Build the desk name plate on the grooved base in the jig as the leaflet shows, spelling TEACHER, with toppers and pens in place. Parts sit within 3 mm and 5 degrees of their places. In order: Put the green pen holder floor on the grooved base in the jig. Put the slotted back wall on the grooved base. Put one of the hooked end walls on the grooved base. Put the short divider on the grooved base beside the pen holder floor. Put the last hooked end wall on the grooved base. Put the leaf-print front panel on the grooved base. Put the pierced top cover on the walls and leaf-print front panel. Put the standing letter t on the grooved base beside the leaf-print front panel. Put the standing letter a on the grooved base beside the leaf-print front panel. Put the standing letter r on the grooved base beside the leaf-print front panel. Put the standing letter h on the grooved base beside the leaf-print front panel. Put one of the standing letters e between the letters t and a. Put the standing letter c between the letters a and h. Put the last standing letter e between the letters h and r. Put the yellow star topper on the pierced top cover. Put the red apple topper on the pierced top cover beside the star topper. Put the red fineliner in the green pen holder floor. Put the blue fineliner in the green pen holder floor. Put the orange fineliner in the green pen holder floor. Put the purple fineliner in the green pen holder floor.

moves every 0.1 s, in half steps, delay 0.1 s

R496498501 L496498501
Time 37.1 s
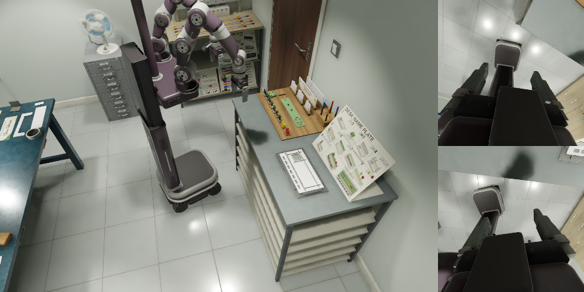C547 R517747574499600500550501414094e472637584 L485750667501600500550500413094e437643669

B501500496
B503499484
B506498469
L500500500 B509497454
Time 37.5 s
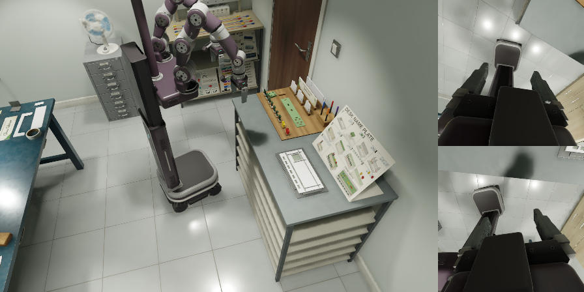C547 R516747571499600500548501412094e471637583 L487750665501600500547500412094e438643668

B511496443
B512495434
B513495429
R498498500 B513495428
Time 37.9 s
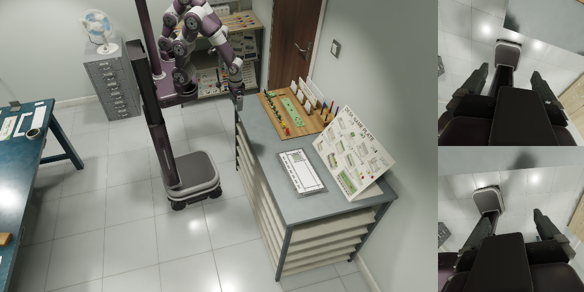C547 R511747553499600501532501405094e469637574 L498750651501600500531500405094e450643664

B513495431
B511496438
B509497448
B507498461
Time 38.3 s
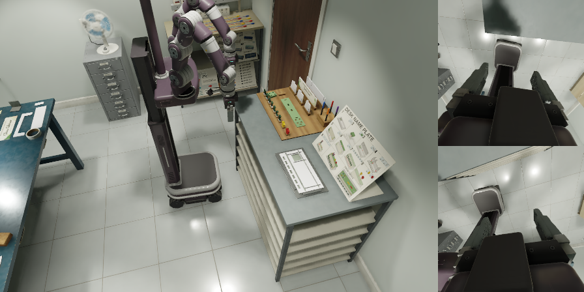C547 R501747535499600501513501401094e463637563 L507750633500600500512500401094e463643655

B505498477
B502499489
B500500489
B500499476
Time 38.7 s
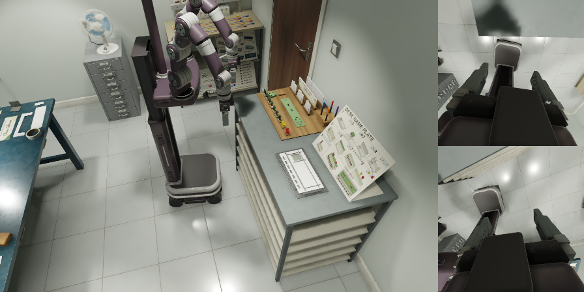C547 R496747530499600501506501400094e460637560 L509750627501600500506500400094e467643651

B500498460
B501498446
B501497437
B501497431
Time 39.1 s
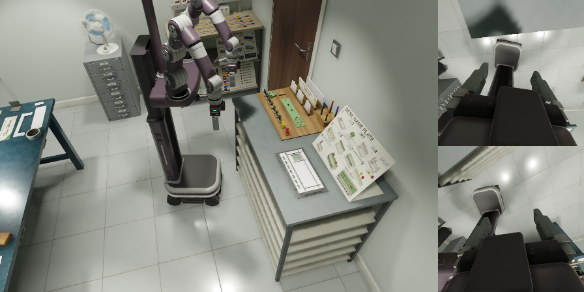C547 R484747520499600501493501400094e453637555 L509750615501600500493500400094e470643645

B501497427
B501497428
B500497434
B500497443
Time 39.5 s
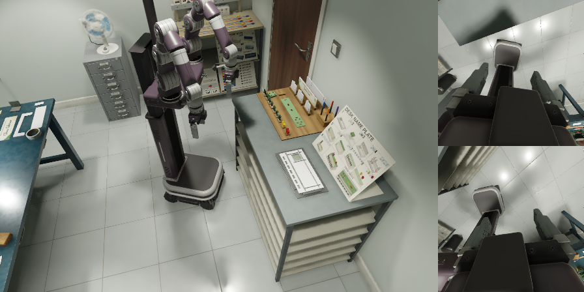C547 R461747508500600501473501404094e439637549 L506750596501600500472500404094e474643633

B501498455
B501499468
B500499483
B501500490
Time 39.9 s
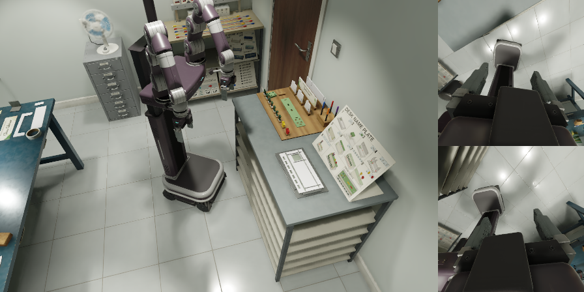C547 R447747503500600501461501408094e429637546 L502750585501600500461500408094e475643625

B503502484
B505505469
B508506454
B510507441
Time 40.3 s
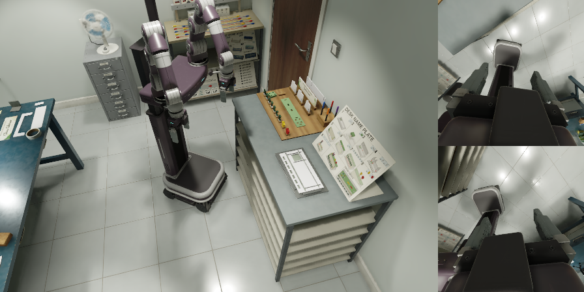C547 R441747502500600501455501411094e426637546 L501750580501600500455500411094e477643622

B512508432
B513509429
B513508428
B512508431
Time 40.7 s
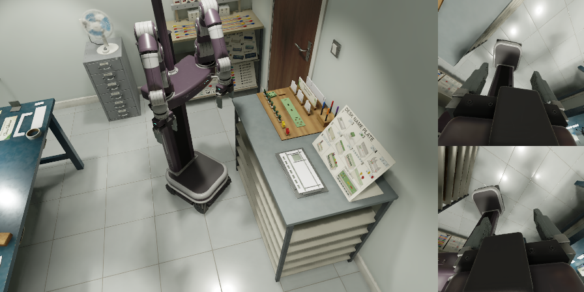C547 R424747501500600501438501421094e417637547 L498750566501600500438500422094e482643612

B510507438
B509506448
B507505461
B504503476
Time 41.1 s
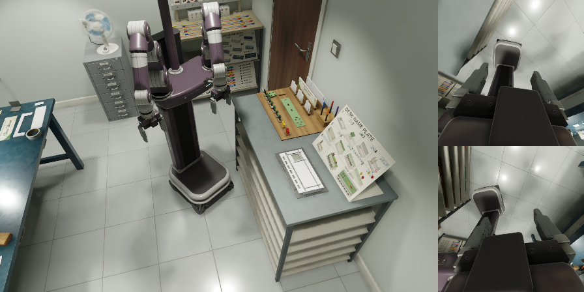C547 R408747504500600501426501433094e409637550 L492750554501600500425500434094e485643602

B501502489
B501504489
B504509476
B506515460
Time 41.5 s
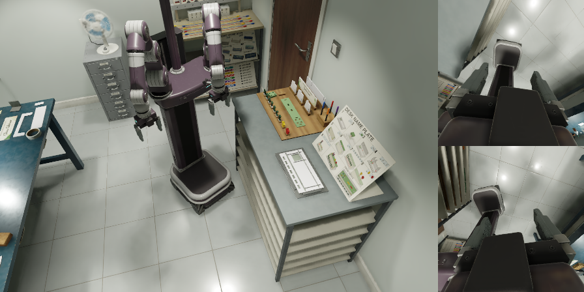C547 R404747505500600501422501437094e407637552 L491750552501600500422500437094e485643600

B508520446
B510524436
B512526430
B512527427
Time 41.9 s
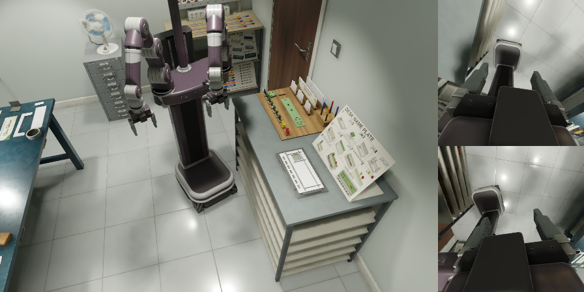C547 R395747515500600501413501451094e406637559 L488750546500600499413500451094e490643595

B511526429
B510525433
B509522442
B507517454
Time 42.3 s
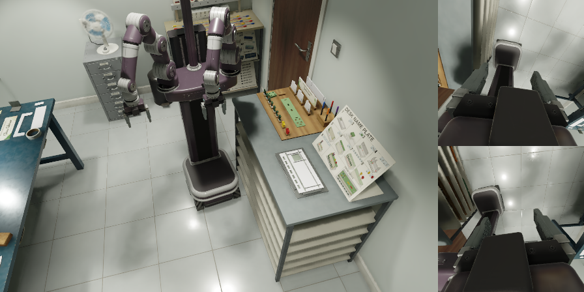C547 R386747528501600501405501469094e405637569 L483750540500600499405500470094e495643587

B505512469
B502506484
hold
hold
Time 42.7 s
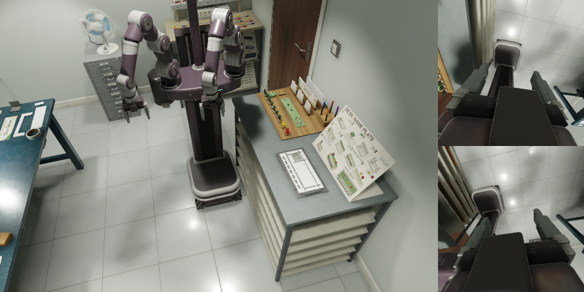C547 R383747534501600501403501477094e406637574 L482750538500600499403500477094e497643583

hold
hold
hold
L505494503
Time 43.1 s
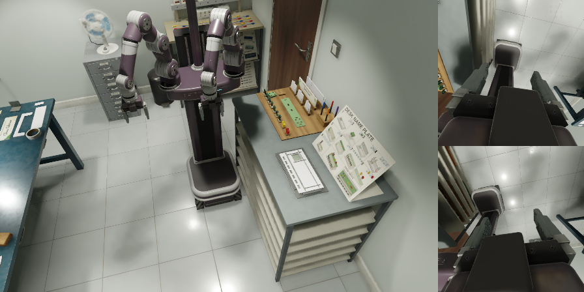C547 R383747534501600501403501477094e406637574 L481750538500600499403500477094e497643583

L505490503500500500468
L513488509500496500500
L529490520500492500500
L551502533500484500500
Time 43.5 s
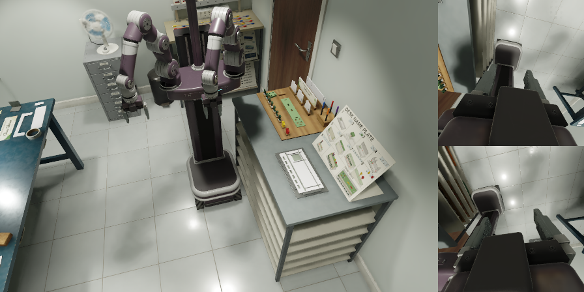C547 R383747534501600501403501477094e406637574 L483749539500600499403500475062e498642584

L572516542500478500500
L586526549500476500500
L593530552500474500500
L594530556500472498500
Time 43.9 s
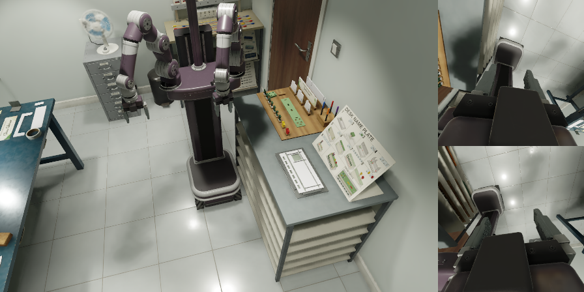C547 R383747534501600501403501477094e406637574 L498753548500600499408499461062e504640588

L594530556500472498500
L594530556500472498500
L594530556501472498500
L593532560501472498500e548510503
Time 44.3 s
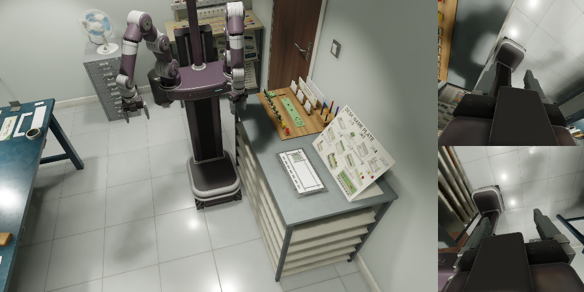C547 R383747534501600501403501477094e406637574 L517759559499600499418499443062e513639590

Re503502503 L589534563501470498500e552518512
Re500500502 L586534568500468498500e555520514
Re500496500 L582534569500468498500e562520510
Re500496498 L577536572501466498500e562524512
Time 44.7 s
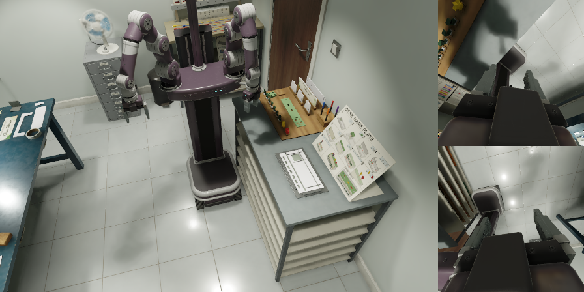C547 R383747534501600501403501477094e406638575 L536767572499600499433499426062e524643591

Re500496498 L570536567501468498500e560528518
Re500496498 L556532563501472498500e552526520
L543524551501478498500
L530518540501484498500
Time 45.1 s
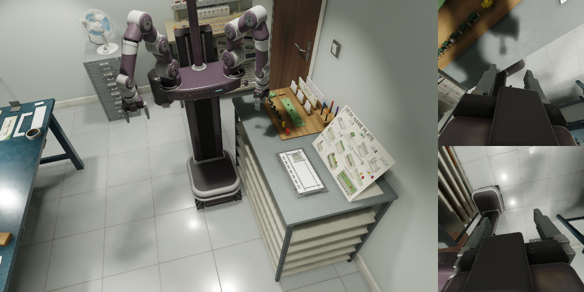C547 R383747534501600501403501477094e406637574 L549774585500600499450499413062e537648595

L524514531500486500500
L527516537500484500500
L536522549500480500500
Re500498500 L543532568500474500500e542532547
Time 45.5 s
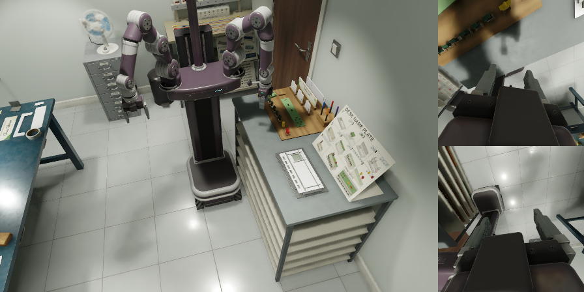C547 R383747534501600501403501477094e406637574 L554777593500600500461500408062e544651598

Re500496500 L547538583500468500500e542538562
Re500496498 L545540592500466498500e542540570
Re500496498 L542540597500466498500e545538574
Re498498499 L538536598500468498500e539536577
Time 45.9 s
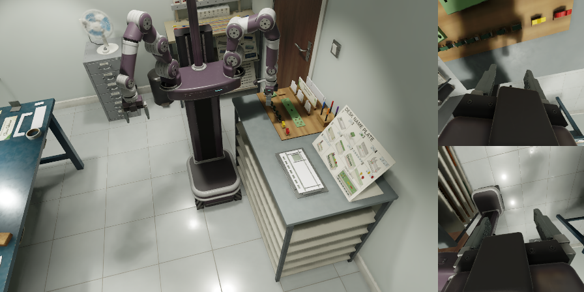C547 R383747534501600501403501477094e405637574 L564785610500600500483500401062e552658610

L535536601500468500500
L527536603500468500500
L523536604502470500500
L521534606501472498500
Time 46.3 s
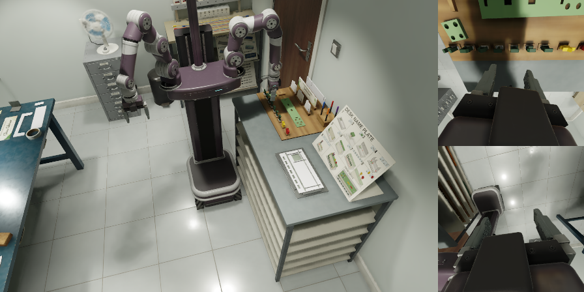C547 R383747534501600501403501477094e405637574 L571793631499600499507499400062e558666627

L521534606502472500500
L521532606502470500500
L521532602502472500500
L521532594502474500500
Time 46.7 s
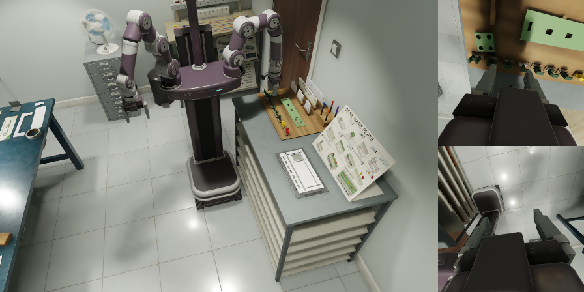C547 R383747534501600501403501477094e405637574 L576800654500600499527499404062e561674644

L517534578504478499500
L511536553504486499500
L507536527502492500500
L503526512
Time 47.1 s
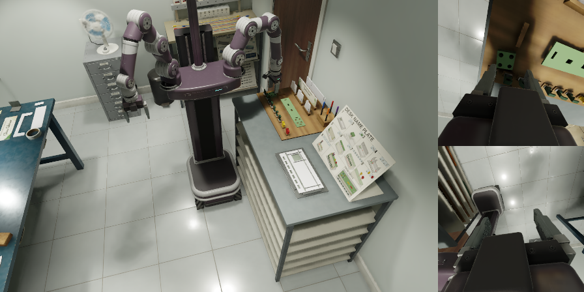C547 R383747534501600501403501477094e405637574 L579807668500600499540499408062e562683655

L500514502
hold
hold
hold
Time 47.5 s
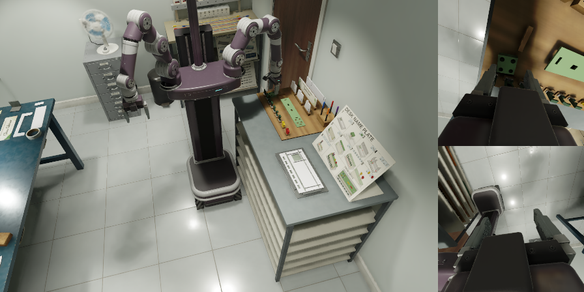C547 R383747534501600501403501477094e405636574 L579810669500600500541500409062e563686657

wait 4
L498500500
L497504505
L497514511500502500500
L497524515
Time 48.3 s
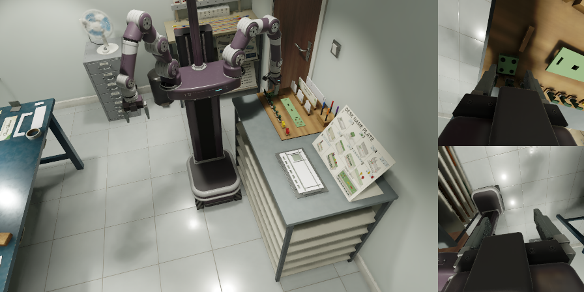C547 R383747534501600501403501477094e405636574 L579811669500600500541500409062e563687657

L498530511
L499528504
L498520499
L500510498
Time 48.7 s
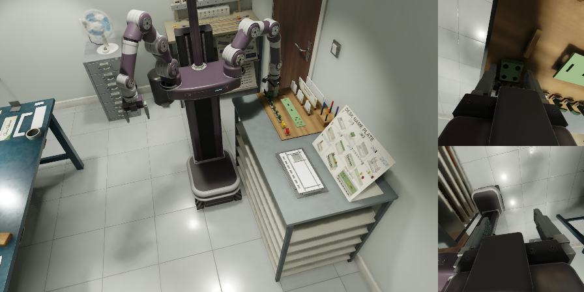C547 R383747534501600501403501477094e405636574 L579817672500600500540500408062e564692660

hold
hold
L498498500500500500460
L498498500500500500460
L500498498500500500460
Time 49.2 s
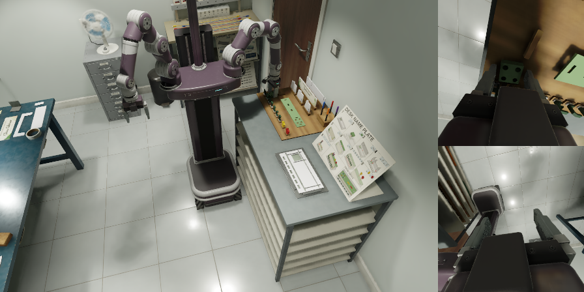C547 R383747534501600501403501477094e405636574 L578818671500600500540500408062e564694660

L500498498
hold
L500498500500500500460
L500498500500500500490
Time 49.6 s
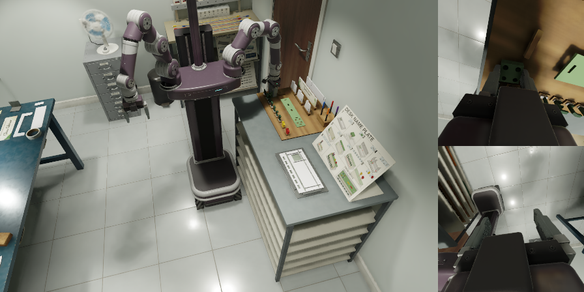C547 R383747534501600501403501477094e405636574 L578818671500600500540500408046e564694660

L500500498500500500490
L498500499500500500490
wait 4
L500494500
L500484498
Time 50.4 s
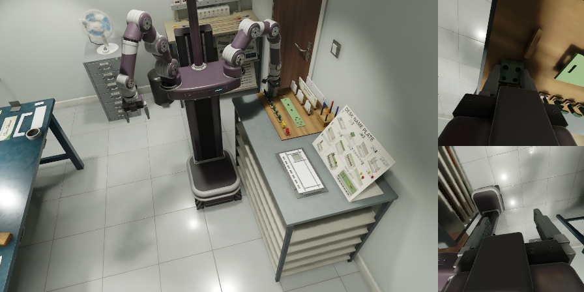C547 R383747534501600501403501477094e405636574 L578818671500600499540500408046e564694660

L501462494500502500500
L501442485500506500500
L502428467500512500500
L504430441500520500500
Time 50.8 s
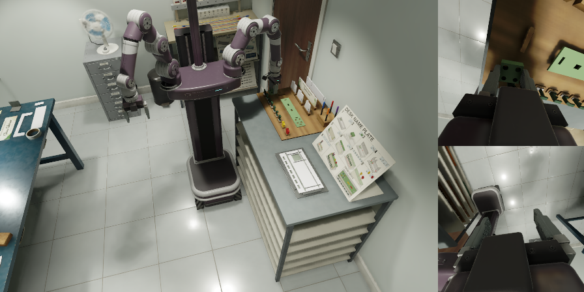C547 R383747534501600501403501477094e405636574 L579809669500600500537500407046e563687658

L506450416500528500500
L509472399498534500500
L510490389498536500500
L510500387498538500500
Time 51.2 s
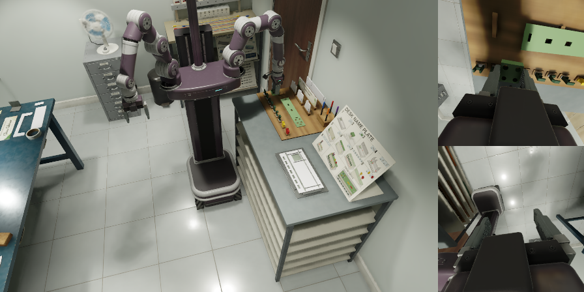C547 R383747534501600501403501477094e405636574 L580800651500600500517500401046e564676645

L512502386498538500500
L512502386498540500500
L510502387498540500500
L510502387498538500500
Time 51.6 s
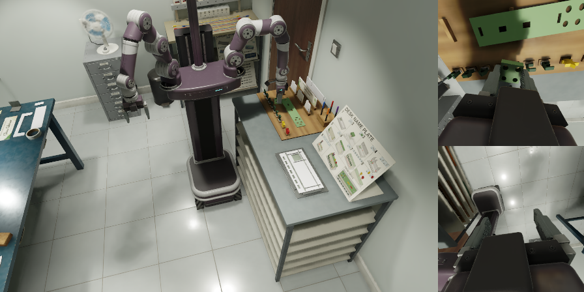C547 R383747534501600501403501477094e405636574 L583800627500600500489500401046e568675627

L512502386498538499500
L512502386498538499500
L510502387498538500500
L510502387498538500500
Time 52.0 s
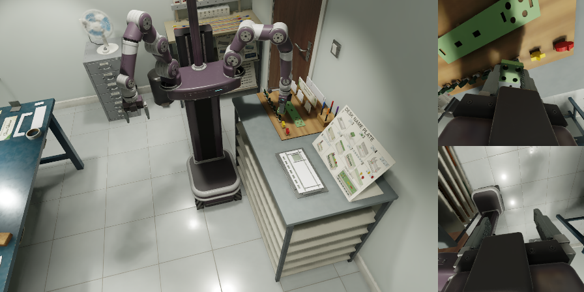C547 R383747534501600501403501477094e405636574 L585801604500600500462500407046e568676609

L512502386498538499500
L510504387498540500500
L509504385498540500500
L512502386498538500500
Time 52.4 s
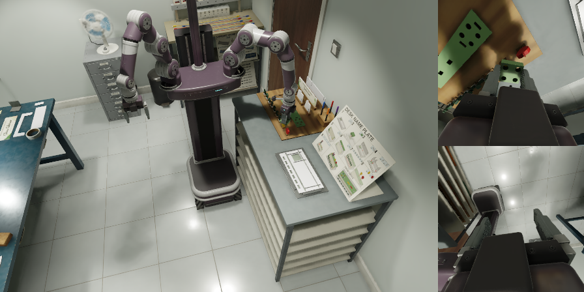C547 R383747534501600501403501477094e405636574 L588802580500600501438500422046e566679592

L510502387498538500500
L510502387498540500500
L510504387498538499500
L510502387496538499500
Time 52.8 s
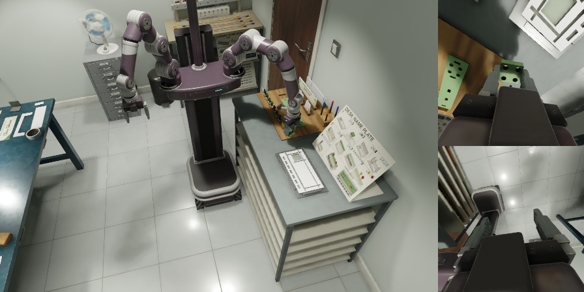C547 R383747534501600501403501477094e405636574 L590803556499600501419500442046e563685579

L510502389496538501500
L509502393498538500500
L508506404498534500500
L507510418498528499500
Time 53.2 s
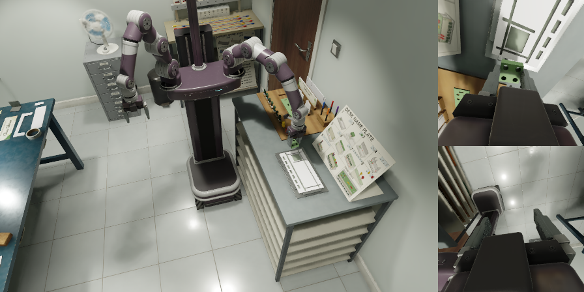C547 R383747534501600501403501477094e405636574 L593803533499600501406500466046e561694567

L505520443498520499500
L503528468498512499500
L501524487
L499512496
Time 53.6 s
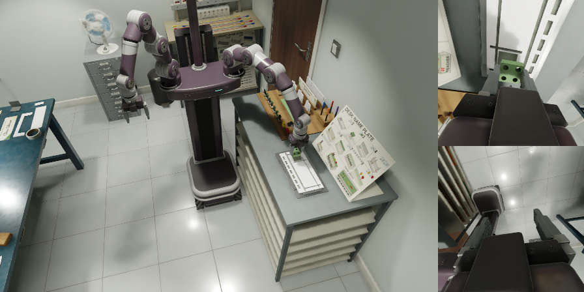C547 R383747534501600501403501477094e405636574 L594808522500600501403500477046e560704562

L500504500
hold
hold
hold
hold
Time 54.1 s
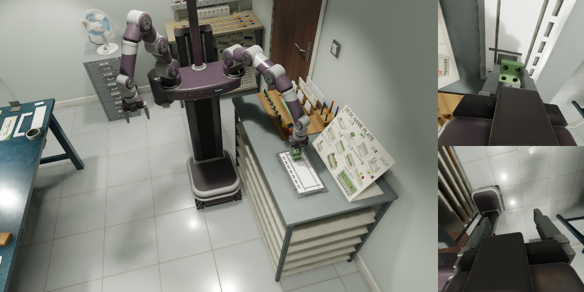C547 R383747534501600501403501477094e405636574 L594809522500600500403500478046e560706561

L499496502
L499496504
hold
hold
L499498502
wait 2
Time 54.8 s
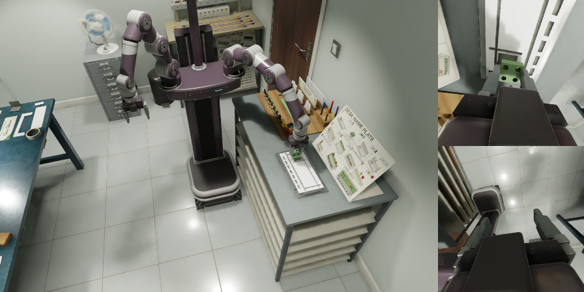C547 R383747534501600501403501477094e405636574 L594809522500600500403500478046e560706561

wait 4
L502502501497500497500
L506504501494500493500
L509506502492500492500
L511506502492498492500
L510506500492498492500
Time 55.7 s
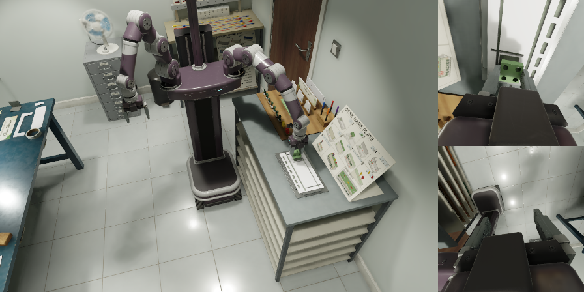C547 R383747534501600501403501477094e405636574 L595810522504600497403503478046e560705562

L506506501494500493500
L504506501497500495500
L502506501497500497500
L500510502
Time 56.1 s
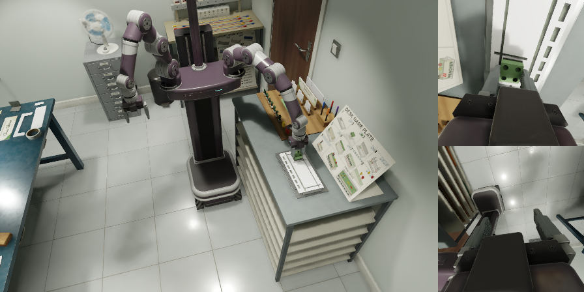C547 R383747534501600501403501477094e405636574 L597812522509599492403507477046e560705563

L500510502
L498506500
L494502501
L494500501499500504500
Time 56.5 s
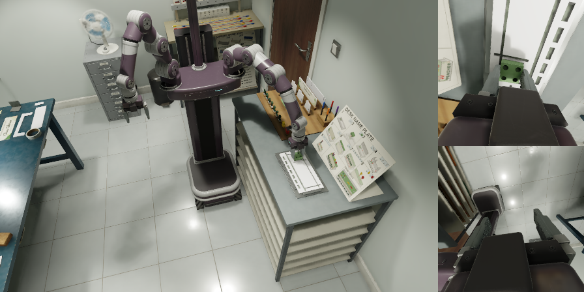C547 R383747534501600501403501477094e405636574 L597814522509599492403507477046e560707563

L499500502497500511500
L501500506497500511500
L501500506498500509500
L499502504505500505500
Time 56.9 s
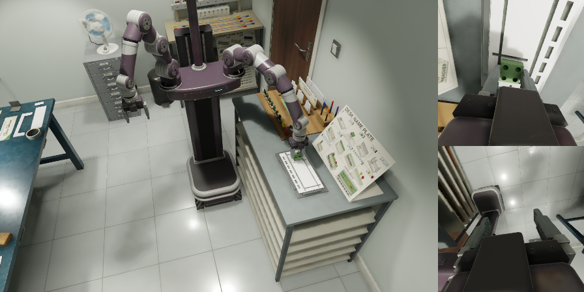C547 R383747534501600501403501477094e405636574 L597815522504599490403501477046e561708564

L498504500511500503500
L500508498515500503500
L500510498513500501500
L500506500506500501500
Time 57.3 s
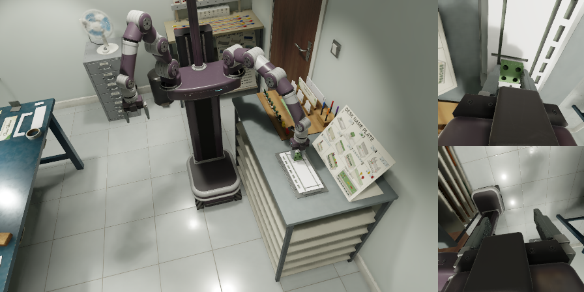C547 R383747534501600501403501477094e405636574 L597816522500600497403500477046e562713562

hold
hold
hold
L499500502500500500511
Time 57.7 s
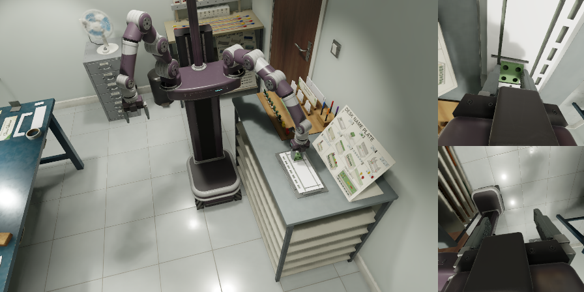C547 R383747534501600501403501477094e405636574 L597817522500600500403500477046e561715562

hold
hold
hold
hold
L500492502
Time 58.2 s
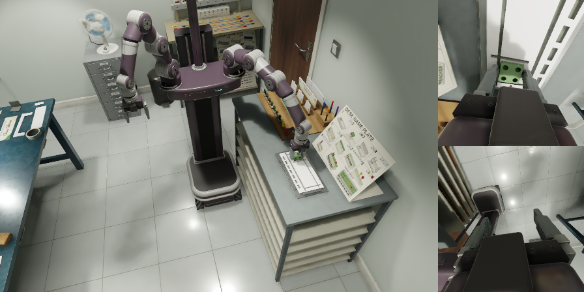C547 R383747534501600501403501477094e405636574 L597817522500600500403500477057e561715562

L500484502
L501464506
L504444516
L511436538
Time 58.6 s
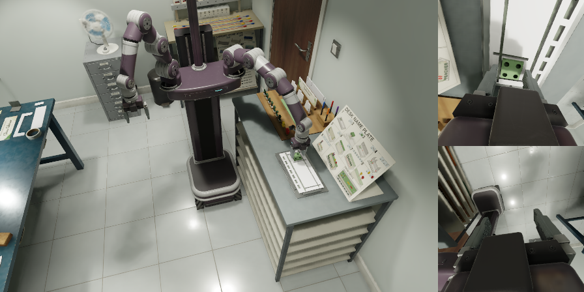C547 R383747534501600501403501477094e405636574 L597812523500600500403500477057e561712562

L523442562500500500467
L533460585
L537478600502500500500
L540488606501500498500
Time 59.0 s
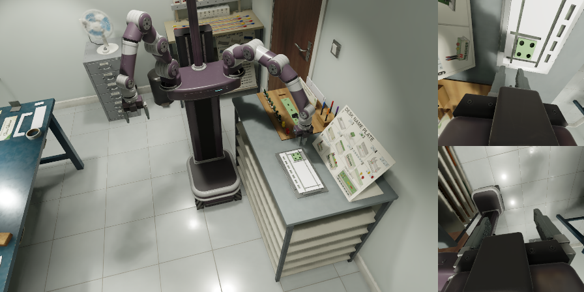C547 R383747534501600501403501477094e405636574 L602802537500600499403500476024e564697568

L540488608
L539488610
L539488610501500498500
L540488608
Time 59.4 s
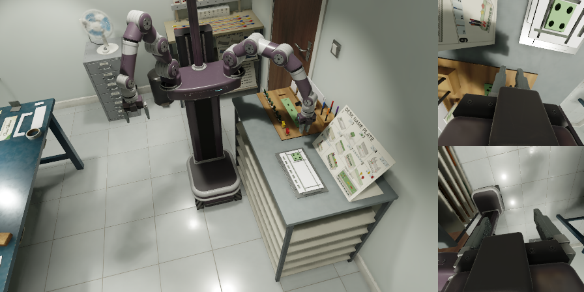C547 R383747534501600501403501477094e405636574 L611800559502600499403501477024e571690581

L540488608503500497500
L540490608
L540490608
L541488609501500498500
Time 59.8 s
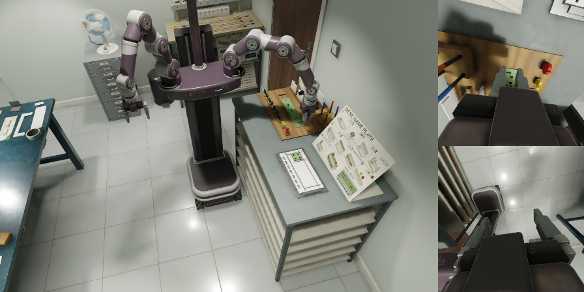C547 R383747534501600501403501477094e405636574 L619798582503600500403503477024e576687594

L540488608
L540488608501500498500
L541488609501500498500
L540488608
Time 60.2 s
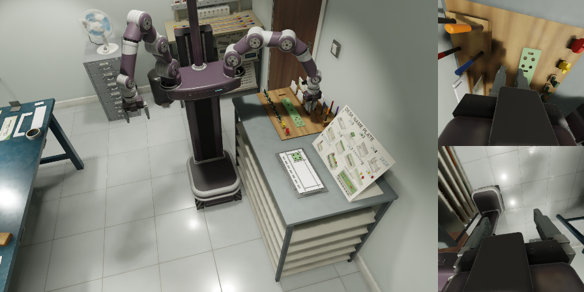C547 R383747534501600501403501477094e405637574 L628796604504600500403504477024e580686608

L540488608501500498500
L540488608
L540490608501500496500
L540490608
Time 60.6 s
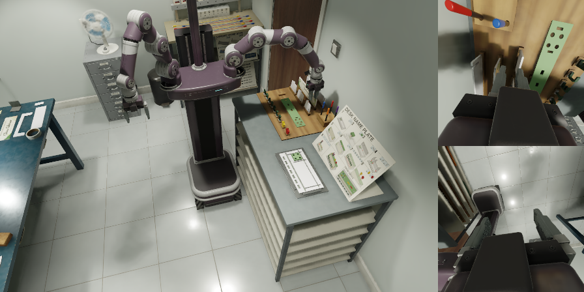C547 R383747534501600501403501477094e405636574 L636793627505600501403505477024e583688621

L540488606
L540488606503500497500
L537490602
L532492591501500498500
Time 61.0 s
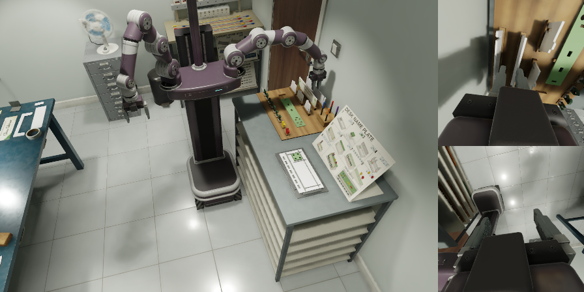C547 R383747534501600501403501477094e405636574 L645791649507600501403507477024e585694634

L529498575501500496500
L519512553
L509524529
L503522512
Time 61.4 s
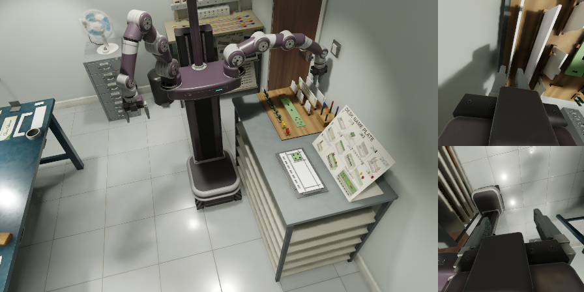C547 R383747534501600501403501477094e405636574 L650793663508600501403508477024e586704642

L501512504
hold
hold
hold
hold
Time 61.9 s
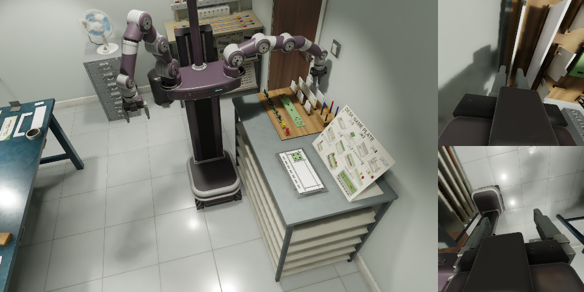C547 R383747534501600501403501477094e405637574 L650795664508600502403509477024e586708643

hold
L497498497
L497498497
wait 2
L498502500
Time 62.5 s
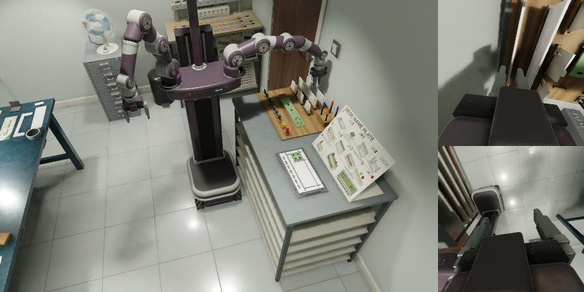C547 R383747534501600501403501477094e405637574 L650795663508600502403509477024e586707643

L499508502
L499522504
L499532506
L499536504
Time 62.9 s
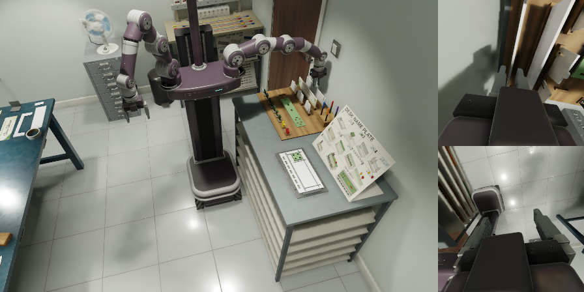C547 R383747534501600501403501477094e405636574 L650799664508600502403508477024e586710643

L500532502
L500522500e502526500
Re503502503 L500512500e504512501
Le502502500
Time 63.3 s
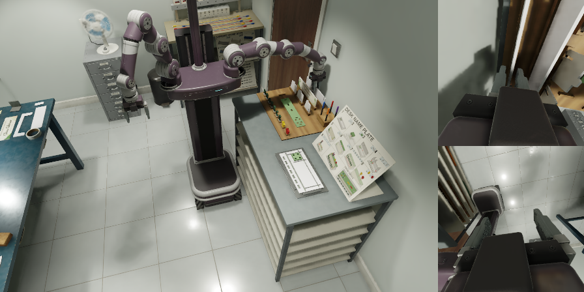C547 R383747534501600501403501477094e405637574 L650806665508600502403508477024e587718644

hold
hold
L498498499500502500476
hold
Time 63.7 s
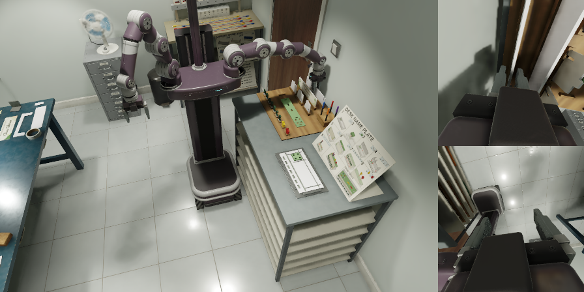C547 R383747534501600501403501477094e405637574 L650806665508600502403509477022e587718644

L500498500500500500500
hold
hold
hold
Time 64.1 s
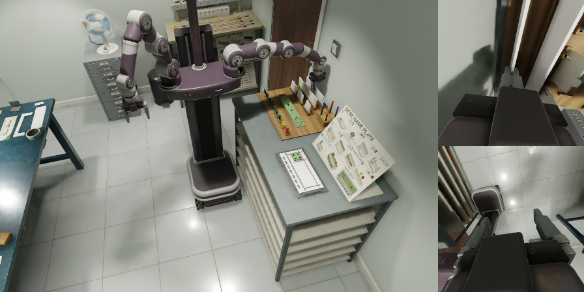C547 R383747534501600501403501477094e405637574 L650806665507600501403507477005e587719644

L504492501
L504484501
L504466501
L502442500
L495422495
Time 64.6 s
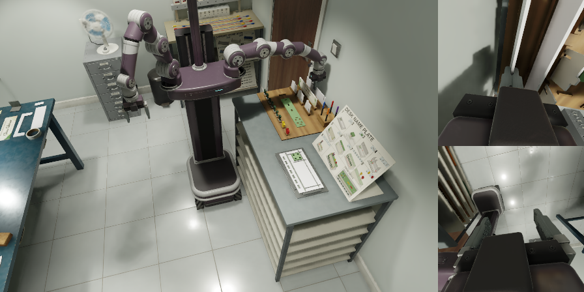C547 R384747534500600501403501477094e405637574 L650804665507600501403507477005e587716644

L488406486
L473400472
L455408457502498500500
L437428443
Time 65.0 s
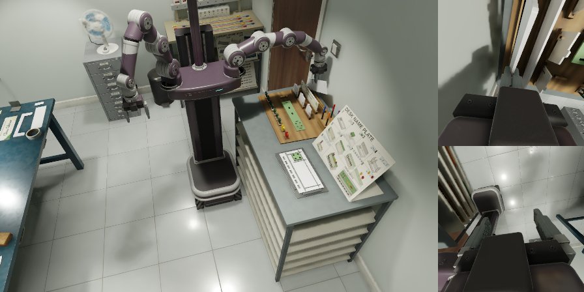C547 R383747534500600501403501477094e405637574 L648788662508600501403508478006e585697643

L424454434500498502500
L416478424
L414498424498500507500
L417508421
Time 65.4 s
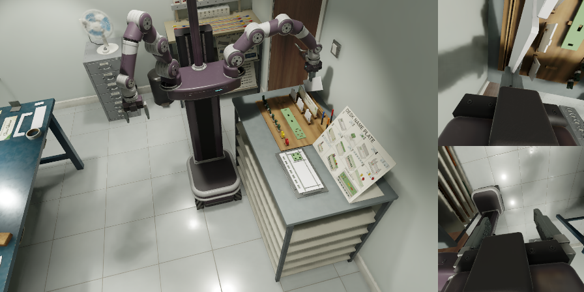C547 R383747534501600501403501477094e405637574 L633778649509600502403509477005e577676635

Re500498500 L421512418e479460458
L419514411498498509500
L422512406496500509500
L429512400496500509500
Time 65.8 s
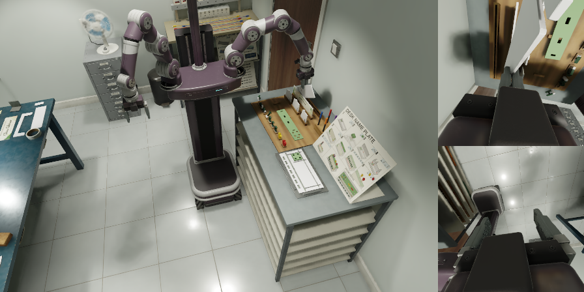C547 R384747534500600501403500477094e405636574 L619780632509600502403509477007e572667626

L436512396497500511500
L446512394
L454514394
L464512392496502507500
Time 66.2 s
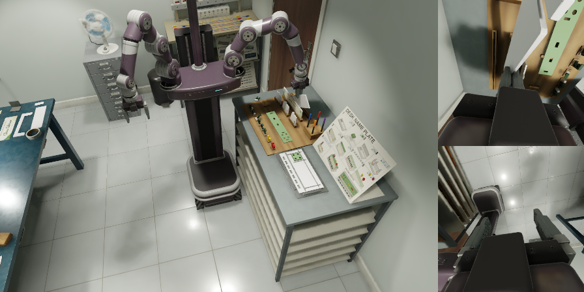C547 R383747534500600501403501477094e405637574 L608782611507600502403507477007e569665613

L465510389
L469510388498500507500
L471510390498500509500
L471514388
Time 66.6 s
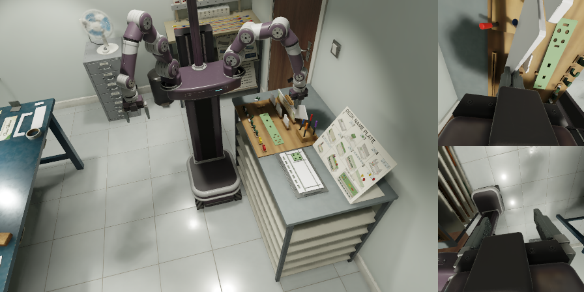C547 R383747534500600501403501477094e405637574 L603784588506600501403506478008e567667599

L471512390496498507500
L474510399
L476510411496496507500
L477506431496496507500
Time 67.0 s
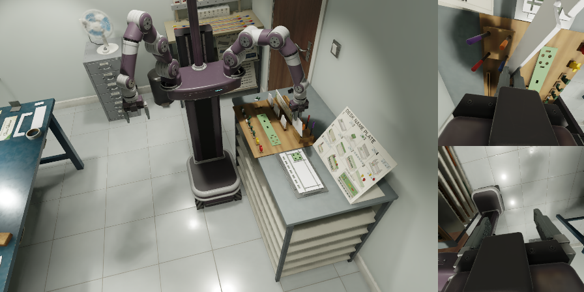C547 R383747534500600501403501477094e405637574 L600786565504600501402504479011e564671585

L482504451
L491502471
L495502489
hold
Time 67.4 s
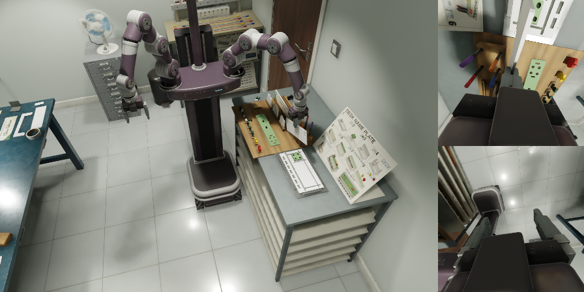C547 R383747534501600501403501477094e405637574 L597787554502600500403502478004e563674579

hold
hold
hold
hold
hold
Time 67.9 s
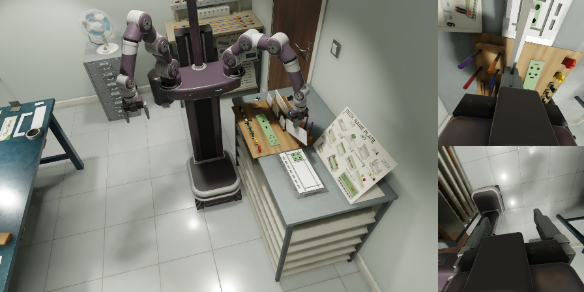C547 R383747534501600501403501477094e405637574 L596788554501600499403501477004e563675579

L499498504
hold
hold
L500498502
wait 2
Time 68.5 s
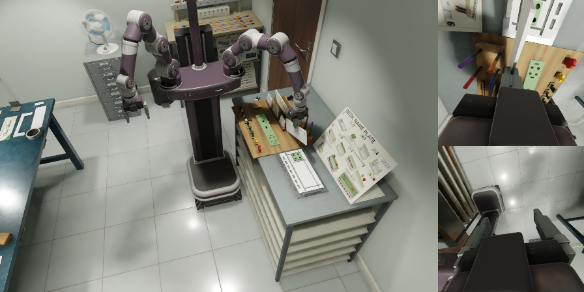C547 R383747534501600501403501477094e405637574 L597788554501600499403501477004e563675579

L499498502 B507500500
B519500500
B533500500
B544500500
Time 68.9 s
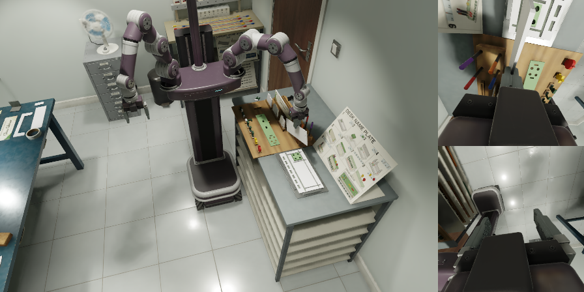C547 R384747532501600500403501477094e406637570 L597787552501600498403501477004e564675576

B552500501
B558500501
B560500501
B558500500
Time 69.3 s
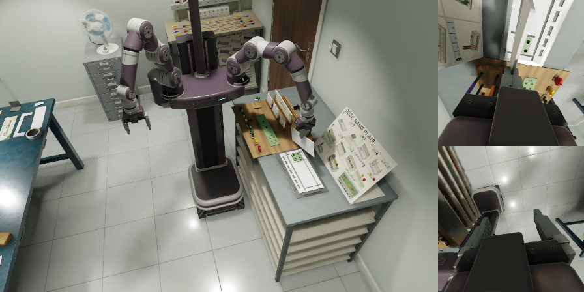C547 R389747510501600501403501477094e411637550 L602788530501600499403501477004e569675556

B553501500
B545501500
B535500500
B522500500
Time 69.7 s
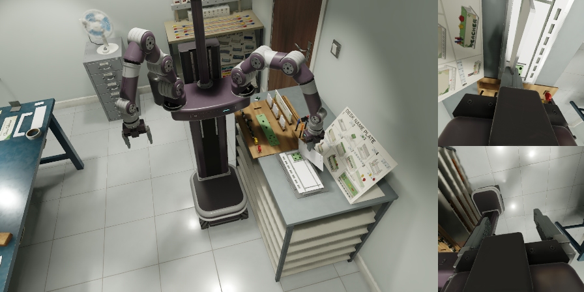C547 R395747487501600501403501477094e417636528 L608788508501600499403501477004e574675534

hold
hold
hold
hold
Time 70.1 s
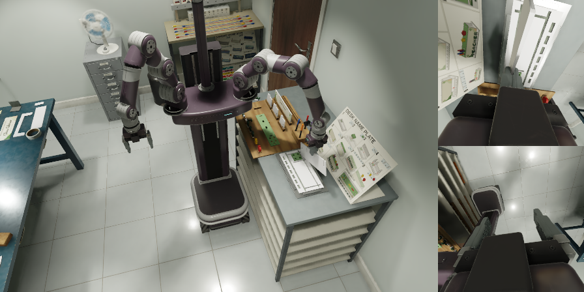C547 R396747482501600501403501477094e418636523 L609788503501600499403501477004e575674529

hold
hold
hold
hold
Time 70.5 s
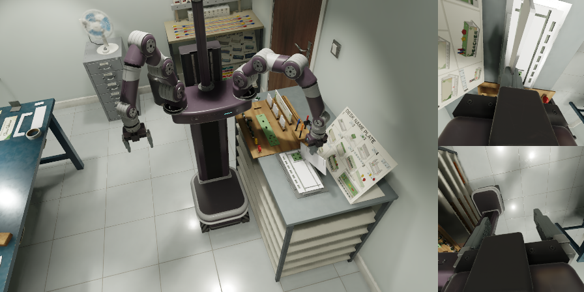C547 R396747482501600501403501477094e418637522 L609788503501600499403501477004e576675528

hold
hold
hold
hold
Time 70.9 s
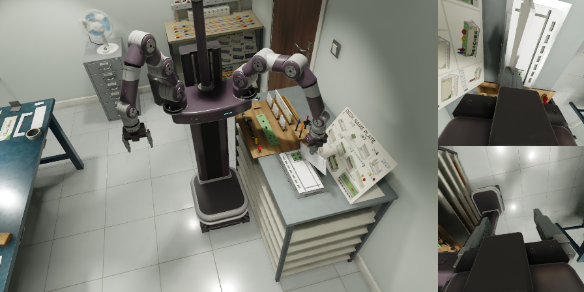C547 R396747483501600501403501477094e418636522 L609788503501600499403501477004e576675528

hold
hold
hold
hold
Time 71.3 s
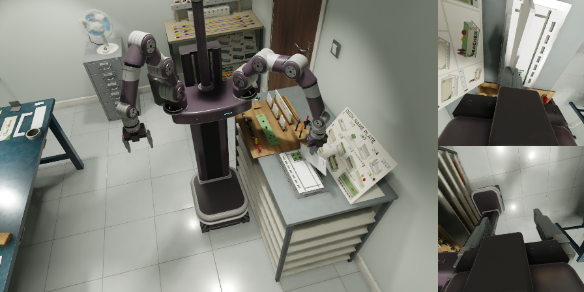C547 R396747482501600501403501477094e418637522 L609788503501600499403501477004e576675528

L494496508
L489494515500500498500
L489494523
L491494529
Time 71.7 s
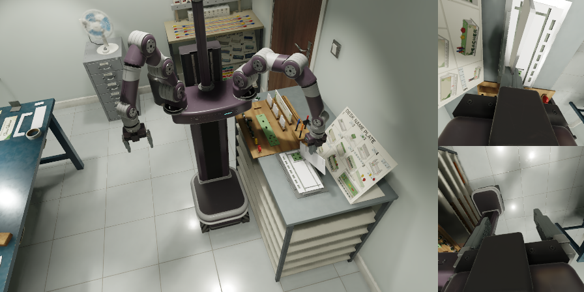C547 R396747482501600501403501477094e418637522 L608788504502600499403501477004e575674529

L491496529
L494500524
L496502515
L498504507
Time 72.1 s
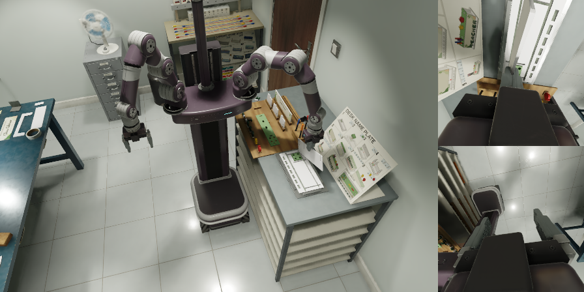C547 R396747482501600501403501477094e418637522 L606787510502600499403502477004e575672532

L499504502
L499506502
L500508502
L500510500
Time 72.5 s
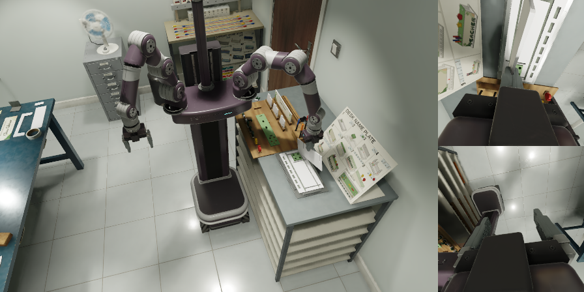C547 R396747482501600501403501477094e418637522 L606789510502600499403502477004e575672532

L501512496
L500512492
L501516487
L503520485
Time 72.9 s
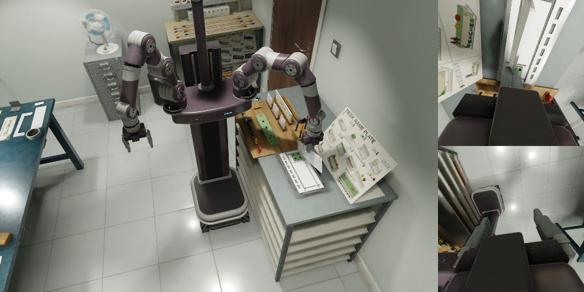C547 R396747482501600501403501477094e418637522 L607791509502600500403502477005e576675530

L504522485
L504522483
L504522485
L503522485
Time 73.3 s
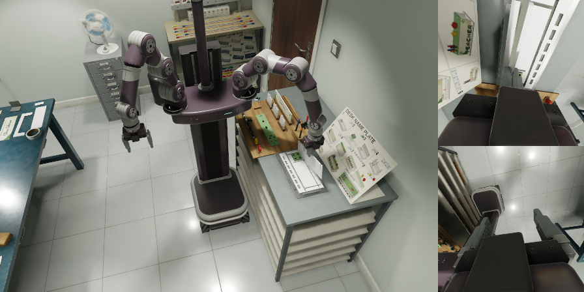C547 R396747482501600501403501477094e418637522 L607795506502600500403502477005e577679527

L503520487
L502516489
L502512493
L501510496
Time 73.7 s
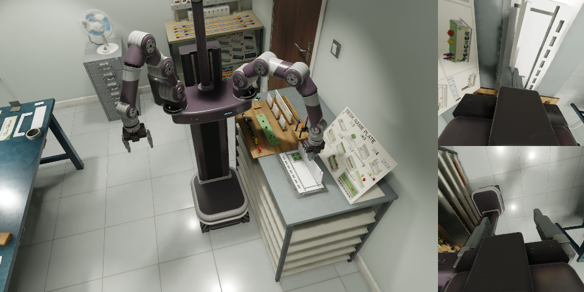C547 R396747482501600501403501477094e418637522 L608799503502600500403502477005e578683525

hold
L500502500
hold
hold
L497498505500500500500
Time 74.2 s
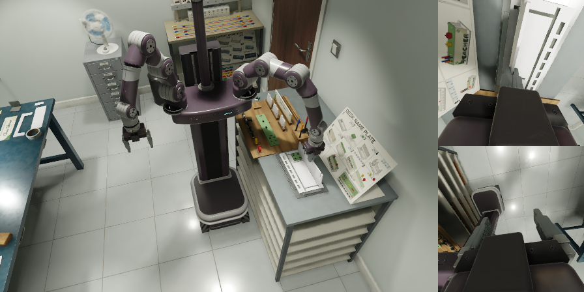C547 R396747482501600501403501477094e418637522 L609801502502600500403502477004e578685525

L496496509
L499498506502500501500
L500504502506500501500
L500506498506500501500
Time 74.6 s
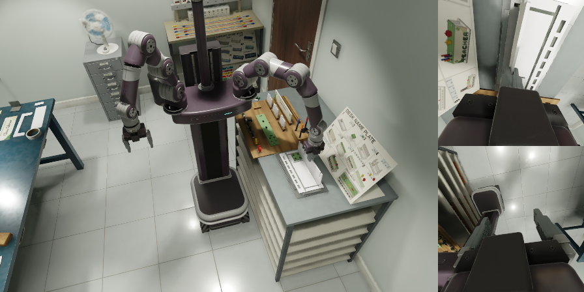C547 R396747482501600501403501477094e418637522 L608800503501600501403501477004e578684525

L500506498507500502500
L500506498507500502500
L500506498
L500508498502500500500
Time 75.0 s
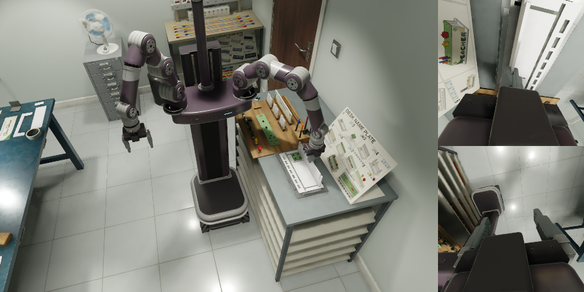C547 R396747482501600501403501477094e418637522 L609802502500600506403501477004e578688523

L500508498502500500500
hold
hold
hold
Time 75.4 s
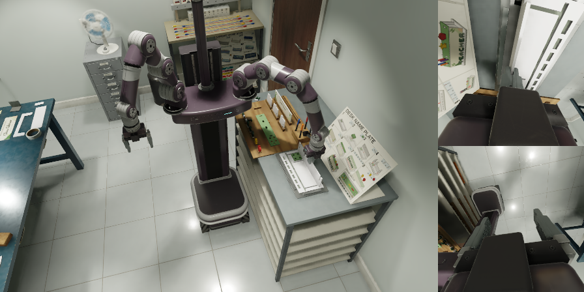C547 R396747482501600501403501477094e418636522 L609804501500600509403502477004e578690521

L500502500498500500512
hold
L500500502
hold
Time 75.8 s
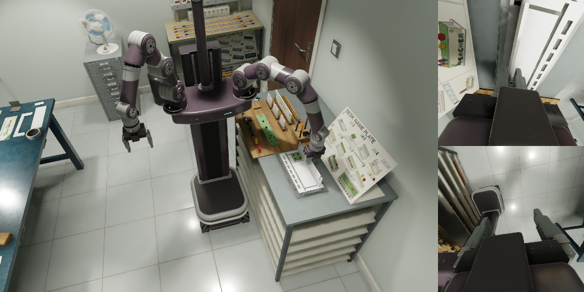C547 R396747482501600501403501477094e418637522 L609804501499600508403501477016e578690521

L499494502
L498490500
L498476500
L500454502
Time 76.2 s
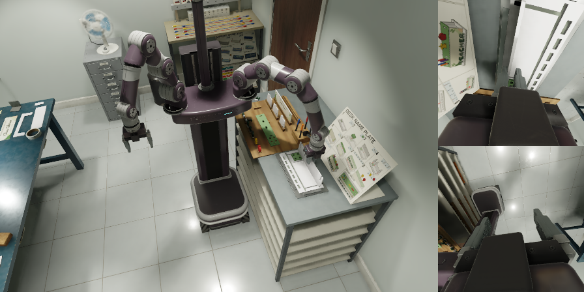C547 R396747482501600501403501477094e418637522 L609803501499600508403501477016e578689522

L502430510500502500500
L504414524500504500500
L507418546498506500508
L513434569499508502500
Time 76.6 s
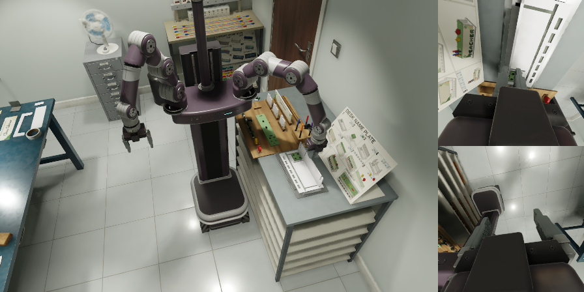C547 R396747482501600501403501477094e418637522 L609790503500600508402502478016e576678525

L518456590499512502500
L521480604500514502500
L520494610500514502500
L521500612498514500500
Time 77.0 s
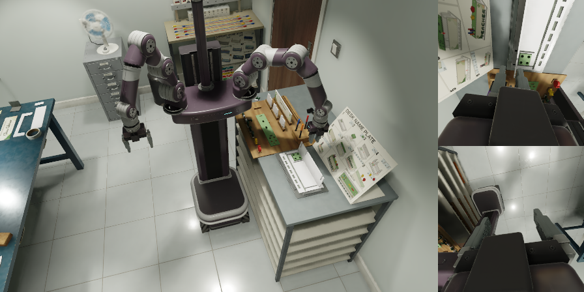C547 R396747482501600501403501477094e418637522 L613780521500600506401501486024e577668537

L523500612498516500500
L521500612500516500500
L521500612500514500500
L523500612498514500500
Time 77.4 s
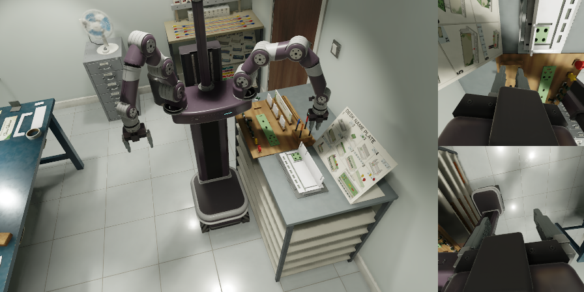C547 R396747482501600501403501477094e418637522 L617781544500600504400500497024e580666552

L523500612498516500500
L521500612500516500500
L521500612500516500500
L521500612500516500500
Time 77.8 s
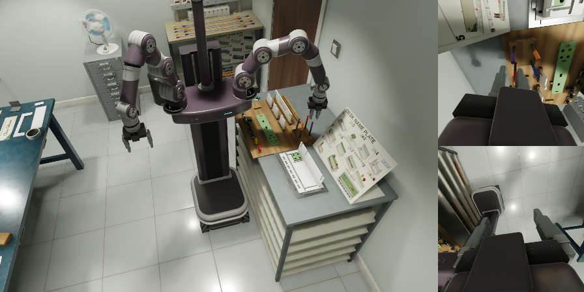C547 R396747483501600501403501477094e418637522 L622781567499600502400499508024e584666566

L523502612500514498500
L523502612498514499500
L520502610498514500500
L520502608500516500500
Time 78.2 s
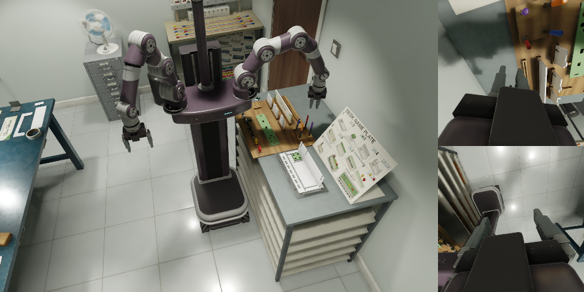C547 R396747483501600501403501477094e418637522 L627781590500600501402500519024e585669581

L519514594500514498500
L516532574500510498500
L508544551500506500500
L505546528502504500500
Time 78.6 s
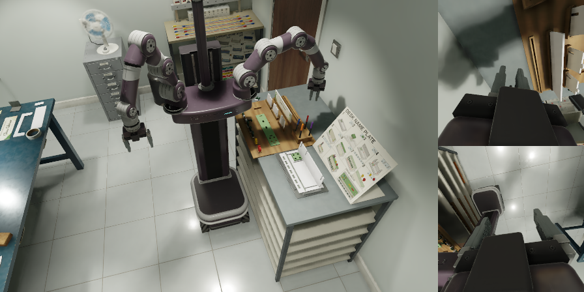C547 R396747483501600501403501477094e418637522 L630784610500600499404500528024e587676593

L501538512
L499522504
L498508500
hold
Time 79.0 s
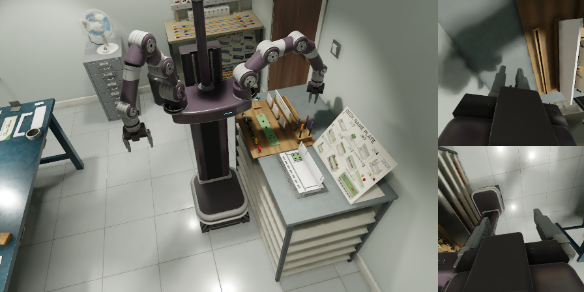C547 R396747483501600501403501477094e418637522 L631792614499600500405499530024e590683596

hold
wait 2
L497498497
hold
hold
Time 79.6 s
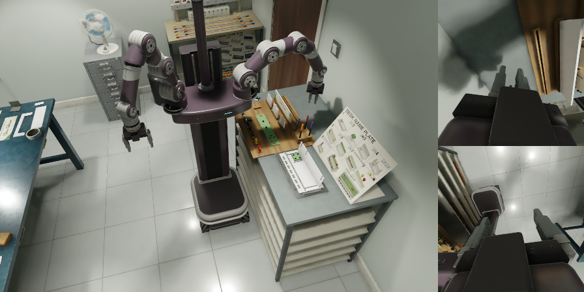C547 R396747483501600501403501477094e418637522 L631793614500600500405500530024e590683596

hold
B501498503
B506494513
B512487528
L497496495 B518480542
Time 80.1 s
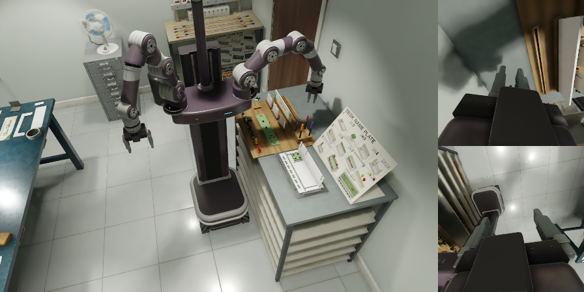C547 R397747480500600500403501474094e418637520 L629793616500600500404500527024e589683596

B523474554
B527470563
B530466571
B532465574
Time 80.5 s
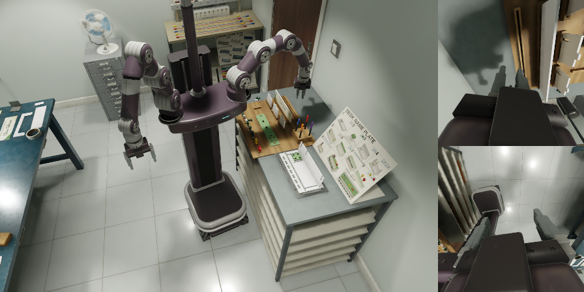C547 R405747454501600501409501458094e419637500 L611792628500600500401500511024e576683601

B533466575
B531467572
B528470566
B525473557
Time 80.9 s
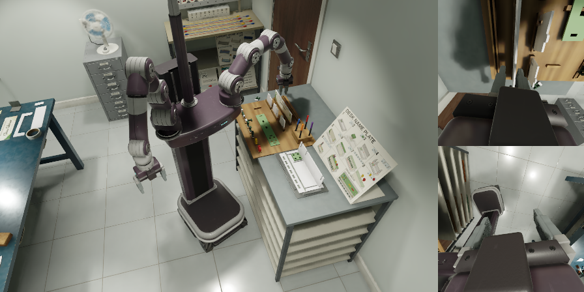C547 R422747425500600501420501440094e425637474 L586792639500600500401500489024e557683606

B519479545
B513485532
B507492518
hold
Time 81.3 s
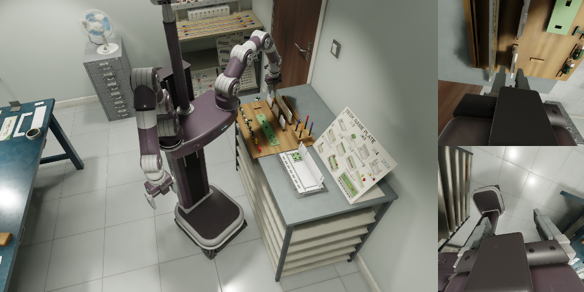C547 R434747410500600501428501430094e433637457 L571792643500600500403500477024e545683607

hold
hold
hold
hold
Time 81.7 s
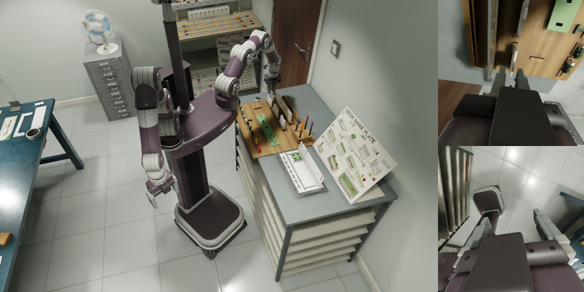C547 R435747411500600501428501430094e434637456 L570793644500600500403500477024e544683607

L499496496
hold
hold
hold
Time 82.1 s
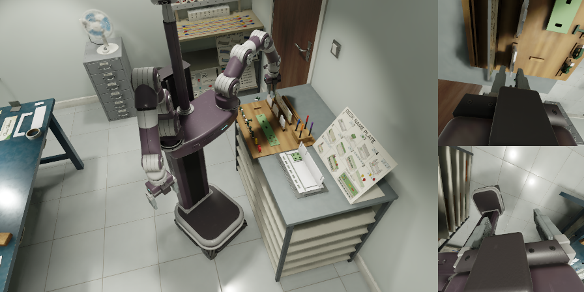C547 R435747411500600501428501430094e434637456 L570793643500600500403500477024e544683607

L498504499
L496510499
L492524500
L490538500
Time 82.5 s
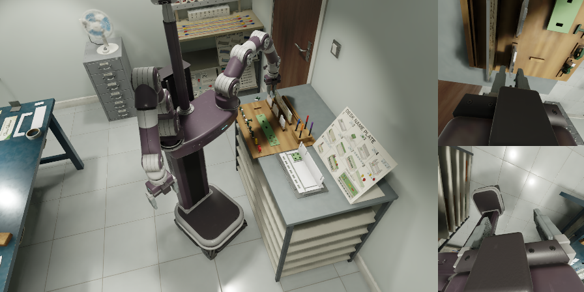C547 R435747411500600501428501430094e434637456 L570794644500600500403500477024e544684607

L492544500
L496540499
L498526499
L500514498
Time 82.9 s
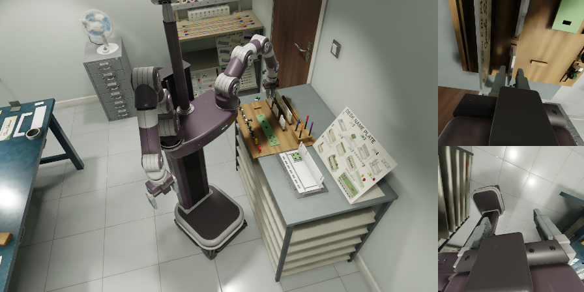C547 R435747411500600501428501430094e434637456 L569803644500600499403500477024e545690609

hold
hold
L500498498500502500476
hold
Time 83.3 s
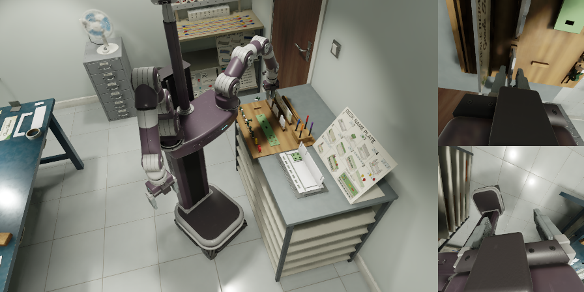C547 R435747411500600501428501430094e434637456 L569804644500600500403500477023e545692609

hold
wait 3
L498492500
L498484500
L498472499
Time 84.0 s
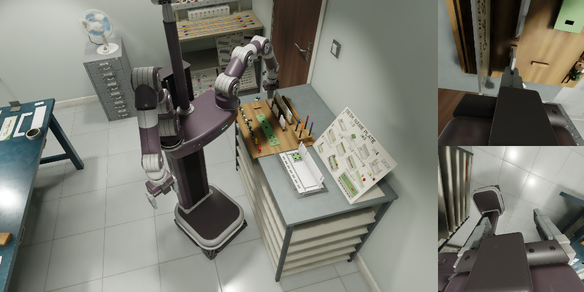C547 R435747411500600501428501430094e434637456 L569804644500600500403500477005e545692609

L500464498502500500500
L500470498
L500482498
hold
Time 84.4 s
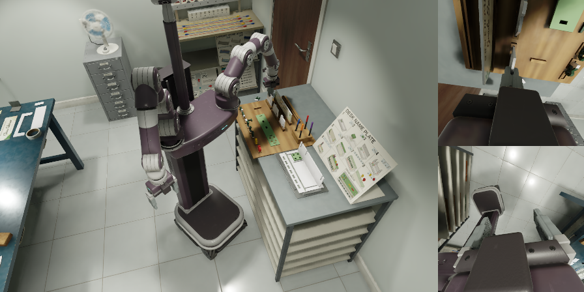C547 R435747411500600501428501430094e434637456 L569798644500600500403500478005e544687608

hold
hold
L498492500
L498482499
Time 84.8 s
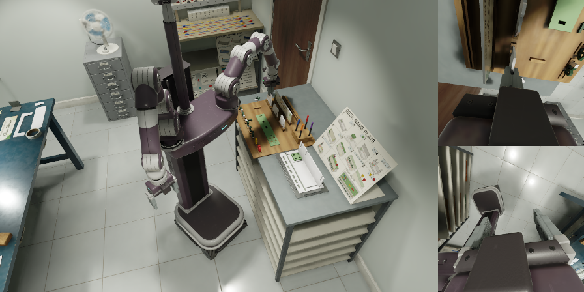C547 R435747411500600501428501430094e434637456 L569798644500600500403500477005e544686608

L499460496
L502438491500498500500
L504416483500492500500
L505404468498488500500
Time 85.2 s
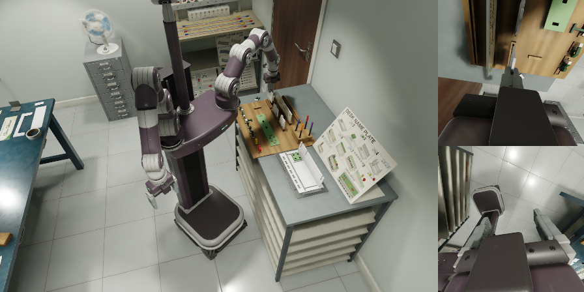C547 R435747411500600501428501430094e434637456 L569788643500600501403500476005e543680606

L510408446498480500500
L515422426498472500500
L518446413498466500500
L518468405498462500500
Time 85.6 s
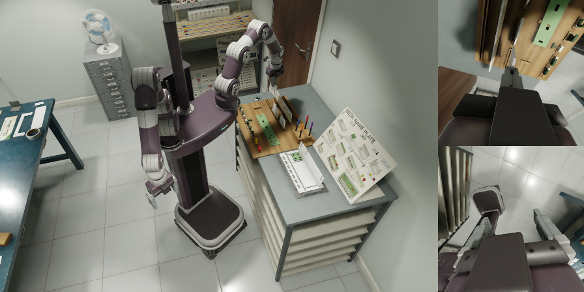C547 R435747411500600501428501430094e434637456 L572770631501600501408501460005e540665596

L520488403498462500500
L519498401498462500500
L519504401498460500500
L519506401498460500500
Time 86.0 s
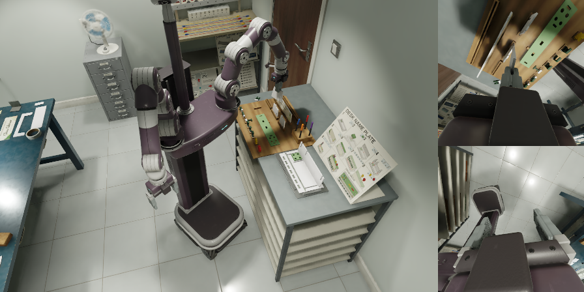C547 R435747411500600501428501430094e434637456 L576768611501600501423501437005e542658584

L520504403498460499500
L520504403498462499500
L519506401498462500500
L520506403500460500500
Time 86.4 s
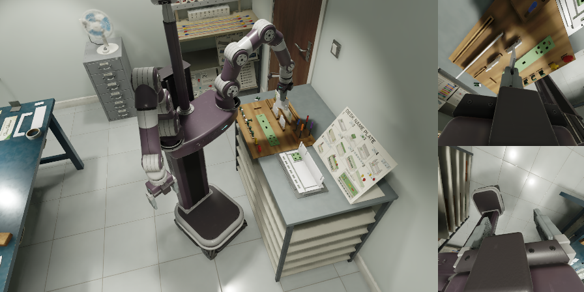C547 R435747410500600501428501430094e434637456 L581769590501600501444501417005e545655573

L520506403500460498500
L519506401498462499500
L519506401498462499500
L520504403498460499500
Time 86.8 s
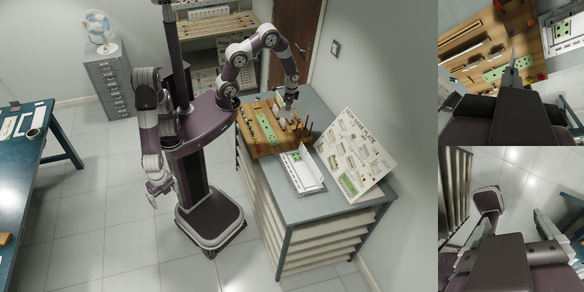C547 R435747410500600501428501430094e434637456 L585771569501600501469502405005e548655562

L520504403498460499500
L520506403498462499500
L520506405498462499500
L521506407498462499500
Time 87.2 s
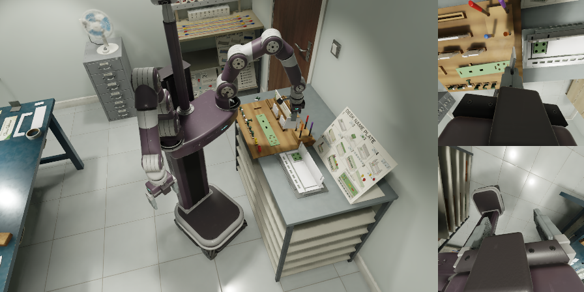C547 R435747410500600501428501430094e434637456 L590772549502600501498501400005e551656550

L515508418498468500500
L513510433498474499500
L508520455498482499500
L504530474498488500500
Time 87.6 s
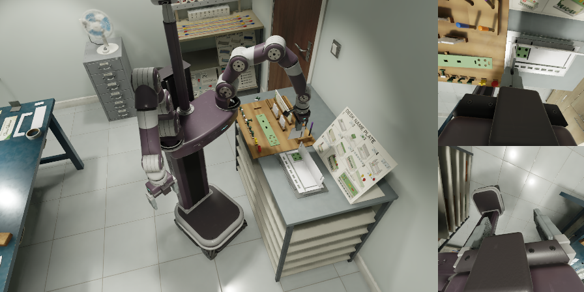C547 R435747410500600501428501430094e434637456 L594774533502600501519501402005e553659540

L502524489
L500514498
hold
hold
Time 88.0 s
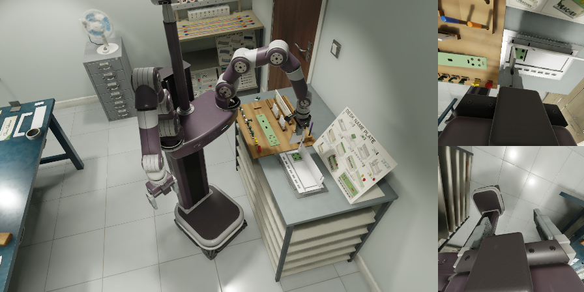C547 R435747410500600501428501430094e434637456 L594779531502600501523500403005e556663538

hold
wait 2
L499500504
hold
L497498503
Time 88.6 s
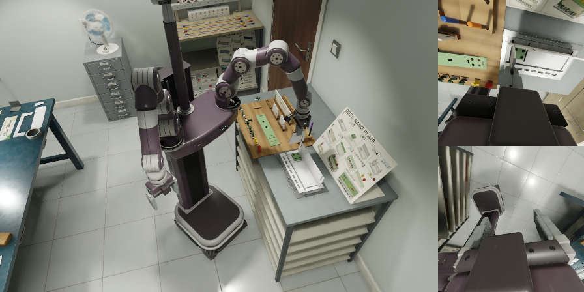C547 R435747410500600501428501430094e434637456 L594779531502600501523500403005e556663538

hold
hold
hold
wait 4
L502502501
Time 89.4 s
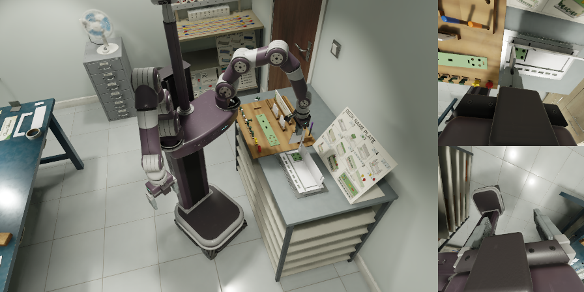C547 R435747410500600501428501430094e434637456 L594779531502600501523500403005e556663538

L505506503
L505508503500500498500
L505510503
L503508503
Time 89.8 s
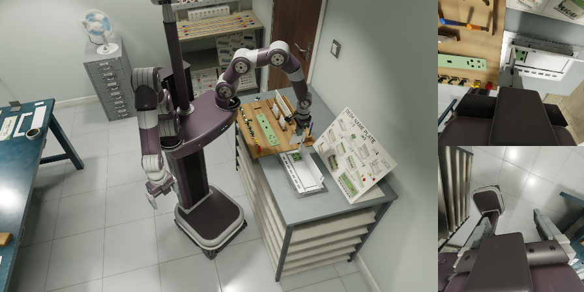C547 R435747410500600501428501430094e434637456 L595781531502600500523500403005e557664538

L500508502
L500514502
L500520502
L499526502
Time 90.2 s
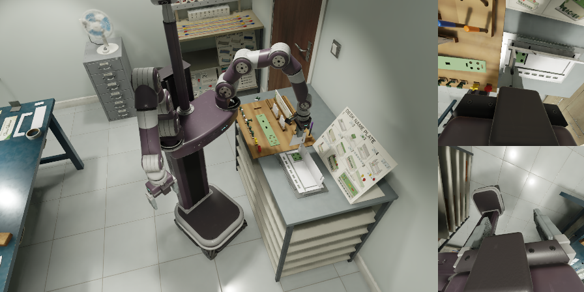C547 R435747410500600501428501430094e434637456 L596784531502600500523500403005e559666538

L498530500
L498532500
L498530500
L499526502
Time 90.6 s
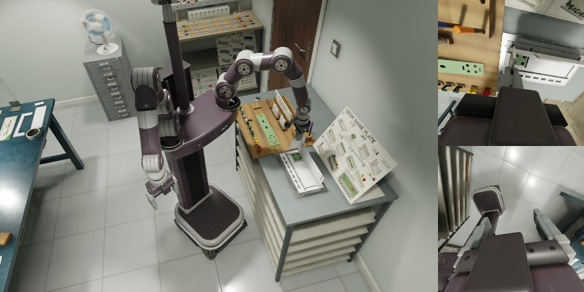C547 R435747410500600501428501430094e434637456 L596790531502600500523500403005e562671537

L499520502
hold
L498500500
L498498500
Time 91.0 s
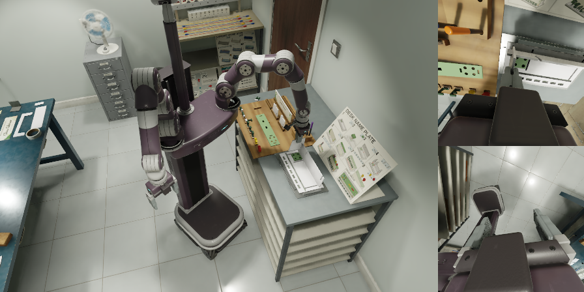C547 R435747410500600501428501430094e434637456 L596794531502600500523500403005e563675537

hold
hold
L498504500
L496510501
L494514501
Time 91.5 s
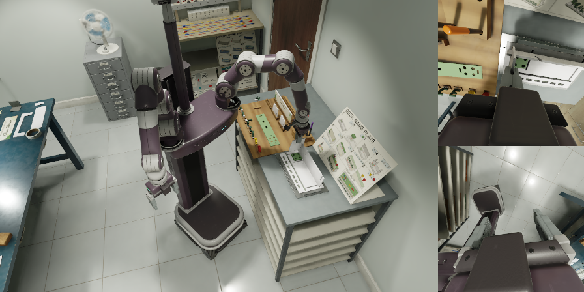C547 R435747410500600501428501430094e434637456 L596794531503600500523500403005e564675537

L494522501
L494530501
L499536502
L500542502
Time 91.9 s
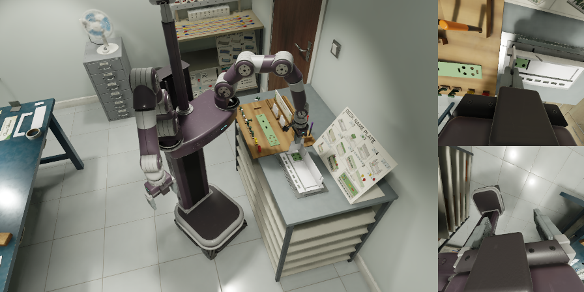C547 R434747410501600501428501430094e434636456 L594795531503600500523500403005e564676536

L505548503
R511498502 L509506502
hold
hold
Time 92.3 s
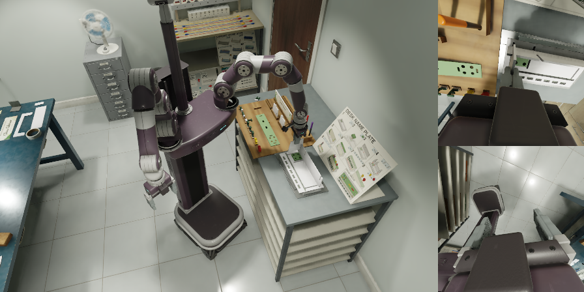C547 R434748410500600501428501430094e434637456 L594796531502600500523499403005e564677536

hold
hold
L502506501
L502504501
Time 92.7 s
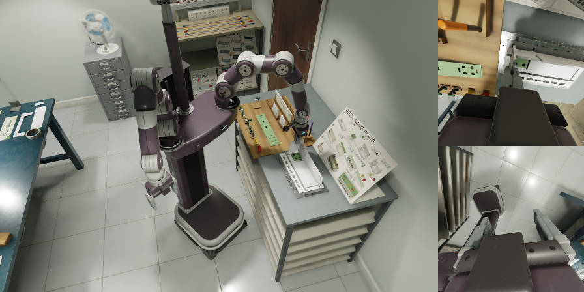C547 R434747410500600501428501430094e434637456 L594796531502600500523500403005e564676536

L502502501
L502500501
L500498502
hold
L500496500498500500500
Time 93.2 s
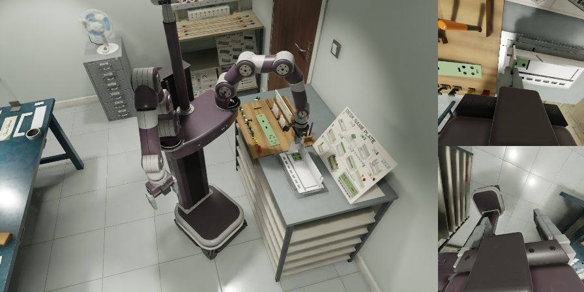C547 R435747410500600501428501430094e434637456 L594795531502600500523500403005e564676536

L502496500497500505500
L500496502498500507500
L500496502
L498498500499500502500
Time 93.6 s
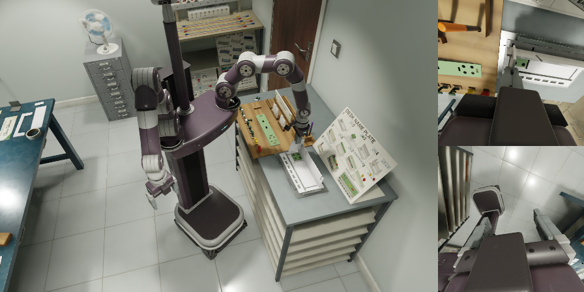C547 R435747410500600501428501430094e434637456 L595795531499600499523499403005e564676537

L496500501
L499502502
L499506502
L498506500
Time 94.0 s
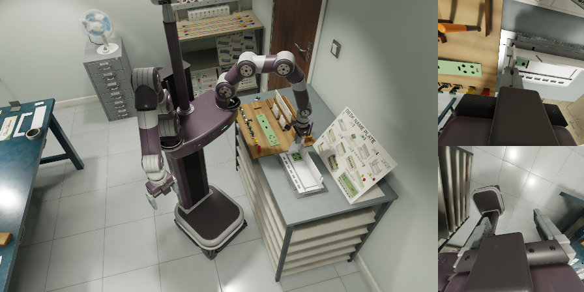C547 R435747410500600501428501430094e434637456 L595795531498600499523499403005e565676537

L498506500
hold
hold
L496498501
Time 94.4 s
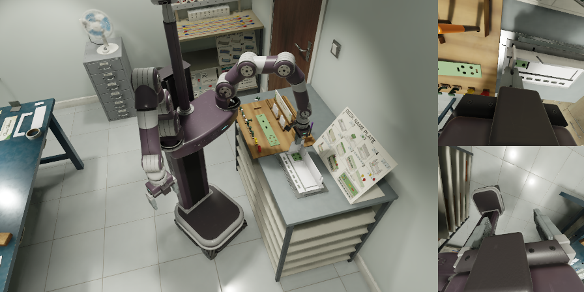C547 R435747410500600501428501430094e434637456 L595797531498600499523499403005e565677537

L494498501502502500500
hold
L496500501
L498504500
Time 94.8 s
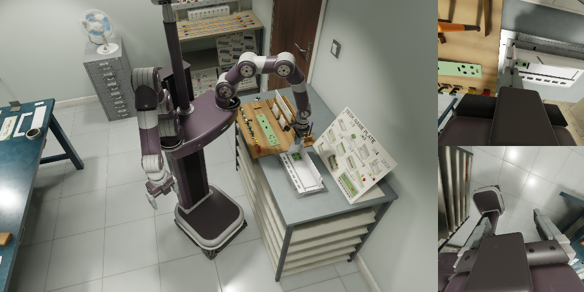C547 R435747410500600501428501430094e434637456 L594797531498600499522500402005e565677537

L499508502
hold
hold
hold
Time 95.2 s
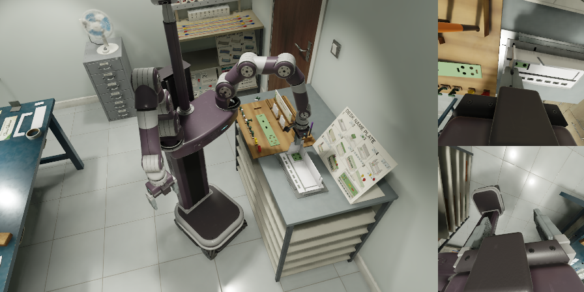C547 R435747410500600501428501430094e434637456 L594798531498600499522500402005e565678537

L498506500500498500500
L500512502
L500516502
L500516502
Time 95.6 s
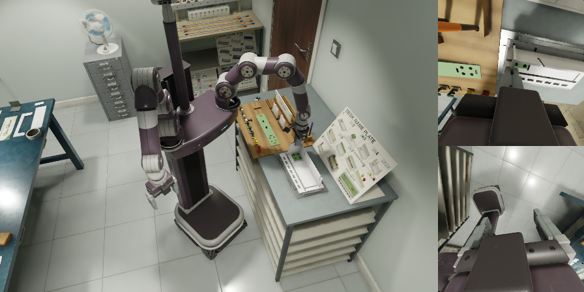C547 R435747410500600501428501430094e434637456 L594799531498600499523500403005e566680536

L498514500
L498510500
L499508502
L499508502
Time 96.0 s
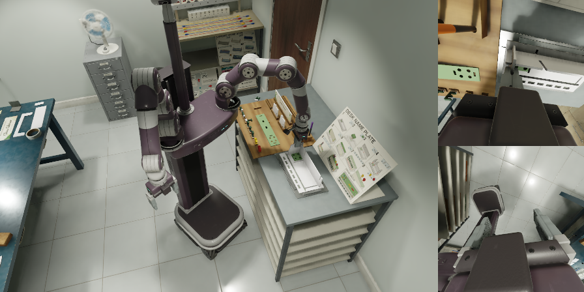C547 R435747410500600501428501430094e434637456 L595803531498600499523500403005e567682536

L498508500
L498508500
hold
hold
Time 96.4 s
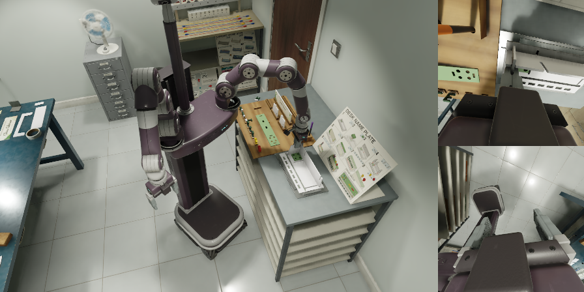C547 R435747410500600501428501430094e434637456 L595804531497600499523500403005e568684536

L499504502500500498512
hold
hold
hold
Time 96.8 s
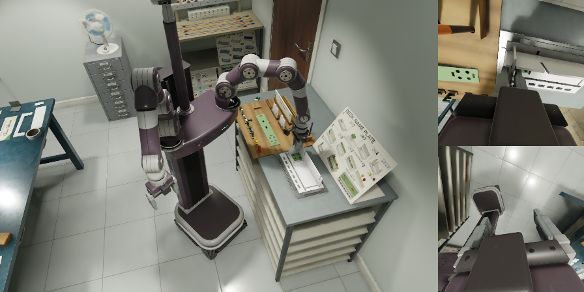C547 R435747410500600501428501430094e434637456 L595805531497600499523500403017e568684536

hold
L498494500
L498486500
L498468500
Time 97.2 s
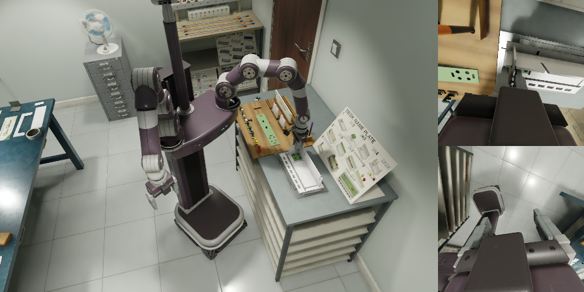C547 R435747410500600501428501430094e434637456 L595805531498600499523500403017e568684536

L499452502
L498448509500506500500
L496452517500514500507
L492470529500522500500
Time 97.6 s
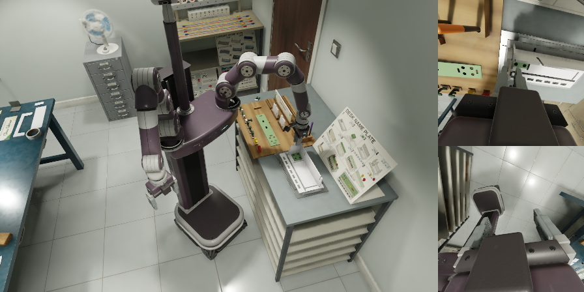C547 R435747410500600501428501430094e434637456 L595796532498600499521500402017e565677537

L491488539500528500500
L490498546498532500500
L491500549498536500500
L489500550500538498500
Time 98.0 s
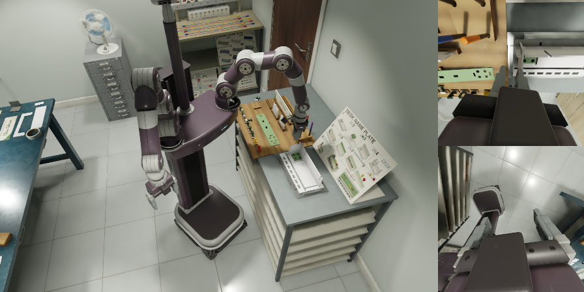C547 R435747410500600501428501430094e434637456 L593792539498600499502499400024e563673543

L487500550500538498500
L487500550500538500500
L489500550500538500500
L489498550500538498500
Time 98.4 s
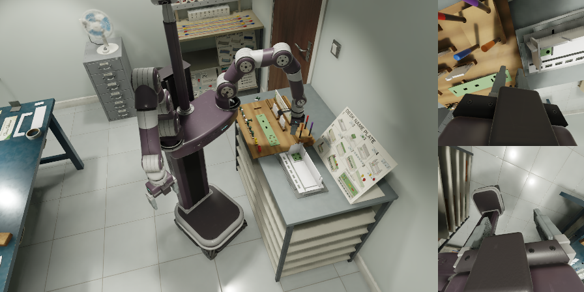C547 R435747410500600501428501430094e434637456 L591793550499600498474498404024e563672550

L489498550500538498500
L489500550501536498500
L489500550502536500500
L489500550500538500500
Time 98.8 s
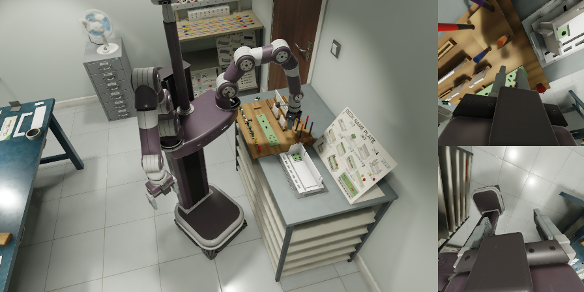C547 R435747410500600501428501430094e434637456 L589793560499600499448498415024e562672557

L489500550500538498500
L489500550500538498500
L489498550502538500500
L489498550502538500500
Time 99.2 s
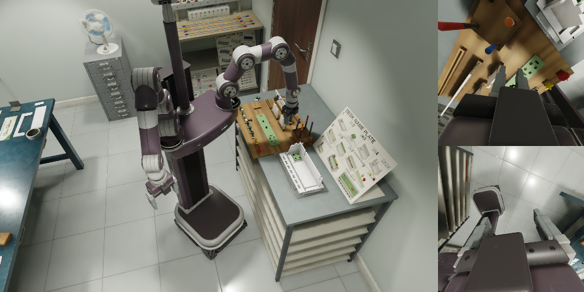C547 R435747410500600501428501430094e434637456 L587793571500600498426499432024e560672564

L489500550500538498500
L489500548500536498500
L488500546502536500500
L489498542502532500500
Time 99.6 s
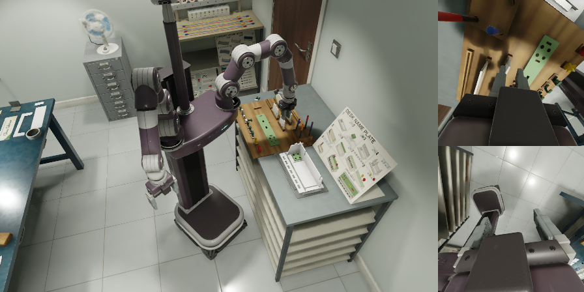C547 R435747410500600501428501430094e434637456 L585793581500600498411499455024e559673572

L492500535500526500500
L494504526500520500500
L496508517502514500500
L498508509
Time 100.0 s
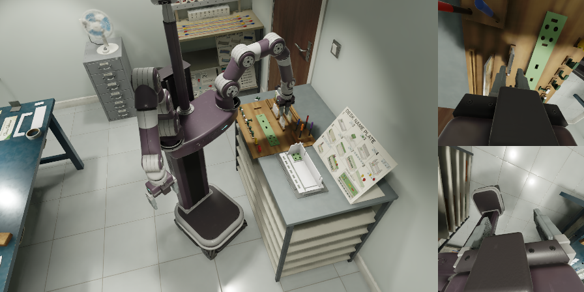C547 R435747410500600501428501430094e434637456 L583794589500600499403499474024e557674576

L499506502
L498502499500500500500
hold
hold
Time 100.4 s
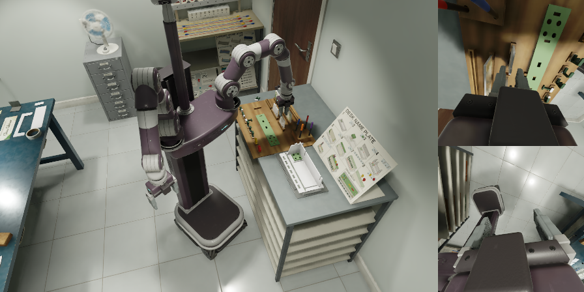C547 R435747410500600501428501430094e434637456 L583795590500600499403499477024e558675577

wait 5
L500502498
L500508498
L498520500
L498530500
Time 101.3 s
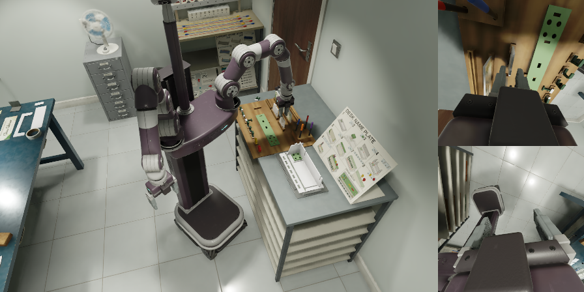C547 R435747410500600501428501430094e434637456 L583797590500600499403499477024e558676577

L500534500
L500532498
L500520498
L498508499
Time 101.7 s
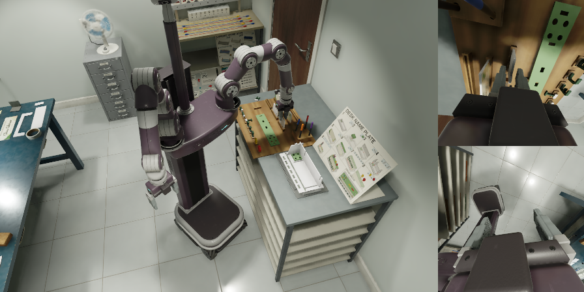C547 R435747410500600501428501430094e434637456 L583804589499600499403499477024e561682578

L498502500
hold
hold
L498498500500502500476
hold
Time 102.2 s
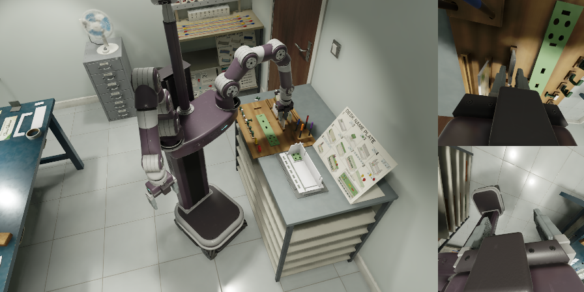C547 R435747410500600501428501430094e434637456 L583805590500600499403499477024e561683578

hold
hold
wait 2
L500492498
L500484498
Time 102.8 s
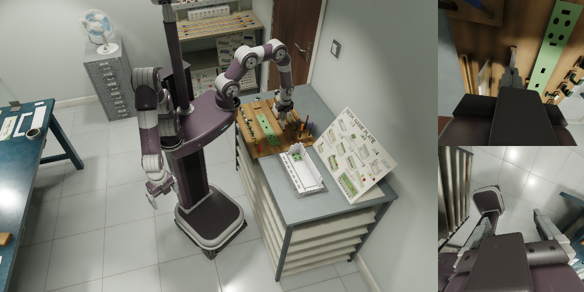C547 R435747410500600501428501430094e434637456 L583805590500600499403499477005e561683578

L498472499
L498466500500500498500
L498472500
L498482500
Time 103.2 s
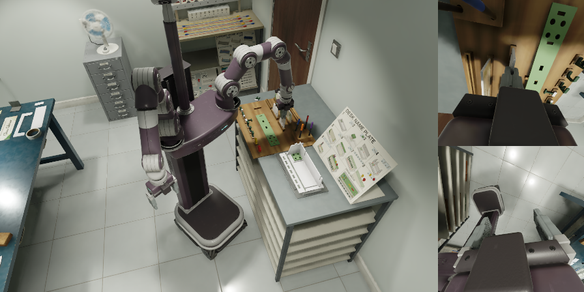C547 R435747410500600501428501430094e434637456 L583800589500600499403500478005e559679578

hold
hold
hold
hold
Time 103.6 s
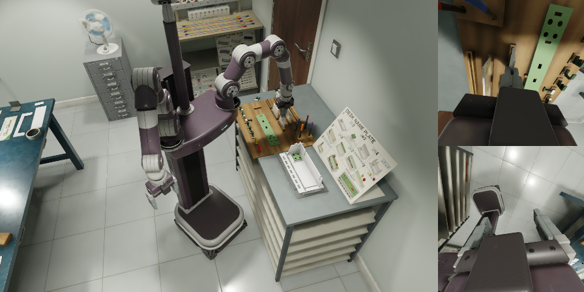C547 R435747410500600501428501430094e434637456 L583798590500600499403500477005e559677577

L500492498
L499486496500498500500
L502478489500494500500
L503474479500486500500
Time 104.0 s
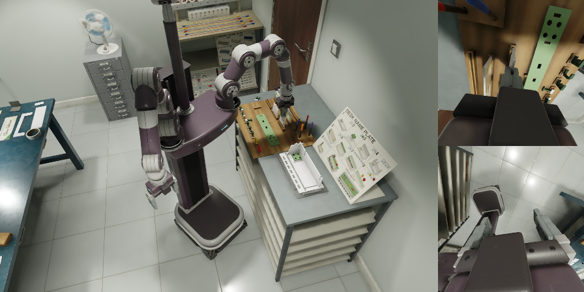C547 R435747410500600501428501430094e434637456 L583796589500600499403500476005e558676577

L505474462500478500500
L508476449500470500500
L512476439500464500500
L514476437498462500500
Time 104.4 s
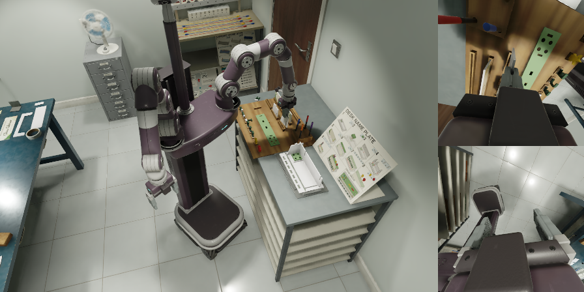C547 R435747410500600501428501430094e434637456 L585791580500600500409500459005e558671571

L512476438498460500500
L511476436500460500500
L511474436500462498500
L511476436498462499500
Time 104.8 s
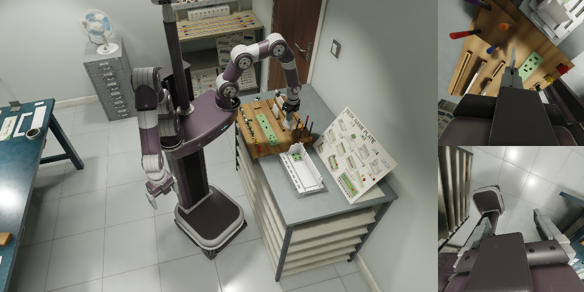C547 R435747410500600501428501430094e434637456 L588786567501600500424501435005e558667561

L514476437498460500500
L512476438498460500500
L513474435500460498500
L513474435500460498500
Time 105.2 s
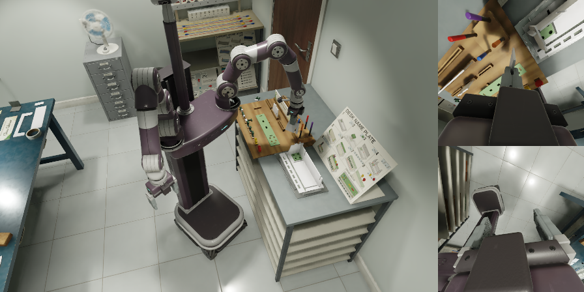C547 R435747410500600501428501430094e434637456 L591781553502600500446501416005e557664552

L511476436498460500500
L512476438498462500500
L514476437498462499500
L512476438498460499500
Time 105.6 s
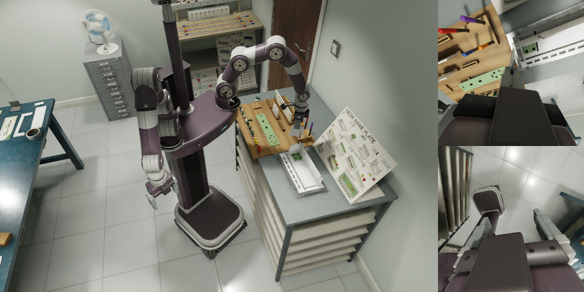C547 R435747410500600501428501430094e434637456 L594776539502600501473501404005e555661544

L512476438498460500500
L512476438500460500500
L513478441500464500500
L512484446498466499500
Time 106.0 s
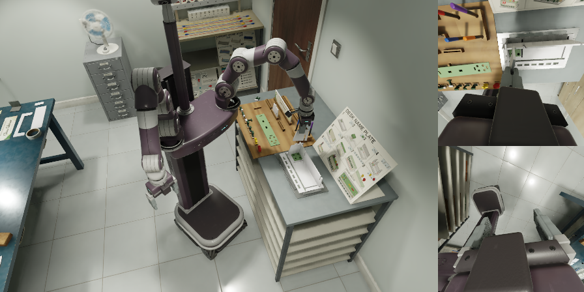C547 R435747410500600501428501430094e434637456 L597771526502600501502501400005e554660536

L508504455498472499500
L506522466498478499500
L504534481498486500500
L500540492500492500500
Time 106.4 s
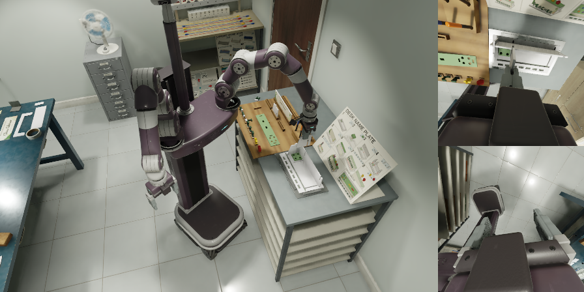C547 R435747410500600501428501430094e434637456 L599773516503600501521500402005e555663531

L500530498
L498514500
hold
hold
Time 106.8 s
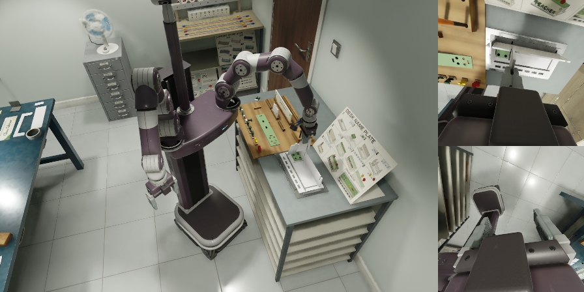C547 R435747410500600501428501430094e434637456 L599779515503600501523500403005e557667529

L499498502
hold
hold
hold
L499498502
hold
L499498502
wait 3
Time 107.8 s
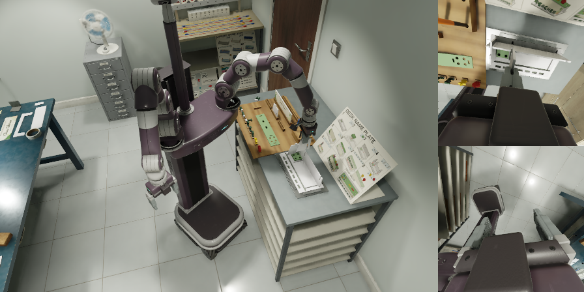C547 R435747410500600501428501430094e434637456 L599779516503600501523500403005e557667529

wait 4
L499502502499500502500
L499504502
L499504502499500502500
L499506502499500502500
L500518502499500502500
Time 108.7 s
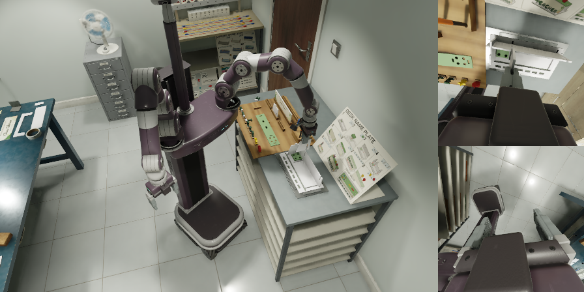C547 R435747410500600501428501430094e434637456 L599780516501600500523500403005e558668529

L500528502
L499532502
L499530502
L498526500
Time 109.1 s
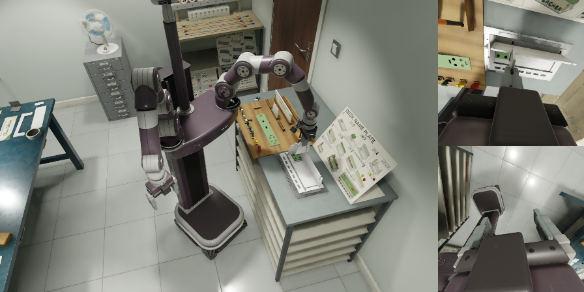C547 R435747410500600501428501430094e434637456 L599785516500600500523500403005e561672529

L498518500
L499510502
hold
hold
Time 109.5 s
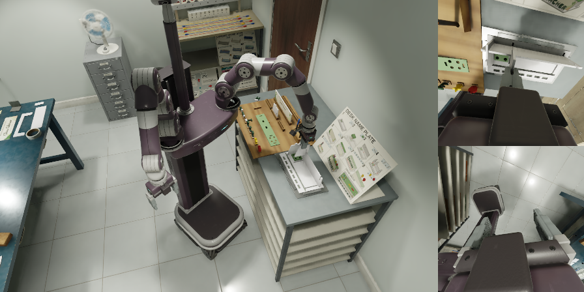C547 R435747410500600501428501430094e434637456 L599790516500600500523500403005e562675528

hold
L500506500
L500516500
L498524500
L499526502
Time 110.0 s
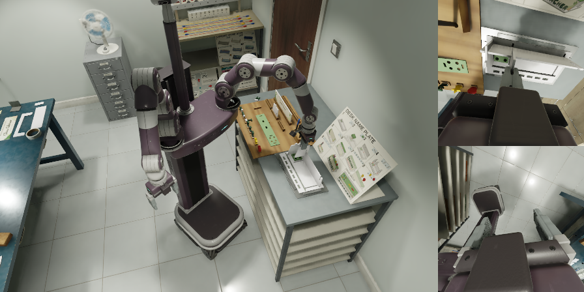C547 R435747410500600501428501430094e434637456 L600792516500600500523500403005e563677528

L499524502
L499522502
L498518500
L498512500
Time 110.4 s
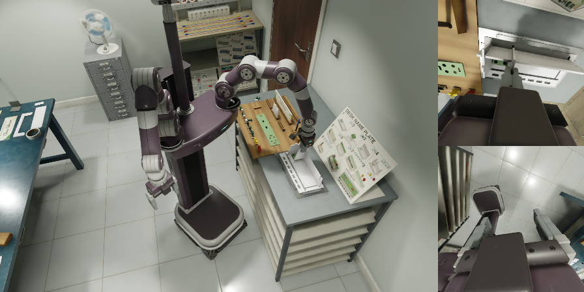C547 R435747410500600501428501430094e434637456 L600797516500600499523500403005e565681528

L499510502
L499508502
hold
hold
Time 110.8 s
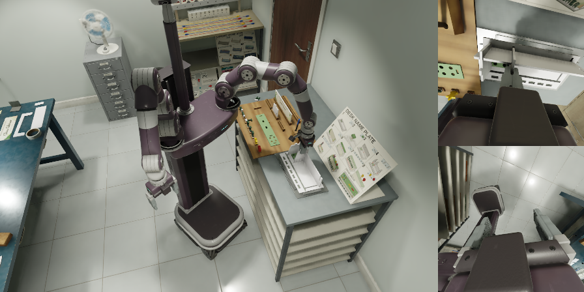C547 R435747410500600501428501430094e434637456 L600800516500600499523500403005e566683527

hold
L498502500
L498504500
hold
hold
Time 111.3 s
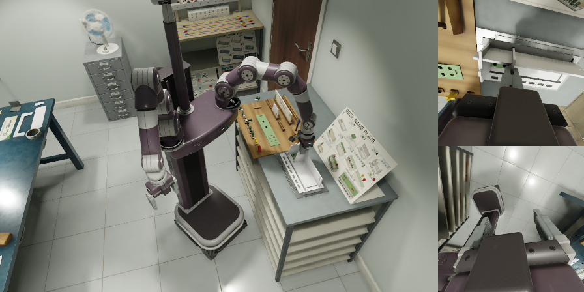C547 R435747410500600501428501430094e434637456 L599801516500600499523499403005e566684527

hold
L499502502
L499504502
hold
hold
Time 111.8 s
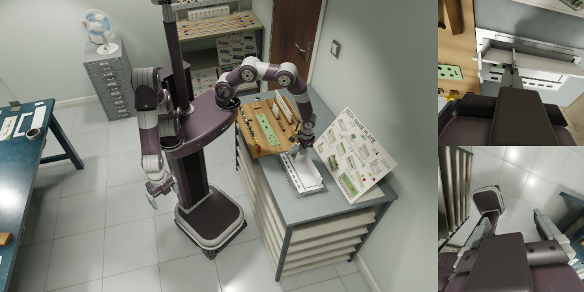C547 R435747410500600501428501430094e434637456 L599802516500600499523499403005e566684527

hold
L498502500
L498504500
hold
hold
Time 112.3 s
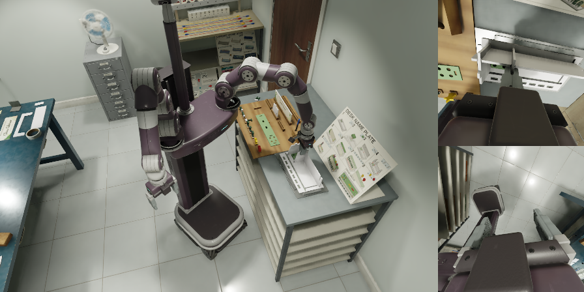C547 R435747410500600501428501430094e434637456 L599802516500600499523499403005e566685527

hold
L498502500
L498504500
hold
hold
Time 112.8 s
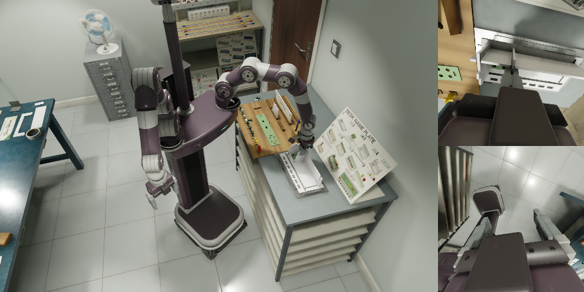C547 R435747410500600501428501430094e434637456 L599803516500600499523499403005e566686527

hold
L499500502501500498500
L499502502501500496500
L499502502
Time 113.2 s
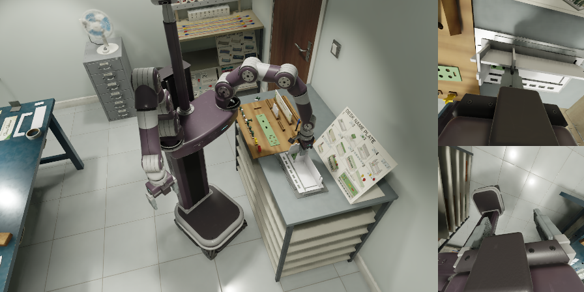C547 R435747410500600501428501430094e434637456 L599803516501600500523500403005e566686527

L499502502
hold
L498502500
hold
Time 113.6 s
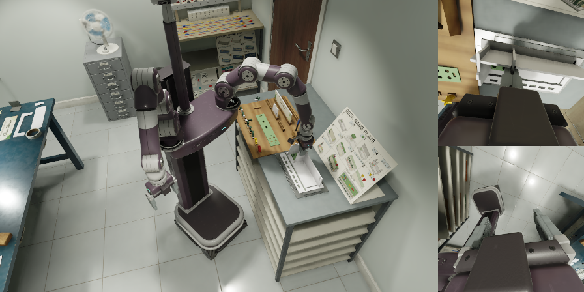C547 R435747410500600501428501430094e434637456 L599804516502600500523499403005e566686527

hold
L499502502500500500512
hold
hold
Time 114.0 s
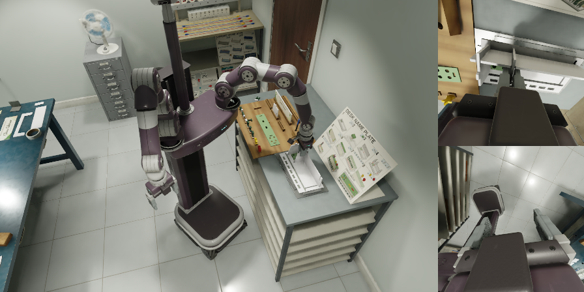C547 R435747410500600501428501430094e434637456 L599804516502600500523500403017e566686526

hold
hold
L498494500
L498486500
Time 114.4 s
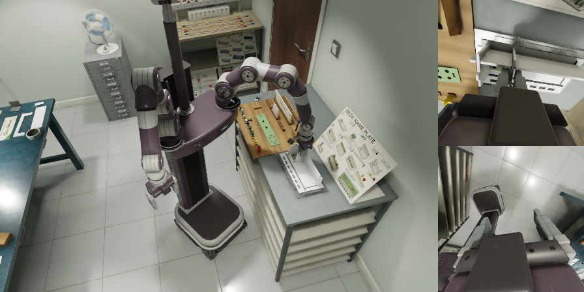C547 R435747410500600501428501430094e434637456 L599804516502600500523500403017e566686527

L498468500
L499452504500502500500
L496446517500508500500
L491452533500514500508
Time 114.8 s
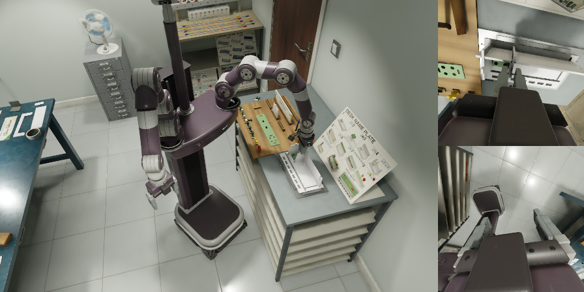C547 R435747410500600501428501430094e434637456 L599797517502600500522500402017e564681527

L486470553500522500500
L483490568500530502500
L482500578500534502500
L481500583500536500500
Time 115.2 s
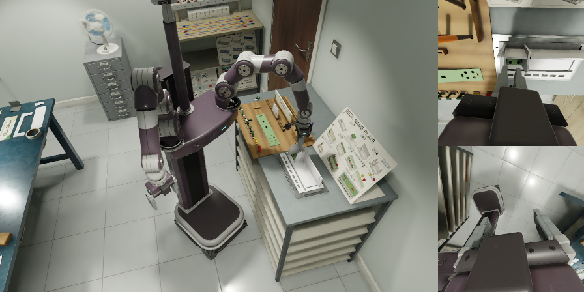C547 R435747410500600501428501430094e434637456 L596792529502600500504500400017e562674534

L481500585500538500500
L479500585502538500500
L479500585502536500500
L479500585502536501500
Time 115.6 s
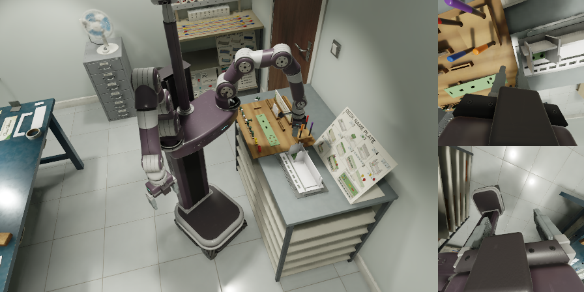C547 R435747410500600501428501430094e434637456 L592792546502600499476500403025e562672546

L481500585502538501500
L479500585500538500500
L480500587500538500500
L479500585502536500500
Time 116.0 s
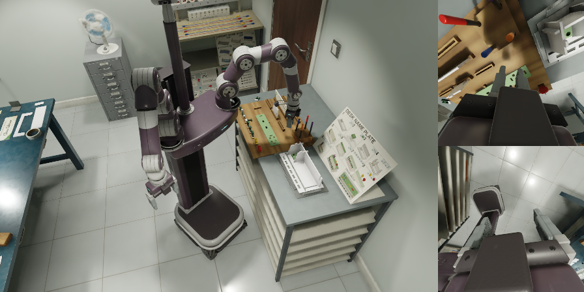C547 R435747410500600501428501430094e434637456 L588792564502600498451499413025e561671558

L479500585502538500500
L479500585502538501500
L479500585502538501500
L481502585500536500500
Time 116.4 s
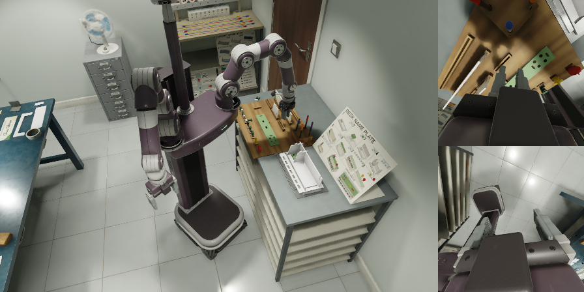C547 R435747410500600501428501430094e434637456 L584792582501600499428500430025e558672570

L481502585500536500500
L479500585502538500500
L481500585502538500500
L482500580502536500500
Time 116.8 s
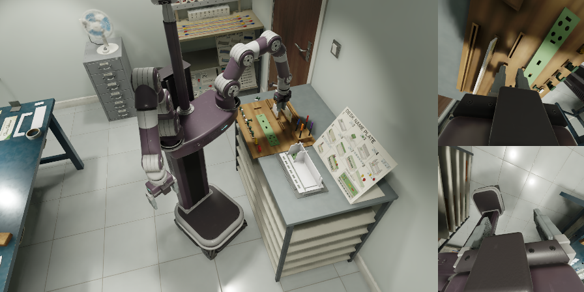C547 R435747410500600501428501430094e434637456 L580793600501600498412500452025e554673582

L484500572502530500500
L486500561502526500500
L490504546502520500500
L492508529500514502500
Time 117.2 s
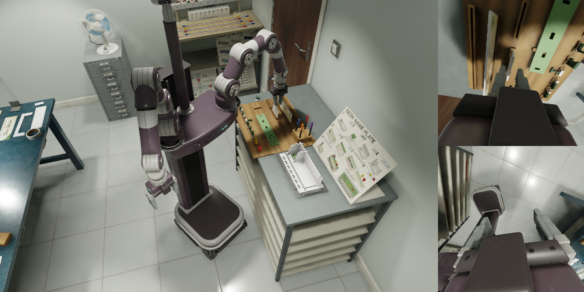C547 R435747411500600501428501430094e434637456 L577793614500600499404500472025e550676591

L495508514
L499506504
L500502500
hold
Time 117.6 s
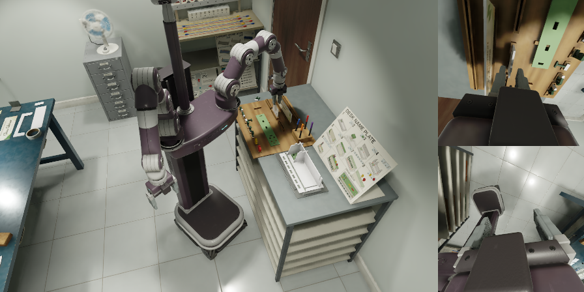C547 R435747411500600501428501430094e434637456 L576795617499600499403499477025e550678594

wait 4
L500500498
L499500496
hold
hold
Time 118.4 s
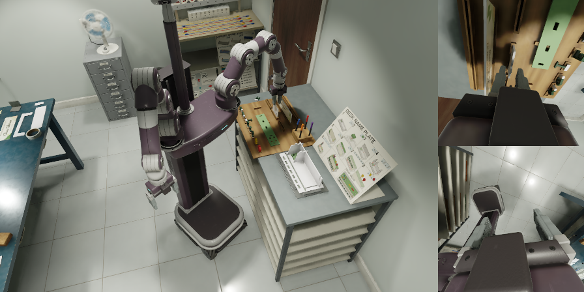C547 R435747411500600501428501430094e434637456 L576795617499600499403499476025e550678594

hold
L500500500
L498506500
L498520499
L497534497
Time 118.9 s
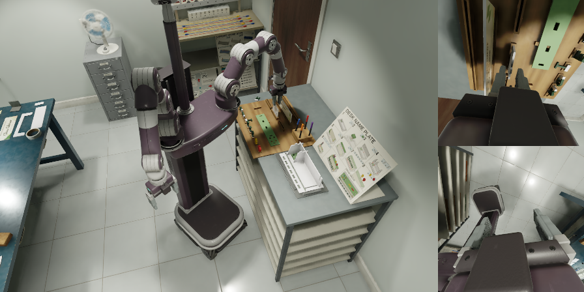C547 R435747410500600501428501430094e434637456 L576796617500600499403499476025e551679594

L499536496502502500500
L500532498
L498522499
L498512499
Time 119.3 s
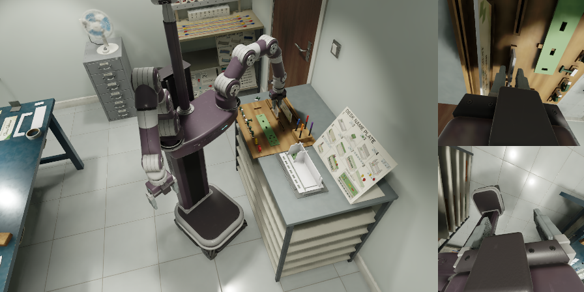C547 R435747411500600501428501430094e434637456 L576804616499600499403499477025e553684595

hold
hold
L498498500500500498476
hold
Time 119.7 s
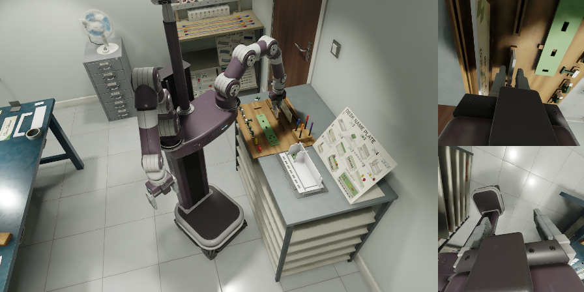C547 R435747410500600501428501430094e434637456 L576805616500600499403500477025e553686595

L498498499500500500500
hold
L500498498
hold
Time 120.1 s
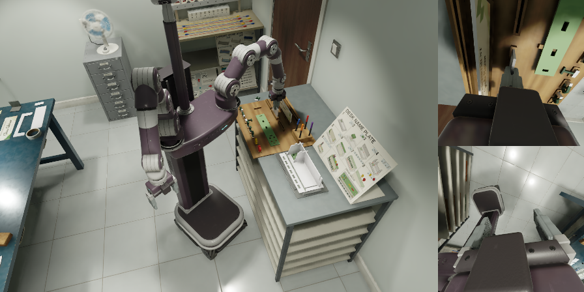C547 R435747411500600501428501430094e434637456 L576805617500600499403500477005e553686595

hold
L500492498
L500486498
L500474498
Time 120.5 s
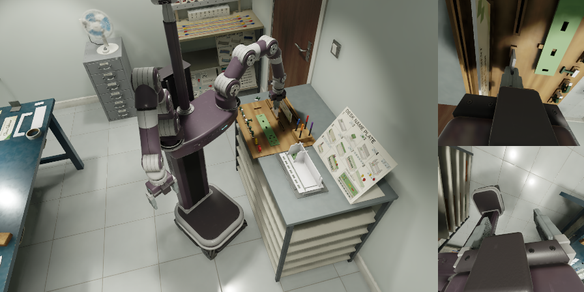C547 R435747411500600501428501430094e434637456 L576804617500600499403500477005e553685595

L498464499
L498470499
L498482500
hold
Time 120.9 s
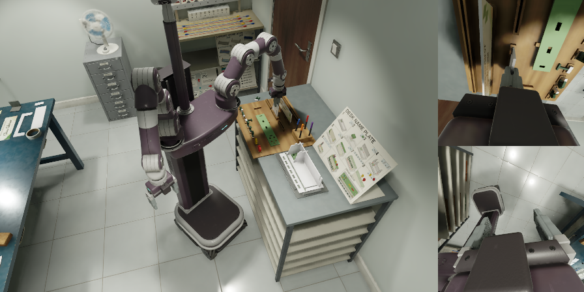C547 R435747410500600501428501430094e434637456 L576798616500600499403500477005e551681594

hold
hold
L500494498
L499484496
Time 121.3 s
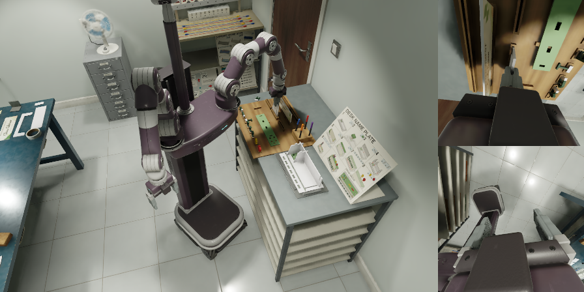C547 R435747411500600501428501430094e434637456 L576798617500600499403500477005e551680594

L501462494
L501440487500496500500
L507426468500490500500
L511426444498482500500
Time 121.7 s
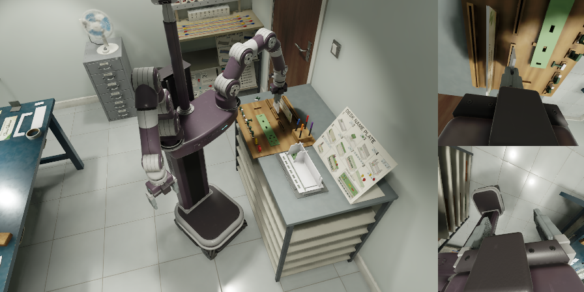C547 R435747411500600501428501430094e434637456 L576789615500600500403500475005e549674591

L516442420498476500500
L520464403498470500500
L524482393498468500500
L525492391498466500500
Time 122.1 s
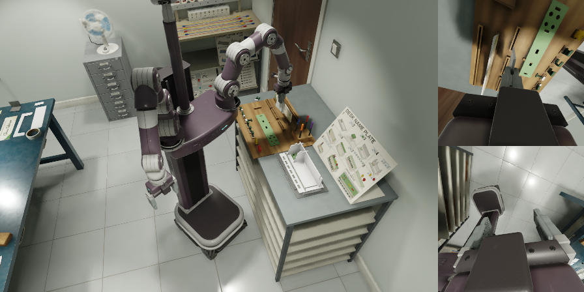C547 R435747410500600501428501430094e434637456 L580778597501600500409500458005e548663580

L523494392498466500500
L523494390498464500500
L523494390498464499500
L525494389500466498500
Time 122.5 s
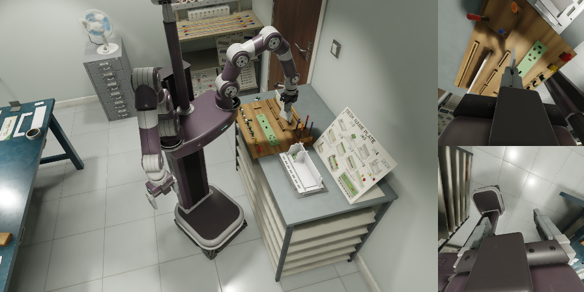C547 R435747410500600501428501430094e434637456 L586777574500600500423500436005e551661566

L525494389500466500500
L525496389498466500500
L525496391498466499500
L523496392498466499500
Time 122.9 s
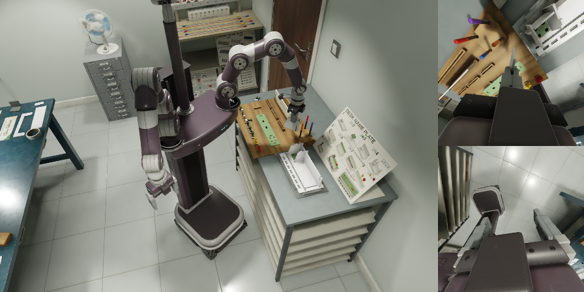C547 R435747410500600501428501430094e434637456 L591776551501600501441501419005e554660552

L523494390498464499500
L525494389498464499500
L523494390498466499500
L523494392498466499500
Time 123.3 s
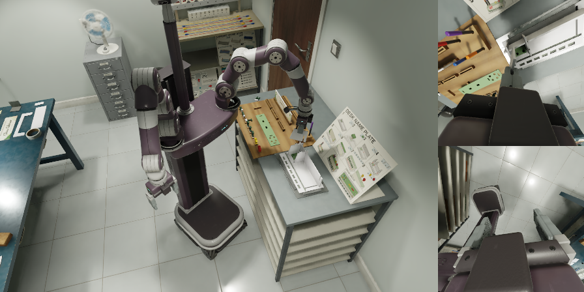C547 R435747410500600501428501430094e434637456 L597775528502600501464501407005e555662538

L525496391498466499500
L525496389498466499500
L523494390498466499500
L523494392498464499500
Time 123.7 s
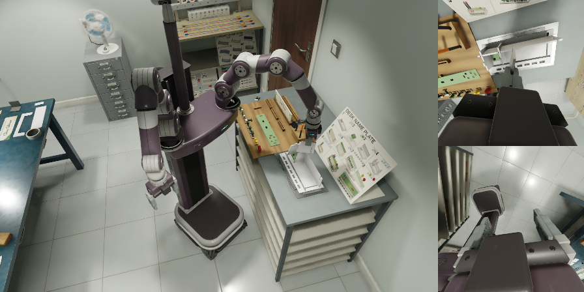C547 R435747410500600501428501430094e434637456 L602775505502600501487501401005e557667525

L523496392498464499500
L522496396498468499500
L521498407498472499500
L518504422498476499500
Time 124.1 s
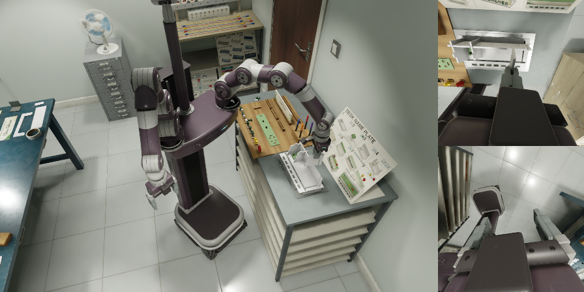C547 R435747410500600501428501430094e434637456 L607774483503600501512501401005e558675513

L512518448498482499500
L506526472498490500500
L502522489498496500500
L500512498
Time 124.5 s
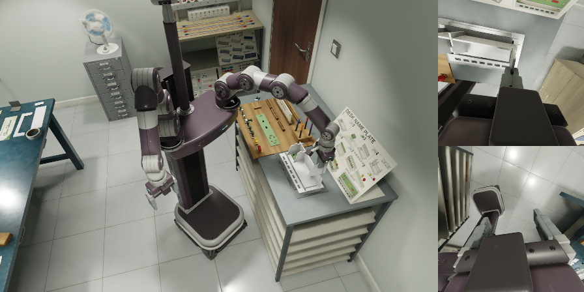C547 R435747410500600501428501430094e434637456 L610778473502600501522500403005e559684507

hold
L499502502
hold
hold
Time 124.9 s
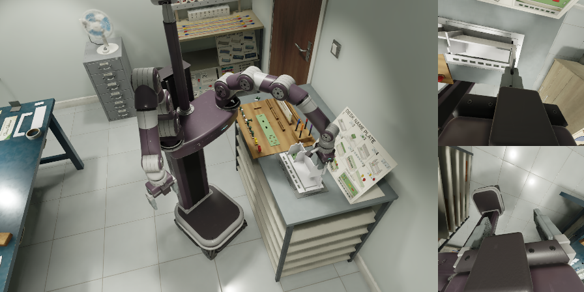C547 R435747410500600501428501430094e434637456 L610779473503600500523500403005e560686506

hold
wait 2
L499496504
hold
hold
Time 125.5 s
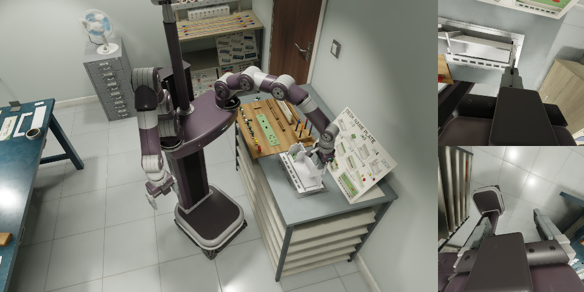C547 R435747410500600501428501430094e434637456 L610779473503600500523500403005e560686506

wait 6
L499504502
L499510502
L498514500
L498514500
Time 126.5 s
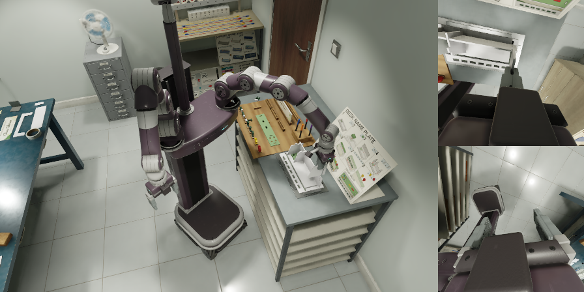C547 R435747410500600501428501430094e434637456 L610780473502600501523500403005e560686506

L499516502
L499520502
L499526502
L499530502
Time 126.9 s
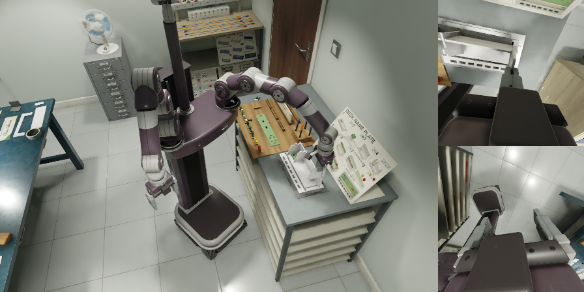C547 R435747410500600501428501430094e434637456 L610784473502600501523500403005e561689506

L500532502
L500530502
L499526502
L499520502
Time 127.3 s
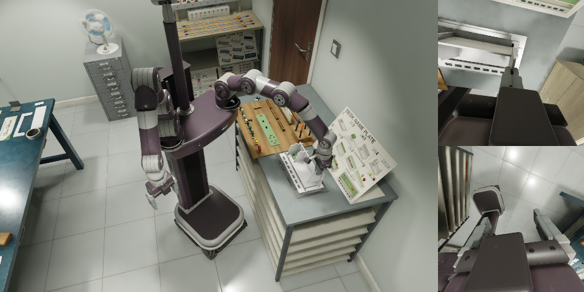C547 R435747410500600501428501430094e434637456 L610791473502600501523500403005e562694505

hold
hold
hold
hold
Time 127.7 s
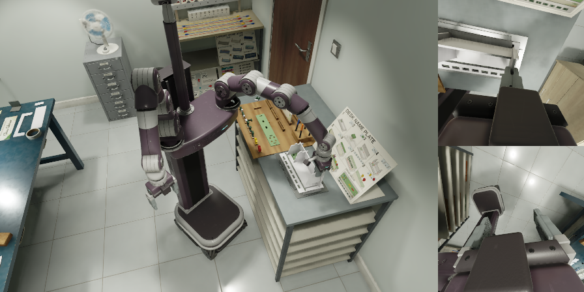C547 R435747410500600501428501430094e434637456 L610794473503600500523500403005e562696505

L499508502
L500518502
L500524502
L499526502
L498524500
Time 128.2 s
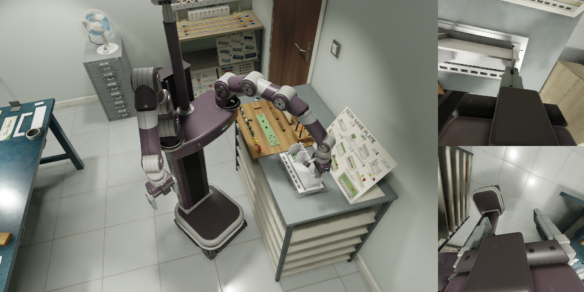C547 R435747410500600501428501430094e434637456 L610797473502600501523500403005e563699505

L498522500
L500516502
L499512502
L499510502
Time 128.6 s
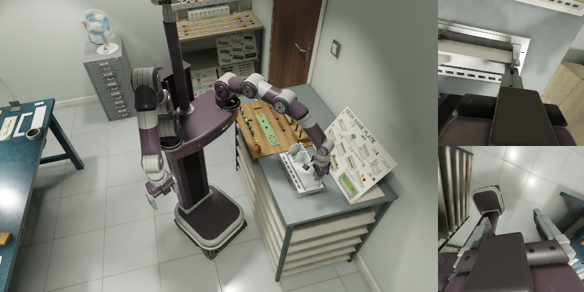C547 R435747410500600501428501430094e434637456 L610802473502600501523500403005e563703504

L499508502
hold
L499502502
hold
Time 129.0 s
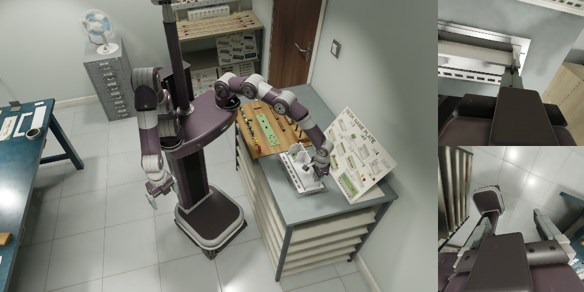C547 R435747410500600501428501430094e434637456 L610804473503600500523500403005e563705504

hold
L499502502500498500512
hold
hold
hold
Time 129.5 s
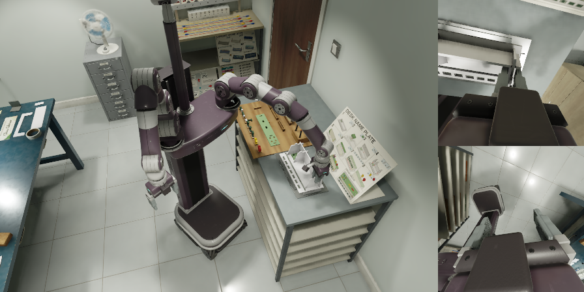C547 R435747410500600501428501430094e434637456 L610804473502600500524500403017e563705504

L499494502
L499488502
L499474502
L499456502500502500500
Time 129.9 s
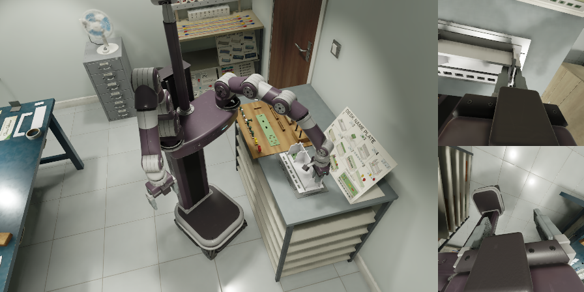C547 R435747410500600501428501430094e434637456 L610803473503600500524500403017e563704504

L497446515500504500500
L490448537500510500500
L484462563500516500508
L480482589500524502500
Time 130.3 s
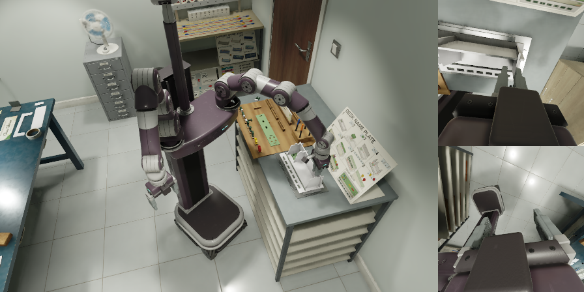C547 R435747410500600501428501430094e434637456 L609793478503600500518499402020e562694507

L478494604502528501500
L476498613502530501500
L476500613500530502500
L474500615500532502500
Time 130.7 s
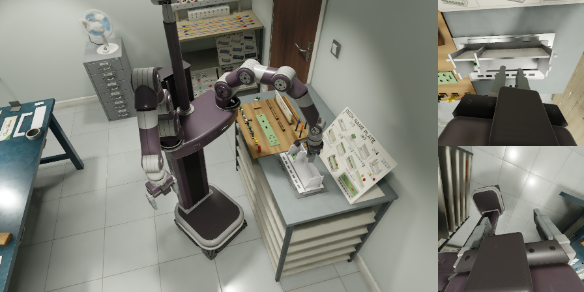C547 R435747410500600501428501430094e434637456 L604792499502600500498500400025e562682517

L474500615502532500500
L474500615502530500500
L476500613500530502500
L476500613500530502500
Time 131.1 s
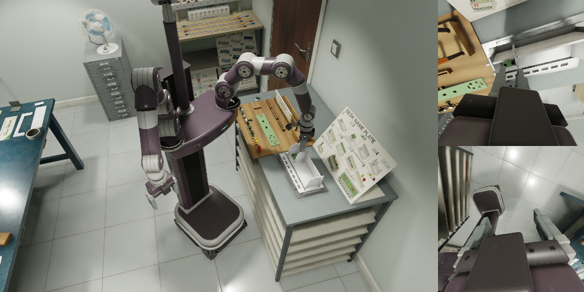C547 R435747410500600501428501430094e434637456 L599792523502600499475500403025e562676531

L474500613502532501500
L474500615502532500500
L476500613502530500500
L476500613502530500500
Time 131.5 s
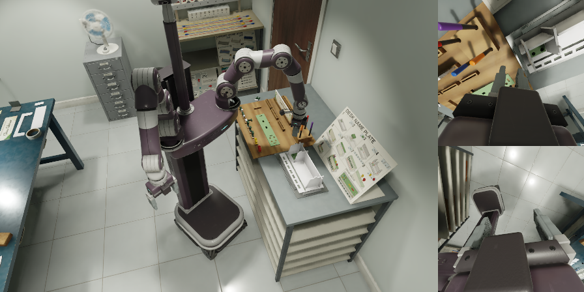C547 R435747410500600501428501430094e434637456 L593792547502600499454500411025e562673546

L474500613502530501500
L474500615502530501500
L474500615500532500500
L476500613500532500500
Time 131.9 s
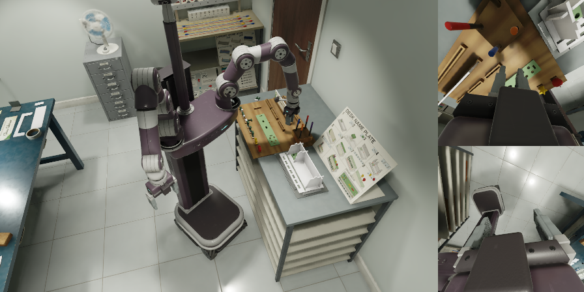C547 R435747410500600501428501430094e434637456 L588792571501600499435500424025e560672562

L476500613502530500500
L474500615502530500500
L474500613502530500500
L476500615502532501500
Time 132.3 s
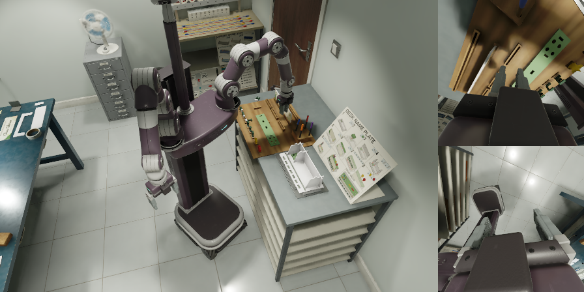C547 R435747410500600501428501430094e434637456 L583792594501600498420500440025e556673578

L482500611502532501500
L490500603502530500500
L509500588502530500500
L535500570502528500500
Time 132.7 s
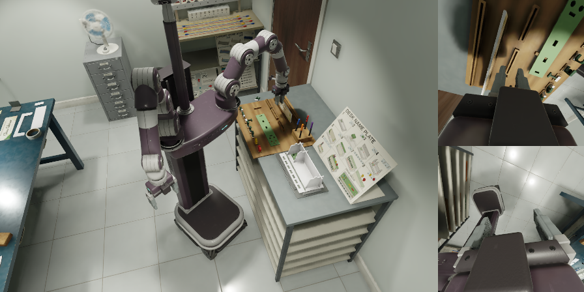C547 R435747411500600501428501430094e434637456 L579793616500600498408500460025e551677591

L548502552502524500500
L543506535502518500500
L527508520502512500500
L512508507
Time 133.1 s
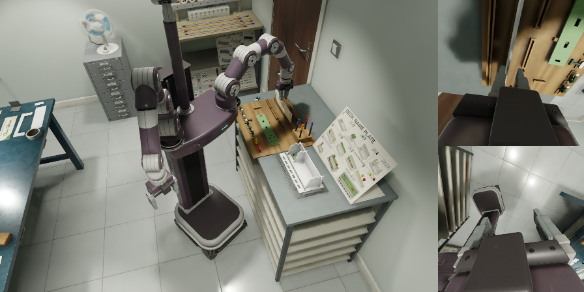C547 R435747411500600501428501430094e434637456 L588794626500600499403499475025e554684596

L502504501
hold
hold
hold
L498500499
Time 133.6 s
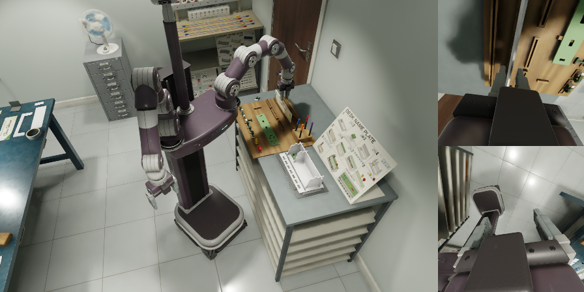C547 R435747411500600501428501430094e434637456 L589795627500600499403500476025e555686597

hold
L498502499
L500506498
L500520498
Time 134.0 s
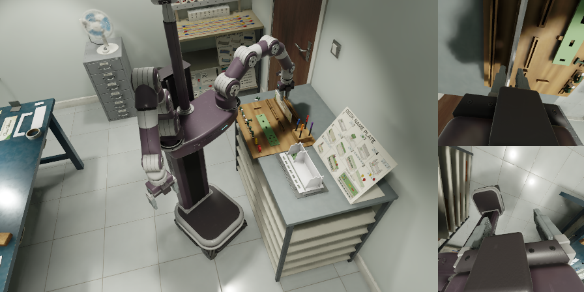C547 R435747411500600501428501430094e434637456 L589795627500600499403500476025e555686597

L498532499
L498538499
L498532499
L498520499
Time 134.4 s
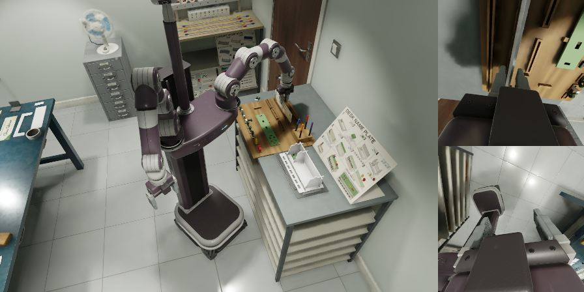C547 R435747411500600501428501430094e434637456 L589802627500600499403499476025e556691597

L498510499
hold
hold
L500498500500500500476
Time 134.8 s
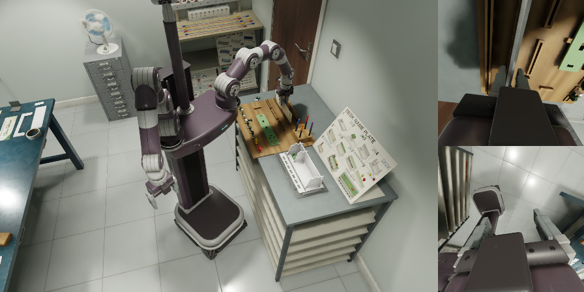C547 R435747411500600501428501430094e434637456 L589805627500600499403500476025e557694598

hold
hold
L498498499
hold
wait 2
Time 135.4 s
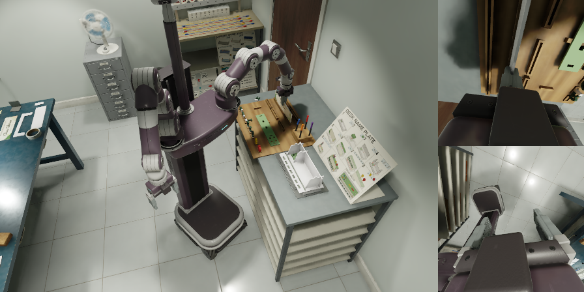C547 R435747411500600501428501430094e434637456 L589805627500600499403499476005e557694598

hold
hold
L499498496
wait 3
L497492497
L497486497
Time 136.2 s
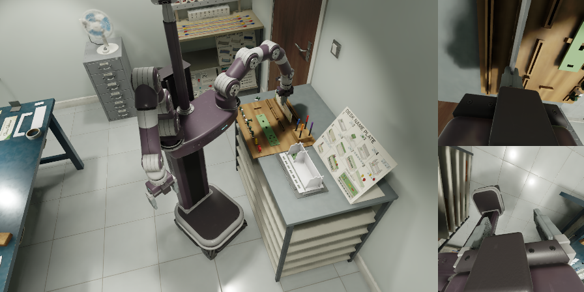C547 R435747411500600501428501430094e434637456 L589805627500600499403500476005e557694598

L499472496
L499464496
L499470496
L497482497
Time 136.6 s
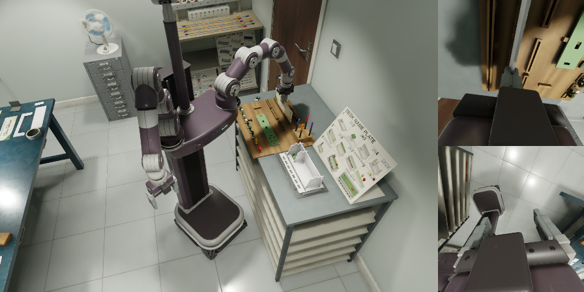C547 R435747411500600501428501430094e434637456 L589800627500600500403500476005e556689597

L500490500
hold
hold
hold
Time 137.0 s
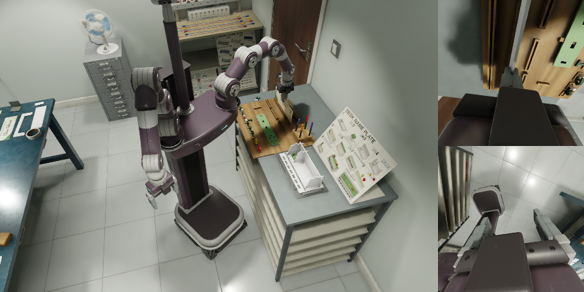C547 R435747410500600501428501430094e434637456 L589798626500600499403499476005e555688597

L498492500
L498484499
L498466499
L497450495
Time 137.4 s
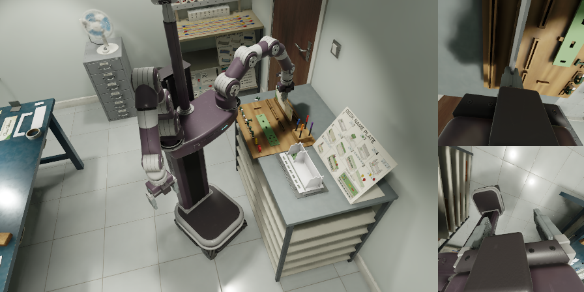C547 R435747411500600501428501430094e434637456 L589796626500600499403500476005e555687597

L490442484
L481446463499502502500
L469458440499502504500
L464472418497500505500
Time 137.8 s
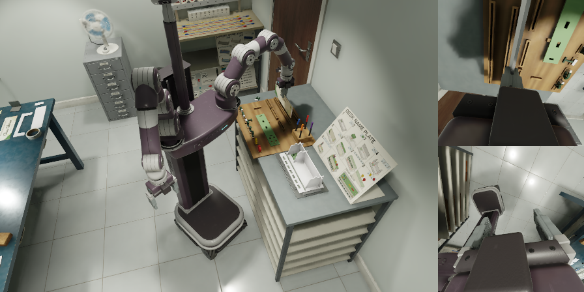C547 R435747411500600501428501430094e434637456 L586785621499600499403499477005e552677593

L468480403497500505500
L481482396498500507500
L495482392498500507500
L504484390497500505500
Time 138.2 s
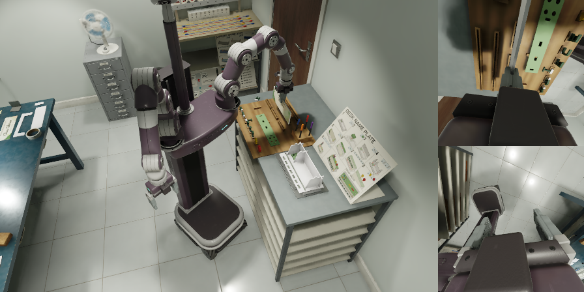C547 R435747410500600501428501430094e434637456 L581781601496600499403495477005e551667582

L509486391497500505500
L511484390497500505500
L511484390495500505500
L511484390495500505500
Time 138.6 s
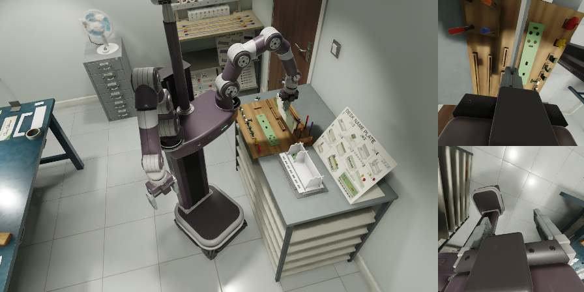C547 R435747410500600501428501430094e434637456 L584778578492600498403492477005e553663569

L511484392497500505500
L511484392497500505500
L511484390
L511484390497500503500
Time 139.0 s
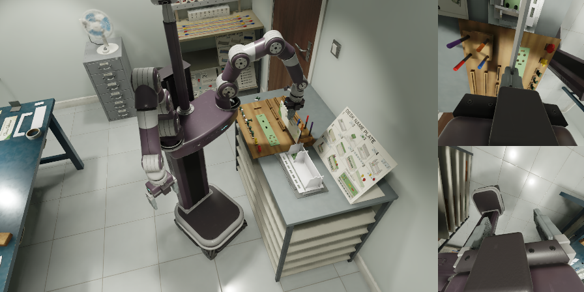C547 R435747410500600501428501430094e434637456 L586775555489599496403488477005e554661555

L511484390497500505500
L511484390495500505500
L511484392495500505500
L511484392
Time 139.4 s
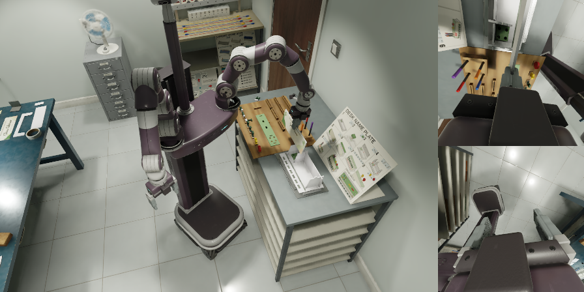C547 R435747410500600501428501430094e434637456 L589772532486599495404485477005e554661543

L511486392497500503500
L509490393497500505500
L508506404
L509528418497500503500
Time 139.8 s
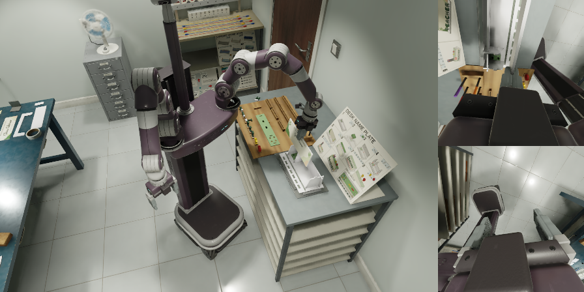C547 R435747410500600501428501430094e434637456 L591769510483598495404482477005e555663531

L505558443
L505580468
L501588487
L499584496
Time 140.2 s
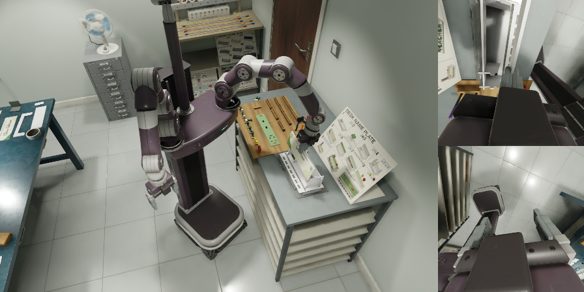C547 R435747410500600501428501430094e434637456 L593783499481598494405480478005e560674522

L500568500
L498550500
L499530502
L499514502
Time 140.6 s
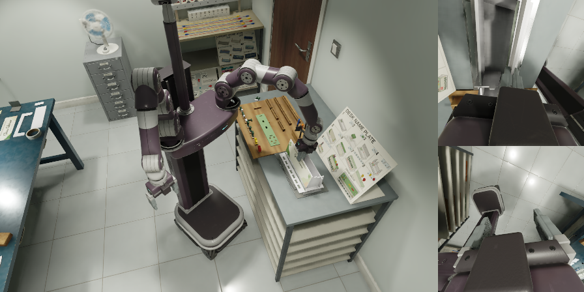C547 R435747410500600501428501430094e434637456 L592796499481598493405480478005e564684520

hold
L498500500
hold
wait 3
L499498502
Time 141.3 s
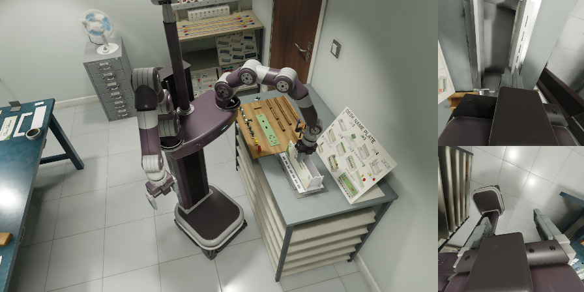C547 R435747410500600501428501430094e434637456 L593797499482598493404481478005e565686520

L499498504
hold
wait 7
L499502502498498500500
L499506504496498499500
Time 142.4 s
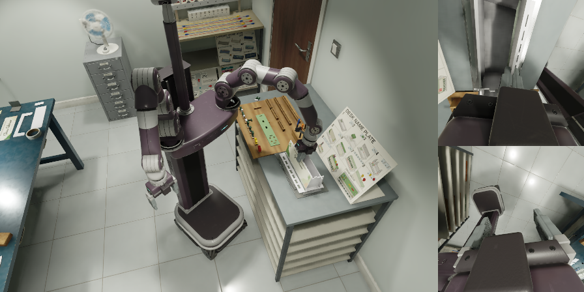C547 R435747410500600501428501430094e434637456 L593797499482598493404481478005e565686520

L499508506
L499508504496500499500
L499510502
L499512502
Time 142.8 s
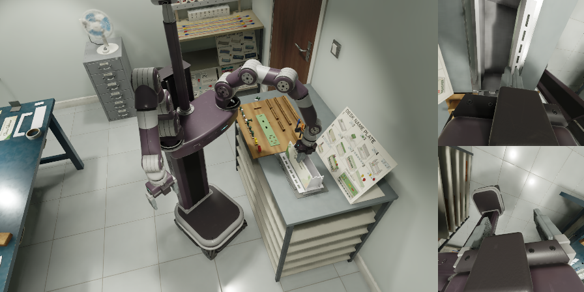C547 R435747410500600501428501430094e434637456 L593799500482598490405480477005e565687521

L499510504
L497506505502500500500
L497506503504500501500
L496508501
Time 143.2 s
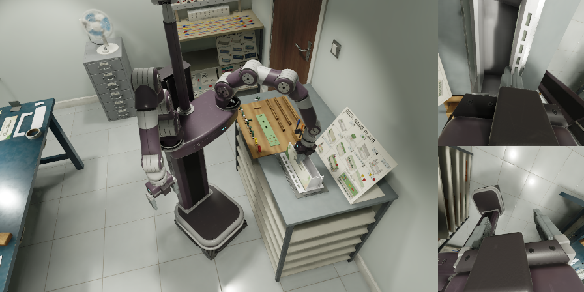C547 R435747410500600501428501430094e434637456 L593802500482598490405480477005e566689521

L498510500504500501500
L498508500
L498504500
hold
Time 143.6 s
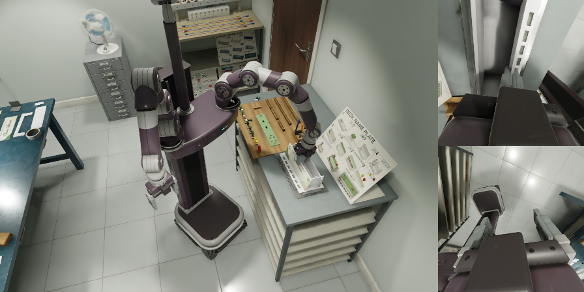C547 R435747410500600501428501430094e434637456 L593804500482598493405480477005e566691520

L499500502500500500500
hold
hold
L499500502500500500512
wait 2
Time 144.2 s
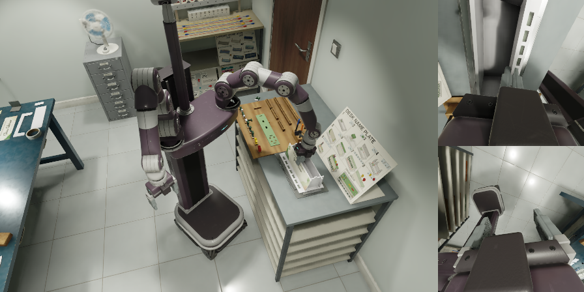C547 R435747410500600501428501430094e434637456 L592804500481598493405480477015e566692520

hold
hold
L498494500
L498488500
L499474502
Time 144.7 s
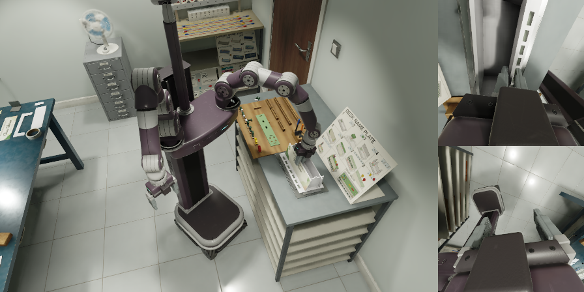C547 R435747410500600501428501430094e434637456 L592804500481598494405480477017e566691520

L499460502
L496450501500498500500
L492450500500494502540
L487464497502488501540
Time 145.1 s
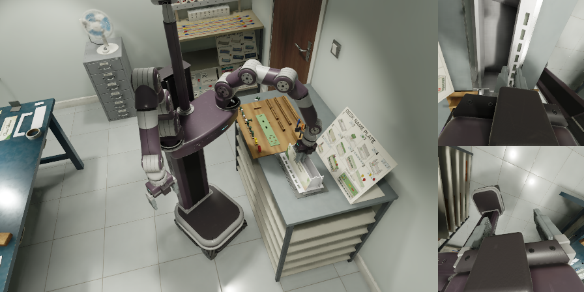C547 R435747410500600501428501430094e434637456 L592797500482598493405481476017e564685521

L483482496504486501540
L483494498504486501516
L485498499502488500500
L492500500502492500500
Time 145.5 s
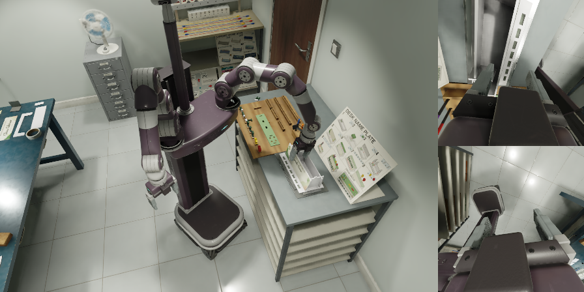C547 R435747410500600501428501430094e434637456 L589792499482598494408481467072e562680520

L494500501
L498498500
L498498500
hold
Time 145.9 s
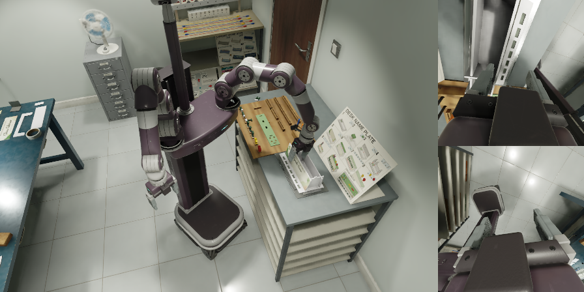C547 R435747410500600501428501430094e434637456 L588792499482598494409481464072e561680520

hold
L496498501500498500500
L494500501500494500500
L485502499502486500500
L477502497506478499500
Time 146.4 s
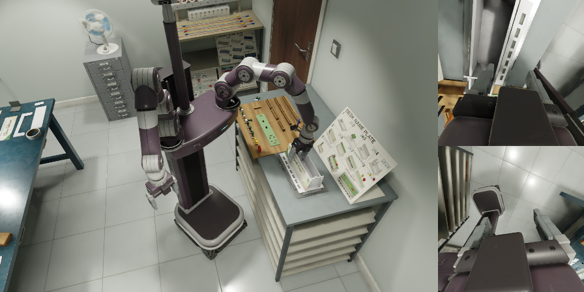C547 R435747410500600501428501430094e434637456 L588792499482598494409481462072e561680520

L471504501508470500500
L469506508508466500500
L473506517508464500500
L479504524508462500500
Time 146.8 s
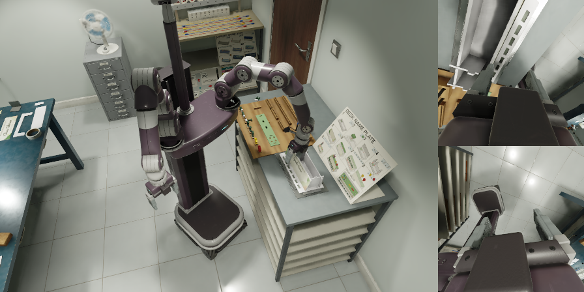C547 R435747410500600501428501430094e434637456 L582793499484599495419484443072e559678518

L483506533508462500500
L487506540508462498500
L490506544508462498500
L490506544508462498500
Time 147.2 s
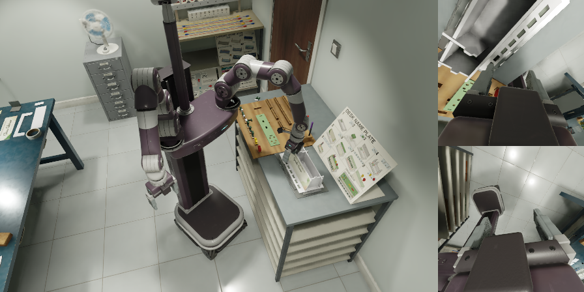C547 R435747410500600501428501430094e434637456 L579795505485599497438488422072e558677521

L488506544508460498500
L488506544508460500500
L490506544506462501500
L490506544506462499500
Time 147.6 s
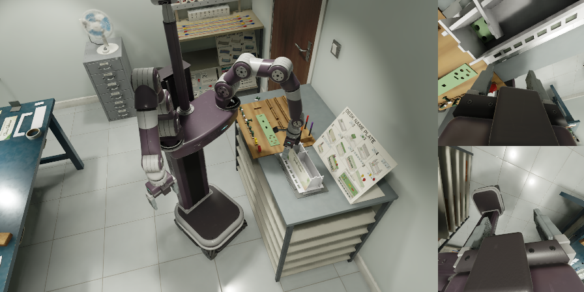C547 R435747410500600501428501430094e434637456 L576796514487599498464493407072e559676525

L488506544508462498500
L488506544508462498500
L488506542508462498500
L490506544508462498500
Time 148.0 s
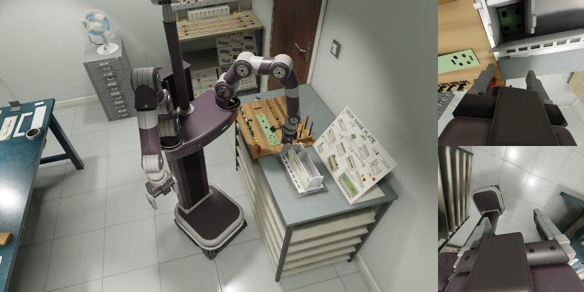C547 R435747410500600501428501430094e434637456 L574798523488599499491498400072e560675530

L490506544507462496500
L488506544507462496500
L488506544505462497500
L488506542506462499500
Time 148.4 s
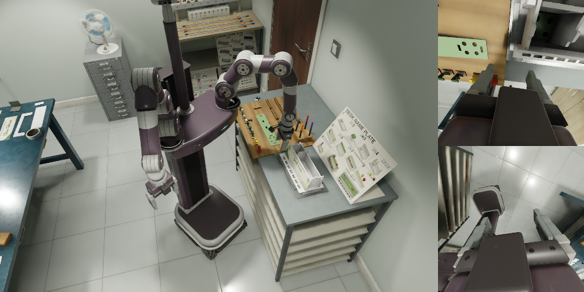C547 R435747410500600501428501430094e434637456 L572800532490600501520502402072e561675535

L489506542508462498500
L488506544507462496500
L488506544505462497500
L489506542505462497500
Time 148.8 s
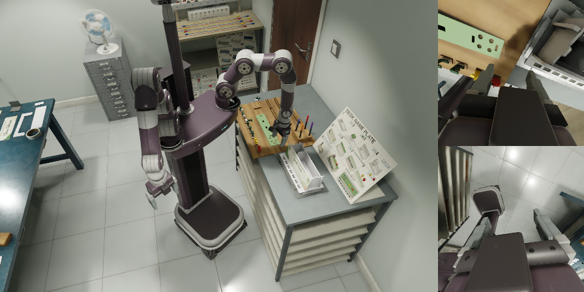C547 R435747410500600501428501430094e434637456 L570801541492600502547506412072e562676541

L489506542505460497500
L490506544505460497500
L490506544505462497500
L490504544505462497500
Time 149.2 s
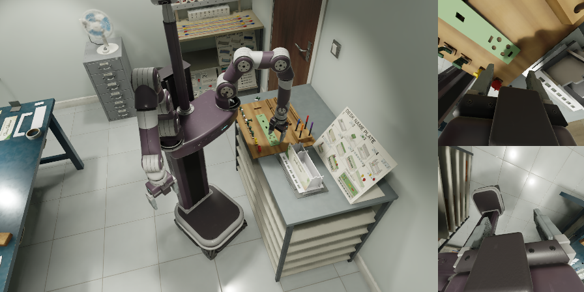C547 R435747410500600501428501430094e434637456 L568803550493600503571507429072e561677548

L489504542505462497500
L489506542505460497500
L489506542505460497500
L489506542505462497500
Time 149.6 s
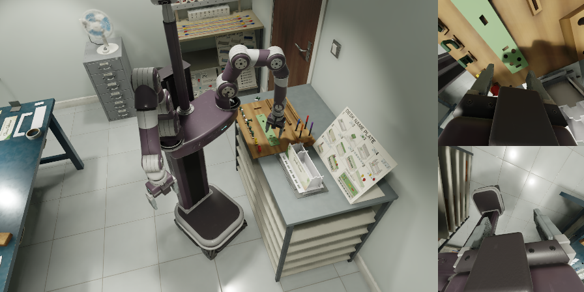C547 R435747410500600501428501430094e434637456 L565805559494600504588507453072e556679555

L490504544505462495500
L490504544505462495500
L489506542505462495500
L489506542505462497500
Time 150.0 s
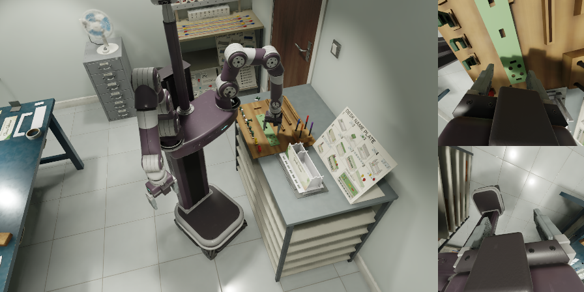C547 R435747410500600501428501430094e434637456 L563806568496600506598505480072e550681561

L489506542503462497500
L491506541503462495500
L490504537503466495500
L491504531503472497500
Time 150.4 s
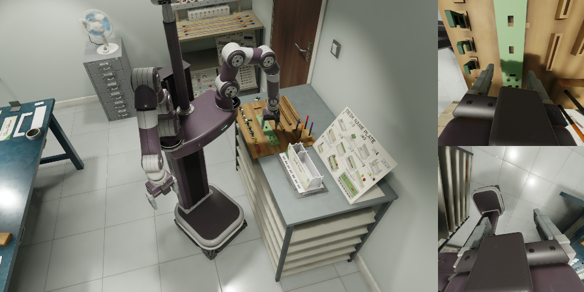C547 R435747410500600501428501430094e434637456 L561808577497600507600502509072e546684566

L493506522503478497500
L496510515501486498500
L498510509501494498500
L500508502502498500500
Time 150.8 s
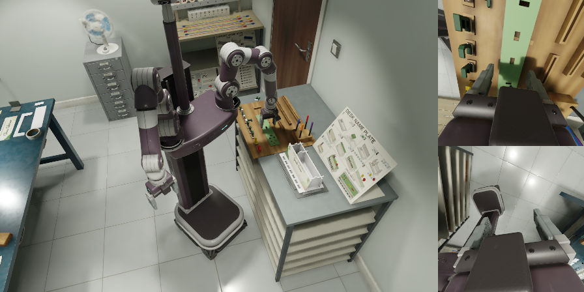C547 R435747410500600501428501430094e434637456 L560810582498600508597500525072e543686569

hold
hold
hold
hold
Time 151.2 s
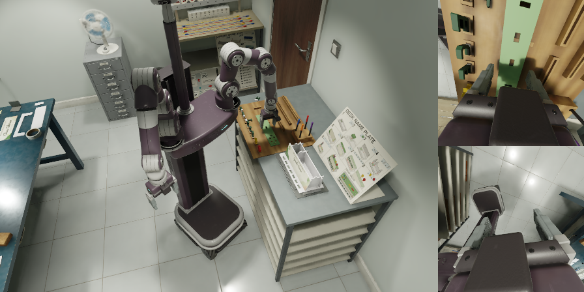C547 R435747410500600501428501430094e434637456 L560811582498600509597499526072e543687568

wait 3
L500506498
L501514496498500500500
L501526496
L502532500e518530508
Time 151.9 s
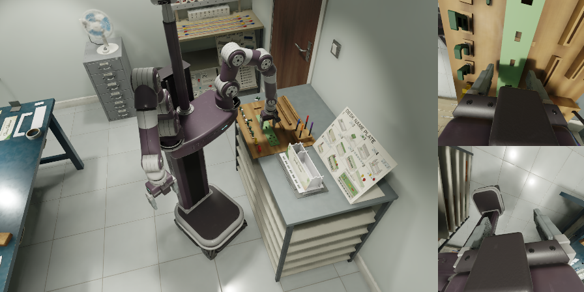C547 R435747410500600501428501430094e434637456 L560813582498600508597500526072e544689569

L498528500
L498516500
hold
L500500500
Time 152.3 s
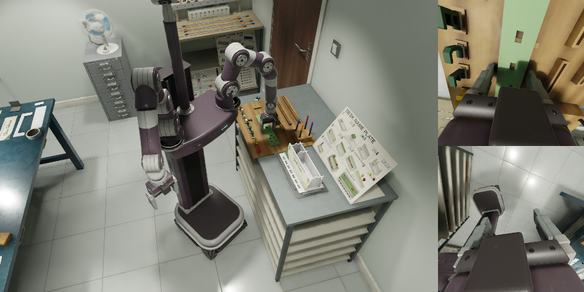C547 R435747410500600501428501430094e434637456 L560818582498600508597500526072e546694570

hold
L500498500500500500460
L500498500500500500460
L498500500500500500460
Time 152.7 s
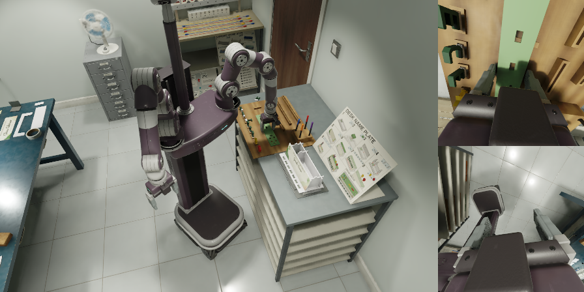C547 R435747410500600501428501430094e434637456 L560818582498600508597500526058e546694570

L498500500500500500490
L498500500500500500490
L500500500500500500490
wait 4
L499494502
L498484500
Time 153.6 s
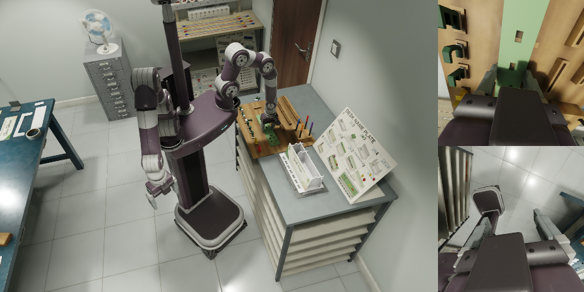C547 R435747410500600501428501430094e434637456 L560818582498600508597500526058e546694569

L500460500500502500500
L501434498
L501410494500506502500
Re502500500 L502396489499510502500e498400492
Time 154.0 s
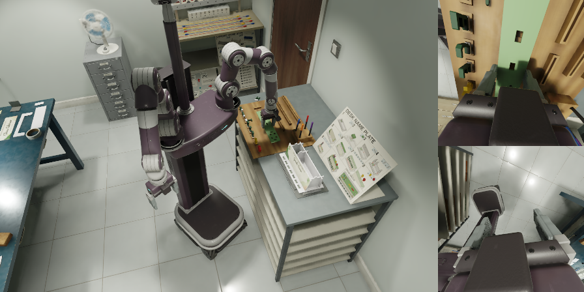C547 R435747410500600501428501430094e434637456 L560808581498600509597500525058e545686569

Re500500500 L504396483497518503500e501400487
Re498500500 L506410476497522503500e496414483
Re500502500 L506436476499522502500e495442481
L505460480499518502500e494464485
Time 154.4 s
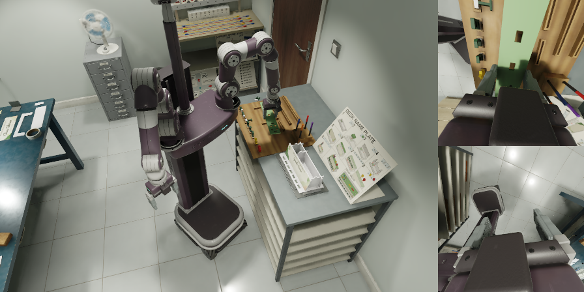C547 R435747410500600501428501430094e434637456 L562788577498600508599501512058e543666566

L503480489499512502500e498484490
L501490496e499492496
Le501498498
hold
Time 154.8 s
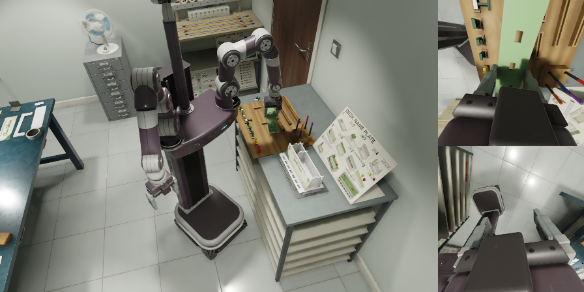C547 R435747410500600501428501430094e434636455 L562784575498600508600502504058e542661563

hold
L500496498500502500500
L501494494500506500500
L504488485498514500500
L507484478499522502500
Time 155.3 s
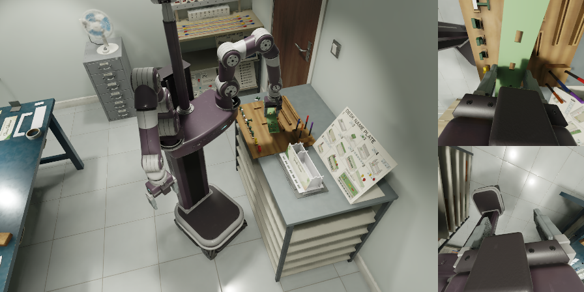C547 R435747410500600501428501430094e434636455 L562783575498600508600502503058e542661563

L509486469499530502500
L510492463497536503500
L511496460497538503500
L511500458497538503500
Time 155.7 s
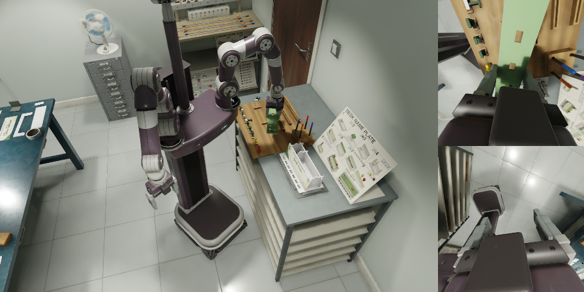C547 R435747410500600501428501430094e434636455 L564781568498600507598504482058e543659559

L511500458497538503500
L511500460497538503500
L511500460494540501500
L511500460494540501500
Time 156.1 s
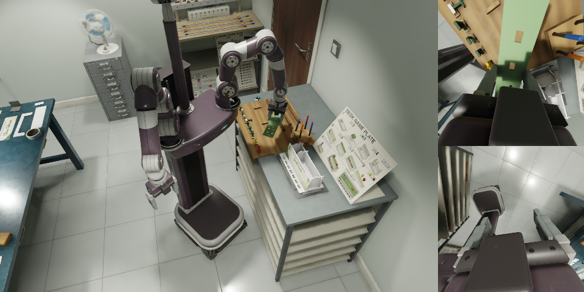C547 R435747410500600501428501430094e434636455 L567781559497600506589506454058e545659553

L511498460497538503500
L512498458497538503500
L512500458496538501500
L511500460496538501500
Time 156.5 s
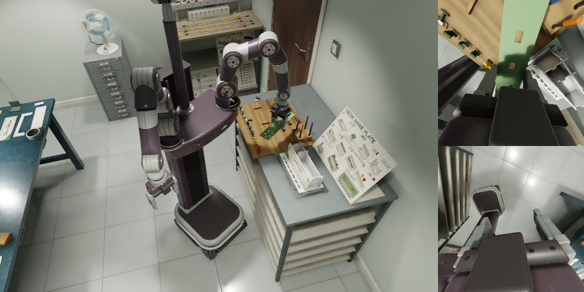C547 R435747410500600501428501430094e434636455 L570781551497600505572506431058e548659548

L511498460496540501500
L511498460497540503500
L511500460496538501500
L511500460494538501500
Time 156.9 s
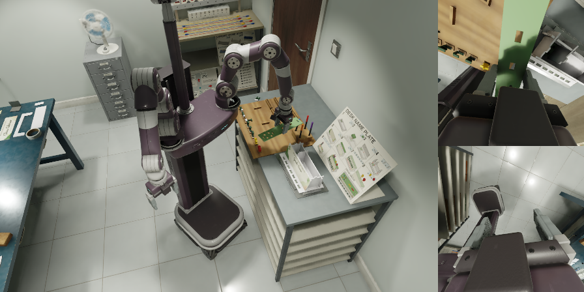C547 R435747410500600501428501430094e434636455 L572781542497600504548505413058e549659543

L511500460494538501500
L511498460496538501500
L511498460496538501500
L511498460496540501500
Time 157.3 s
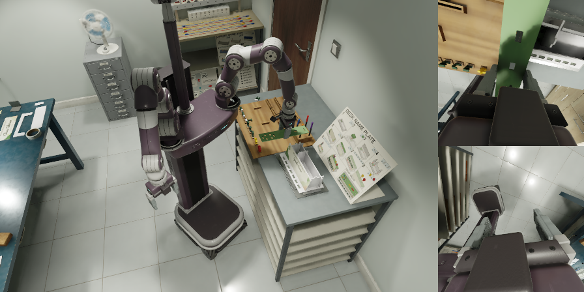C547 R435747410500600501428501430094e434636455 L575781533496600502522503402058e550660538

L511498458496540501500
L511500458496538501500
L511498460496538501500
L511500462496538501500
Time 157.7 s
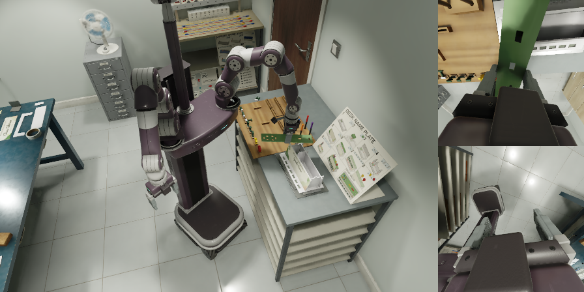C547 R435747410500600501428501430094e434636455 L578781524496600501493501400058e551662533

L511498460496540501500
L511498460494540501500
L511498460494538499500
L511500462496538499500
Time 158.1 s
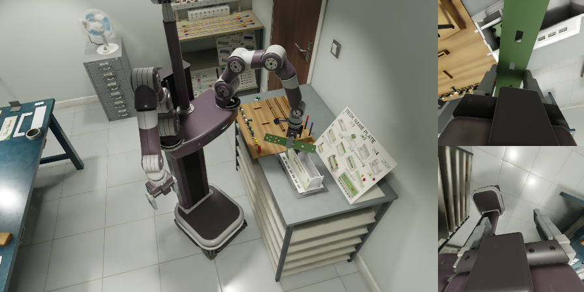C547 R435747410500600501428501430094e434636455 L581781515495600500464498407058e552664528

L511498462496538499500
L512498466496538501500
L518498471496538501500
L521500474496540501500
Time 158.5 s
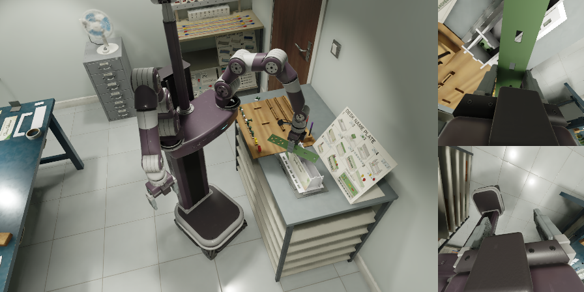C547 R435747410500600501428501430094e434636455 L583781507495600499439496421058e552666524

L524498480494538499500
L525500486494538499500
L529498491496538499500
L532498494496538499500
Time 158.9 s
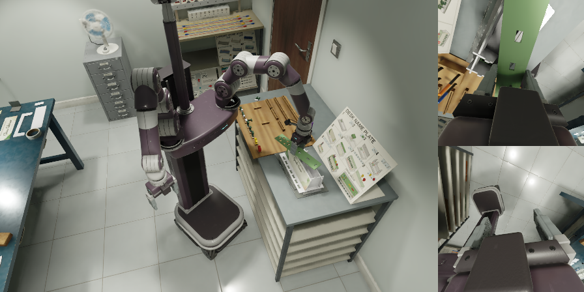C547 R435747410500600501428501430094e434636455 L589782502494600498419494442058e555669522

L533500498496536499500
L531504499496534499500
L525520500498528499500
L516536500498520499500
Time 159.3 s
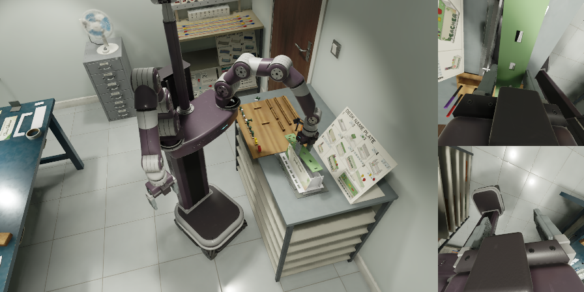C547 R435747410500600501428501430094e434636455 L596782501493600497406492466058e558673522

L511544502498512499500
L504542501500506498500
L500530502
L498514500
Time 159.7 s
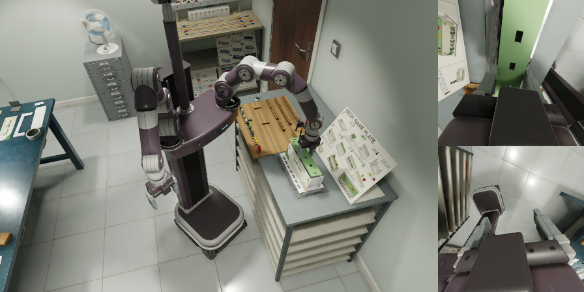C547 R435747410500600501428501430094e434636456 L599791501493600497403492476058e562680521

hold
hold
L499498502
hold
hold
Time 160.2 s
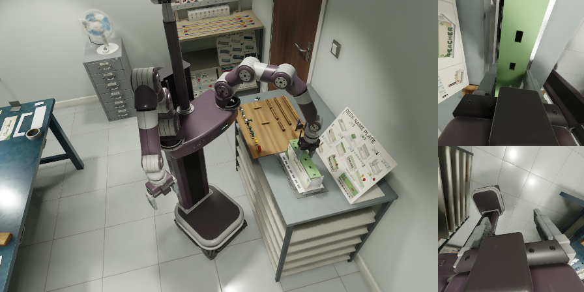C547 R435747410500600501428501430094e434636456 L598793501494600497403493476058e563682521

hold
hold
L499496502
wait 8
L503502503500502498500
L509506504
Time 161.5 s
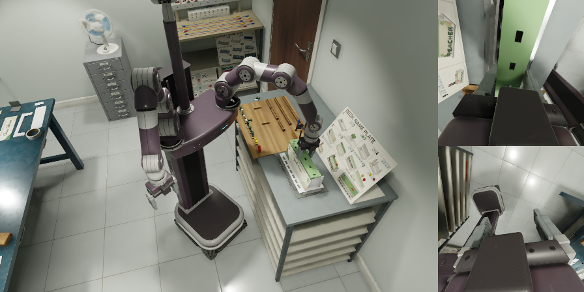C547 R435747410500600501428501430094e434636456 L598793501494600497403493476058e563681521

L512508505501500498500
L512508505501498496500
L507508504
L505508503
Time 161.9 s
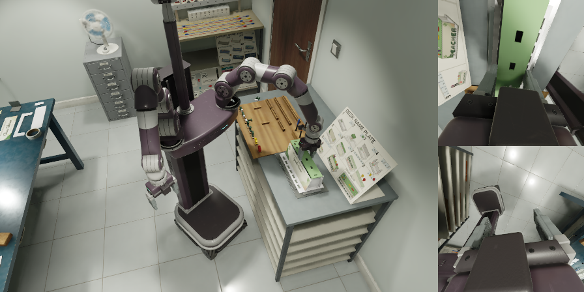C547 R435747410500600501428501430094e434636455 L601795502496600497403495476058e564683521

L502508501
L500508502
L499508502
L499508502
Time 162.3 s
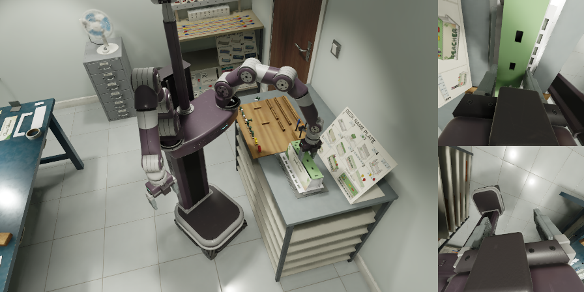C547 R435747410500600501428501430094e434636456 L602797502496600497403496476058e564685521

L498506500
L498506500
hold
hold
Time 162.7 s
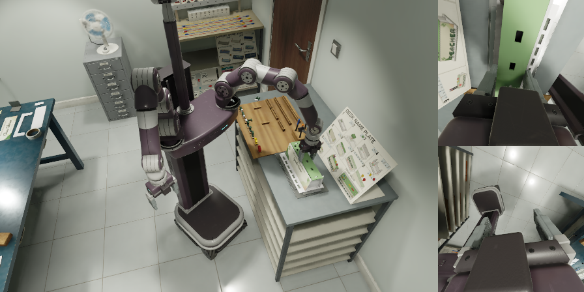C547 R435747410500600501428501430094e434636456 L602798502496600497403496476058e565687521

L499498502499500504500
L499496502498500509500
L500494502498500509500
L500496500499500504510
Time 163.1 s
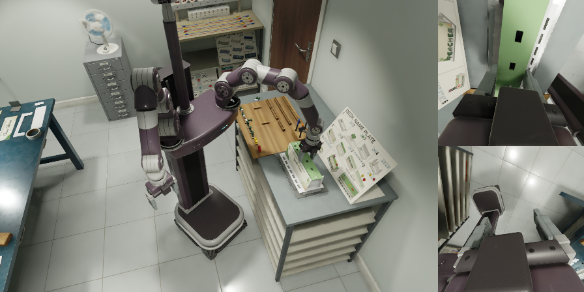C547 R435747410500600501428501430094e434636455 L602798502493600497403492476058e566687521

L498498500500500500506
hold
hold
L498496500
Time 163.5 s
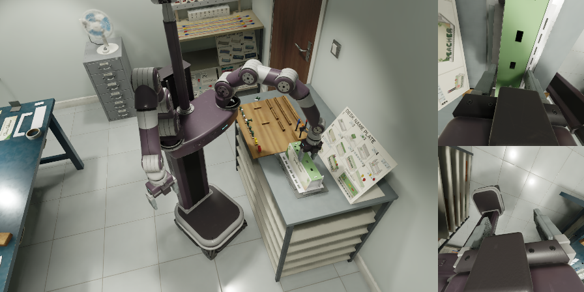C547 R435747410500600501428501430094e434636456 L602798502491600496403491476064e566688521

L499492502
L499486502
L492472502499498502500
L480460501499494504500
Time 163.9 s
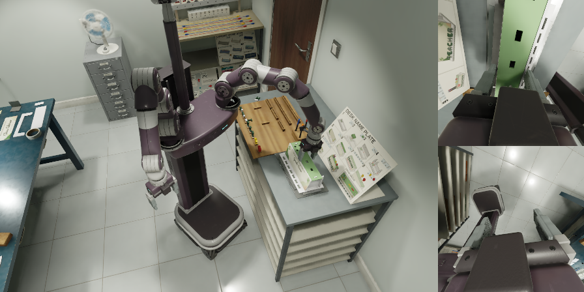C547 R435747410500600501428501430094e434636456 L602797502491600496403491476064e566687521

L457470502499486506500
L437488505502478510475
L420502511503470514500
L414508517502466516500
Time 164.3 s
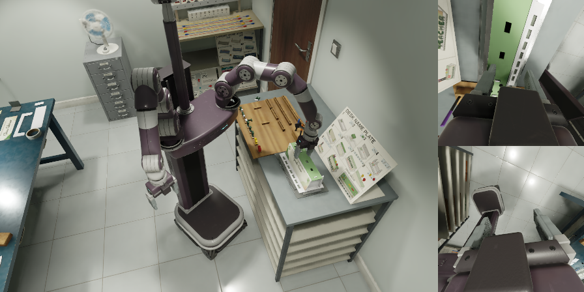C547 R435747410500600501428501430094e434636456 L594791502487599495407486467060e562680522

L419512530502466516500
L427514548504466517500
L441514572504464517500
L451514588506466517500
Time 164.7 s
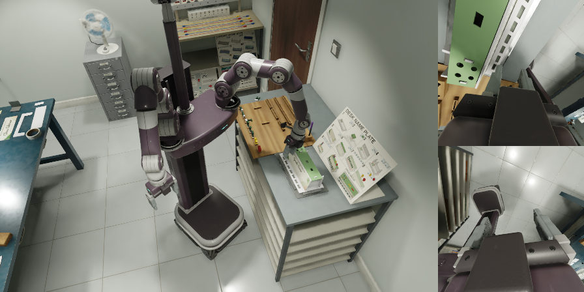C547 R435747410500600501428501430094e434636455 L577794508478597493420478445039e560677525

L456514599507466519500
L459514604509466519500
L462512606511468518500
L464512605511468518500
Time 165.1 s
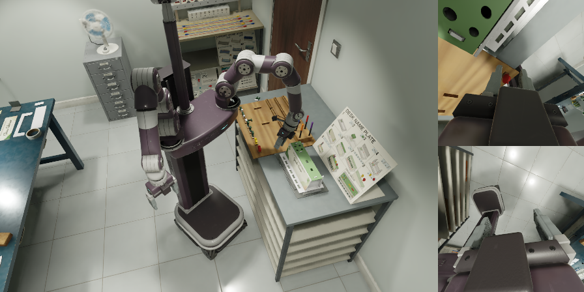C547 R435747410500600501428501430094e434636455 L567797528468594490440471425039e563678538

L462514606512468518500
L460514606513468520500
L462514606515470519500
L462514608515470519500
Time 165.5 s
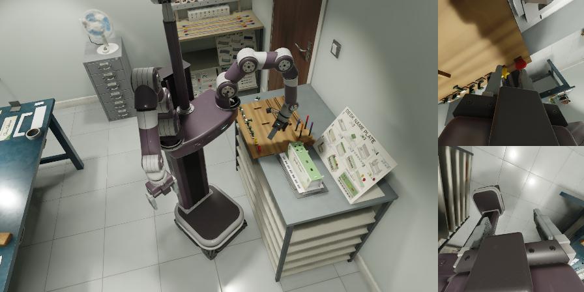C547 R435747410500600501428501430094e434636455 L559800550458590487464470411039e566682555

L464514607517470519500
L462512608517470519500
L462512608517472521500
L464514605519474520500
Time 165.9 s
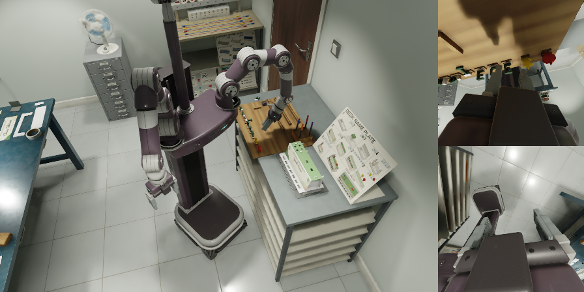C547 R435747410500600501428501430094e434636455 L551803572449585485490476403039e565688574

L464514605521474520500
L465512603519474520500
L467514594519476518500
L472518581516482515500
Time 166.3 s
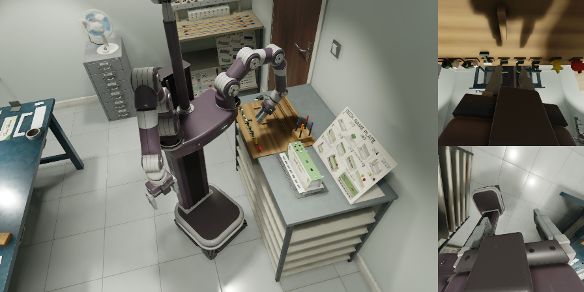C547 R435747410500600501428501430094e434636455 L543806594440578483513488402039e560696591

Re500502500 L481526556513490511500e495538538
L489530531508494506500
L497524513505498503500
L501514506
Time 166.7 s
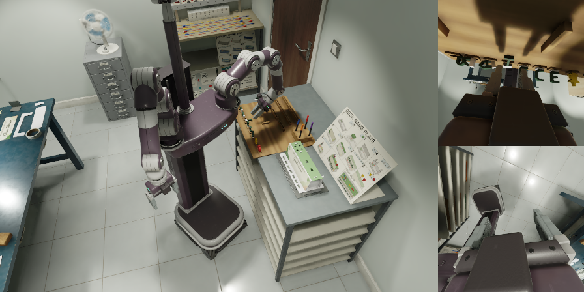C547 R435747411500600501428501430094e434636455 L538811606436575482524497403039e558704599

hold
hold
hold
hold
hold
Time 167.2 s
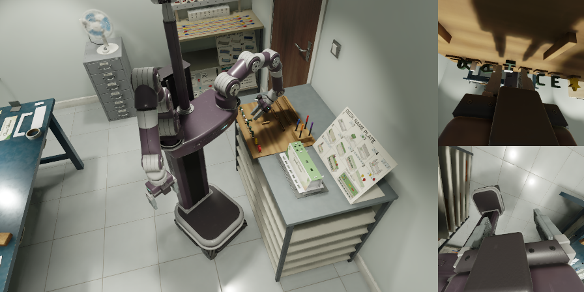C547 R435747411500600501428501430094e434636456 L539813607436575483524499403039e558706599

L500498498
hold
hold
L498500499
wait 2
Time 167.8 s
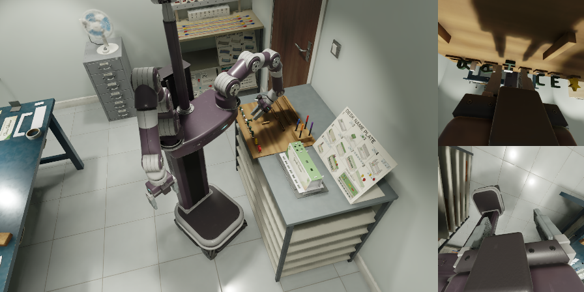C547 R435747411500600501428501430094e434636456 L539813607436575483524499403039e558706599

L498500499
L494504499
L488510501
L484514500
L483516498
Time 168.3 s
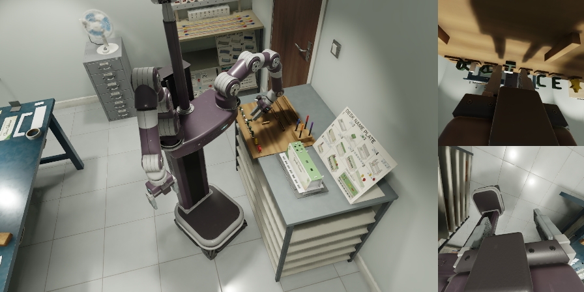C547 R435747410500600501428501430094e434636456 L538815607436575483524499403039e558707600

L485514496
L489508497
L493504498
hold
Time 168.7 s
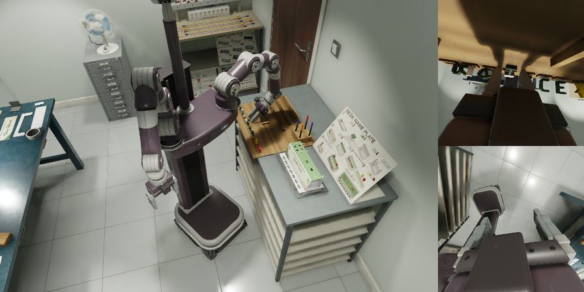C547 R435747411500600501428501430094e434636456 L535818606436575483524498403039e557710601

hold
L500498500500502500462
hold
hold
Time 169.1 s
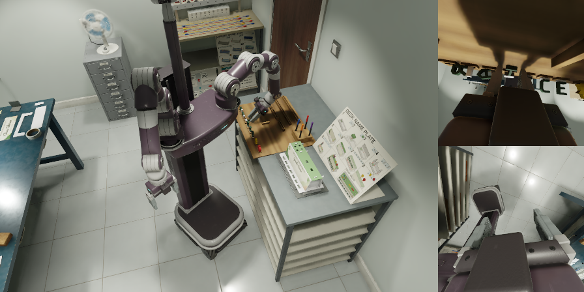C547 R435747411500600501428501430094e434636456 L534818606436575483523499403024e557710601

hold
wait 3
Re500502500 Le509496510
hold
Re500502500 Le513494513
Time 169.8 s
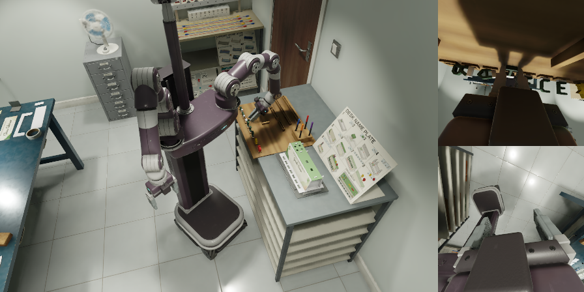C547 R435747410500600501428501430094e434636456 L534818606435575484523498403023e558709601

hold
Re500502500 Le509496510
hold
hold
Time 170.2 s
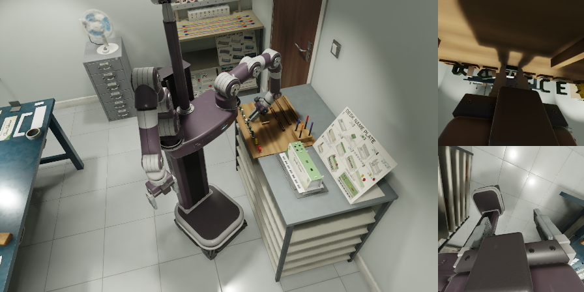C547 R435747411500600501428501430094e434637456 L535818606436575484523498403023e560708603

hold
L498488500
L498474500501498498500
L500460502502494493500
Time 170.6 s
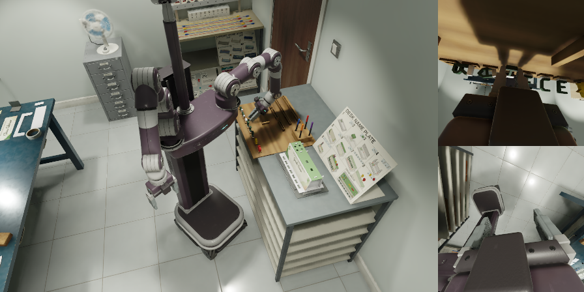C547 R435747411500600501428501430094e434637456 L534817607436575484523498403023e560708604

L505452505503492489500
L509462510506486482500
L509480512509482477500
L510492514510482473500
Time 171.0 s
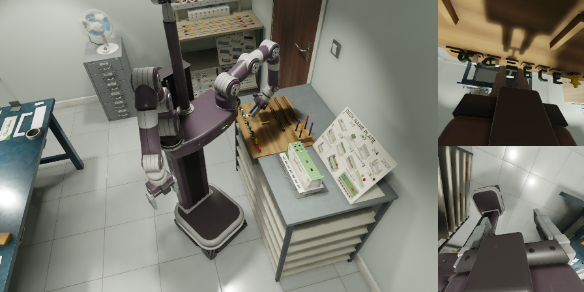C547 R435747410500600501428501430094e434637456 L536809608446582482531500405023e557696605

L512498516510482473500
L514500515509482471500
L514500515507482469500
L512498516507484469500
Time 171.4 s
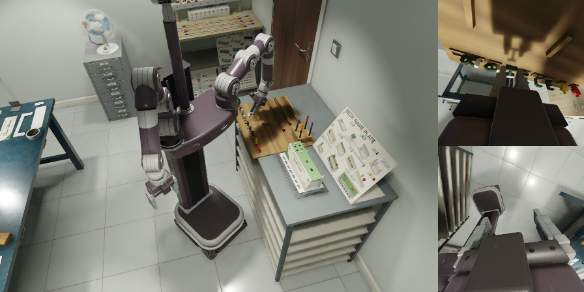C547 R435747411500600501428501430094e434637456 L539808611466592482543498410023e550689608

L512496516508484471500
L514496517509486471500
L515496519514486472500
L514496523519486477500
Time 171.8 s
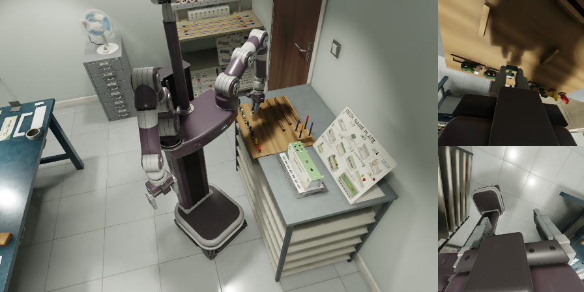C547 R435747411500600501428501430094e434637456 L542808615488598486552494415023e543684612

L509496531524486482500
L507496529527488485500
Re500502500 L510494526525490486500e497492503
L512494524523490484500e497496505
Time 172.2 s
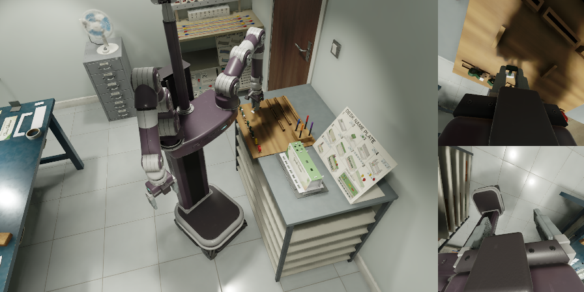C547 R435747411500600501428501430094e434637456 L544807621502600503559502419023e540681613

Re500504502 L512494526524488482500e498500507
L511494528526488481500
L511492530526488481500
L511492528526488481500
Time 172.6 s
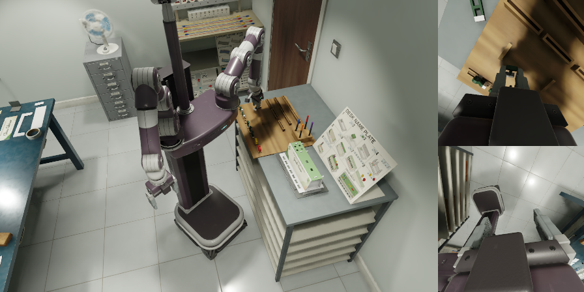C547 R435747411500600501428501430094e434637456 L547806627514597521566507426023e539681614

L511490530526488479500
L511492528526488479500
L511492528526488479500
L511490528526488479500
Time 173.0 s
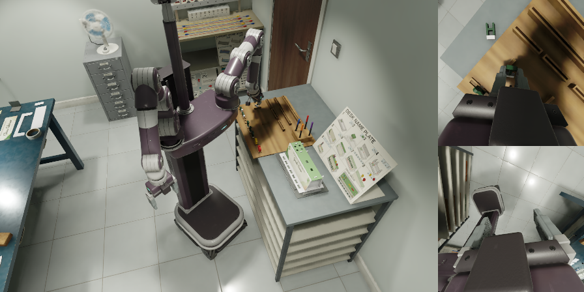C547 R435747411500600501428501430094e434637456 L549805634524588541574510434023e539685615

Re500502500 L511488530525490477500e504534516
Re501496494 L511490528525490477500e501522512
L511490528525492475500
L510488526525492475500
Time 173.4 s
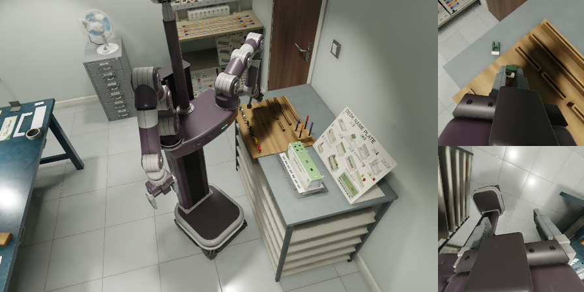C547 R435747411500600501428501430094e434637456 L552803640534575558581509442023e539691617

L510488526525494475500
L510494526523494476500
L510504526521494476500
Re500502500 L508522517516496482500e502568518
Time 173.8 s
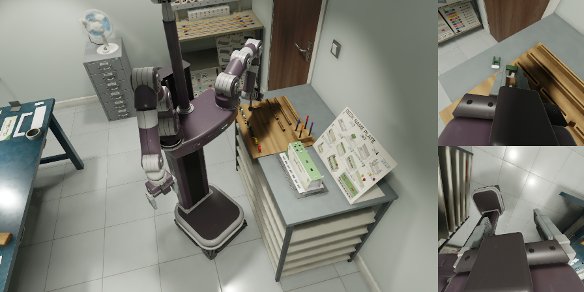C547 R435747411500600501428501430094e434636456 L554801646542557571585503447023e538700619

L504538507510498489500
L500540500
L500528498
L497514497
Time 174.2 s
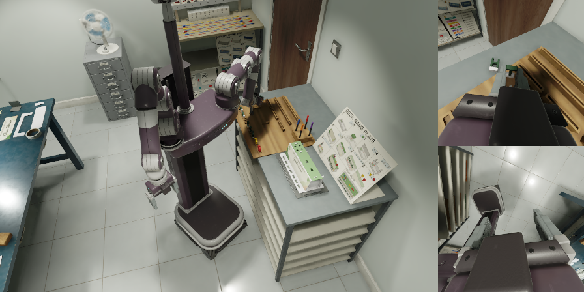C547 R435747411500600501428501430094e434637456 L555808648545549575585501448023e538713621

hold
hold
hold
hold
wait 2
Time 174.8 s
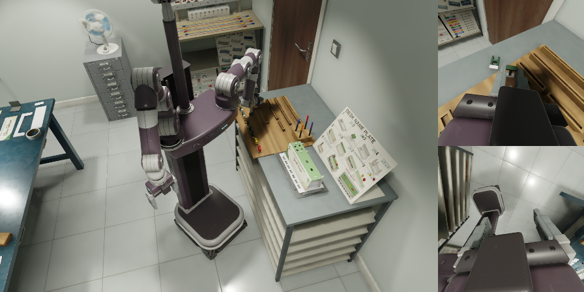C547 R435747411500600501428501430094e434637456 L555809648545549574585501448023e538715621

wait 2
L500500500
L500504500498500500500
L500506500
L500508500497500503500
L502510500497498503500
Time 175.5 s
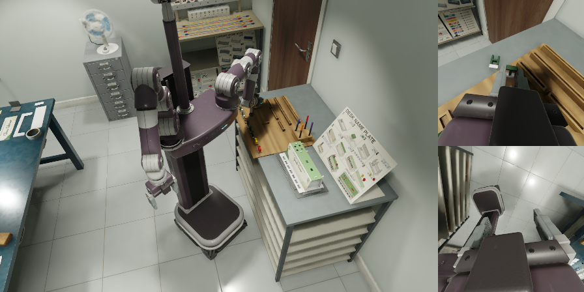C547 R435747411500600501428501430094e434637456 L555811648545550574585500448023e538716621

L502510500497498503500
L500508498
L500504498498500500514
L500502498498500500500
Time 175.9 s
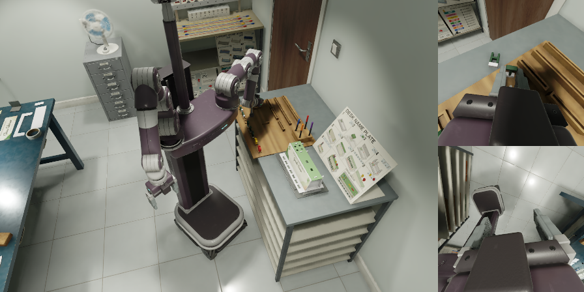C547 R435747411500600501428501430094e434637456 L555813648543553573586501449027e539716621

hold
hold
L500496500
L500486500
L498474499500500502500
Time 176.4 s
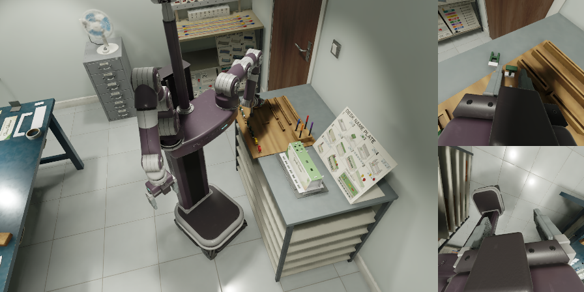C547 R435747411500600501428501430094e434637456 L555813648543553573586501449037e539716621

L498458499499504506500
L500448500499506513500
L500460502497510521500
L502478501496516528500
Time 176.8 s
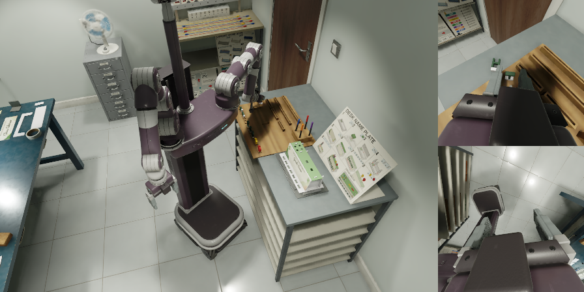C547 R435747411500600501428501430094e434637456 L555804649542557571584506446037e539707621

L502490501497518530500
L500494500495518530500
L500496500494518528500
L500496500494520528500
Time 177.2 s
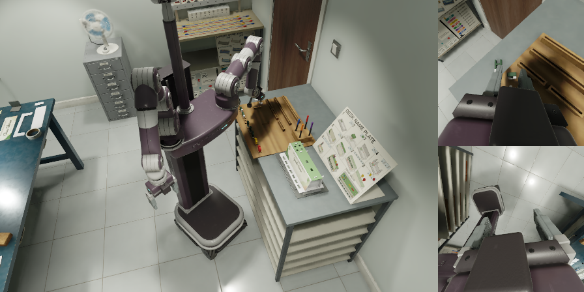C547 R435747411500600501428501430094e434637456 L555802649537567564573522435037e539696619

L500496500494520528500
L502494500494520526500
L502492500492522527500
L500494500492522527500
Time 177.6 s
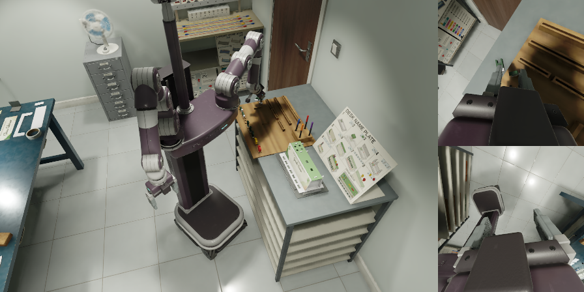C547 R435747411500600501428501430094e434637456 L555802649531577556557532424037e539689618

L500494500492522525500
L500494500491524523500
L500494500491526523500
L500494498491526521500
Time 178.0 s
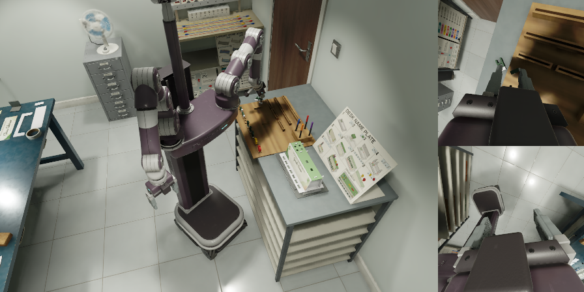C547 R435747411500600501428501430094e434637456 L556801650525585546536536414037e538684616

L500494500491524521500
L500494500491526521500
L501494498488526519500
L500492498488526517500
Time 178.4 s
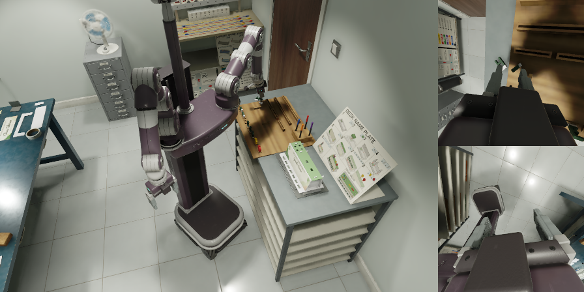C547 R435747411500600501428501430094e434637456 L556800650519592535513533407037e538680615

L500492500488528517500
L500494500488528517500
L500494498488528517500
L500494498487528515500
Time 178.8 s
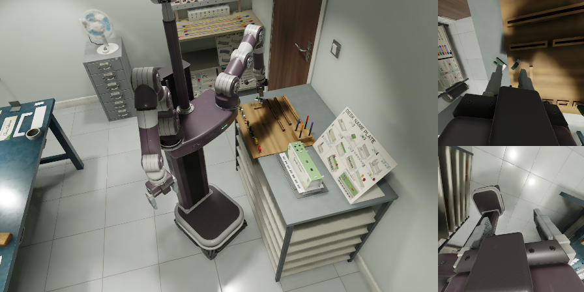C547 R435747411500600501428501430094e434637456 L556799650513596523490525404037e537679614

L500492498487528513500
L500492498486528512500
L500492498486528512500
L500494500486530512500
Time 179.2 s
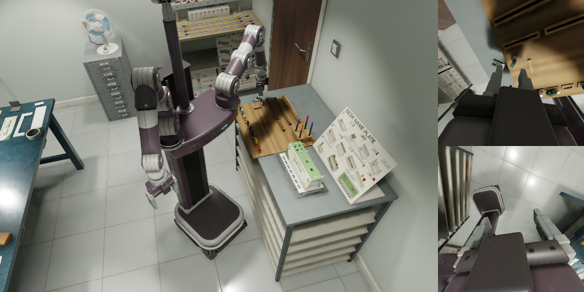C547 R435747411500600501428501430094e434637456 L555798650507599511468513406037e537679615

L502502500486528510500
L501514498485524508500
L500530498491516504500
L500540498496508501500
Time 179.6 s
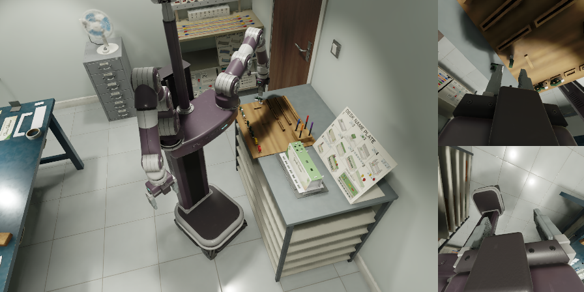C547 R435747411500600501428501430094e434637456 L556799650501600500450501413037e538683616

L500536498
L500522498
L500508498
hold
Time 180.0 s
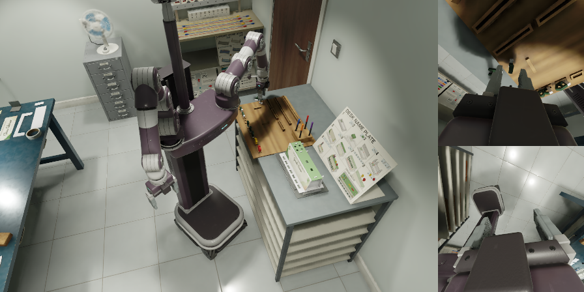C547 R435747411500600501428501430094e434637456 L556806650501600499448500415037e539690618

hold
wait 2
L498502499500500500489
L498506499
L496518499
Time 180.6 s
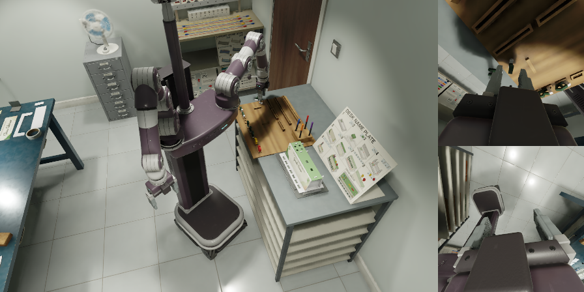C547 R435747411500600501428501430094e434637456 L556807650501600499448500414034e539690618

L496526501500502500500
L498530500
L500528498
L500518498
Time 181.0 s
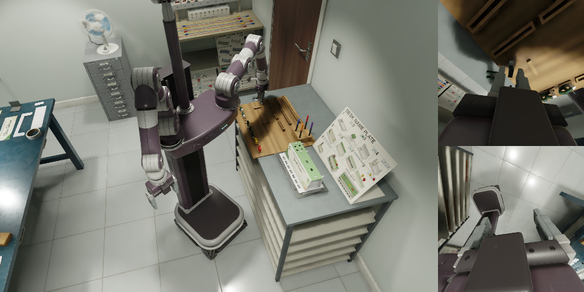C547 R435747411500600501428501430094e434637456 L555812650501600499447499415026e539695619

L500508498
L500502498
hold
hold
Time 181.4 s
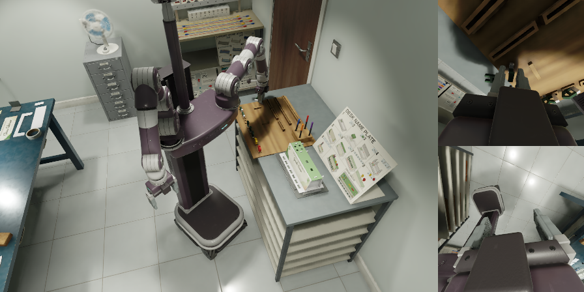C547 R435747411500600501428501430094e434637456 L555815650501600499447500415026e539697620

L498498499500500500474
hold
hold
hold
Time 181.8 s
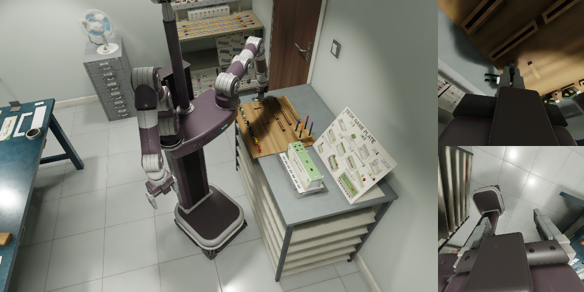C547 R435747411500600501428501430094e434637456 L555815650501600499447499415010e539697620

hold
hold
L500492498
L501486496
L502474489
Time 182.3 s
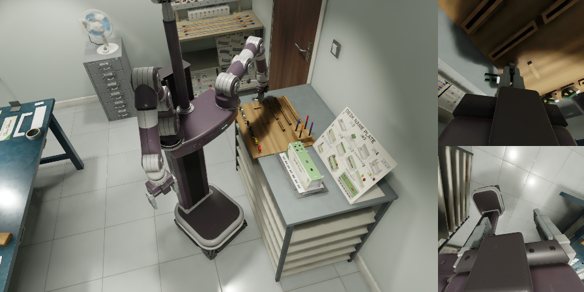C547 R435747411500600501428501430094e434637456 L555814650501600499447500415010e539697620

L502466475500504500500
L508468449500510500500
L512474423500514500500
L516478406500516500500
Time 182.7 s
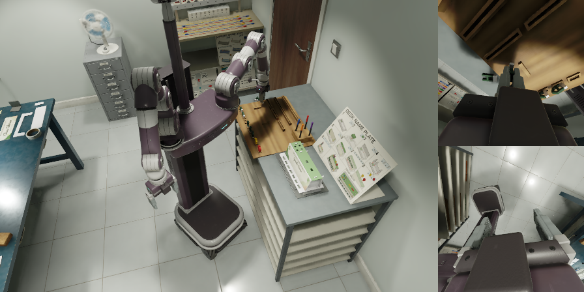C547 R435747411500600501428501430094e434637456 L556808642501600500443500418010e541690617

L516478395498518500500
L517476391498518500500
L517476391498518500500
L517478391498520500500
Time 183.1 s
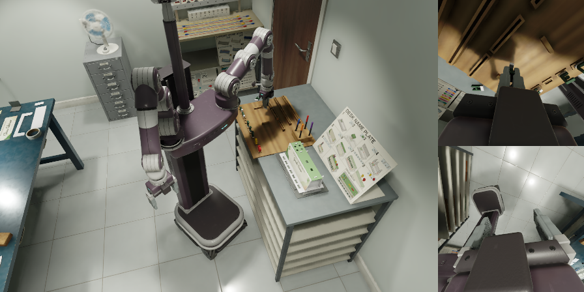C547 R435747411500600501428501430094e434637456 L560804620501600500433500425010e548680608

L519478391498520500500
Re500498500 L519476392500520500500e537472423
Re500498498 L519476392500520500500e524476412
L519476391498518500500
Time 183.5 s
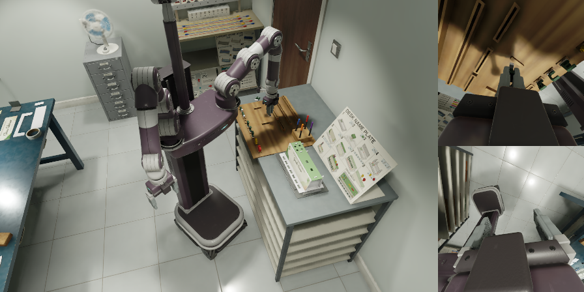C547 R435747411500600501428500430094e434636456 L564799598500600500423500436010e557674594

L519476391498518500500
L519476392498520499500
L520476394496520499500
L519476392496520501500
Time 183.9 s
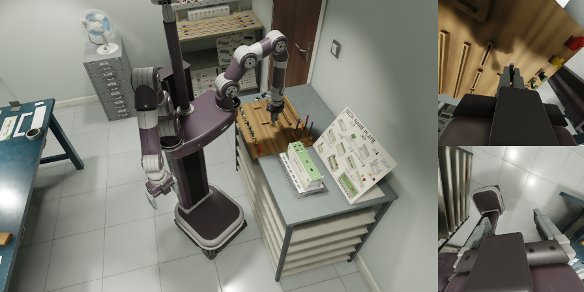C547 R435747410500600501428501430094e434636456 L568795574501600500415501447010e560669573

L521476392498520500500
L523476392498518500500
L524476393498518500500
Re500498500 L520482405498516500500e514484421
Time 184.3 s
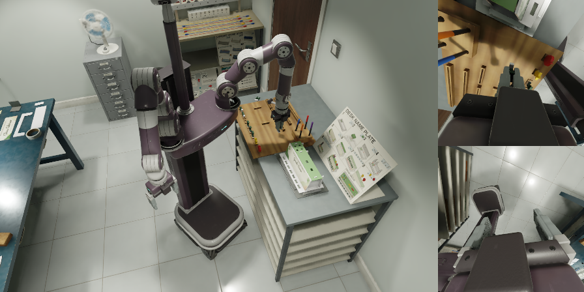C547 R435747410500600501428501430094e434636456 L572790552500600500409500459010e563665553

L517488418498514500500e506492431
L517496424498514500500
L520516421498516500500
L518538422500514500500
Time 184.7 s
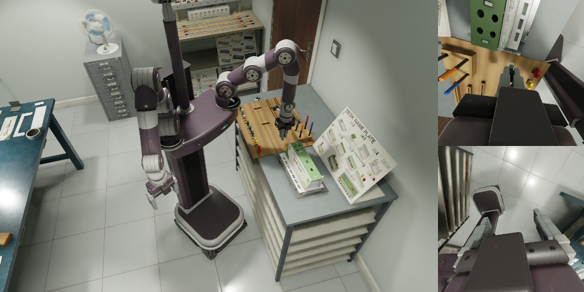C547 R435747410500600501428501430094e434636455 L575789534500600499405499470010e564663538

L516560439500510498500
L513568460500506498500
Re500498500 L509562479e516562480
Re500498500 L504546493498502499500e505548495
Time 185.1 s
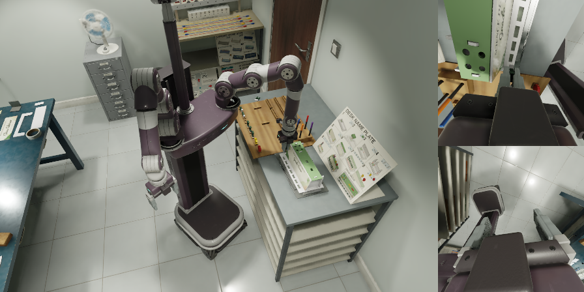C547 R435747410500600501428501430094e434636455 L578803522499600500403499476010e568675526

L500526500
L499512502
hold
hold
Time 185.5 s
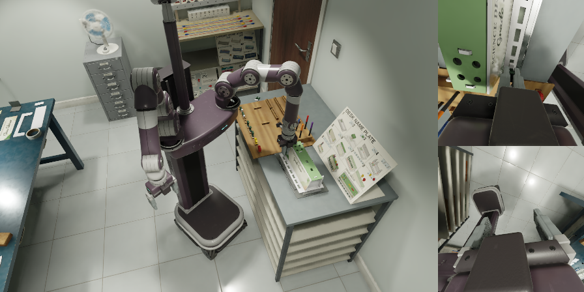C547 R435747410500600501428501430094e434636455 L578808522500600499403500477010e569682525

hold
hold
hold
hold
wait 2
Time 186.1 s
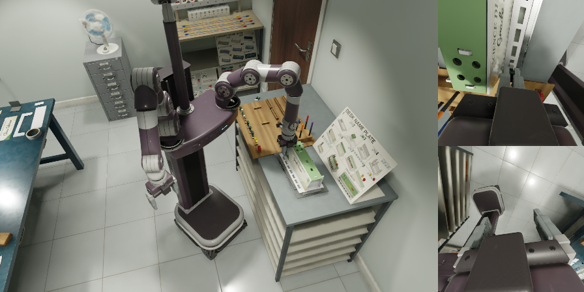C547 R435747410500600501428501430094e434636455 L578808522500600499403500477010e569682525

hold
L499498502
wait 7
Le500502500
Le488502503
Le483504506
Le473506509
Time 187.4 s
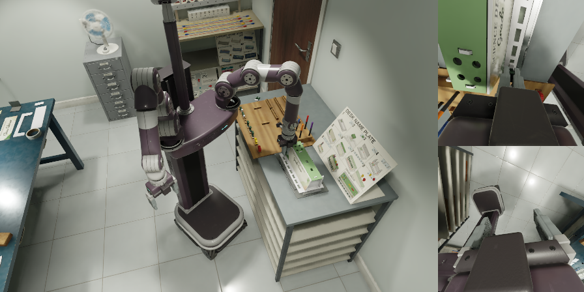C547 R435747410500600501428501430094e434636455 L578808522500600499403500477010e568682525

Re500498500 Le462508513
Re501500498 Le451512518
Re500500498 Le451512518
Re502500500 L493500506505500503500e468512506
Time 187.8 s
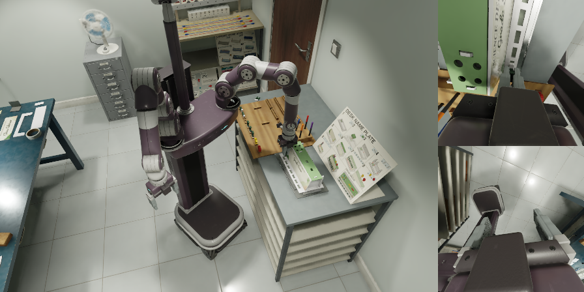C547 R435747410500600501428501430094e434636455 L579808522500600498403500477010e563683527

L494506501509500504500
L498508500513500503500
L500510500515500503500
L500508500513500503500
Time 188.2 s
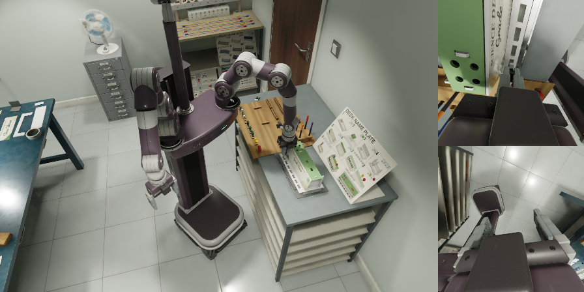C547 R435747410500600501428501430094e434636455 L578809522498600504403499477010e559685526

L499508502509500502500
L497508503504500501500
L498510500
L498510500
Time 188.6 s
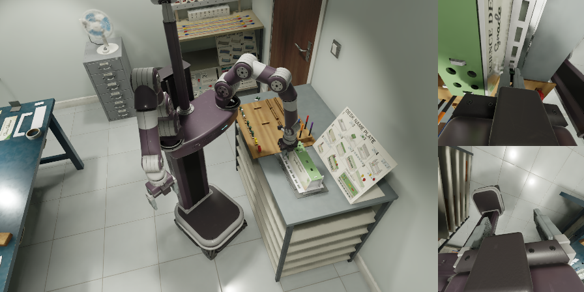C547 R435747410500600501428501430094e434636455 L578811522497599512403499477010e559688524

L500506498
L499502496496500499500
L500504498489500497500
L499506502483500496500
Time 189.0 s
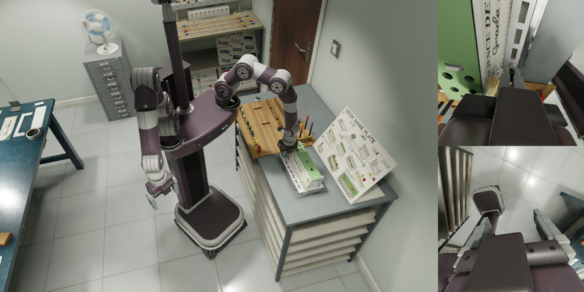C547 R435747410500600501428501430094e434636455 L578813521497599511403499477010e559690523

L499510504481500496500
L499508506487500497500
L501504506
hold
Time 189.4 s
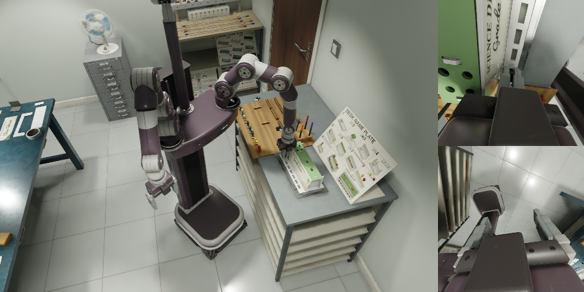C547 R435747410500600501428501430094e434636455 L578814522500600499403499477010e562690527

hold
hold
L499504502500500500510
L499504502500500500508
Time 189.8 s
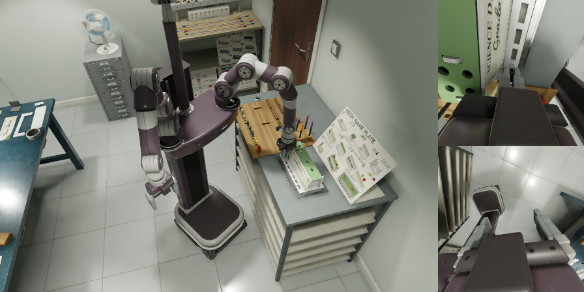C547 R435747410500600501428501430094e434636455 L578814522500600499403499477010e562690528

hold
hold
L499496502
L499490502
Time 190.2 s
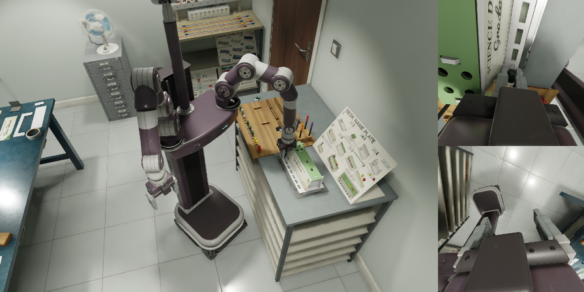C547 R435747410500600501428501430094e434636455 L578815522500600499403499477018e562690528

L498474500
L498452500
L498432500
L499420502
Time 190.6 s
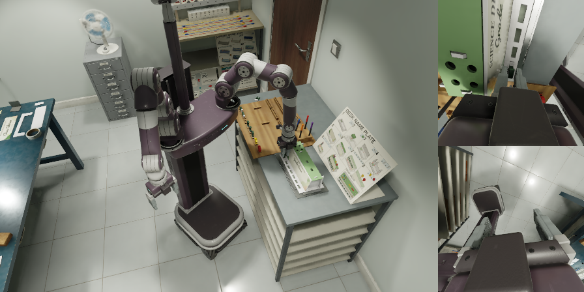C547 R435747410500600501428501430094e434636455 L578810522500600499403500477018e561685528

L497422503500498500500
L495436503500496500500
L497456503500494500500
L497476503
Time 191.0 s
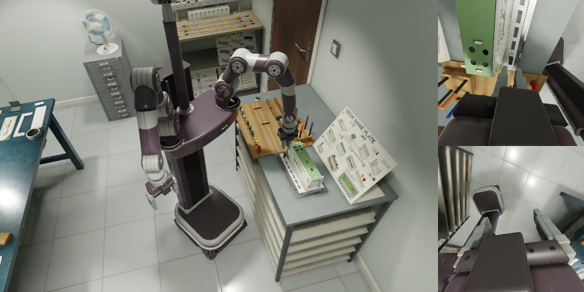C547 R435747410500600501428501430094e434636455 L578794522501600499403500475018e555672531

L499490502499498502500
hold
hold
hold
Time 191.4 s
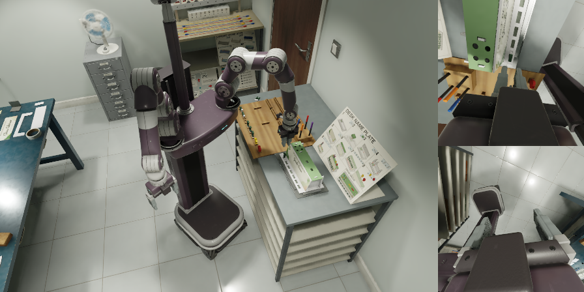C547 R435747410500600501428501430094e434636455 L577791522500600498404499473018e553669531

L497492503500498500500
L495486503500496500507
L491478506498490500500
L486476512496482501500
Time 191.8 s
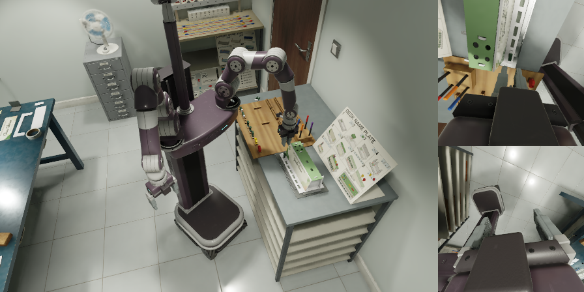C547 R435747410500600501428501430094e434636455 L577790523500600498404499472021e553668532

L484482512496480499500
L484492512496482501500
L486498510496482501500
L488502511496482501500
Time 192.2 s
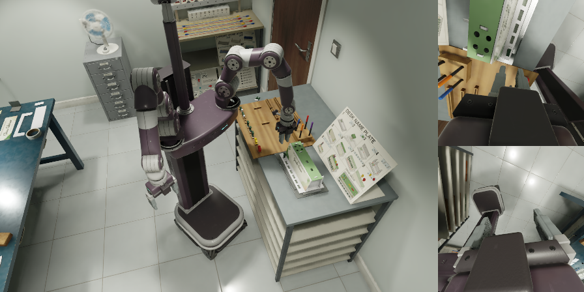C547 R435747410500600501428501430094e434636455 L574786525500600495408498460025e550665534

L485504516494476501500
L480506521493470504500
L477508526493466504500
L478508530493464504500
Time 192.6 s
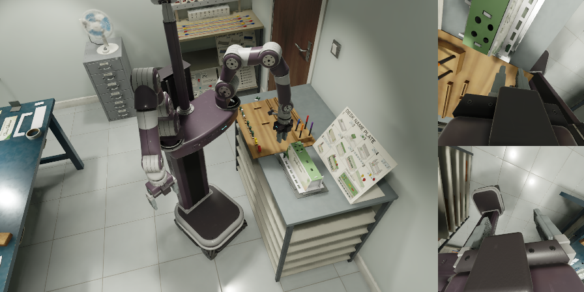C547 R435747410500600501428501430094e434636455 L571787528500600491417495444025e548665538

L482508535493462504500
L482508537493462506500
L483508539493462506500
L485508541491462506500
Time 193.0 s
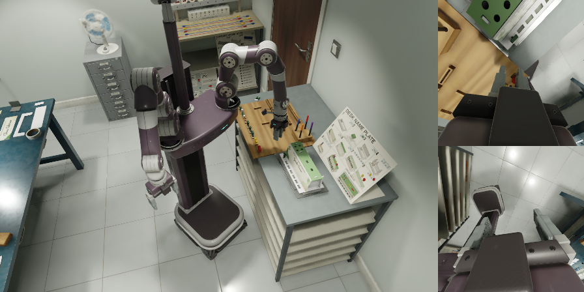C547 R435747410500600501428501430094e434636455 L567789535500599486436489424025e545667545

L485508541491462506500
L483508541494462508500
L485508541494462510500
L485510541494462510500
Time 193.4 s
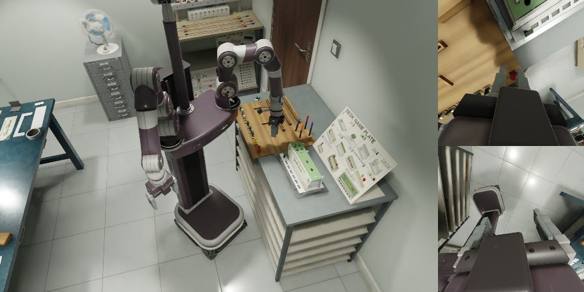C547 R435747410500600501428501430094e434636455 L564791543500598479460481410025e543669553

L485510541494464510500
L483508539492464510500
L485508539492464510500
L485508541492464510500
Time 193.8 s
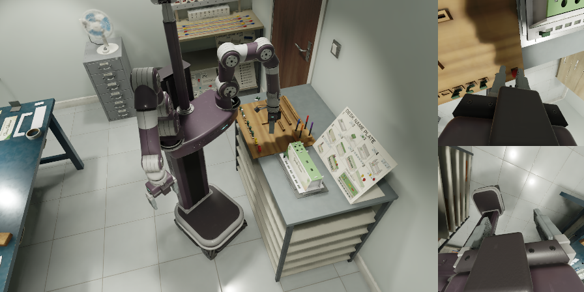C547 R435747410500600501428501430094e434636455 L561793552499596474487474404025e543671562

L485508541495464512500
L485508541495464512500
L485510539493464514500
Re500500500 L485510541493464514500e508512551
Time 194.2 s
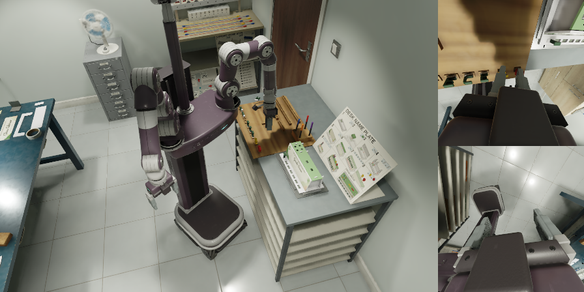C547 R435747410500600501428501430094e434636455 L557795560500595468516468406025e543674571

L485508541493464514500e504510550
Re500500498 L485508541495464514500e502512549
L485508539496464515500
L482508537494466516500
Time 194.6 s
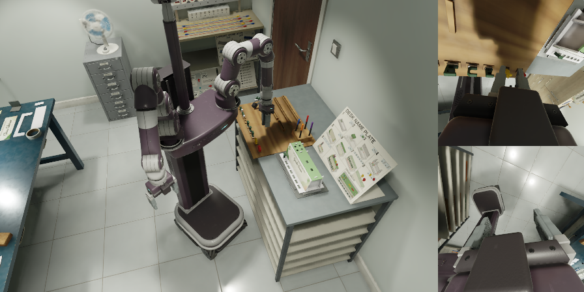C547 R435747410500600501428501430094e434636455 L554797569500593462543466416025e544676582

L485508539494466516500
L485510541494466516500
L485508539492466518500
L485508539494466518500
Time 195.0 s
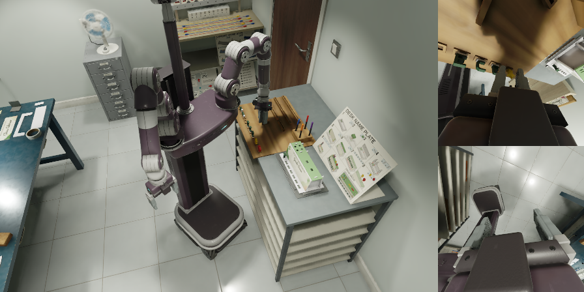C547 R435747410500600501428501430094e434636455 L551799577499590457567469433025e543680593

L485508541494466518500
L485508539494466518500
L485508539493468520500
L485508539493468520500
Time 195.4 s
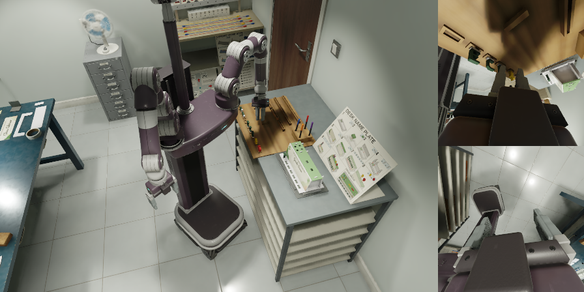C547 R435747410500600501428501430094e434636455 L547801586499588452585476454025e540683602

L485508539495468520500
L485508539495468520500
L486508536495470520500
L487506532494474518500
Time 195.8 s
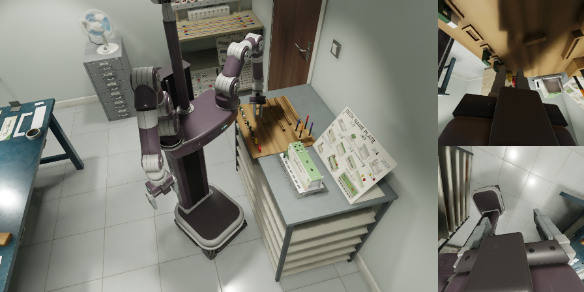C547 R435747411500600501428501430094e434636455 L544803594498585447596487477025e536688609

L491504523495480514500
L494502516498486511500
L496502509499492506500
L499502504
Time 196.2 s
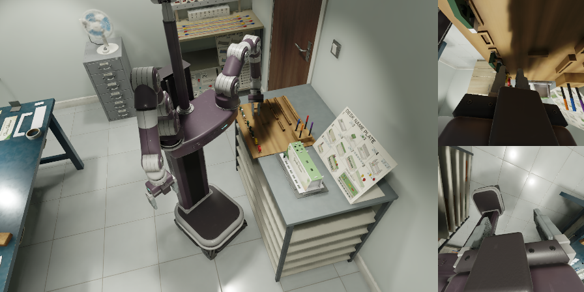C547 R435747411500600501428501430094e434636455 L542804600498582443600498493025e534692613

hold
hold
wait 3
L499500496
hold
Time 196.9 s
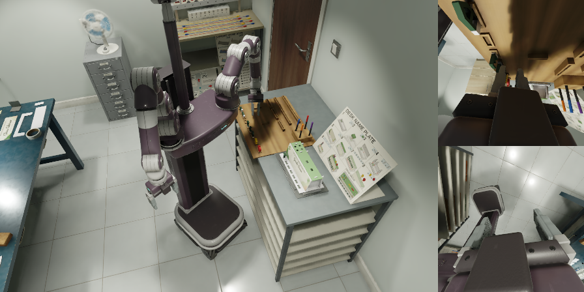C547 R435747411500600501428501430094e434636455 L542805600498582443600498494025e534692613

L501498498
hold
L500498498
B500500501
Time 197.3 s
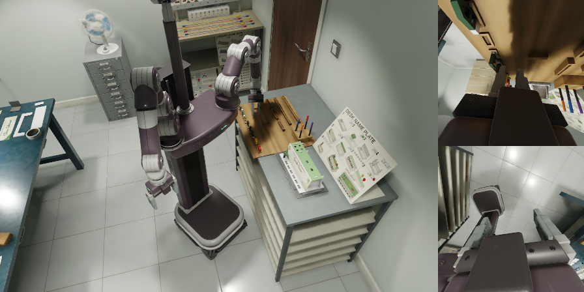C547 R435747411500600501428501430094e434636455 L542805600498582443600498494025e534692613

B500501510
B501503527
B501504545
B501505556
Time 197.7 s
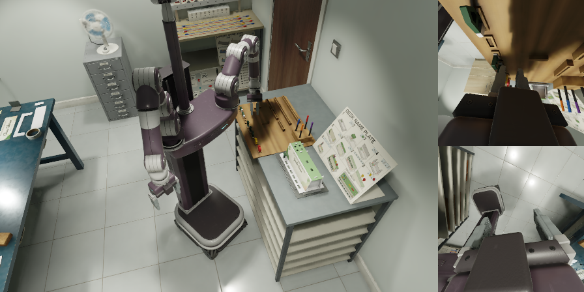C547 R439747410500600501431501428094e437636454 L540805603500582443600498498025e531692616

B501506561
B501506559
B501505549
B501503534
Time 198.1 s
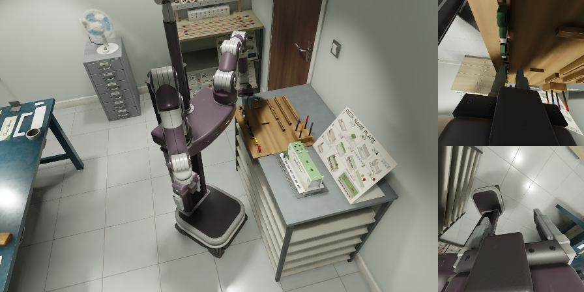C547 R462747410500600501444501417094e451636453 L528805618510582444599498515025e517692629

B501502516
hold
hold
hold
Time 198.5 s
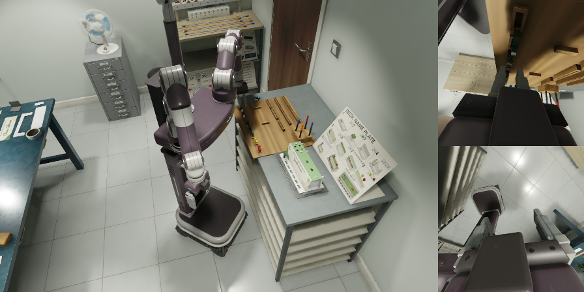C547 R470747412500600501450501414094e457636454 L523805623513582445598498521025e512692633

hold
hold
L500504498
L499510496
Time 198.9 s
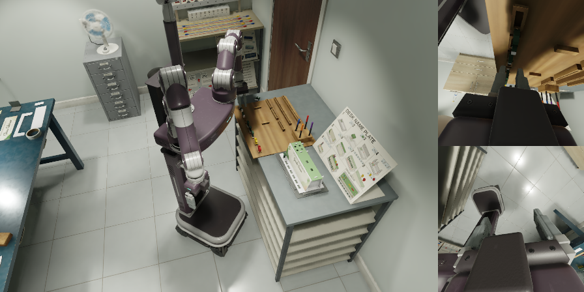C547 R470747411500600501449501414094e457636454 L523805622513582445598498521025e512692633

L500520492500498500500
L500528490498496500500
L500534490498496500500
L500534490500496500500
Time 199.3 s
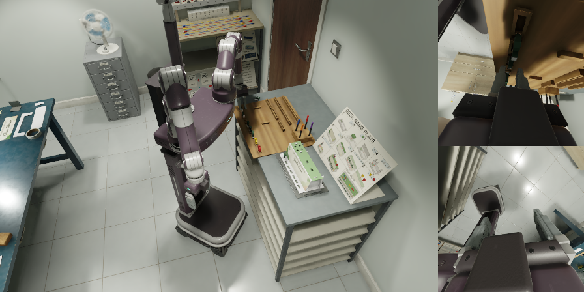C547 R470747411500600501449501414094e457636454 L523810621514582444597499523025e512696634

L501528487
L503520485
L502512489
L501506494
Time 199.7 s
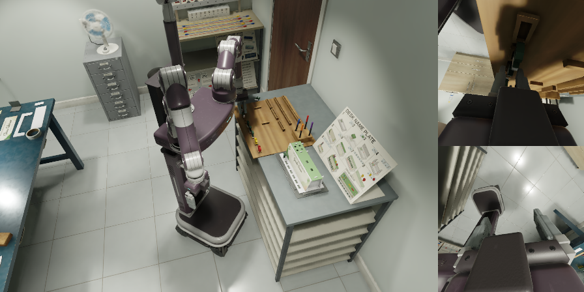C547 R470747411500600501449501414094e457636454 L523816619515582444597499524025e512702634

hold
hold
hold
L500500500500500500476
hold
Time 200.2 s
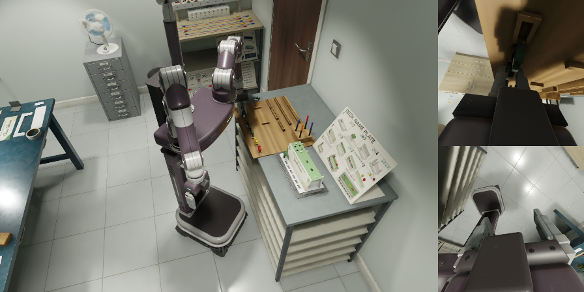C547 R470747411500600501449501414094e457636454 L523816618515582445597499524025e512702634

hold
hold
L500498498
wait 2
L500488498
L502476500
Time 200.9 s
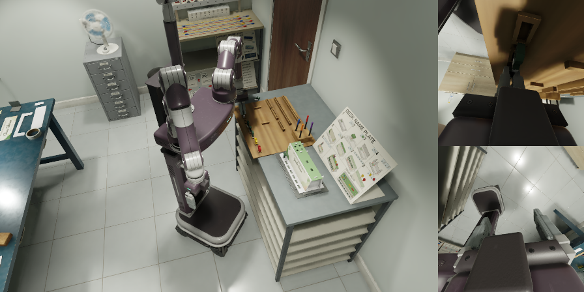C547 R470747411500600501449501414094e457636454 L523816618515582445597499524010e512702634

L502460501504504501500
L505450505511508502500
L509462510517514504500
L512480514522520505500
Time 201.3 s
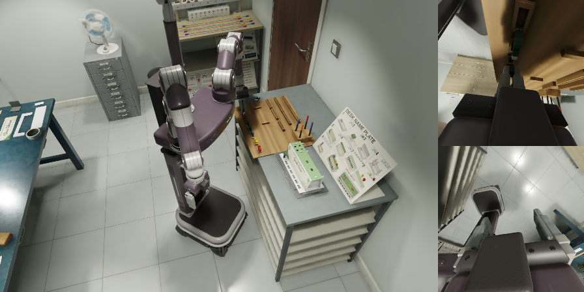C547 R470747412500600501449501414094e457636454 L524809619513584448598498521010e513694632

L514494517524520506500
L513498520524520506500
L513500520526520506500
L513498520528520506500
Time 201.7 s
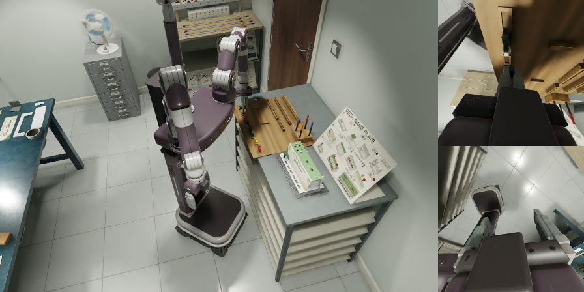C547 R470747411500600501449501414094e457636454 L527807623502592461600500507010e520687628

L512498518529518508500
L515498519527518508500
L522496522527518500500
L526496524525518492500
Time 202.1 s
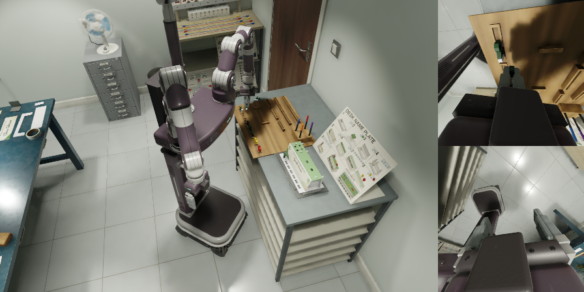C547 R470747411500600501449501414094e457636454 L530807627493598481600505493010e527683623

L526496524524518488500
L527496526525518486500
L527496526525516486500
Re500500500 L526496524525516486500e505496495
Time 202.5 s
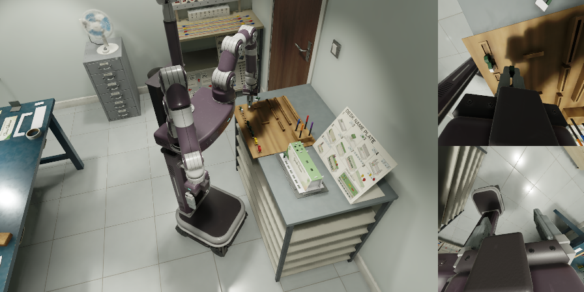C547 R470747411500600501449501414094e457636454 L536806632500600500598500480010e529681619

L528494524525518486500e507498496
L529494526526518488500
L531494525526516488500
L529492526526516488500
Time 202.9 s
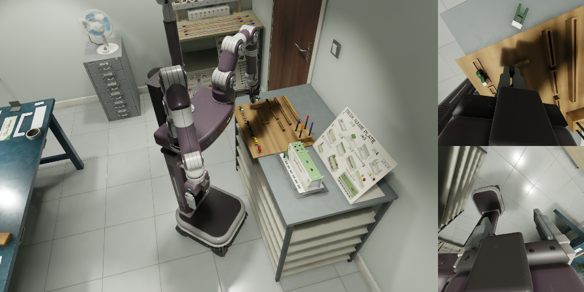C547 R470747411500600501449501414094e457636454 L542805638511598518594495468010e531681618

L529492526528516487500
L528492524528516487500
L528492524529514491500
L529494526529512493500
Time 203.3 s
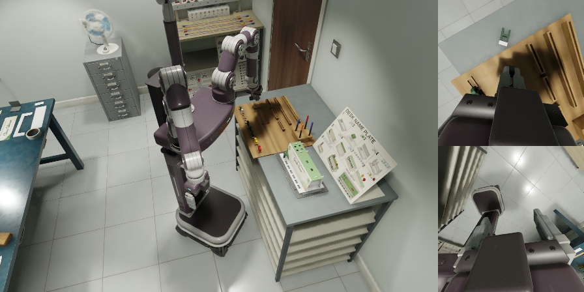C547 R470747411500600501449501414094e457636454 L549804644522591534589495456010e532683616

L526506523530510495500
L521516520526508496500
L511532512516506498500
L505540505
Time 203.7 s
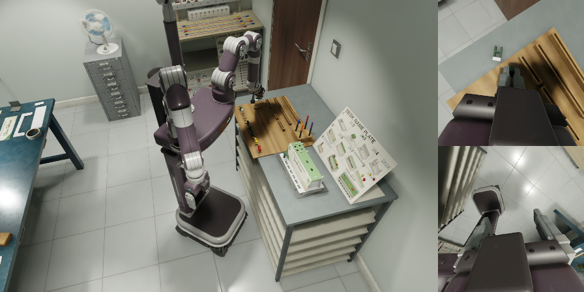C547 R470747411500600501449501414094e457636454 L554805649529582550586501448010e535689615

L500534500502500500500
L498520499
hold
hold
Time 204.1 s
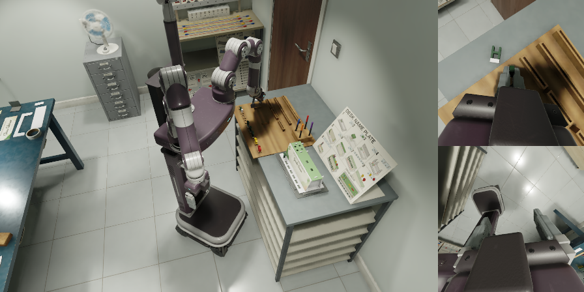C547 R470747411500600501449501414094e457636454 L555812650530580552585503448010e537697616

L500500498
L500500498
hold
hold
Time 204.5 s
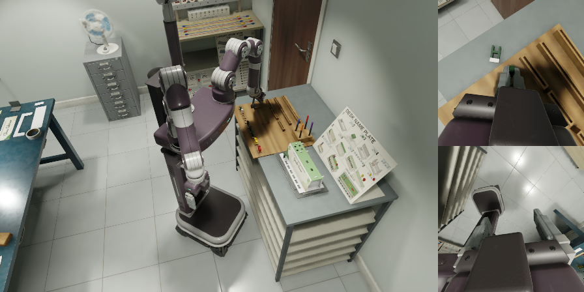C547 R470747411500600501449501414094e457636454 L555812649530580552585503448010e537697616

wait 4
L500502500
L498506500
L498510499
L500510500498500499500
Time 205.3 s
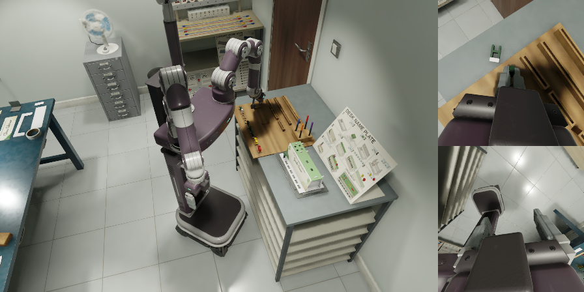C547 R470747411500600501449501414094e457636454 L555813649530580552585503448010e537698616

L500508500
L500506500
L498504499500500500515
L498506499498500500500
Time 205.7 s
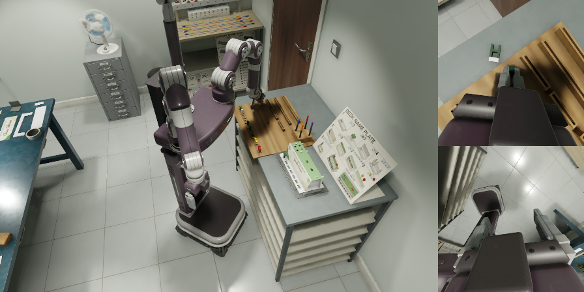C547 R470747411500600501449501414094e457636454 L555815649530580552585502448014e537700617

hold
L500498500
hold
L500494498498500500500
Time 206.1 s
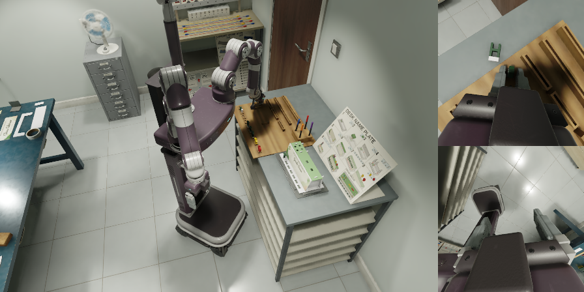C547 R470747411500600501449501414094e457636454 L555816649530580551585501448025e537700617

L500490498495500503500
L500492500487502505500
L500496500481502509500
L500496500476502512500
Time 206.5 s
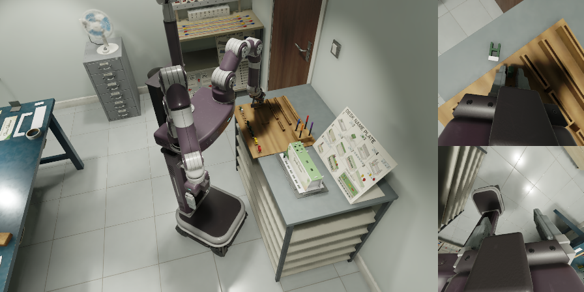C547 R470747411500600501449501414094e457636454 L555814649528584546585500447025e536698618

L502494500472502513500
L501494498471500515500
L500494498471500517500
L500494498474500519500
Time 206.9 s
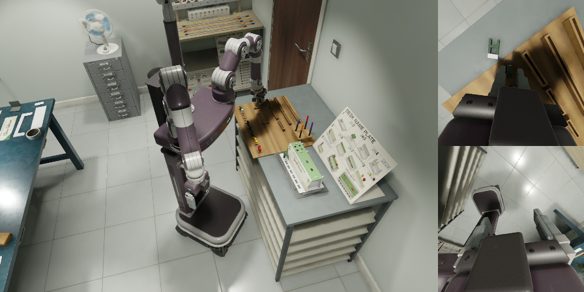C547 R470747411500600501449501414094e457636454 L555814649519594528585499447025e536693619

L498494499474500519500
L500494498475500516500
L500494498477498516500
L500494498480498513500
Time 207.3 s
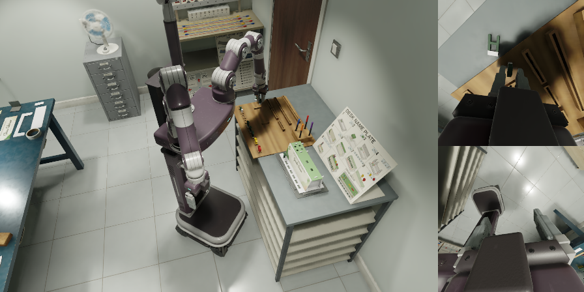C547 R470747411500600501449501414094e457636454 L555813649507599510585499447025e537691622

L500496498486500510500
L498500499491500506500
L498504499
hold
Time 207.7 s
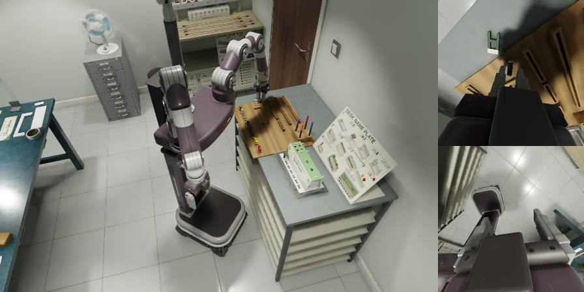C547 R470747411500600501449501414094e457636454 L555813649500600500585500447025e538693623

L500500498
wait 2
L498500500
L498502500
L498506500500498500500
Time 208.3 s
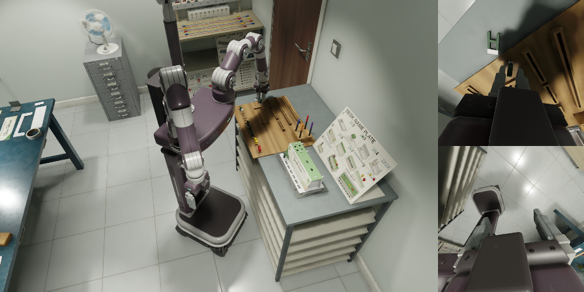C547 R470747411500600501449501414094e457636454 L555813649500600500585500447025e538694623

L496506501
L497504503
L499502502
hold
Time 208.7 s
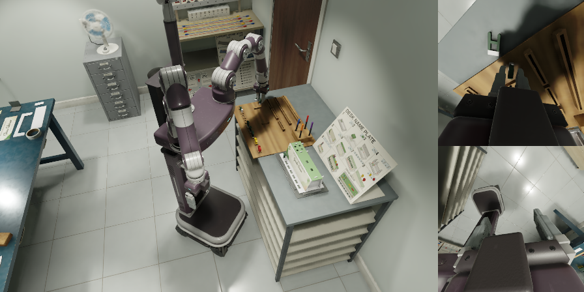C547 R470747411500600501449501414094e457636454 L555815650500600500586500448025e538695624

hold
L498498499500500500475
hold
hold
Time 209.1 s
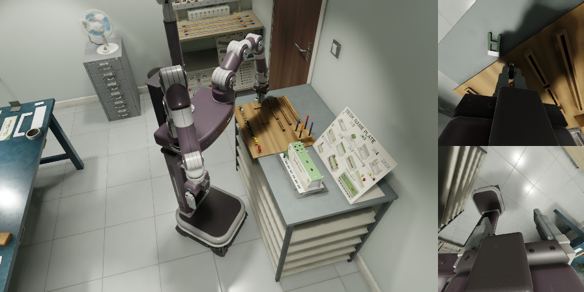C547 R470747411500600501449501414094e457636454 L554815650500600500585500448010e538695624

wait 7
L498492500
L500484498
L500466492500498500500
L502452481500496500500
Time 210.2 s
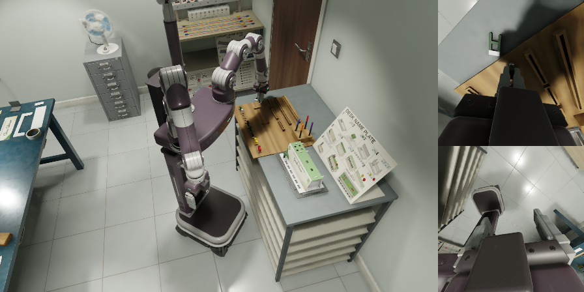C547 R470747411500600501449501414094e457636454 L554814650500600500586500448010e538694624

L507456453498492500500
L513468425498490500500
L516478406500486500500
L518484395500484500500
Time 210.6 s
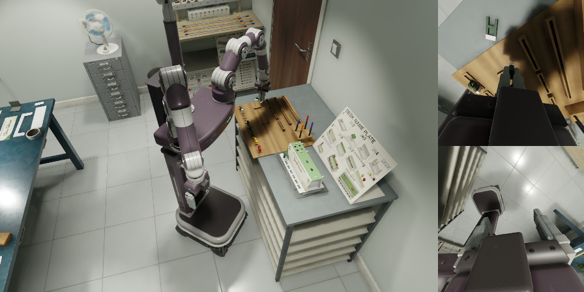C547 R470747411500600501449501414094e457636454 L556805641500600500588500453010e540685618

L518486389498484500500
L520486386498484500500
L520486386498482500500
L518486389498482500500
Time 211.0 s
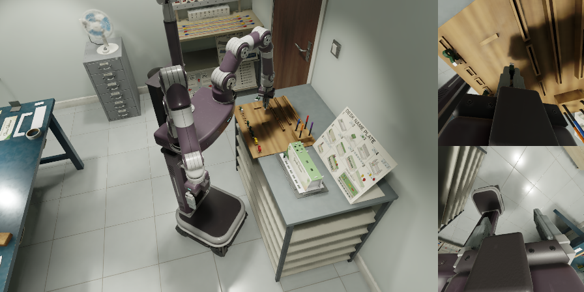C547 R470747411500600501449501414094e457636454 L561802618500600501593500463010e547678605

L518486389500484500500
L518486389500484500500
L520486386498482499500
L520488386498482499500
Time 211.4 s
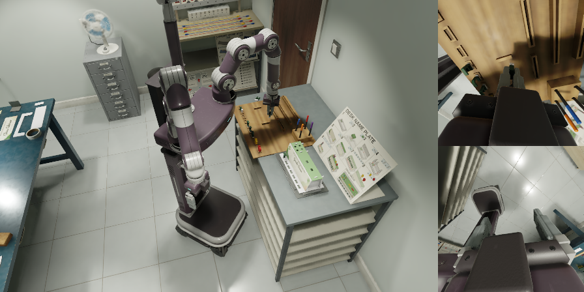C547 R470747411500600501449501414094e457636454 L565799595500600501597500475010e553674588

L520488388500484500500e517490409
L521486390500484500500e504490406
L520484388500482500500e501492409
L520486386498482500500e501494411
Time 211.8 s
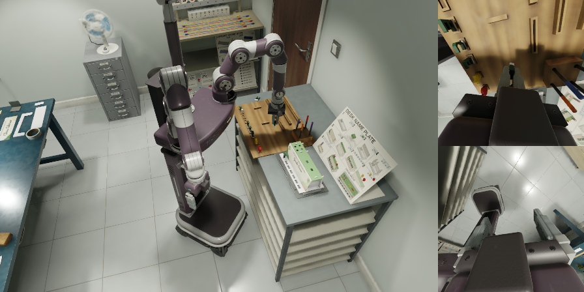C547 R470747411500600501449501414094e457636454 L570797571500600501599500488010e556671569

L520488386498484500500e496494415
L520488388498484499500e491498420
L520486388498482499500e490500424
L520486388498482500500e489502429
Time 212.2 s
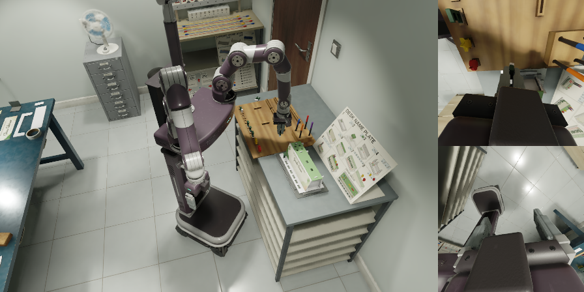C547 R470747411500600501449501414094e457636454 L574794547500600501600500500010e555670550

L520486386498482500500e489508429
L520490388498484500500e488510435
L521500390498484499500e493522438
L519516399498484499500e498536441
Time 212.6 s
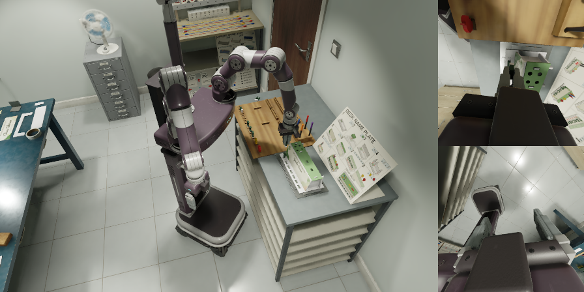C547 R470747411500600501449501414094e457636454 L579792524500600501599500513010e552671535

Re500500502 L514538422498488500500e507552453
L510558448498492500500
L506560472
L501552487
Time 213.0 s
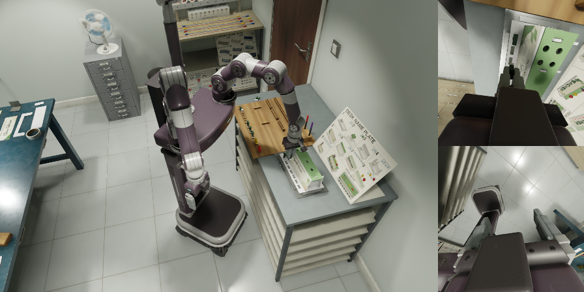C547 R470747411500600501449501414094e457636454 L582799507499600501597501522010e553681525

L500532498
L500516502
L500504502
hold
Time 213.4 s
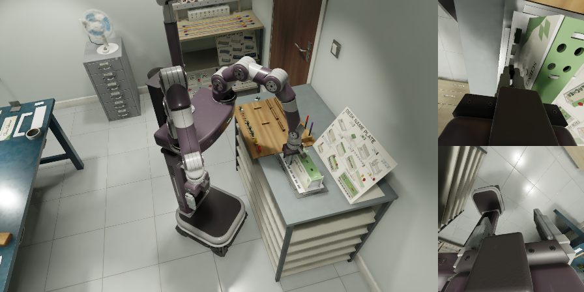C547 R470747411500600501449501414094e457636454 L583807505500600500597500523010e555688523

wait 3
L499500504
hold
L499498504
hold
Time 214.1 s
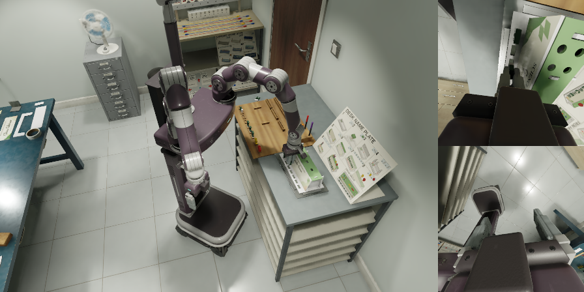C547 R470747411500600501449501414094e457636454 L583807505500600500597500523010e555689523

hold
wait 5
L498504500504500501500
L498508500511498502500
L498510499513498503500
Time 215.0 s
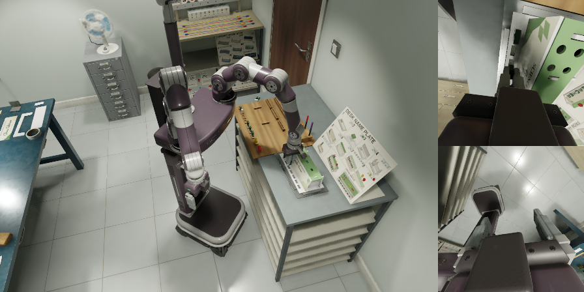C547 R470747411500600501449501414094e457636454 L583807505499600501597500523010e555689522

L498508499513500503500
L500508500509500502500
L499508502506500501500
L499510502
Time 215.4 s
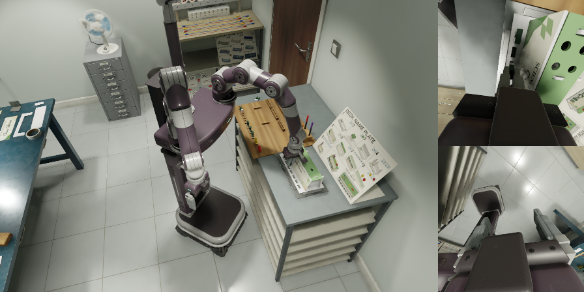C547 R470747411500600501449501414094e457636454 L582810505497599510597500524010e555693519

L498512500
L501506498
L501502496
L500502500491500498500
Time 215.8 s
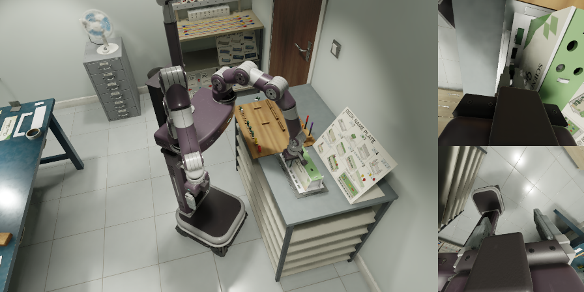C547 R470747411500600501449501414094e457636454 L583812504497599512597500524010e555695518

L499504502485500497500
L499510504483500496500
L499514504487500497500
L499508504493500498500
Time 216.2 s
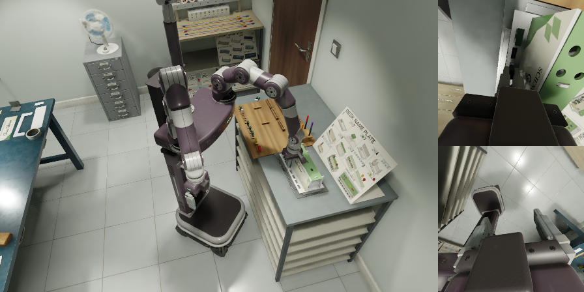C547 R470747411500600501449501414094e457636454 L582813505499600503597500524010e556695521

hold
hold
hold
L499500502500500500510
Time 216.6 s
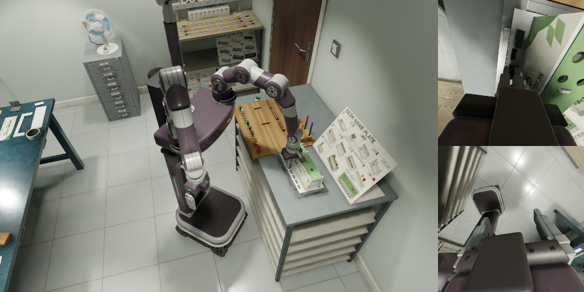C547 R470747411500600501449501414094e457636454 L582814505500600500597500523010e556695522

L499500502500500500508
hold
hold
hold
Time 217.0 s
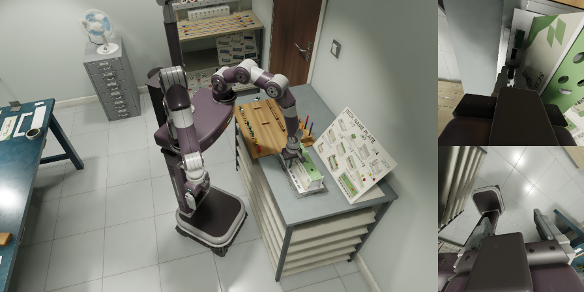C547 R470747411500600501449501414094e457636454 L582814505500600500597500523018e556695522

L499492502
L499484502
L499464502
L497444505
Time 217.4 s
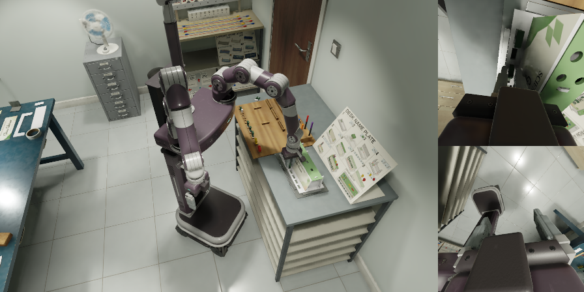C547 R470747411500600501449501414094e457636454 L582813505500600500597500523018e556693522

L492432518498500500500
L483436539496500499506
L470458565491500498500
L461482584489500498500
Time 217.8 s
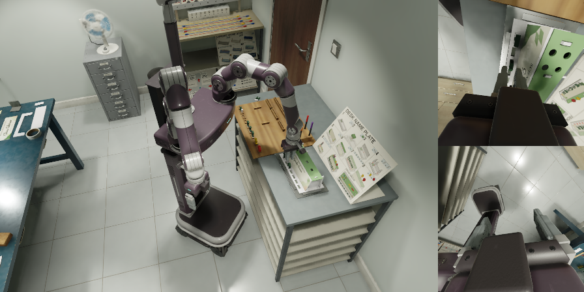C547 R470747411500600501449501414094e457636454 L581800509501600499597499523023e553681526

L457500595489498498500
L455506602489498498500
L453508602489500497500
L451508602489500497500
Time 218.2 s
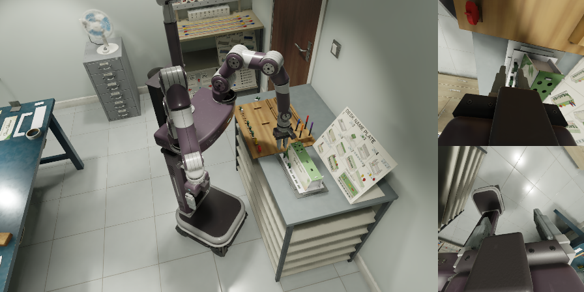C547 R470747411500600501449501414094e457636454 L572799527503599490597500524024e550676541

L449510603489500497500
Re500498500 L450510601489500497500e440516582
L452510600489500497500e461508577
L452508600489500497500e479504577
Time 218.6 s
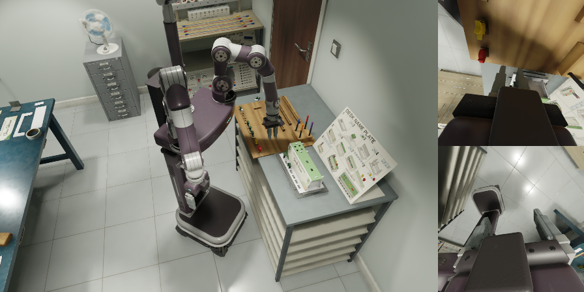C547 R470747411500600501449501414094e457636454 L561801549506598481597499525024e535679561

L452510600489500498500e489504583
L454510600489500498500e493506588
Re500500498 L455508602489500497500e497508599
Re500502500 L453508604491500496500e496508610
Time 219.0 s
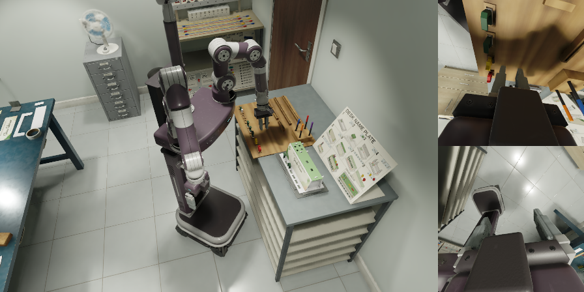C547 R470747411500600501449501414094e457636454 L551803570508596472597499525024e531681579

L453510602491500498500
L455510602489500498500
L453510602489500498500
L453510602489500498500
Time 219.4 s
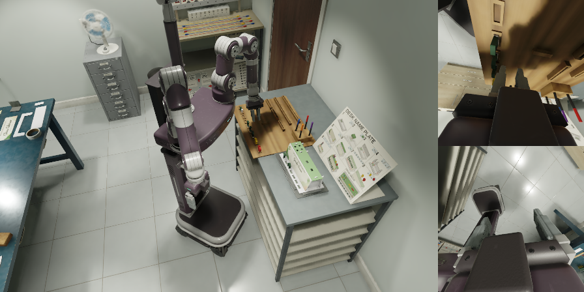C547 R470747411500600501449501414094e457636454 L541805591511593464597498526024e527683601

L453508602489500498500
L453508602489500498500
L451510602489500498500
L452510600490502500500
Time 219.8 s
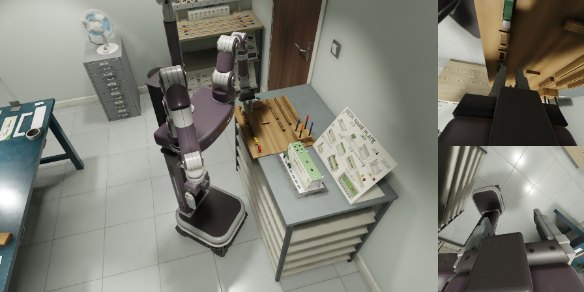C547 R470747411500600501449501414094e457636454 L531806613514589456596498527024e517689619

L454508591490502500500
L460508582492500500500e469540551
L470510563494500499500e478530544
L479512542e488524534
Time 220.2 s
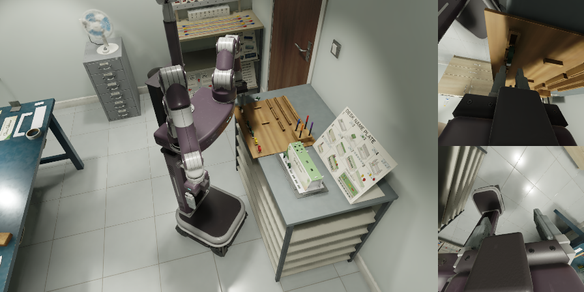C547 R470747411500600501449501414094e457636454 L522808632516585449596498527024e508698630

L489512521e495518520
L495508505500500502500e500510510
L500504498e501506504
Le500502502
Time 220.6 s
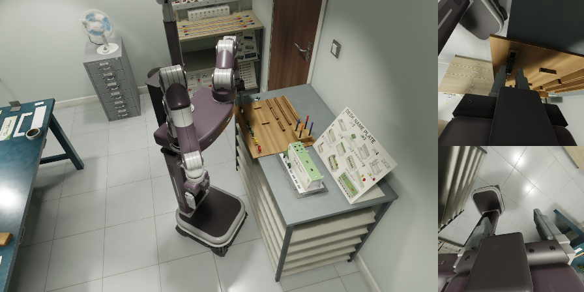C547 R470747412500600501449501414094e457636454 L519811638515584448596499527024e506702635

hold
hold
hold
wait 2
L501498496
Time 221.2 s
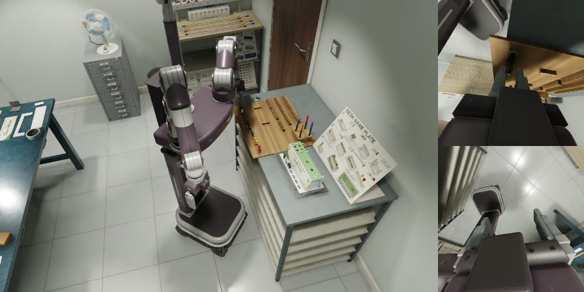C547 R470747411500600501449501414094e457636454 L519811638515584448596499527024e507702635

hold
hold
hold
L499502496
L501508494500502500500
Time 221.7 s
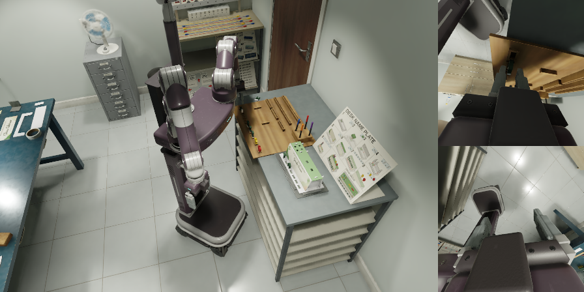C547 R470747411500600501449501414094e457636454 L519811637515584448596499527024e507702635

Re500502500 L501516487e504508509
L504520483500502500500e506510509
L504522483500502500500e505514505
L503518485
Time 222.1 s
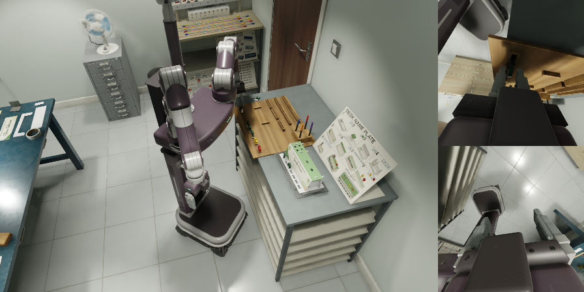C547 R470747411500600501449501414094e457636454 L519814635515584448597499526024e508704636

L502512489
L501506494
hold
L500500498
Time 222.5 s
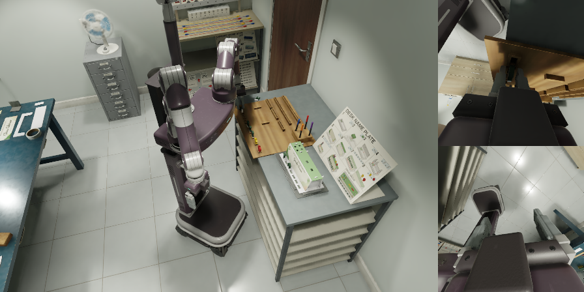C547 R470747411500600501449501414094e457636454 L520817633514584447597499525024e508706636

L500500498500500500476
hold
hold
hold
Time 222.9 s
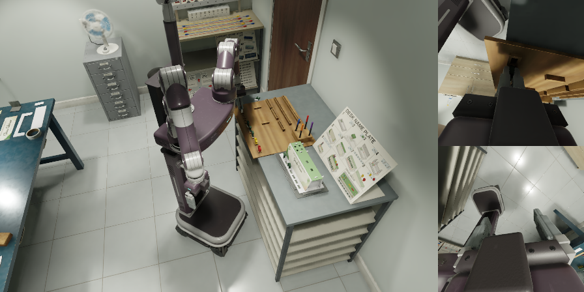C547 R470747411500600501449501414094e457636454 L520817633514584447597499525010e508706636

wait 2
L500486500
L502476500502502500500
L504470501509506502500
L507472502515512504500
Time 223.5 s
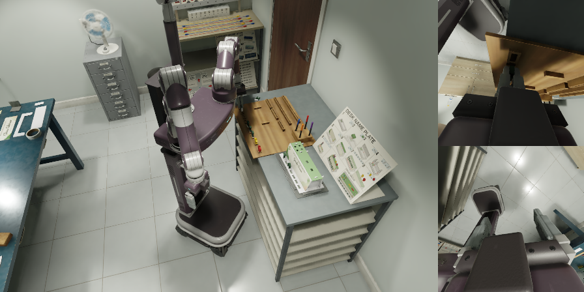C547 R470747412500600501449501414094e457636454 L520814633514585449597499524010e508703636

L510480506522516507500
L512492507527518508500
L514498509529520508500
L512500507527520508500
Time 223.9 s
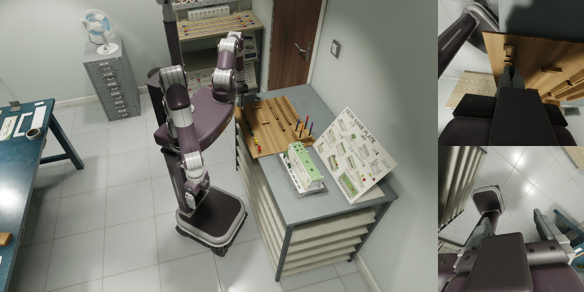C547 R470747411500600501449501414094e457636454 L522811635504593463599501512010e514694632

L513498509527518510500
L513498511529516508500
L517498510531516501500
L521496509529516493500
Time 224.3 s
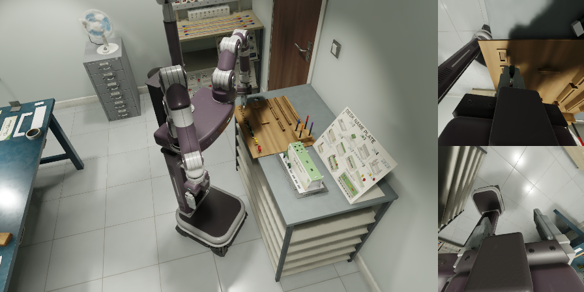C547 R470747411500600501449501414094e457636454 L525811637495598482600505500010e521690627

L525496510528516489500
L525496510528516489500
L526496512530516487500
Re502500500 L525494510530516487500e510492491
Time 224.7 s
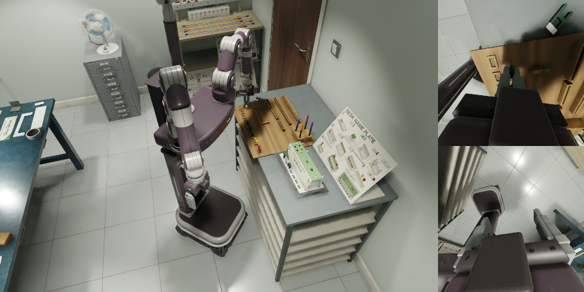C547 R470747411500600501449501414094e457636454 L531811639502600504599499488010e524686622

L525494510528516487500
L525494510528516489500
L528494512530516487500
L526494512530516487500
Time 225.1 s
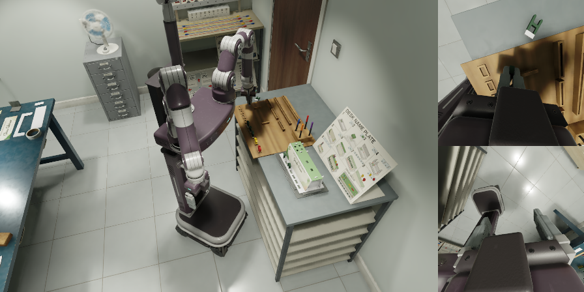C547 R470747411500600501449501414094e457636454 L537810642512596524597494476010e526685620

L527494510530514487500
L527494510530514489500
L527492510530514489500
L527492510530514489500
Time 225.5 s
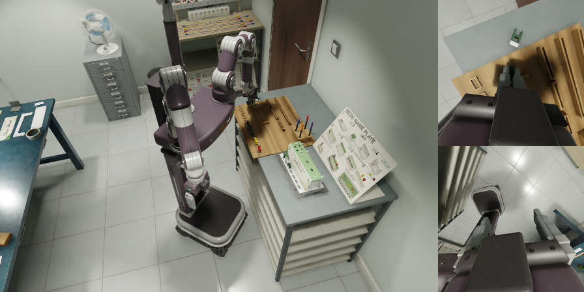C547 R470747411500600501449501414094e457636454 L543808644524587542593492464010e528689617

L525492510530512489500
L525490510533512490500
L527490510533510492500
L527490510533508492500
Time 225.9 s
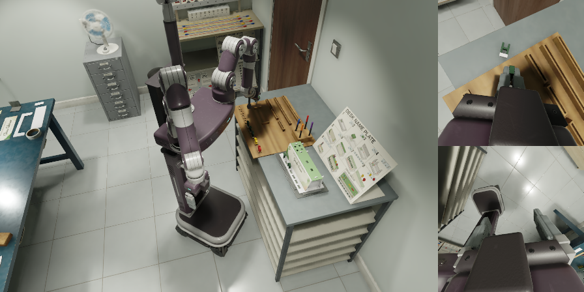C547 R470747411500600501449501414094e457636454 L548807647534574558589495454010e530695615

L525492508533508490500
L522494507529508491500
L515510504521504495500
L509524502516502496500
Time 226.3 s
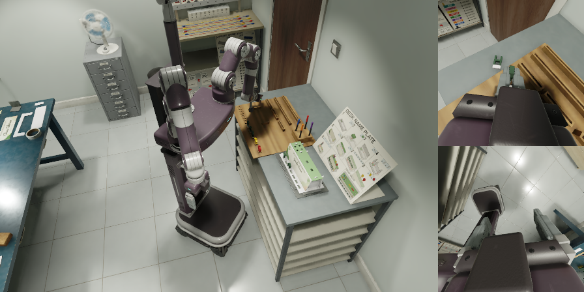C547 R470747411500600501449501414094e457636454 L554806649542557570586501449010e533703612

L504526499
L500518500
L500508500
L498502499
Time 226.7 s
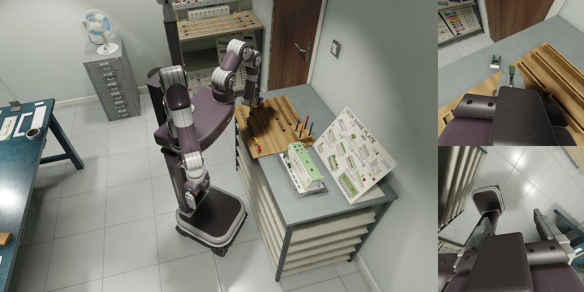C547 R470747411500600501449501414094e457636454 L555811649543553573586502448010e535711612

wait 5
L498500500
hold
hold
L500498500
hold
hold
hold
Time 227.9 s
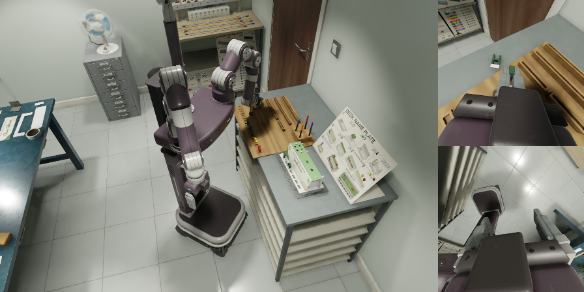C547 R470747411500600501449501414094e457636454 L555811649543553573586502448010e535712612

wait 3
L500502500
L500504500
L498508500
L498512499
L498510499
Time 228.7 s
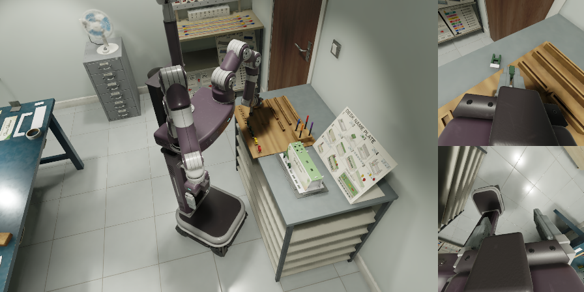C547 R470747411500600501449501414094e457636454 L555812649543553573586502448010e535713612

L500506500498500499517
L500502500
L500500500500500500500
hold
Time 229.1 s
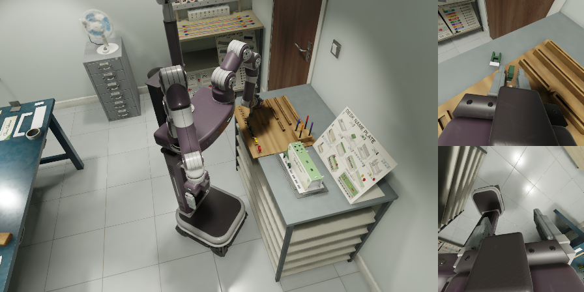C547 R470747411500600501449501414094e457636454 L555814649543554572586501448027e534715612

hold
L500494498498500500500
L500490498495500503500
L500494500487502507500
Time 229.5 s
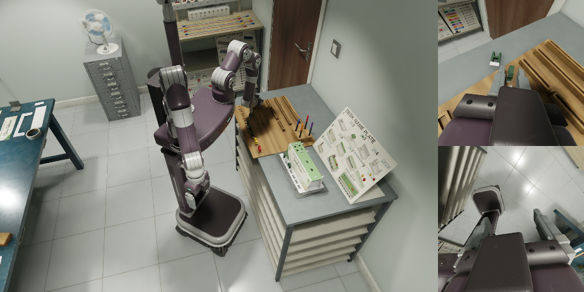C547 R470747411500600501449501414094e457636454 L555813649543554572586501448027e535714612

L500498500481502509500
L500500502476502512500
L500500500473504515500
L502500500471504515500
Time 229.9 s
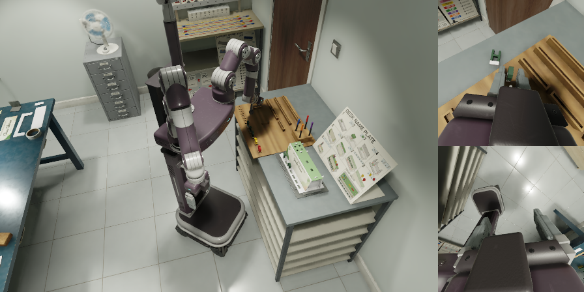C547 R470747411500600501449501414094e457636454 L555813649540565565585500447027e534707614

L500500500471502515500
L500498500471500515500
L500498498471500517500
L500498498471500517500
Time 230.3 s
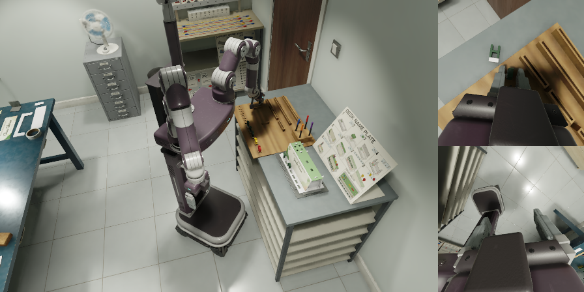C547 R470747411500600501449501414094e457636454 L555813649533581548584499446027e534698616

L500498498471500517500
L500496498472498519500
L500496498472498519500
L500496498474500519500
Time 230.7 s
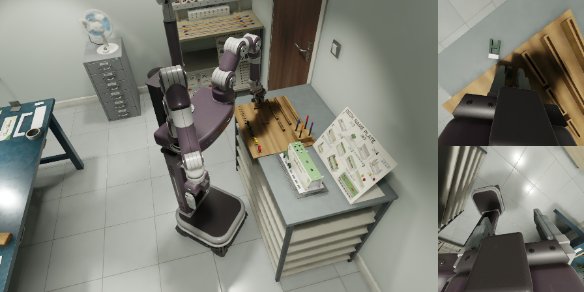C547 R470747411500600501449501414094e457636454 L555813649521593530584499446027e535692618

L498496499474500519500
L497496497475500516500
L497496497477498516500
L500496498480498513500
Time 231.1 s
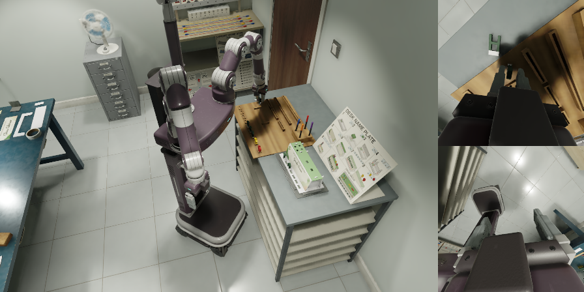C547 R470747411500600501449501414094e457636454 L555813649508599512585500447027e536691620

L500496498486500510500
L498502499491500506500
L498504499
L500502498498500500500
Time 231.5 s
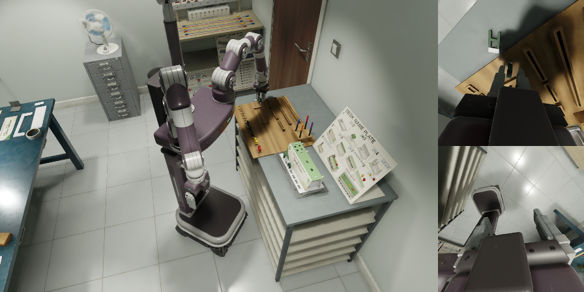C547 R470747411500600501449501414094e457636454 L554812649500600501585500447027e537693622

L500500498
hold
hold
L498500499
L496502499
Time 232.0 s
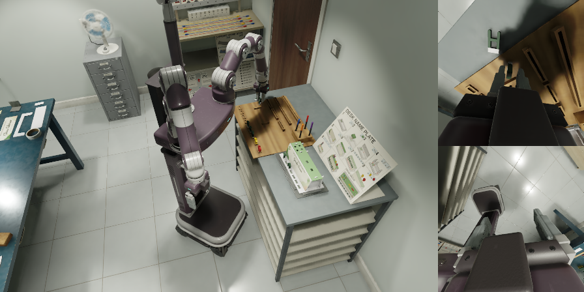C547 R470747411500600501449501414094e457636454 L554813649500600500585500447027e537694622

L496506499
L496508499
L496506499
L496502499
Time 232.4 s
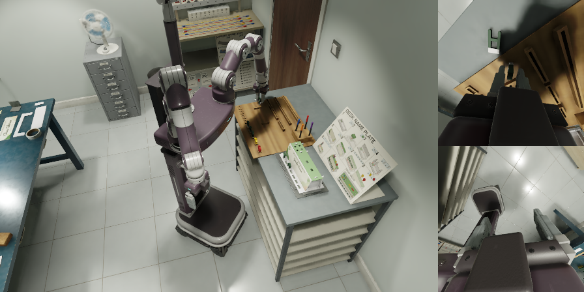C547 R470747411500600501449501414094e457636454 L554814649500600500585500447027e537695623

hold
hold
L500498500500500500473
hold
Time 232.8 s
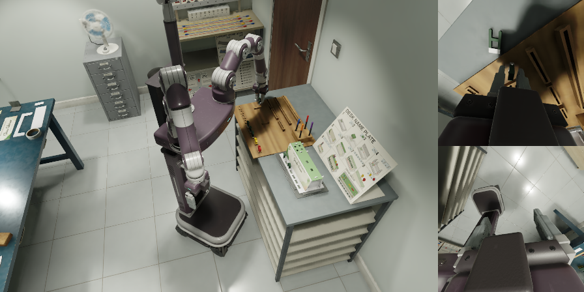C547 R470747411500600501449501414094e457636454 L553815649500600500585500447027e537695623

hold
hold
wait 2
L498494499
L500484498
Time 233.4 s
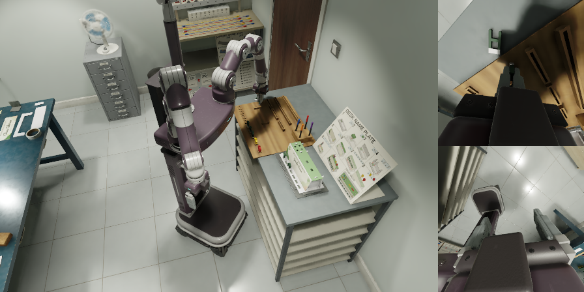C547 R470747411500600501449501414094e457636454 L553815649500600500585500447010e537696623

L501462494
L503442485500498500500
L505436462500494500500
L511442436500492500500
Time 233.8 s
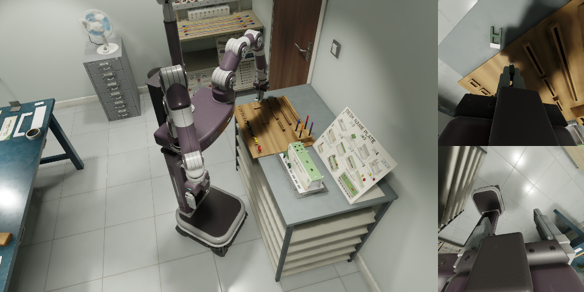C547 R470747412500600501449501414094e457636454 L554806647500600501586500449010e537689621

L517460409498490500500
L520476394498488500500
L520486388498486500500
L522488386498484500500
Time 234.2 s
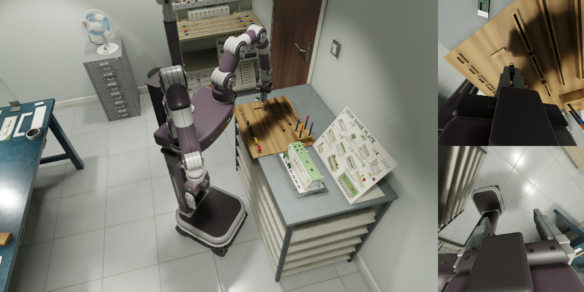C547 R470747411500600501449501414094e457636454 L558799628500600501590500455010e540678610

L522488388498486500500
L522490388500486500500
L522490386500486500500
L522488386498486500500
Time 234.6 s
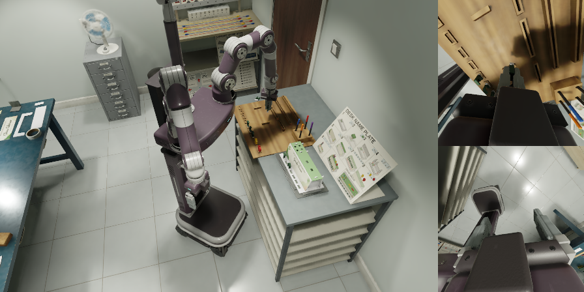C547 R470747411500600501449501414094e457636454 L563797604500600501594501465010e547673596

L520488388498486499500
L520488386498484499500
L520488386498486500500
L522488388498486500500
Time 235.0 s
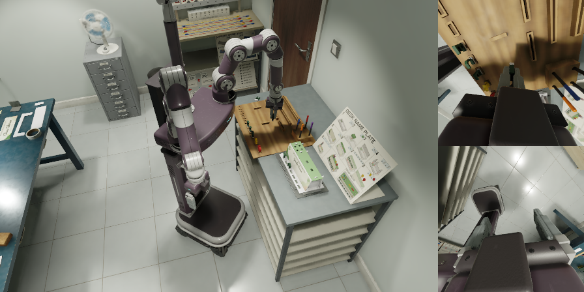C547 R470747411500600501449501414094e457636454 L568794580500600501597500476010e551670578

L522490386498486500500
L522490386498486500500
L522490386498486500500
L522488388498484499500
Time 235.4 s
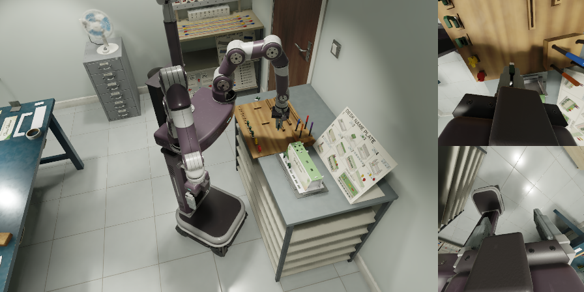C547 R470747411500600501449501414094e457636454 L573792556500600501599501486010e553668559

L522488388498484499500
L520488388498486500500
L520488386498486500500
L522490386498486500500
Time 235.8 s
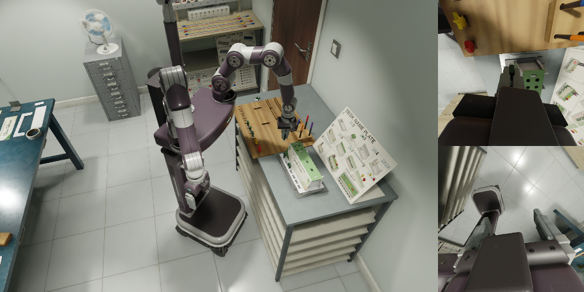C547 R470747411500600501449501414094e457636454 L578789533500600501600500496010e552669544

L522490386498486499500
L522488388498486499500
L522488388498486500500
L522490388498486500500
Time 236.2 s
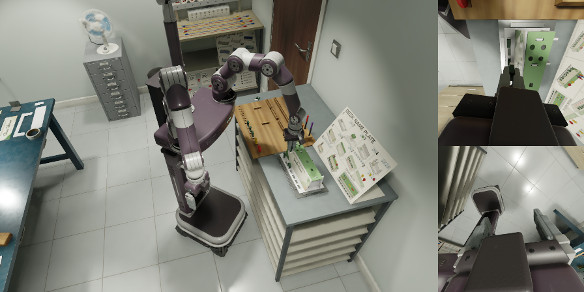C547 R470747411500600501449501414094e457636454 L583787509500600501600500507010e550672530

L522494388498486499500
L523500390498486499500
L520522396498486500500
L517546407498488500500
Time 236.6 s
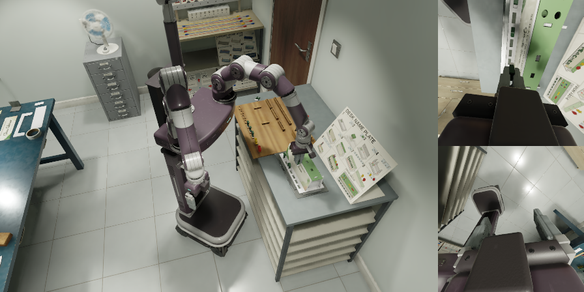C547 R470747411500600501449501414094e457636454 L588787486500600501599500517010e549680519

L513568433498490499500
L508578457
L503572479
L500556492498498499500
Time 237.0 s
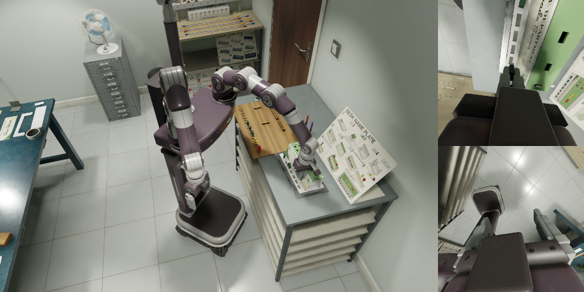C547 R470747411500600501449501414094e457636454 L591801473499600501597500523010e551699510

L500534500
L500516502
hold
hold
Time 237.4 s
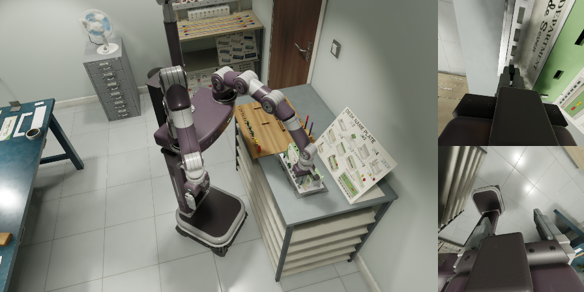C547 R470747411500600501449501414094e457636454 L591807472500600500597500523010e552706509

hold
hold
hold
L499498504
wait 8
L499502502494500499500
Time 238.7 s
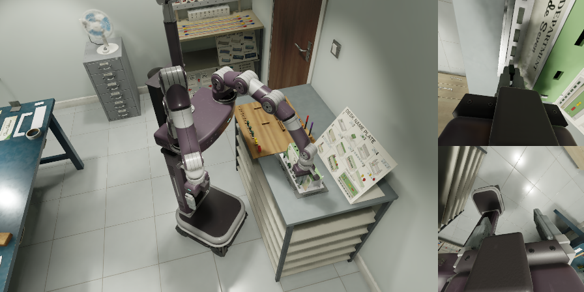C547 R470747411500600501449501414094e457636454 L591807472500600500597500523010e552706509

L499506502487500497500
L499508502486500495500
L499506502487500497500
L500506502489498498500
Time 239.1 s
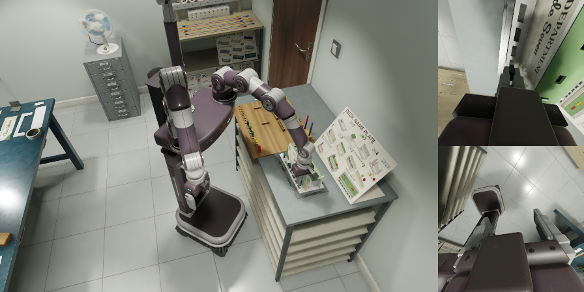C547 R470747411500600501449501414094e457636454 L591809472502600493597500523010e552705510

L501508504493498498500
L500510502
L499510502
L497506505
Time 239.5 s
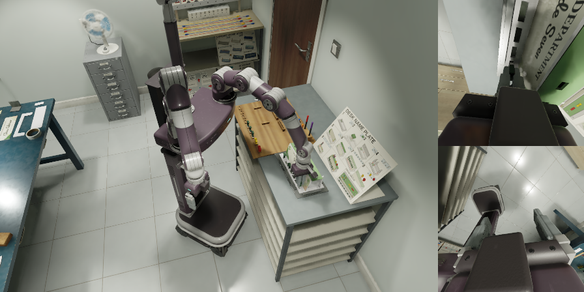C547 R470747411500600501449501414094e457636454 L591811472503599489597500524010e552705511

L498502507
L497502505507502502500
L498504500514502505500
L500510498515500504500
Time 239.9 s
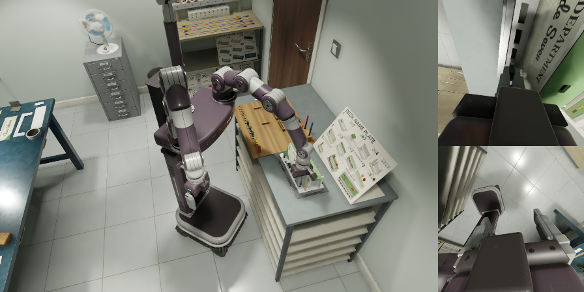C547 R470747411500600501449501414094e457636454 L591812473502600492597500523010e552706511

L501512498513498503500
L500506500508500500500
hold
L499502502500500500500
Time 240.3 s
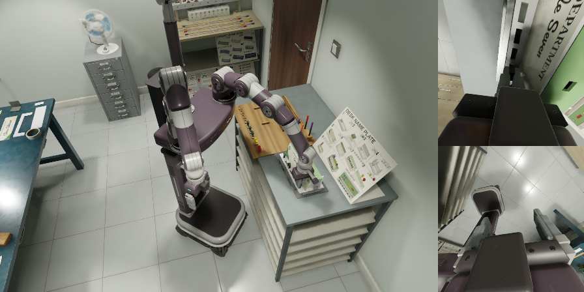C547 R470747411500600501449501414094e457636454 L591814472500600500597499523010e552713509

hold
hold
L499502502500500500510
L499502502500500500508
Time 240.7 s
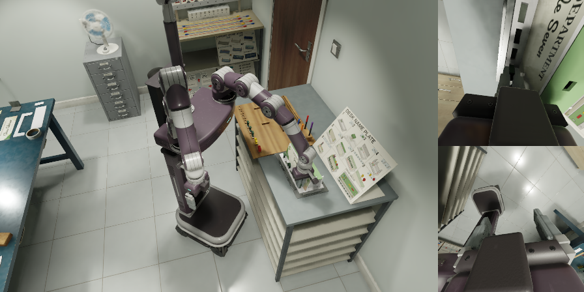C547 R470747411500600501449501414094e457636454 L591814472500600500597500524010e552713509

hold
L500498502
hold
L499492502
L499484502
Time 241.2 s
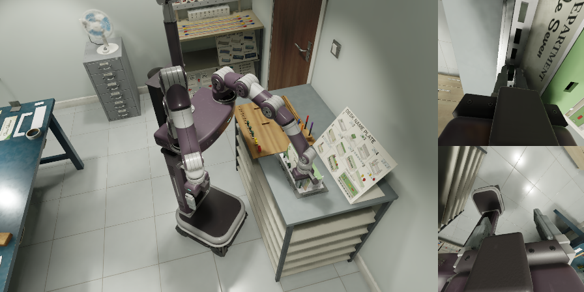C547 R470747411500600501449501414094e457636454 L591814472500600501597500524018e552713508

L499462502
L500440502
L500416502
L499404506500500500518
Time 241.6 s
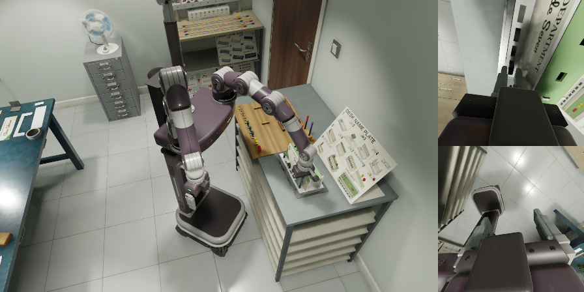C547 R470747411500600501449501414094e457636454 L591807472500600500597500524018e551706509

L495406520500502502500
L491422539499504502500
L489450566499508502500
L485478590500510502500
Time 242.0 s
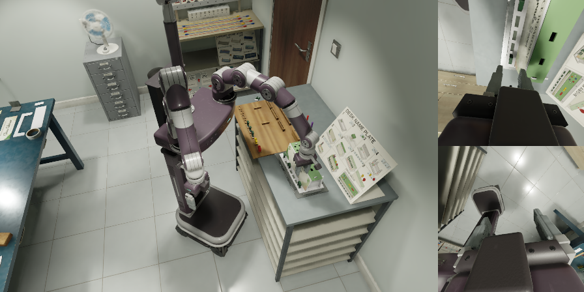C547 R470747411500600501449501414094e457636454 L590789475500600499597500522036e550688512

L480498606500512502500
L477508610499512502500
L478512614499512502500
L478514614498512500500
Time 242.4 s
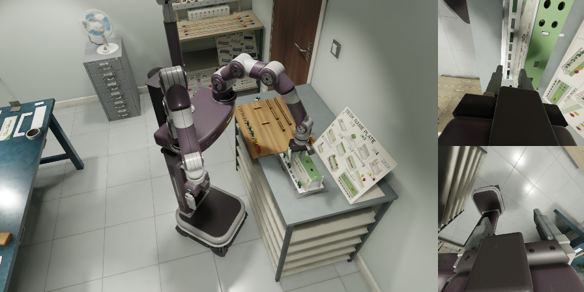C547 R470747411500600501449501414094e457636454 L586787496499600498599501514036e550677523

L478514614498512500500
L478512612500512502500
L478512612500514502500
L478512612498514500500
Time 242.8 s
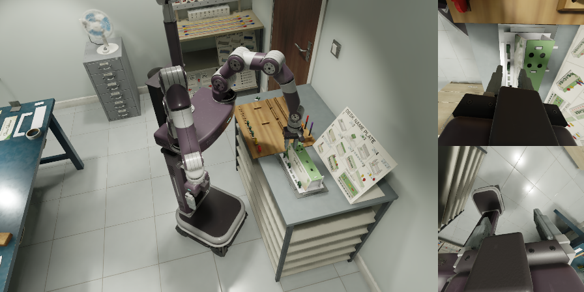C547 R470747411500600501449501414094e457636454 L582790519498600497600502505036e552672535

L478514612498512500500
L478514612500512500500
L478514614500512500500
L478512612498514500500
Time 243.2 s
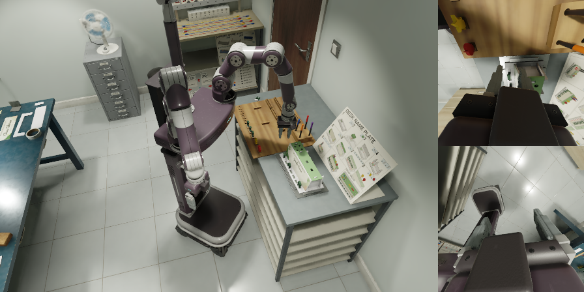C547 R470747411500600501449501414094e457636454 L577793542498600495600502496036e554671550

L480512612498514500500
L478514612500512500500
L478514612500512500500
L478514612500512500500
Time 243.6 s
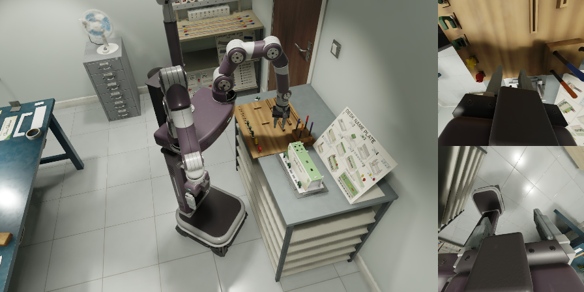C547 R470747411500600501449501414094e457636454 L573796566497600493599502486036e553673567

L478514612500512500500
L478514612500514500500
L478514612498514500500
L476514613498512500500
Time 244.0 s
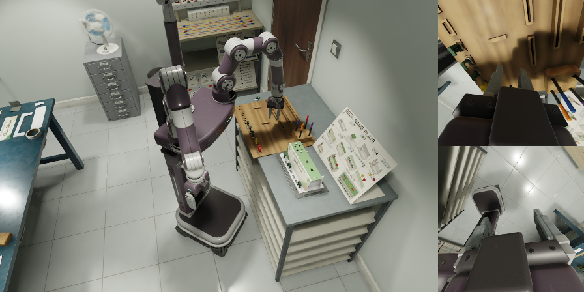C547 R470747411500600501449501414094e457636454 L568799589496600492597502477036e551676585

L478512612500512500500
L478512612500514500500
L477514610500514500500
L478514612500512500500
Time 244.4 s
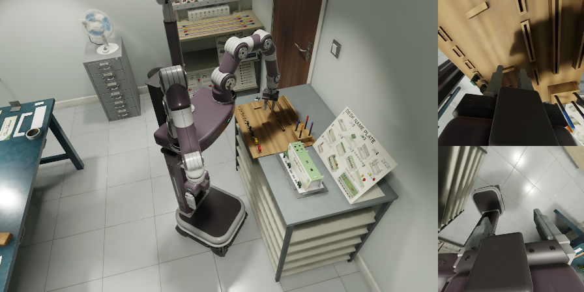C547 R470747411500600501449501414094e457636454 L563802612496599490595501468036e546681601

L480514612500512500500
L480514612500514500500
L478514612500514500500
L478512612500512500500
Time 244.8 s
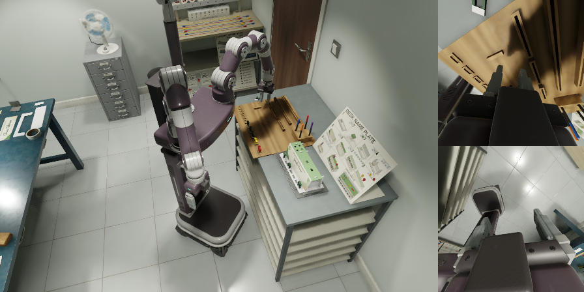C547 R470747411500600501449501414094e457636454 L559805636495599489591500459036e540688615

L479512608498512500500
L481512599498512500500
L483514584500510500500
L487514567502508500500
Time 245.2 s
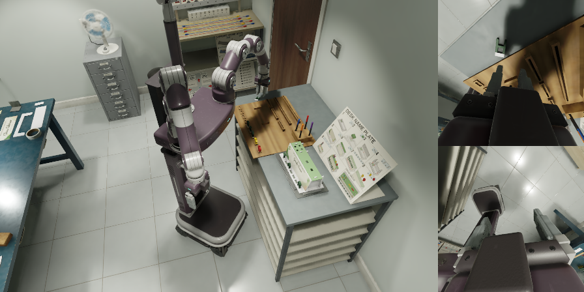C547 R470747411500600501449501414094e457636454 L554807658493599487587499451036e535699626

L491522541
L496530517
L499524504
L500514500
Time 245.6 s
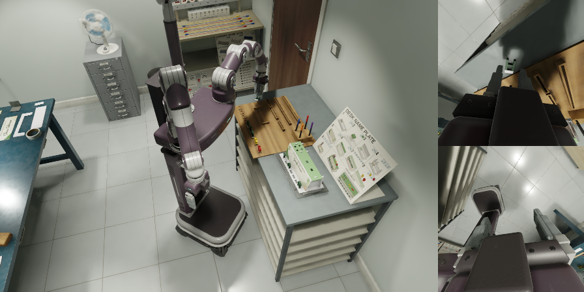C547 R470747412500600501449501414094e457636454 L552812668493599488586500448036e533709630

hold
hold
hold
hold
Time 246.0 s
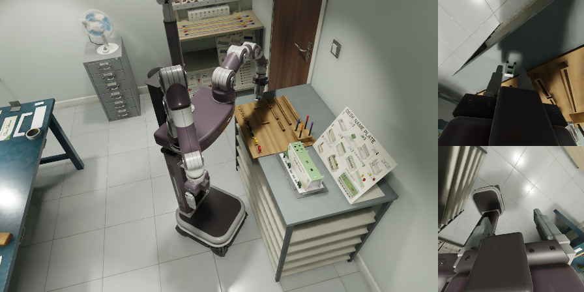C547 R470747411500600501449501414094e457636454 L553814668493599488586500448036e533710630

hold
L499498496
hold
L499498496
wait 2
L498502499
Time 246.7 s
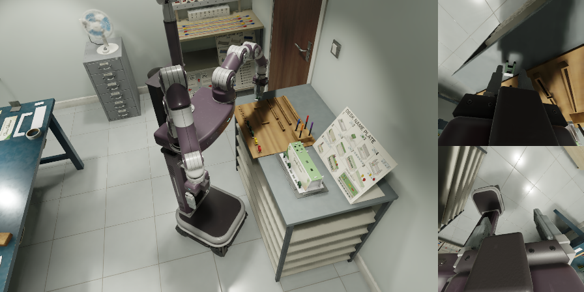C547 R470747411500600501449501414094e457636454 L553814668493599488586500448036e533710630

L497506497
L495516495
L495524495
L495526495
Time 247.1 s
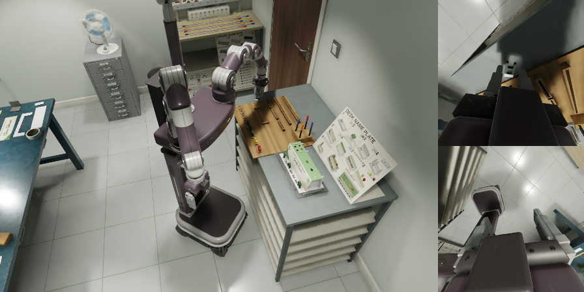C547 R470747411500600501449501414094e457636454 L552816667493599488586500448036e533711630

L497520497
L497514497
L497508497
hold
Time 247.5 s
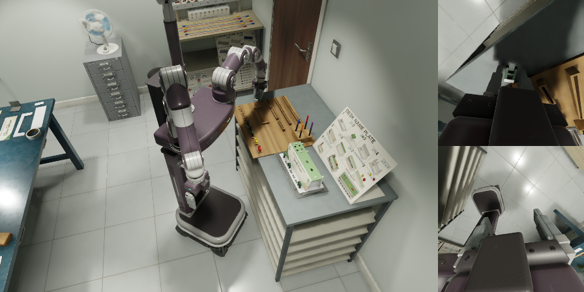C547 R470747412500600501449501414094e457636454 L552821667493599488586500448036e533715630

hold
L500498500500498500464
hold
L500498498500500500500
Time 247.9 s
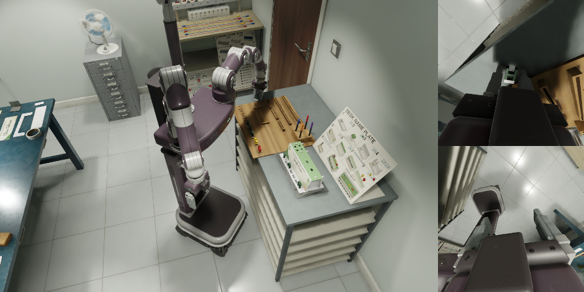C547 R470747411500600501449501414094e457636454 L551822667493599488586500449035e533716630

hold
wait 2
L500492498
L500486498
L497472497
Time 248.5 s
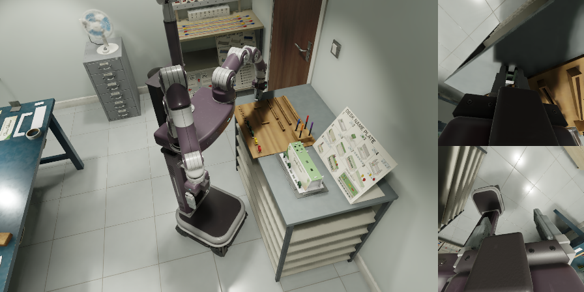C547 R470747411500600501449501414094e457636454 L551821666493599488586500449024e533716630

L496458491500498500500
L495456472500496500500
L492462449498492500500
L486478425498488500500
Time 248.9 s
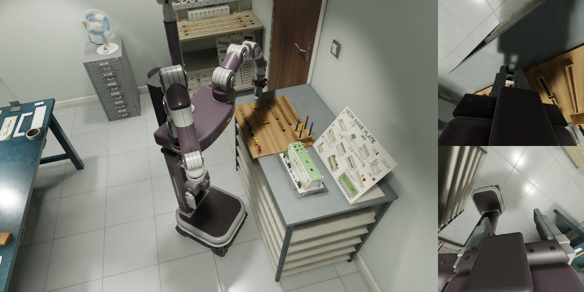C547 R470747412500600501449501414094e457636454 L551815664494599488587500450024e533707629

L484492407498484500500
L483498397498482500500
L482498393498482500500
L480500392498482500500
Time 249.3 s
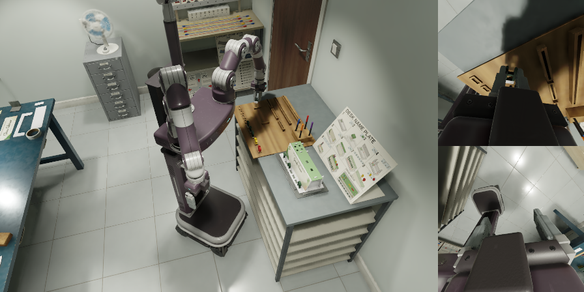C547 R470747411500600501449501414094e457636454 L548812646495599487591499460024e534695623

L480500394498482500500
L483500395498482500500
L484502399498484500500
L485506411498486500500
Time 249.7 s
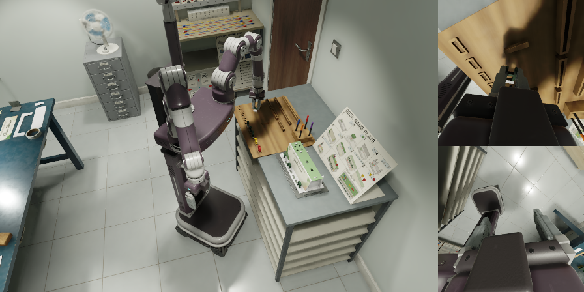C547 R470747411500600501449501414094e457636454 L545812624497599486596499472024e536689615

L487510427498488500500
L491518453498492500500
L496526474
L498522490500498500500
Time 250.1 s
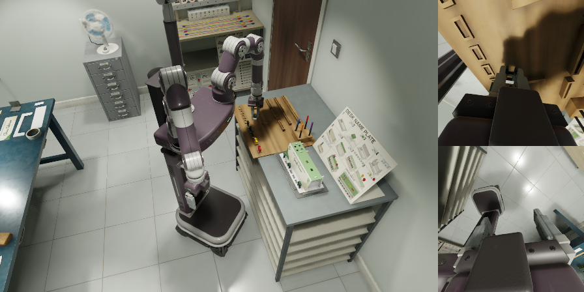C547 R470747411500600501449501414094e457636454 L542815608497599486598500480024e537690608

L500512498
hold
hold
hold
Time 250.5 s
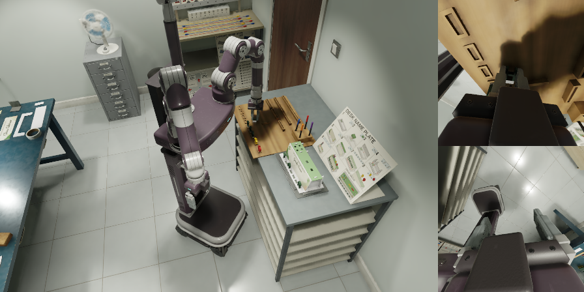C547 R470747411500600501449501414094e457636454 L542818607497599486598500481024e538693608

hold
hold
L500500502
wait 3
L498500500
L498504500
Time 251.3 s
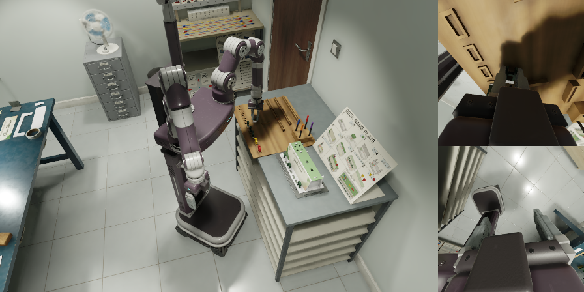C547 R470747411500600501449501414094e457636454 L542818607497599486598500481024e538693608

L500508500500500498500
L500508498
L500506500500500498500
L498504500500500498515
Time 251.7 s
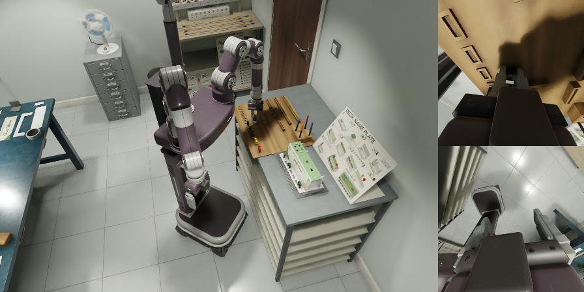C547 R470747411500600501449501414094e457636454 L542820607498599485598499481024e537694608

hold
hold
L500500500
hold
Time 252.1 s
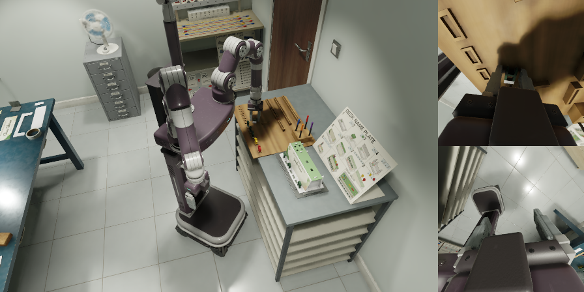C547 R470747411500600501449501414094e457636454 L542820607499599485598499481039e536695608

L500496500498500500500
L500490500494500501500
L500488498486500503500
L500488500480500503500
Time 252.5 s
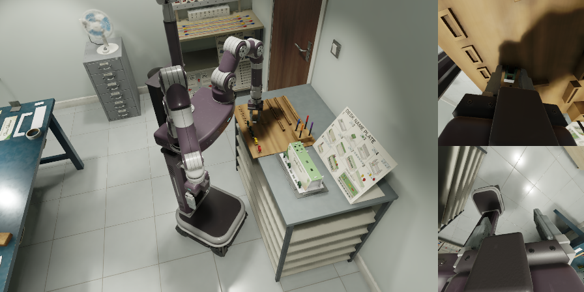C547 R470747411500600501449501414094e457636454 L542819607498598482598499481039e537695608

L500490500474500504500
L500492500470500505500
L500494498468500506500
L500496500468500506500
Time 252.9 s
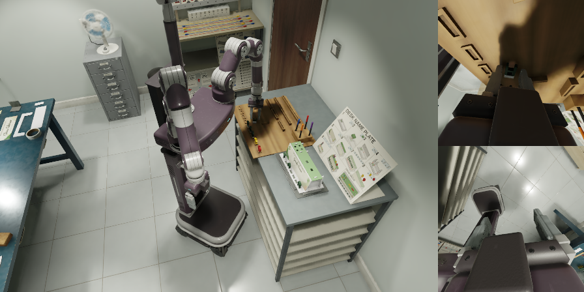C547 R470747411500600501449501414094e457636454 L542818607495593463598498481039e536696614

L500496500471500507500
L500496500475500506500
L500496498480500503500
L500498498484500502500
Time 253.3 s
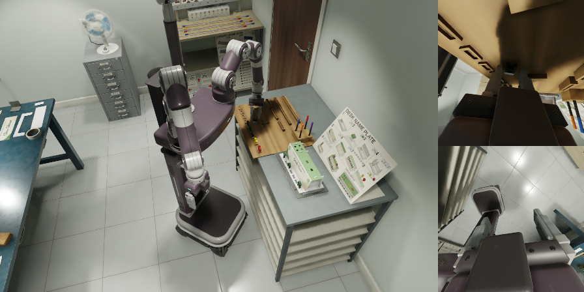C547 R470747411500600501449501414094e457636454 L542817607491583445598499482039e536703620

L500498498488500503500
L500498500494500501500
hold
hold
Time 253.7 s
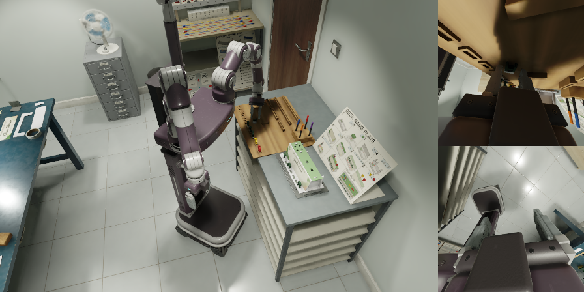C547 R470747411500600501449501414094e457636454 L542817607490579440598499482039e536707622

hold
L498502499
L498506499
L498506500
L498506500
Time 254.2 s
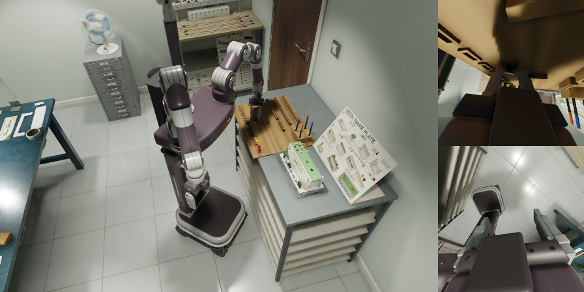C547 R470747411500600501449501414094e457636454 L542818607490579440598499482039e536707622

hold
hold
L500498500500502500462
hold
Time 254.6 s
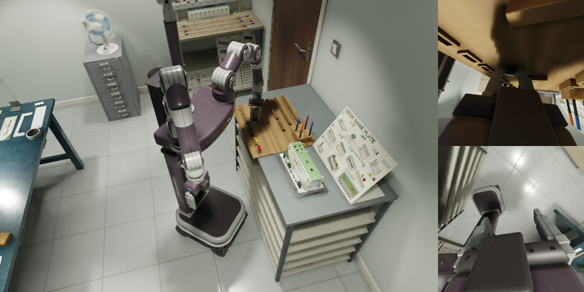C547 R470747411500600501449501414094e457636454 L542818607489579440598499482039e536708622

hold
hold
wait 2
L498486499
L498472500
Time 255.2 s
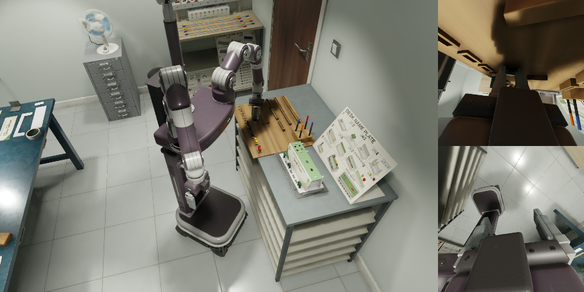C547 R470747411500600501449501414094e457636454 L542818607489579440598499481023e536708622

L499458504506502499500
L500450510514506497500
L502462516521510495500
L504482524529512493500
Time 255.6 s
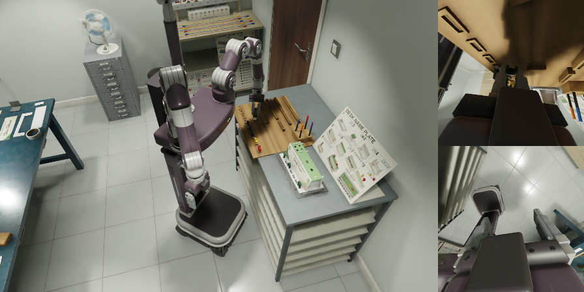C547 R470747411500600501449501414094e457636454 L542810609489583446598499478023e535699620

L504496526532514494500
L505498528534512496500
L503498528534512496500
L505496530534510496500
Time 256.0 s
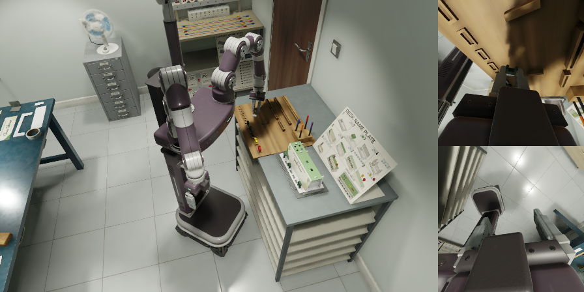C547 R470747411500600501449501414094e457636454 L543809615489594468595501469023e536690615

L505496530534508494500
L507496529533508490500
L509494531529508483500
L512494532528506479500
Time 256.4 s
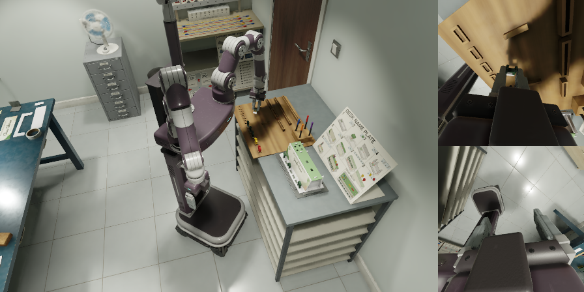C547 R470747411500600501449501414094e457636454 L545808621493599492593503464023e537685611

L510494535527506477500
L510494535528506479500
L510492533530506478500
L512492532530506478500
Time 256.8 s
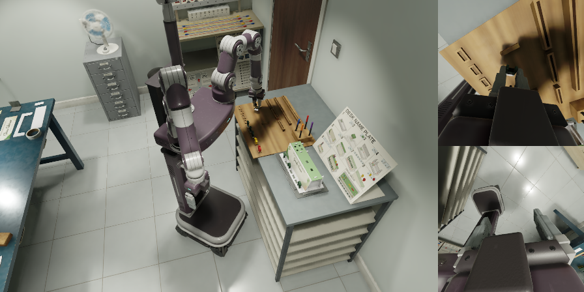C547 R470747411500600501449501414094e457636454 L548807628509599512591496459023e533683608

L512492532530506480500
L510492533529506483500
L510490533531506482500
L510488533531506482500
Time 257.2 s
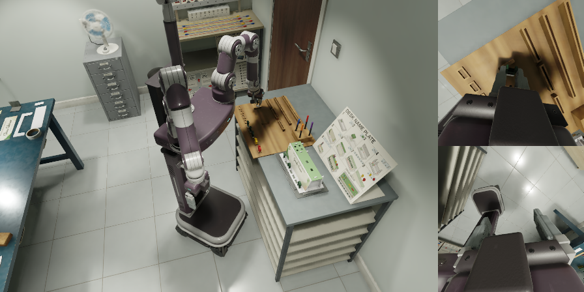C547 R470747411500600501449501414094e457636454 L550805635524592532588493454023e530684607

L510488533531506484500
L510490533534506486500
L509490531534502486500
L508490531534500488500
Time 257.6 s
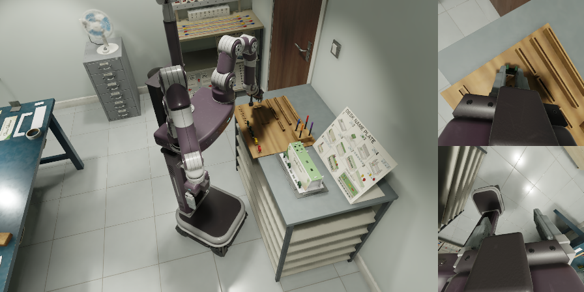C547 R470747411500600501449501414094e457636454 L552803642535579551586494449023e528688607

L507496529535500490500
L506508525531500492500
L502526516519500495500
L500540508510500498500
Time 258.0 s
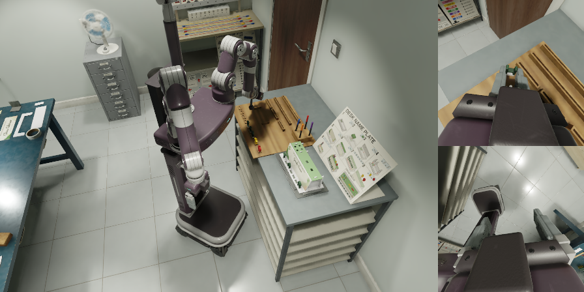C547 R470747411500600501449501414094e457636454 L554803648540563567585500448023e529697607

L500538502
L500526498
hold
L500502498
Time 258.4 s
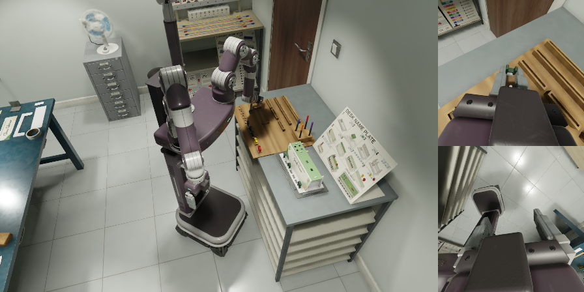C547 R470747411500600501449501414094e457636454 L554810649541561568585501448023e530706607

hold
hold
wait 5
L498502500
L498504500
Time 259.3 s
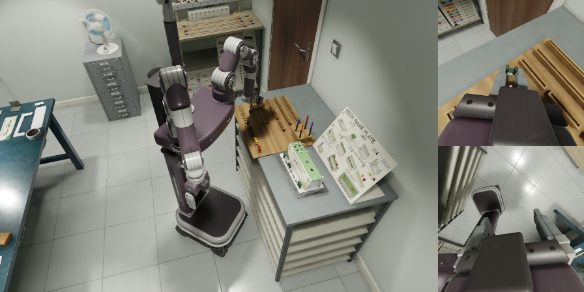C547 R470747411500600501449501414094e457636454 L554811649541561568585501448023e530707607

L500508500
L500510500498500500500
L500510500
L500506500499500502514
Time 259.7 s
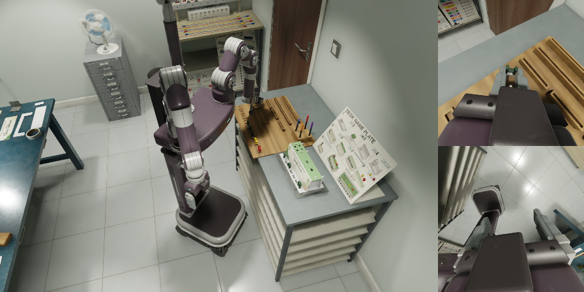C547 R470747411500600501449501414094e457636454 L554813649541561568585501448023e530708608

hold
hold
hold
L500496500
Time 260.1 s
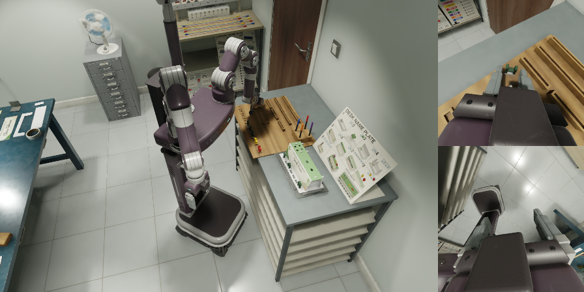C547 R470747411500600501449501414094e457636454 L554813649540562567585502448037e531709608

L498486500
L498474499
L500456500499504504500
L502448500499510513500
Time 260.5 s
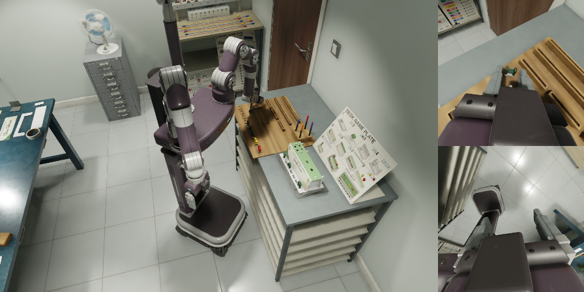C547 R470747411500600501449501414094e457636454 L554810649540562567585502448037e530706608

L500460502496516519500
L500480502495520524500
L502492501496524526500
L502496501496524526500
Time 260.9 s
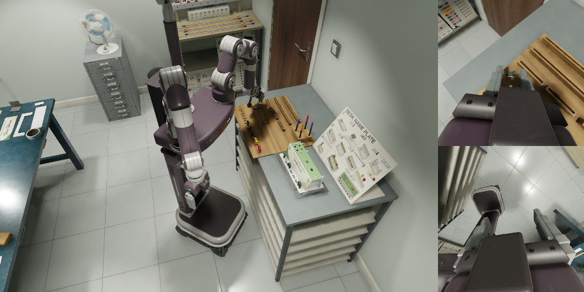C547 R470747411500600501449501414094e457636454 L554803649538570561577513437037e529695608

L500496500494524526500
L500496500494526526500
L500494502495526524500
L500496500495526524500
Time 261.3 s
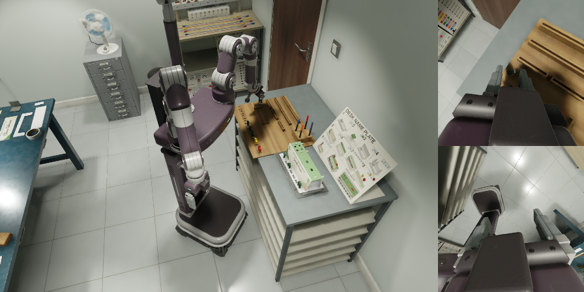C547 R470747411500600501449501414094e457636454 L555802649534579551560524424037e529689609

L500496500494526524500
L500496500494526524500
L500494500493526522500
L500494500493526522500
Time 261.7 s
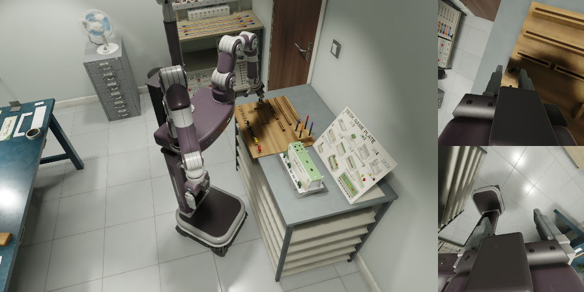C547 R470747411500600501449501414094e457636454 L555802649529586542539529413037e529686610

L500494500493526522500
L500496500493528520500
L500496500492528518500
L500494500492528518500
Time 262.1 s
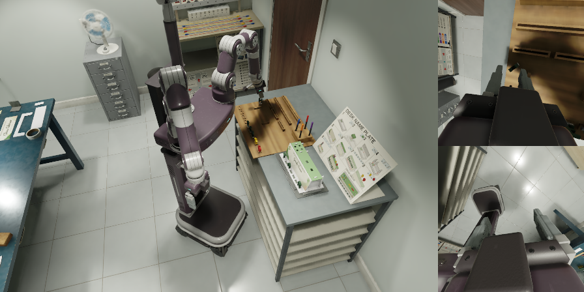C547 R470747411500600501449501414094e457636454 L555801649522592532516529406037e529683611

L500492500492528518500
L500494500490528519500
L500494500490530517500
L500494500489530515500
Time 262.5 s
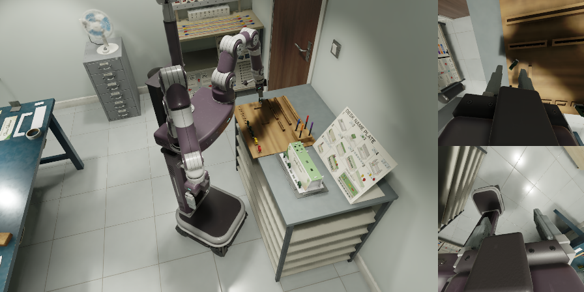C547 R470747411500600501449501414094e457636454 L555800649514597522492523403037e530682612

L500494498489530515500
L500492500489530515500
L498494500487530513500
L500494500486530512500
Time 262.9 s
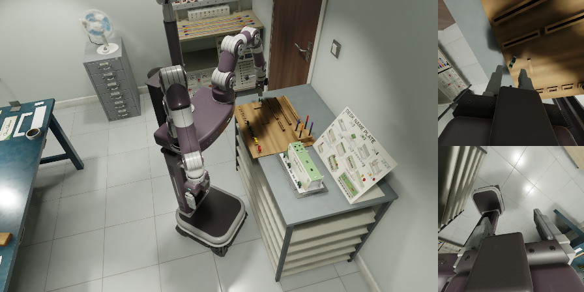C547 R470747411500600501449501414094e457636454 L555799650507599511469513406037e532681614

L500502500488530511500
L500512498488526509500
L500528498491518506500
L498542500
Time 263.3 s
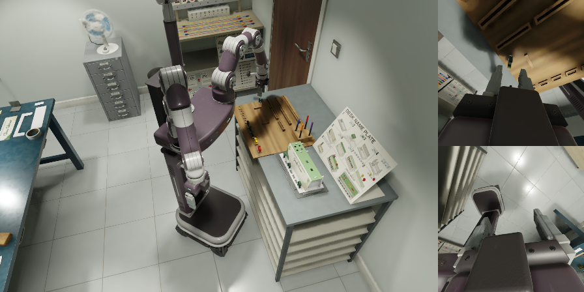C547 R470747411500600501449501414094e457636454 L555800650501600501450501414037e534684617

L498538500500502500500
L500522498
L500508498
L498502499500500500500
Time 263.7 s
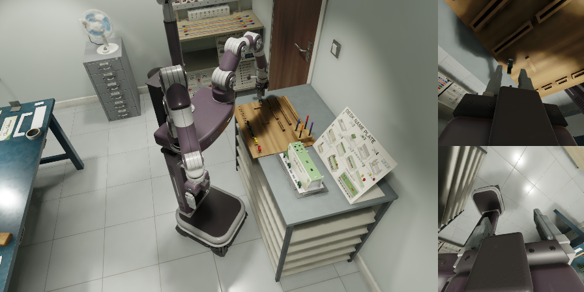C547 R470747411500600501449501414094e457636454 L555807650500600500448500415037e535691619

hold
hold
L500500500500500500489
L499504502500498500500
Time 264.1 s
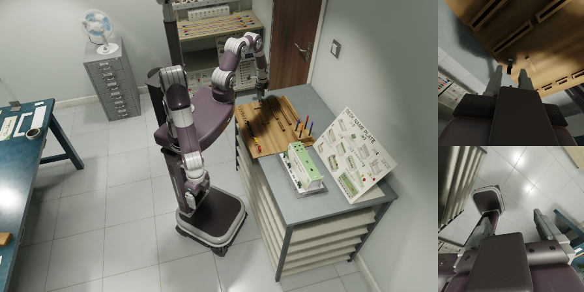C547 R470747411500600501449501414094e457636454 L555808650500600500448500415037e535691619

L499514504500496500500
L498524507500494500500
L497528505
L498528500
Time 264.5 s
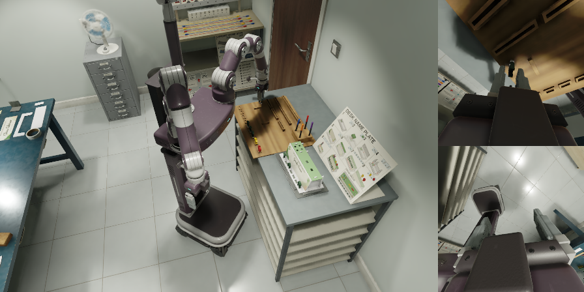C547 R470747411500600501449501414094e457636454 L554812651500600499450499413026e535694620

L500518498
L500508498
hold
hold
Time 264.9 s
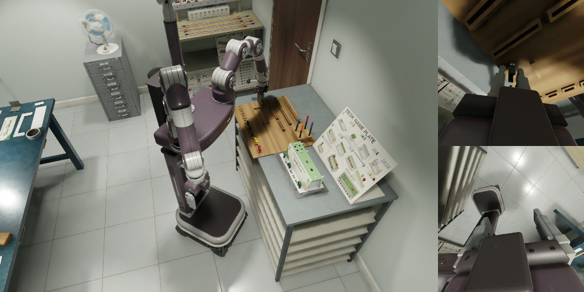C547 R470747411500600501449501414094e457636454 L555815651500600499450499413026e536698621

L500498498502500500474
hold
hold
hold
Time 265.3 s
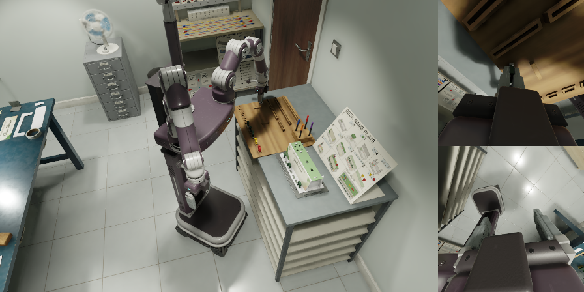C547 R470747411500600501449501414094e457636454 L555815651500600500450500413010e536698621

L498498500
hold
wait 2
L500494498
L500486498
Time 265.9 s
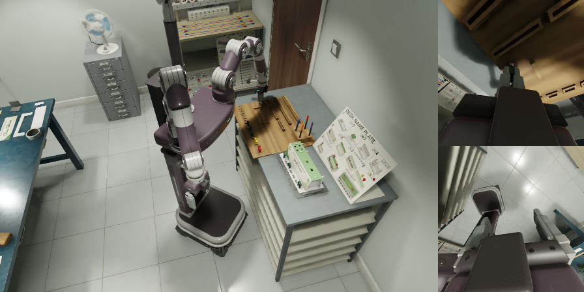C547 R470747411500600501449501414094e457636454 L555815651500600500450500413010e536698621

L502466493
L506450484500504500500
L516444463498510500500
L529450440498514500500
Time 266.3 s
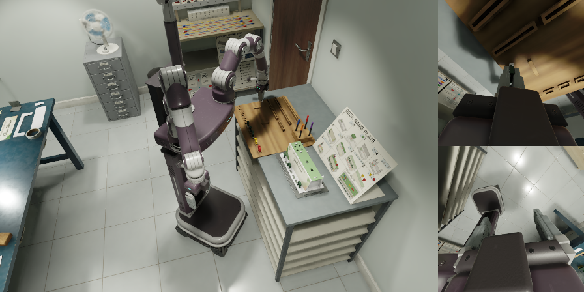C547 R470747412500600501449501414094e457636454 L555809650500600501449501414010e536692619

L538456421500518500500
L544460409500522500500
L545462407498522500500
L545462405498522500500
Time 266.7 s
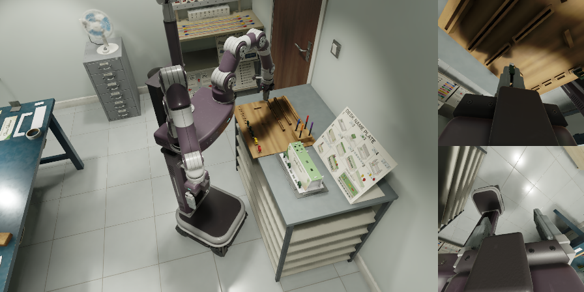C547 R470747411500600501449501414094e457636454 L563800635500600501439501421010e540682609

L543464405498522499500
L545464405498522499500
L545462407498522500500
L545462407498524500500
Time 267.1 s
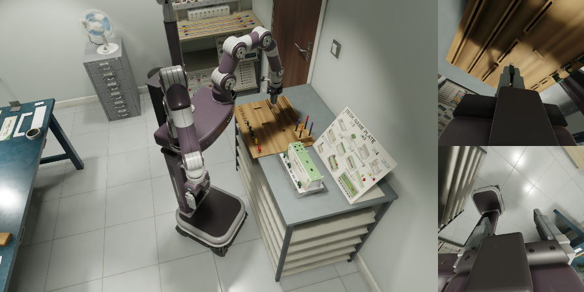C547 R470747411500600501449501414094e457636454 L573792615500600501427501432010e545674595

L547462406498524500500
L545464405496522501500
L545462407498522499500
L545462407498522499500
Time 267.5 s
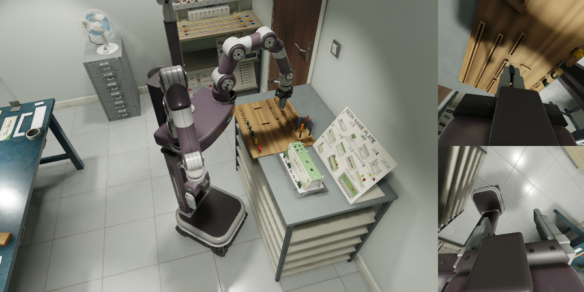C547 R470747411500600501449501414094e457636454 L583784595500600501417500445010e549668582

L545462407498522500500
L547464406498524500500
L545464407498524500500
L544464409498522499500
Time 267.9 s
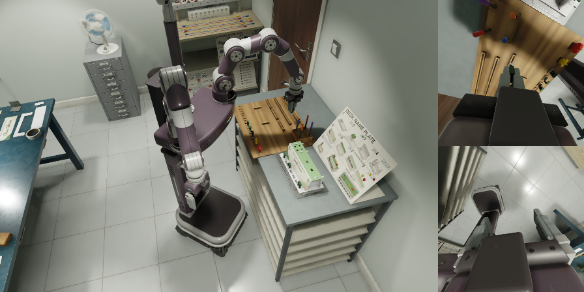C547 R470747411500600501449501414094e457636454 L593776576500600501409500459010e550665569

L541466416498520499500
L536470426498518500500
L527476442498514500500
L519484460498510500500
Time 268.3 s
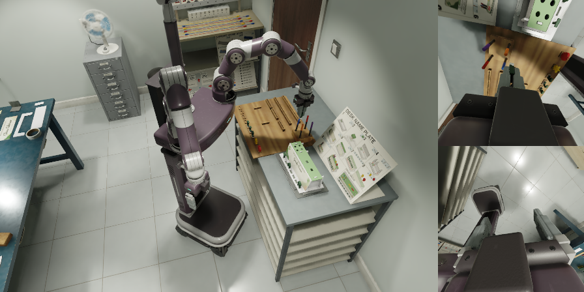C547 R470747411500600501449501414094e457636454 L602770558500600501404500473010e552664560

L511490479
L504496493500502498500
L500500498
hold
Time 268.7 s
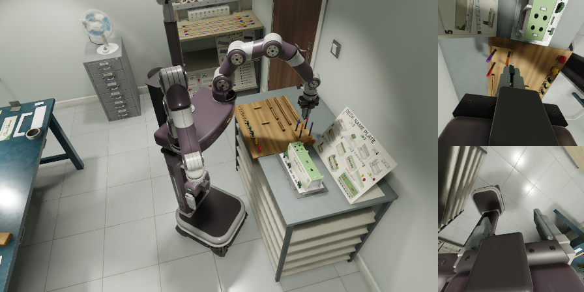C547 R470747411500600501449501414094e457636454 L605767552500600500403500478010e553665557

hold
hold
B501497500
B503489501
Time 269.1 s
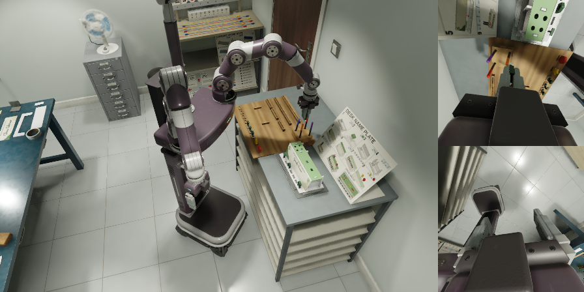C547 R470747411500600501449501414094e457636454 L605768552500600500403500478010e553665557

B506477501
B510465501
B513455501
B515447502
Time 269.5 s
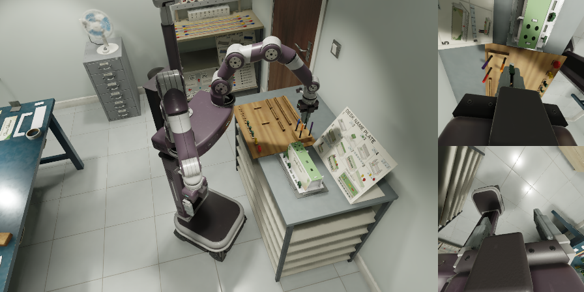C547 R468747401500600501450500414094e455636445 L602768542500600500403500477010e551665548

B516440502
B517438502
B517437502
B517440502
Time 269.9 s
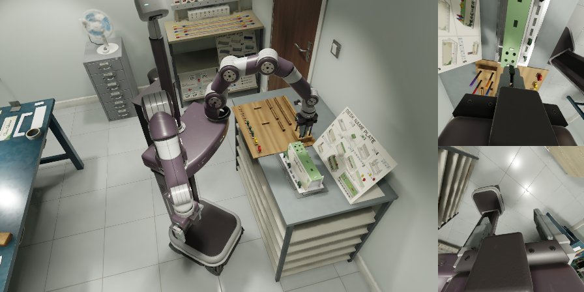C547 R461747375500600501450501413094e449636421 L595768516500600500403500477010e544665524

B516444502
B514451501
B511460501
B508471501
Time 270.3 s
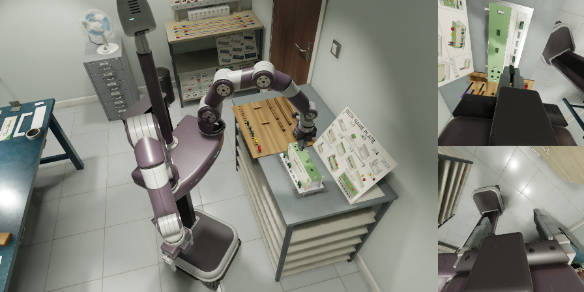C547 R456748351500600501450501413094e443636396 L589767493500600501403500476010e538665501

L500500508498500500500 B504484501
hold
hold
hold
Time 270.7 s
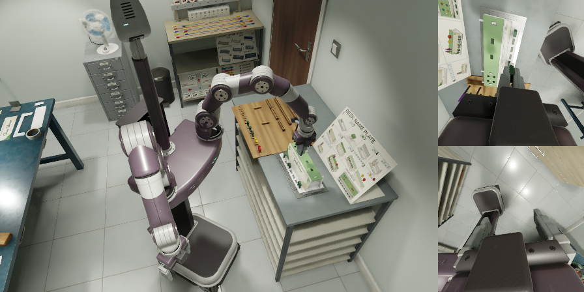C547 R454747345500600501451501413094e441636389 L587768488500600500403500476010e535665493

hold
hold
hold
hold
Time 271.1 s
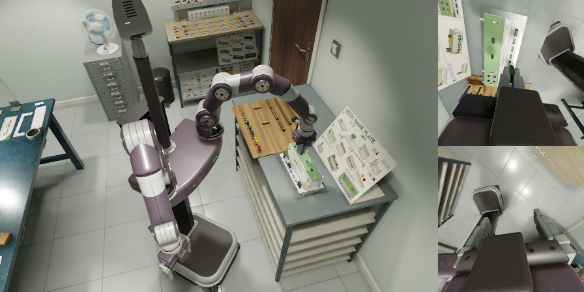C547 R455747346500600501451501413094e441636388 L588768488500600500403500476010e536665493

L497498505
hold
hold
L498504500
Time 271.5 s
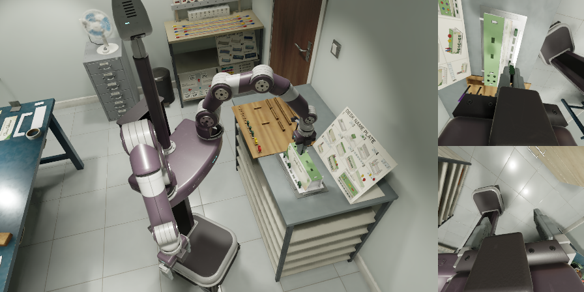C547 R455747346500600501451501413094e441636388 L587768489500600500403500476010e535665493

L498514500
L498536500
L498560500
L496586501
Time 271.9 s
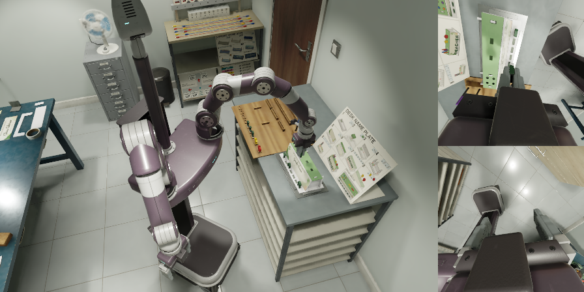C547 R455747346500600501451501413094e441636388 L587773489500600500403500476010e537667493

L496602501
L496604501
L496592501
L496574501
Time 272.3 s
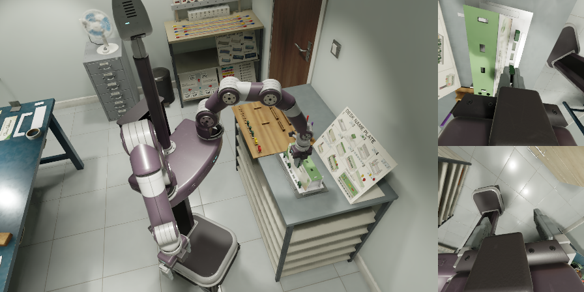C547 R455747346500600501451501413094e441636388 L587794489499600500403499476010e544681492

L496554501
L498530500
L498514500
hold
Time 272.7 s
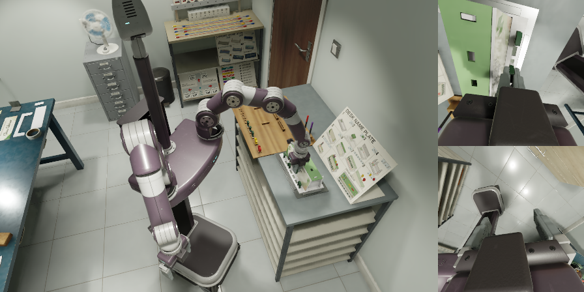C547 R455747346500600501451501413094e441636388 L587805488500600500403500476010e547690492

hold
hold
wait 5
L497504503496500499500
L495510503493500498500
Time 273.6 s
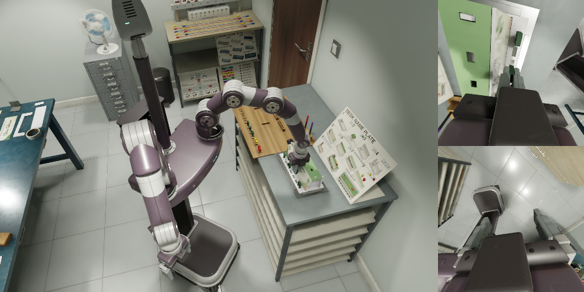C547 R455747346500600501451501413094e441636388 L587805488500600499403500476010e547691492

L495512505489500497500
L495510505489500497500
L495510505491500498500
L495510503493500498500
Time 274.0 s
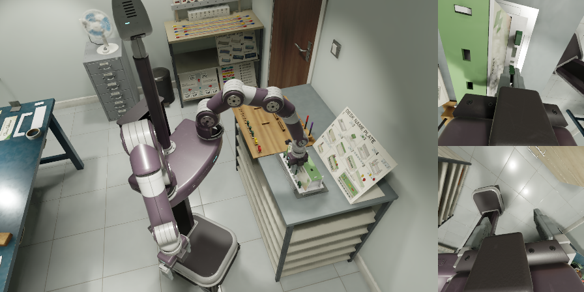C547 R455747346500600501451501413094e441636388 L586808489502600492403500477010e547692494

L497510503493500498500
L499510502
L496512501
L498512500
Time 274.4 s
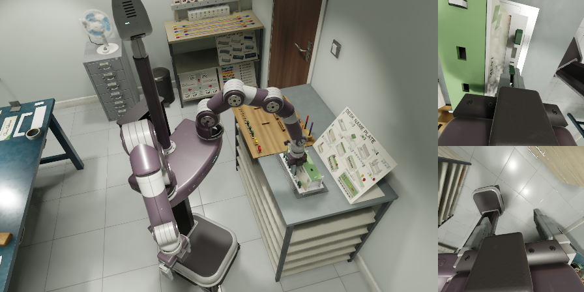C547 R455747346500600501451501413094e441636388 L586810490503599489403500477010e547694496

L499508502
L498502507
L495502505507500502500
L498504500513500503500
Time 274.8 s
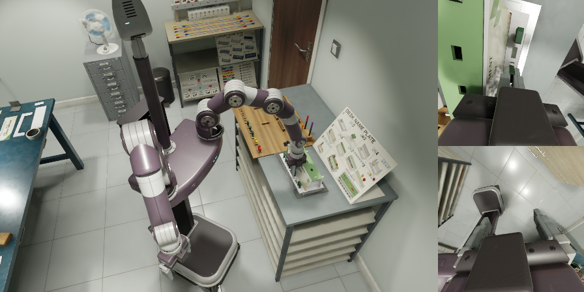C547 R455747346500600501451501413094e441636388 L586812490503599489403500477010e548696497

L497510497515500504500
L499512496513500503500
hold
L500500502
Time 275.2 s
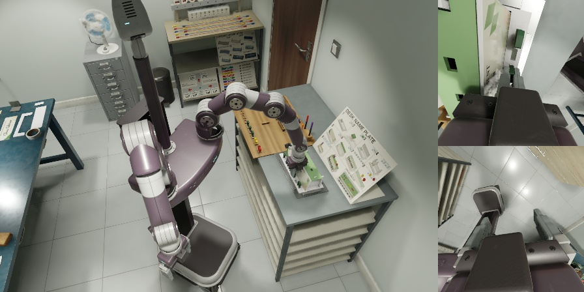C547 R455747346500600501451501413094e441636388 L586814489500600499403500477010e549698492

L499500502502500500500
hold
L498498500500500500500
hold
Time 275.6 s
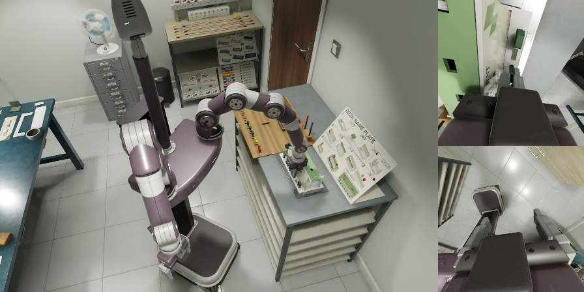C547 R455747346500600501451501413094e441636388 L586814490500600501403500477010e549698492

hold
L498502500
L498504500
hold
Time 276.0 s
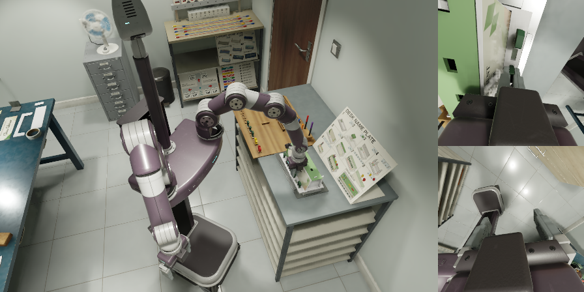C547 R455747346500600501451501413094e441636388 L586814490500600500403500477010e549698492

hold
hold
L498504500500500500510
L498504500500500500508
hold
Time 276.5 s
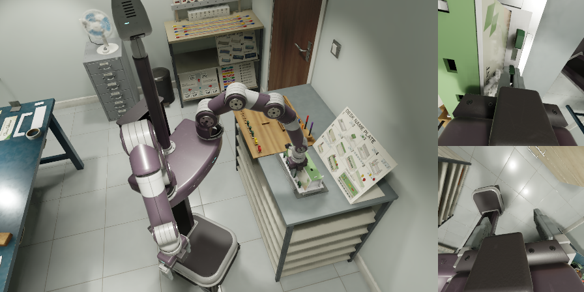C547 R455747346500600501451501413094e441636388 L586814490500600501403500477019e549698492

hold
L498494500
L498490500
L498478500
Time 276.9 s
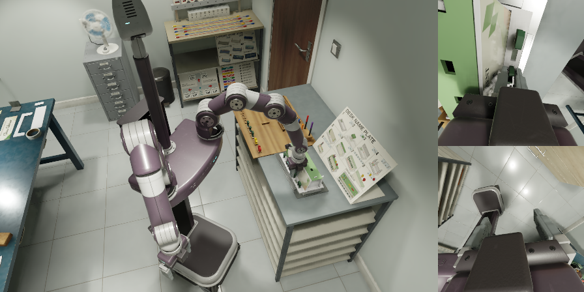C547 R455747346500600501451501413094e441636388 L586815490500600500403500477018e549698492

L499462502
L495450512
L486448526
L474460547498500500509
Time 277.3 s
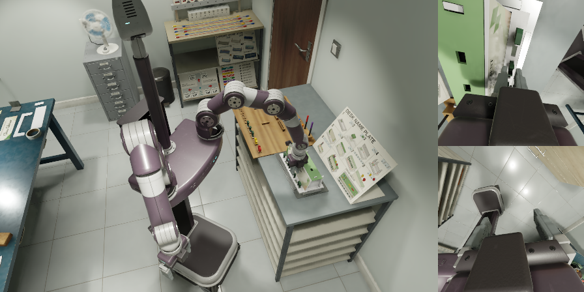C547 R455747346500600501451501413094e441636388 L585808490500600500403500477018e548692492

L463480569
L455494585
L453500594
L449502597
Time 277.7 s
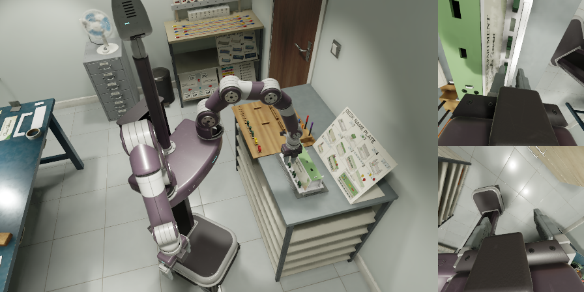C547 R455747346500600501451501413094e441636388 L578803503500600499403500477027e544685501

L447502597
L450500599
L449500597
L448500599
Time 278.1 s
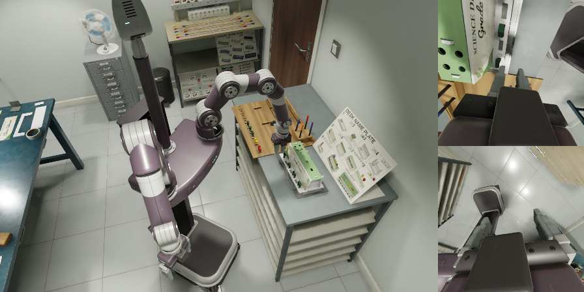C547 R455747346500600501451501413094e441636388 L568803524500600499403500477027e540683516

L450502599502502500500
L449502597
L447502597
L447502597
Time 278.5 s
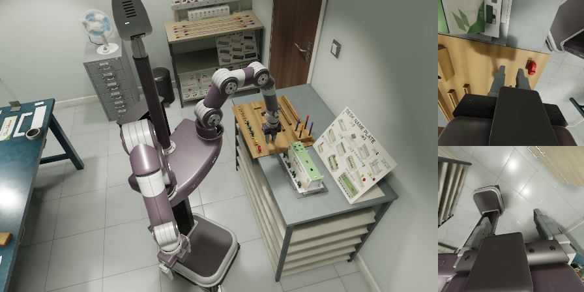C547 R455747346500600501451501413094e441636388 L557803544500600499403500477027e533682530

L449502597
L450500599
L450500599
L450502599
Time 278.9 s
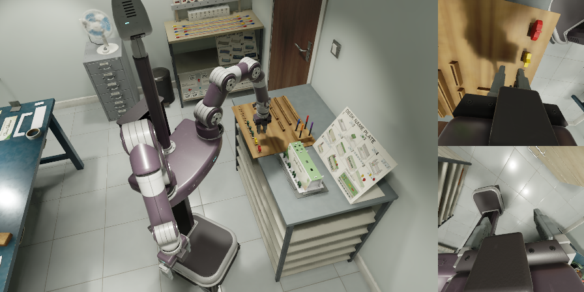C547 R455747346500600501451501413094e441636388 L546804564500600499403500477027e525684543

L449502597
L452500590
L460500580502500500500
L468502563
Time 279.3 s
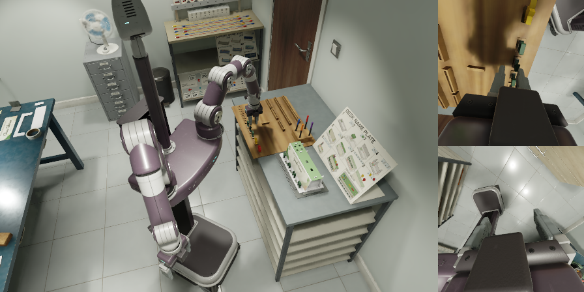C547 R455747346500600501451501413094e441636388 L535804584500600499403500477027e516688555

L476508545
L486510526
L495508512
hold
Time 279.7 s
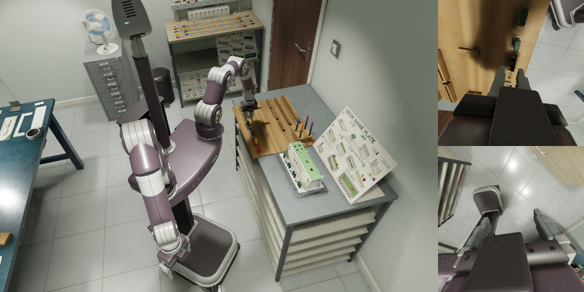C547 R455747346500600501451501413094e441636388 L530806595500600499403500477027e512691560

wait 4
L500498498
hold
hold
hold
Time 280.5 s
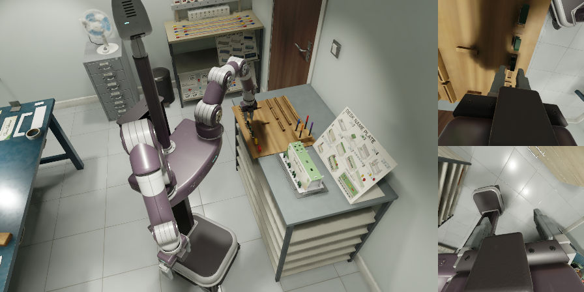C547 R455747346500600501451501413094e441636388 L530806595500600500403500477027e512692560

L499502496
L499506494
L496516491
L496524491500498500500
L496530493
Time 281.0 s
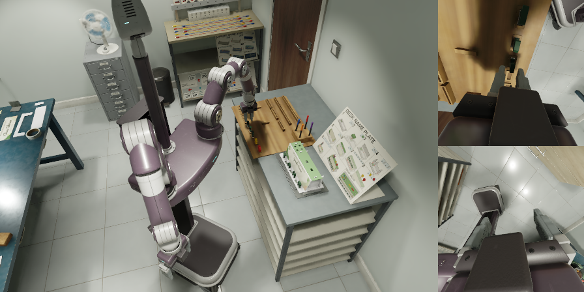C547 R455747346500600501451501413094e441636388 L530808594500600500403500477027e513693560

L499528496
L500518498
L500508500
hold
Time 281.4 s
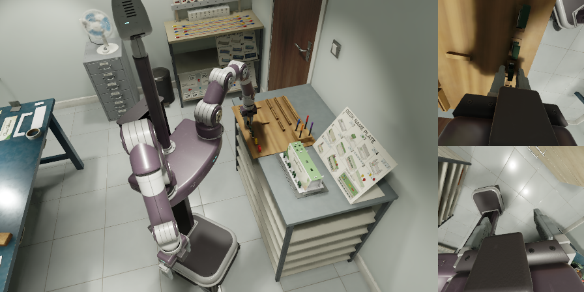C547 R455747346500600501451501413094e441636388 L530814593500600500403500476027e513698561

hold
L500498498500500500473
hold
hold
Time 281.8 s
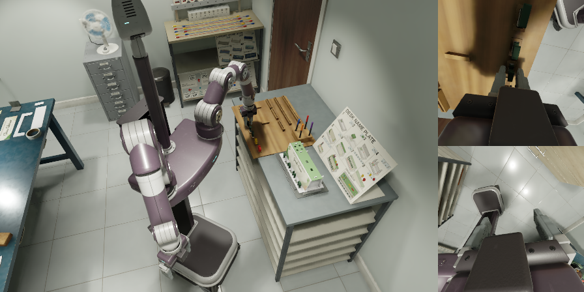C547 R455747346500600501451501413094e441636388 L530815593500600500403500476010e513698561

hold
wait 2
L498492499
L500484498
L501464498
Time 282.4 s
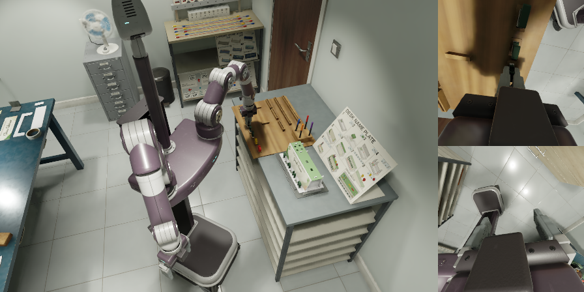C547 R455747346500600501451501413094e441636388 L529814593500600500403500476010e513698561

L504442493
L513426476
L523424457
L536440436
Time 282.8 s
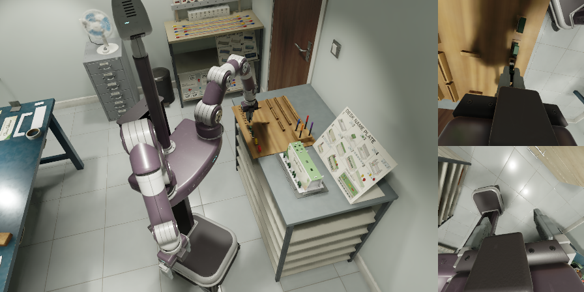C547 R455747346500600501451501413094e441636388 L532802590500600501403500476010e513688558

L548460418
L554484409
L558496406
L559500403
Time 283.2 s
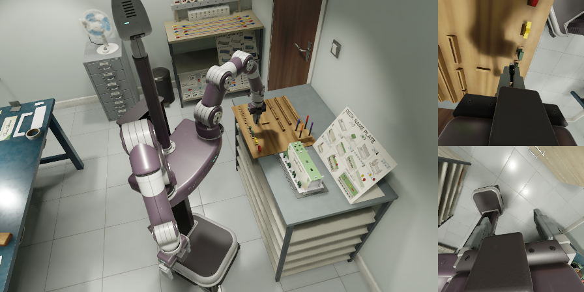C547 R455747346500600501451501413094e441636388 L542795573500600501403500476010e519678547

L557500404
L557502404
L555502404
L557502402
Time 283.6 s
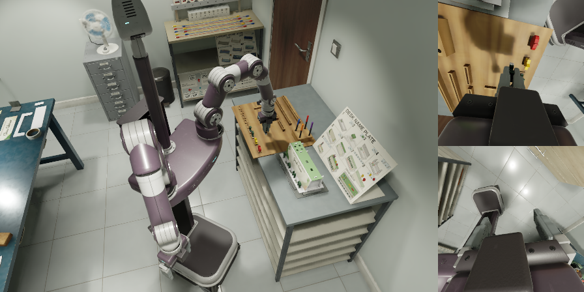C547 R455747346500600501451501413094e441636388 L555795554500600501403500476010e528676535

L557502404
L557502404
L557502404
L556502406
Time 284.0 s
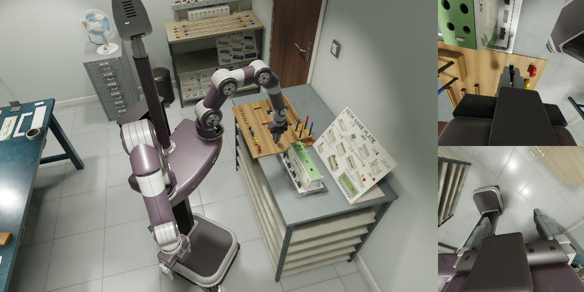C547 R455747346500600501451501413094e441636388 L567795533500600500403500477010e536677522

L553506413500500500500
L544524428
L532542445
L519548467
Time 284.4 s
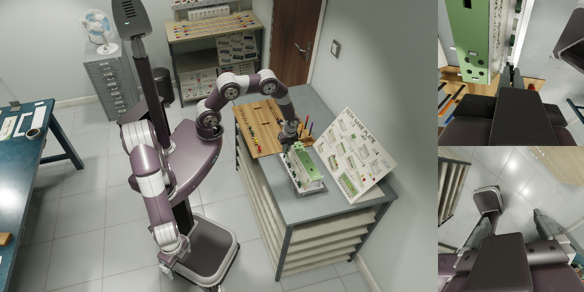C547 R455747346500600501451501413094e441636388 L578799517499600501403500477010e542681510

L509542486
L501528496
L498514499
hold
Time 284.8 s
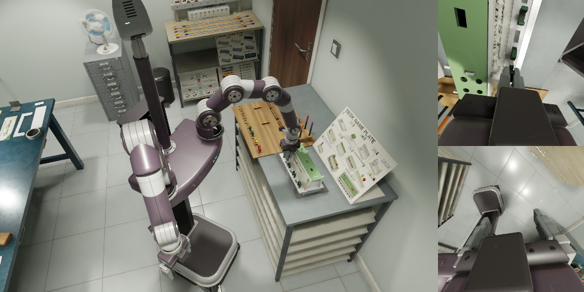C547 R455747346500600501451501413094e441636388 L580807513500600500403500477010e546688508

hold
hold
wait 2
L499498504
hold
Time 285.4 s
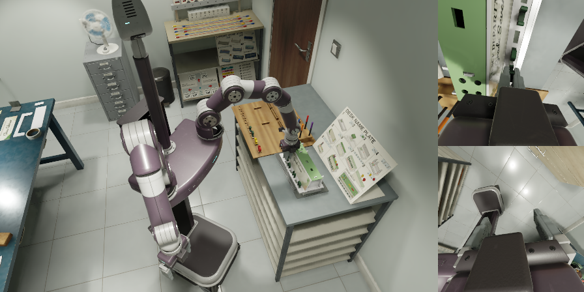C547 R455747346500600501451501413094e441636388 L579807513500600500403500477010e546689508

hold
hold
hold
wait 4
L496502501494502499500
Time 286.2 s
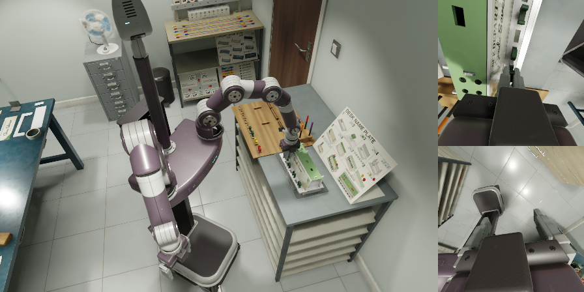C547 R455747346500600501451501413094e441636388 L580807514500600500403500477010e546689508

L496506501487502497500
L497508503485500496500
L499508502486500495500
L499508502489500497500
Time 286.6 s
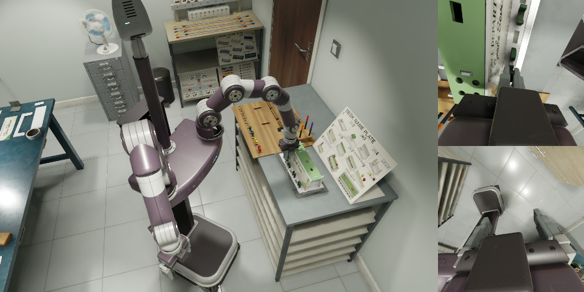C547 R455747346500600501451501413094e441636388 L579809514502600492403500477010e546690511

L498508500
L498510500498500499500
L498512500
L497508503
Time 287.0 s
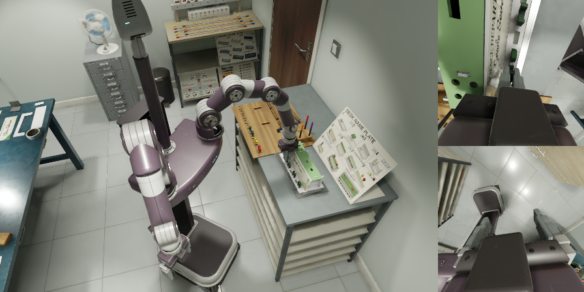C547 R455747346500600501451501413094e441636388 L579811514503599488403500477010e546693513

L497502505
L497500505507500502500
L498502500514500505500
L499508496517500504500
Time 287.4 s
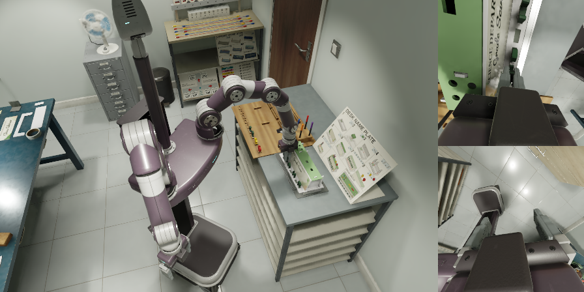C547 R455747346500600501451501413094e441636388 L579812515502600491403500477010e546694513

L499512496515500503500
L500508498509500502500
hold
hold
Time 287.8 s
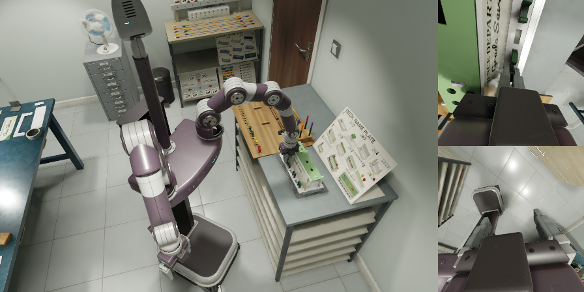C547 R455747346500600501451501413094e441636388 L579814514500600500403500477010e548695509

hold
L498502500500500500510
L498502500500500500508
hold
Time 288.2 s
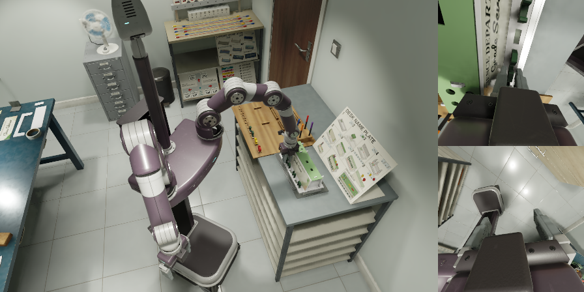C547 R455747346500600501451501413094e441636388 L579814514500600500403500477019e548695509

hold
L498494500
L498490500
L498478500
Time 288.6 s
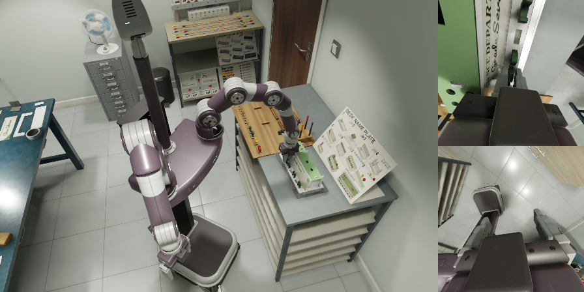C547 R455747346500600501451501413094e441636388 L579814514500600500403500477018e548695509

L498462500
L492450508
L485448522
L471460542500500500509
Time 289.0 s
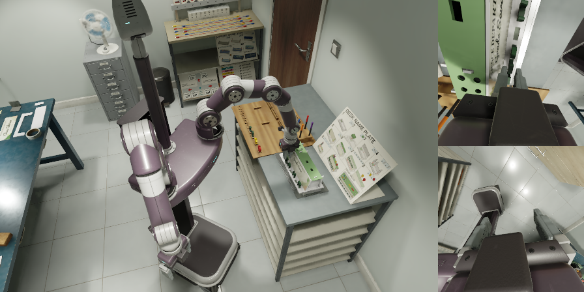C547 R455747346500600501451501413094e441636388 L578806515500600500403500477018e546689509

L457480562
L447496577
L442502584
L437504587
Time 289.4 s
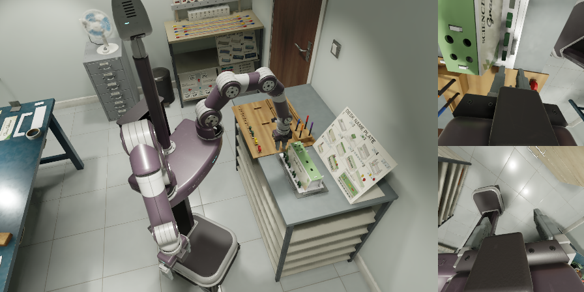C547 R455747346500600501451501413094e441636388 L569802529500600500403500477027e541683517

L437502589
L437502589
L437502589
L437504589
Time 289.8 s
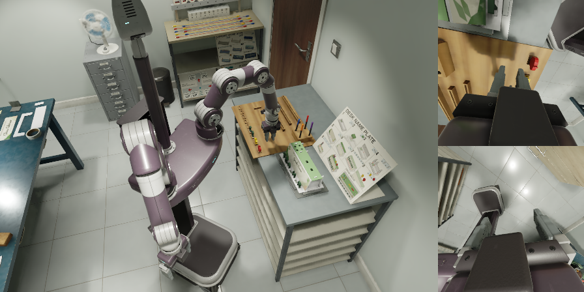C547 R455747346500600501451501413094e441636388 L556803547500600500403500477027e534682531

L439504589
L439502589
L439502589
L444502583
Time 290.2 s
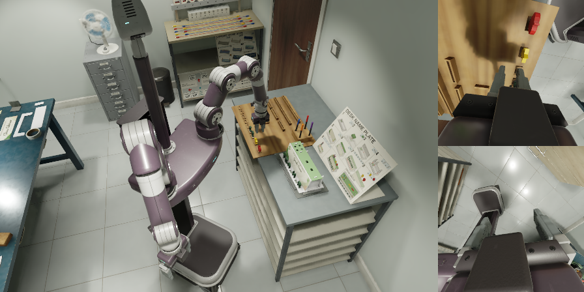C547 R455747346500600501451501413094e441636388 L543804566500600500403500477027e525683544

L450502574500498500500
L460504557
L473508540
L483510523
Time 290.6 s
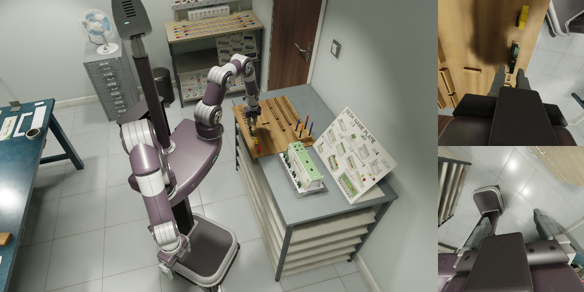C547 R455747346500600501451501413094e441636388 L534804580500600499403500476027e517685553

L494508510
L499504502
hold
hold
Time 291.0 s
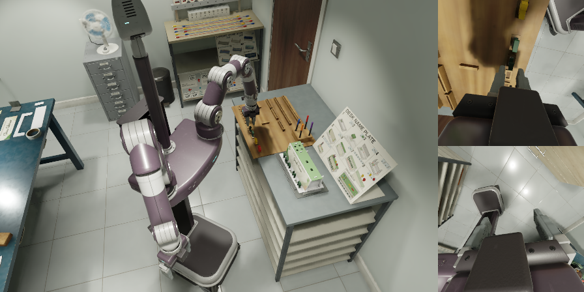C547 R455747346500600501451501413094e441636388 L532806582500600499403500476027e516687555

hold
hold
L499500496
hold
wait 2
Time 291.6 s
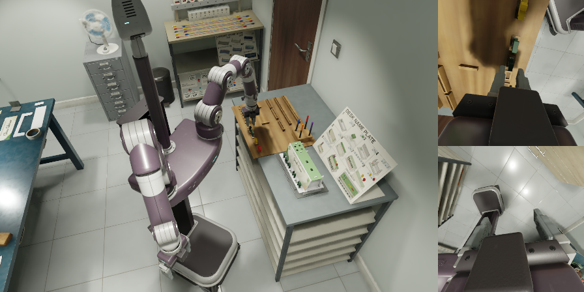C547 R455747346500600501451501413094e441636388 L532806582500600500403500476027e516687555

L500500498
L500506498
L499518496
L497528497500502500500
L498532499
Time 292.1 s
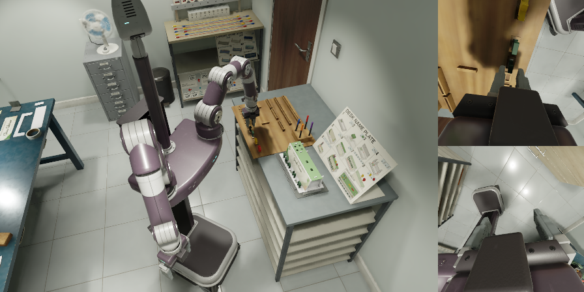C547 R455747346500600501451501413094e441636388 L532809581500600499403500476027e516689555

L498528499
L500518498
L500508498
L500502500
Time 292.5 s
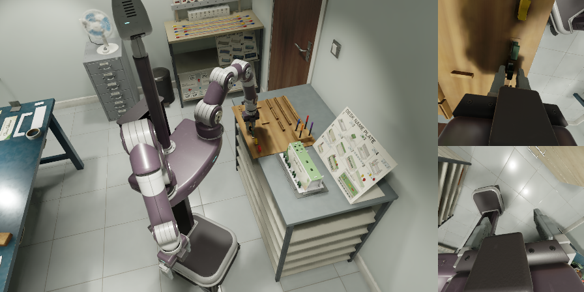C547 R455747346500600501451501413094e441636388 L532815581500600499403500477027e517694557

hold
hold
L498498499502500500473
hold
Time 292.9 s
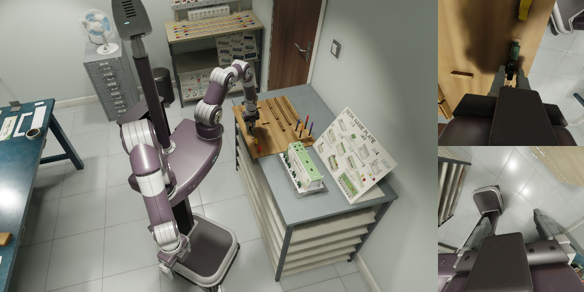C547 R455747346500600501451501413094e441636388 L532815582500600500403500477023e517695557

hold
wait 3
L500494498
L500484498
L501460496
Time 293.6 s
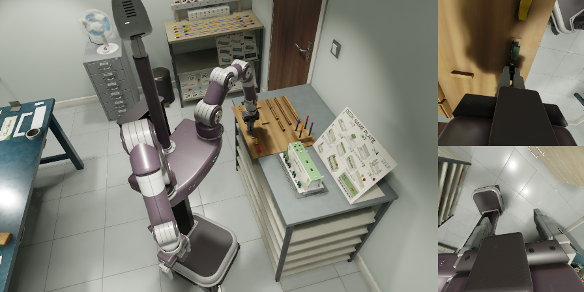C547 R455747346500600501451501413094e441636388 L532815582500600500403500477010e517694556

L504438491
L514424474
L526422455498500500500
L541440430
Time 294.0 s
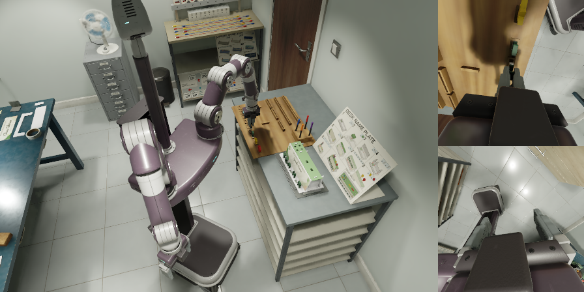C547 R455747346500600501451501413094e441636388 L534803579500600501403501477010e517684553

L551464414
L556486406
L559496402
L558502400
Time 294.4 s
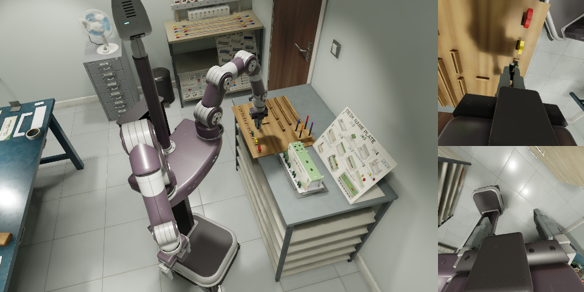C547 R455747346500600501451501413094e441636388 L544795563500600501403500477010e523675541

L559500402
L556500400
L558502400
L559502402
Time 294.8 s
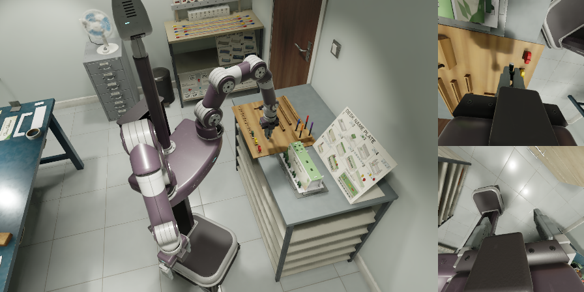C547 R455747346500600501451501413094e441636388 L556795542500600500403500477010e532674527

L559502402
L559500402
L557502402500500500500
L557502402
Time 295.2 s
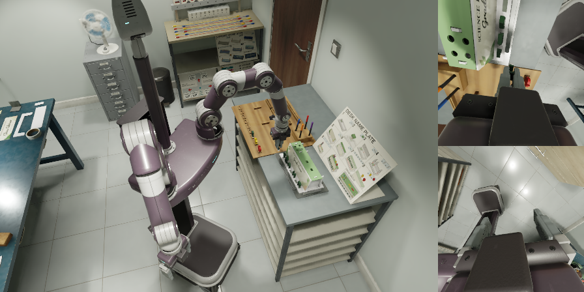C547 R455747346500600501451501413094e441636388 L569795522500600500403500477010e539676513

L556506406
L546522419
L534538438
L520546464
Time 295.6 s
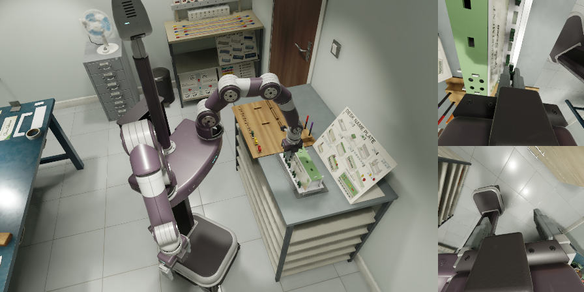C547 R455747346500600501451501413094e441636388 L580798503499600501403499477010e545681500

L510544483
L503532495
L500516500
L498504500
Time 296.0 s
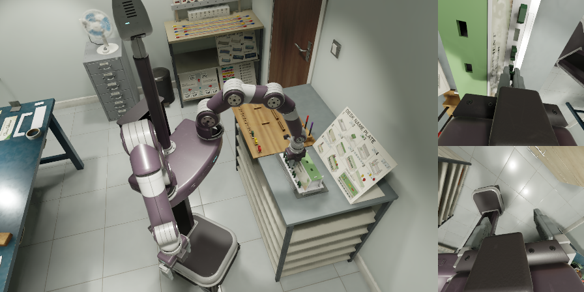C547 R455747346500600501451501413094e441636388 L584806498500600500403500477010e548689497

hold
hold
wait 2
L499498502
hold
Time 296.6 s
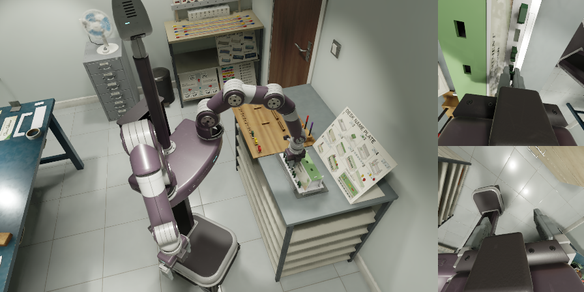C547 R455747346500600501451501413094e441636388 L584807498500600500403500477010e548690497

hold
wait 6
L496504501493500498500
L496508501487500497500
L497508503485500497500
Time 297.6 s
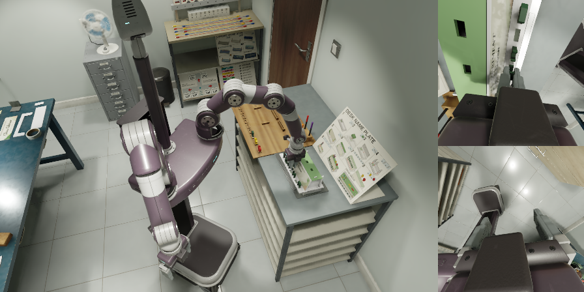C547 R455747346500600501451501413094e441636388 L583807498501600499403500477010e548690498

L500506502487500497500
L500508500491500496500
L498508500493500498500
L498510500
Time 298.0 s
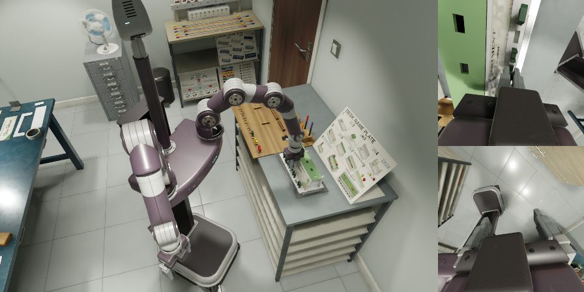C547 R455747346500600501451501413094e441636388 L583810498502599490403500477010e548692501

L498510500
L499506502
L497502505
L497502505507500502500
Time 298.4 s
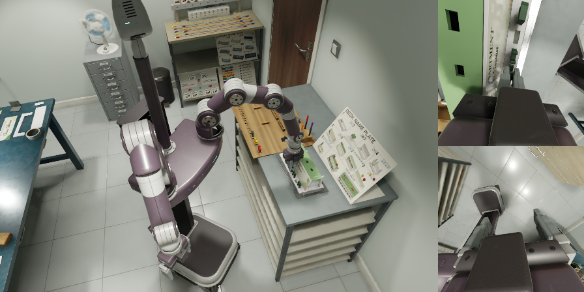C547 R455747346500600501451501413094e441636388 L583812498503599488403500477010e548694502

L498504500515500503500
L497508497517500504500
L499512496515500503500
L500508498
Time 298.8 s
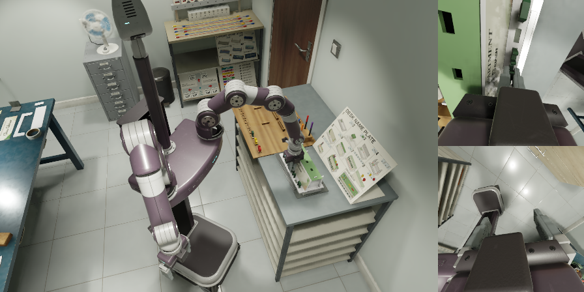C547 R455747346500600501451501413094e441636388 L583813498501600496403500477010e550695499

hold
L498502500500500500500
hold
hold
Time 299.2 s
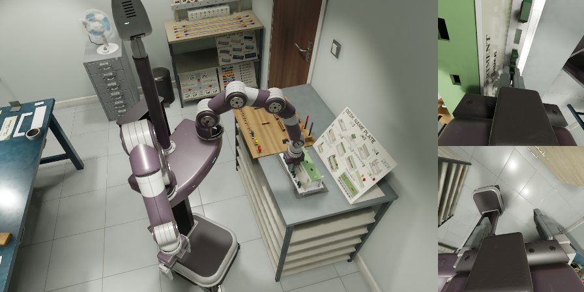C547 R455747346500600501451501413094e441636388 L583814498500600500403500477010e550696497

L498502500498500500510
L498502500498500500508
hold
hold
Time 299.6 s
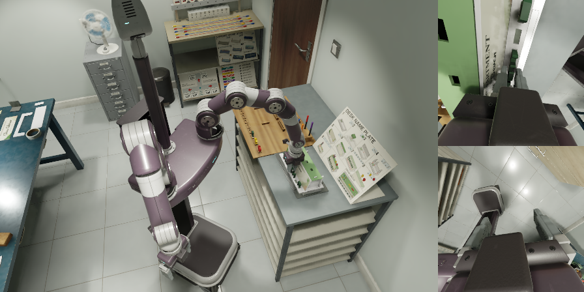C547 R455747346500600501451501413094e441636388 L583814498499600500403500477018e550696497

L499496502
L499492502
L498484500
L498468500
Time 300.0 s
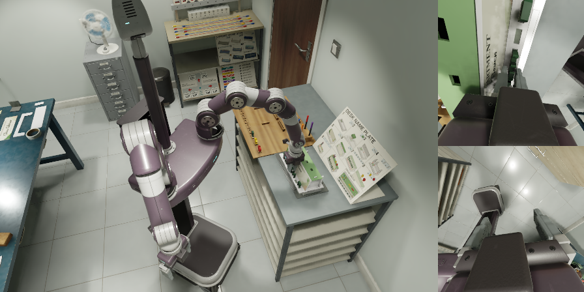C547 R455747346500600501451501413094e441636388 L583814498500600500403500477018e550696497

L497452503
L488448517
L476454537500500500509
L461472559
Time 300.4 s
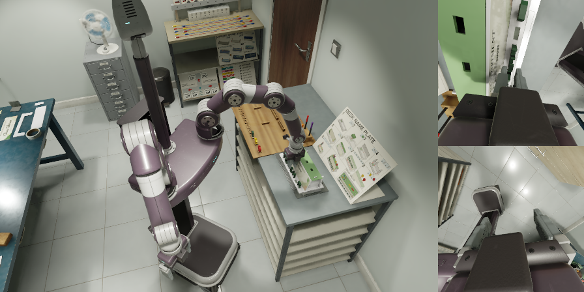C547 R455747346500600501451501413094e441636388 L582806499500600500403500477018e548688498

L449490578
L441500588
L438502593
L440502593
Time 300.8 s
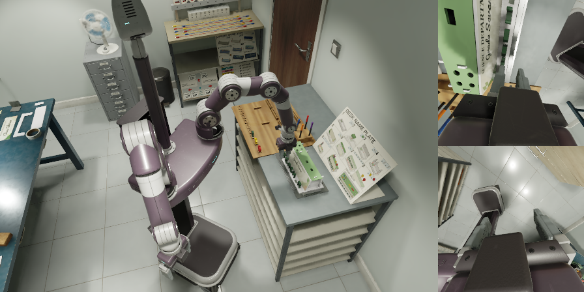C547 R455747346500600501451501413094e441636388 L573802514500600499403500477027e543682509

L438504593
L436504594
L438502593
L438502593
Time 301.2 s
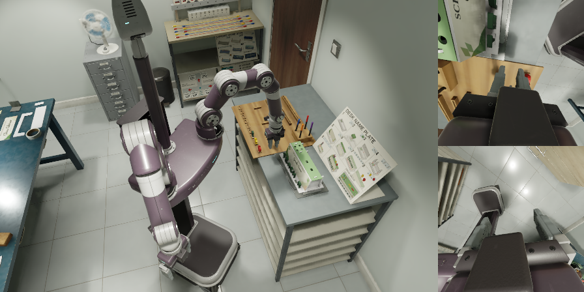C547 R455747346500600501451501413094e441636388 L560803534500600499403500477027e537681524

L438502593
L438504593
L440504593502500500500
L446502583
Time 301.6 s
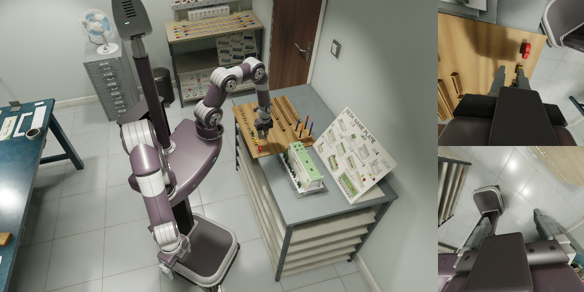C547 R455747346500600501451501413094e441636388 L547804553500600499403500477027e529681538

L453502571
L464506554
L476510537
L488510517
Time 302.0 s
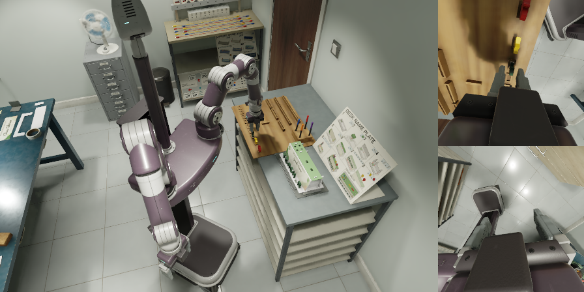C547 R455747346500600501451501413094e441636388 L537805568500600499403500477027e521683548

L495506505
L498502500
hold
hold
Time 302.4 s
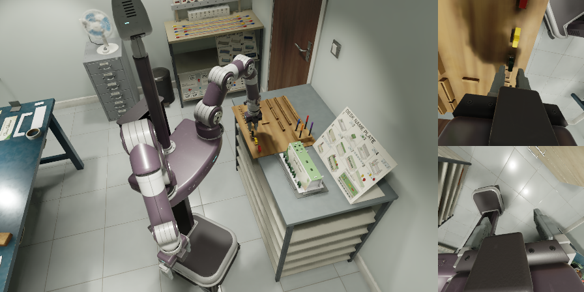C547 R455747346500600501451501413094e441636388 L535806571500600500403500477027e520684550

hold
hold
hold
L500498498
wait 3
L500502498
L500508498
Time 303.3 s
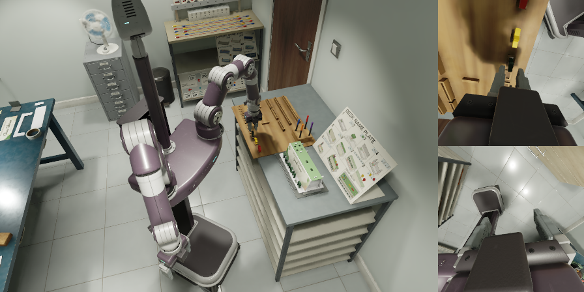C547 R455747346500600501451501413094e441636388 L535806570500600500403500477027e520684550

L501518498
L501526498
L500530498
L498528499
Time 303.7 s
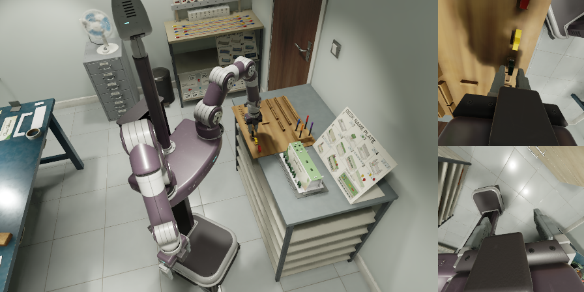C547 R455747346500600501451501413094e441636388 L536810570500600500403500477027e521688551

L500518500
L500508498
hold
hold
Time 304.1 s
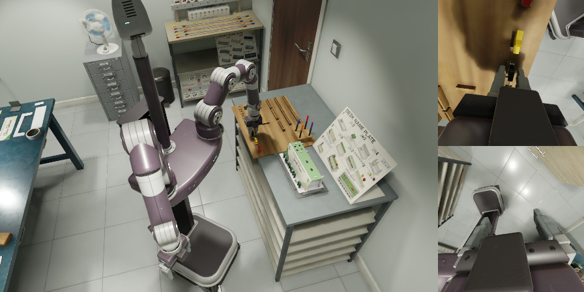C547 R455747346500600501451501413094e441636388 L536815570500600500403500477027e522692551

L498498500500500500473
hold
hold
hold
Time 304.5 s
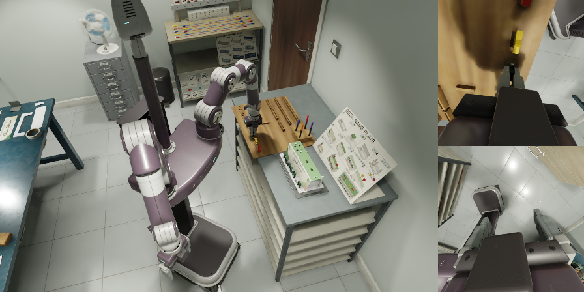C547 R455747346500600501451501413094e441636388 L536815570500600500403500477010e522692551

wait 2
L500494498
L500486498
L500466498
L502444493
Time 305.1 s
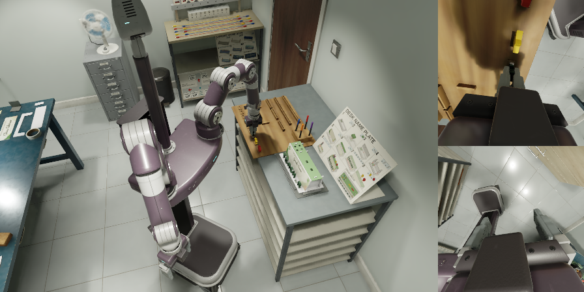C547 R455747346500600501451501413094e441636388 L536813570500600500403500477010e522691551

L511426479
L521422460
L534438436
L544460419
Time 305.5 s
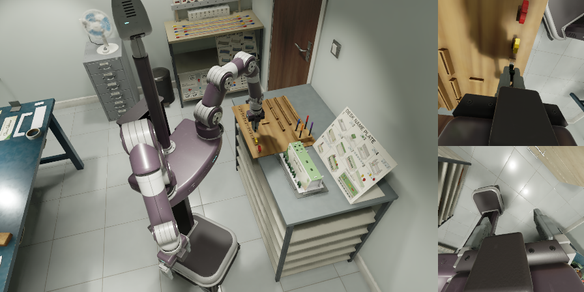C547 R455747346500600501451501413094e441636388 L539798564500600501403500477010e521678545

L551482412
L554496407
L555500404
L555500404
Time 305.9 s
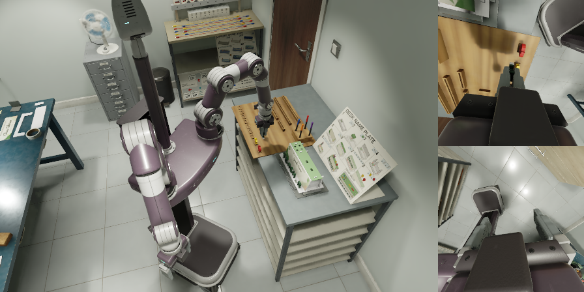C547 R455747346500600501451501413094e441636388 L550795545500600501403500477010e528673532

L553500405
L553502405
L555502404
L555500404
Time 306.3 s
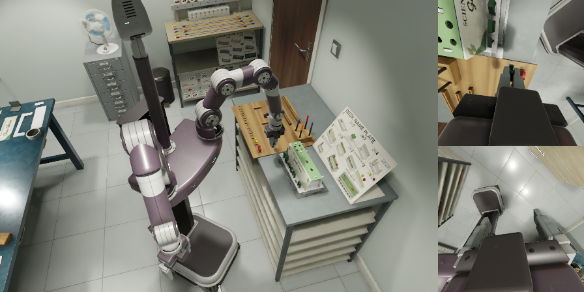C547 R455747346500600501451501413094e441636388 L562795526500600501403500477010e536673518

L553500405
L553500403
L553502403
L553502405
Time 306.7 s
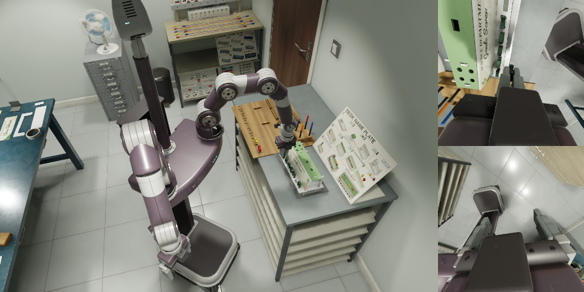C547 R455747346500600501451501413094e441636388 L573795506500600501403500477010e541676504

L552504407
L549508412
L540524429
L529540448
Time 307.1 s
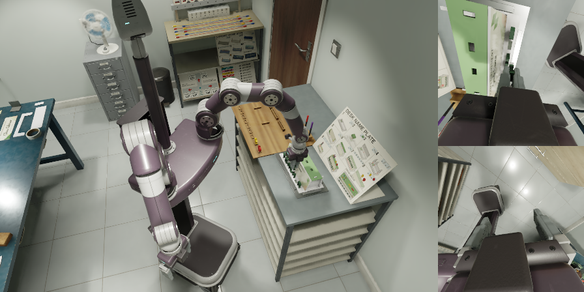C547 R455747346500600501451501413094e441636388 L584797487500600500403500477010e545681492

L517548469
L507542486
L503528495
L500512500
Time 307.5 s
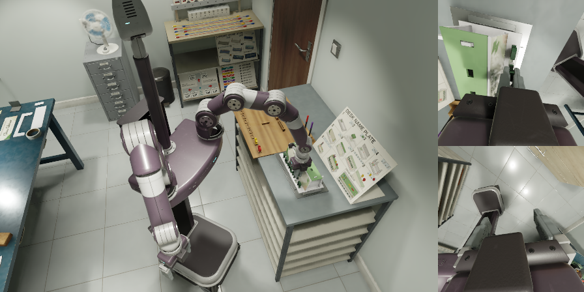C547 R455747346500600501451501413094e441636388 L588806481500600500403500477010e549690487

L498504500500500500500
hold
hold
hold
hold
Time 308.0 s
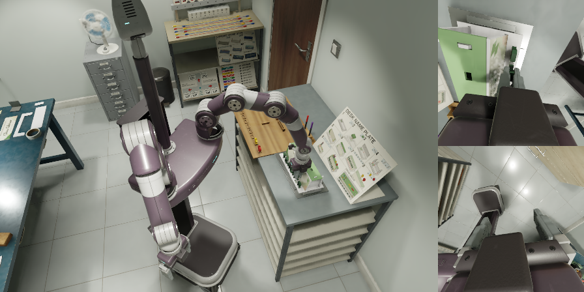C547 R455747346500600501451501413094e441636388 L588807481500600500403500477010e549692486

L499498502
hold
L497498503
hold
L499498502
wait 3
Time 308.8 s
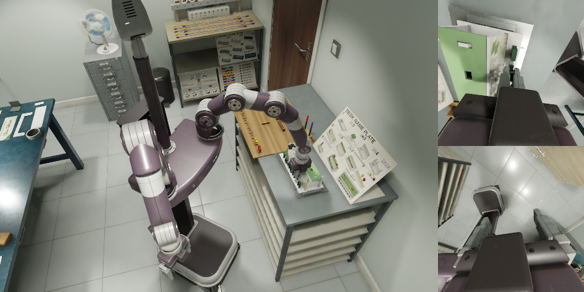C547 R455747346500600501451501413094e441636388 L588807481500600500403500477010e549692487

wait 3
L498502500494500499500
L498506500489500497500
L498508500487500497500
L499508502487500497500
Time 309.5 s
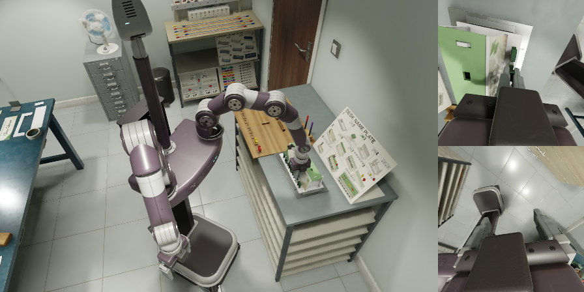C547 R455747346500600501451501413094e441636388 L588808481501600495403500477010e549692488

L499508502489500497500
L500508500
L500508500498500499500
L498510500
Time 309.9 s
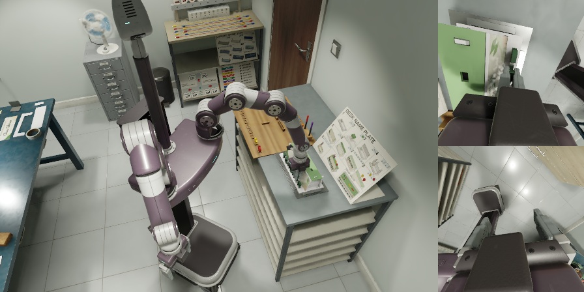C547 R455747346500600501451501413094e441636388 L588810481503599489403500477010e549694491

L497508505
L496504507
L497502503507500502500
L498504499513500503500
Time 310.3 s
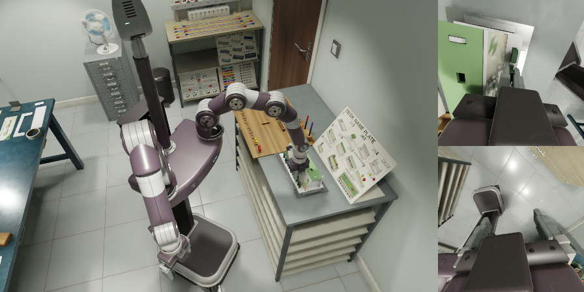C547 R455747346500600501451501413094e441636388 L587812482503599489403500477010e550695491

L499508496517500504500
L501510496515500503500
L500506498509500502500
L498502500
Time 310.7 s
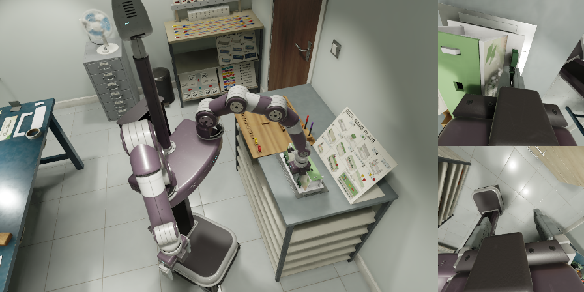C547 R455747346500600501451501413094e441636388 L588814481500600500403500477010e551698487

hold
hold
L498502500500500500510
L498502500500500500508
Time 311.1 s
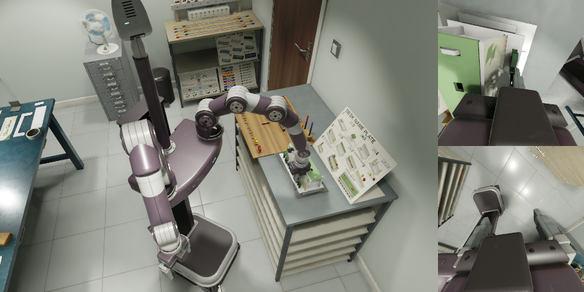C547 R455747346500600501451501413094e441636388 L588814481500600500403500477012e551698486

hold
hold
L499496502
L499492502
L498484500
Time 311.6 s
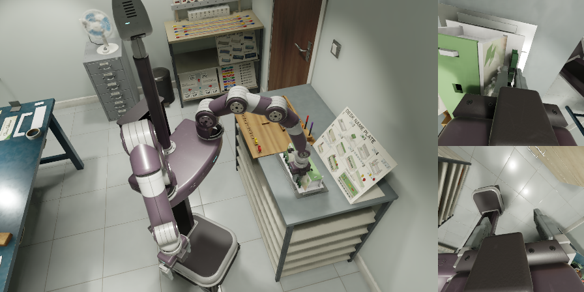C547 R455747346500600501451501413094e441636388 L588814481500600500403500477018e551698486

L498468500
L495452505
L486446520
L474454539500500500509
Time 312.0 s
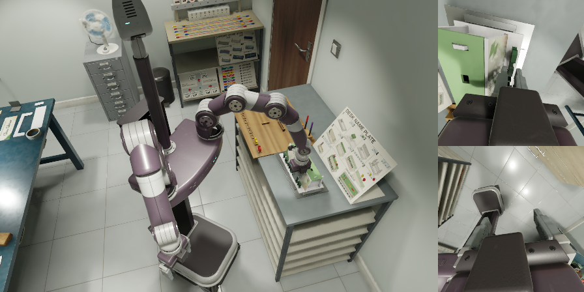C547 R455747346500600501451501413094e441636388 L588808481500600500403500477018e549692487

L461472561
L449490580
L442500590
L439502595
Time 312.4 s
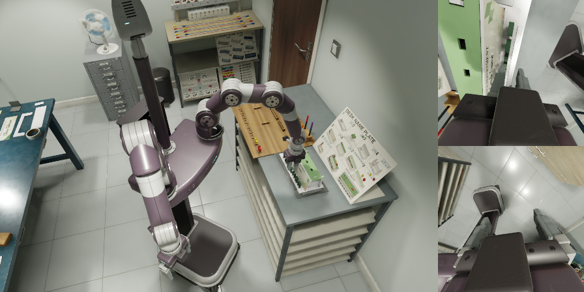C547 R455747346500600501451501413094e441636388 L580802493501600500403500477027e546683494

L439502595
L437502596
L437502596
L437502596
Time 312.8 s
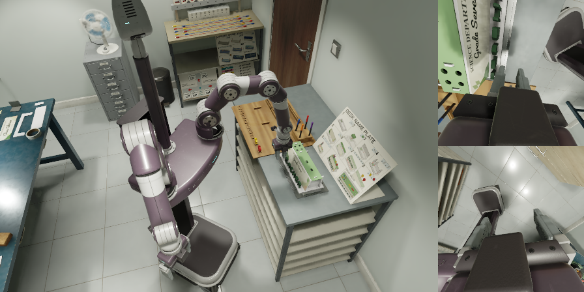C547 R455747346500600501451501413094e441636388 L567802513501600499403500477027e542680508

L439502595
L439502595
L439502595
L440502593
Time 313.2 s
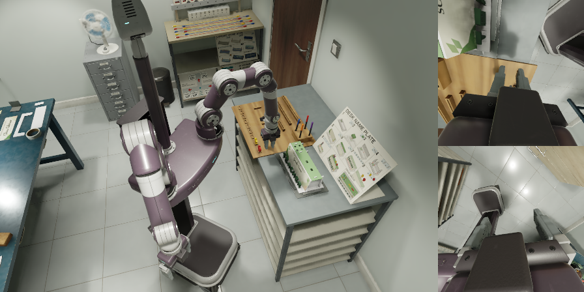C547 R455747346500600501451501413094e441636388 L554803533500600499403500477027e536679524

L445500585
L452502573
L464506556
L474508539
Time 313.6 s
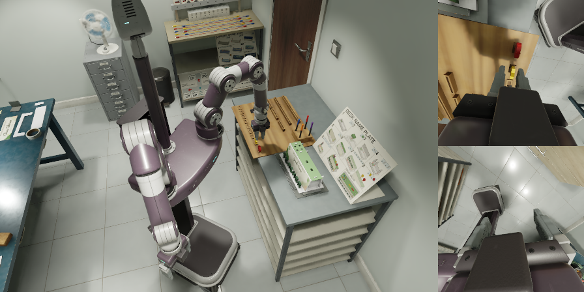C547 R455747346500600501451501413094e441636388 L543803550500600499403500477027e528679538

L487508522
L496508507
hold
hold
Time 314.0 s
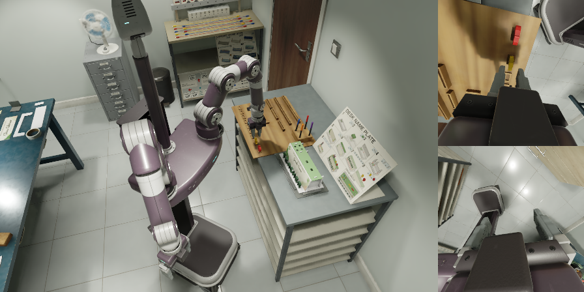C547 R455747346500600501451501413094e441636388 L539805556500600500403500477027e526681542

hold
hold
L500502500
L500508498
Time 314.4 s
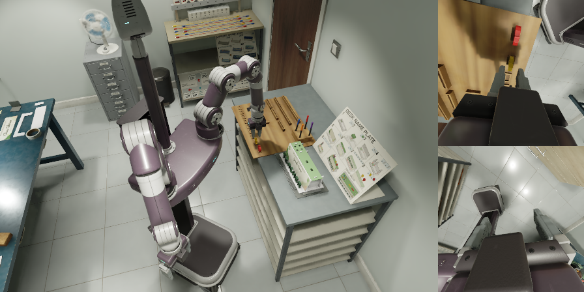C547 R455747346500600501451501413094e441636388 L539805555500600500403500477027e526681542

L500520498
L500528498
L500532498
L500530498
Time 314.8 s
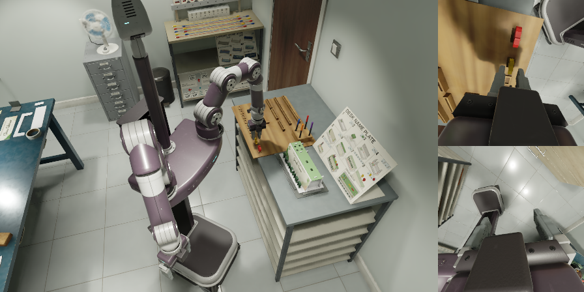C547 R455747346500600501451501413094e441636388 L539809555500600500403500477027e527685542

L498520500
L498510500
hold
hold
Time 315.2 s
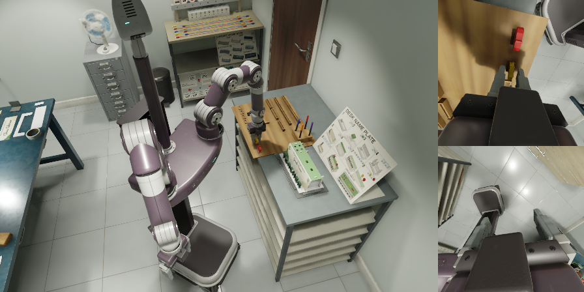C547 R455747346500600501451501413094e441636388 L540814555500600500403500477027e528690543

L498498499500500500473
hold
hold
hold
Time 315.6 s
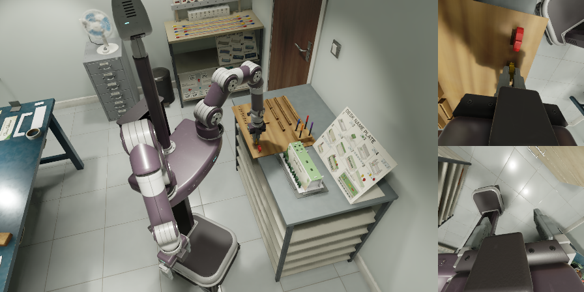C547 R455747346500600501451501413094e441636388 L539814555500600500403500477010e528690543

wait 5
L500500498
hold
hold
L500494498
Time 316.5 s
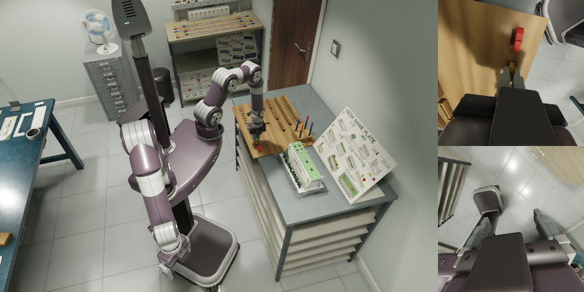C547 R455747346500600501451501413094e441636388 L539814555500600500403500477010e528690543

L500486498
L501466498
L505444495
L515424484
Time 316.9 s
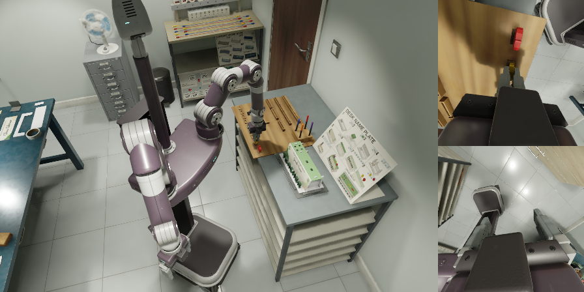C547 R455747346500600501451501413094e441636388 L540811555500600500403500477010e527687542

L530418470
L548428453
L564448439
L574468431
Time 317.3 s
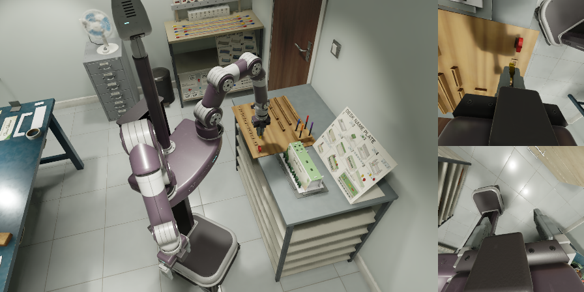C547 R454747346500600501451501413094e441636388 L546796549500600501403500477010e527673534

L579482427
L581488427
L581488425
L579488425
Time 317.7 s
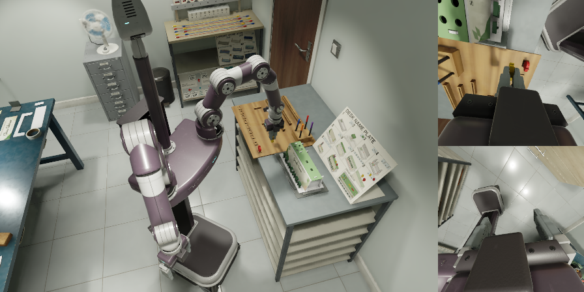C547 R455747346500600501451501413094e441636388 L562791535499600501403500477010e534671521

L579488425
L577488426
L579488425
L577488428
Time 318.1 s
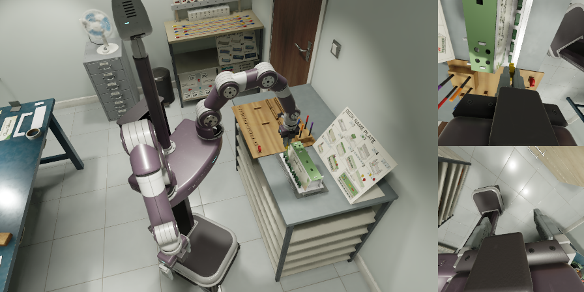C547 R455747346500600501451501413094e441636388 L579788519499600501403499477010e541674510

L576488430
L567490437
L557492447
L540498462
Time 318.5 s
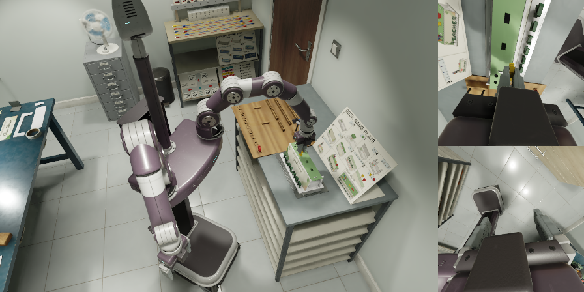C547 R455747346500600501451501413094e441636388 L595786505499600501403499477010e547679501

L526504473
L511506487
L503504495
L500502500
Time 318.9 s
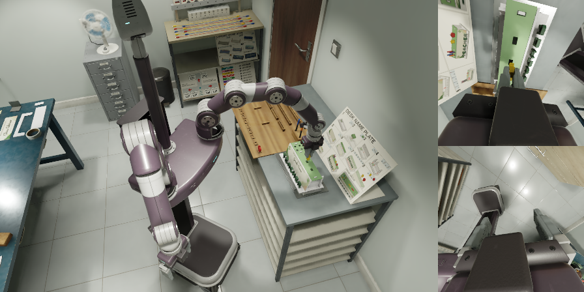C547 R455747346500600501451501413094e441636388 L602787499500600500403500477010e550683498

hold
hold
hold
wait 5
L498502500493500498500
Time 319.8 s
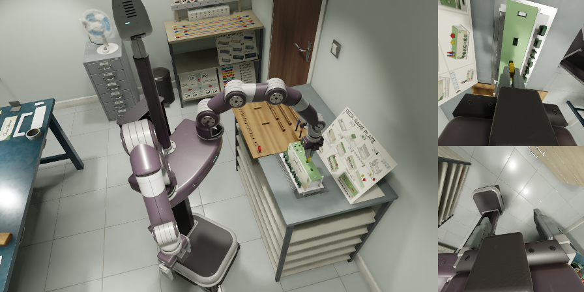C547 R455747346500600501451501413094e441636388 L602787498500600500403500477010e550684498

L497504503487500497500
L497506505485500497500
L499504504485500496500
L499504502486500495500
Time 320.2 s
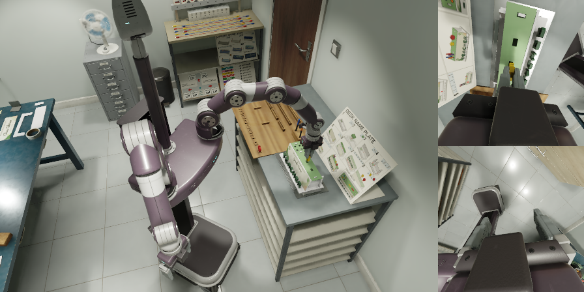C547 R455747346500600501451501413094e441636388 L602788499501600493403500477010e550684500

L499504502489500497500
L497506503491500498500
L496506501493500498500
L498508500
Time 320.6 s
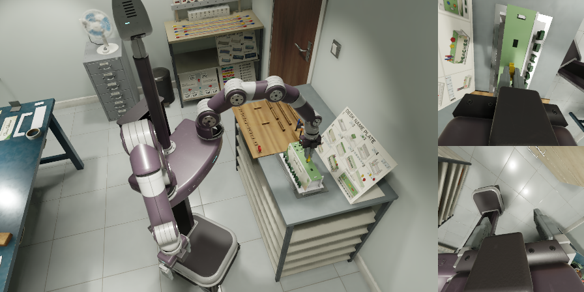C547 R455747346500600501451501413094e441636388 L602790499504599485403500477010e550685504

L498510500
L497508503
L497502505502500501500
L497502503511500503500
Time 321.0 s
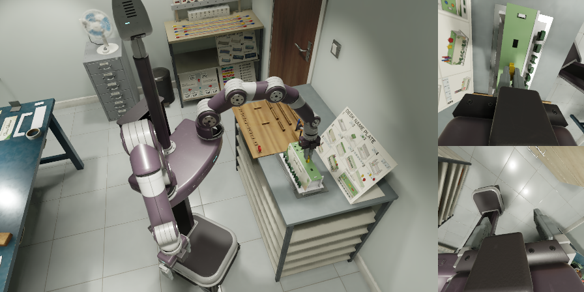C547 R455747346500600501451501413094e441636388 L602792499505598483403501477010e550687504

L498504499520500505500
L501508496522500505500
L501512494521500503500
L499510496
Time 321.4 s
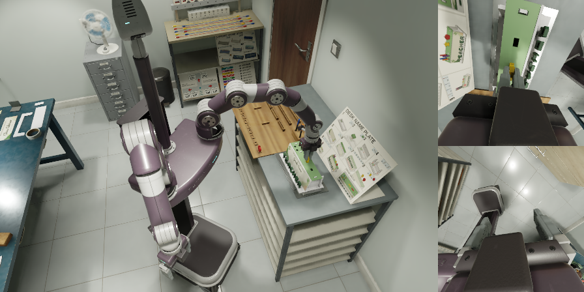C547 R455747346500600501451501413094e441636388 L602793499501600494403500477010e551688500

L500502500504500501500
L498502500
hold
L498502500500500500511
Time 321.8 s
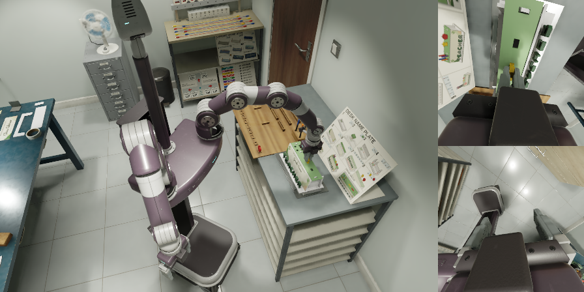C547 R455747346500600501451501413094e441636388 L602794499500600500403500477010e552689498

hold
L498502500
hold
hold
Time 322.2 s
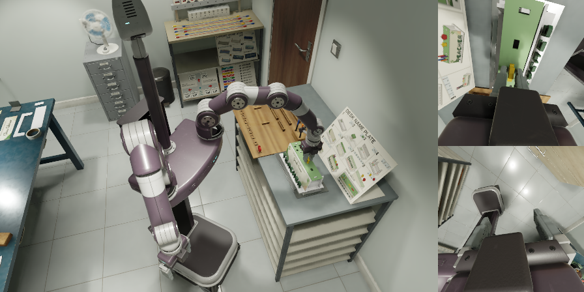C547 R455747346500600501451501413094e441636388 L602795499500600500403500477021e552690498

L496492501
L498484500
L498468500
L495454503
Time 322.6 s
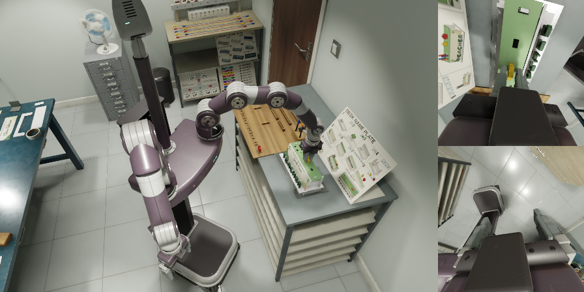C547 R455747346500600501451501413094e441636388 L602794499500600500403500477021e552688498

L482452512
L466460523500500500505
L445484538
L428508550
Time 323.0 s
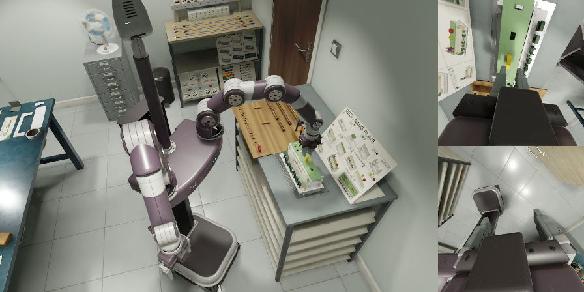C547 R455747346500600501451501413094e441636388 L598785501500600500403500477026e548680499

L418522559
L414524562
L412524562
L410524563
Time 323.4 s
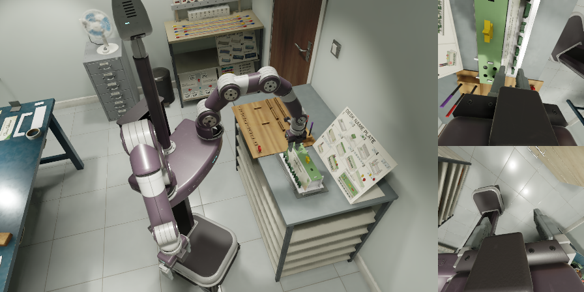C547 R455747346500600501451501413094e441636388 L582788513500600500403500477026e542674507

L410526563
L410526563
L410524563
L414524562
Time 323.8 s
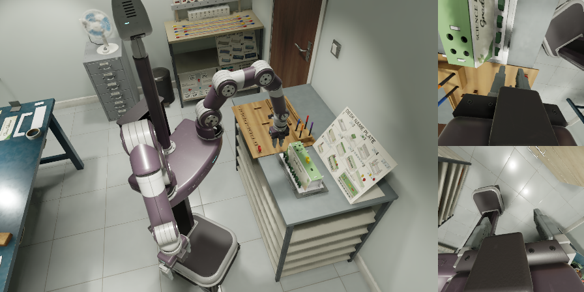C547 R455747346500600501451501413094e441636388 L563794526500600499403500477026e537673517

L421524556
L433526547
L454532532
L475536516
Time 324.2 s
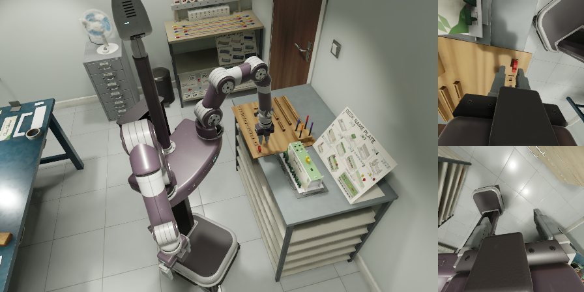C547 R455747346500600501451501413094e441636388 L547800537500600499403500477026e531675528

L491526506
L499512502
hold
L498500500
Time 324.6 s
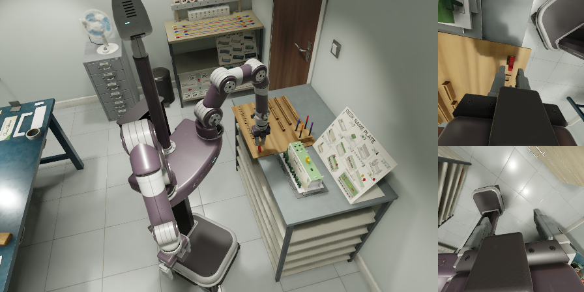C547 R455747346500600501451501413094e441636388 L544805539500600500403500477026e532680531

hold
hold
L500502500
L500508500
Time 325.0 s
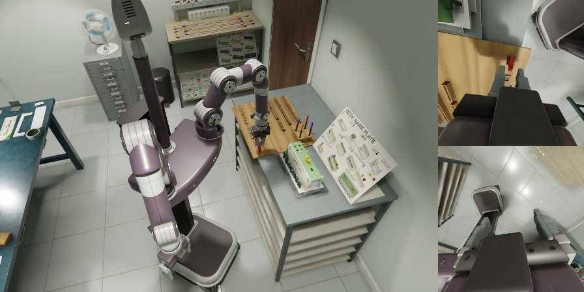C547 R455747346500600501451501413094e441636388 L543805539500600500403500477026e532680531

L498520500
L498530499
L498534499
L498530499
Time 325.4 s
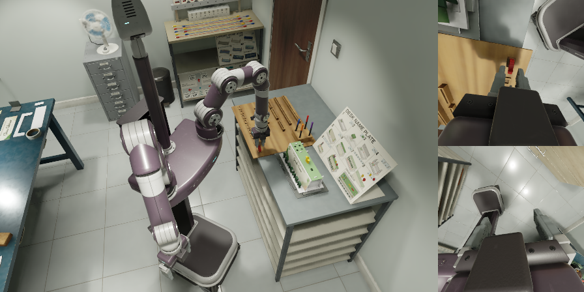C547 R455747346500600501451501413094e441636388 L543810539500600500403500477026e533684532

Re500500500 L498520499e498522499
L498510500e495512497
Le496504499
hold
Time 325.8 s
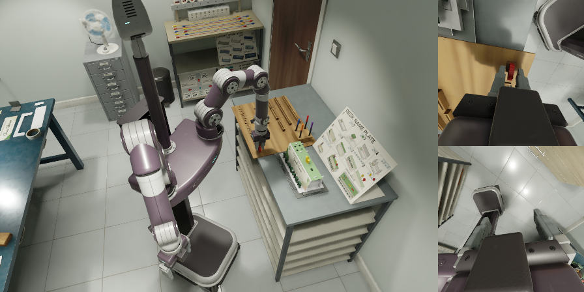C547 R455747346500600501451501413094e441636388 L544815539500600500403500477026e533689532

hold
L500498500500500500474
hold
hold
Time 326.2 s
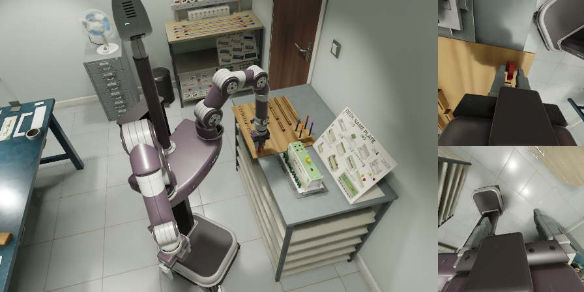C547 R455747346500600501451501413094e441636389 L543815539500600500403500477025e533689532

hold
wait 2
L498494499
L498486499
L503466495
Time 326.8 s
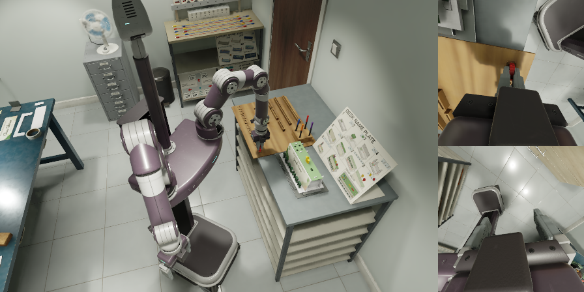C547 R455747346500600501451501413094e441636389 L544814539500600500403500477010e533689532

L510450489
L529444475
L549448455
L566456441
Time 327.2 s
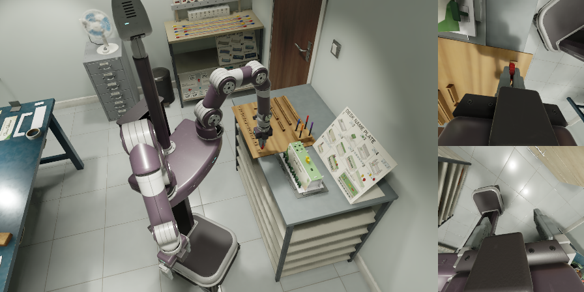C547 R454747346500600501451501413094e441636389 L548804535500600500403500477010e532681528

L574462433
L578462430
L580462429
L578462430
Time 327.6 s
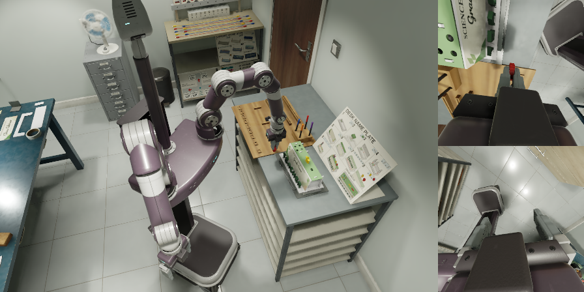C547 R455747346500600501451501413094e441636389 L564795522500600501403500477010e537675515

L578462430
L578462430
L578462430
L578462432
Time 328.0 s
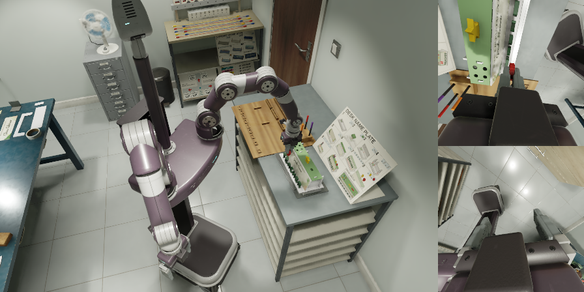C547 R455747346500600501451501413094e441636389 L580788507500600501403500477010e541674504

L578462432
L574466433
L567472438
L556494450
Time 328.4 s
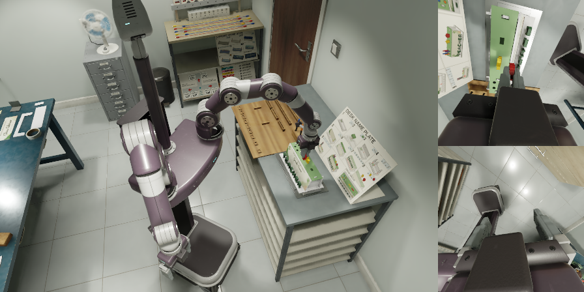C547 R455747346500600501451501413094e441636389 L597780493499600501403500477010e545676495

L542516461
L525534477
L510536491
L502528500
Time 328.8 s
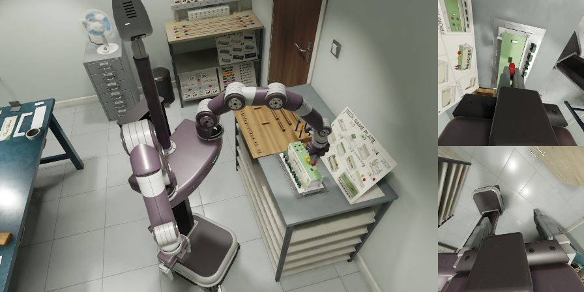C547 R455747346500600501451501413094e441636389 L605784485499600500403499477010e550684490

L499514502
hold
hold
hold
hold
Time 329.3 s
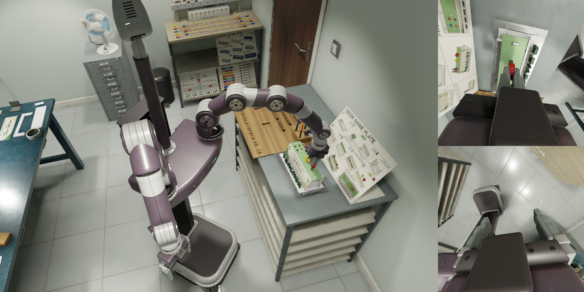C547 R455747346500600501451501413094e441636389 L605787485500600500403500477010e551687490

hold
L499498502
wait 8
L498500500493500498500
L499504502487502497500
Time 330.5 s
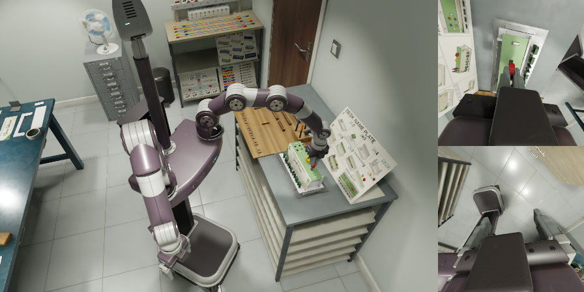C547 R455747346500600501451501413094e441636389 L605787485500600500403500477010e551687490

L497506503485502497500
L499506502485500496500
L499504502486500495500
L499504502489500497500
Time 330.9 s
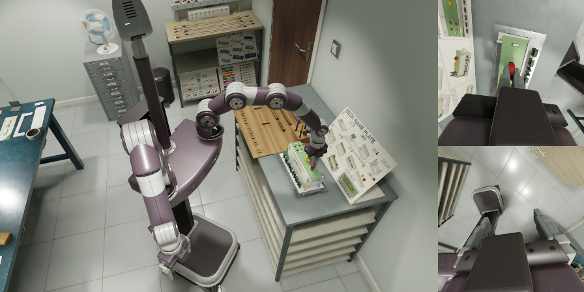C547 R455747346500600501451501413094e441636389 L605789486503599489403500477010e551687494

L499504502491500498500
L498504500493500498500
L498508500
L498510500
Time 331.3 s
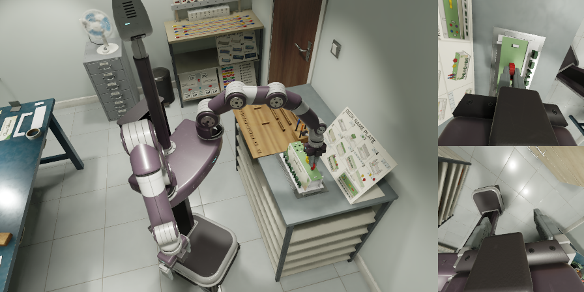C547 R455747346500600501451501413094e441636389 L605790486505598483403501478010e551688496

L497508505
L497502505502500501500
L497502503511500503500
L498504499520500505500
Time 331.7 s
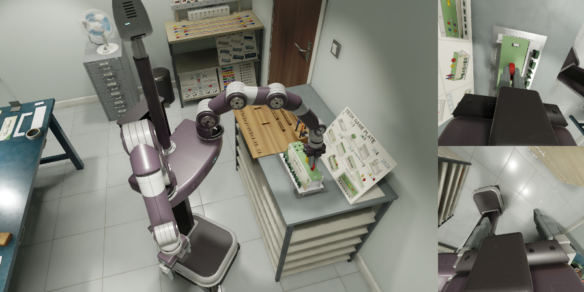C547 R455747346500600501451501413094e441636389 L605792487504599485403500478010e551689496

L501510494522500505500
L501514494521500503500
L500510498513500501500
L498502500504500501500
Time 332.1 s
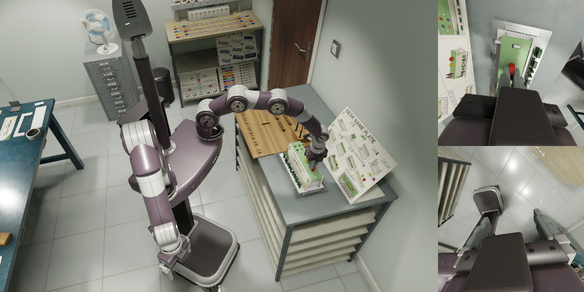C547 R455747346500600501451501413094e441636389 L605794485501600500403500477010e552692491

hold
hold
L498500500500500500511
hold
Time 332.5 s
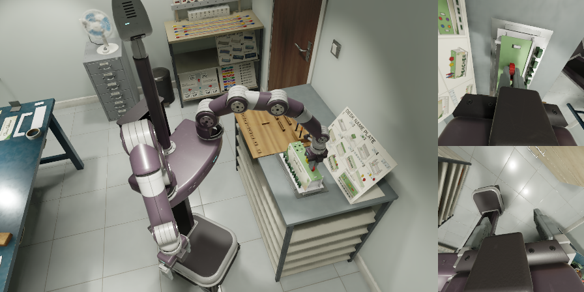C547 R455747346500600501451501413094e441636389 L605794486500600500403500478010e552693490

hold
hold
hold
L496494501
L498486500
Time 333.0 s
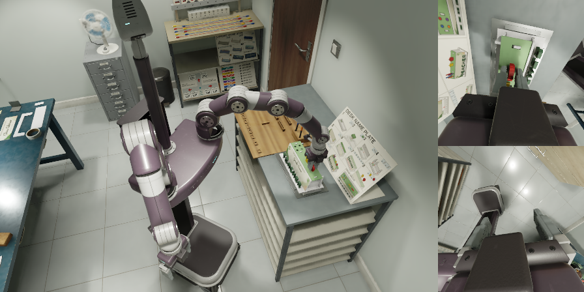C547 R455747346500600501451501413094e441636389 L605795485500600500403500478021e552693490

L498468500
L499452502500498500500
L497448505500494500500
L494452510500488500509
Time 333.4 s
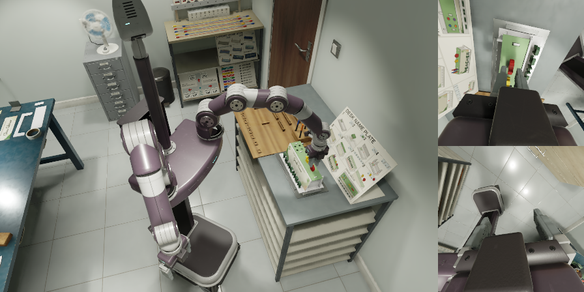C547 R455747346500600501451501413094e441636389 L605787486500600500403501476021e551688490

L494466518500480500500
L493484522500472502500
L492494525500466502500
L490496527500464500500
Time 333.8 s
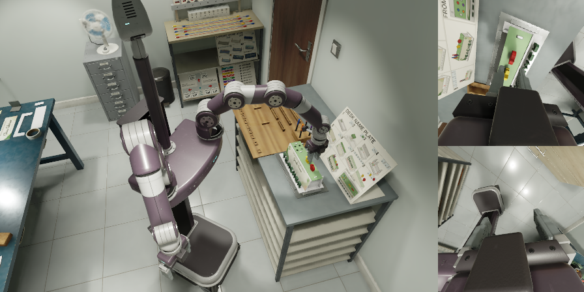C547 R455747346500600501451501413094e441636389 L604782489500600500408500461030e549683492

L489496529500462500500
L491496529500462500500
L491496529500462500500
L491496529500464500500
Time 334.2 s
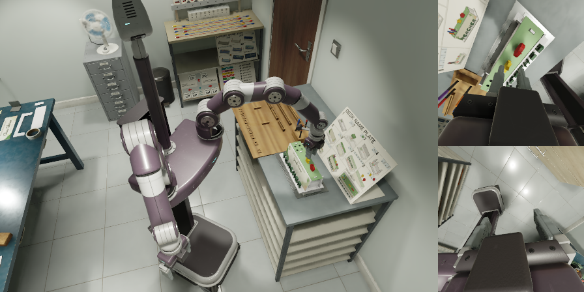C547 R455747346500600501451501413094e441636389 L602781495500600500423500437030e548681496

L491496529500464500500
L491496529500462500500
L490496527500462500500
L491494529500462500500
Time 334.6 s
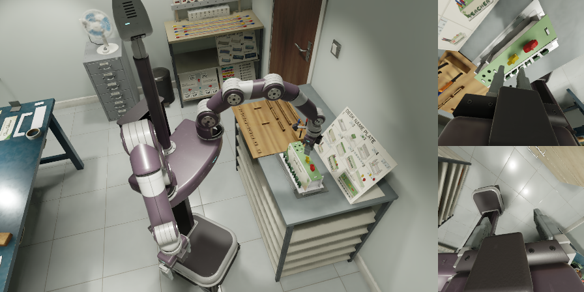C547 R455747346500600501451501413094e441636389 L601781501500600500443500418030e548679499

L491494529502464500500
L491496529502464500500
L491496529500462500500
L490496527500462500500
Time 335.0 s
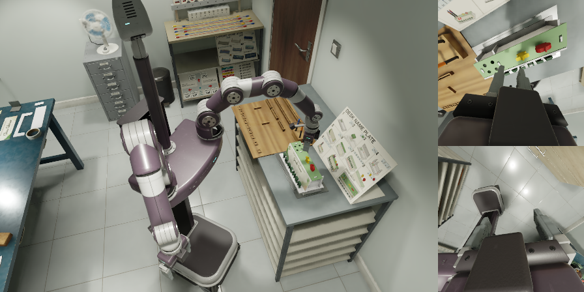C547 R455747346500600501451501413094e441636389 L599780507501600500468501405030e547678502

L490496527500462500500
L491496529500464500500
L489496529500464500500
L488496528500464500500
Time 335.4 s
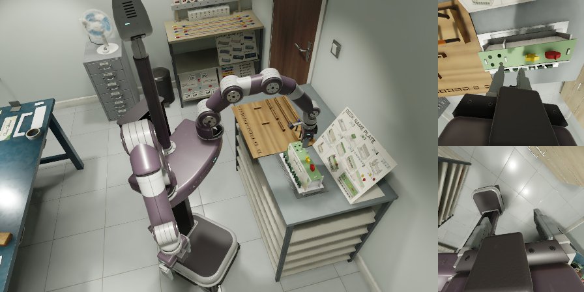C547 R455747346500600501451501413094e441636389 L597780513501600500495500400030e546677506

L492496525500466500500
L493496522500470500500
L494496518500478500500
L495496512500486500500
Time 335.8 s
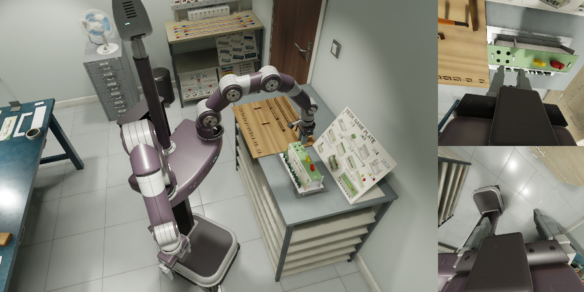C547 R455747346500600501451501413094e441636389 L596779518501600500519500402030e545676509

L496498507500492500500
L497500503500496500500
hold
L498498500
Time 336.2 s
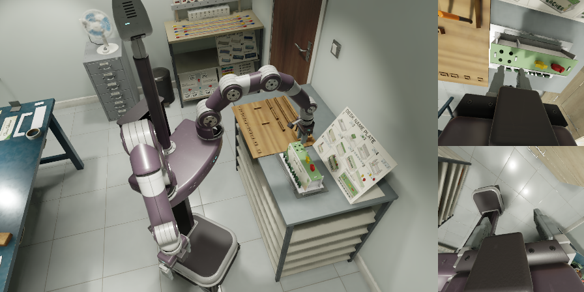C547 R455747346500600501451501413094e441636389 L595779519501600500525500403030e544676510

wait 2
B499503500
B497512500
B495525499
B492538498
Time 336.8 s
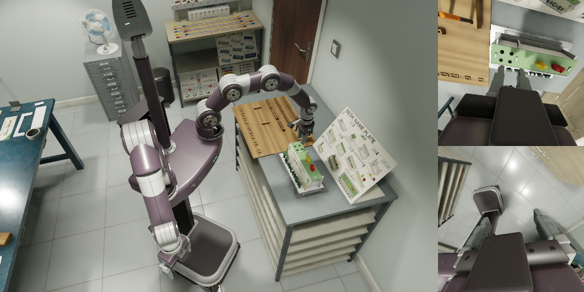C547 R455748347500600501451501413094e441636391 L596779520501600500524500403030e545676512

B489549498
B488557498
B487561498
B486562498
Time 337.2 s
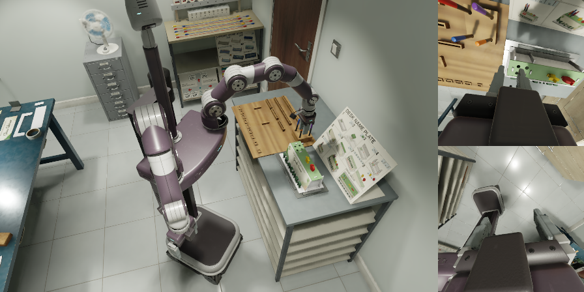C547 R461747367500600501450501413094e447636410 L602779540501600500524500403030e551676530

B487559498
B488556498
B490548499
B492538499
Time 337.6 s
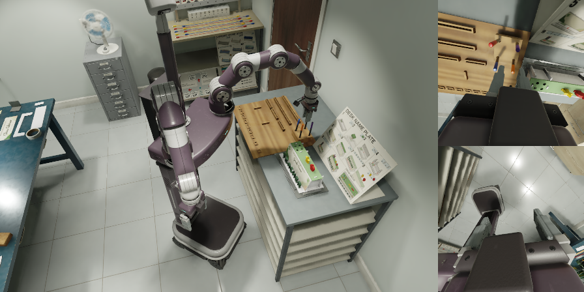C547 R468747392500600501450501414094e454636434 L610779564501600500523500403030e559676554

B494525499
B497512499
hold
hold
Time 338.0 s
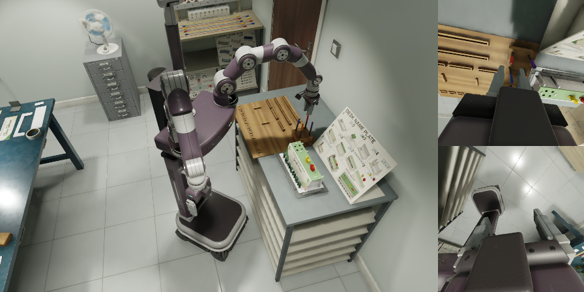C547 R472747404500600501449500414094e458636445 L615780575501600500523499403030e563675565

hold
L499500506500498500500
hold
L499500504
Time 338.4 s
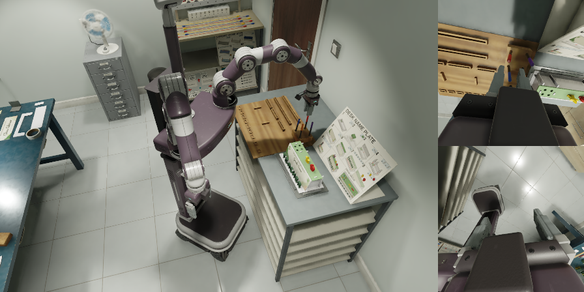C547 R471748402500600501449501414094e458636445 L614779574501600500523500403030e563676565

hold
hold
hold
hold
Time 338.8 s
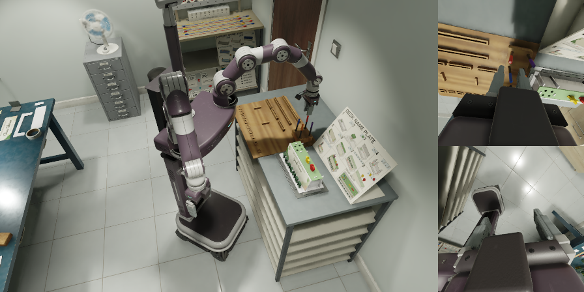C547 R471747403500600501449501414094e458636446 L614779574501600500524500403030e563676565

L500504502498500500500
L503512503497500503500
L508526506495500505500
L510538506496500507500
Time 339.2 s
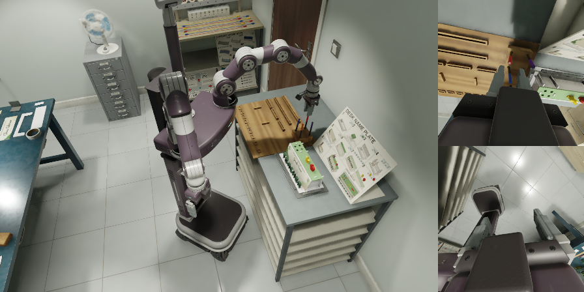C547 R471747403500600501449501414094e458636446 L615781574500600499524499403030e564678566

L507544502
L500542500
L496530501
L496514501
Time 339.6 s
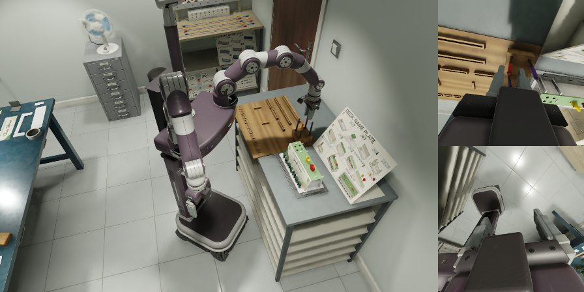C547 R471747403500600501449501414094e458636445 L617790575496600497524498403030e568686567

hold
L498500499
L498498499500500500470
L498498500
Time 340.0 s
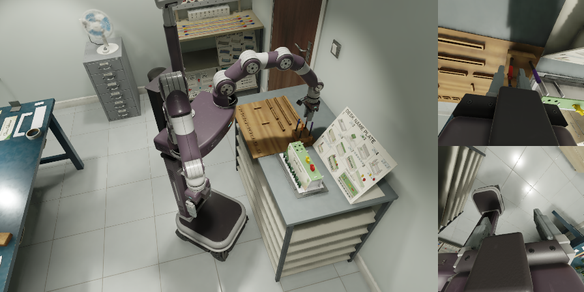C547 R471747403500600501449501414094e458636446 L616792575496600497524498403030e568688567

hold
hold
hold
hold
L498494500
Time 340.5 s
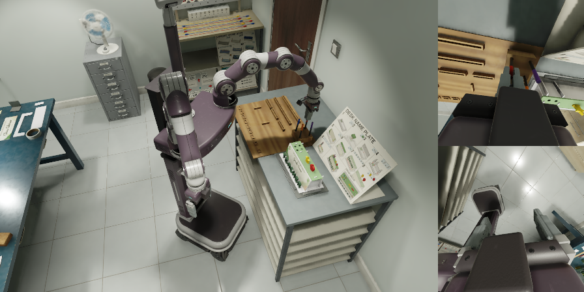C547 R471747403500600501449501414094e458636446 L616792575496600497524498403009e568688567

L498488500
L498474500
L498458500
L498448500
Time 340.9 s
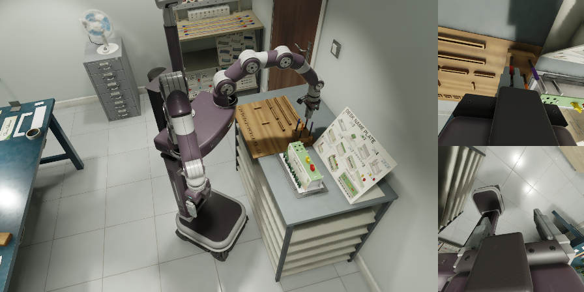C547 R471747403500600501449501414094e458636446 L616788575496600497524498403009e568686567

L498442499
L497428497
L496414491
L493406479
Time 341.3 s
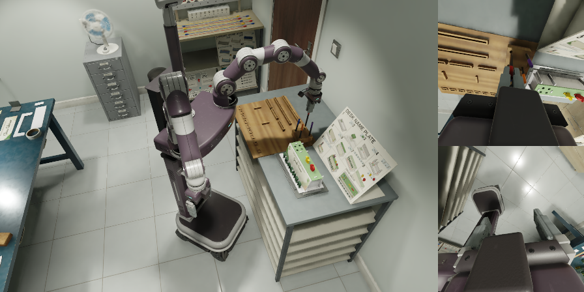C547 R471747403500600501449501414094e458636446 L616775575497600497524498403009e565677566

L487408462
L480422441500502500500
L473440422
L470464409500500500500
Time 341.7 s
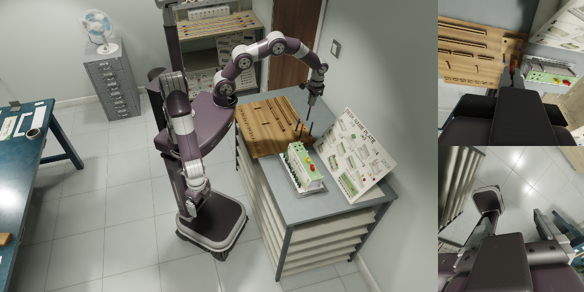C547 R471747403500600501449501414094e458636446 L613757565497600498523498403009e558665561

L468486401502500500500
L467502399
L467510399500500498500
L466514403500500498500
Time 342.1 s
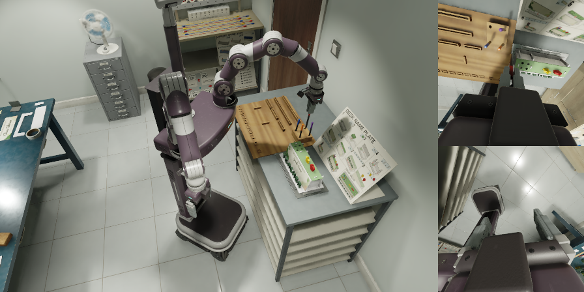C547 R471747402500600501449501414094e458636445 L607755544498600499523500403009e552659551

L467516407
L472518418500500500500
L477522431
L485526454500500500500
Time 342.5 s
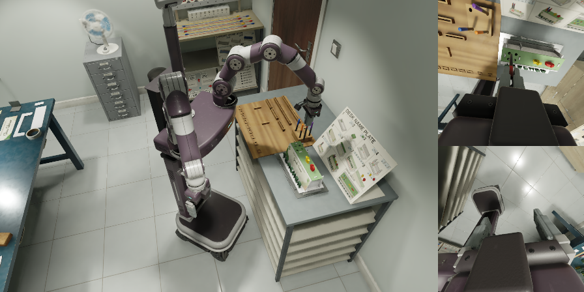C547 R471747402500600501449501414094e458636446 L602759525499600500523500403009e550659541

L492530477
L496522493
L498512500500500498500
hold
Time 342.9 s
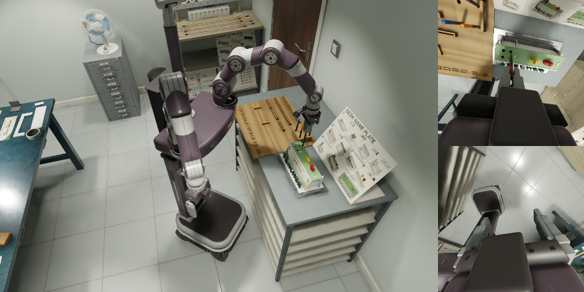C547 R471747402500600501449501414094e458636446 L600764520499600500523500403009e551662536

hold
hold
L496504501
L496512501502498500500
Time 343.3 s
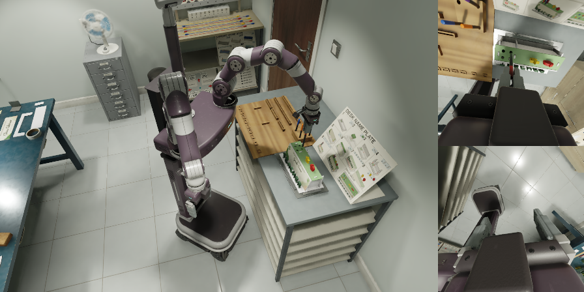C547 R471747402500600501449501414094e458636446 L600765520500600500523500403009e551662536

L496514501
L498514500
L498516500502500500500
L499518502
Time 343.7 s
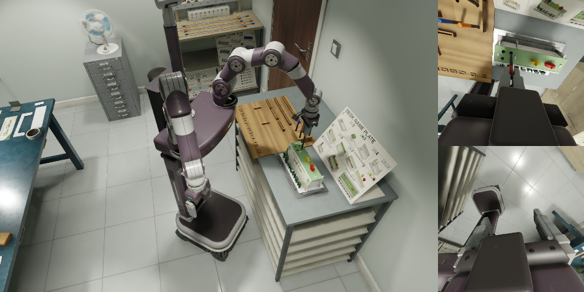C547 R471747402500600501449501414094e458636446 L600768520500600501524501403009e552663536

L499520502
L499520502
L499512502
hold
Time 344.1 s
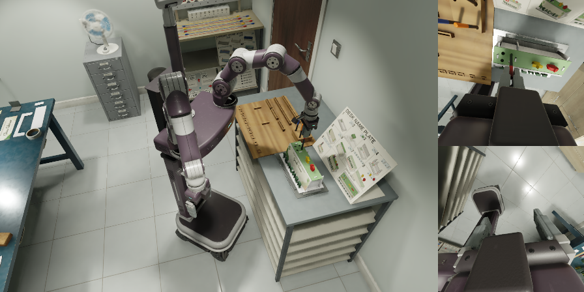C547 R471747402500600501449501414094e458636446 L600772520500600502524502403009e553666535

hold
hold
L499516502
L499536502
L499546502
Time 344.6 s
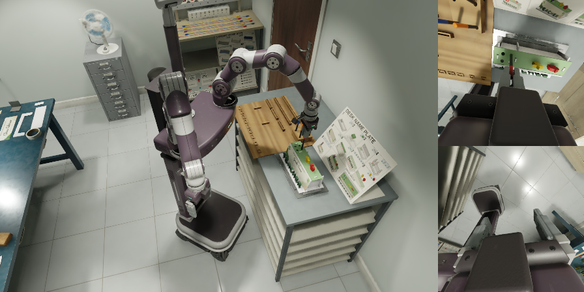C547 R471747402500600501449501414094e458636446 L600774520500600502524502403009e554667535

L499546502
L499540502
L499532502
L499524502
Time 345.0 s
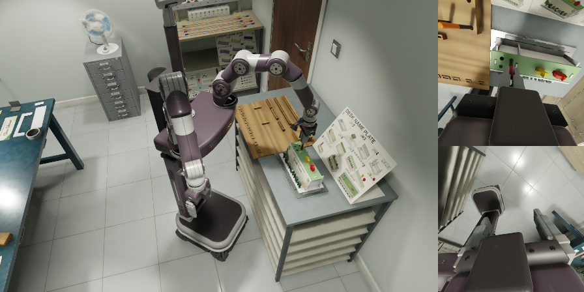C547 R471747402500600501449501414094e458636446 L600784521499600502524502403009e558674533

L497522503
L499524502
L499524502
L499514502
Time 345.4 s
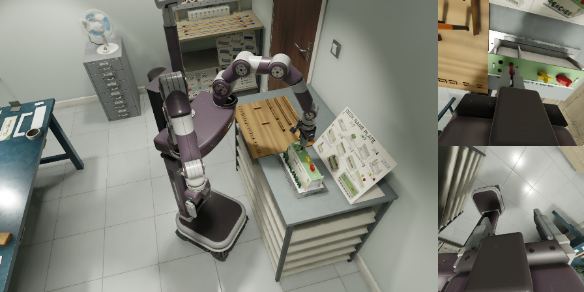C547 R471747402500600501449501414094e458636446 L600789521500600502524502403009e559677533

hold
hold
L499502502500500500510
L499502502500500500507
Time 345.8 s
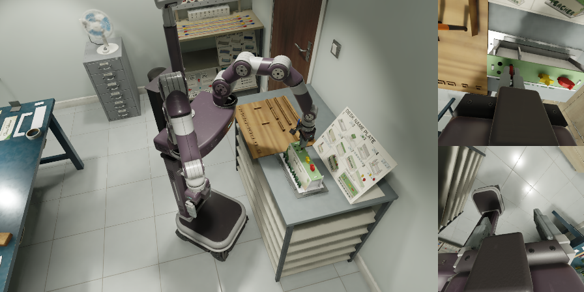C547 R471747402500600501449501414094e458636446 L600791521500600502524502403009e560679533

hold
hold
L498494500
L498490500
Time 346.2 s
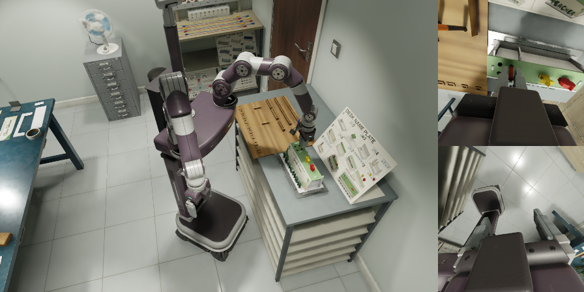C547 R471747402500600501449501414094e458636446 L600792521500600502524502403016e560679533

L498478500
L499460502
L500446510
L500446527
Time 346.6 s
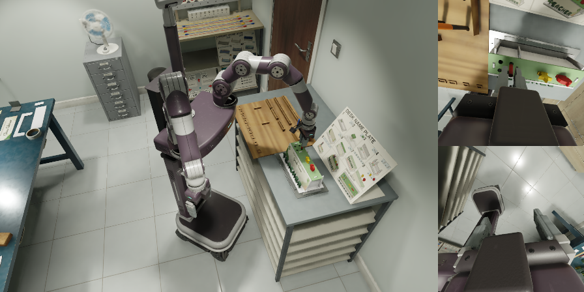C547 R471747402500600501449501414094e458636446 L600787521500600502524502403016e558676533

L500460551500500500514
L500482578
L502496594498500500500
L503502604
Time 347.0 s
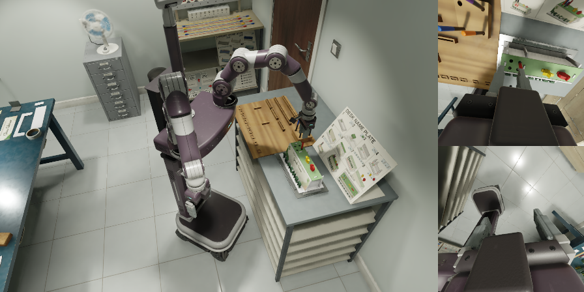C547 R471747402500600501449501414094e458636446 L600779531500600502524501403030e556669540

L502504609
L502504609
L500504603500500498500
L499504591
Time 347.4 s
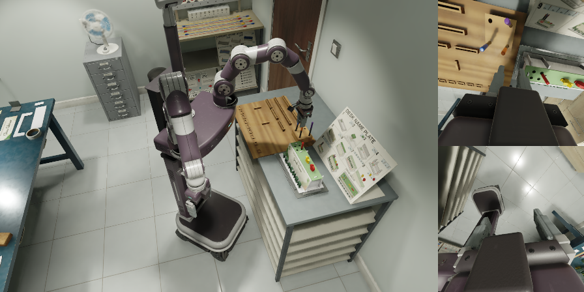C547 R471747403500600501449501414094e458636445 L601780553500600500524500403030e557668553

L501504574
L502508551
L499510531
L497508515
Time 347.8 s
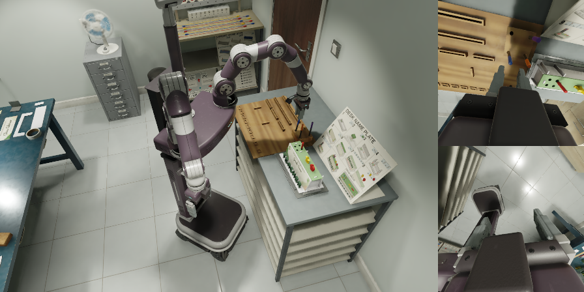C547 R471747403500600501449501414094e458636445 L601781569501600500524499403030e558669562

L499504504
hold
hold
hold
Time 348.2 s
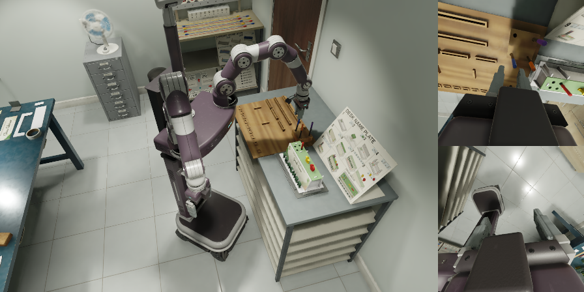C547 R471747402500600501449501414094e458636445 L601782570501600500524500403030e558671563

L500502498500500502500
L501506498503500503500
L505518495503500505500
L507528494506500507500
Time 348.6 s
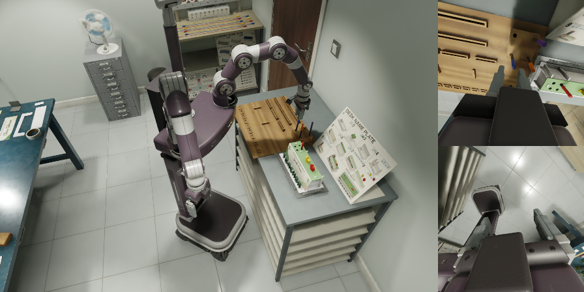C547 R471747403500600501449501414094e458636445 L601784570499600501524502403030e559672563

L503536497
L500536500
L496524501
L496512501
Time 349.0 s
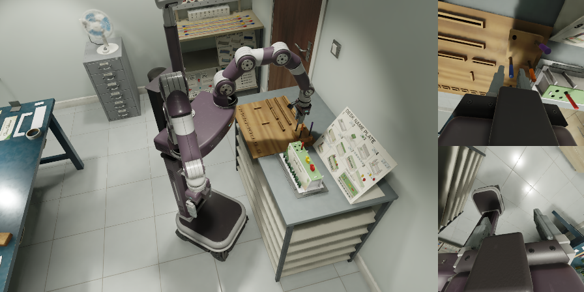C547 R471747402500600501449501414094e458636445 L602791569496600504523504403030e563678562

hold
hold
hold
L500498500500500500470
hold
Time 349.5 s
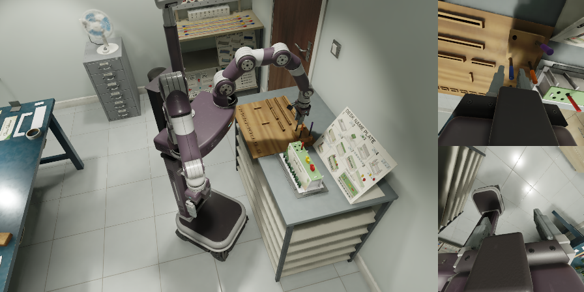C547 R471747403500600501449501414094e458636445 L602792569496600504523504403030e564679562

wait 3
L498498500
hold
hold
L498494500
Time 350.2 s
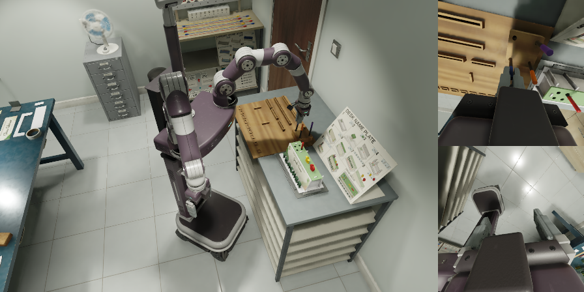C547 R471747403500600501449501414094e458636445 L602792569496600504523505403009e564679562

L498486500
L498472500
L498458500
L498446500
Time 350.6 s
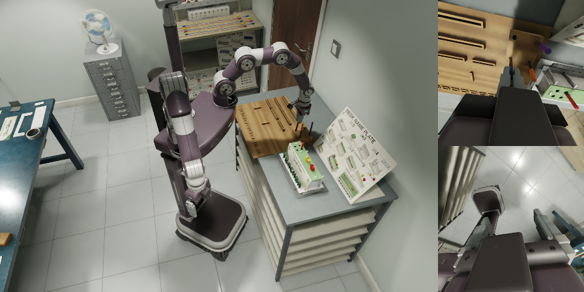C547 R471747403500600501449501414094e458636446 L602790569496600504523504403009e563677562

L496442499
L492442492
L488448484
L485462479
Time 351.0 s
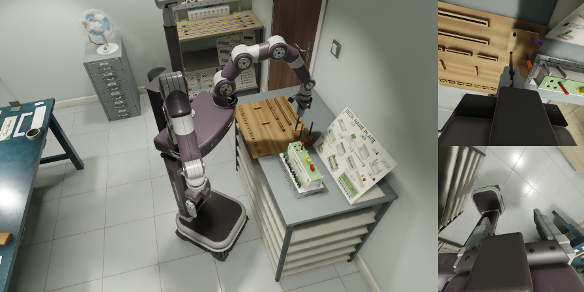C547 R471747403500600501449501414094e458636445 L602778569497600504523504403009e558669561

L482478476498500500500
L479486466498500499500
L481484455
L488480433500500498500
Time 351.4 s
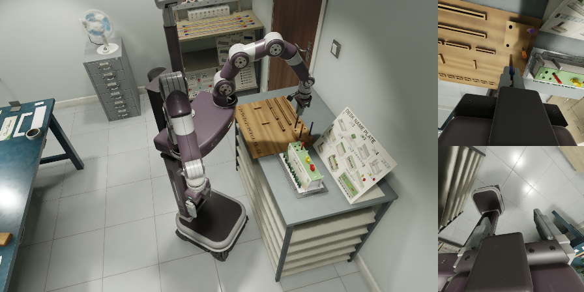C547 R471747402500600501449501414094e458636445 L599772563497600503524504403009e554664558

L495474413
L499472402500500498500
L501474401498500499500
L501476411497500497500
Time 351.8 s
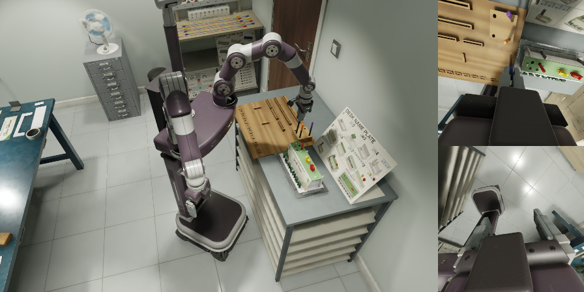C547 R471747402500600501449501414094e458636446 L597768546498600504524504403009e551660548

L503480425
L501490446
L500500465
L500504484
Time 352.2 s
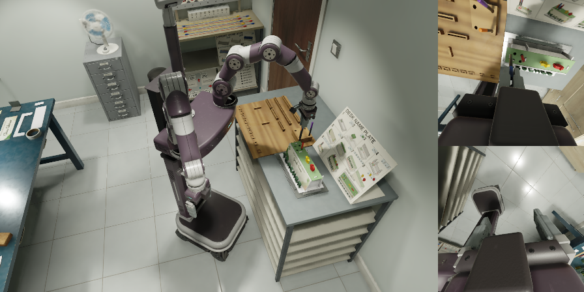C547 R471747402500600501449501414094e458636446 L598764529500600503524503403009e549659540

L499504496
hold
L499500502
hold
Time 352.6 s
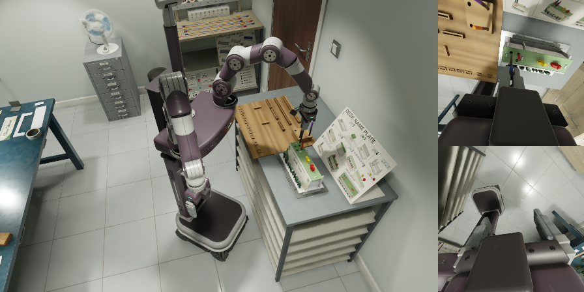C547 R471747402500600501449501414094e458636446 L598765527500600502524502403009e550660539

hold
L499504502
L499510502498498499500
L499514502
L497514503
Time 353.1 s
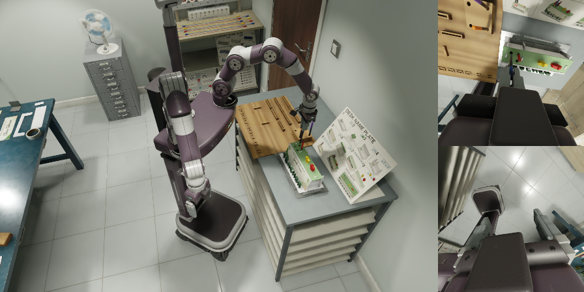C547 R471747402500600501449501414094e458636446 L598766527500600502524502403009e550661539

L499516502
L499518502
L499520502
L499520502
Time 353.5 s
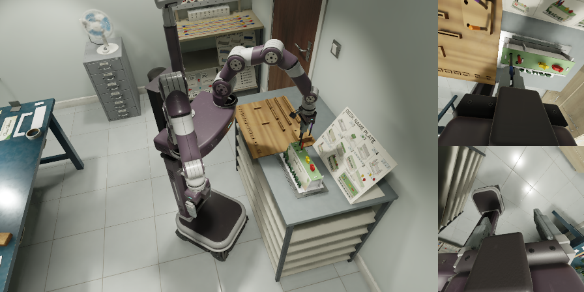C547 R471747402500600501449501414094e458636446 L598770527500600501525501403009e552663539

L498512500
hold
hold
hold
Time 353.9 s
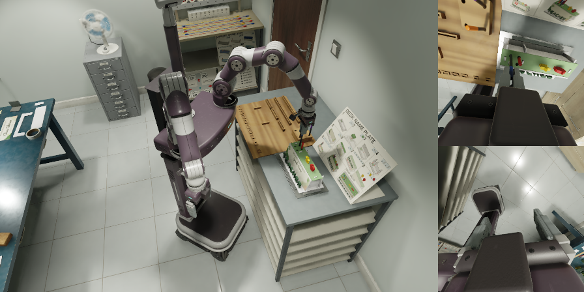C547 R471747402500600501449501414094e458636446 L598773527501600501525501403009e553665539

L499516502
L499536502
L499546502
L499546502
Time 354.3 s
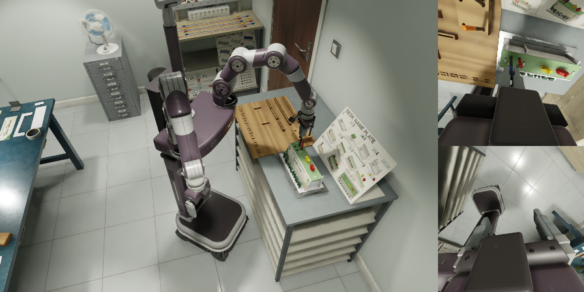C547 R471747402500600501449501414094e458636446 L598778527500600501525501403009e554667538

L499540502
L499532502
L499524502
L499522502
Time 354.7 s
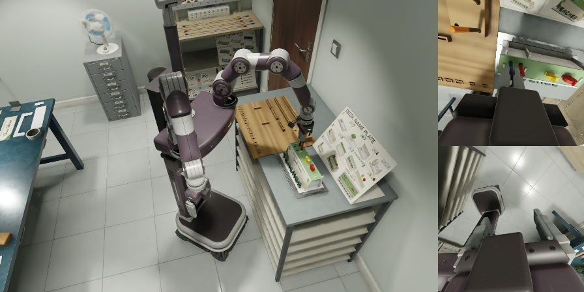C547 R471747402500600501449501414094e458636446 L598786527500600501525501403009e558673537

L499524502
L499524502
L499514502
hold
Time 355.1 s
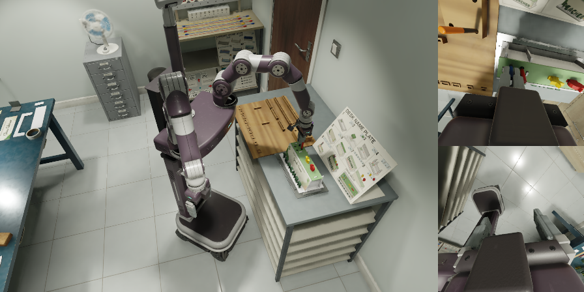C547 R471747402500600501449501414094e458636446 L598791528500600501525501403009e560677537

hold
L498502500500500500510
L498502500500500500507
hold
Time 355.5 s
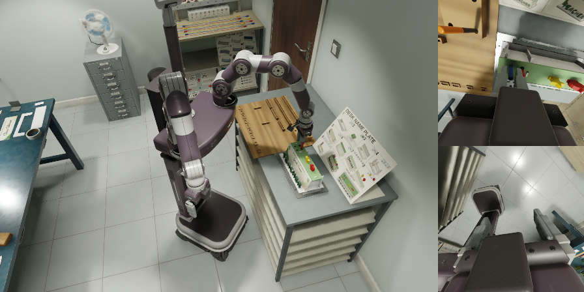C547 R471747402500600501449501414094e458636445 L598792527500600501525501403018e560677537

hold
L499494502
L499488502
L499476502
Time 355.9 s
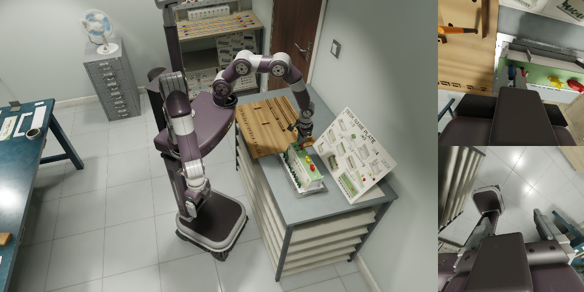C547 R471747402500600501449501414094e458636446 L598791528500600501525501403016e560677537

L499458502
L501446512
L505446530
L513462552500502500514
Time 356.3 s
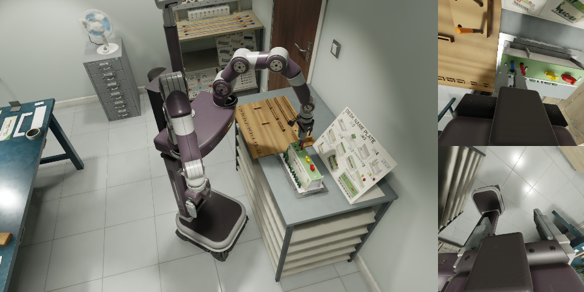C547 R471747402500600501449501414094e458636446 L598783529501600501525501403016e557671538

L519486578
L520502592499502502500
L520504590
L516506576
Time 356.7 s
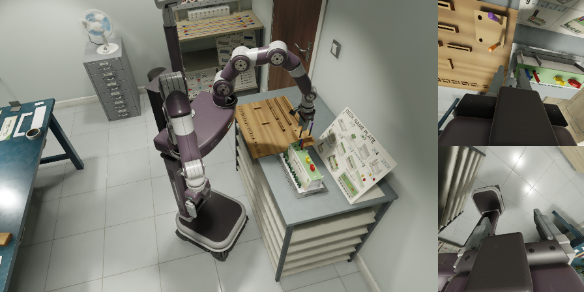C547 R471747402500600501449501414094e458636445 L602780546500600500523500403030e558669547

L511508555500500498500
L506510532
L501508514
L501506504
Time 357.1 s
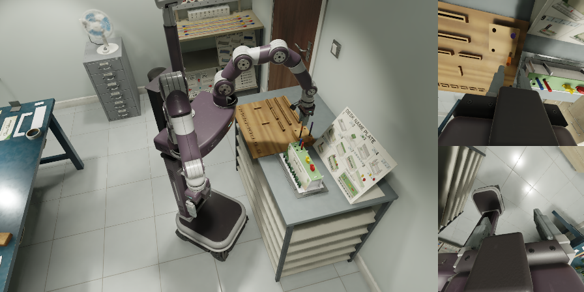C547 R471747403500600501449501414094e458636446 L605782556500600499523499403030e560671555

hold
hold
hold
L499500502
L499506504499500502500
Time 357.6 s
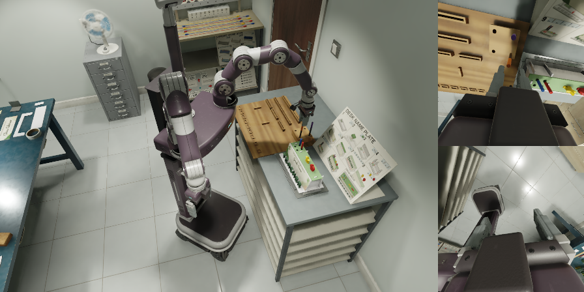C547 R471747403500600501449501414094e458636446 L605783556500600500523500403030e560672555

L502518508495500505500
L504530509493500506500
L503536505
L499534502
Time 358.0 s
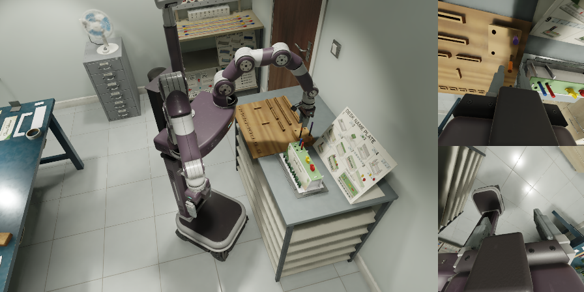C547 R471747402500600501449501414094e458636445 L606788557497600497523497403030e563676556

L496522501
L498510500
L498504500
hold
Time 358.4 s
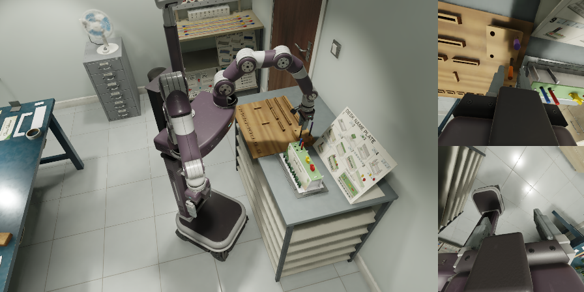C547 R471747403500600501449501414094e458636446 L606792557497600496523497403030e565680557

hold
L498498500500500500470
hold
hold
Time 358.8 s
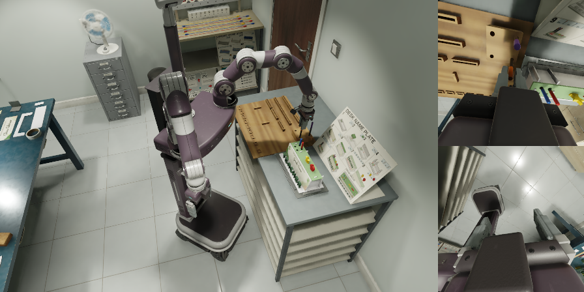C547 R471747403500600501449501414094e458636446 L606792557497600497523497403010e565680557

hold
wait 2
L498492500
L498484500
L498470500
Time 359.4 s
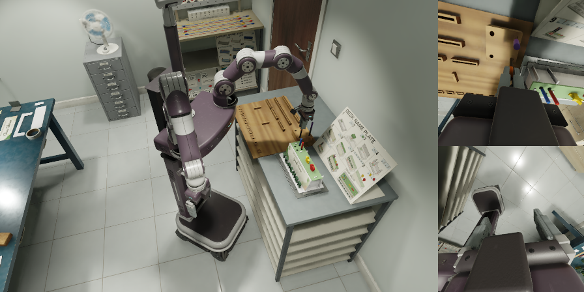C547 R471747403500600501449501414094e458636446 L606792557497600496523497403009e565680557

L498454500
L498440500
L498432500
L497416497
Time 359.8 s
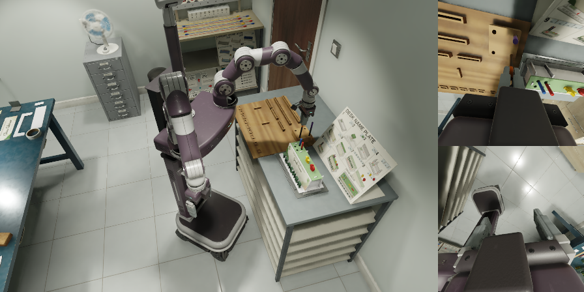C547 R471747403500600501449501414094e458636446 L606783557497600497523497403009e562674557

L494402491
L485398473500500500500
L476404452502500500500
L466424428504500499500
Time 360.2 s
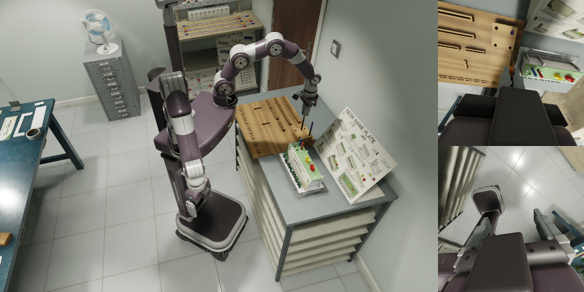C547 R471747403500600501449501414094e458636445 L604764554498600497523497403009e554661555

L460446413504500499500
L459472407504500499500
L460496413502500500500
L467526430502498500500
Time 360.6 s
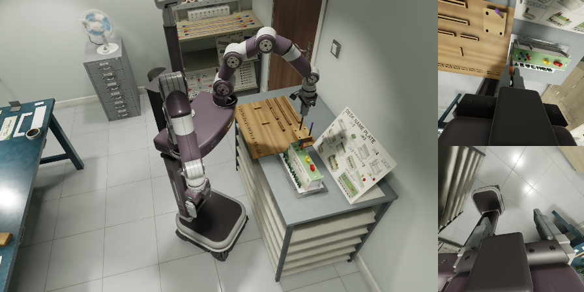C547 R471747402500600501449501414094e458636445 L597752537500600501524501403009e544652546

L476550450
L485558473500500500500
L493550489
L496532499
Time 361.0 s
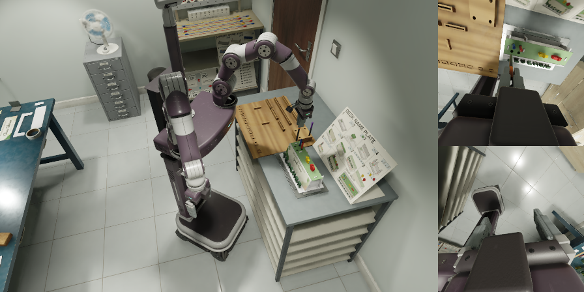C547 R471747402500600501449501414094e458636446 L592761526500600502524502403009e545656539

L496514501
L499504502
hold
hold
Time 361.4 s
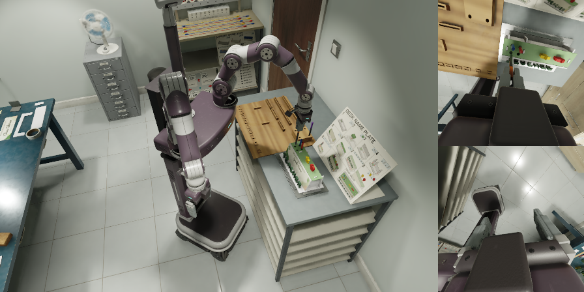C547 R471747402500600501449501414094e458636446 L592765525500600502524502403009e547658539

L498498500
hold
L499504502
L497510503
L497512503
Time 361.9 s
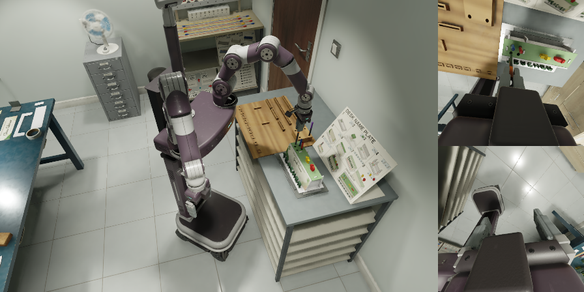C547 R471747402500600501449501414094e458636446 L592766525500600502524502403009e547658538

L499514502500502500500
L499516502
L499518502
L499518502
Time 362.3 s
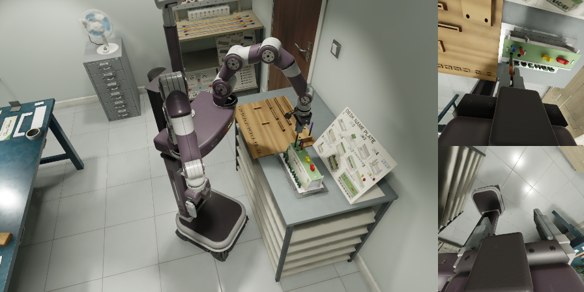C547 R471747402500600501449501414094e458636446 L592770526499600502523502403009e548660538

L500520502
L499512502
hold
hold
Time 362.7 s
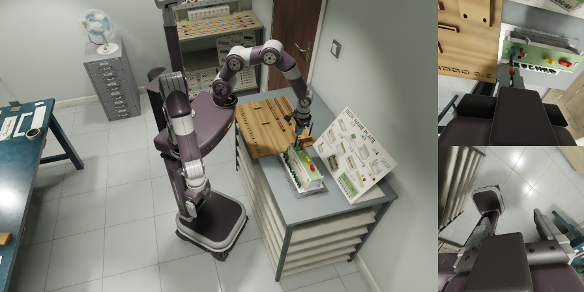C547 R471747402500600501449501414094e458636446 L592773526500600502523502403009e550662538

hold
L499518502
L500536502
L500546502
L499546502
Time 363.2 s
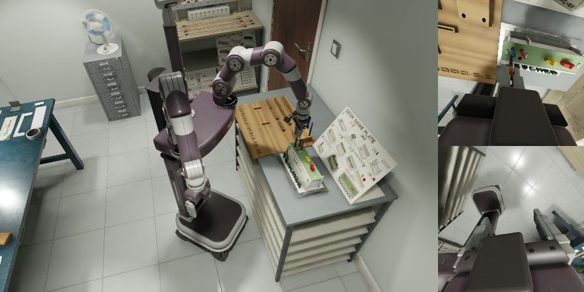C547 R471747402500600501449501414094e458636445 L592777526499600502523502403009e552665537

L499538502
L497530503
L497526503
L498524500
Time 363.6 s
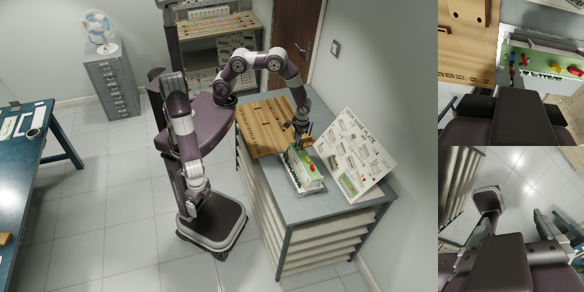C547 R471747402500600501449501414094e458636446 L592786526499600502523502403009e555671536

L500524500
L499524502
L499514502
hold
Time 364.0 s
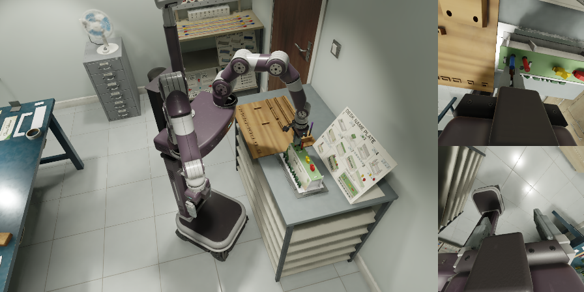C547 R471747402500600501449501414094e458636446 L592791526500600502523502403009e557675535

hold
L499502502500500500510
L499502502500500500507
hold
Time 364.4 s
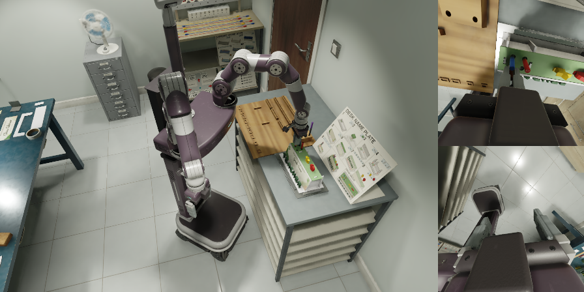C547 R471747402500600501449501414094e458636445 L592791526500600502523501403013e557675535

hold
L496494501
L498488500
L499474502
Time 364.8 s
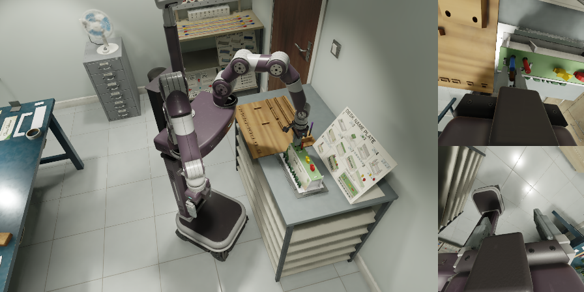C547 R471747402500600501449501414094e458636446 L592792526500600502523502403016e557675535

L500456502
L509446510
L521448526
L536464549498500500514
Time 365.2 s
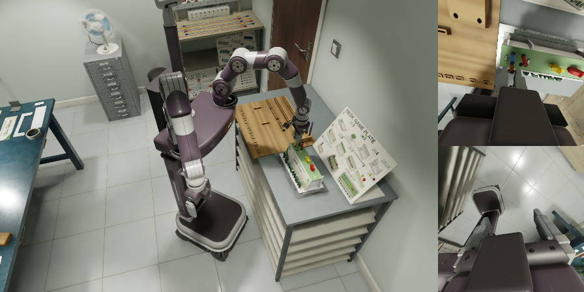C547 R471747402500600501449501414094e458636446 L593784527500600502523501403016e555669537

L554484569
L565500581
L570504586
L567504583500500498500
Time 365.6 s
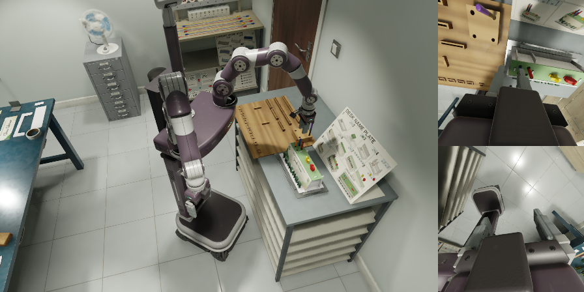C547 R471747402500600501449501414094e458636445 L603779540500600500523501403030e558670545

L562502578
L548502564
L536506545
L521510528
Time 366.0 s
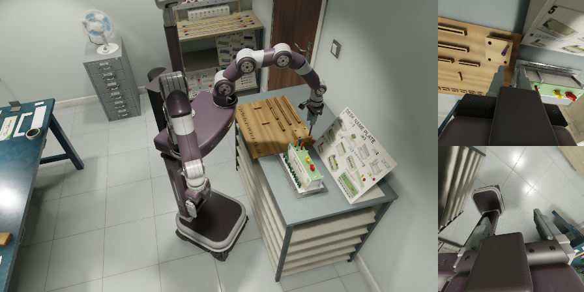C547 R471747403500600501449501414094e458636446 L616780556500600500523500403030e565676555

L509510512
hold
L498500500
hold
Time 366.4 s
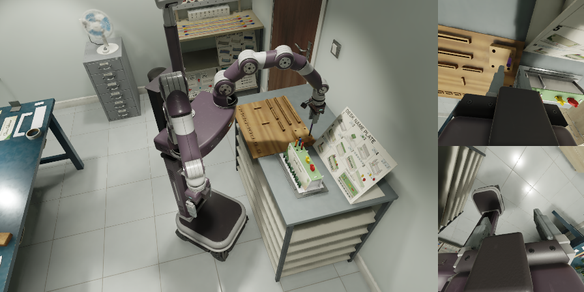C547 R471747403500600501449501414094e458636446 L619782559500600500523500403030e567680557

hold
hold
L499502502498500500500
L499506504496500501500
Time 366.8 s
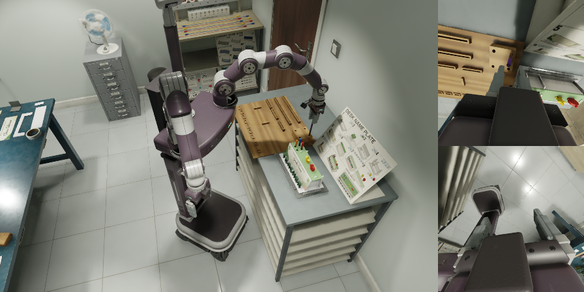C547 R471747403500600501449501414094e458636446 L619782559500600500523500403030e567680557

L502518508495500503500
L503528512493500504500
L502536508495500503500
L499534502
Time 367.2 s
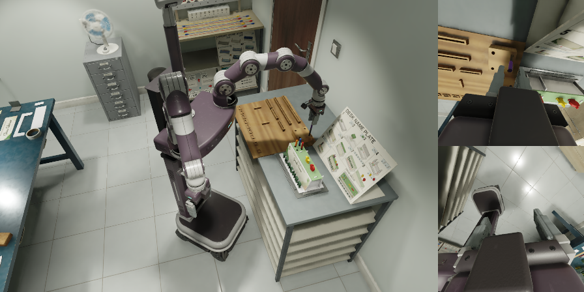C547 R471747403500600501449501414094e458636446 L620787561498600496523497403030e568684559

L496526499
L496512499
L498502500
hold
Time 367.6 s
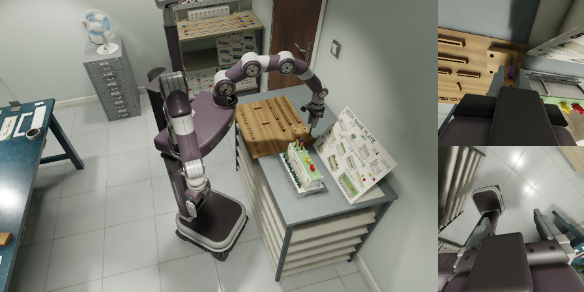C547 R471747403500600501449501414094e458636446 L620792561497600496523497403030e570688559

L498498500500500500470
hold
hold
hold
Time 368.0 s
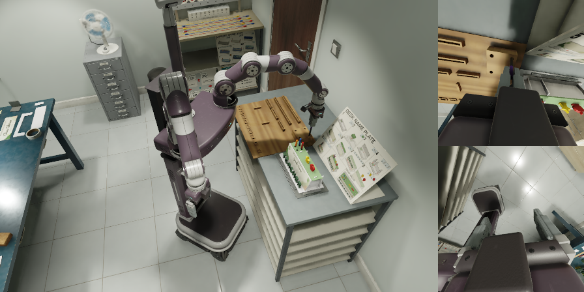C547 R471747403500600501449501414094e458636446 L620792561497600496523496403009e570689559

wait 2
L499494502
L499486502
L499470502
L498456500
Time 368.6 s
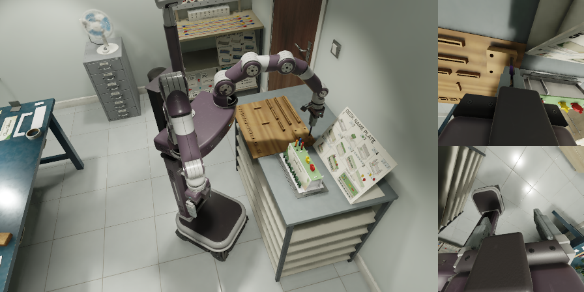C547 R471747403500600501449501414094e458636446 L620791561497600495523496403009e570688559

L496444501
L493436498500500500500
L485424489
L472416478500500500500
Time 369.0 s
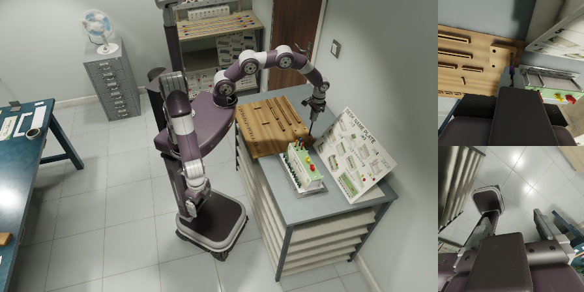C547 R471747403500600501449501414094e458636446 L620780561498600496523497403009e567680559

L452422462502500500500
L433436446
L427446435502500501500
L429452429502500501500
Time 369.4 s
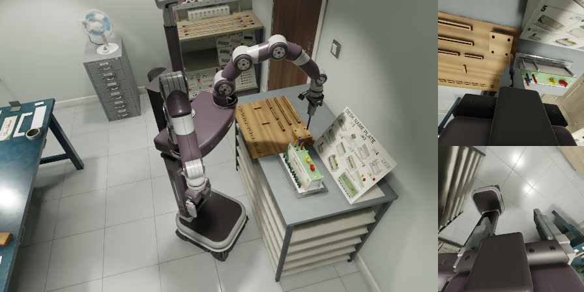C547 R471747403500600501449501414094e458636446 L611765553499600497524497403009e557664554

L439458428502500501500
L454464429502500501500
L469472440
L482478453500500500500
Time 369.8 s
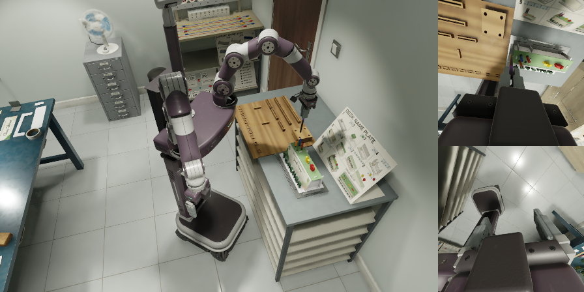C547 R471747402500600501449501414094e458636445 L598756538499600500524500403009e546654546

L489482462500500500500
L490488465
L487494456502500500500
L485504448
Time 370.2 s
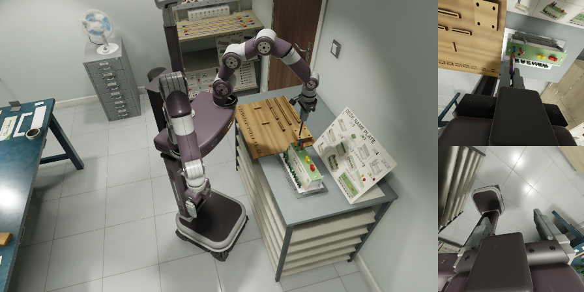C547 R471747402500600501449501414094e458636445 L596752529499600500524500403009e543652542

L489528453
L491550469
L494554485500500498500
L497546497
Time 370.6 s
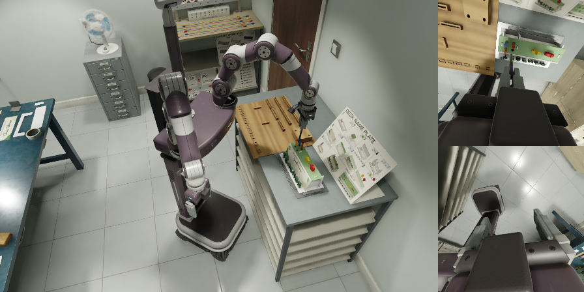C547 R471747402500600501449501414094e458636445 L594758519499600502524502403009e545656537

L499528502
L499512502
L499504502
hold
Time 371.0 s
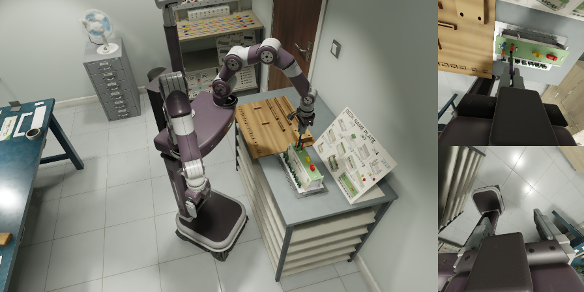C547 R471747402500600501449501414094e458636446 L593765519500600501524501403009e547659535

hold
hold
L499504502
L497508503
L497512503
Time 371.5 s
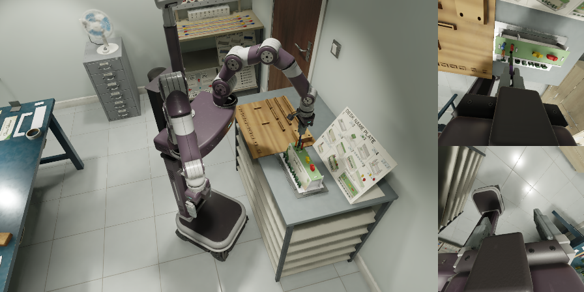C547 R471747402500600501449501414094e458636446 L593765519500600501524501403009e547659535

L498512500
L498514500
L499518502
L499520502
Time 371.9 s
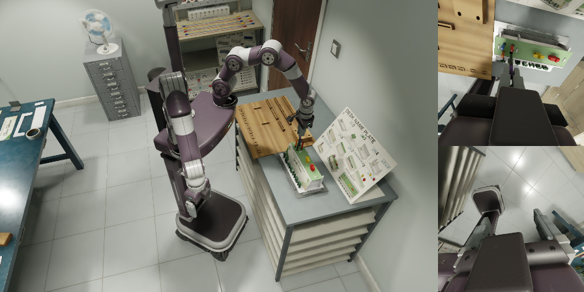C547 R471747402500600501449501414094e458636446 L593768519500600502524501403009e549661534

L499520502
L499512502
hold
hold
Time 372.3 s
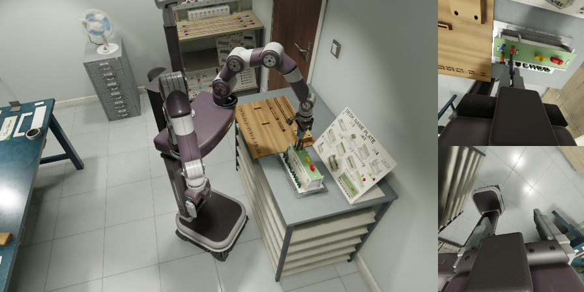C547 R471747402500600501449501414094e458636446 L593773519500600501524501403009e550663534

L499516502
L499536502
L499546502
L499546502
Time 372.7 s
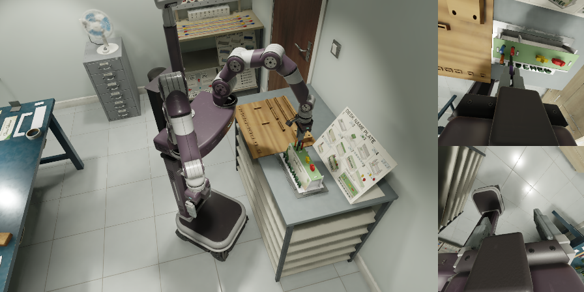C547 R471747402500600501449501414094e458636446 L593776519500600502524502403009e552666533

L499540502
L499532502
L499524502
L499522502
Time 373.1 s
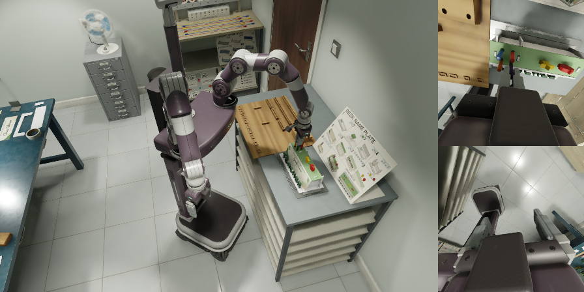C547 R471747402500600501449501414094e458636446 L593785519500600501524501403009e555672532

L499524502
L499524502
L499514502
hold
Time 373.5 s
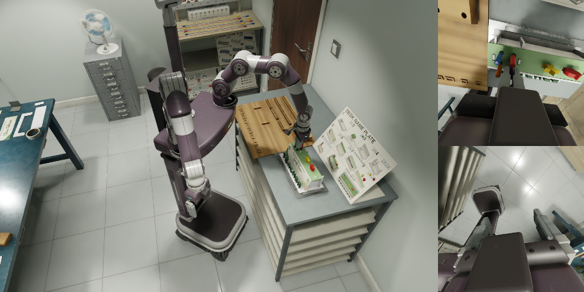C547 R471747402500600501449501414094e458636446 L593791519500600501524501403009e557676531

hold
hold
L498500500500500500510
L498500500500500500507
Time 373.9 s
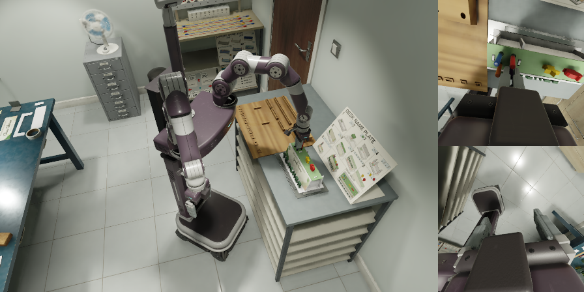C547 R471747402500600501449501414094e458636446 L593791519500600501524501403009e557676531

L499500502
hold
L499496502
L498490500
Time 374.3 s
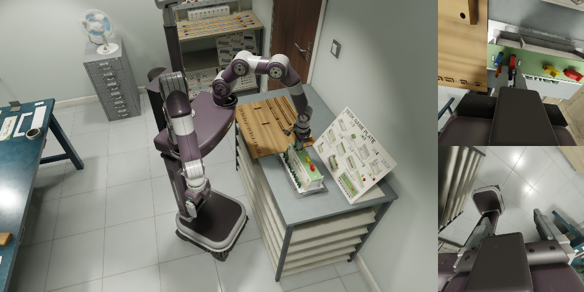C547 R471747402500600501449501414094e458636446 L593791519500600501524501403016e557676531

L498478500
L499458502
L497448511
L490450525
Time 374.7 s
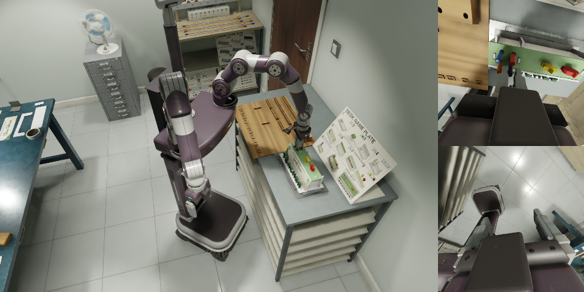C547 R471747402500600501449501414094e458636446 L593787519500600501524501403016e555673532

L480468546500500500512
L471490569
L463508585
L459516596
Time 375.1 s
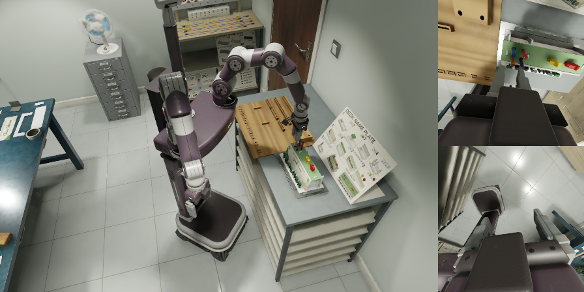C547 R471747402500600501449501414094e458636446 L589780528501600501524501403028e552665538

L457520601
L457520601
L455518602500500500500
L455518603
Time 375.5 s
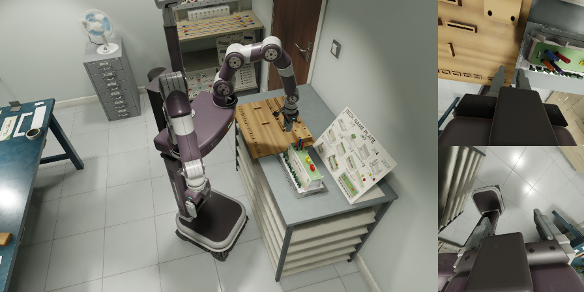C547 R471747402500600501449501414094e458636445 L581784548501600501524500403028e551664550

L455518603
L457518601
L455520602
L455520602
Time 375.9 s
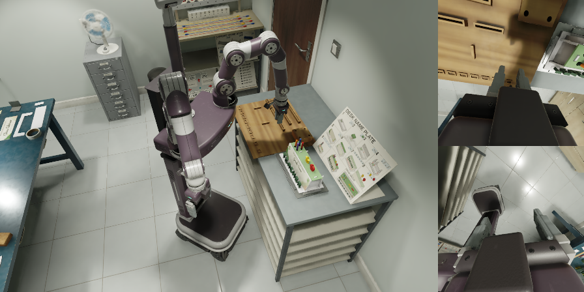C547 R471747402500600501449501414094e458636445 L571788569501600500523500403028e549665565

L458528597500500502500
L460542592
L467558576
L476570555502500500500
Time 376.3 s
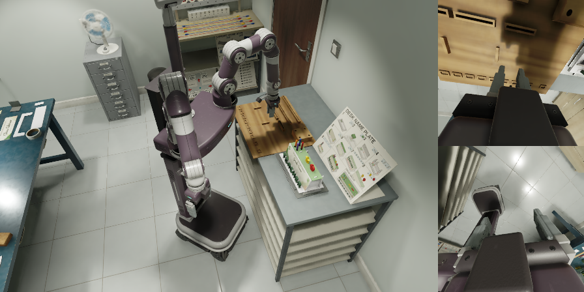C547 R471747403500600501449501414094e458636445 L562794590500600499523499403028e547670581

L486570534
L492558516
L495540505
L498520500
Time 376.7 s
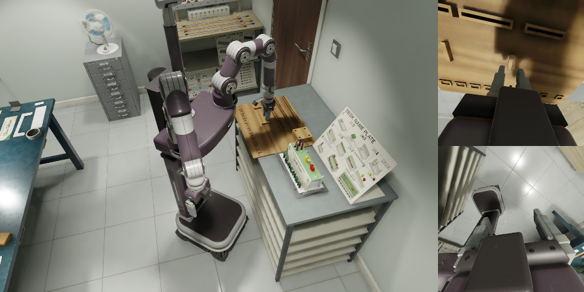C547 R471747403500600501449501414094e458636445 L559808598500600500523500403028e549683590

L498506500
hold
L500500500
L500500500
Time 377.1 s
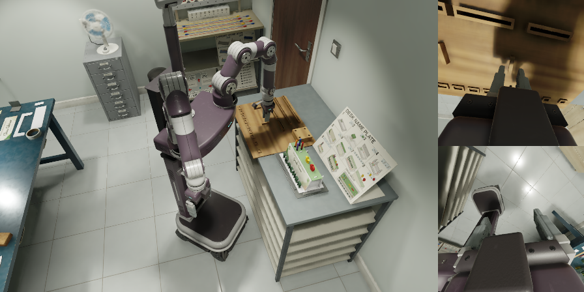C547 R471747403500600501449501414094e458636445 L559811598500600500523500403028e550685591

hold
hold
Re500500500 L498502500e493504496
L498506500e493508496
Re499500502 L500512498e495514497
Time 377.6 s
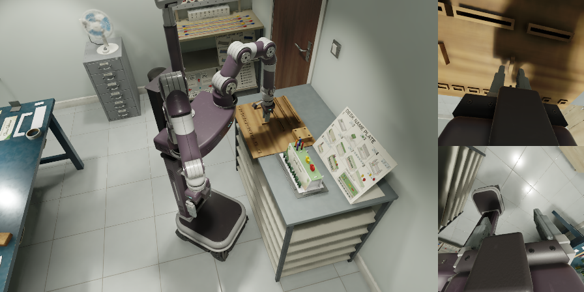C547 R471747403500600501449501414094e458636445 L559812598500600500523500403028e549686591

Re500498500 L500518498e498520499
L500520500e502522501
Re500498500 L498522500e500524500
L498522500e500524500
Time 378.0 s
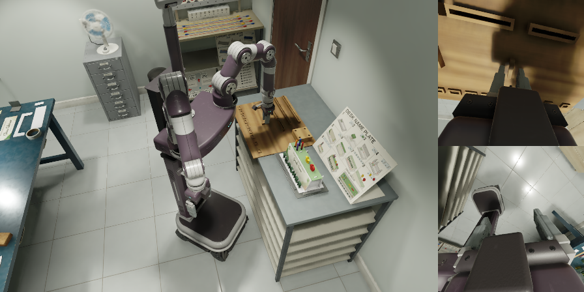C547 R471747403500600501449501414094e458636446 L559816598500600500523500403028e549690590

Re500500502 L498520500e498522499
L500512500
L500504500
hold
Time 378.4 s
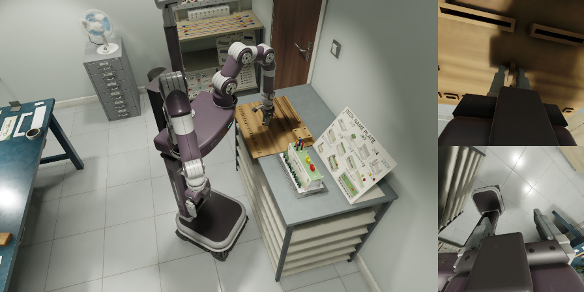C547 R471747403500600501449501414094e458636446 L559820598500600500523500403028e549694590

hold
L500500500500500500472
hold
hold
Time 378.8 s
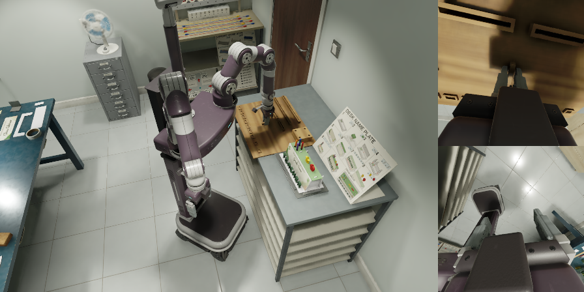C547 R471747403500600501449501414094e458636446 L559820598500600500523500403010e549694590

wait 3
L499498502
L500498508
L500498516
L502498524
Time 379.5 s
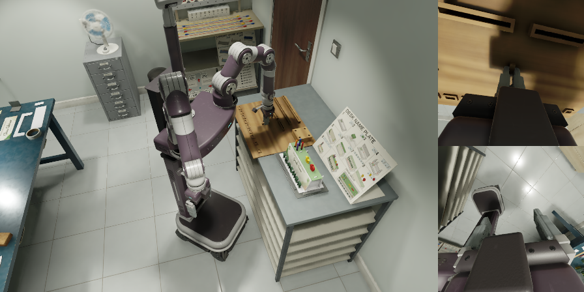C547 R471747402500600501449501414094e458636446 L559820598500600500523500403010e549695590

L505498530
L506498534
L510496535
L514496532
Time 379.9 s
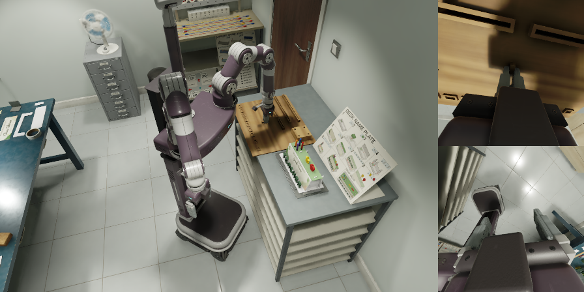C547 R471747402500600501449501414094e458636446 L559820603499600500522500403010e548695593

L520496530
L524496529
L527494526
L531494525
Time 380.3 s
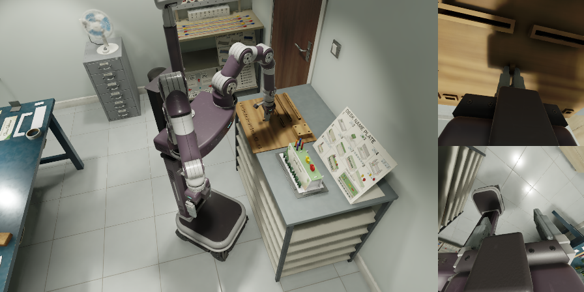C547 R471747403500600501449501414094e458636446 L562821608499600500522500402010e548697595

L533494525
L534494523
L534494523
L532494521
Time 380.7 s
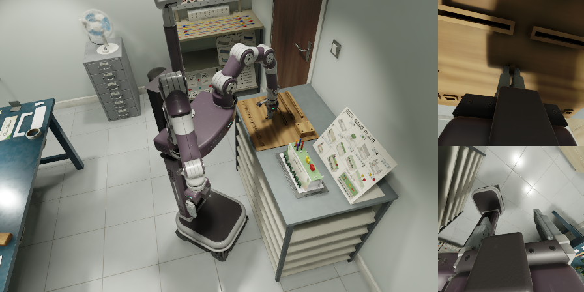C547 R471747403500600501449501414094e458636446 L567821612498600500522500402010e550698596

L532494521
L532494521501498496500
L524494515
L517494512
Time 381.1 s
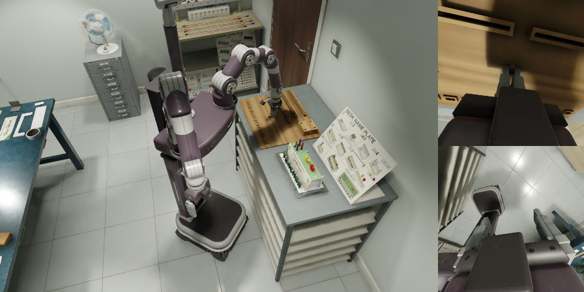C547 R471747403500600501449501414094e458636446 L572821616498600500522500402010e551700597

hold
hold
hold
L502494501
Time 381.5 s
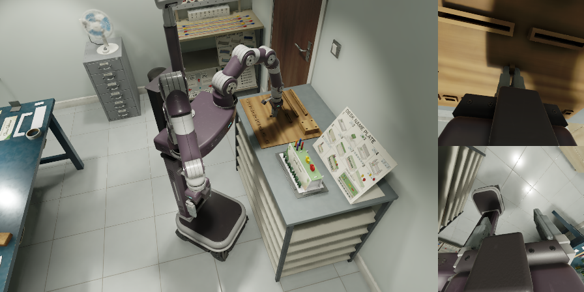C547 R471747403500600501449501414094e458636446 L574821617499600500522500403010e552701597

hold
L507494502
L512494505
L521494511
L531494517
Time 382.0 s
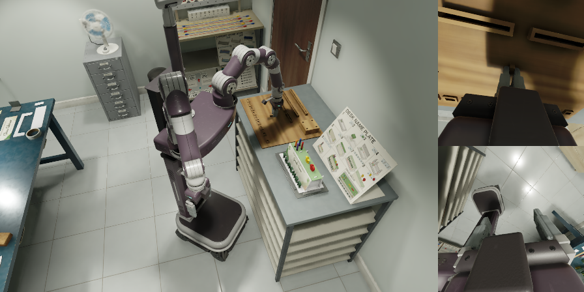C547 R471747403500600501449501414094e458636446 L575821617499600500522500403010e552701597

L538494522
L538492520
L538492520
L538492522
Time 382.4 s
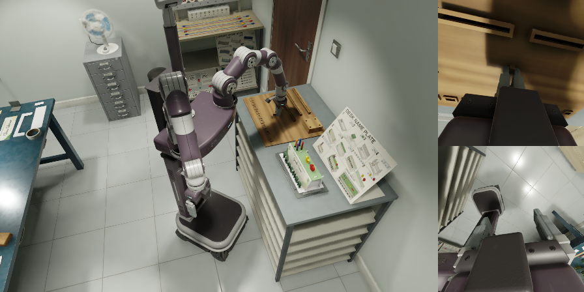C547 R471747403500600501449501414094e458636446 L582821621499600500523501403010e554704598

L536492520
L535492518
L537492518
L538492520
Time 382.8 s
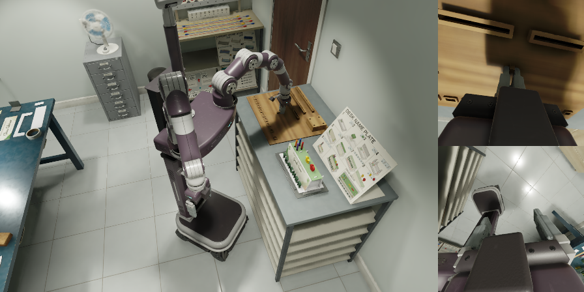C547 R471747403500600501449501414094e458636446 L589821625499600500523500403010e556708598

L535492518
L535492518
L535492518
L535492518
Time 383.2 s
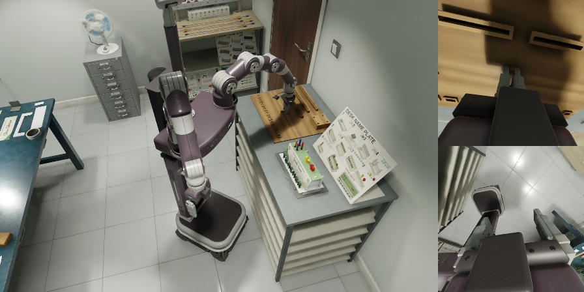C547 R471747403500600501449501414094e458636446 L596821629499600500523501403010e558713599

L533492519
L531492517
L521492511
L512492507
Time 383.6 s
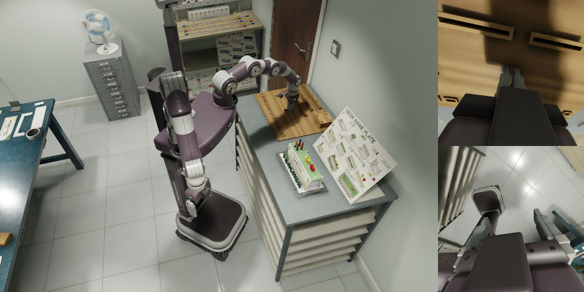C547 R471747403500600501449501414094e458636446 L602821632499600500523501403010e559719599

L505492503
hold
hold
L500492500500500498520
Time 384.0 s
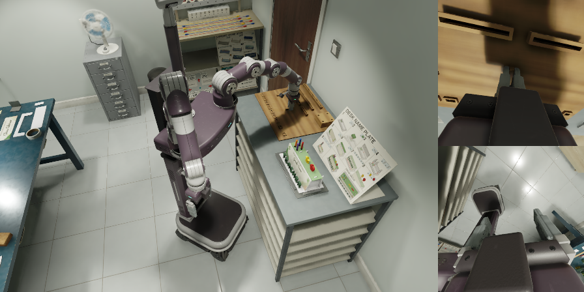C547 R471747403500600501449501414094e458636446 L603821633499600500523501403010e560721599

hold
hold
hold
L498496499
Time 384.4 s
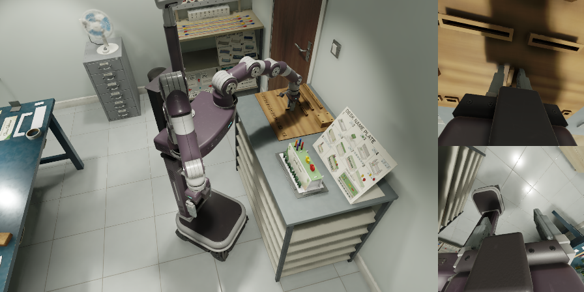C547 R471747403500600501449501414094e458636446 L603820633500600500523500403030e560721599

L498492499
L498482499
L496468499
L495452497500500500540
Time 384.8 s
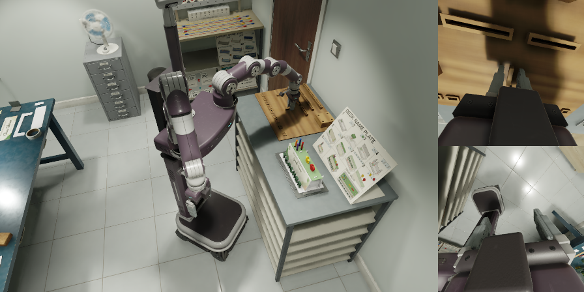C547 R471747403500600501449501414094e458636446 L603817633500600500523500403030e560719599

L491436496500500500540
L477426489500500500540
L457422477498500500525
L443424469
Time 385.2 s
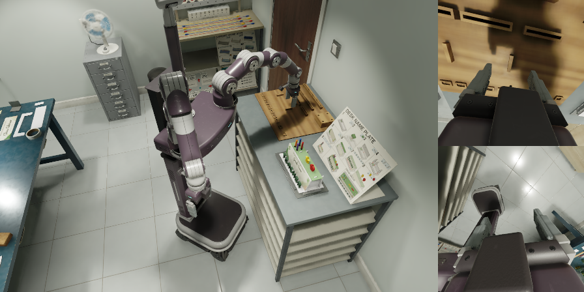C547 R471747403500600501449501414094e458636446 L600804631501600501523501403093e559705599

L434424466
L434430466
L441438469
L450450473
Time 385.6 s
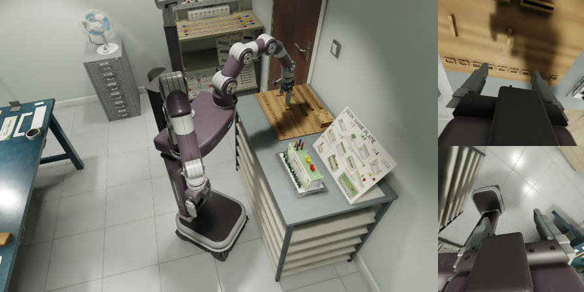C547 R471747403500600501449501414094e458636446 L588789624501600500523500403094e551684595

L462464480
L476476487
L486486493
L493494496
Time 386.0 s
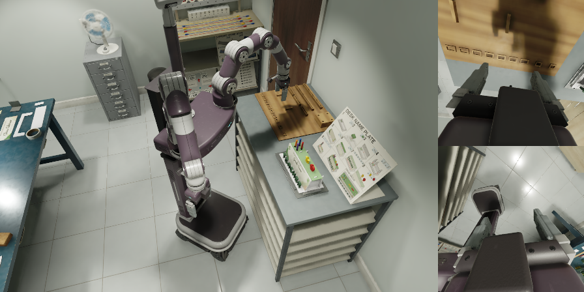C547 R471747403500600501449501414094e458636446 L581783621500600500523500403094e546674592

hold
L498498500
hold
hold
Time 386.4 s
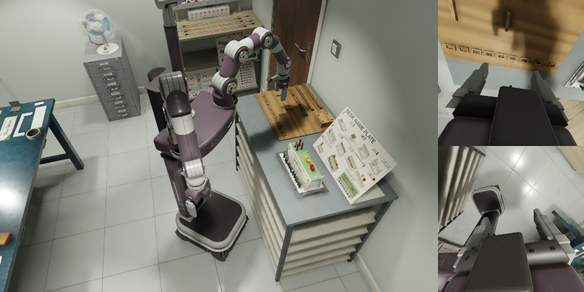C547 R471747403500600501449501414094e458636446 L581782620500600500523500403094e545673592

hold
hold
hold
hold
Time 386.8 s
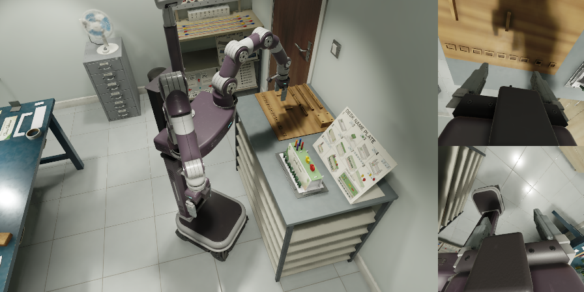C547 R471747403500600501449501414094e458636446 L581782620500600500523500403094e545673592

done
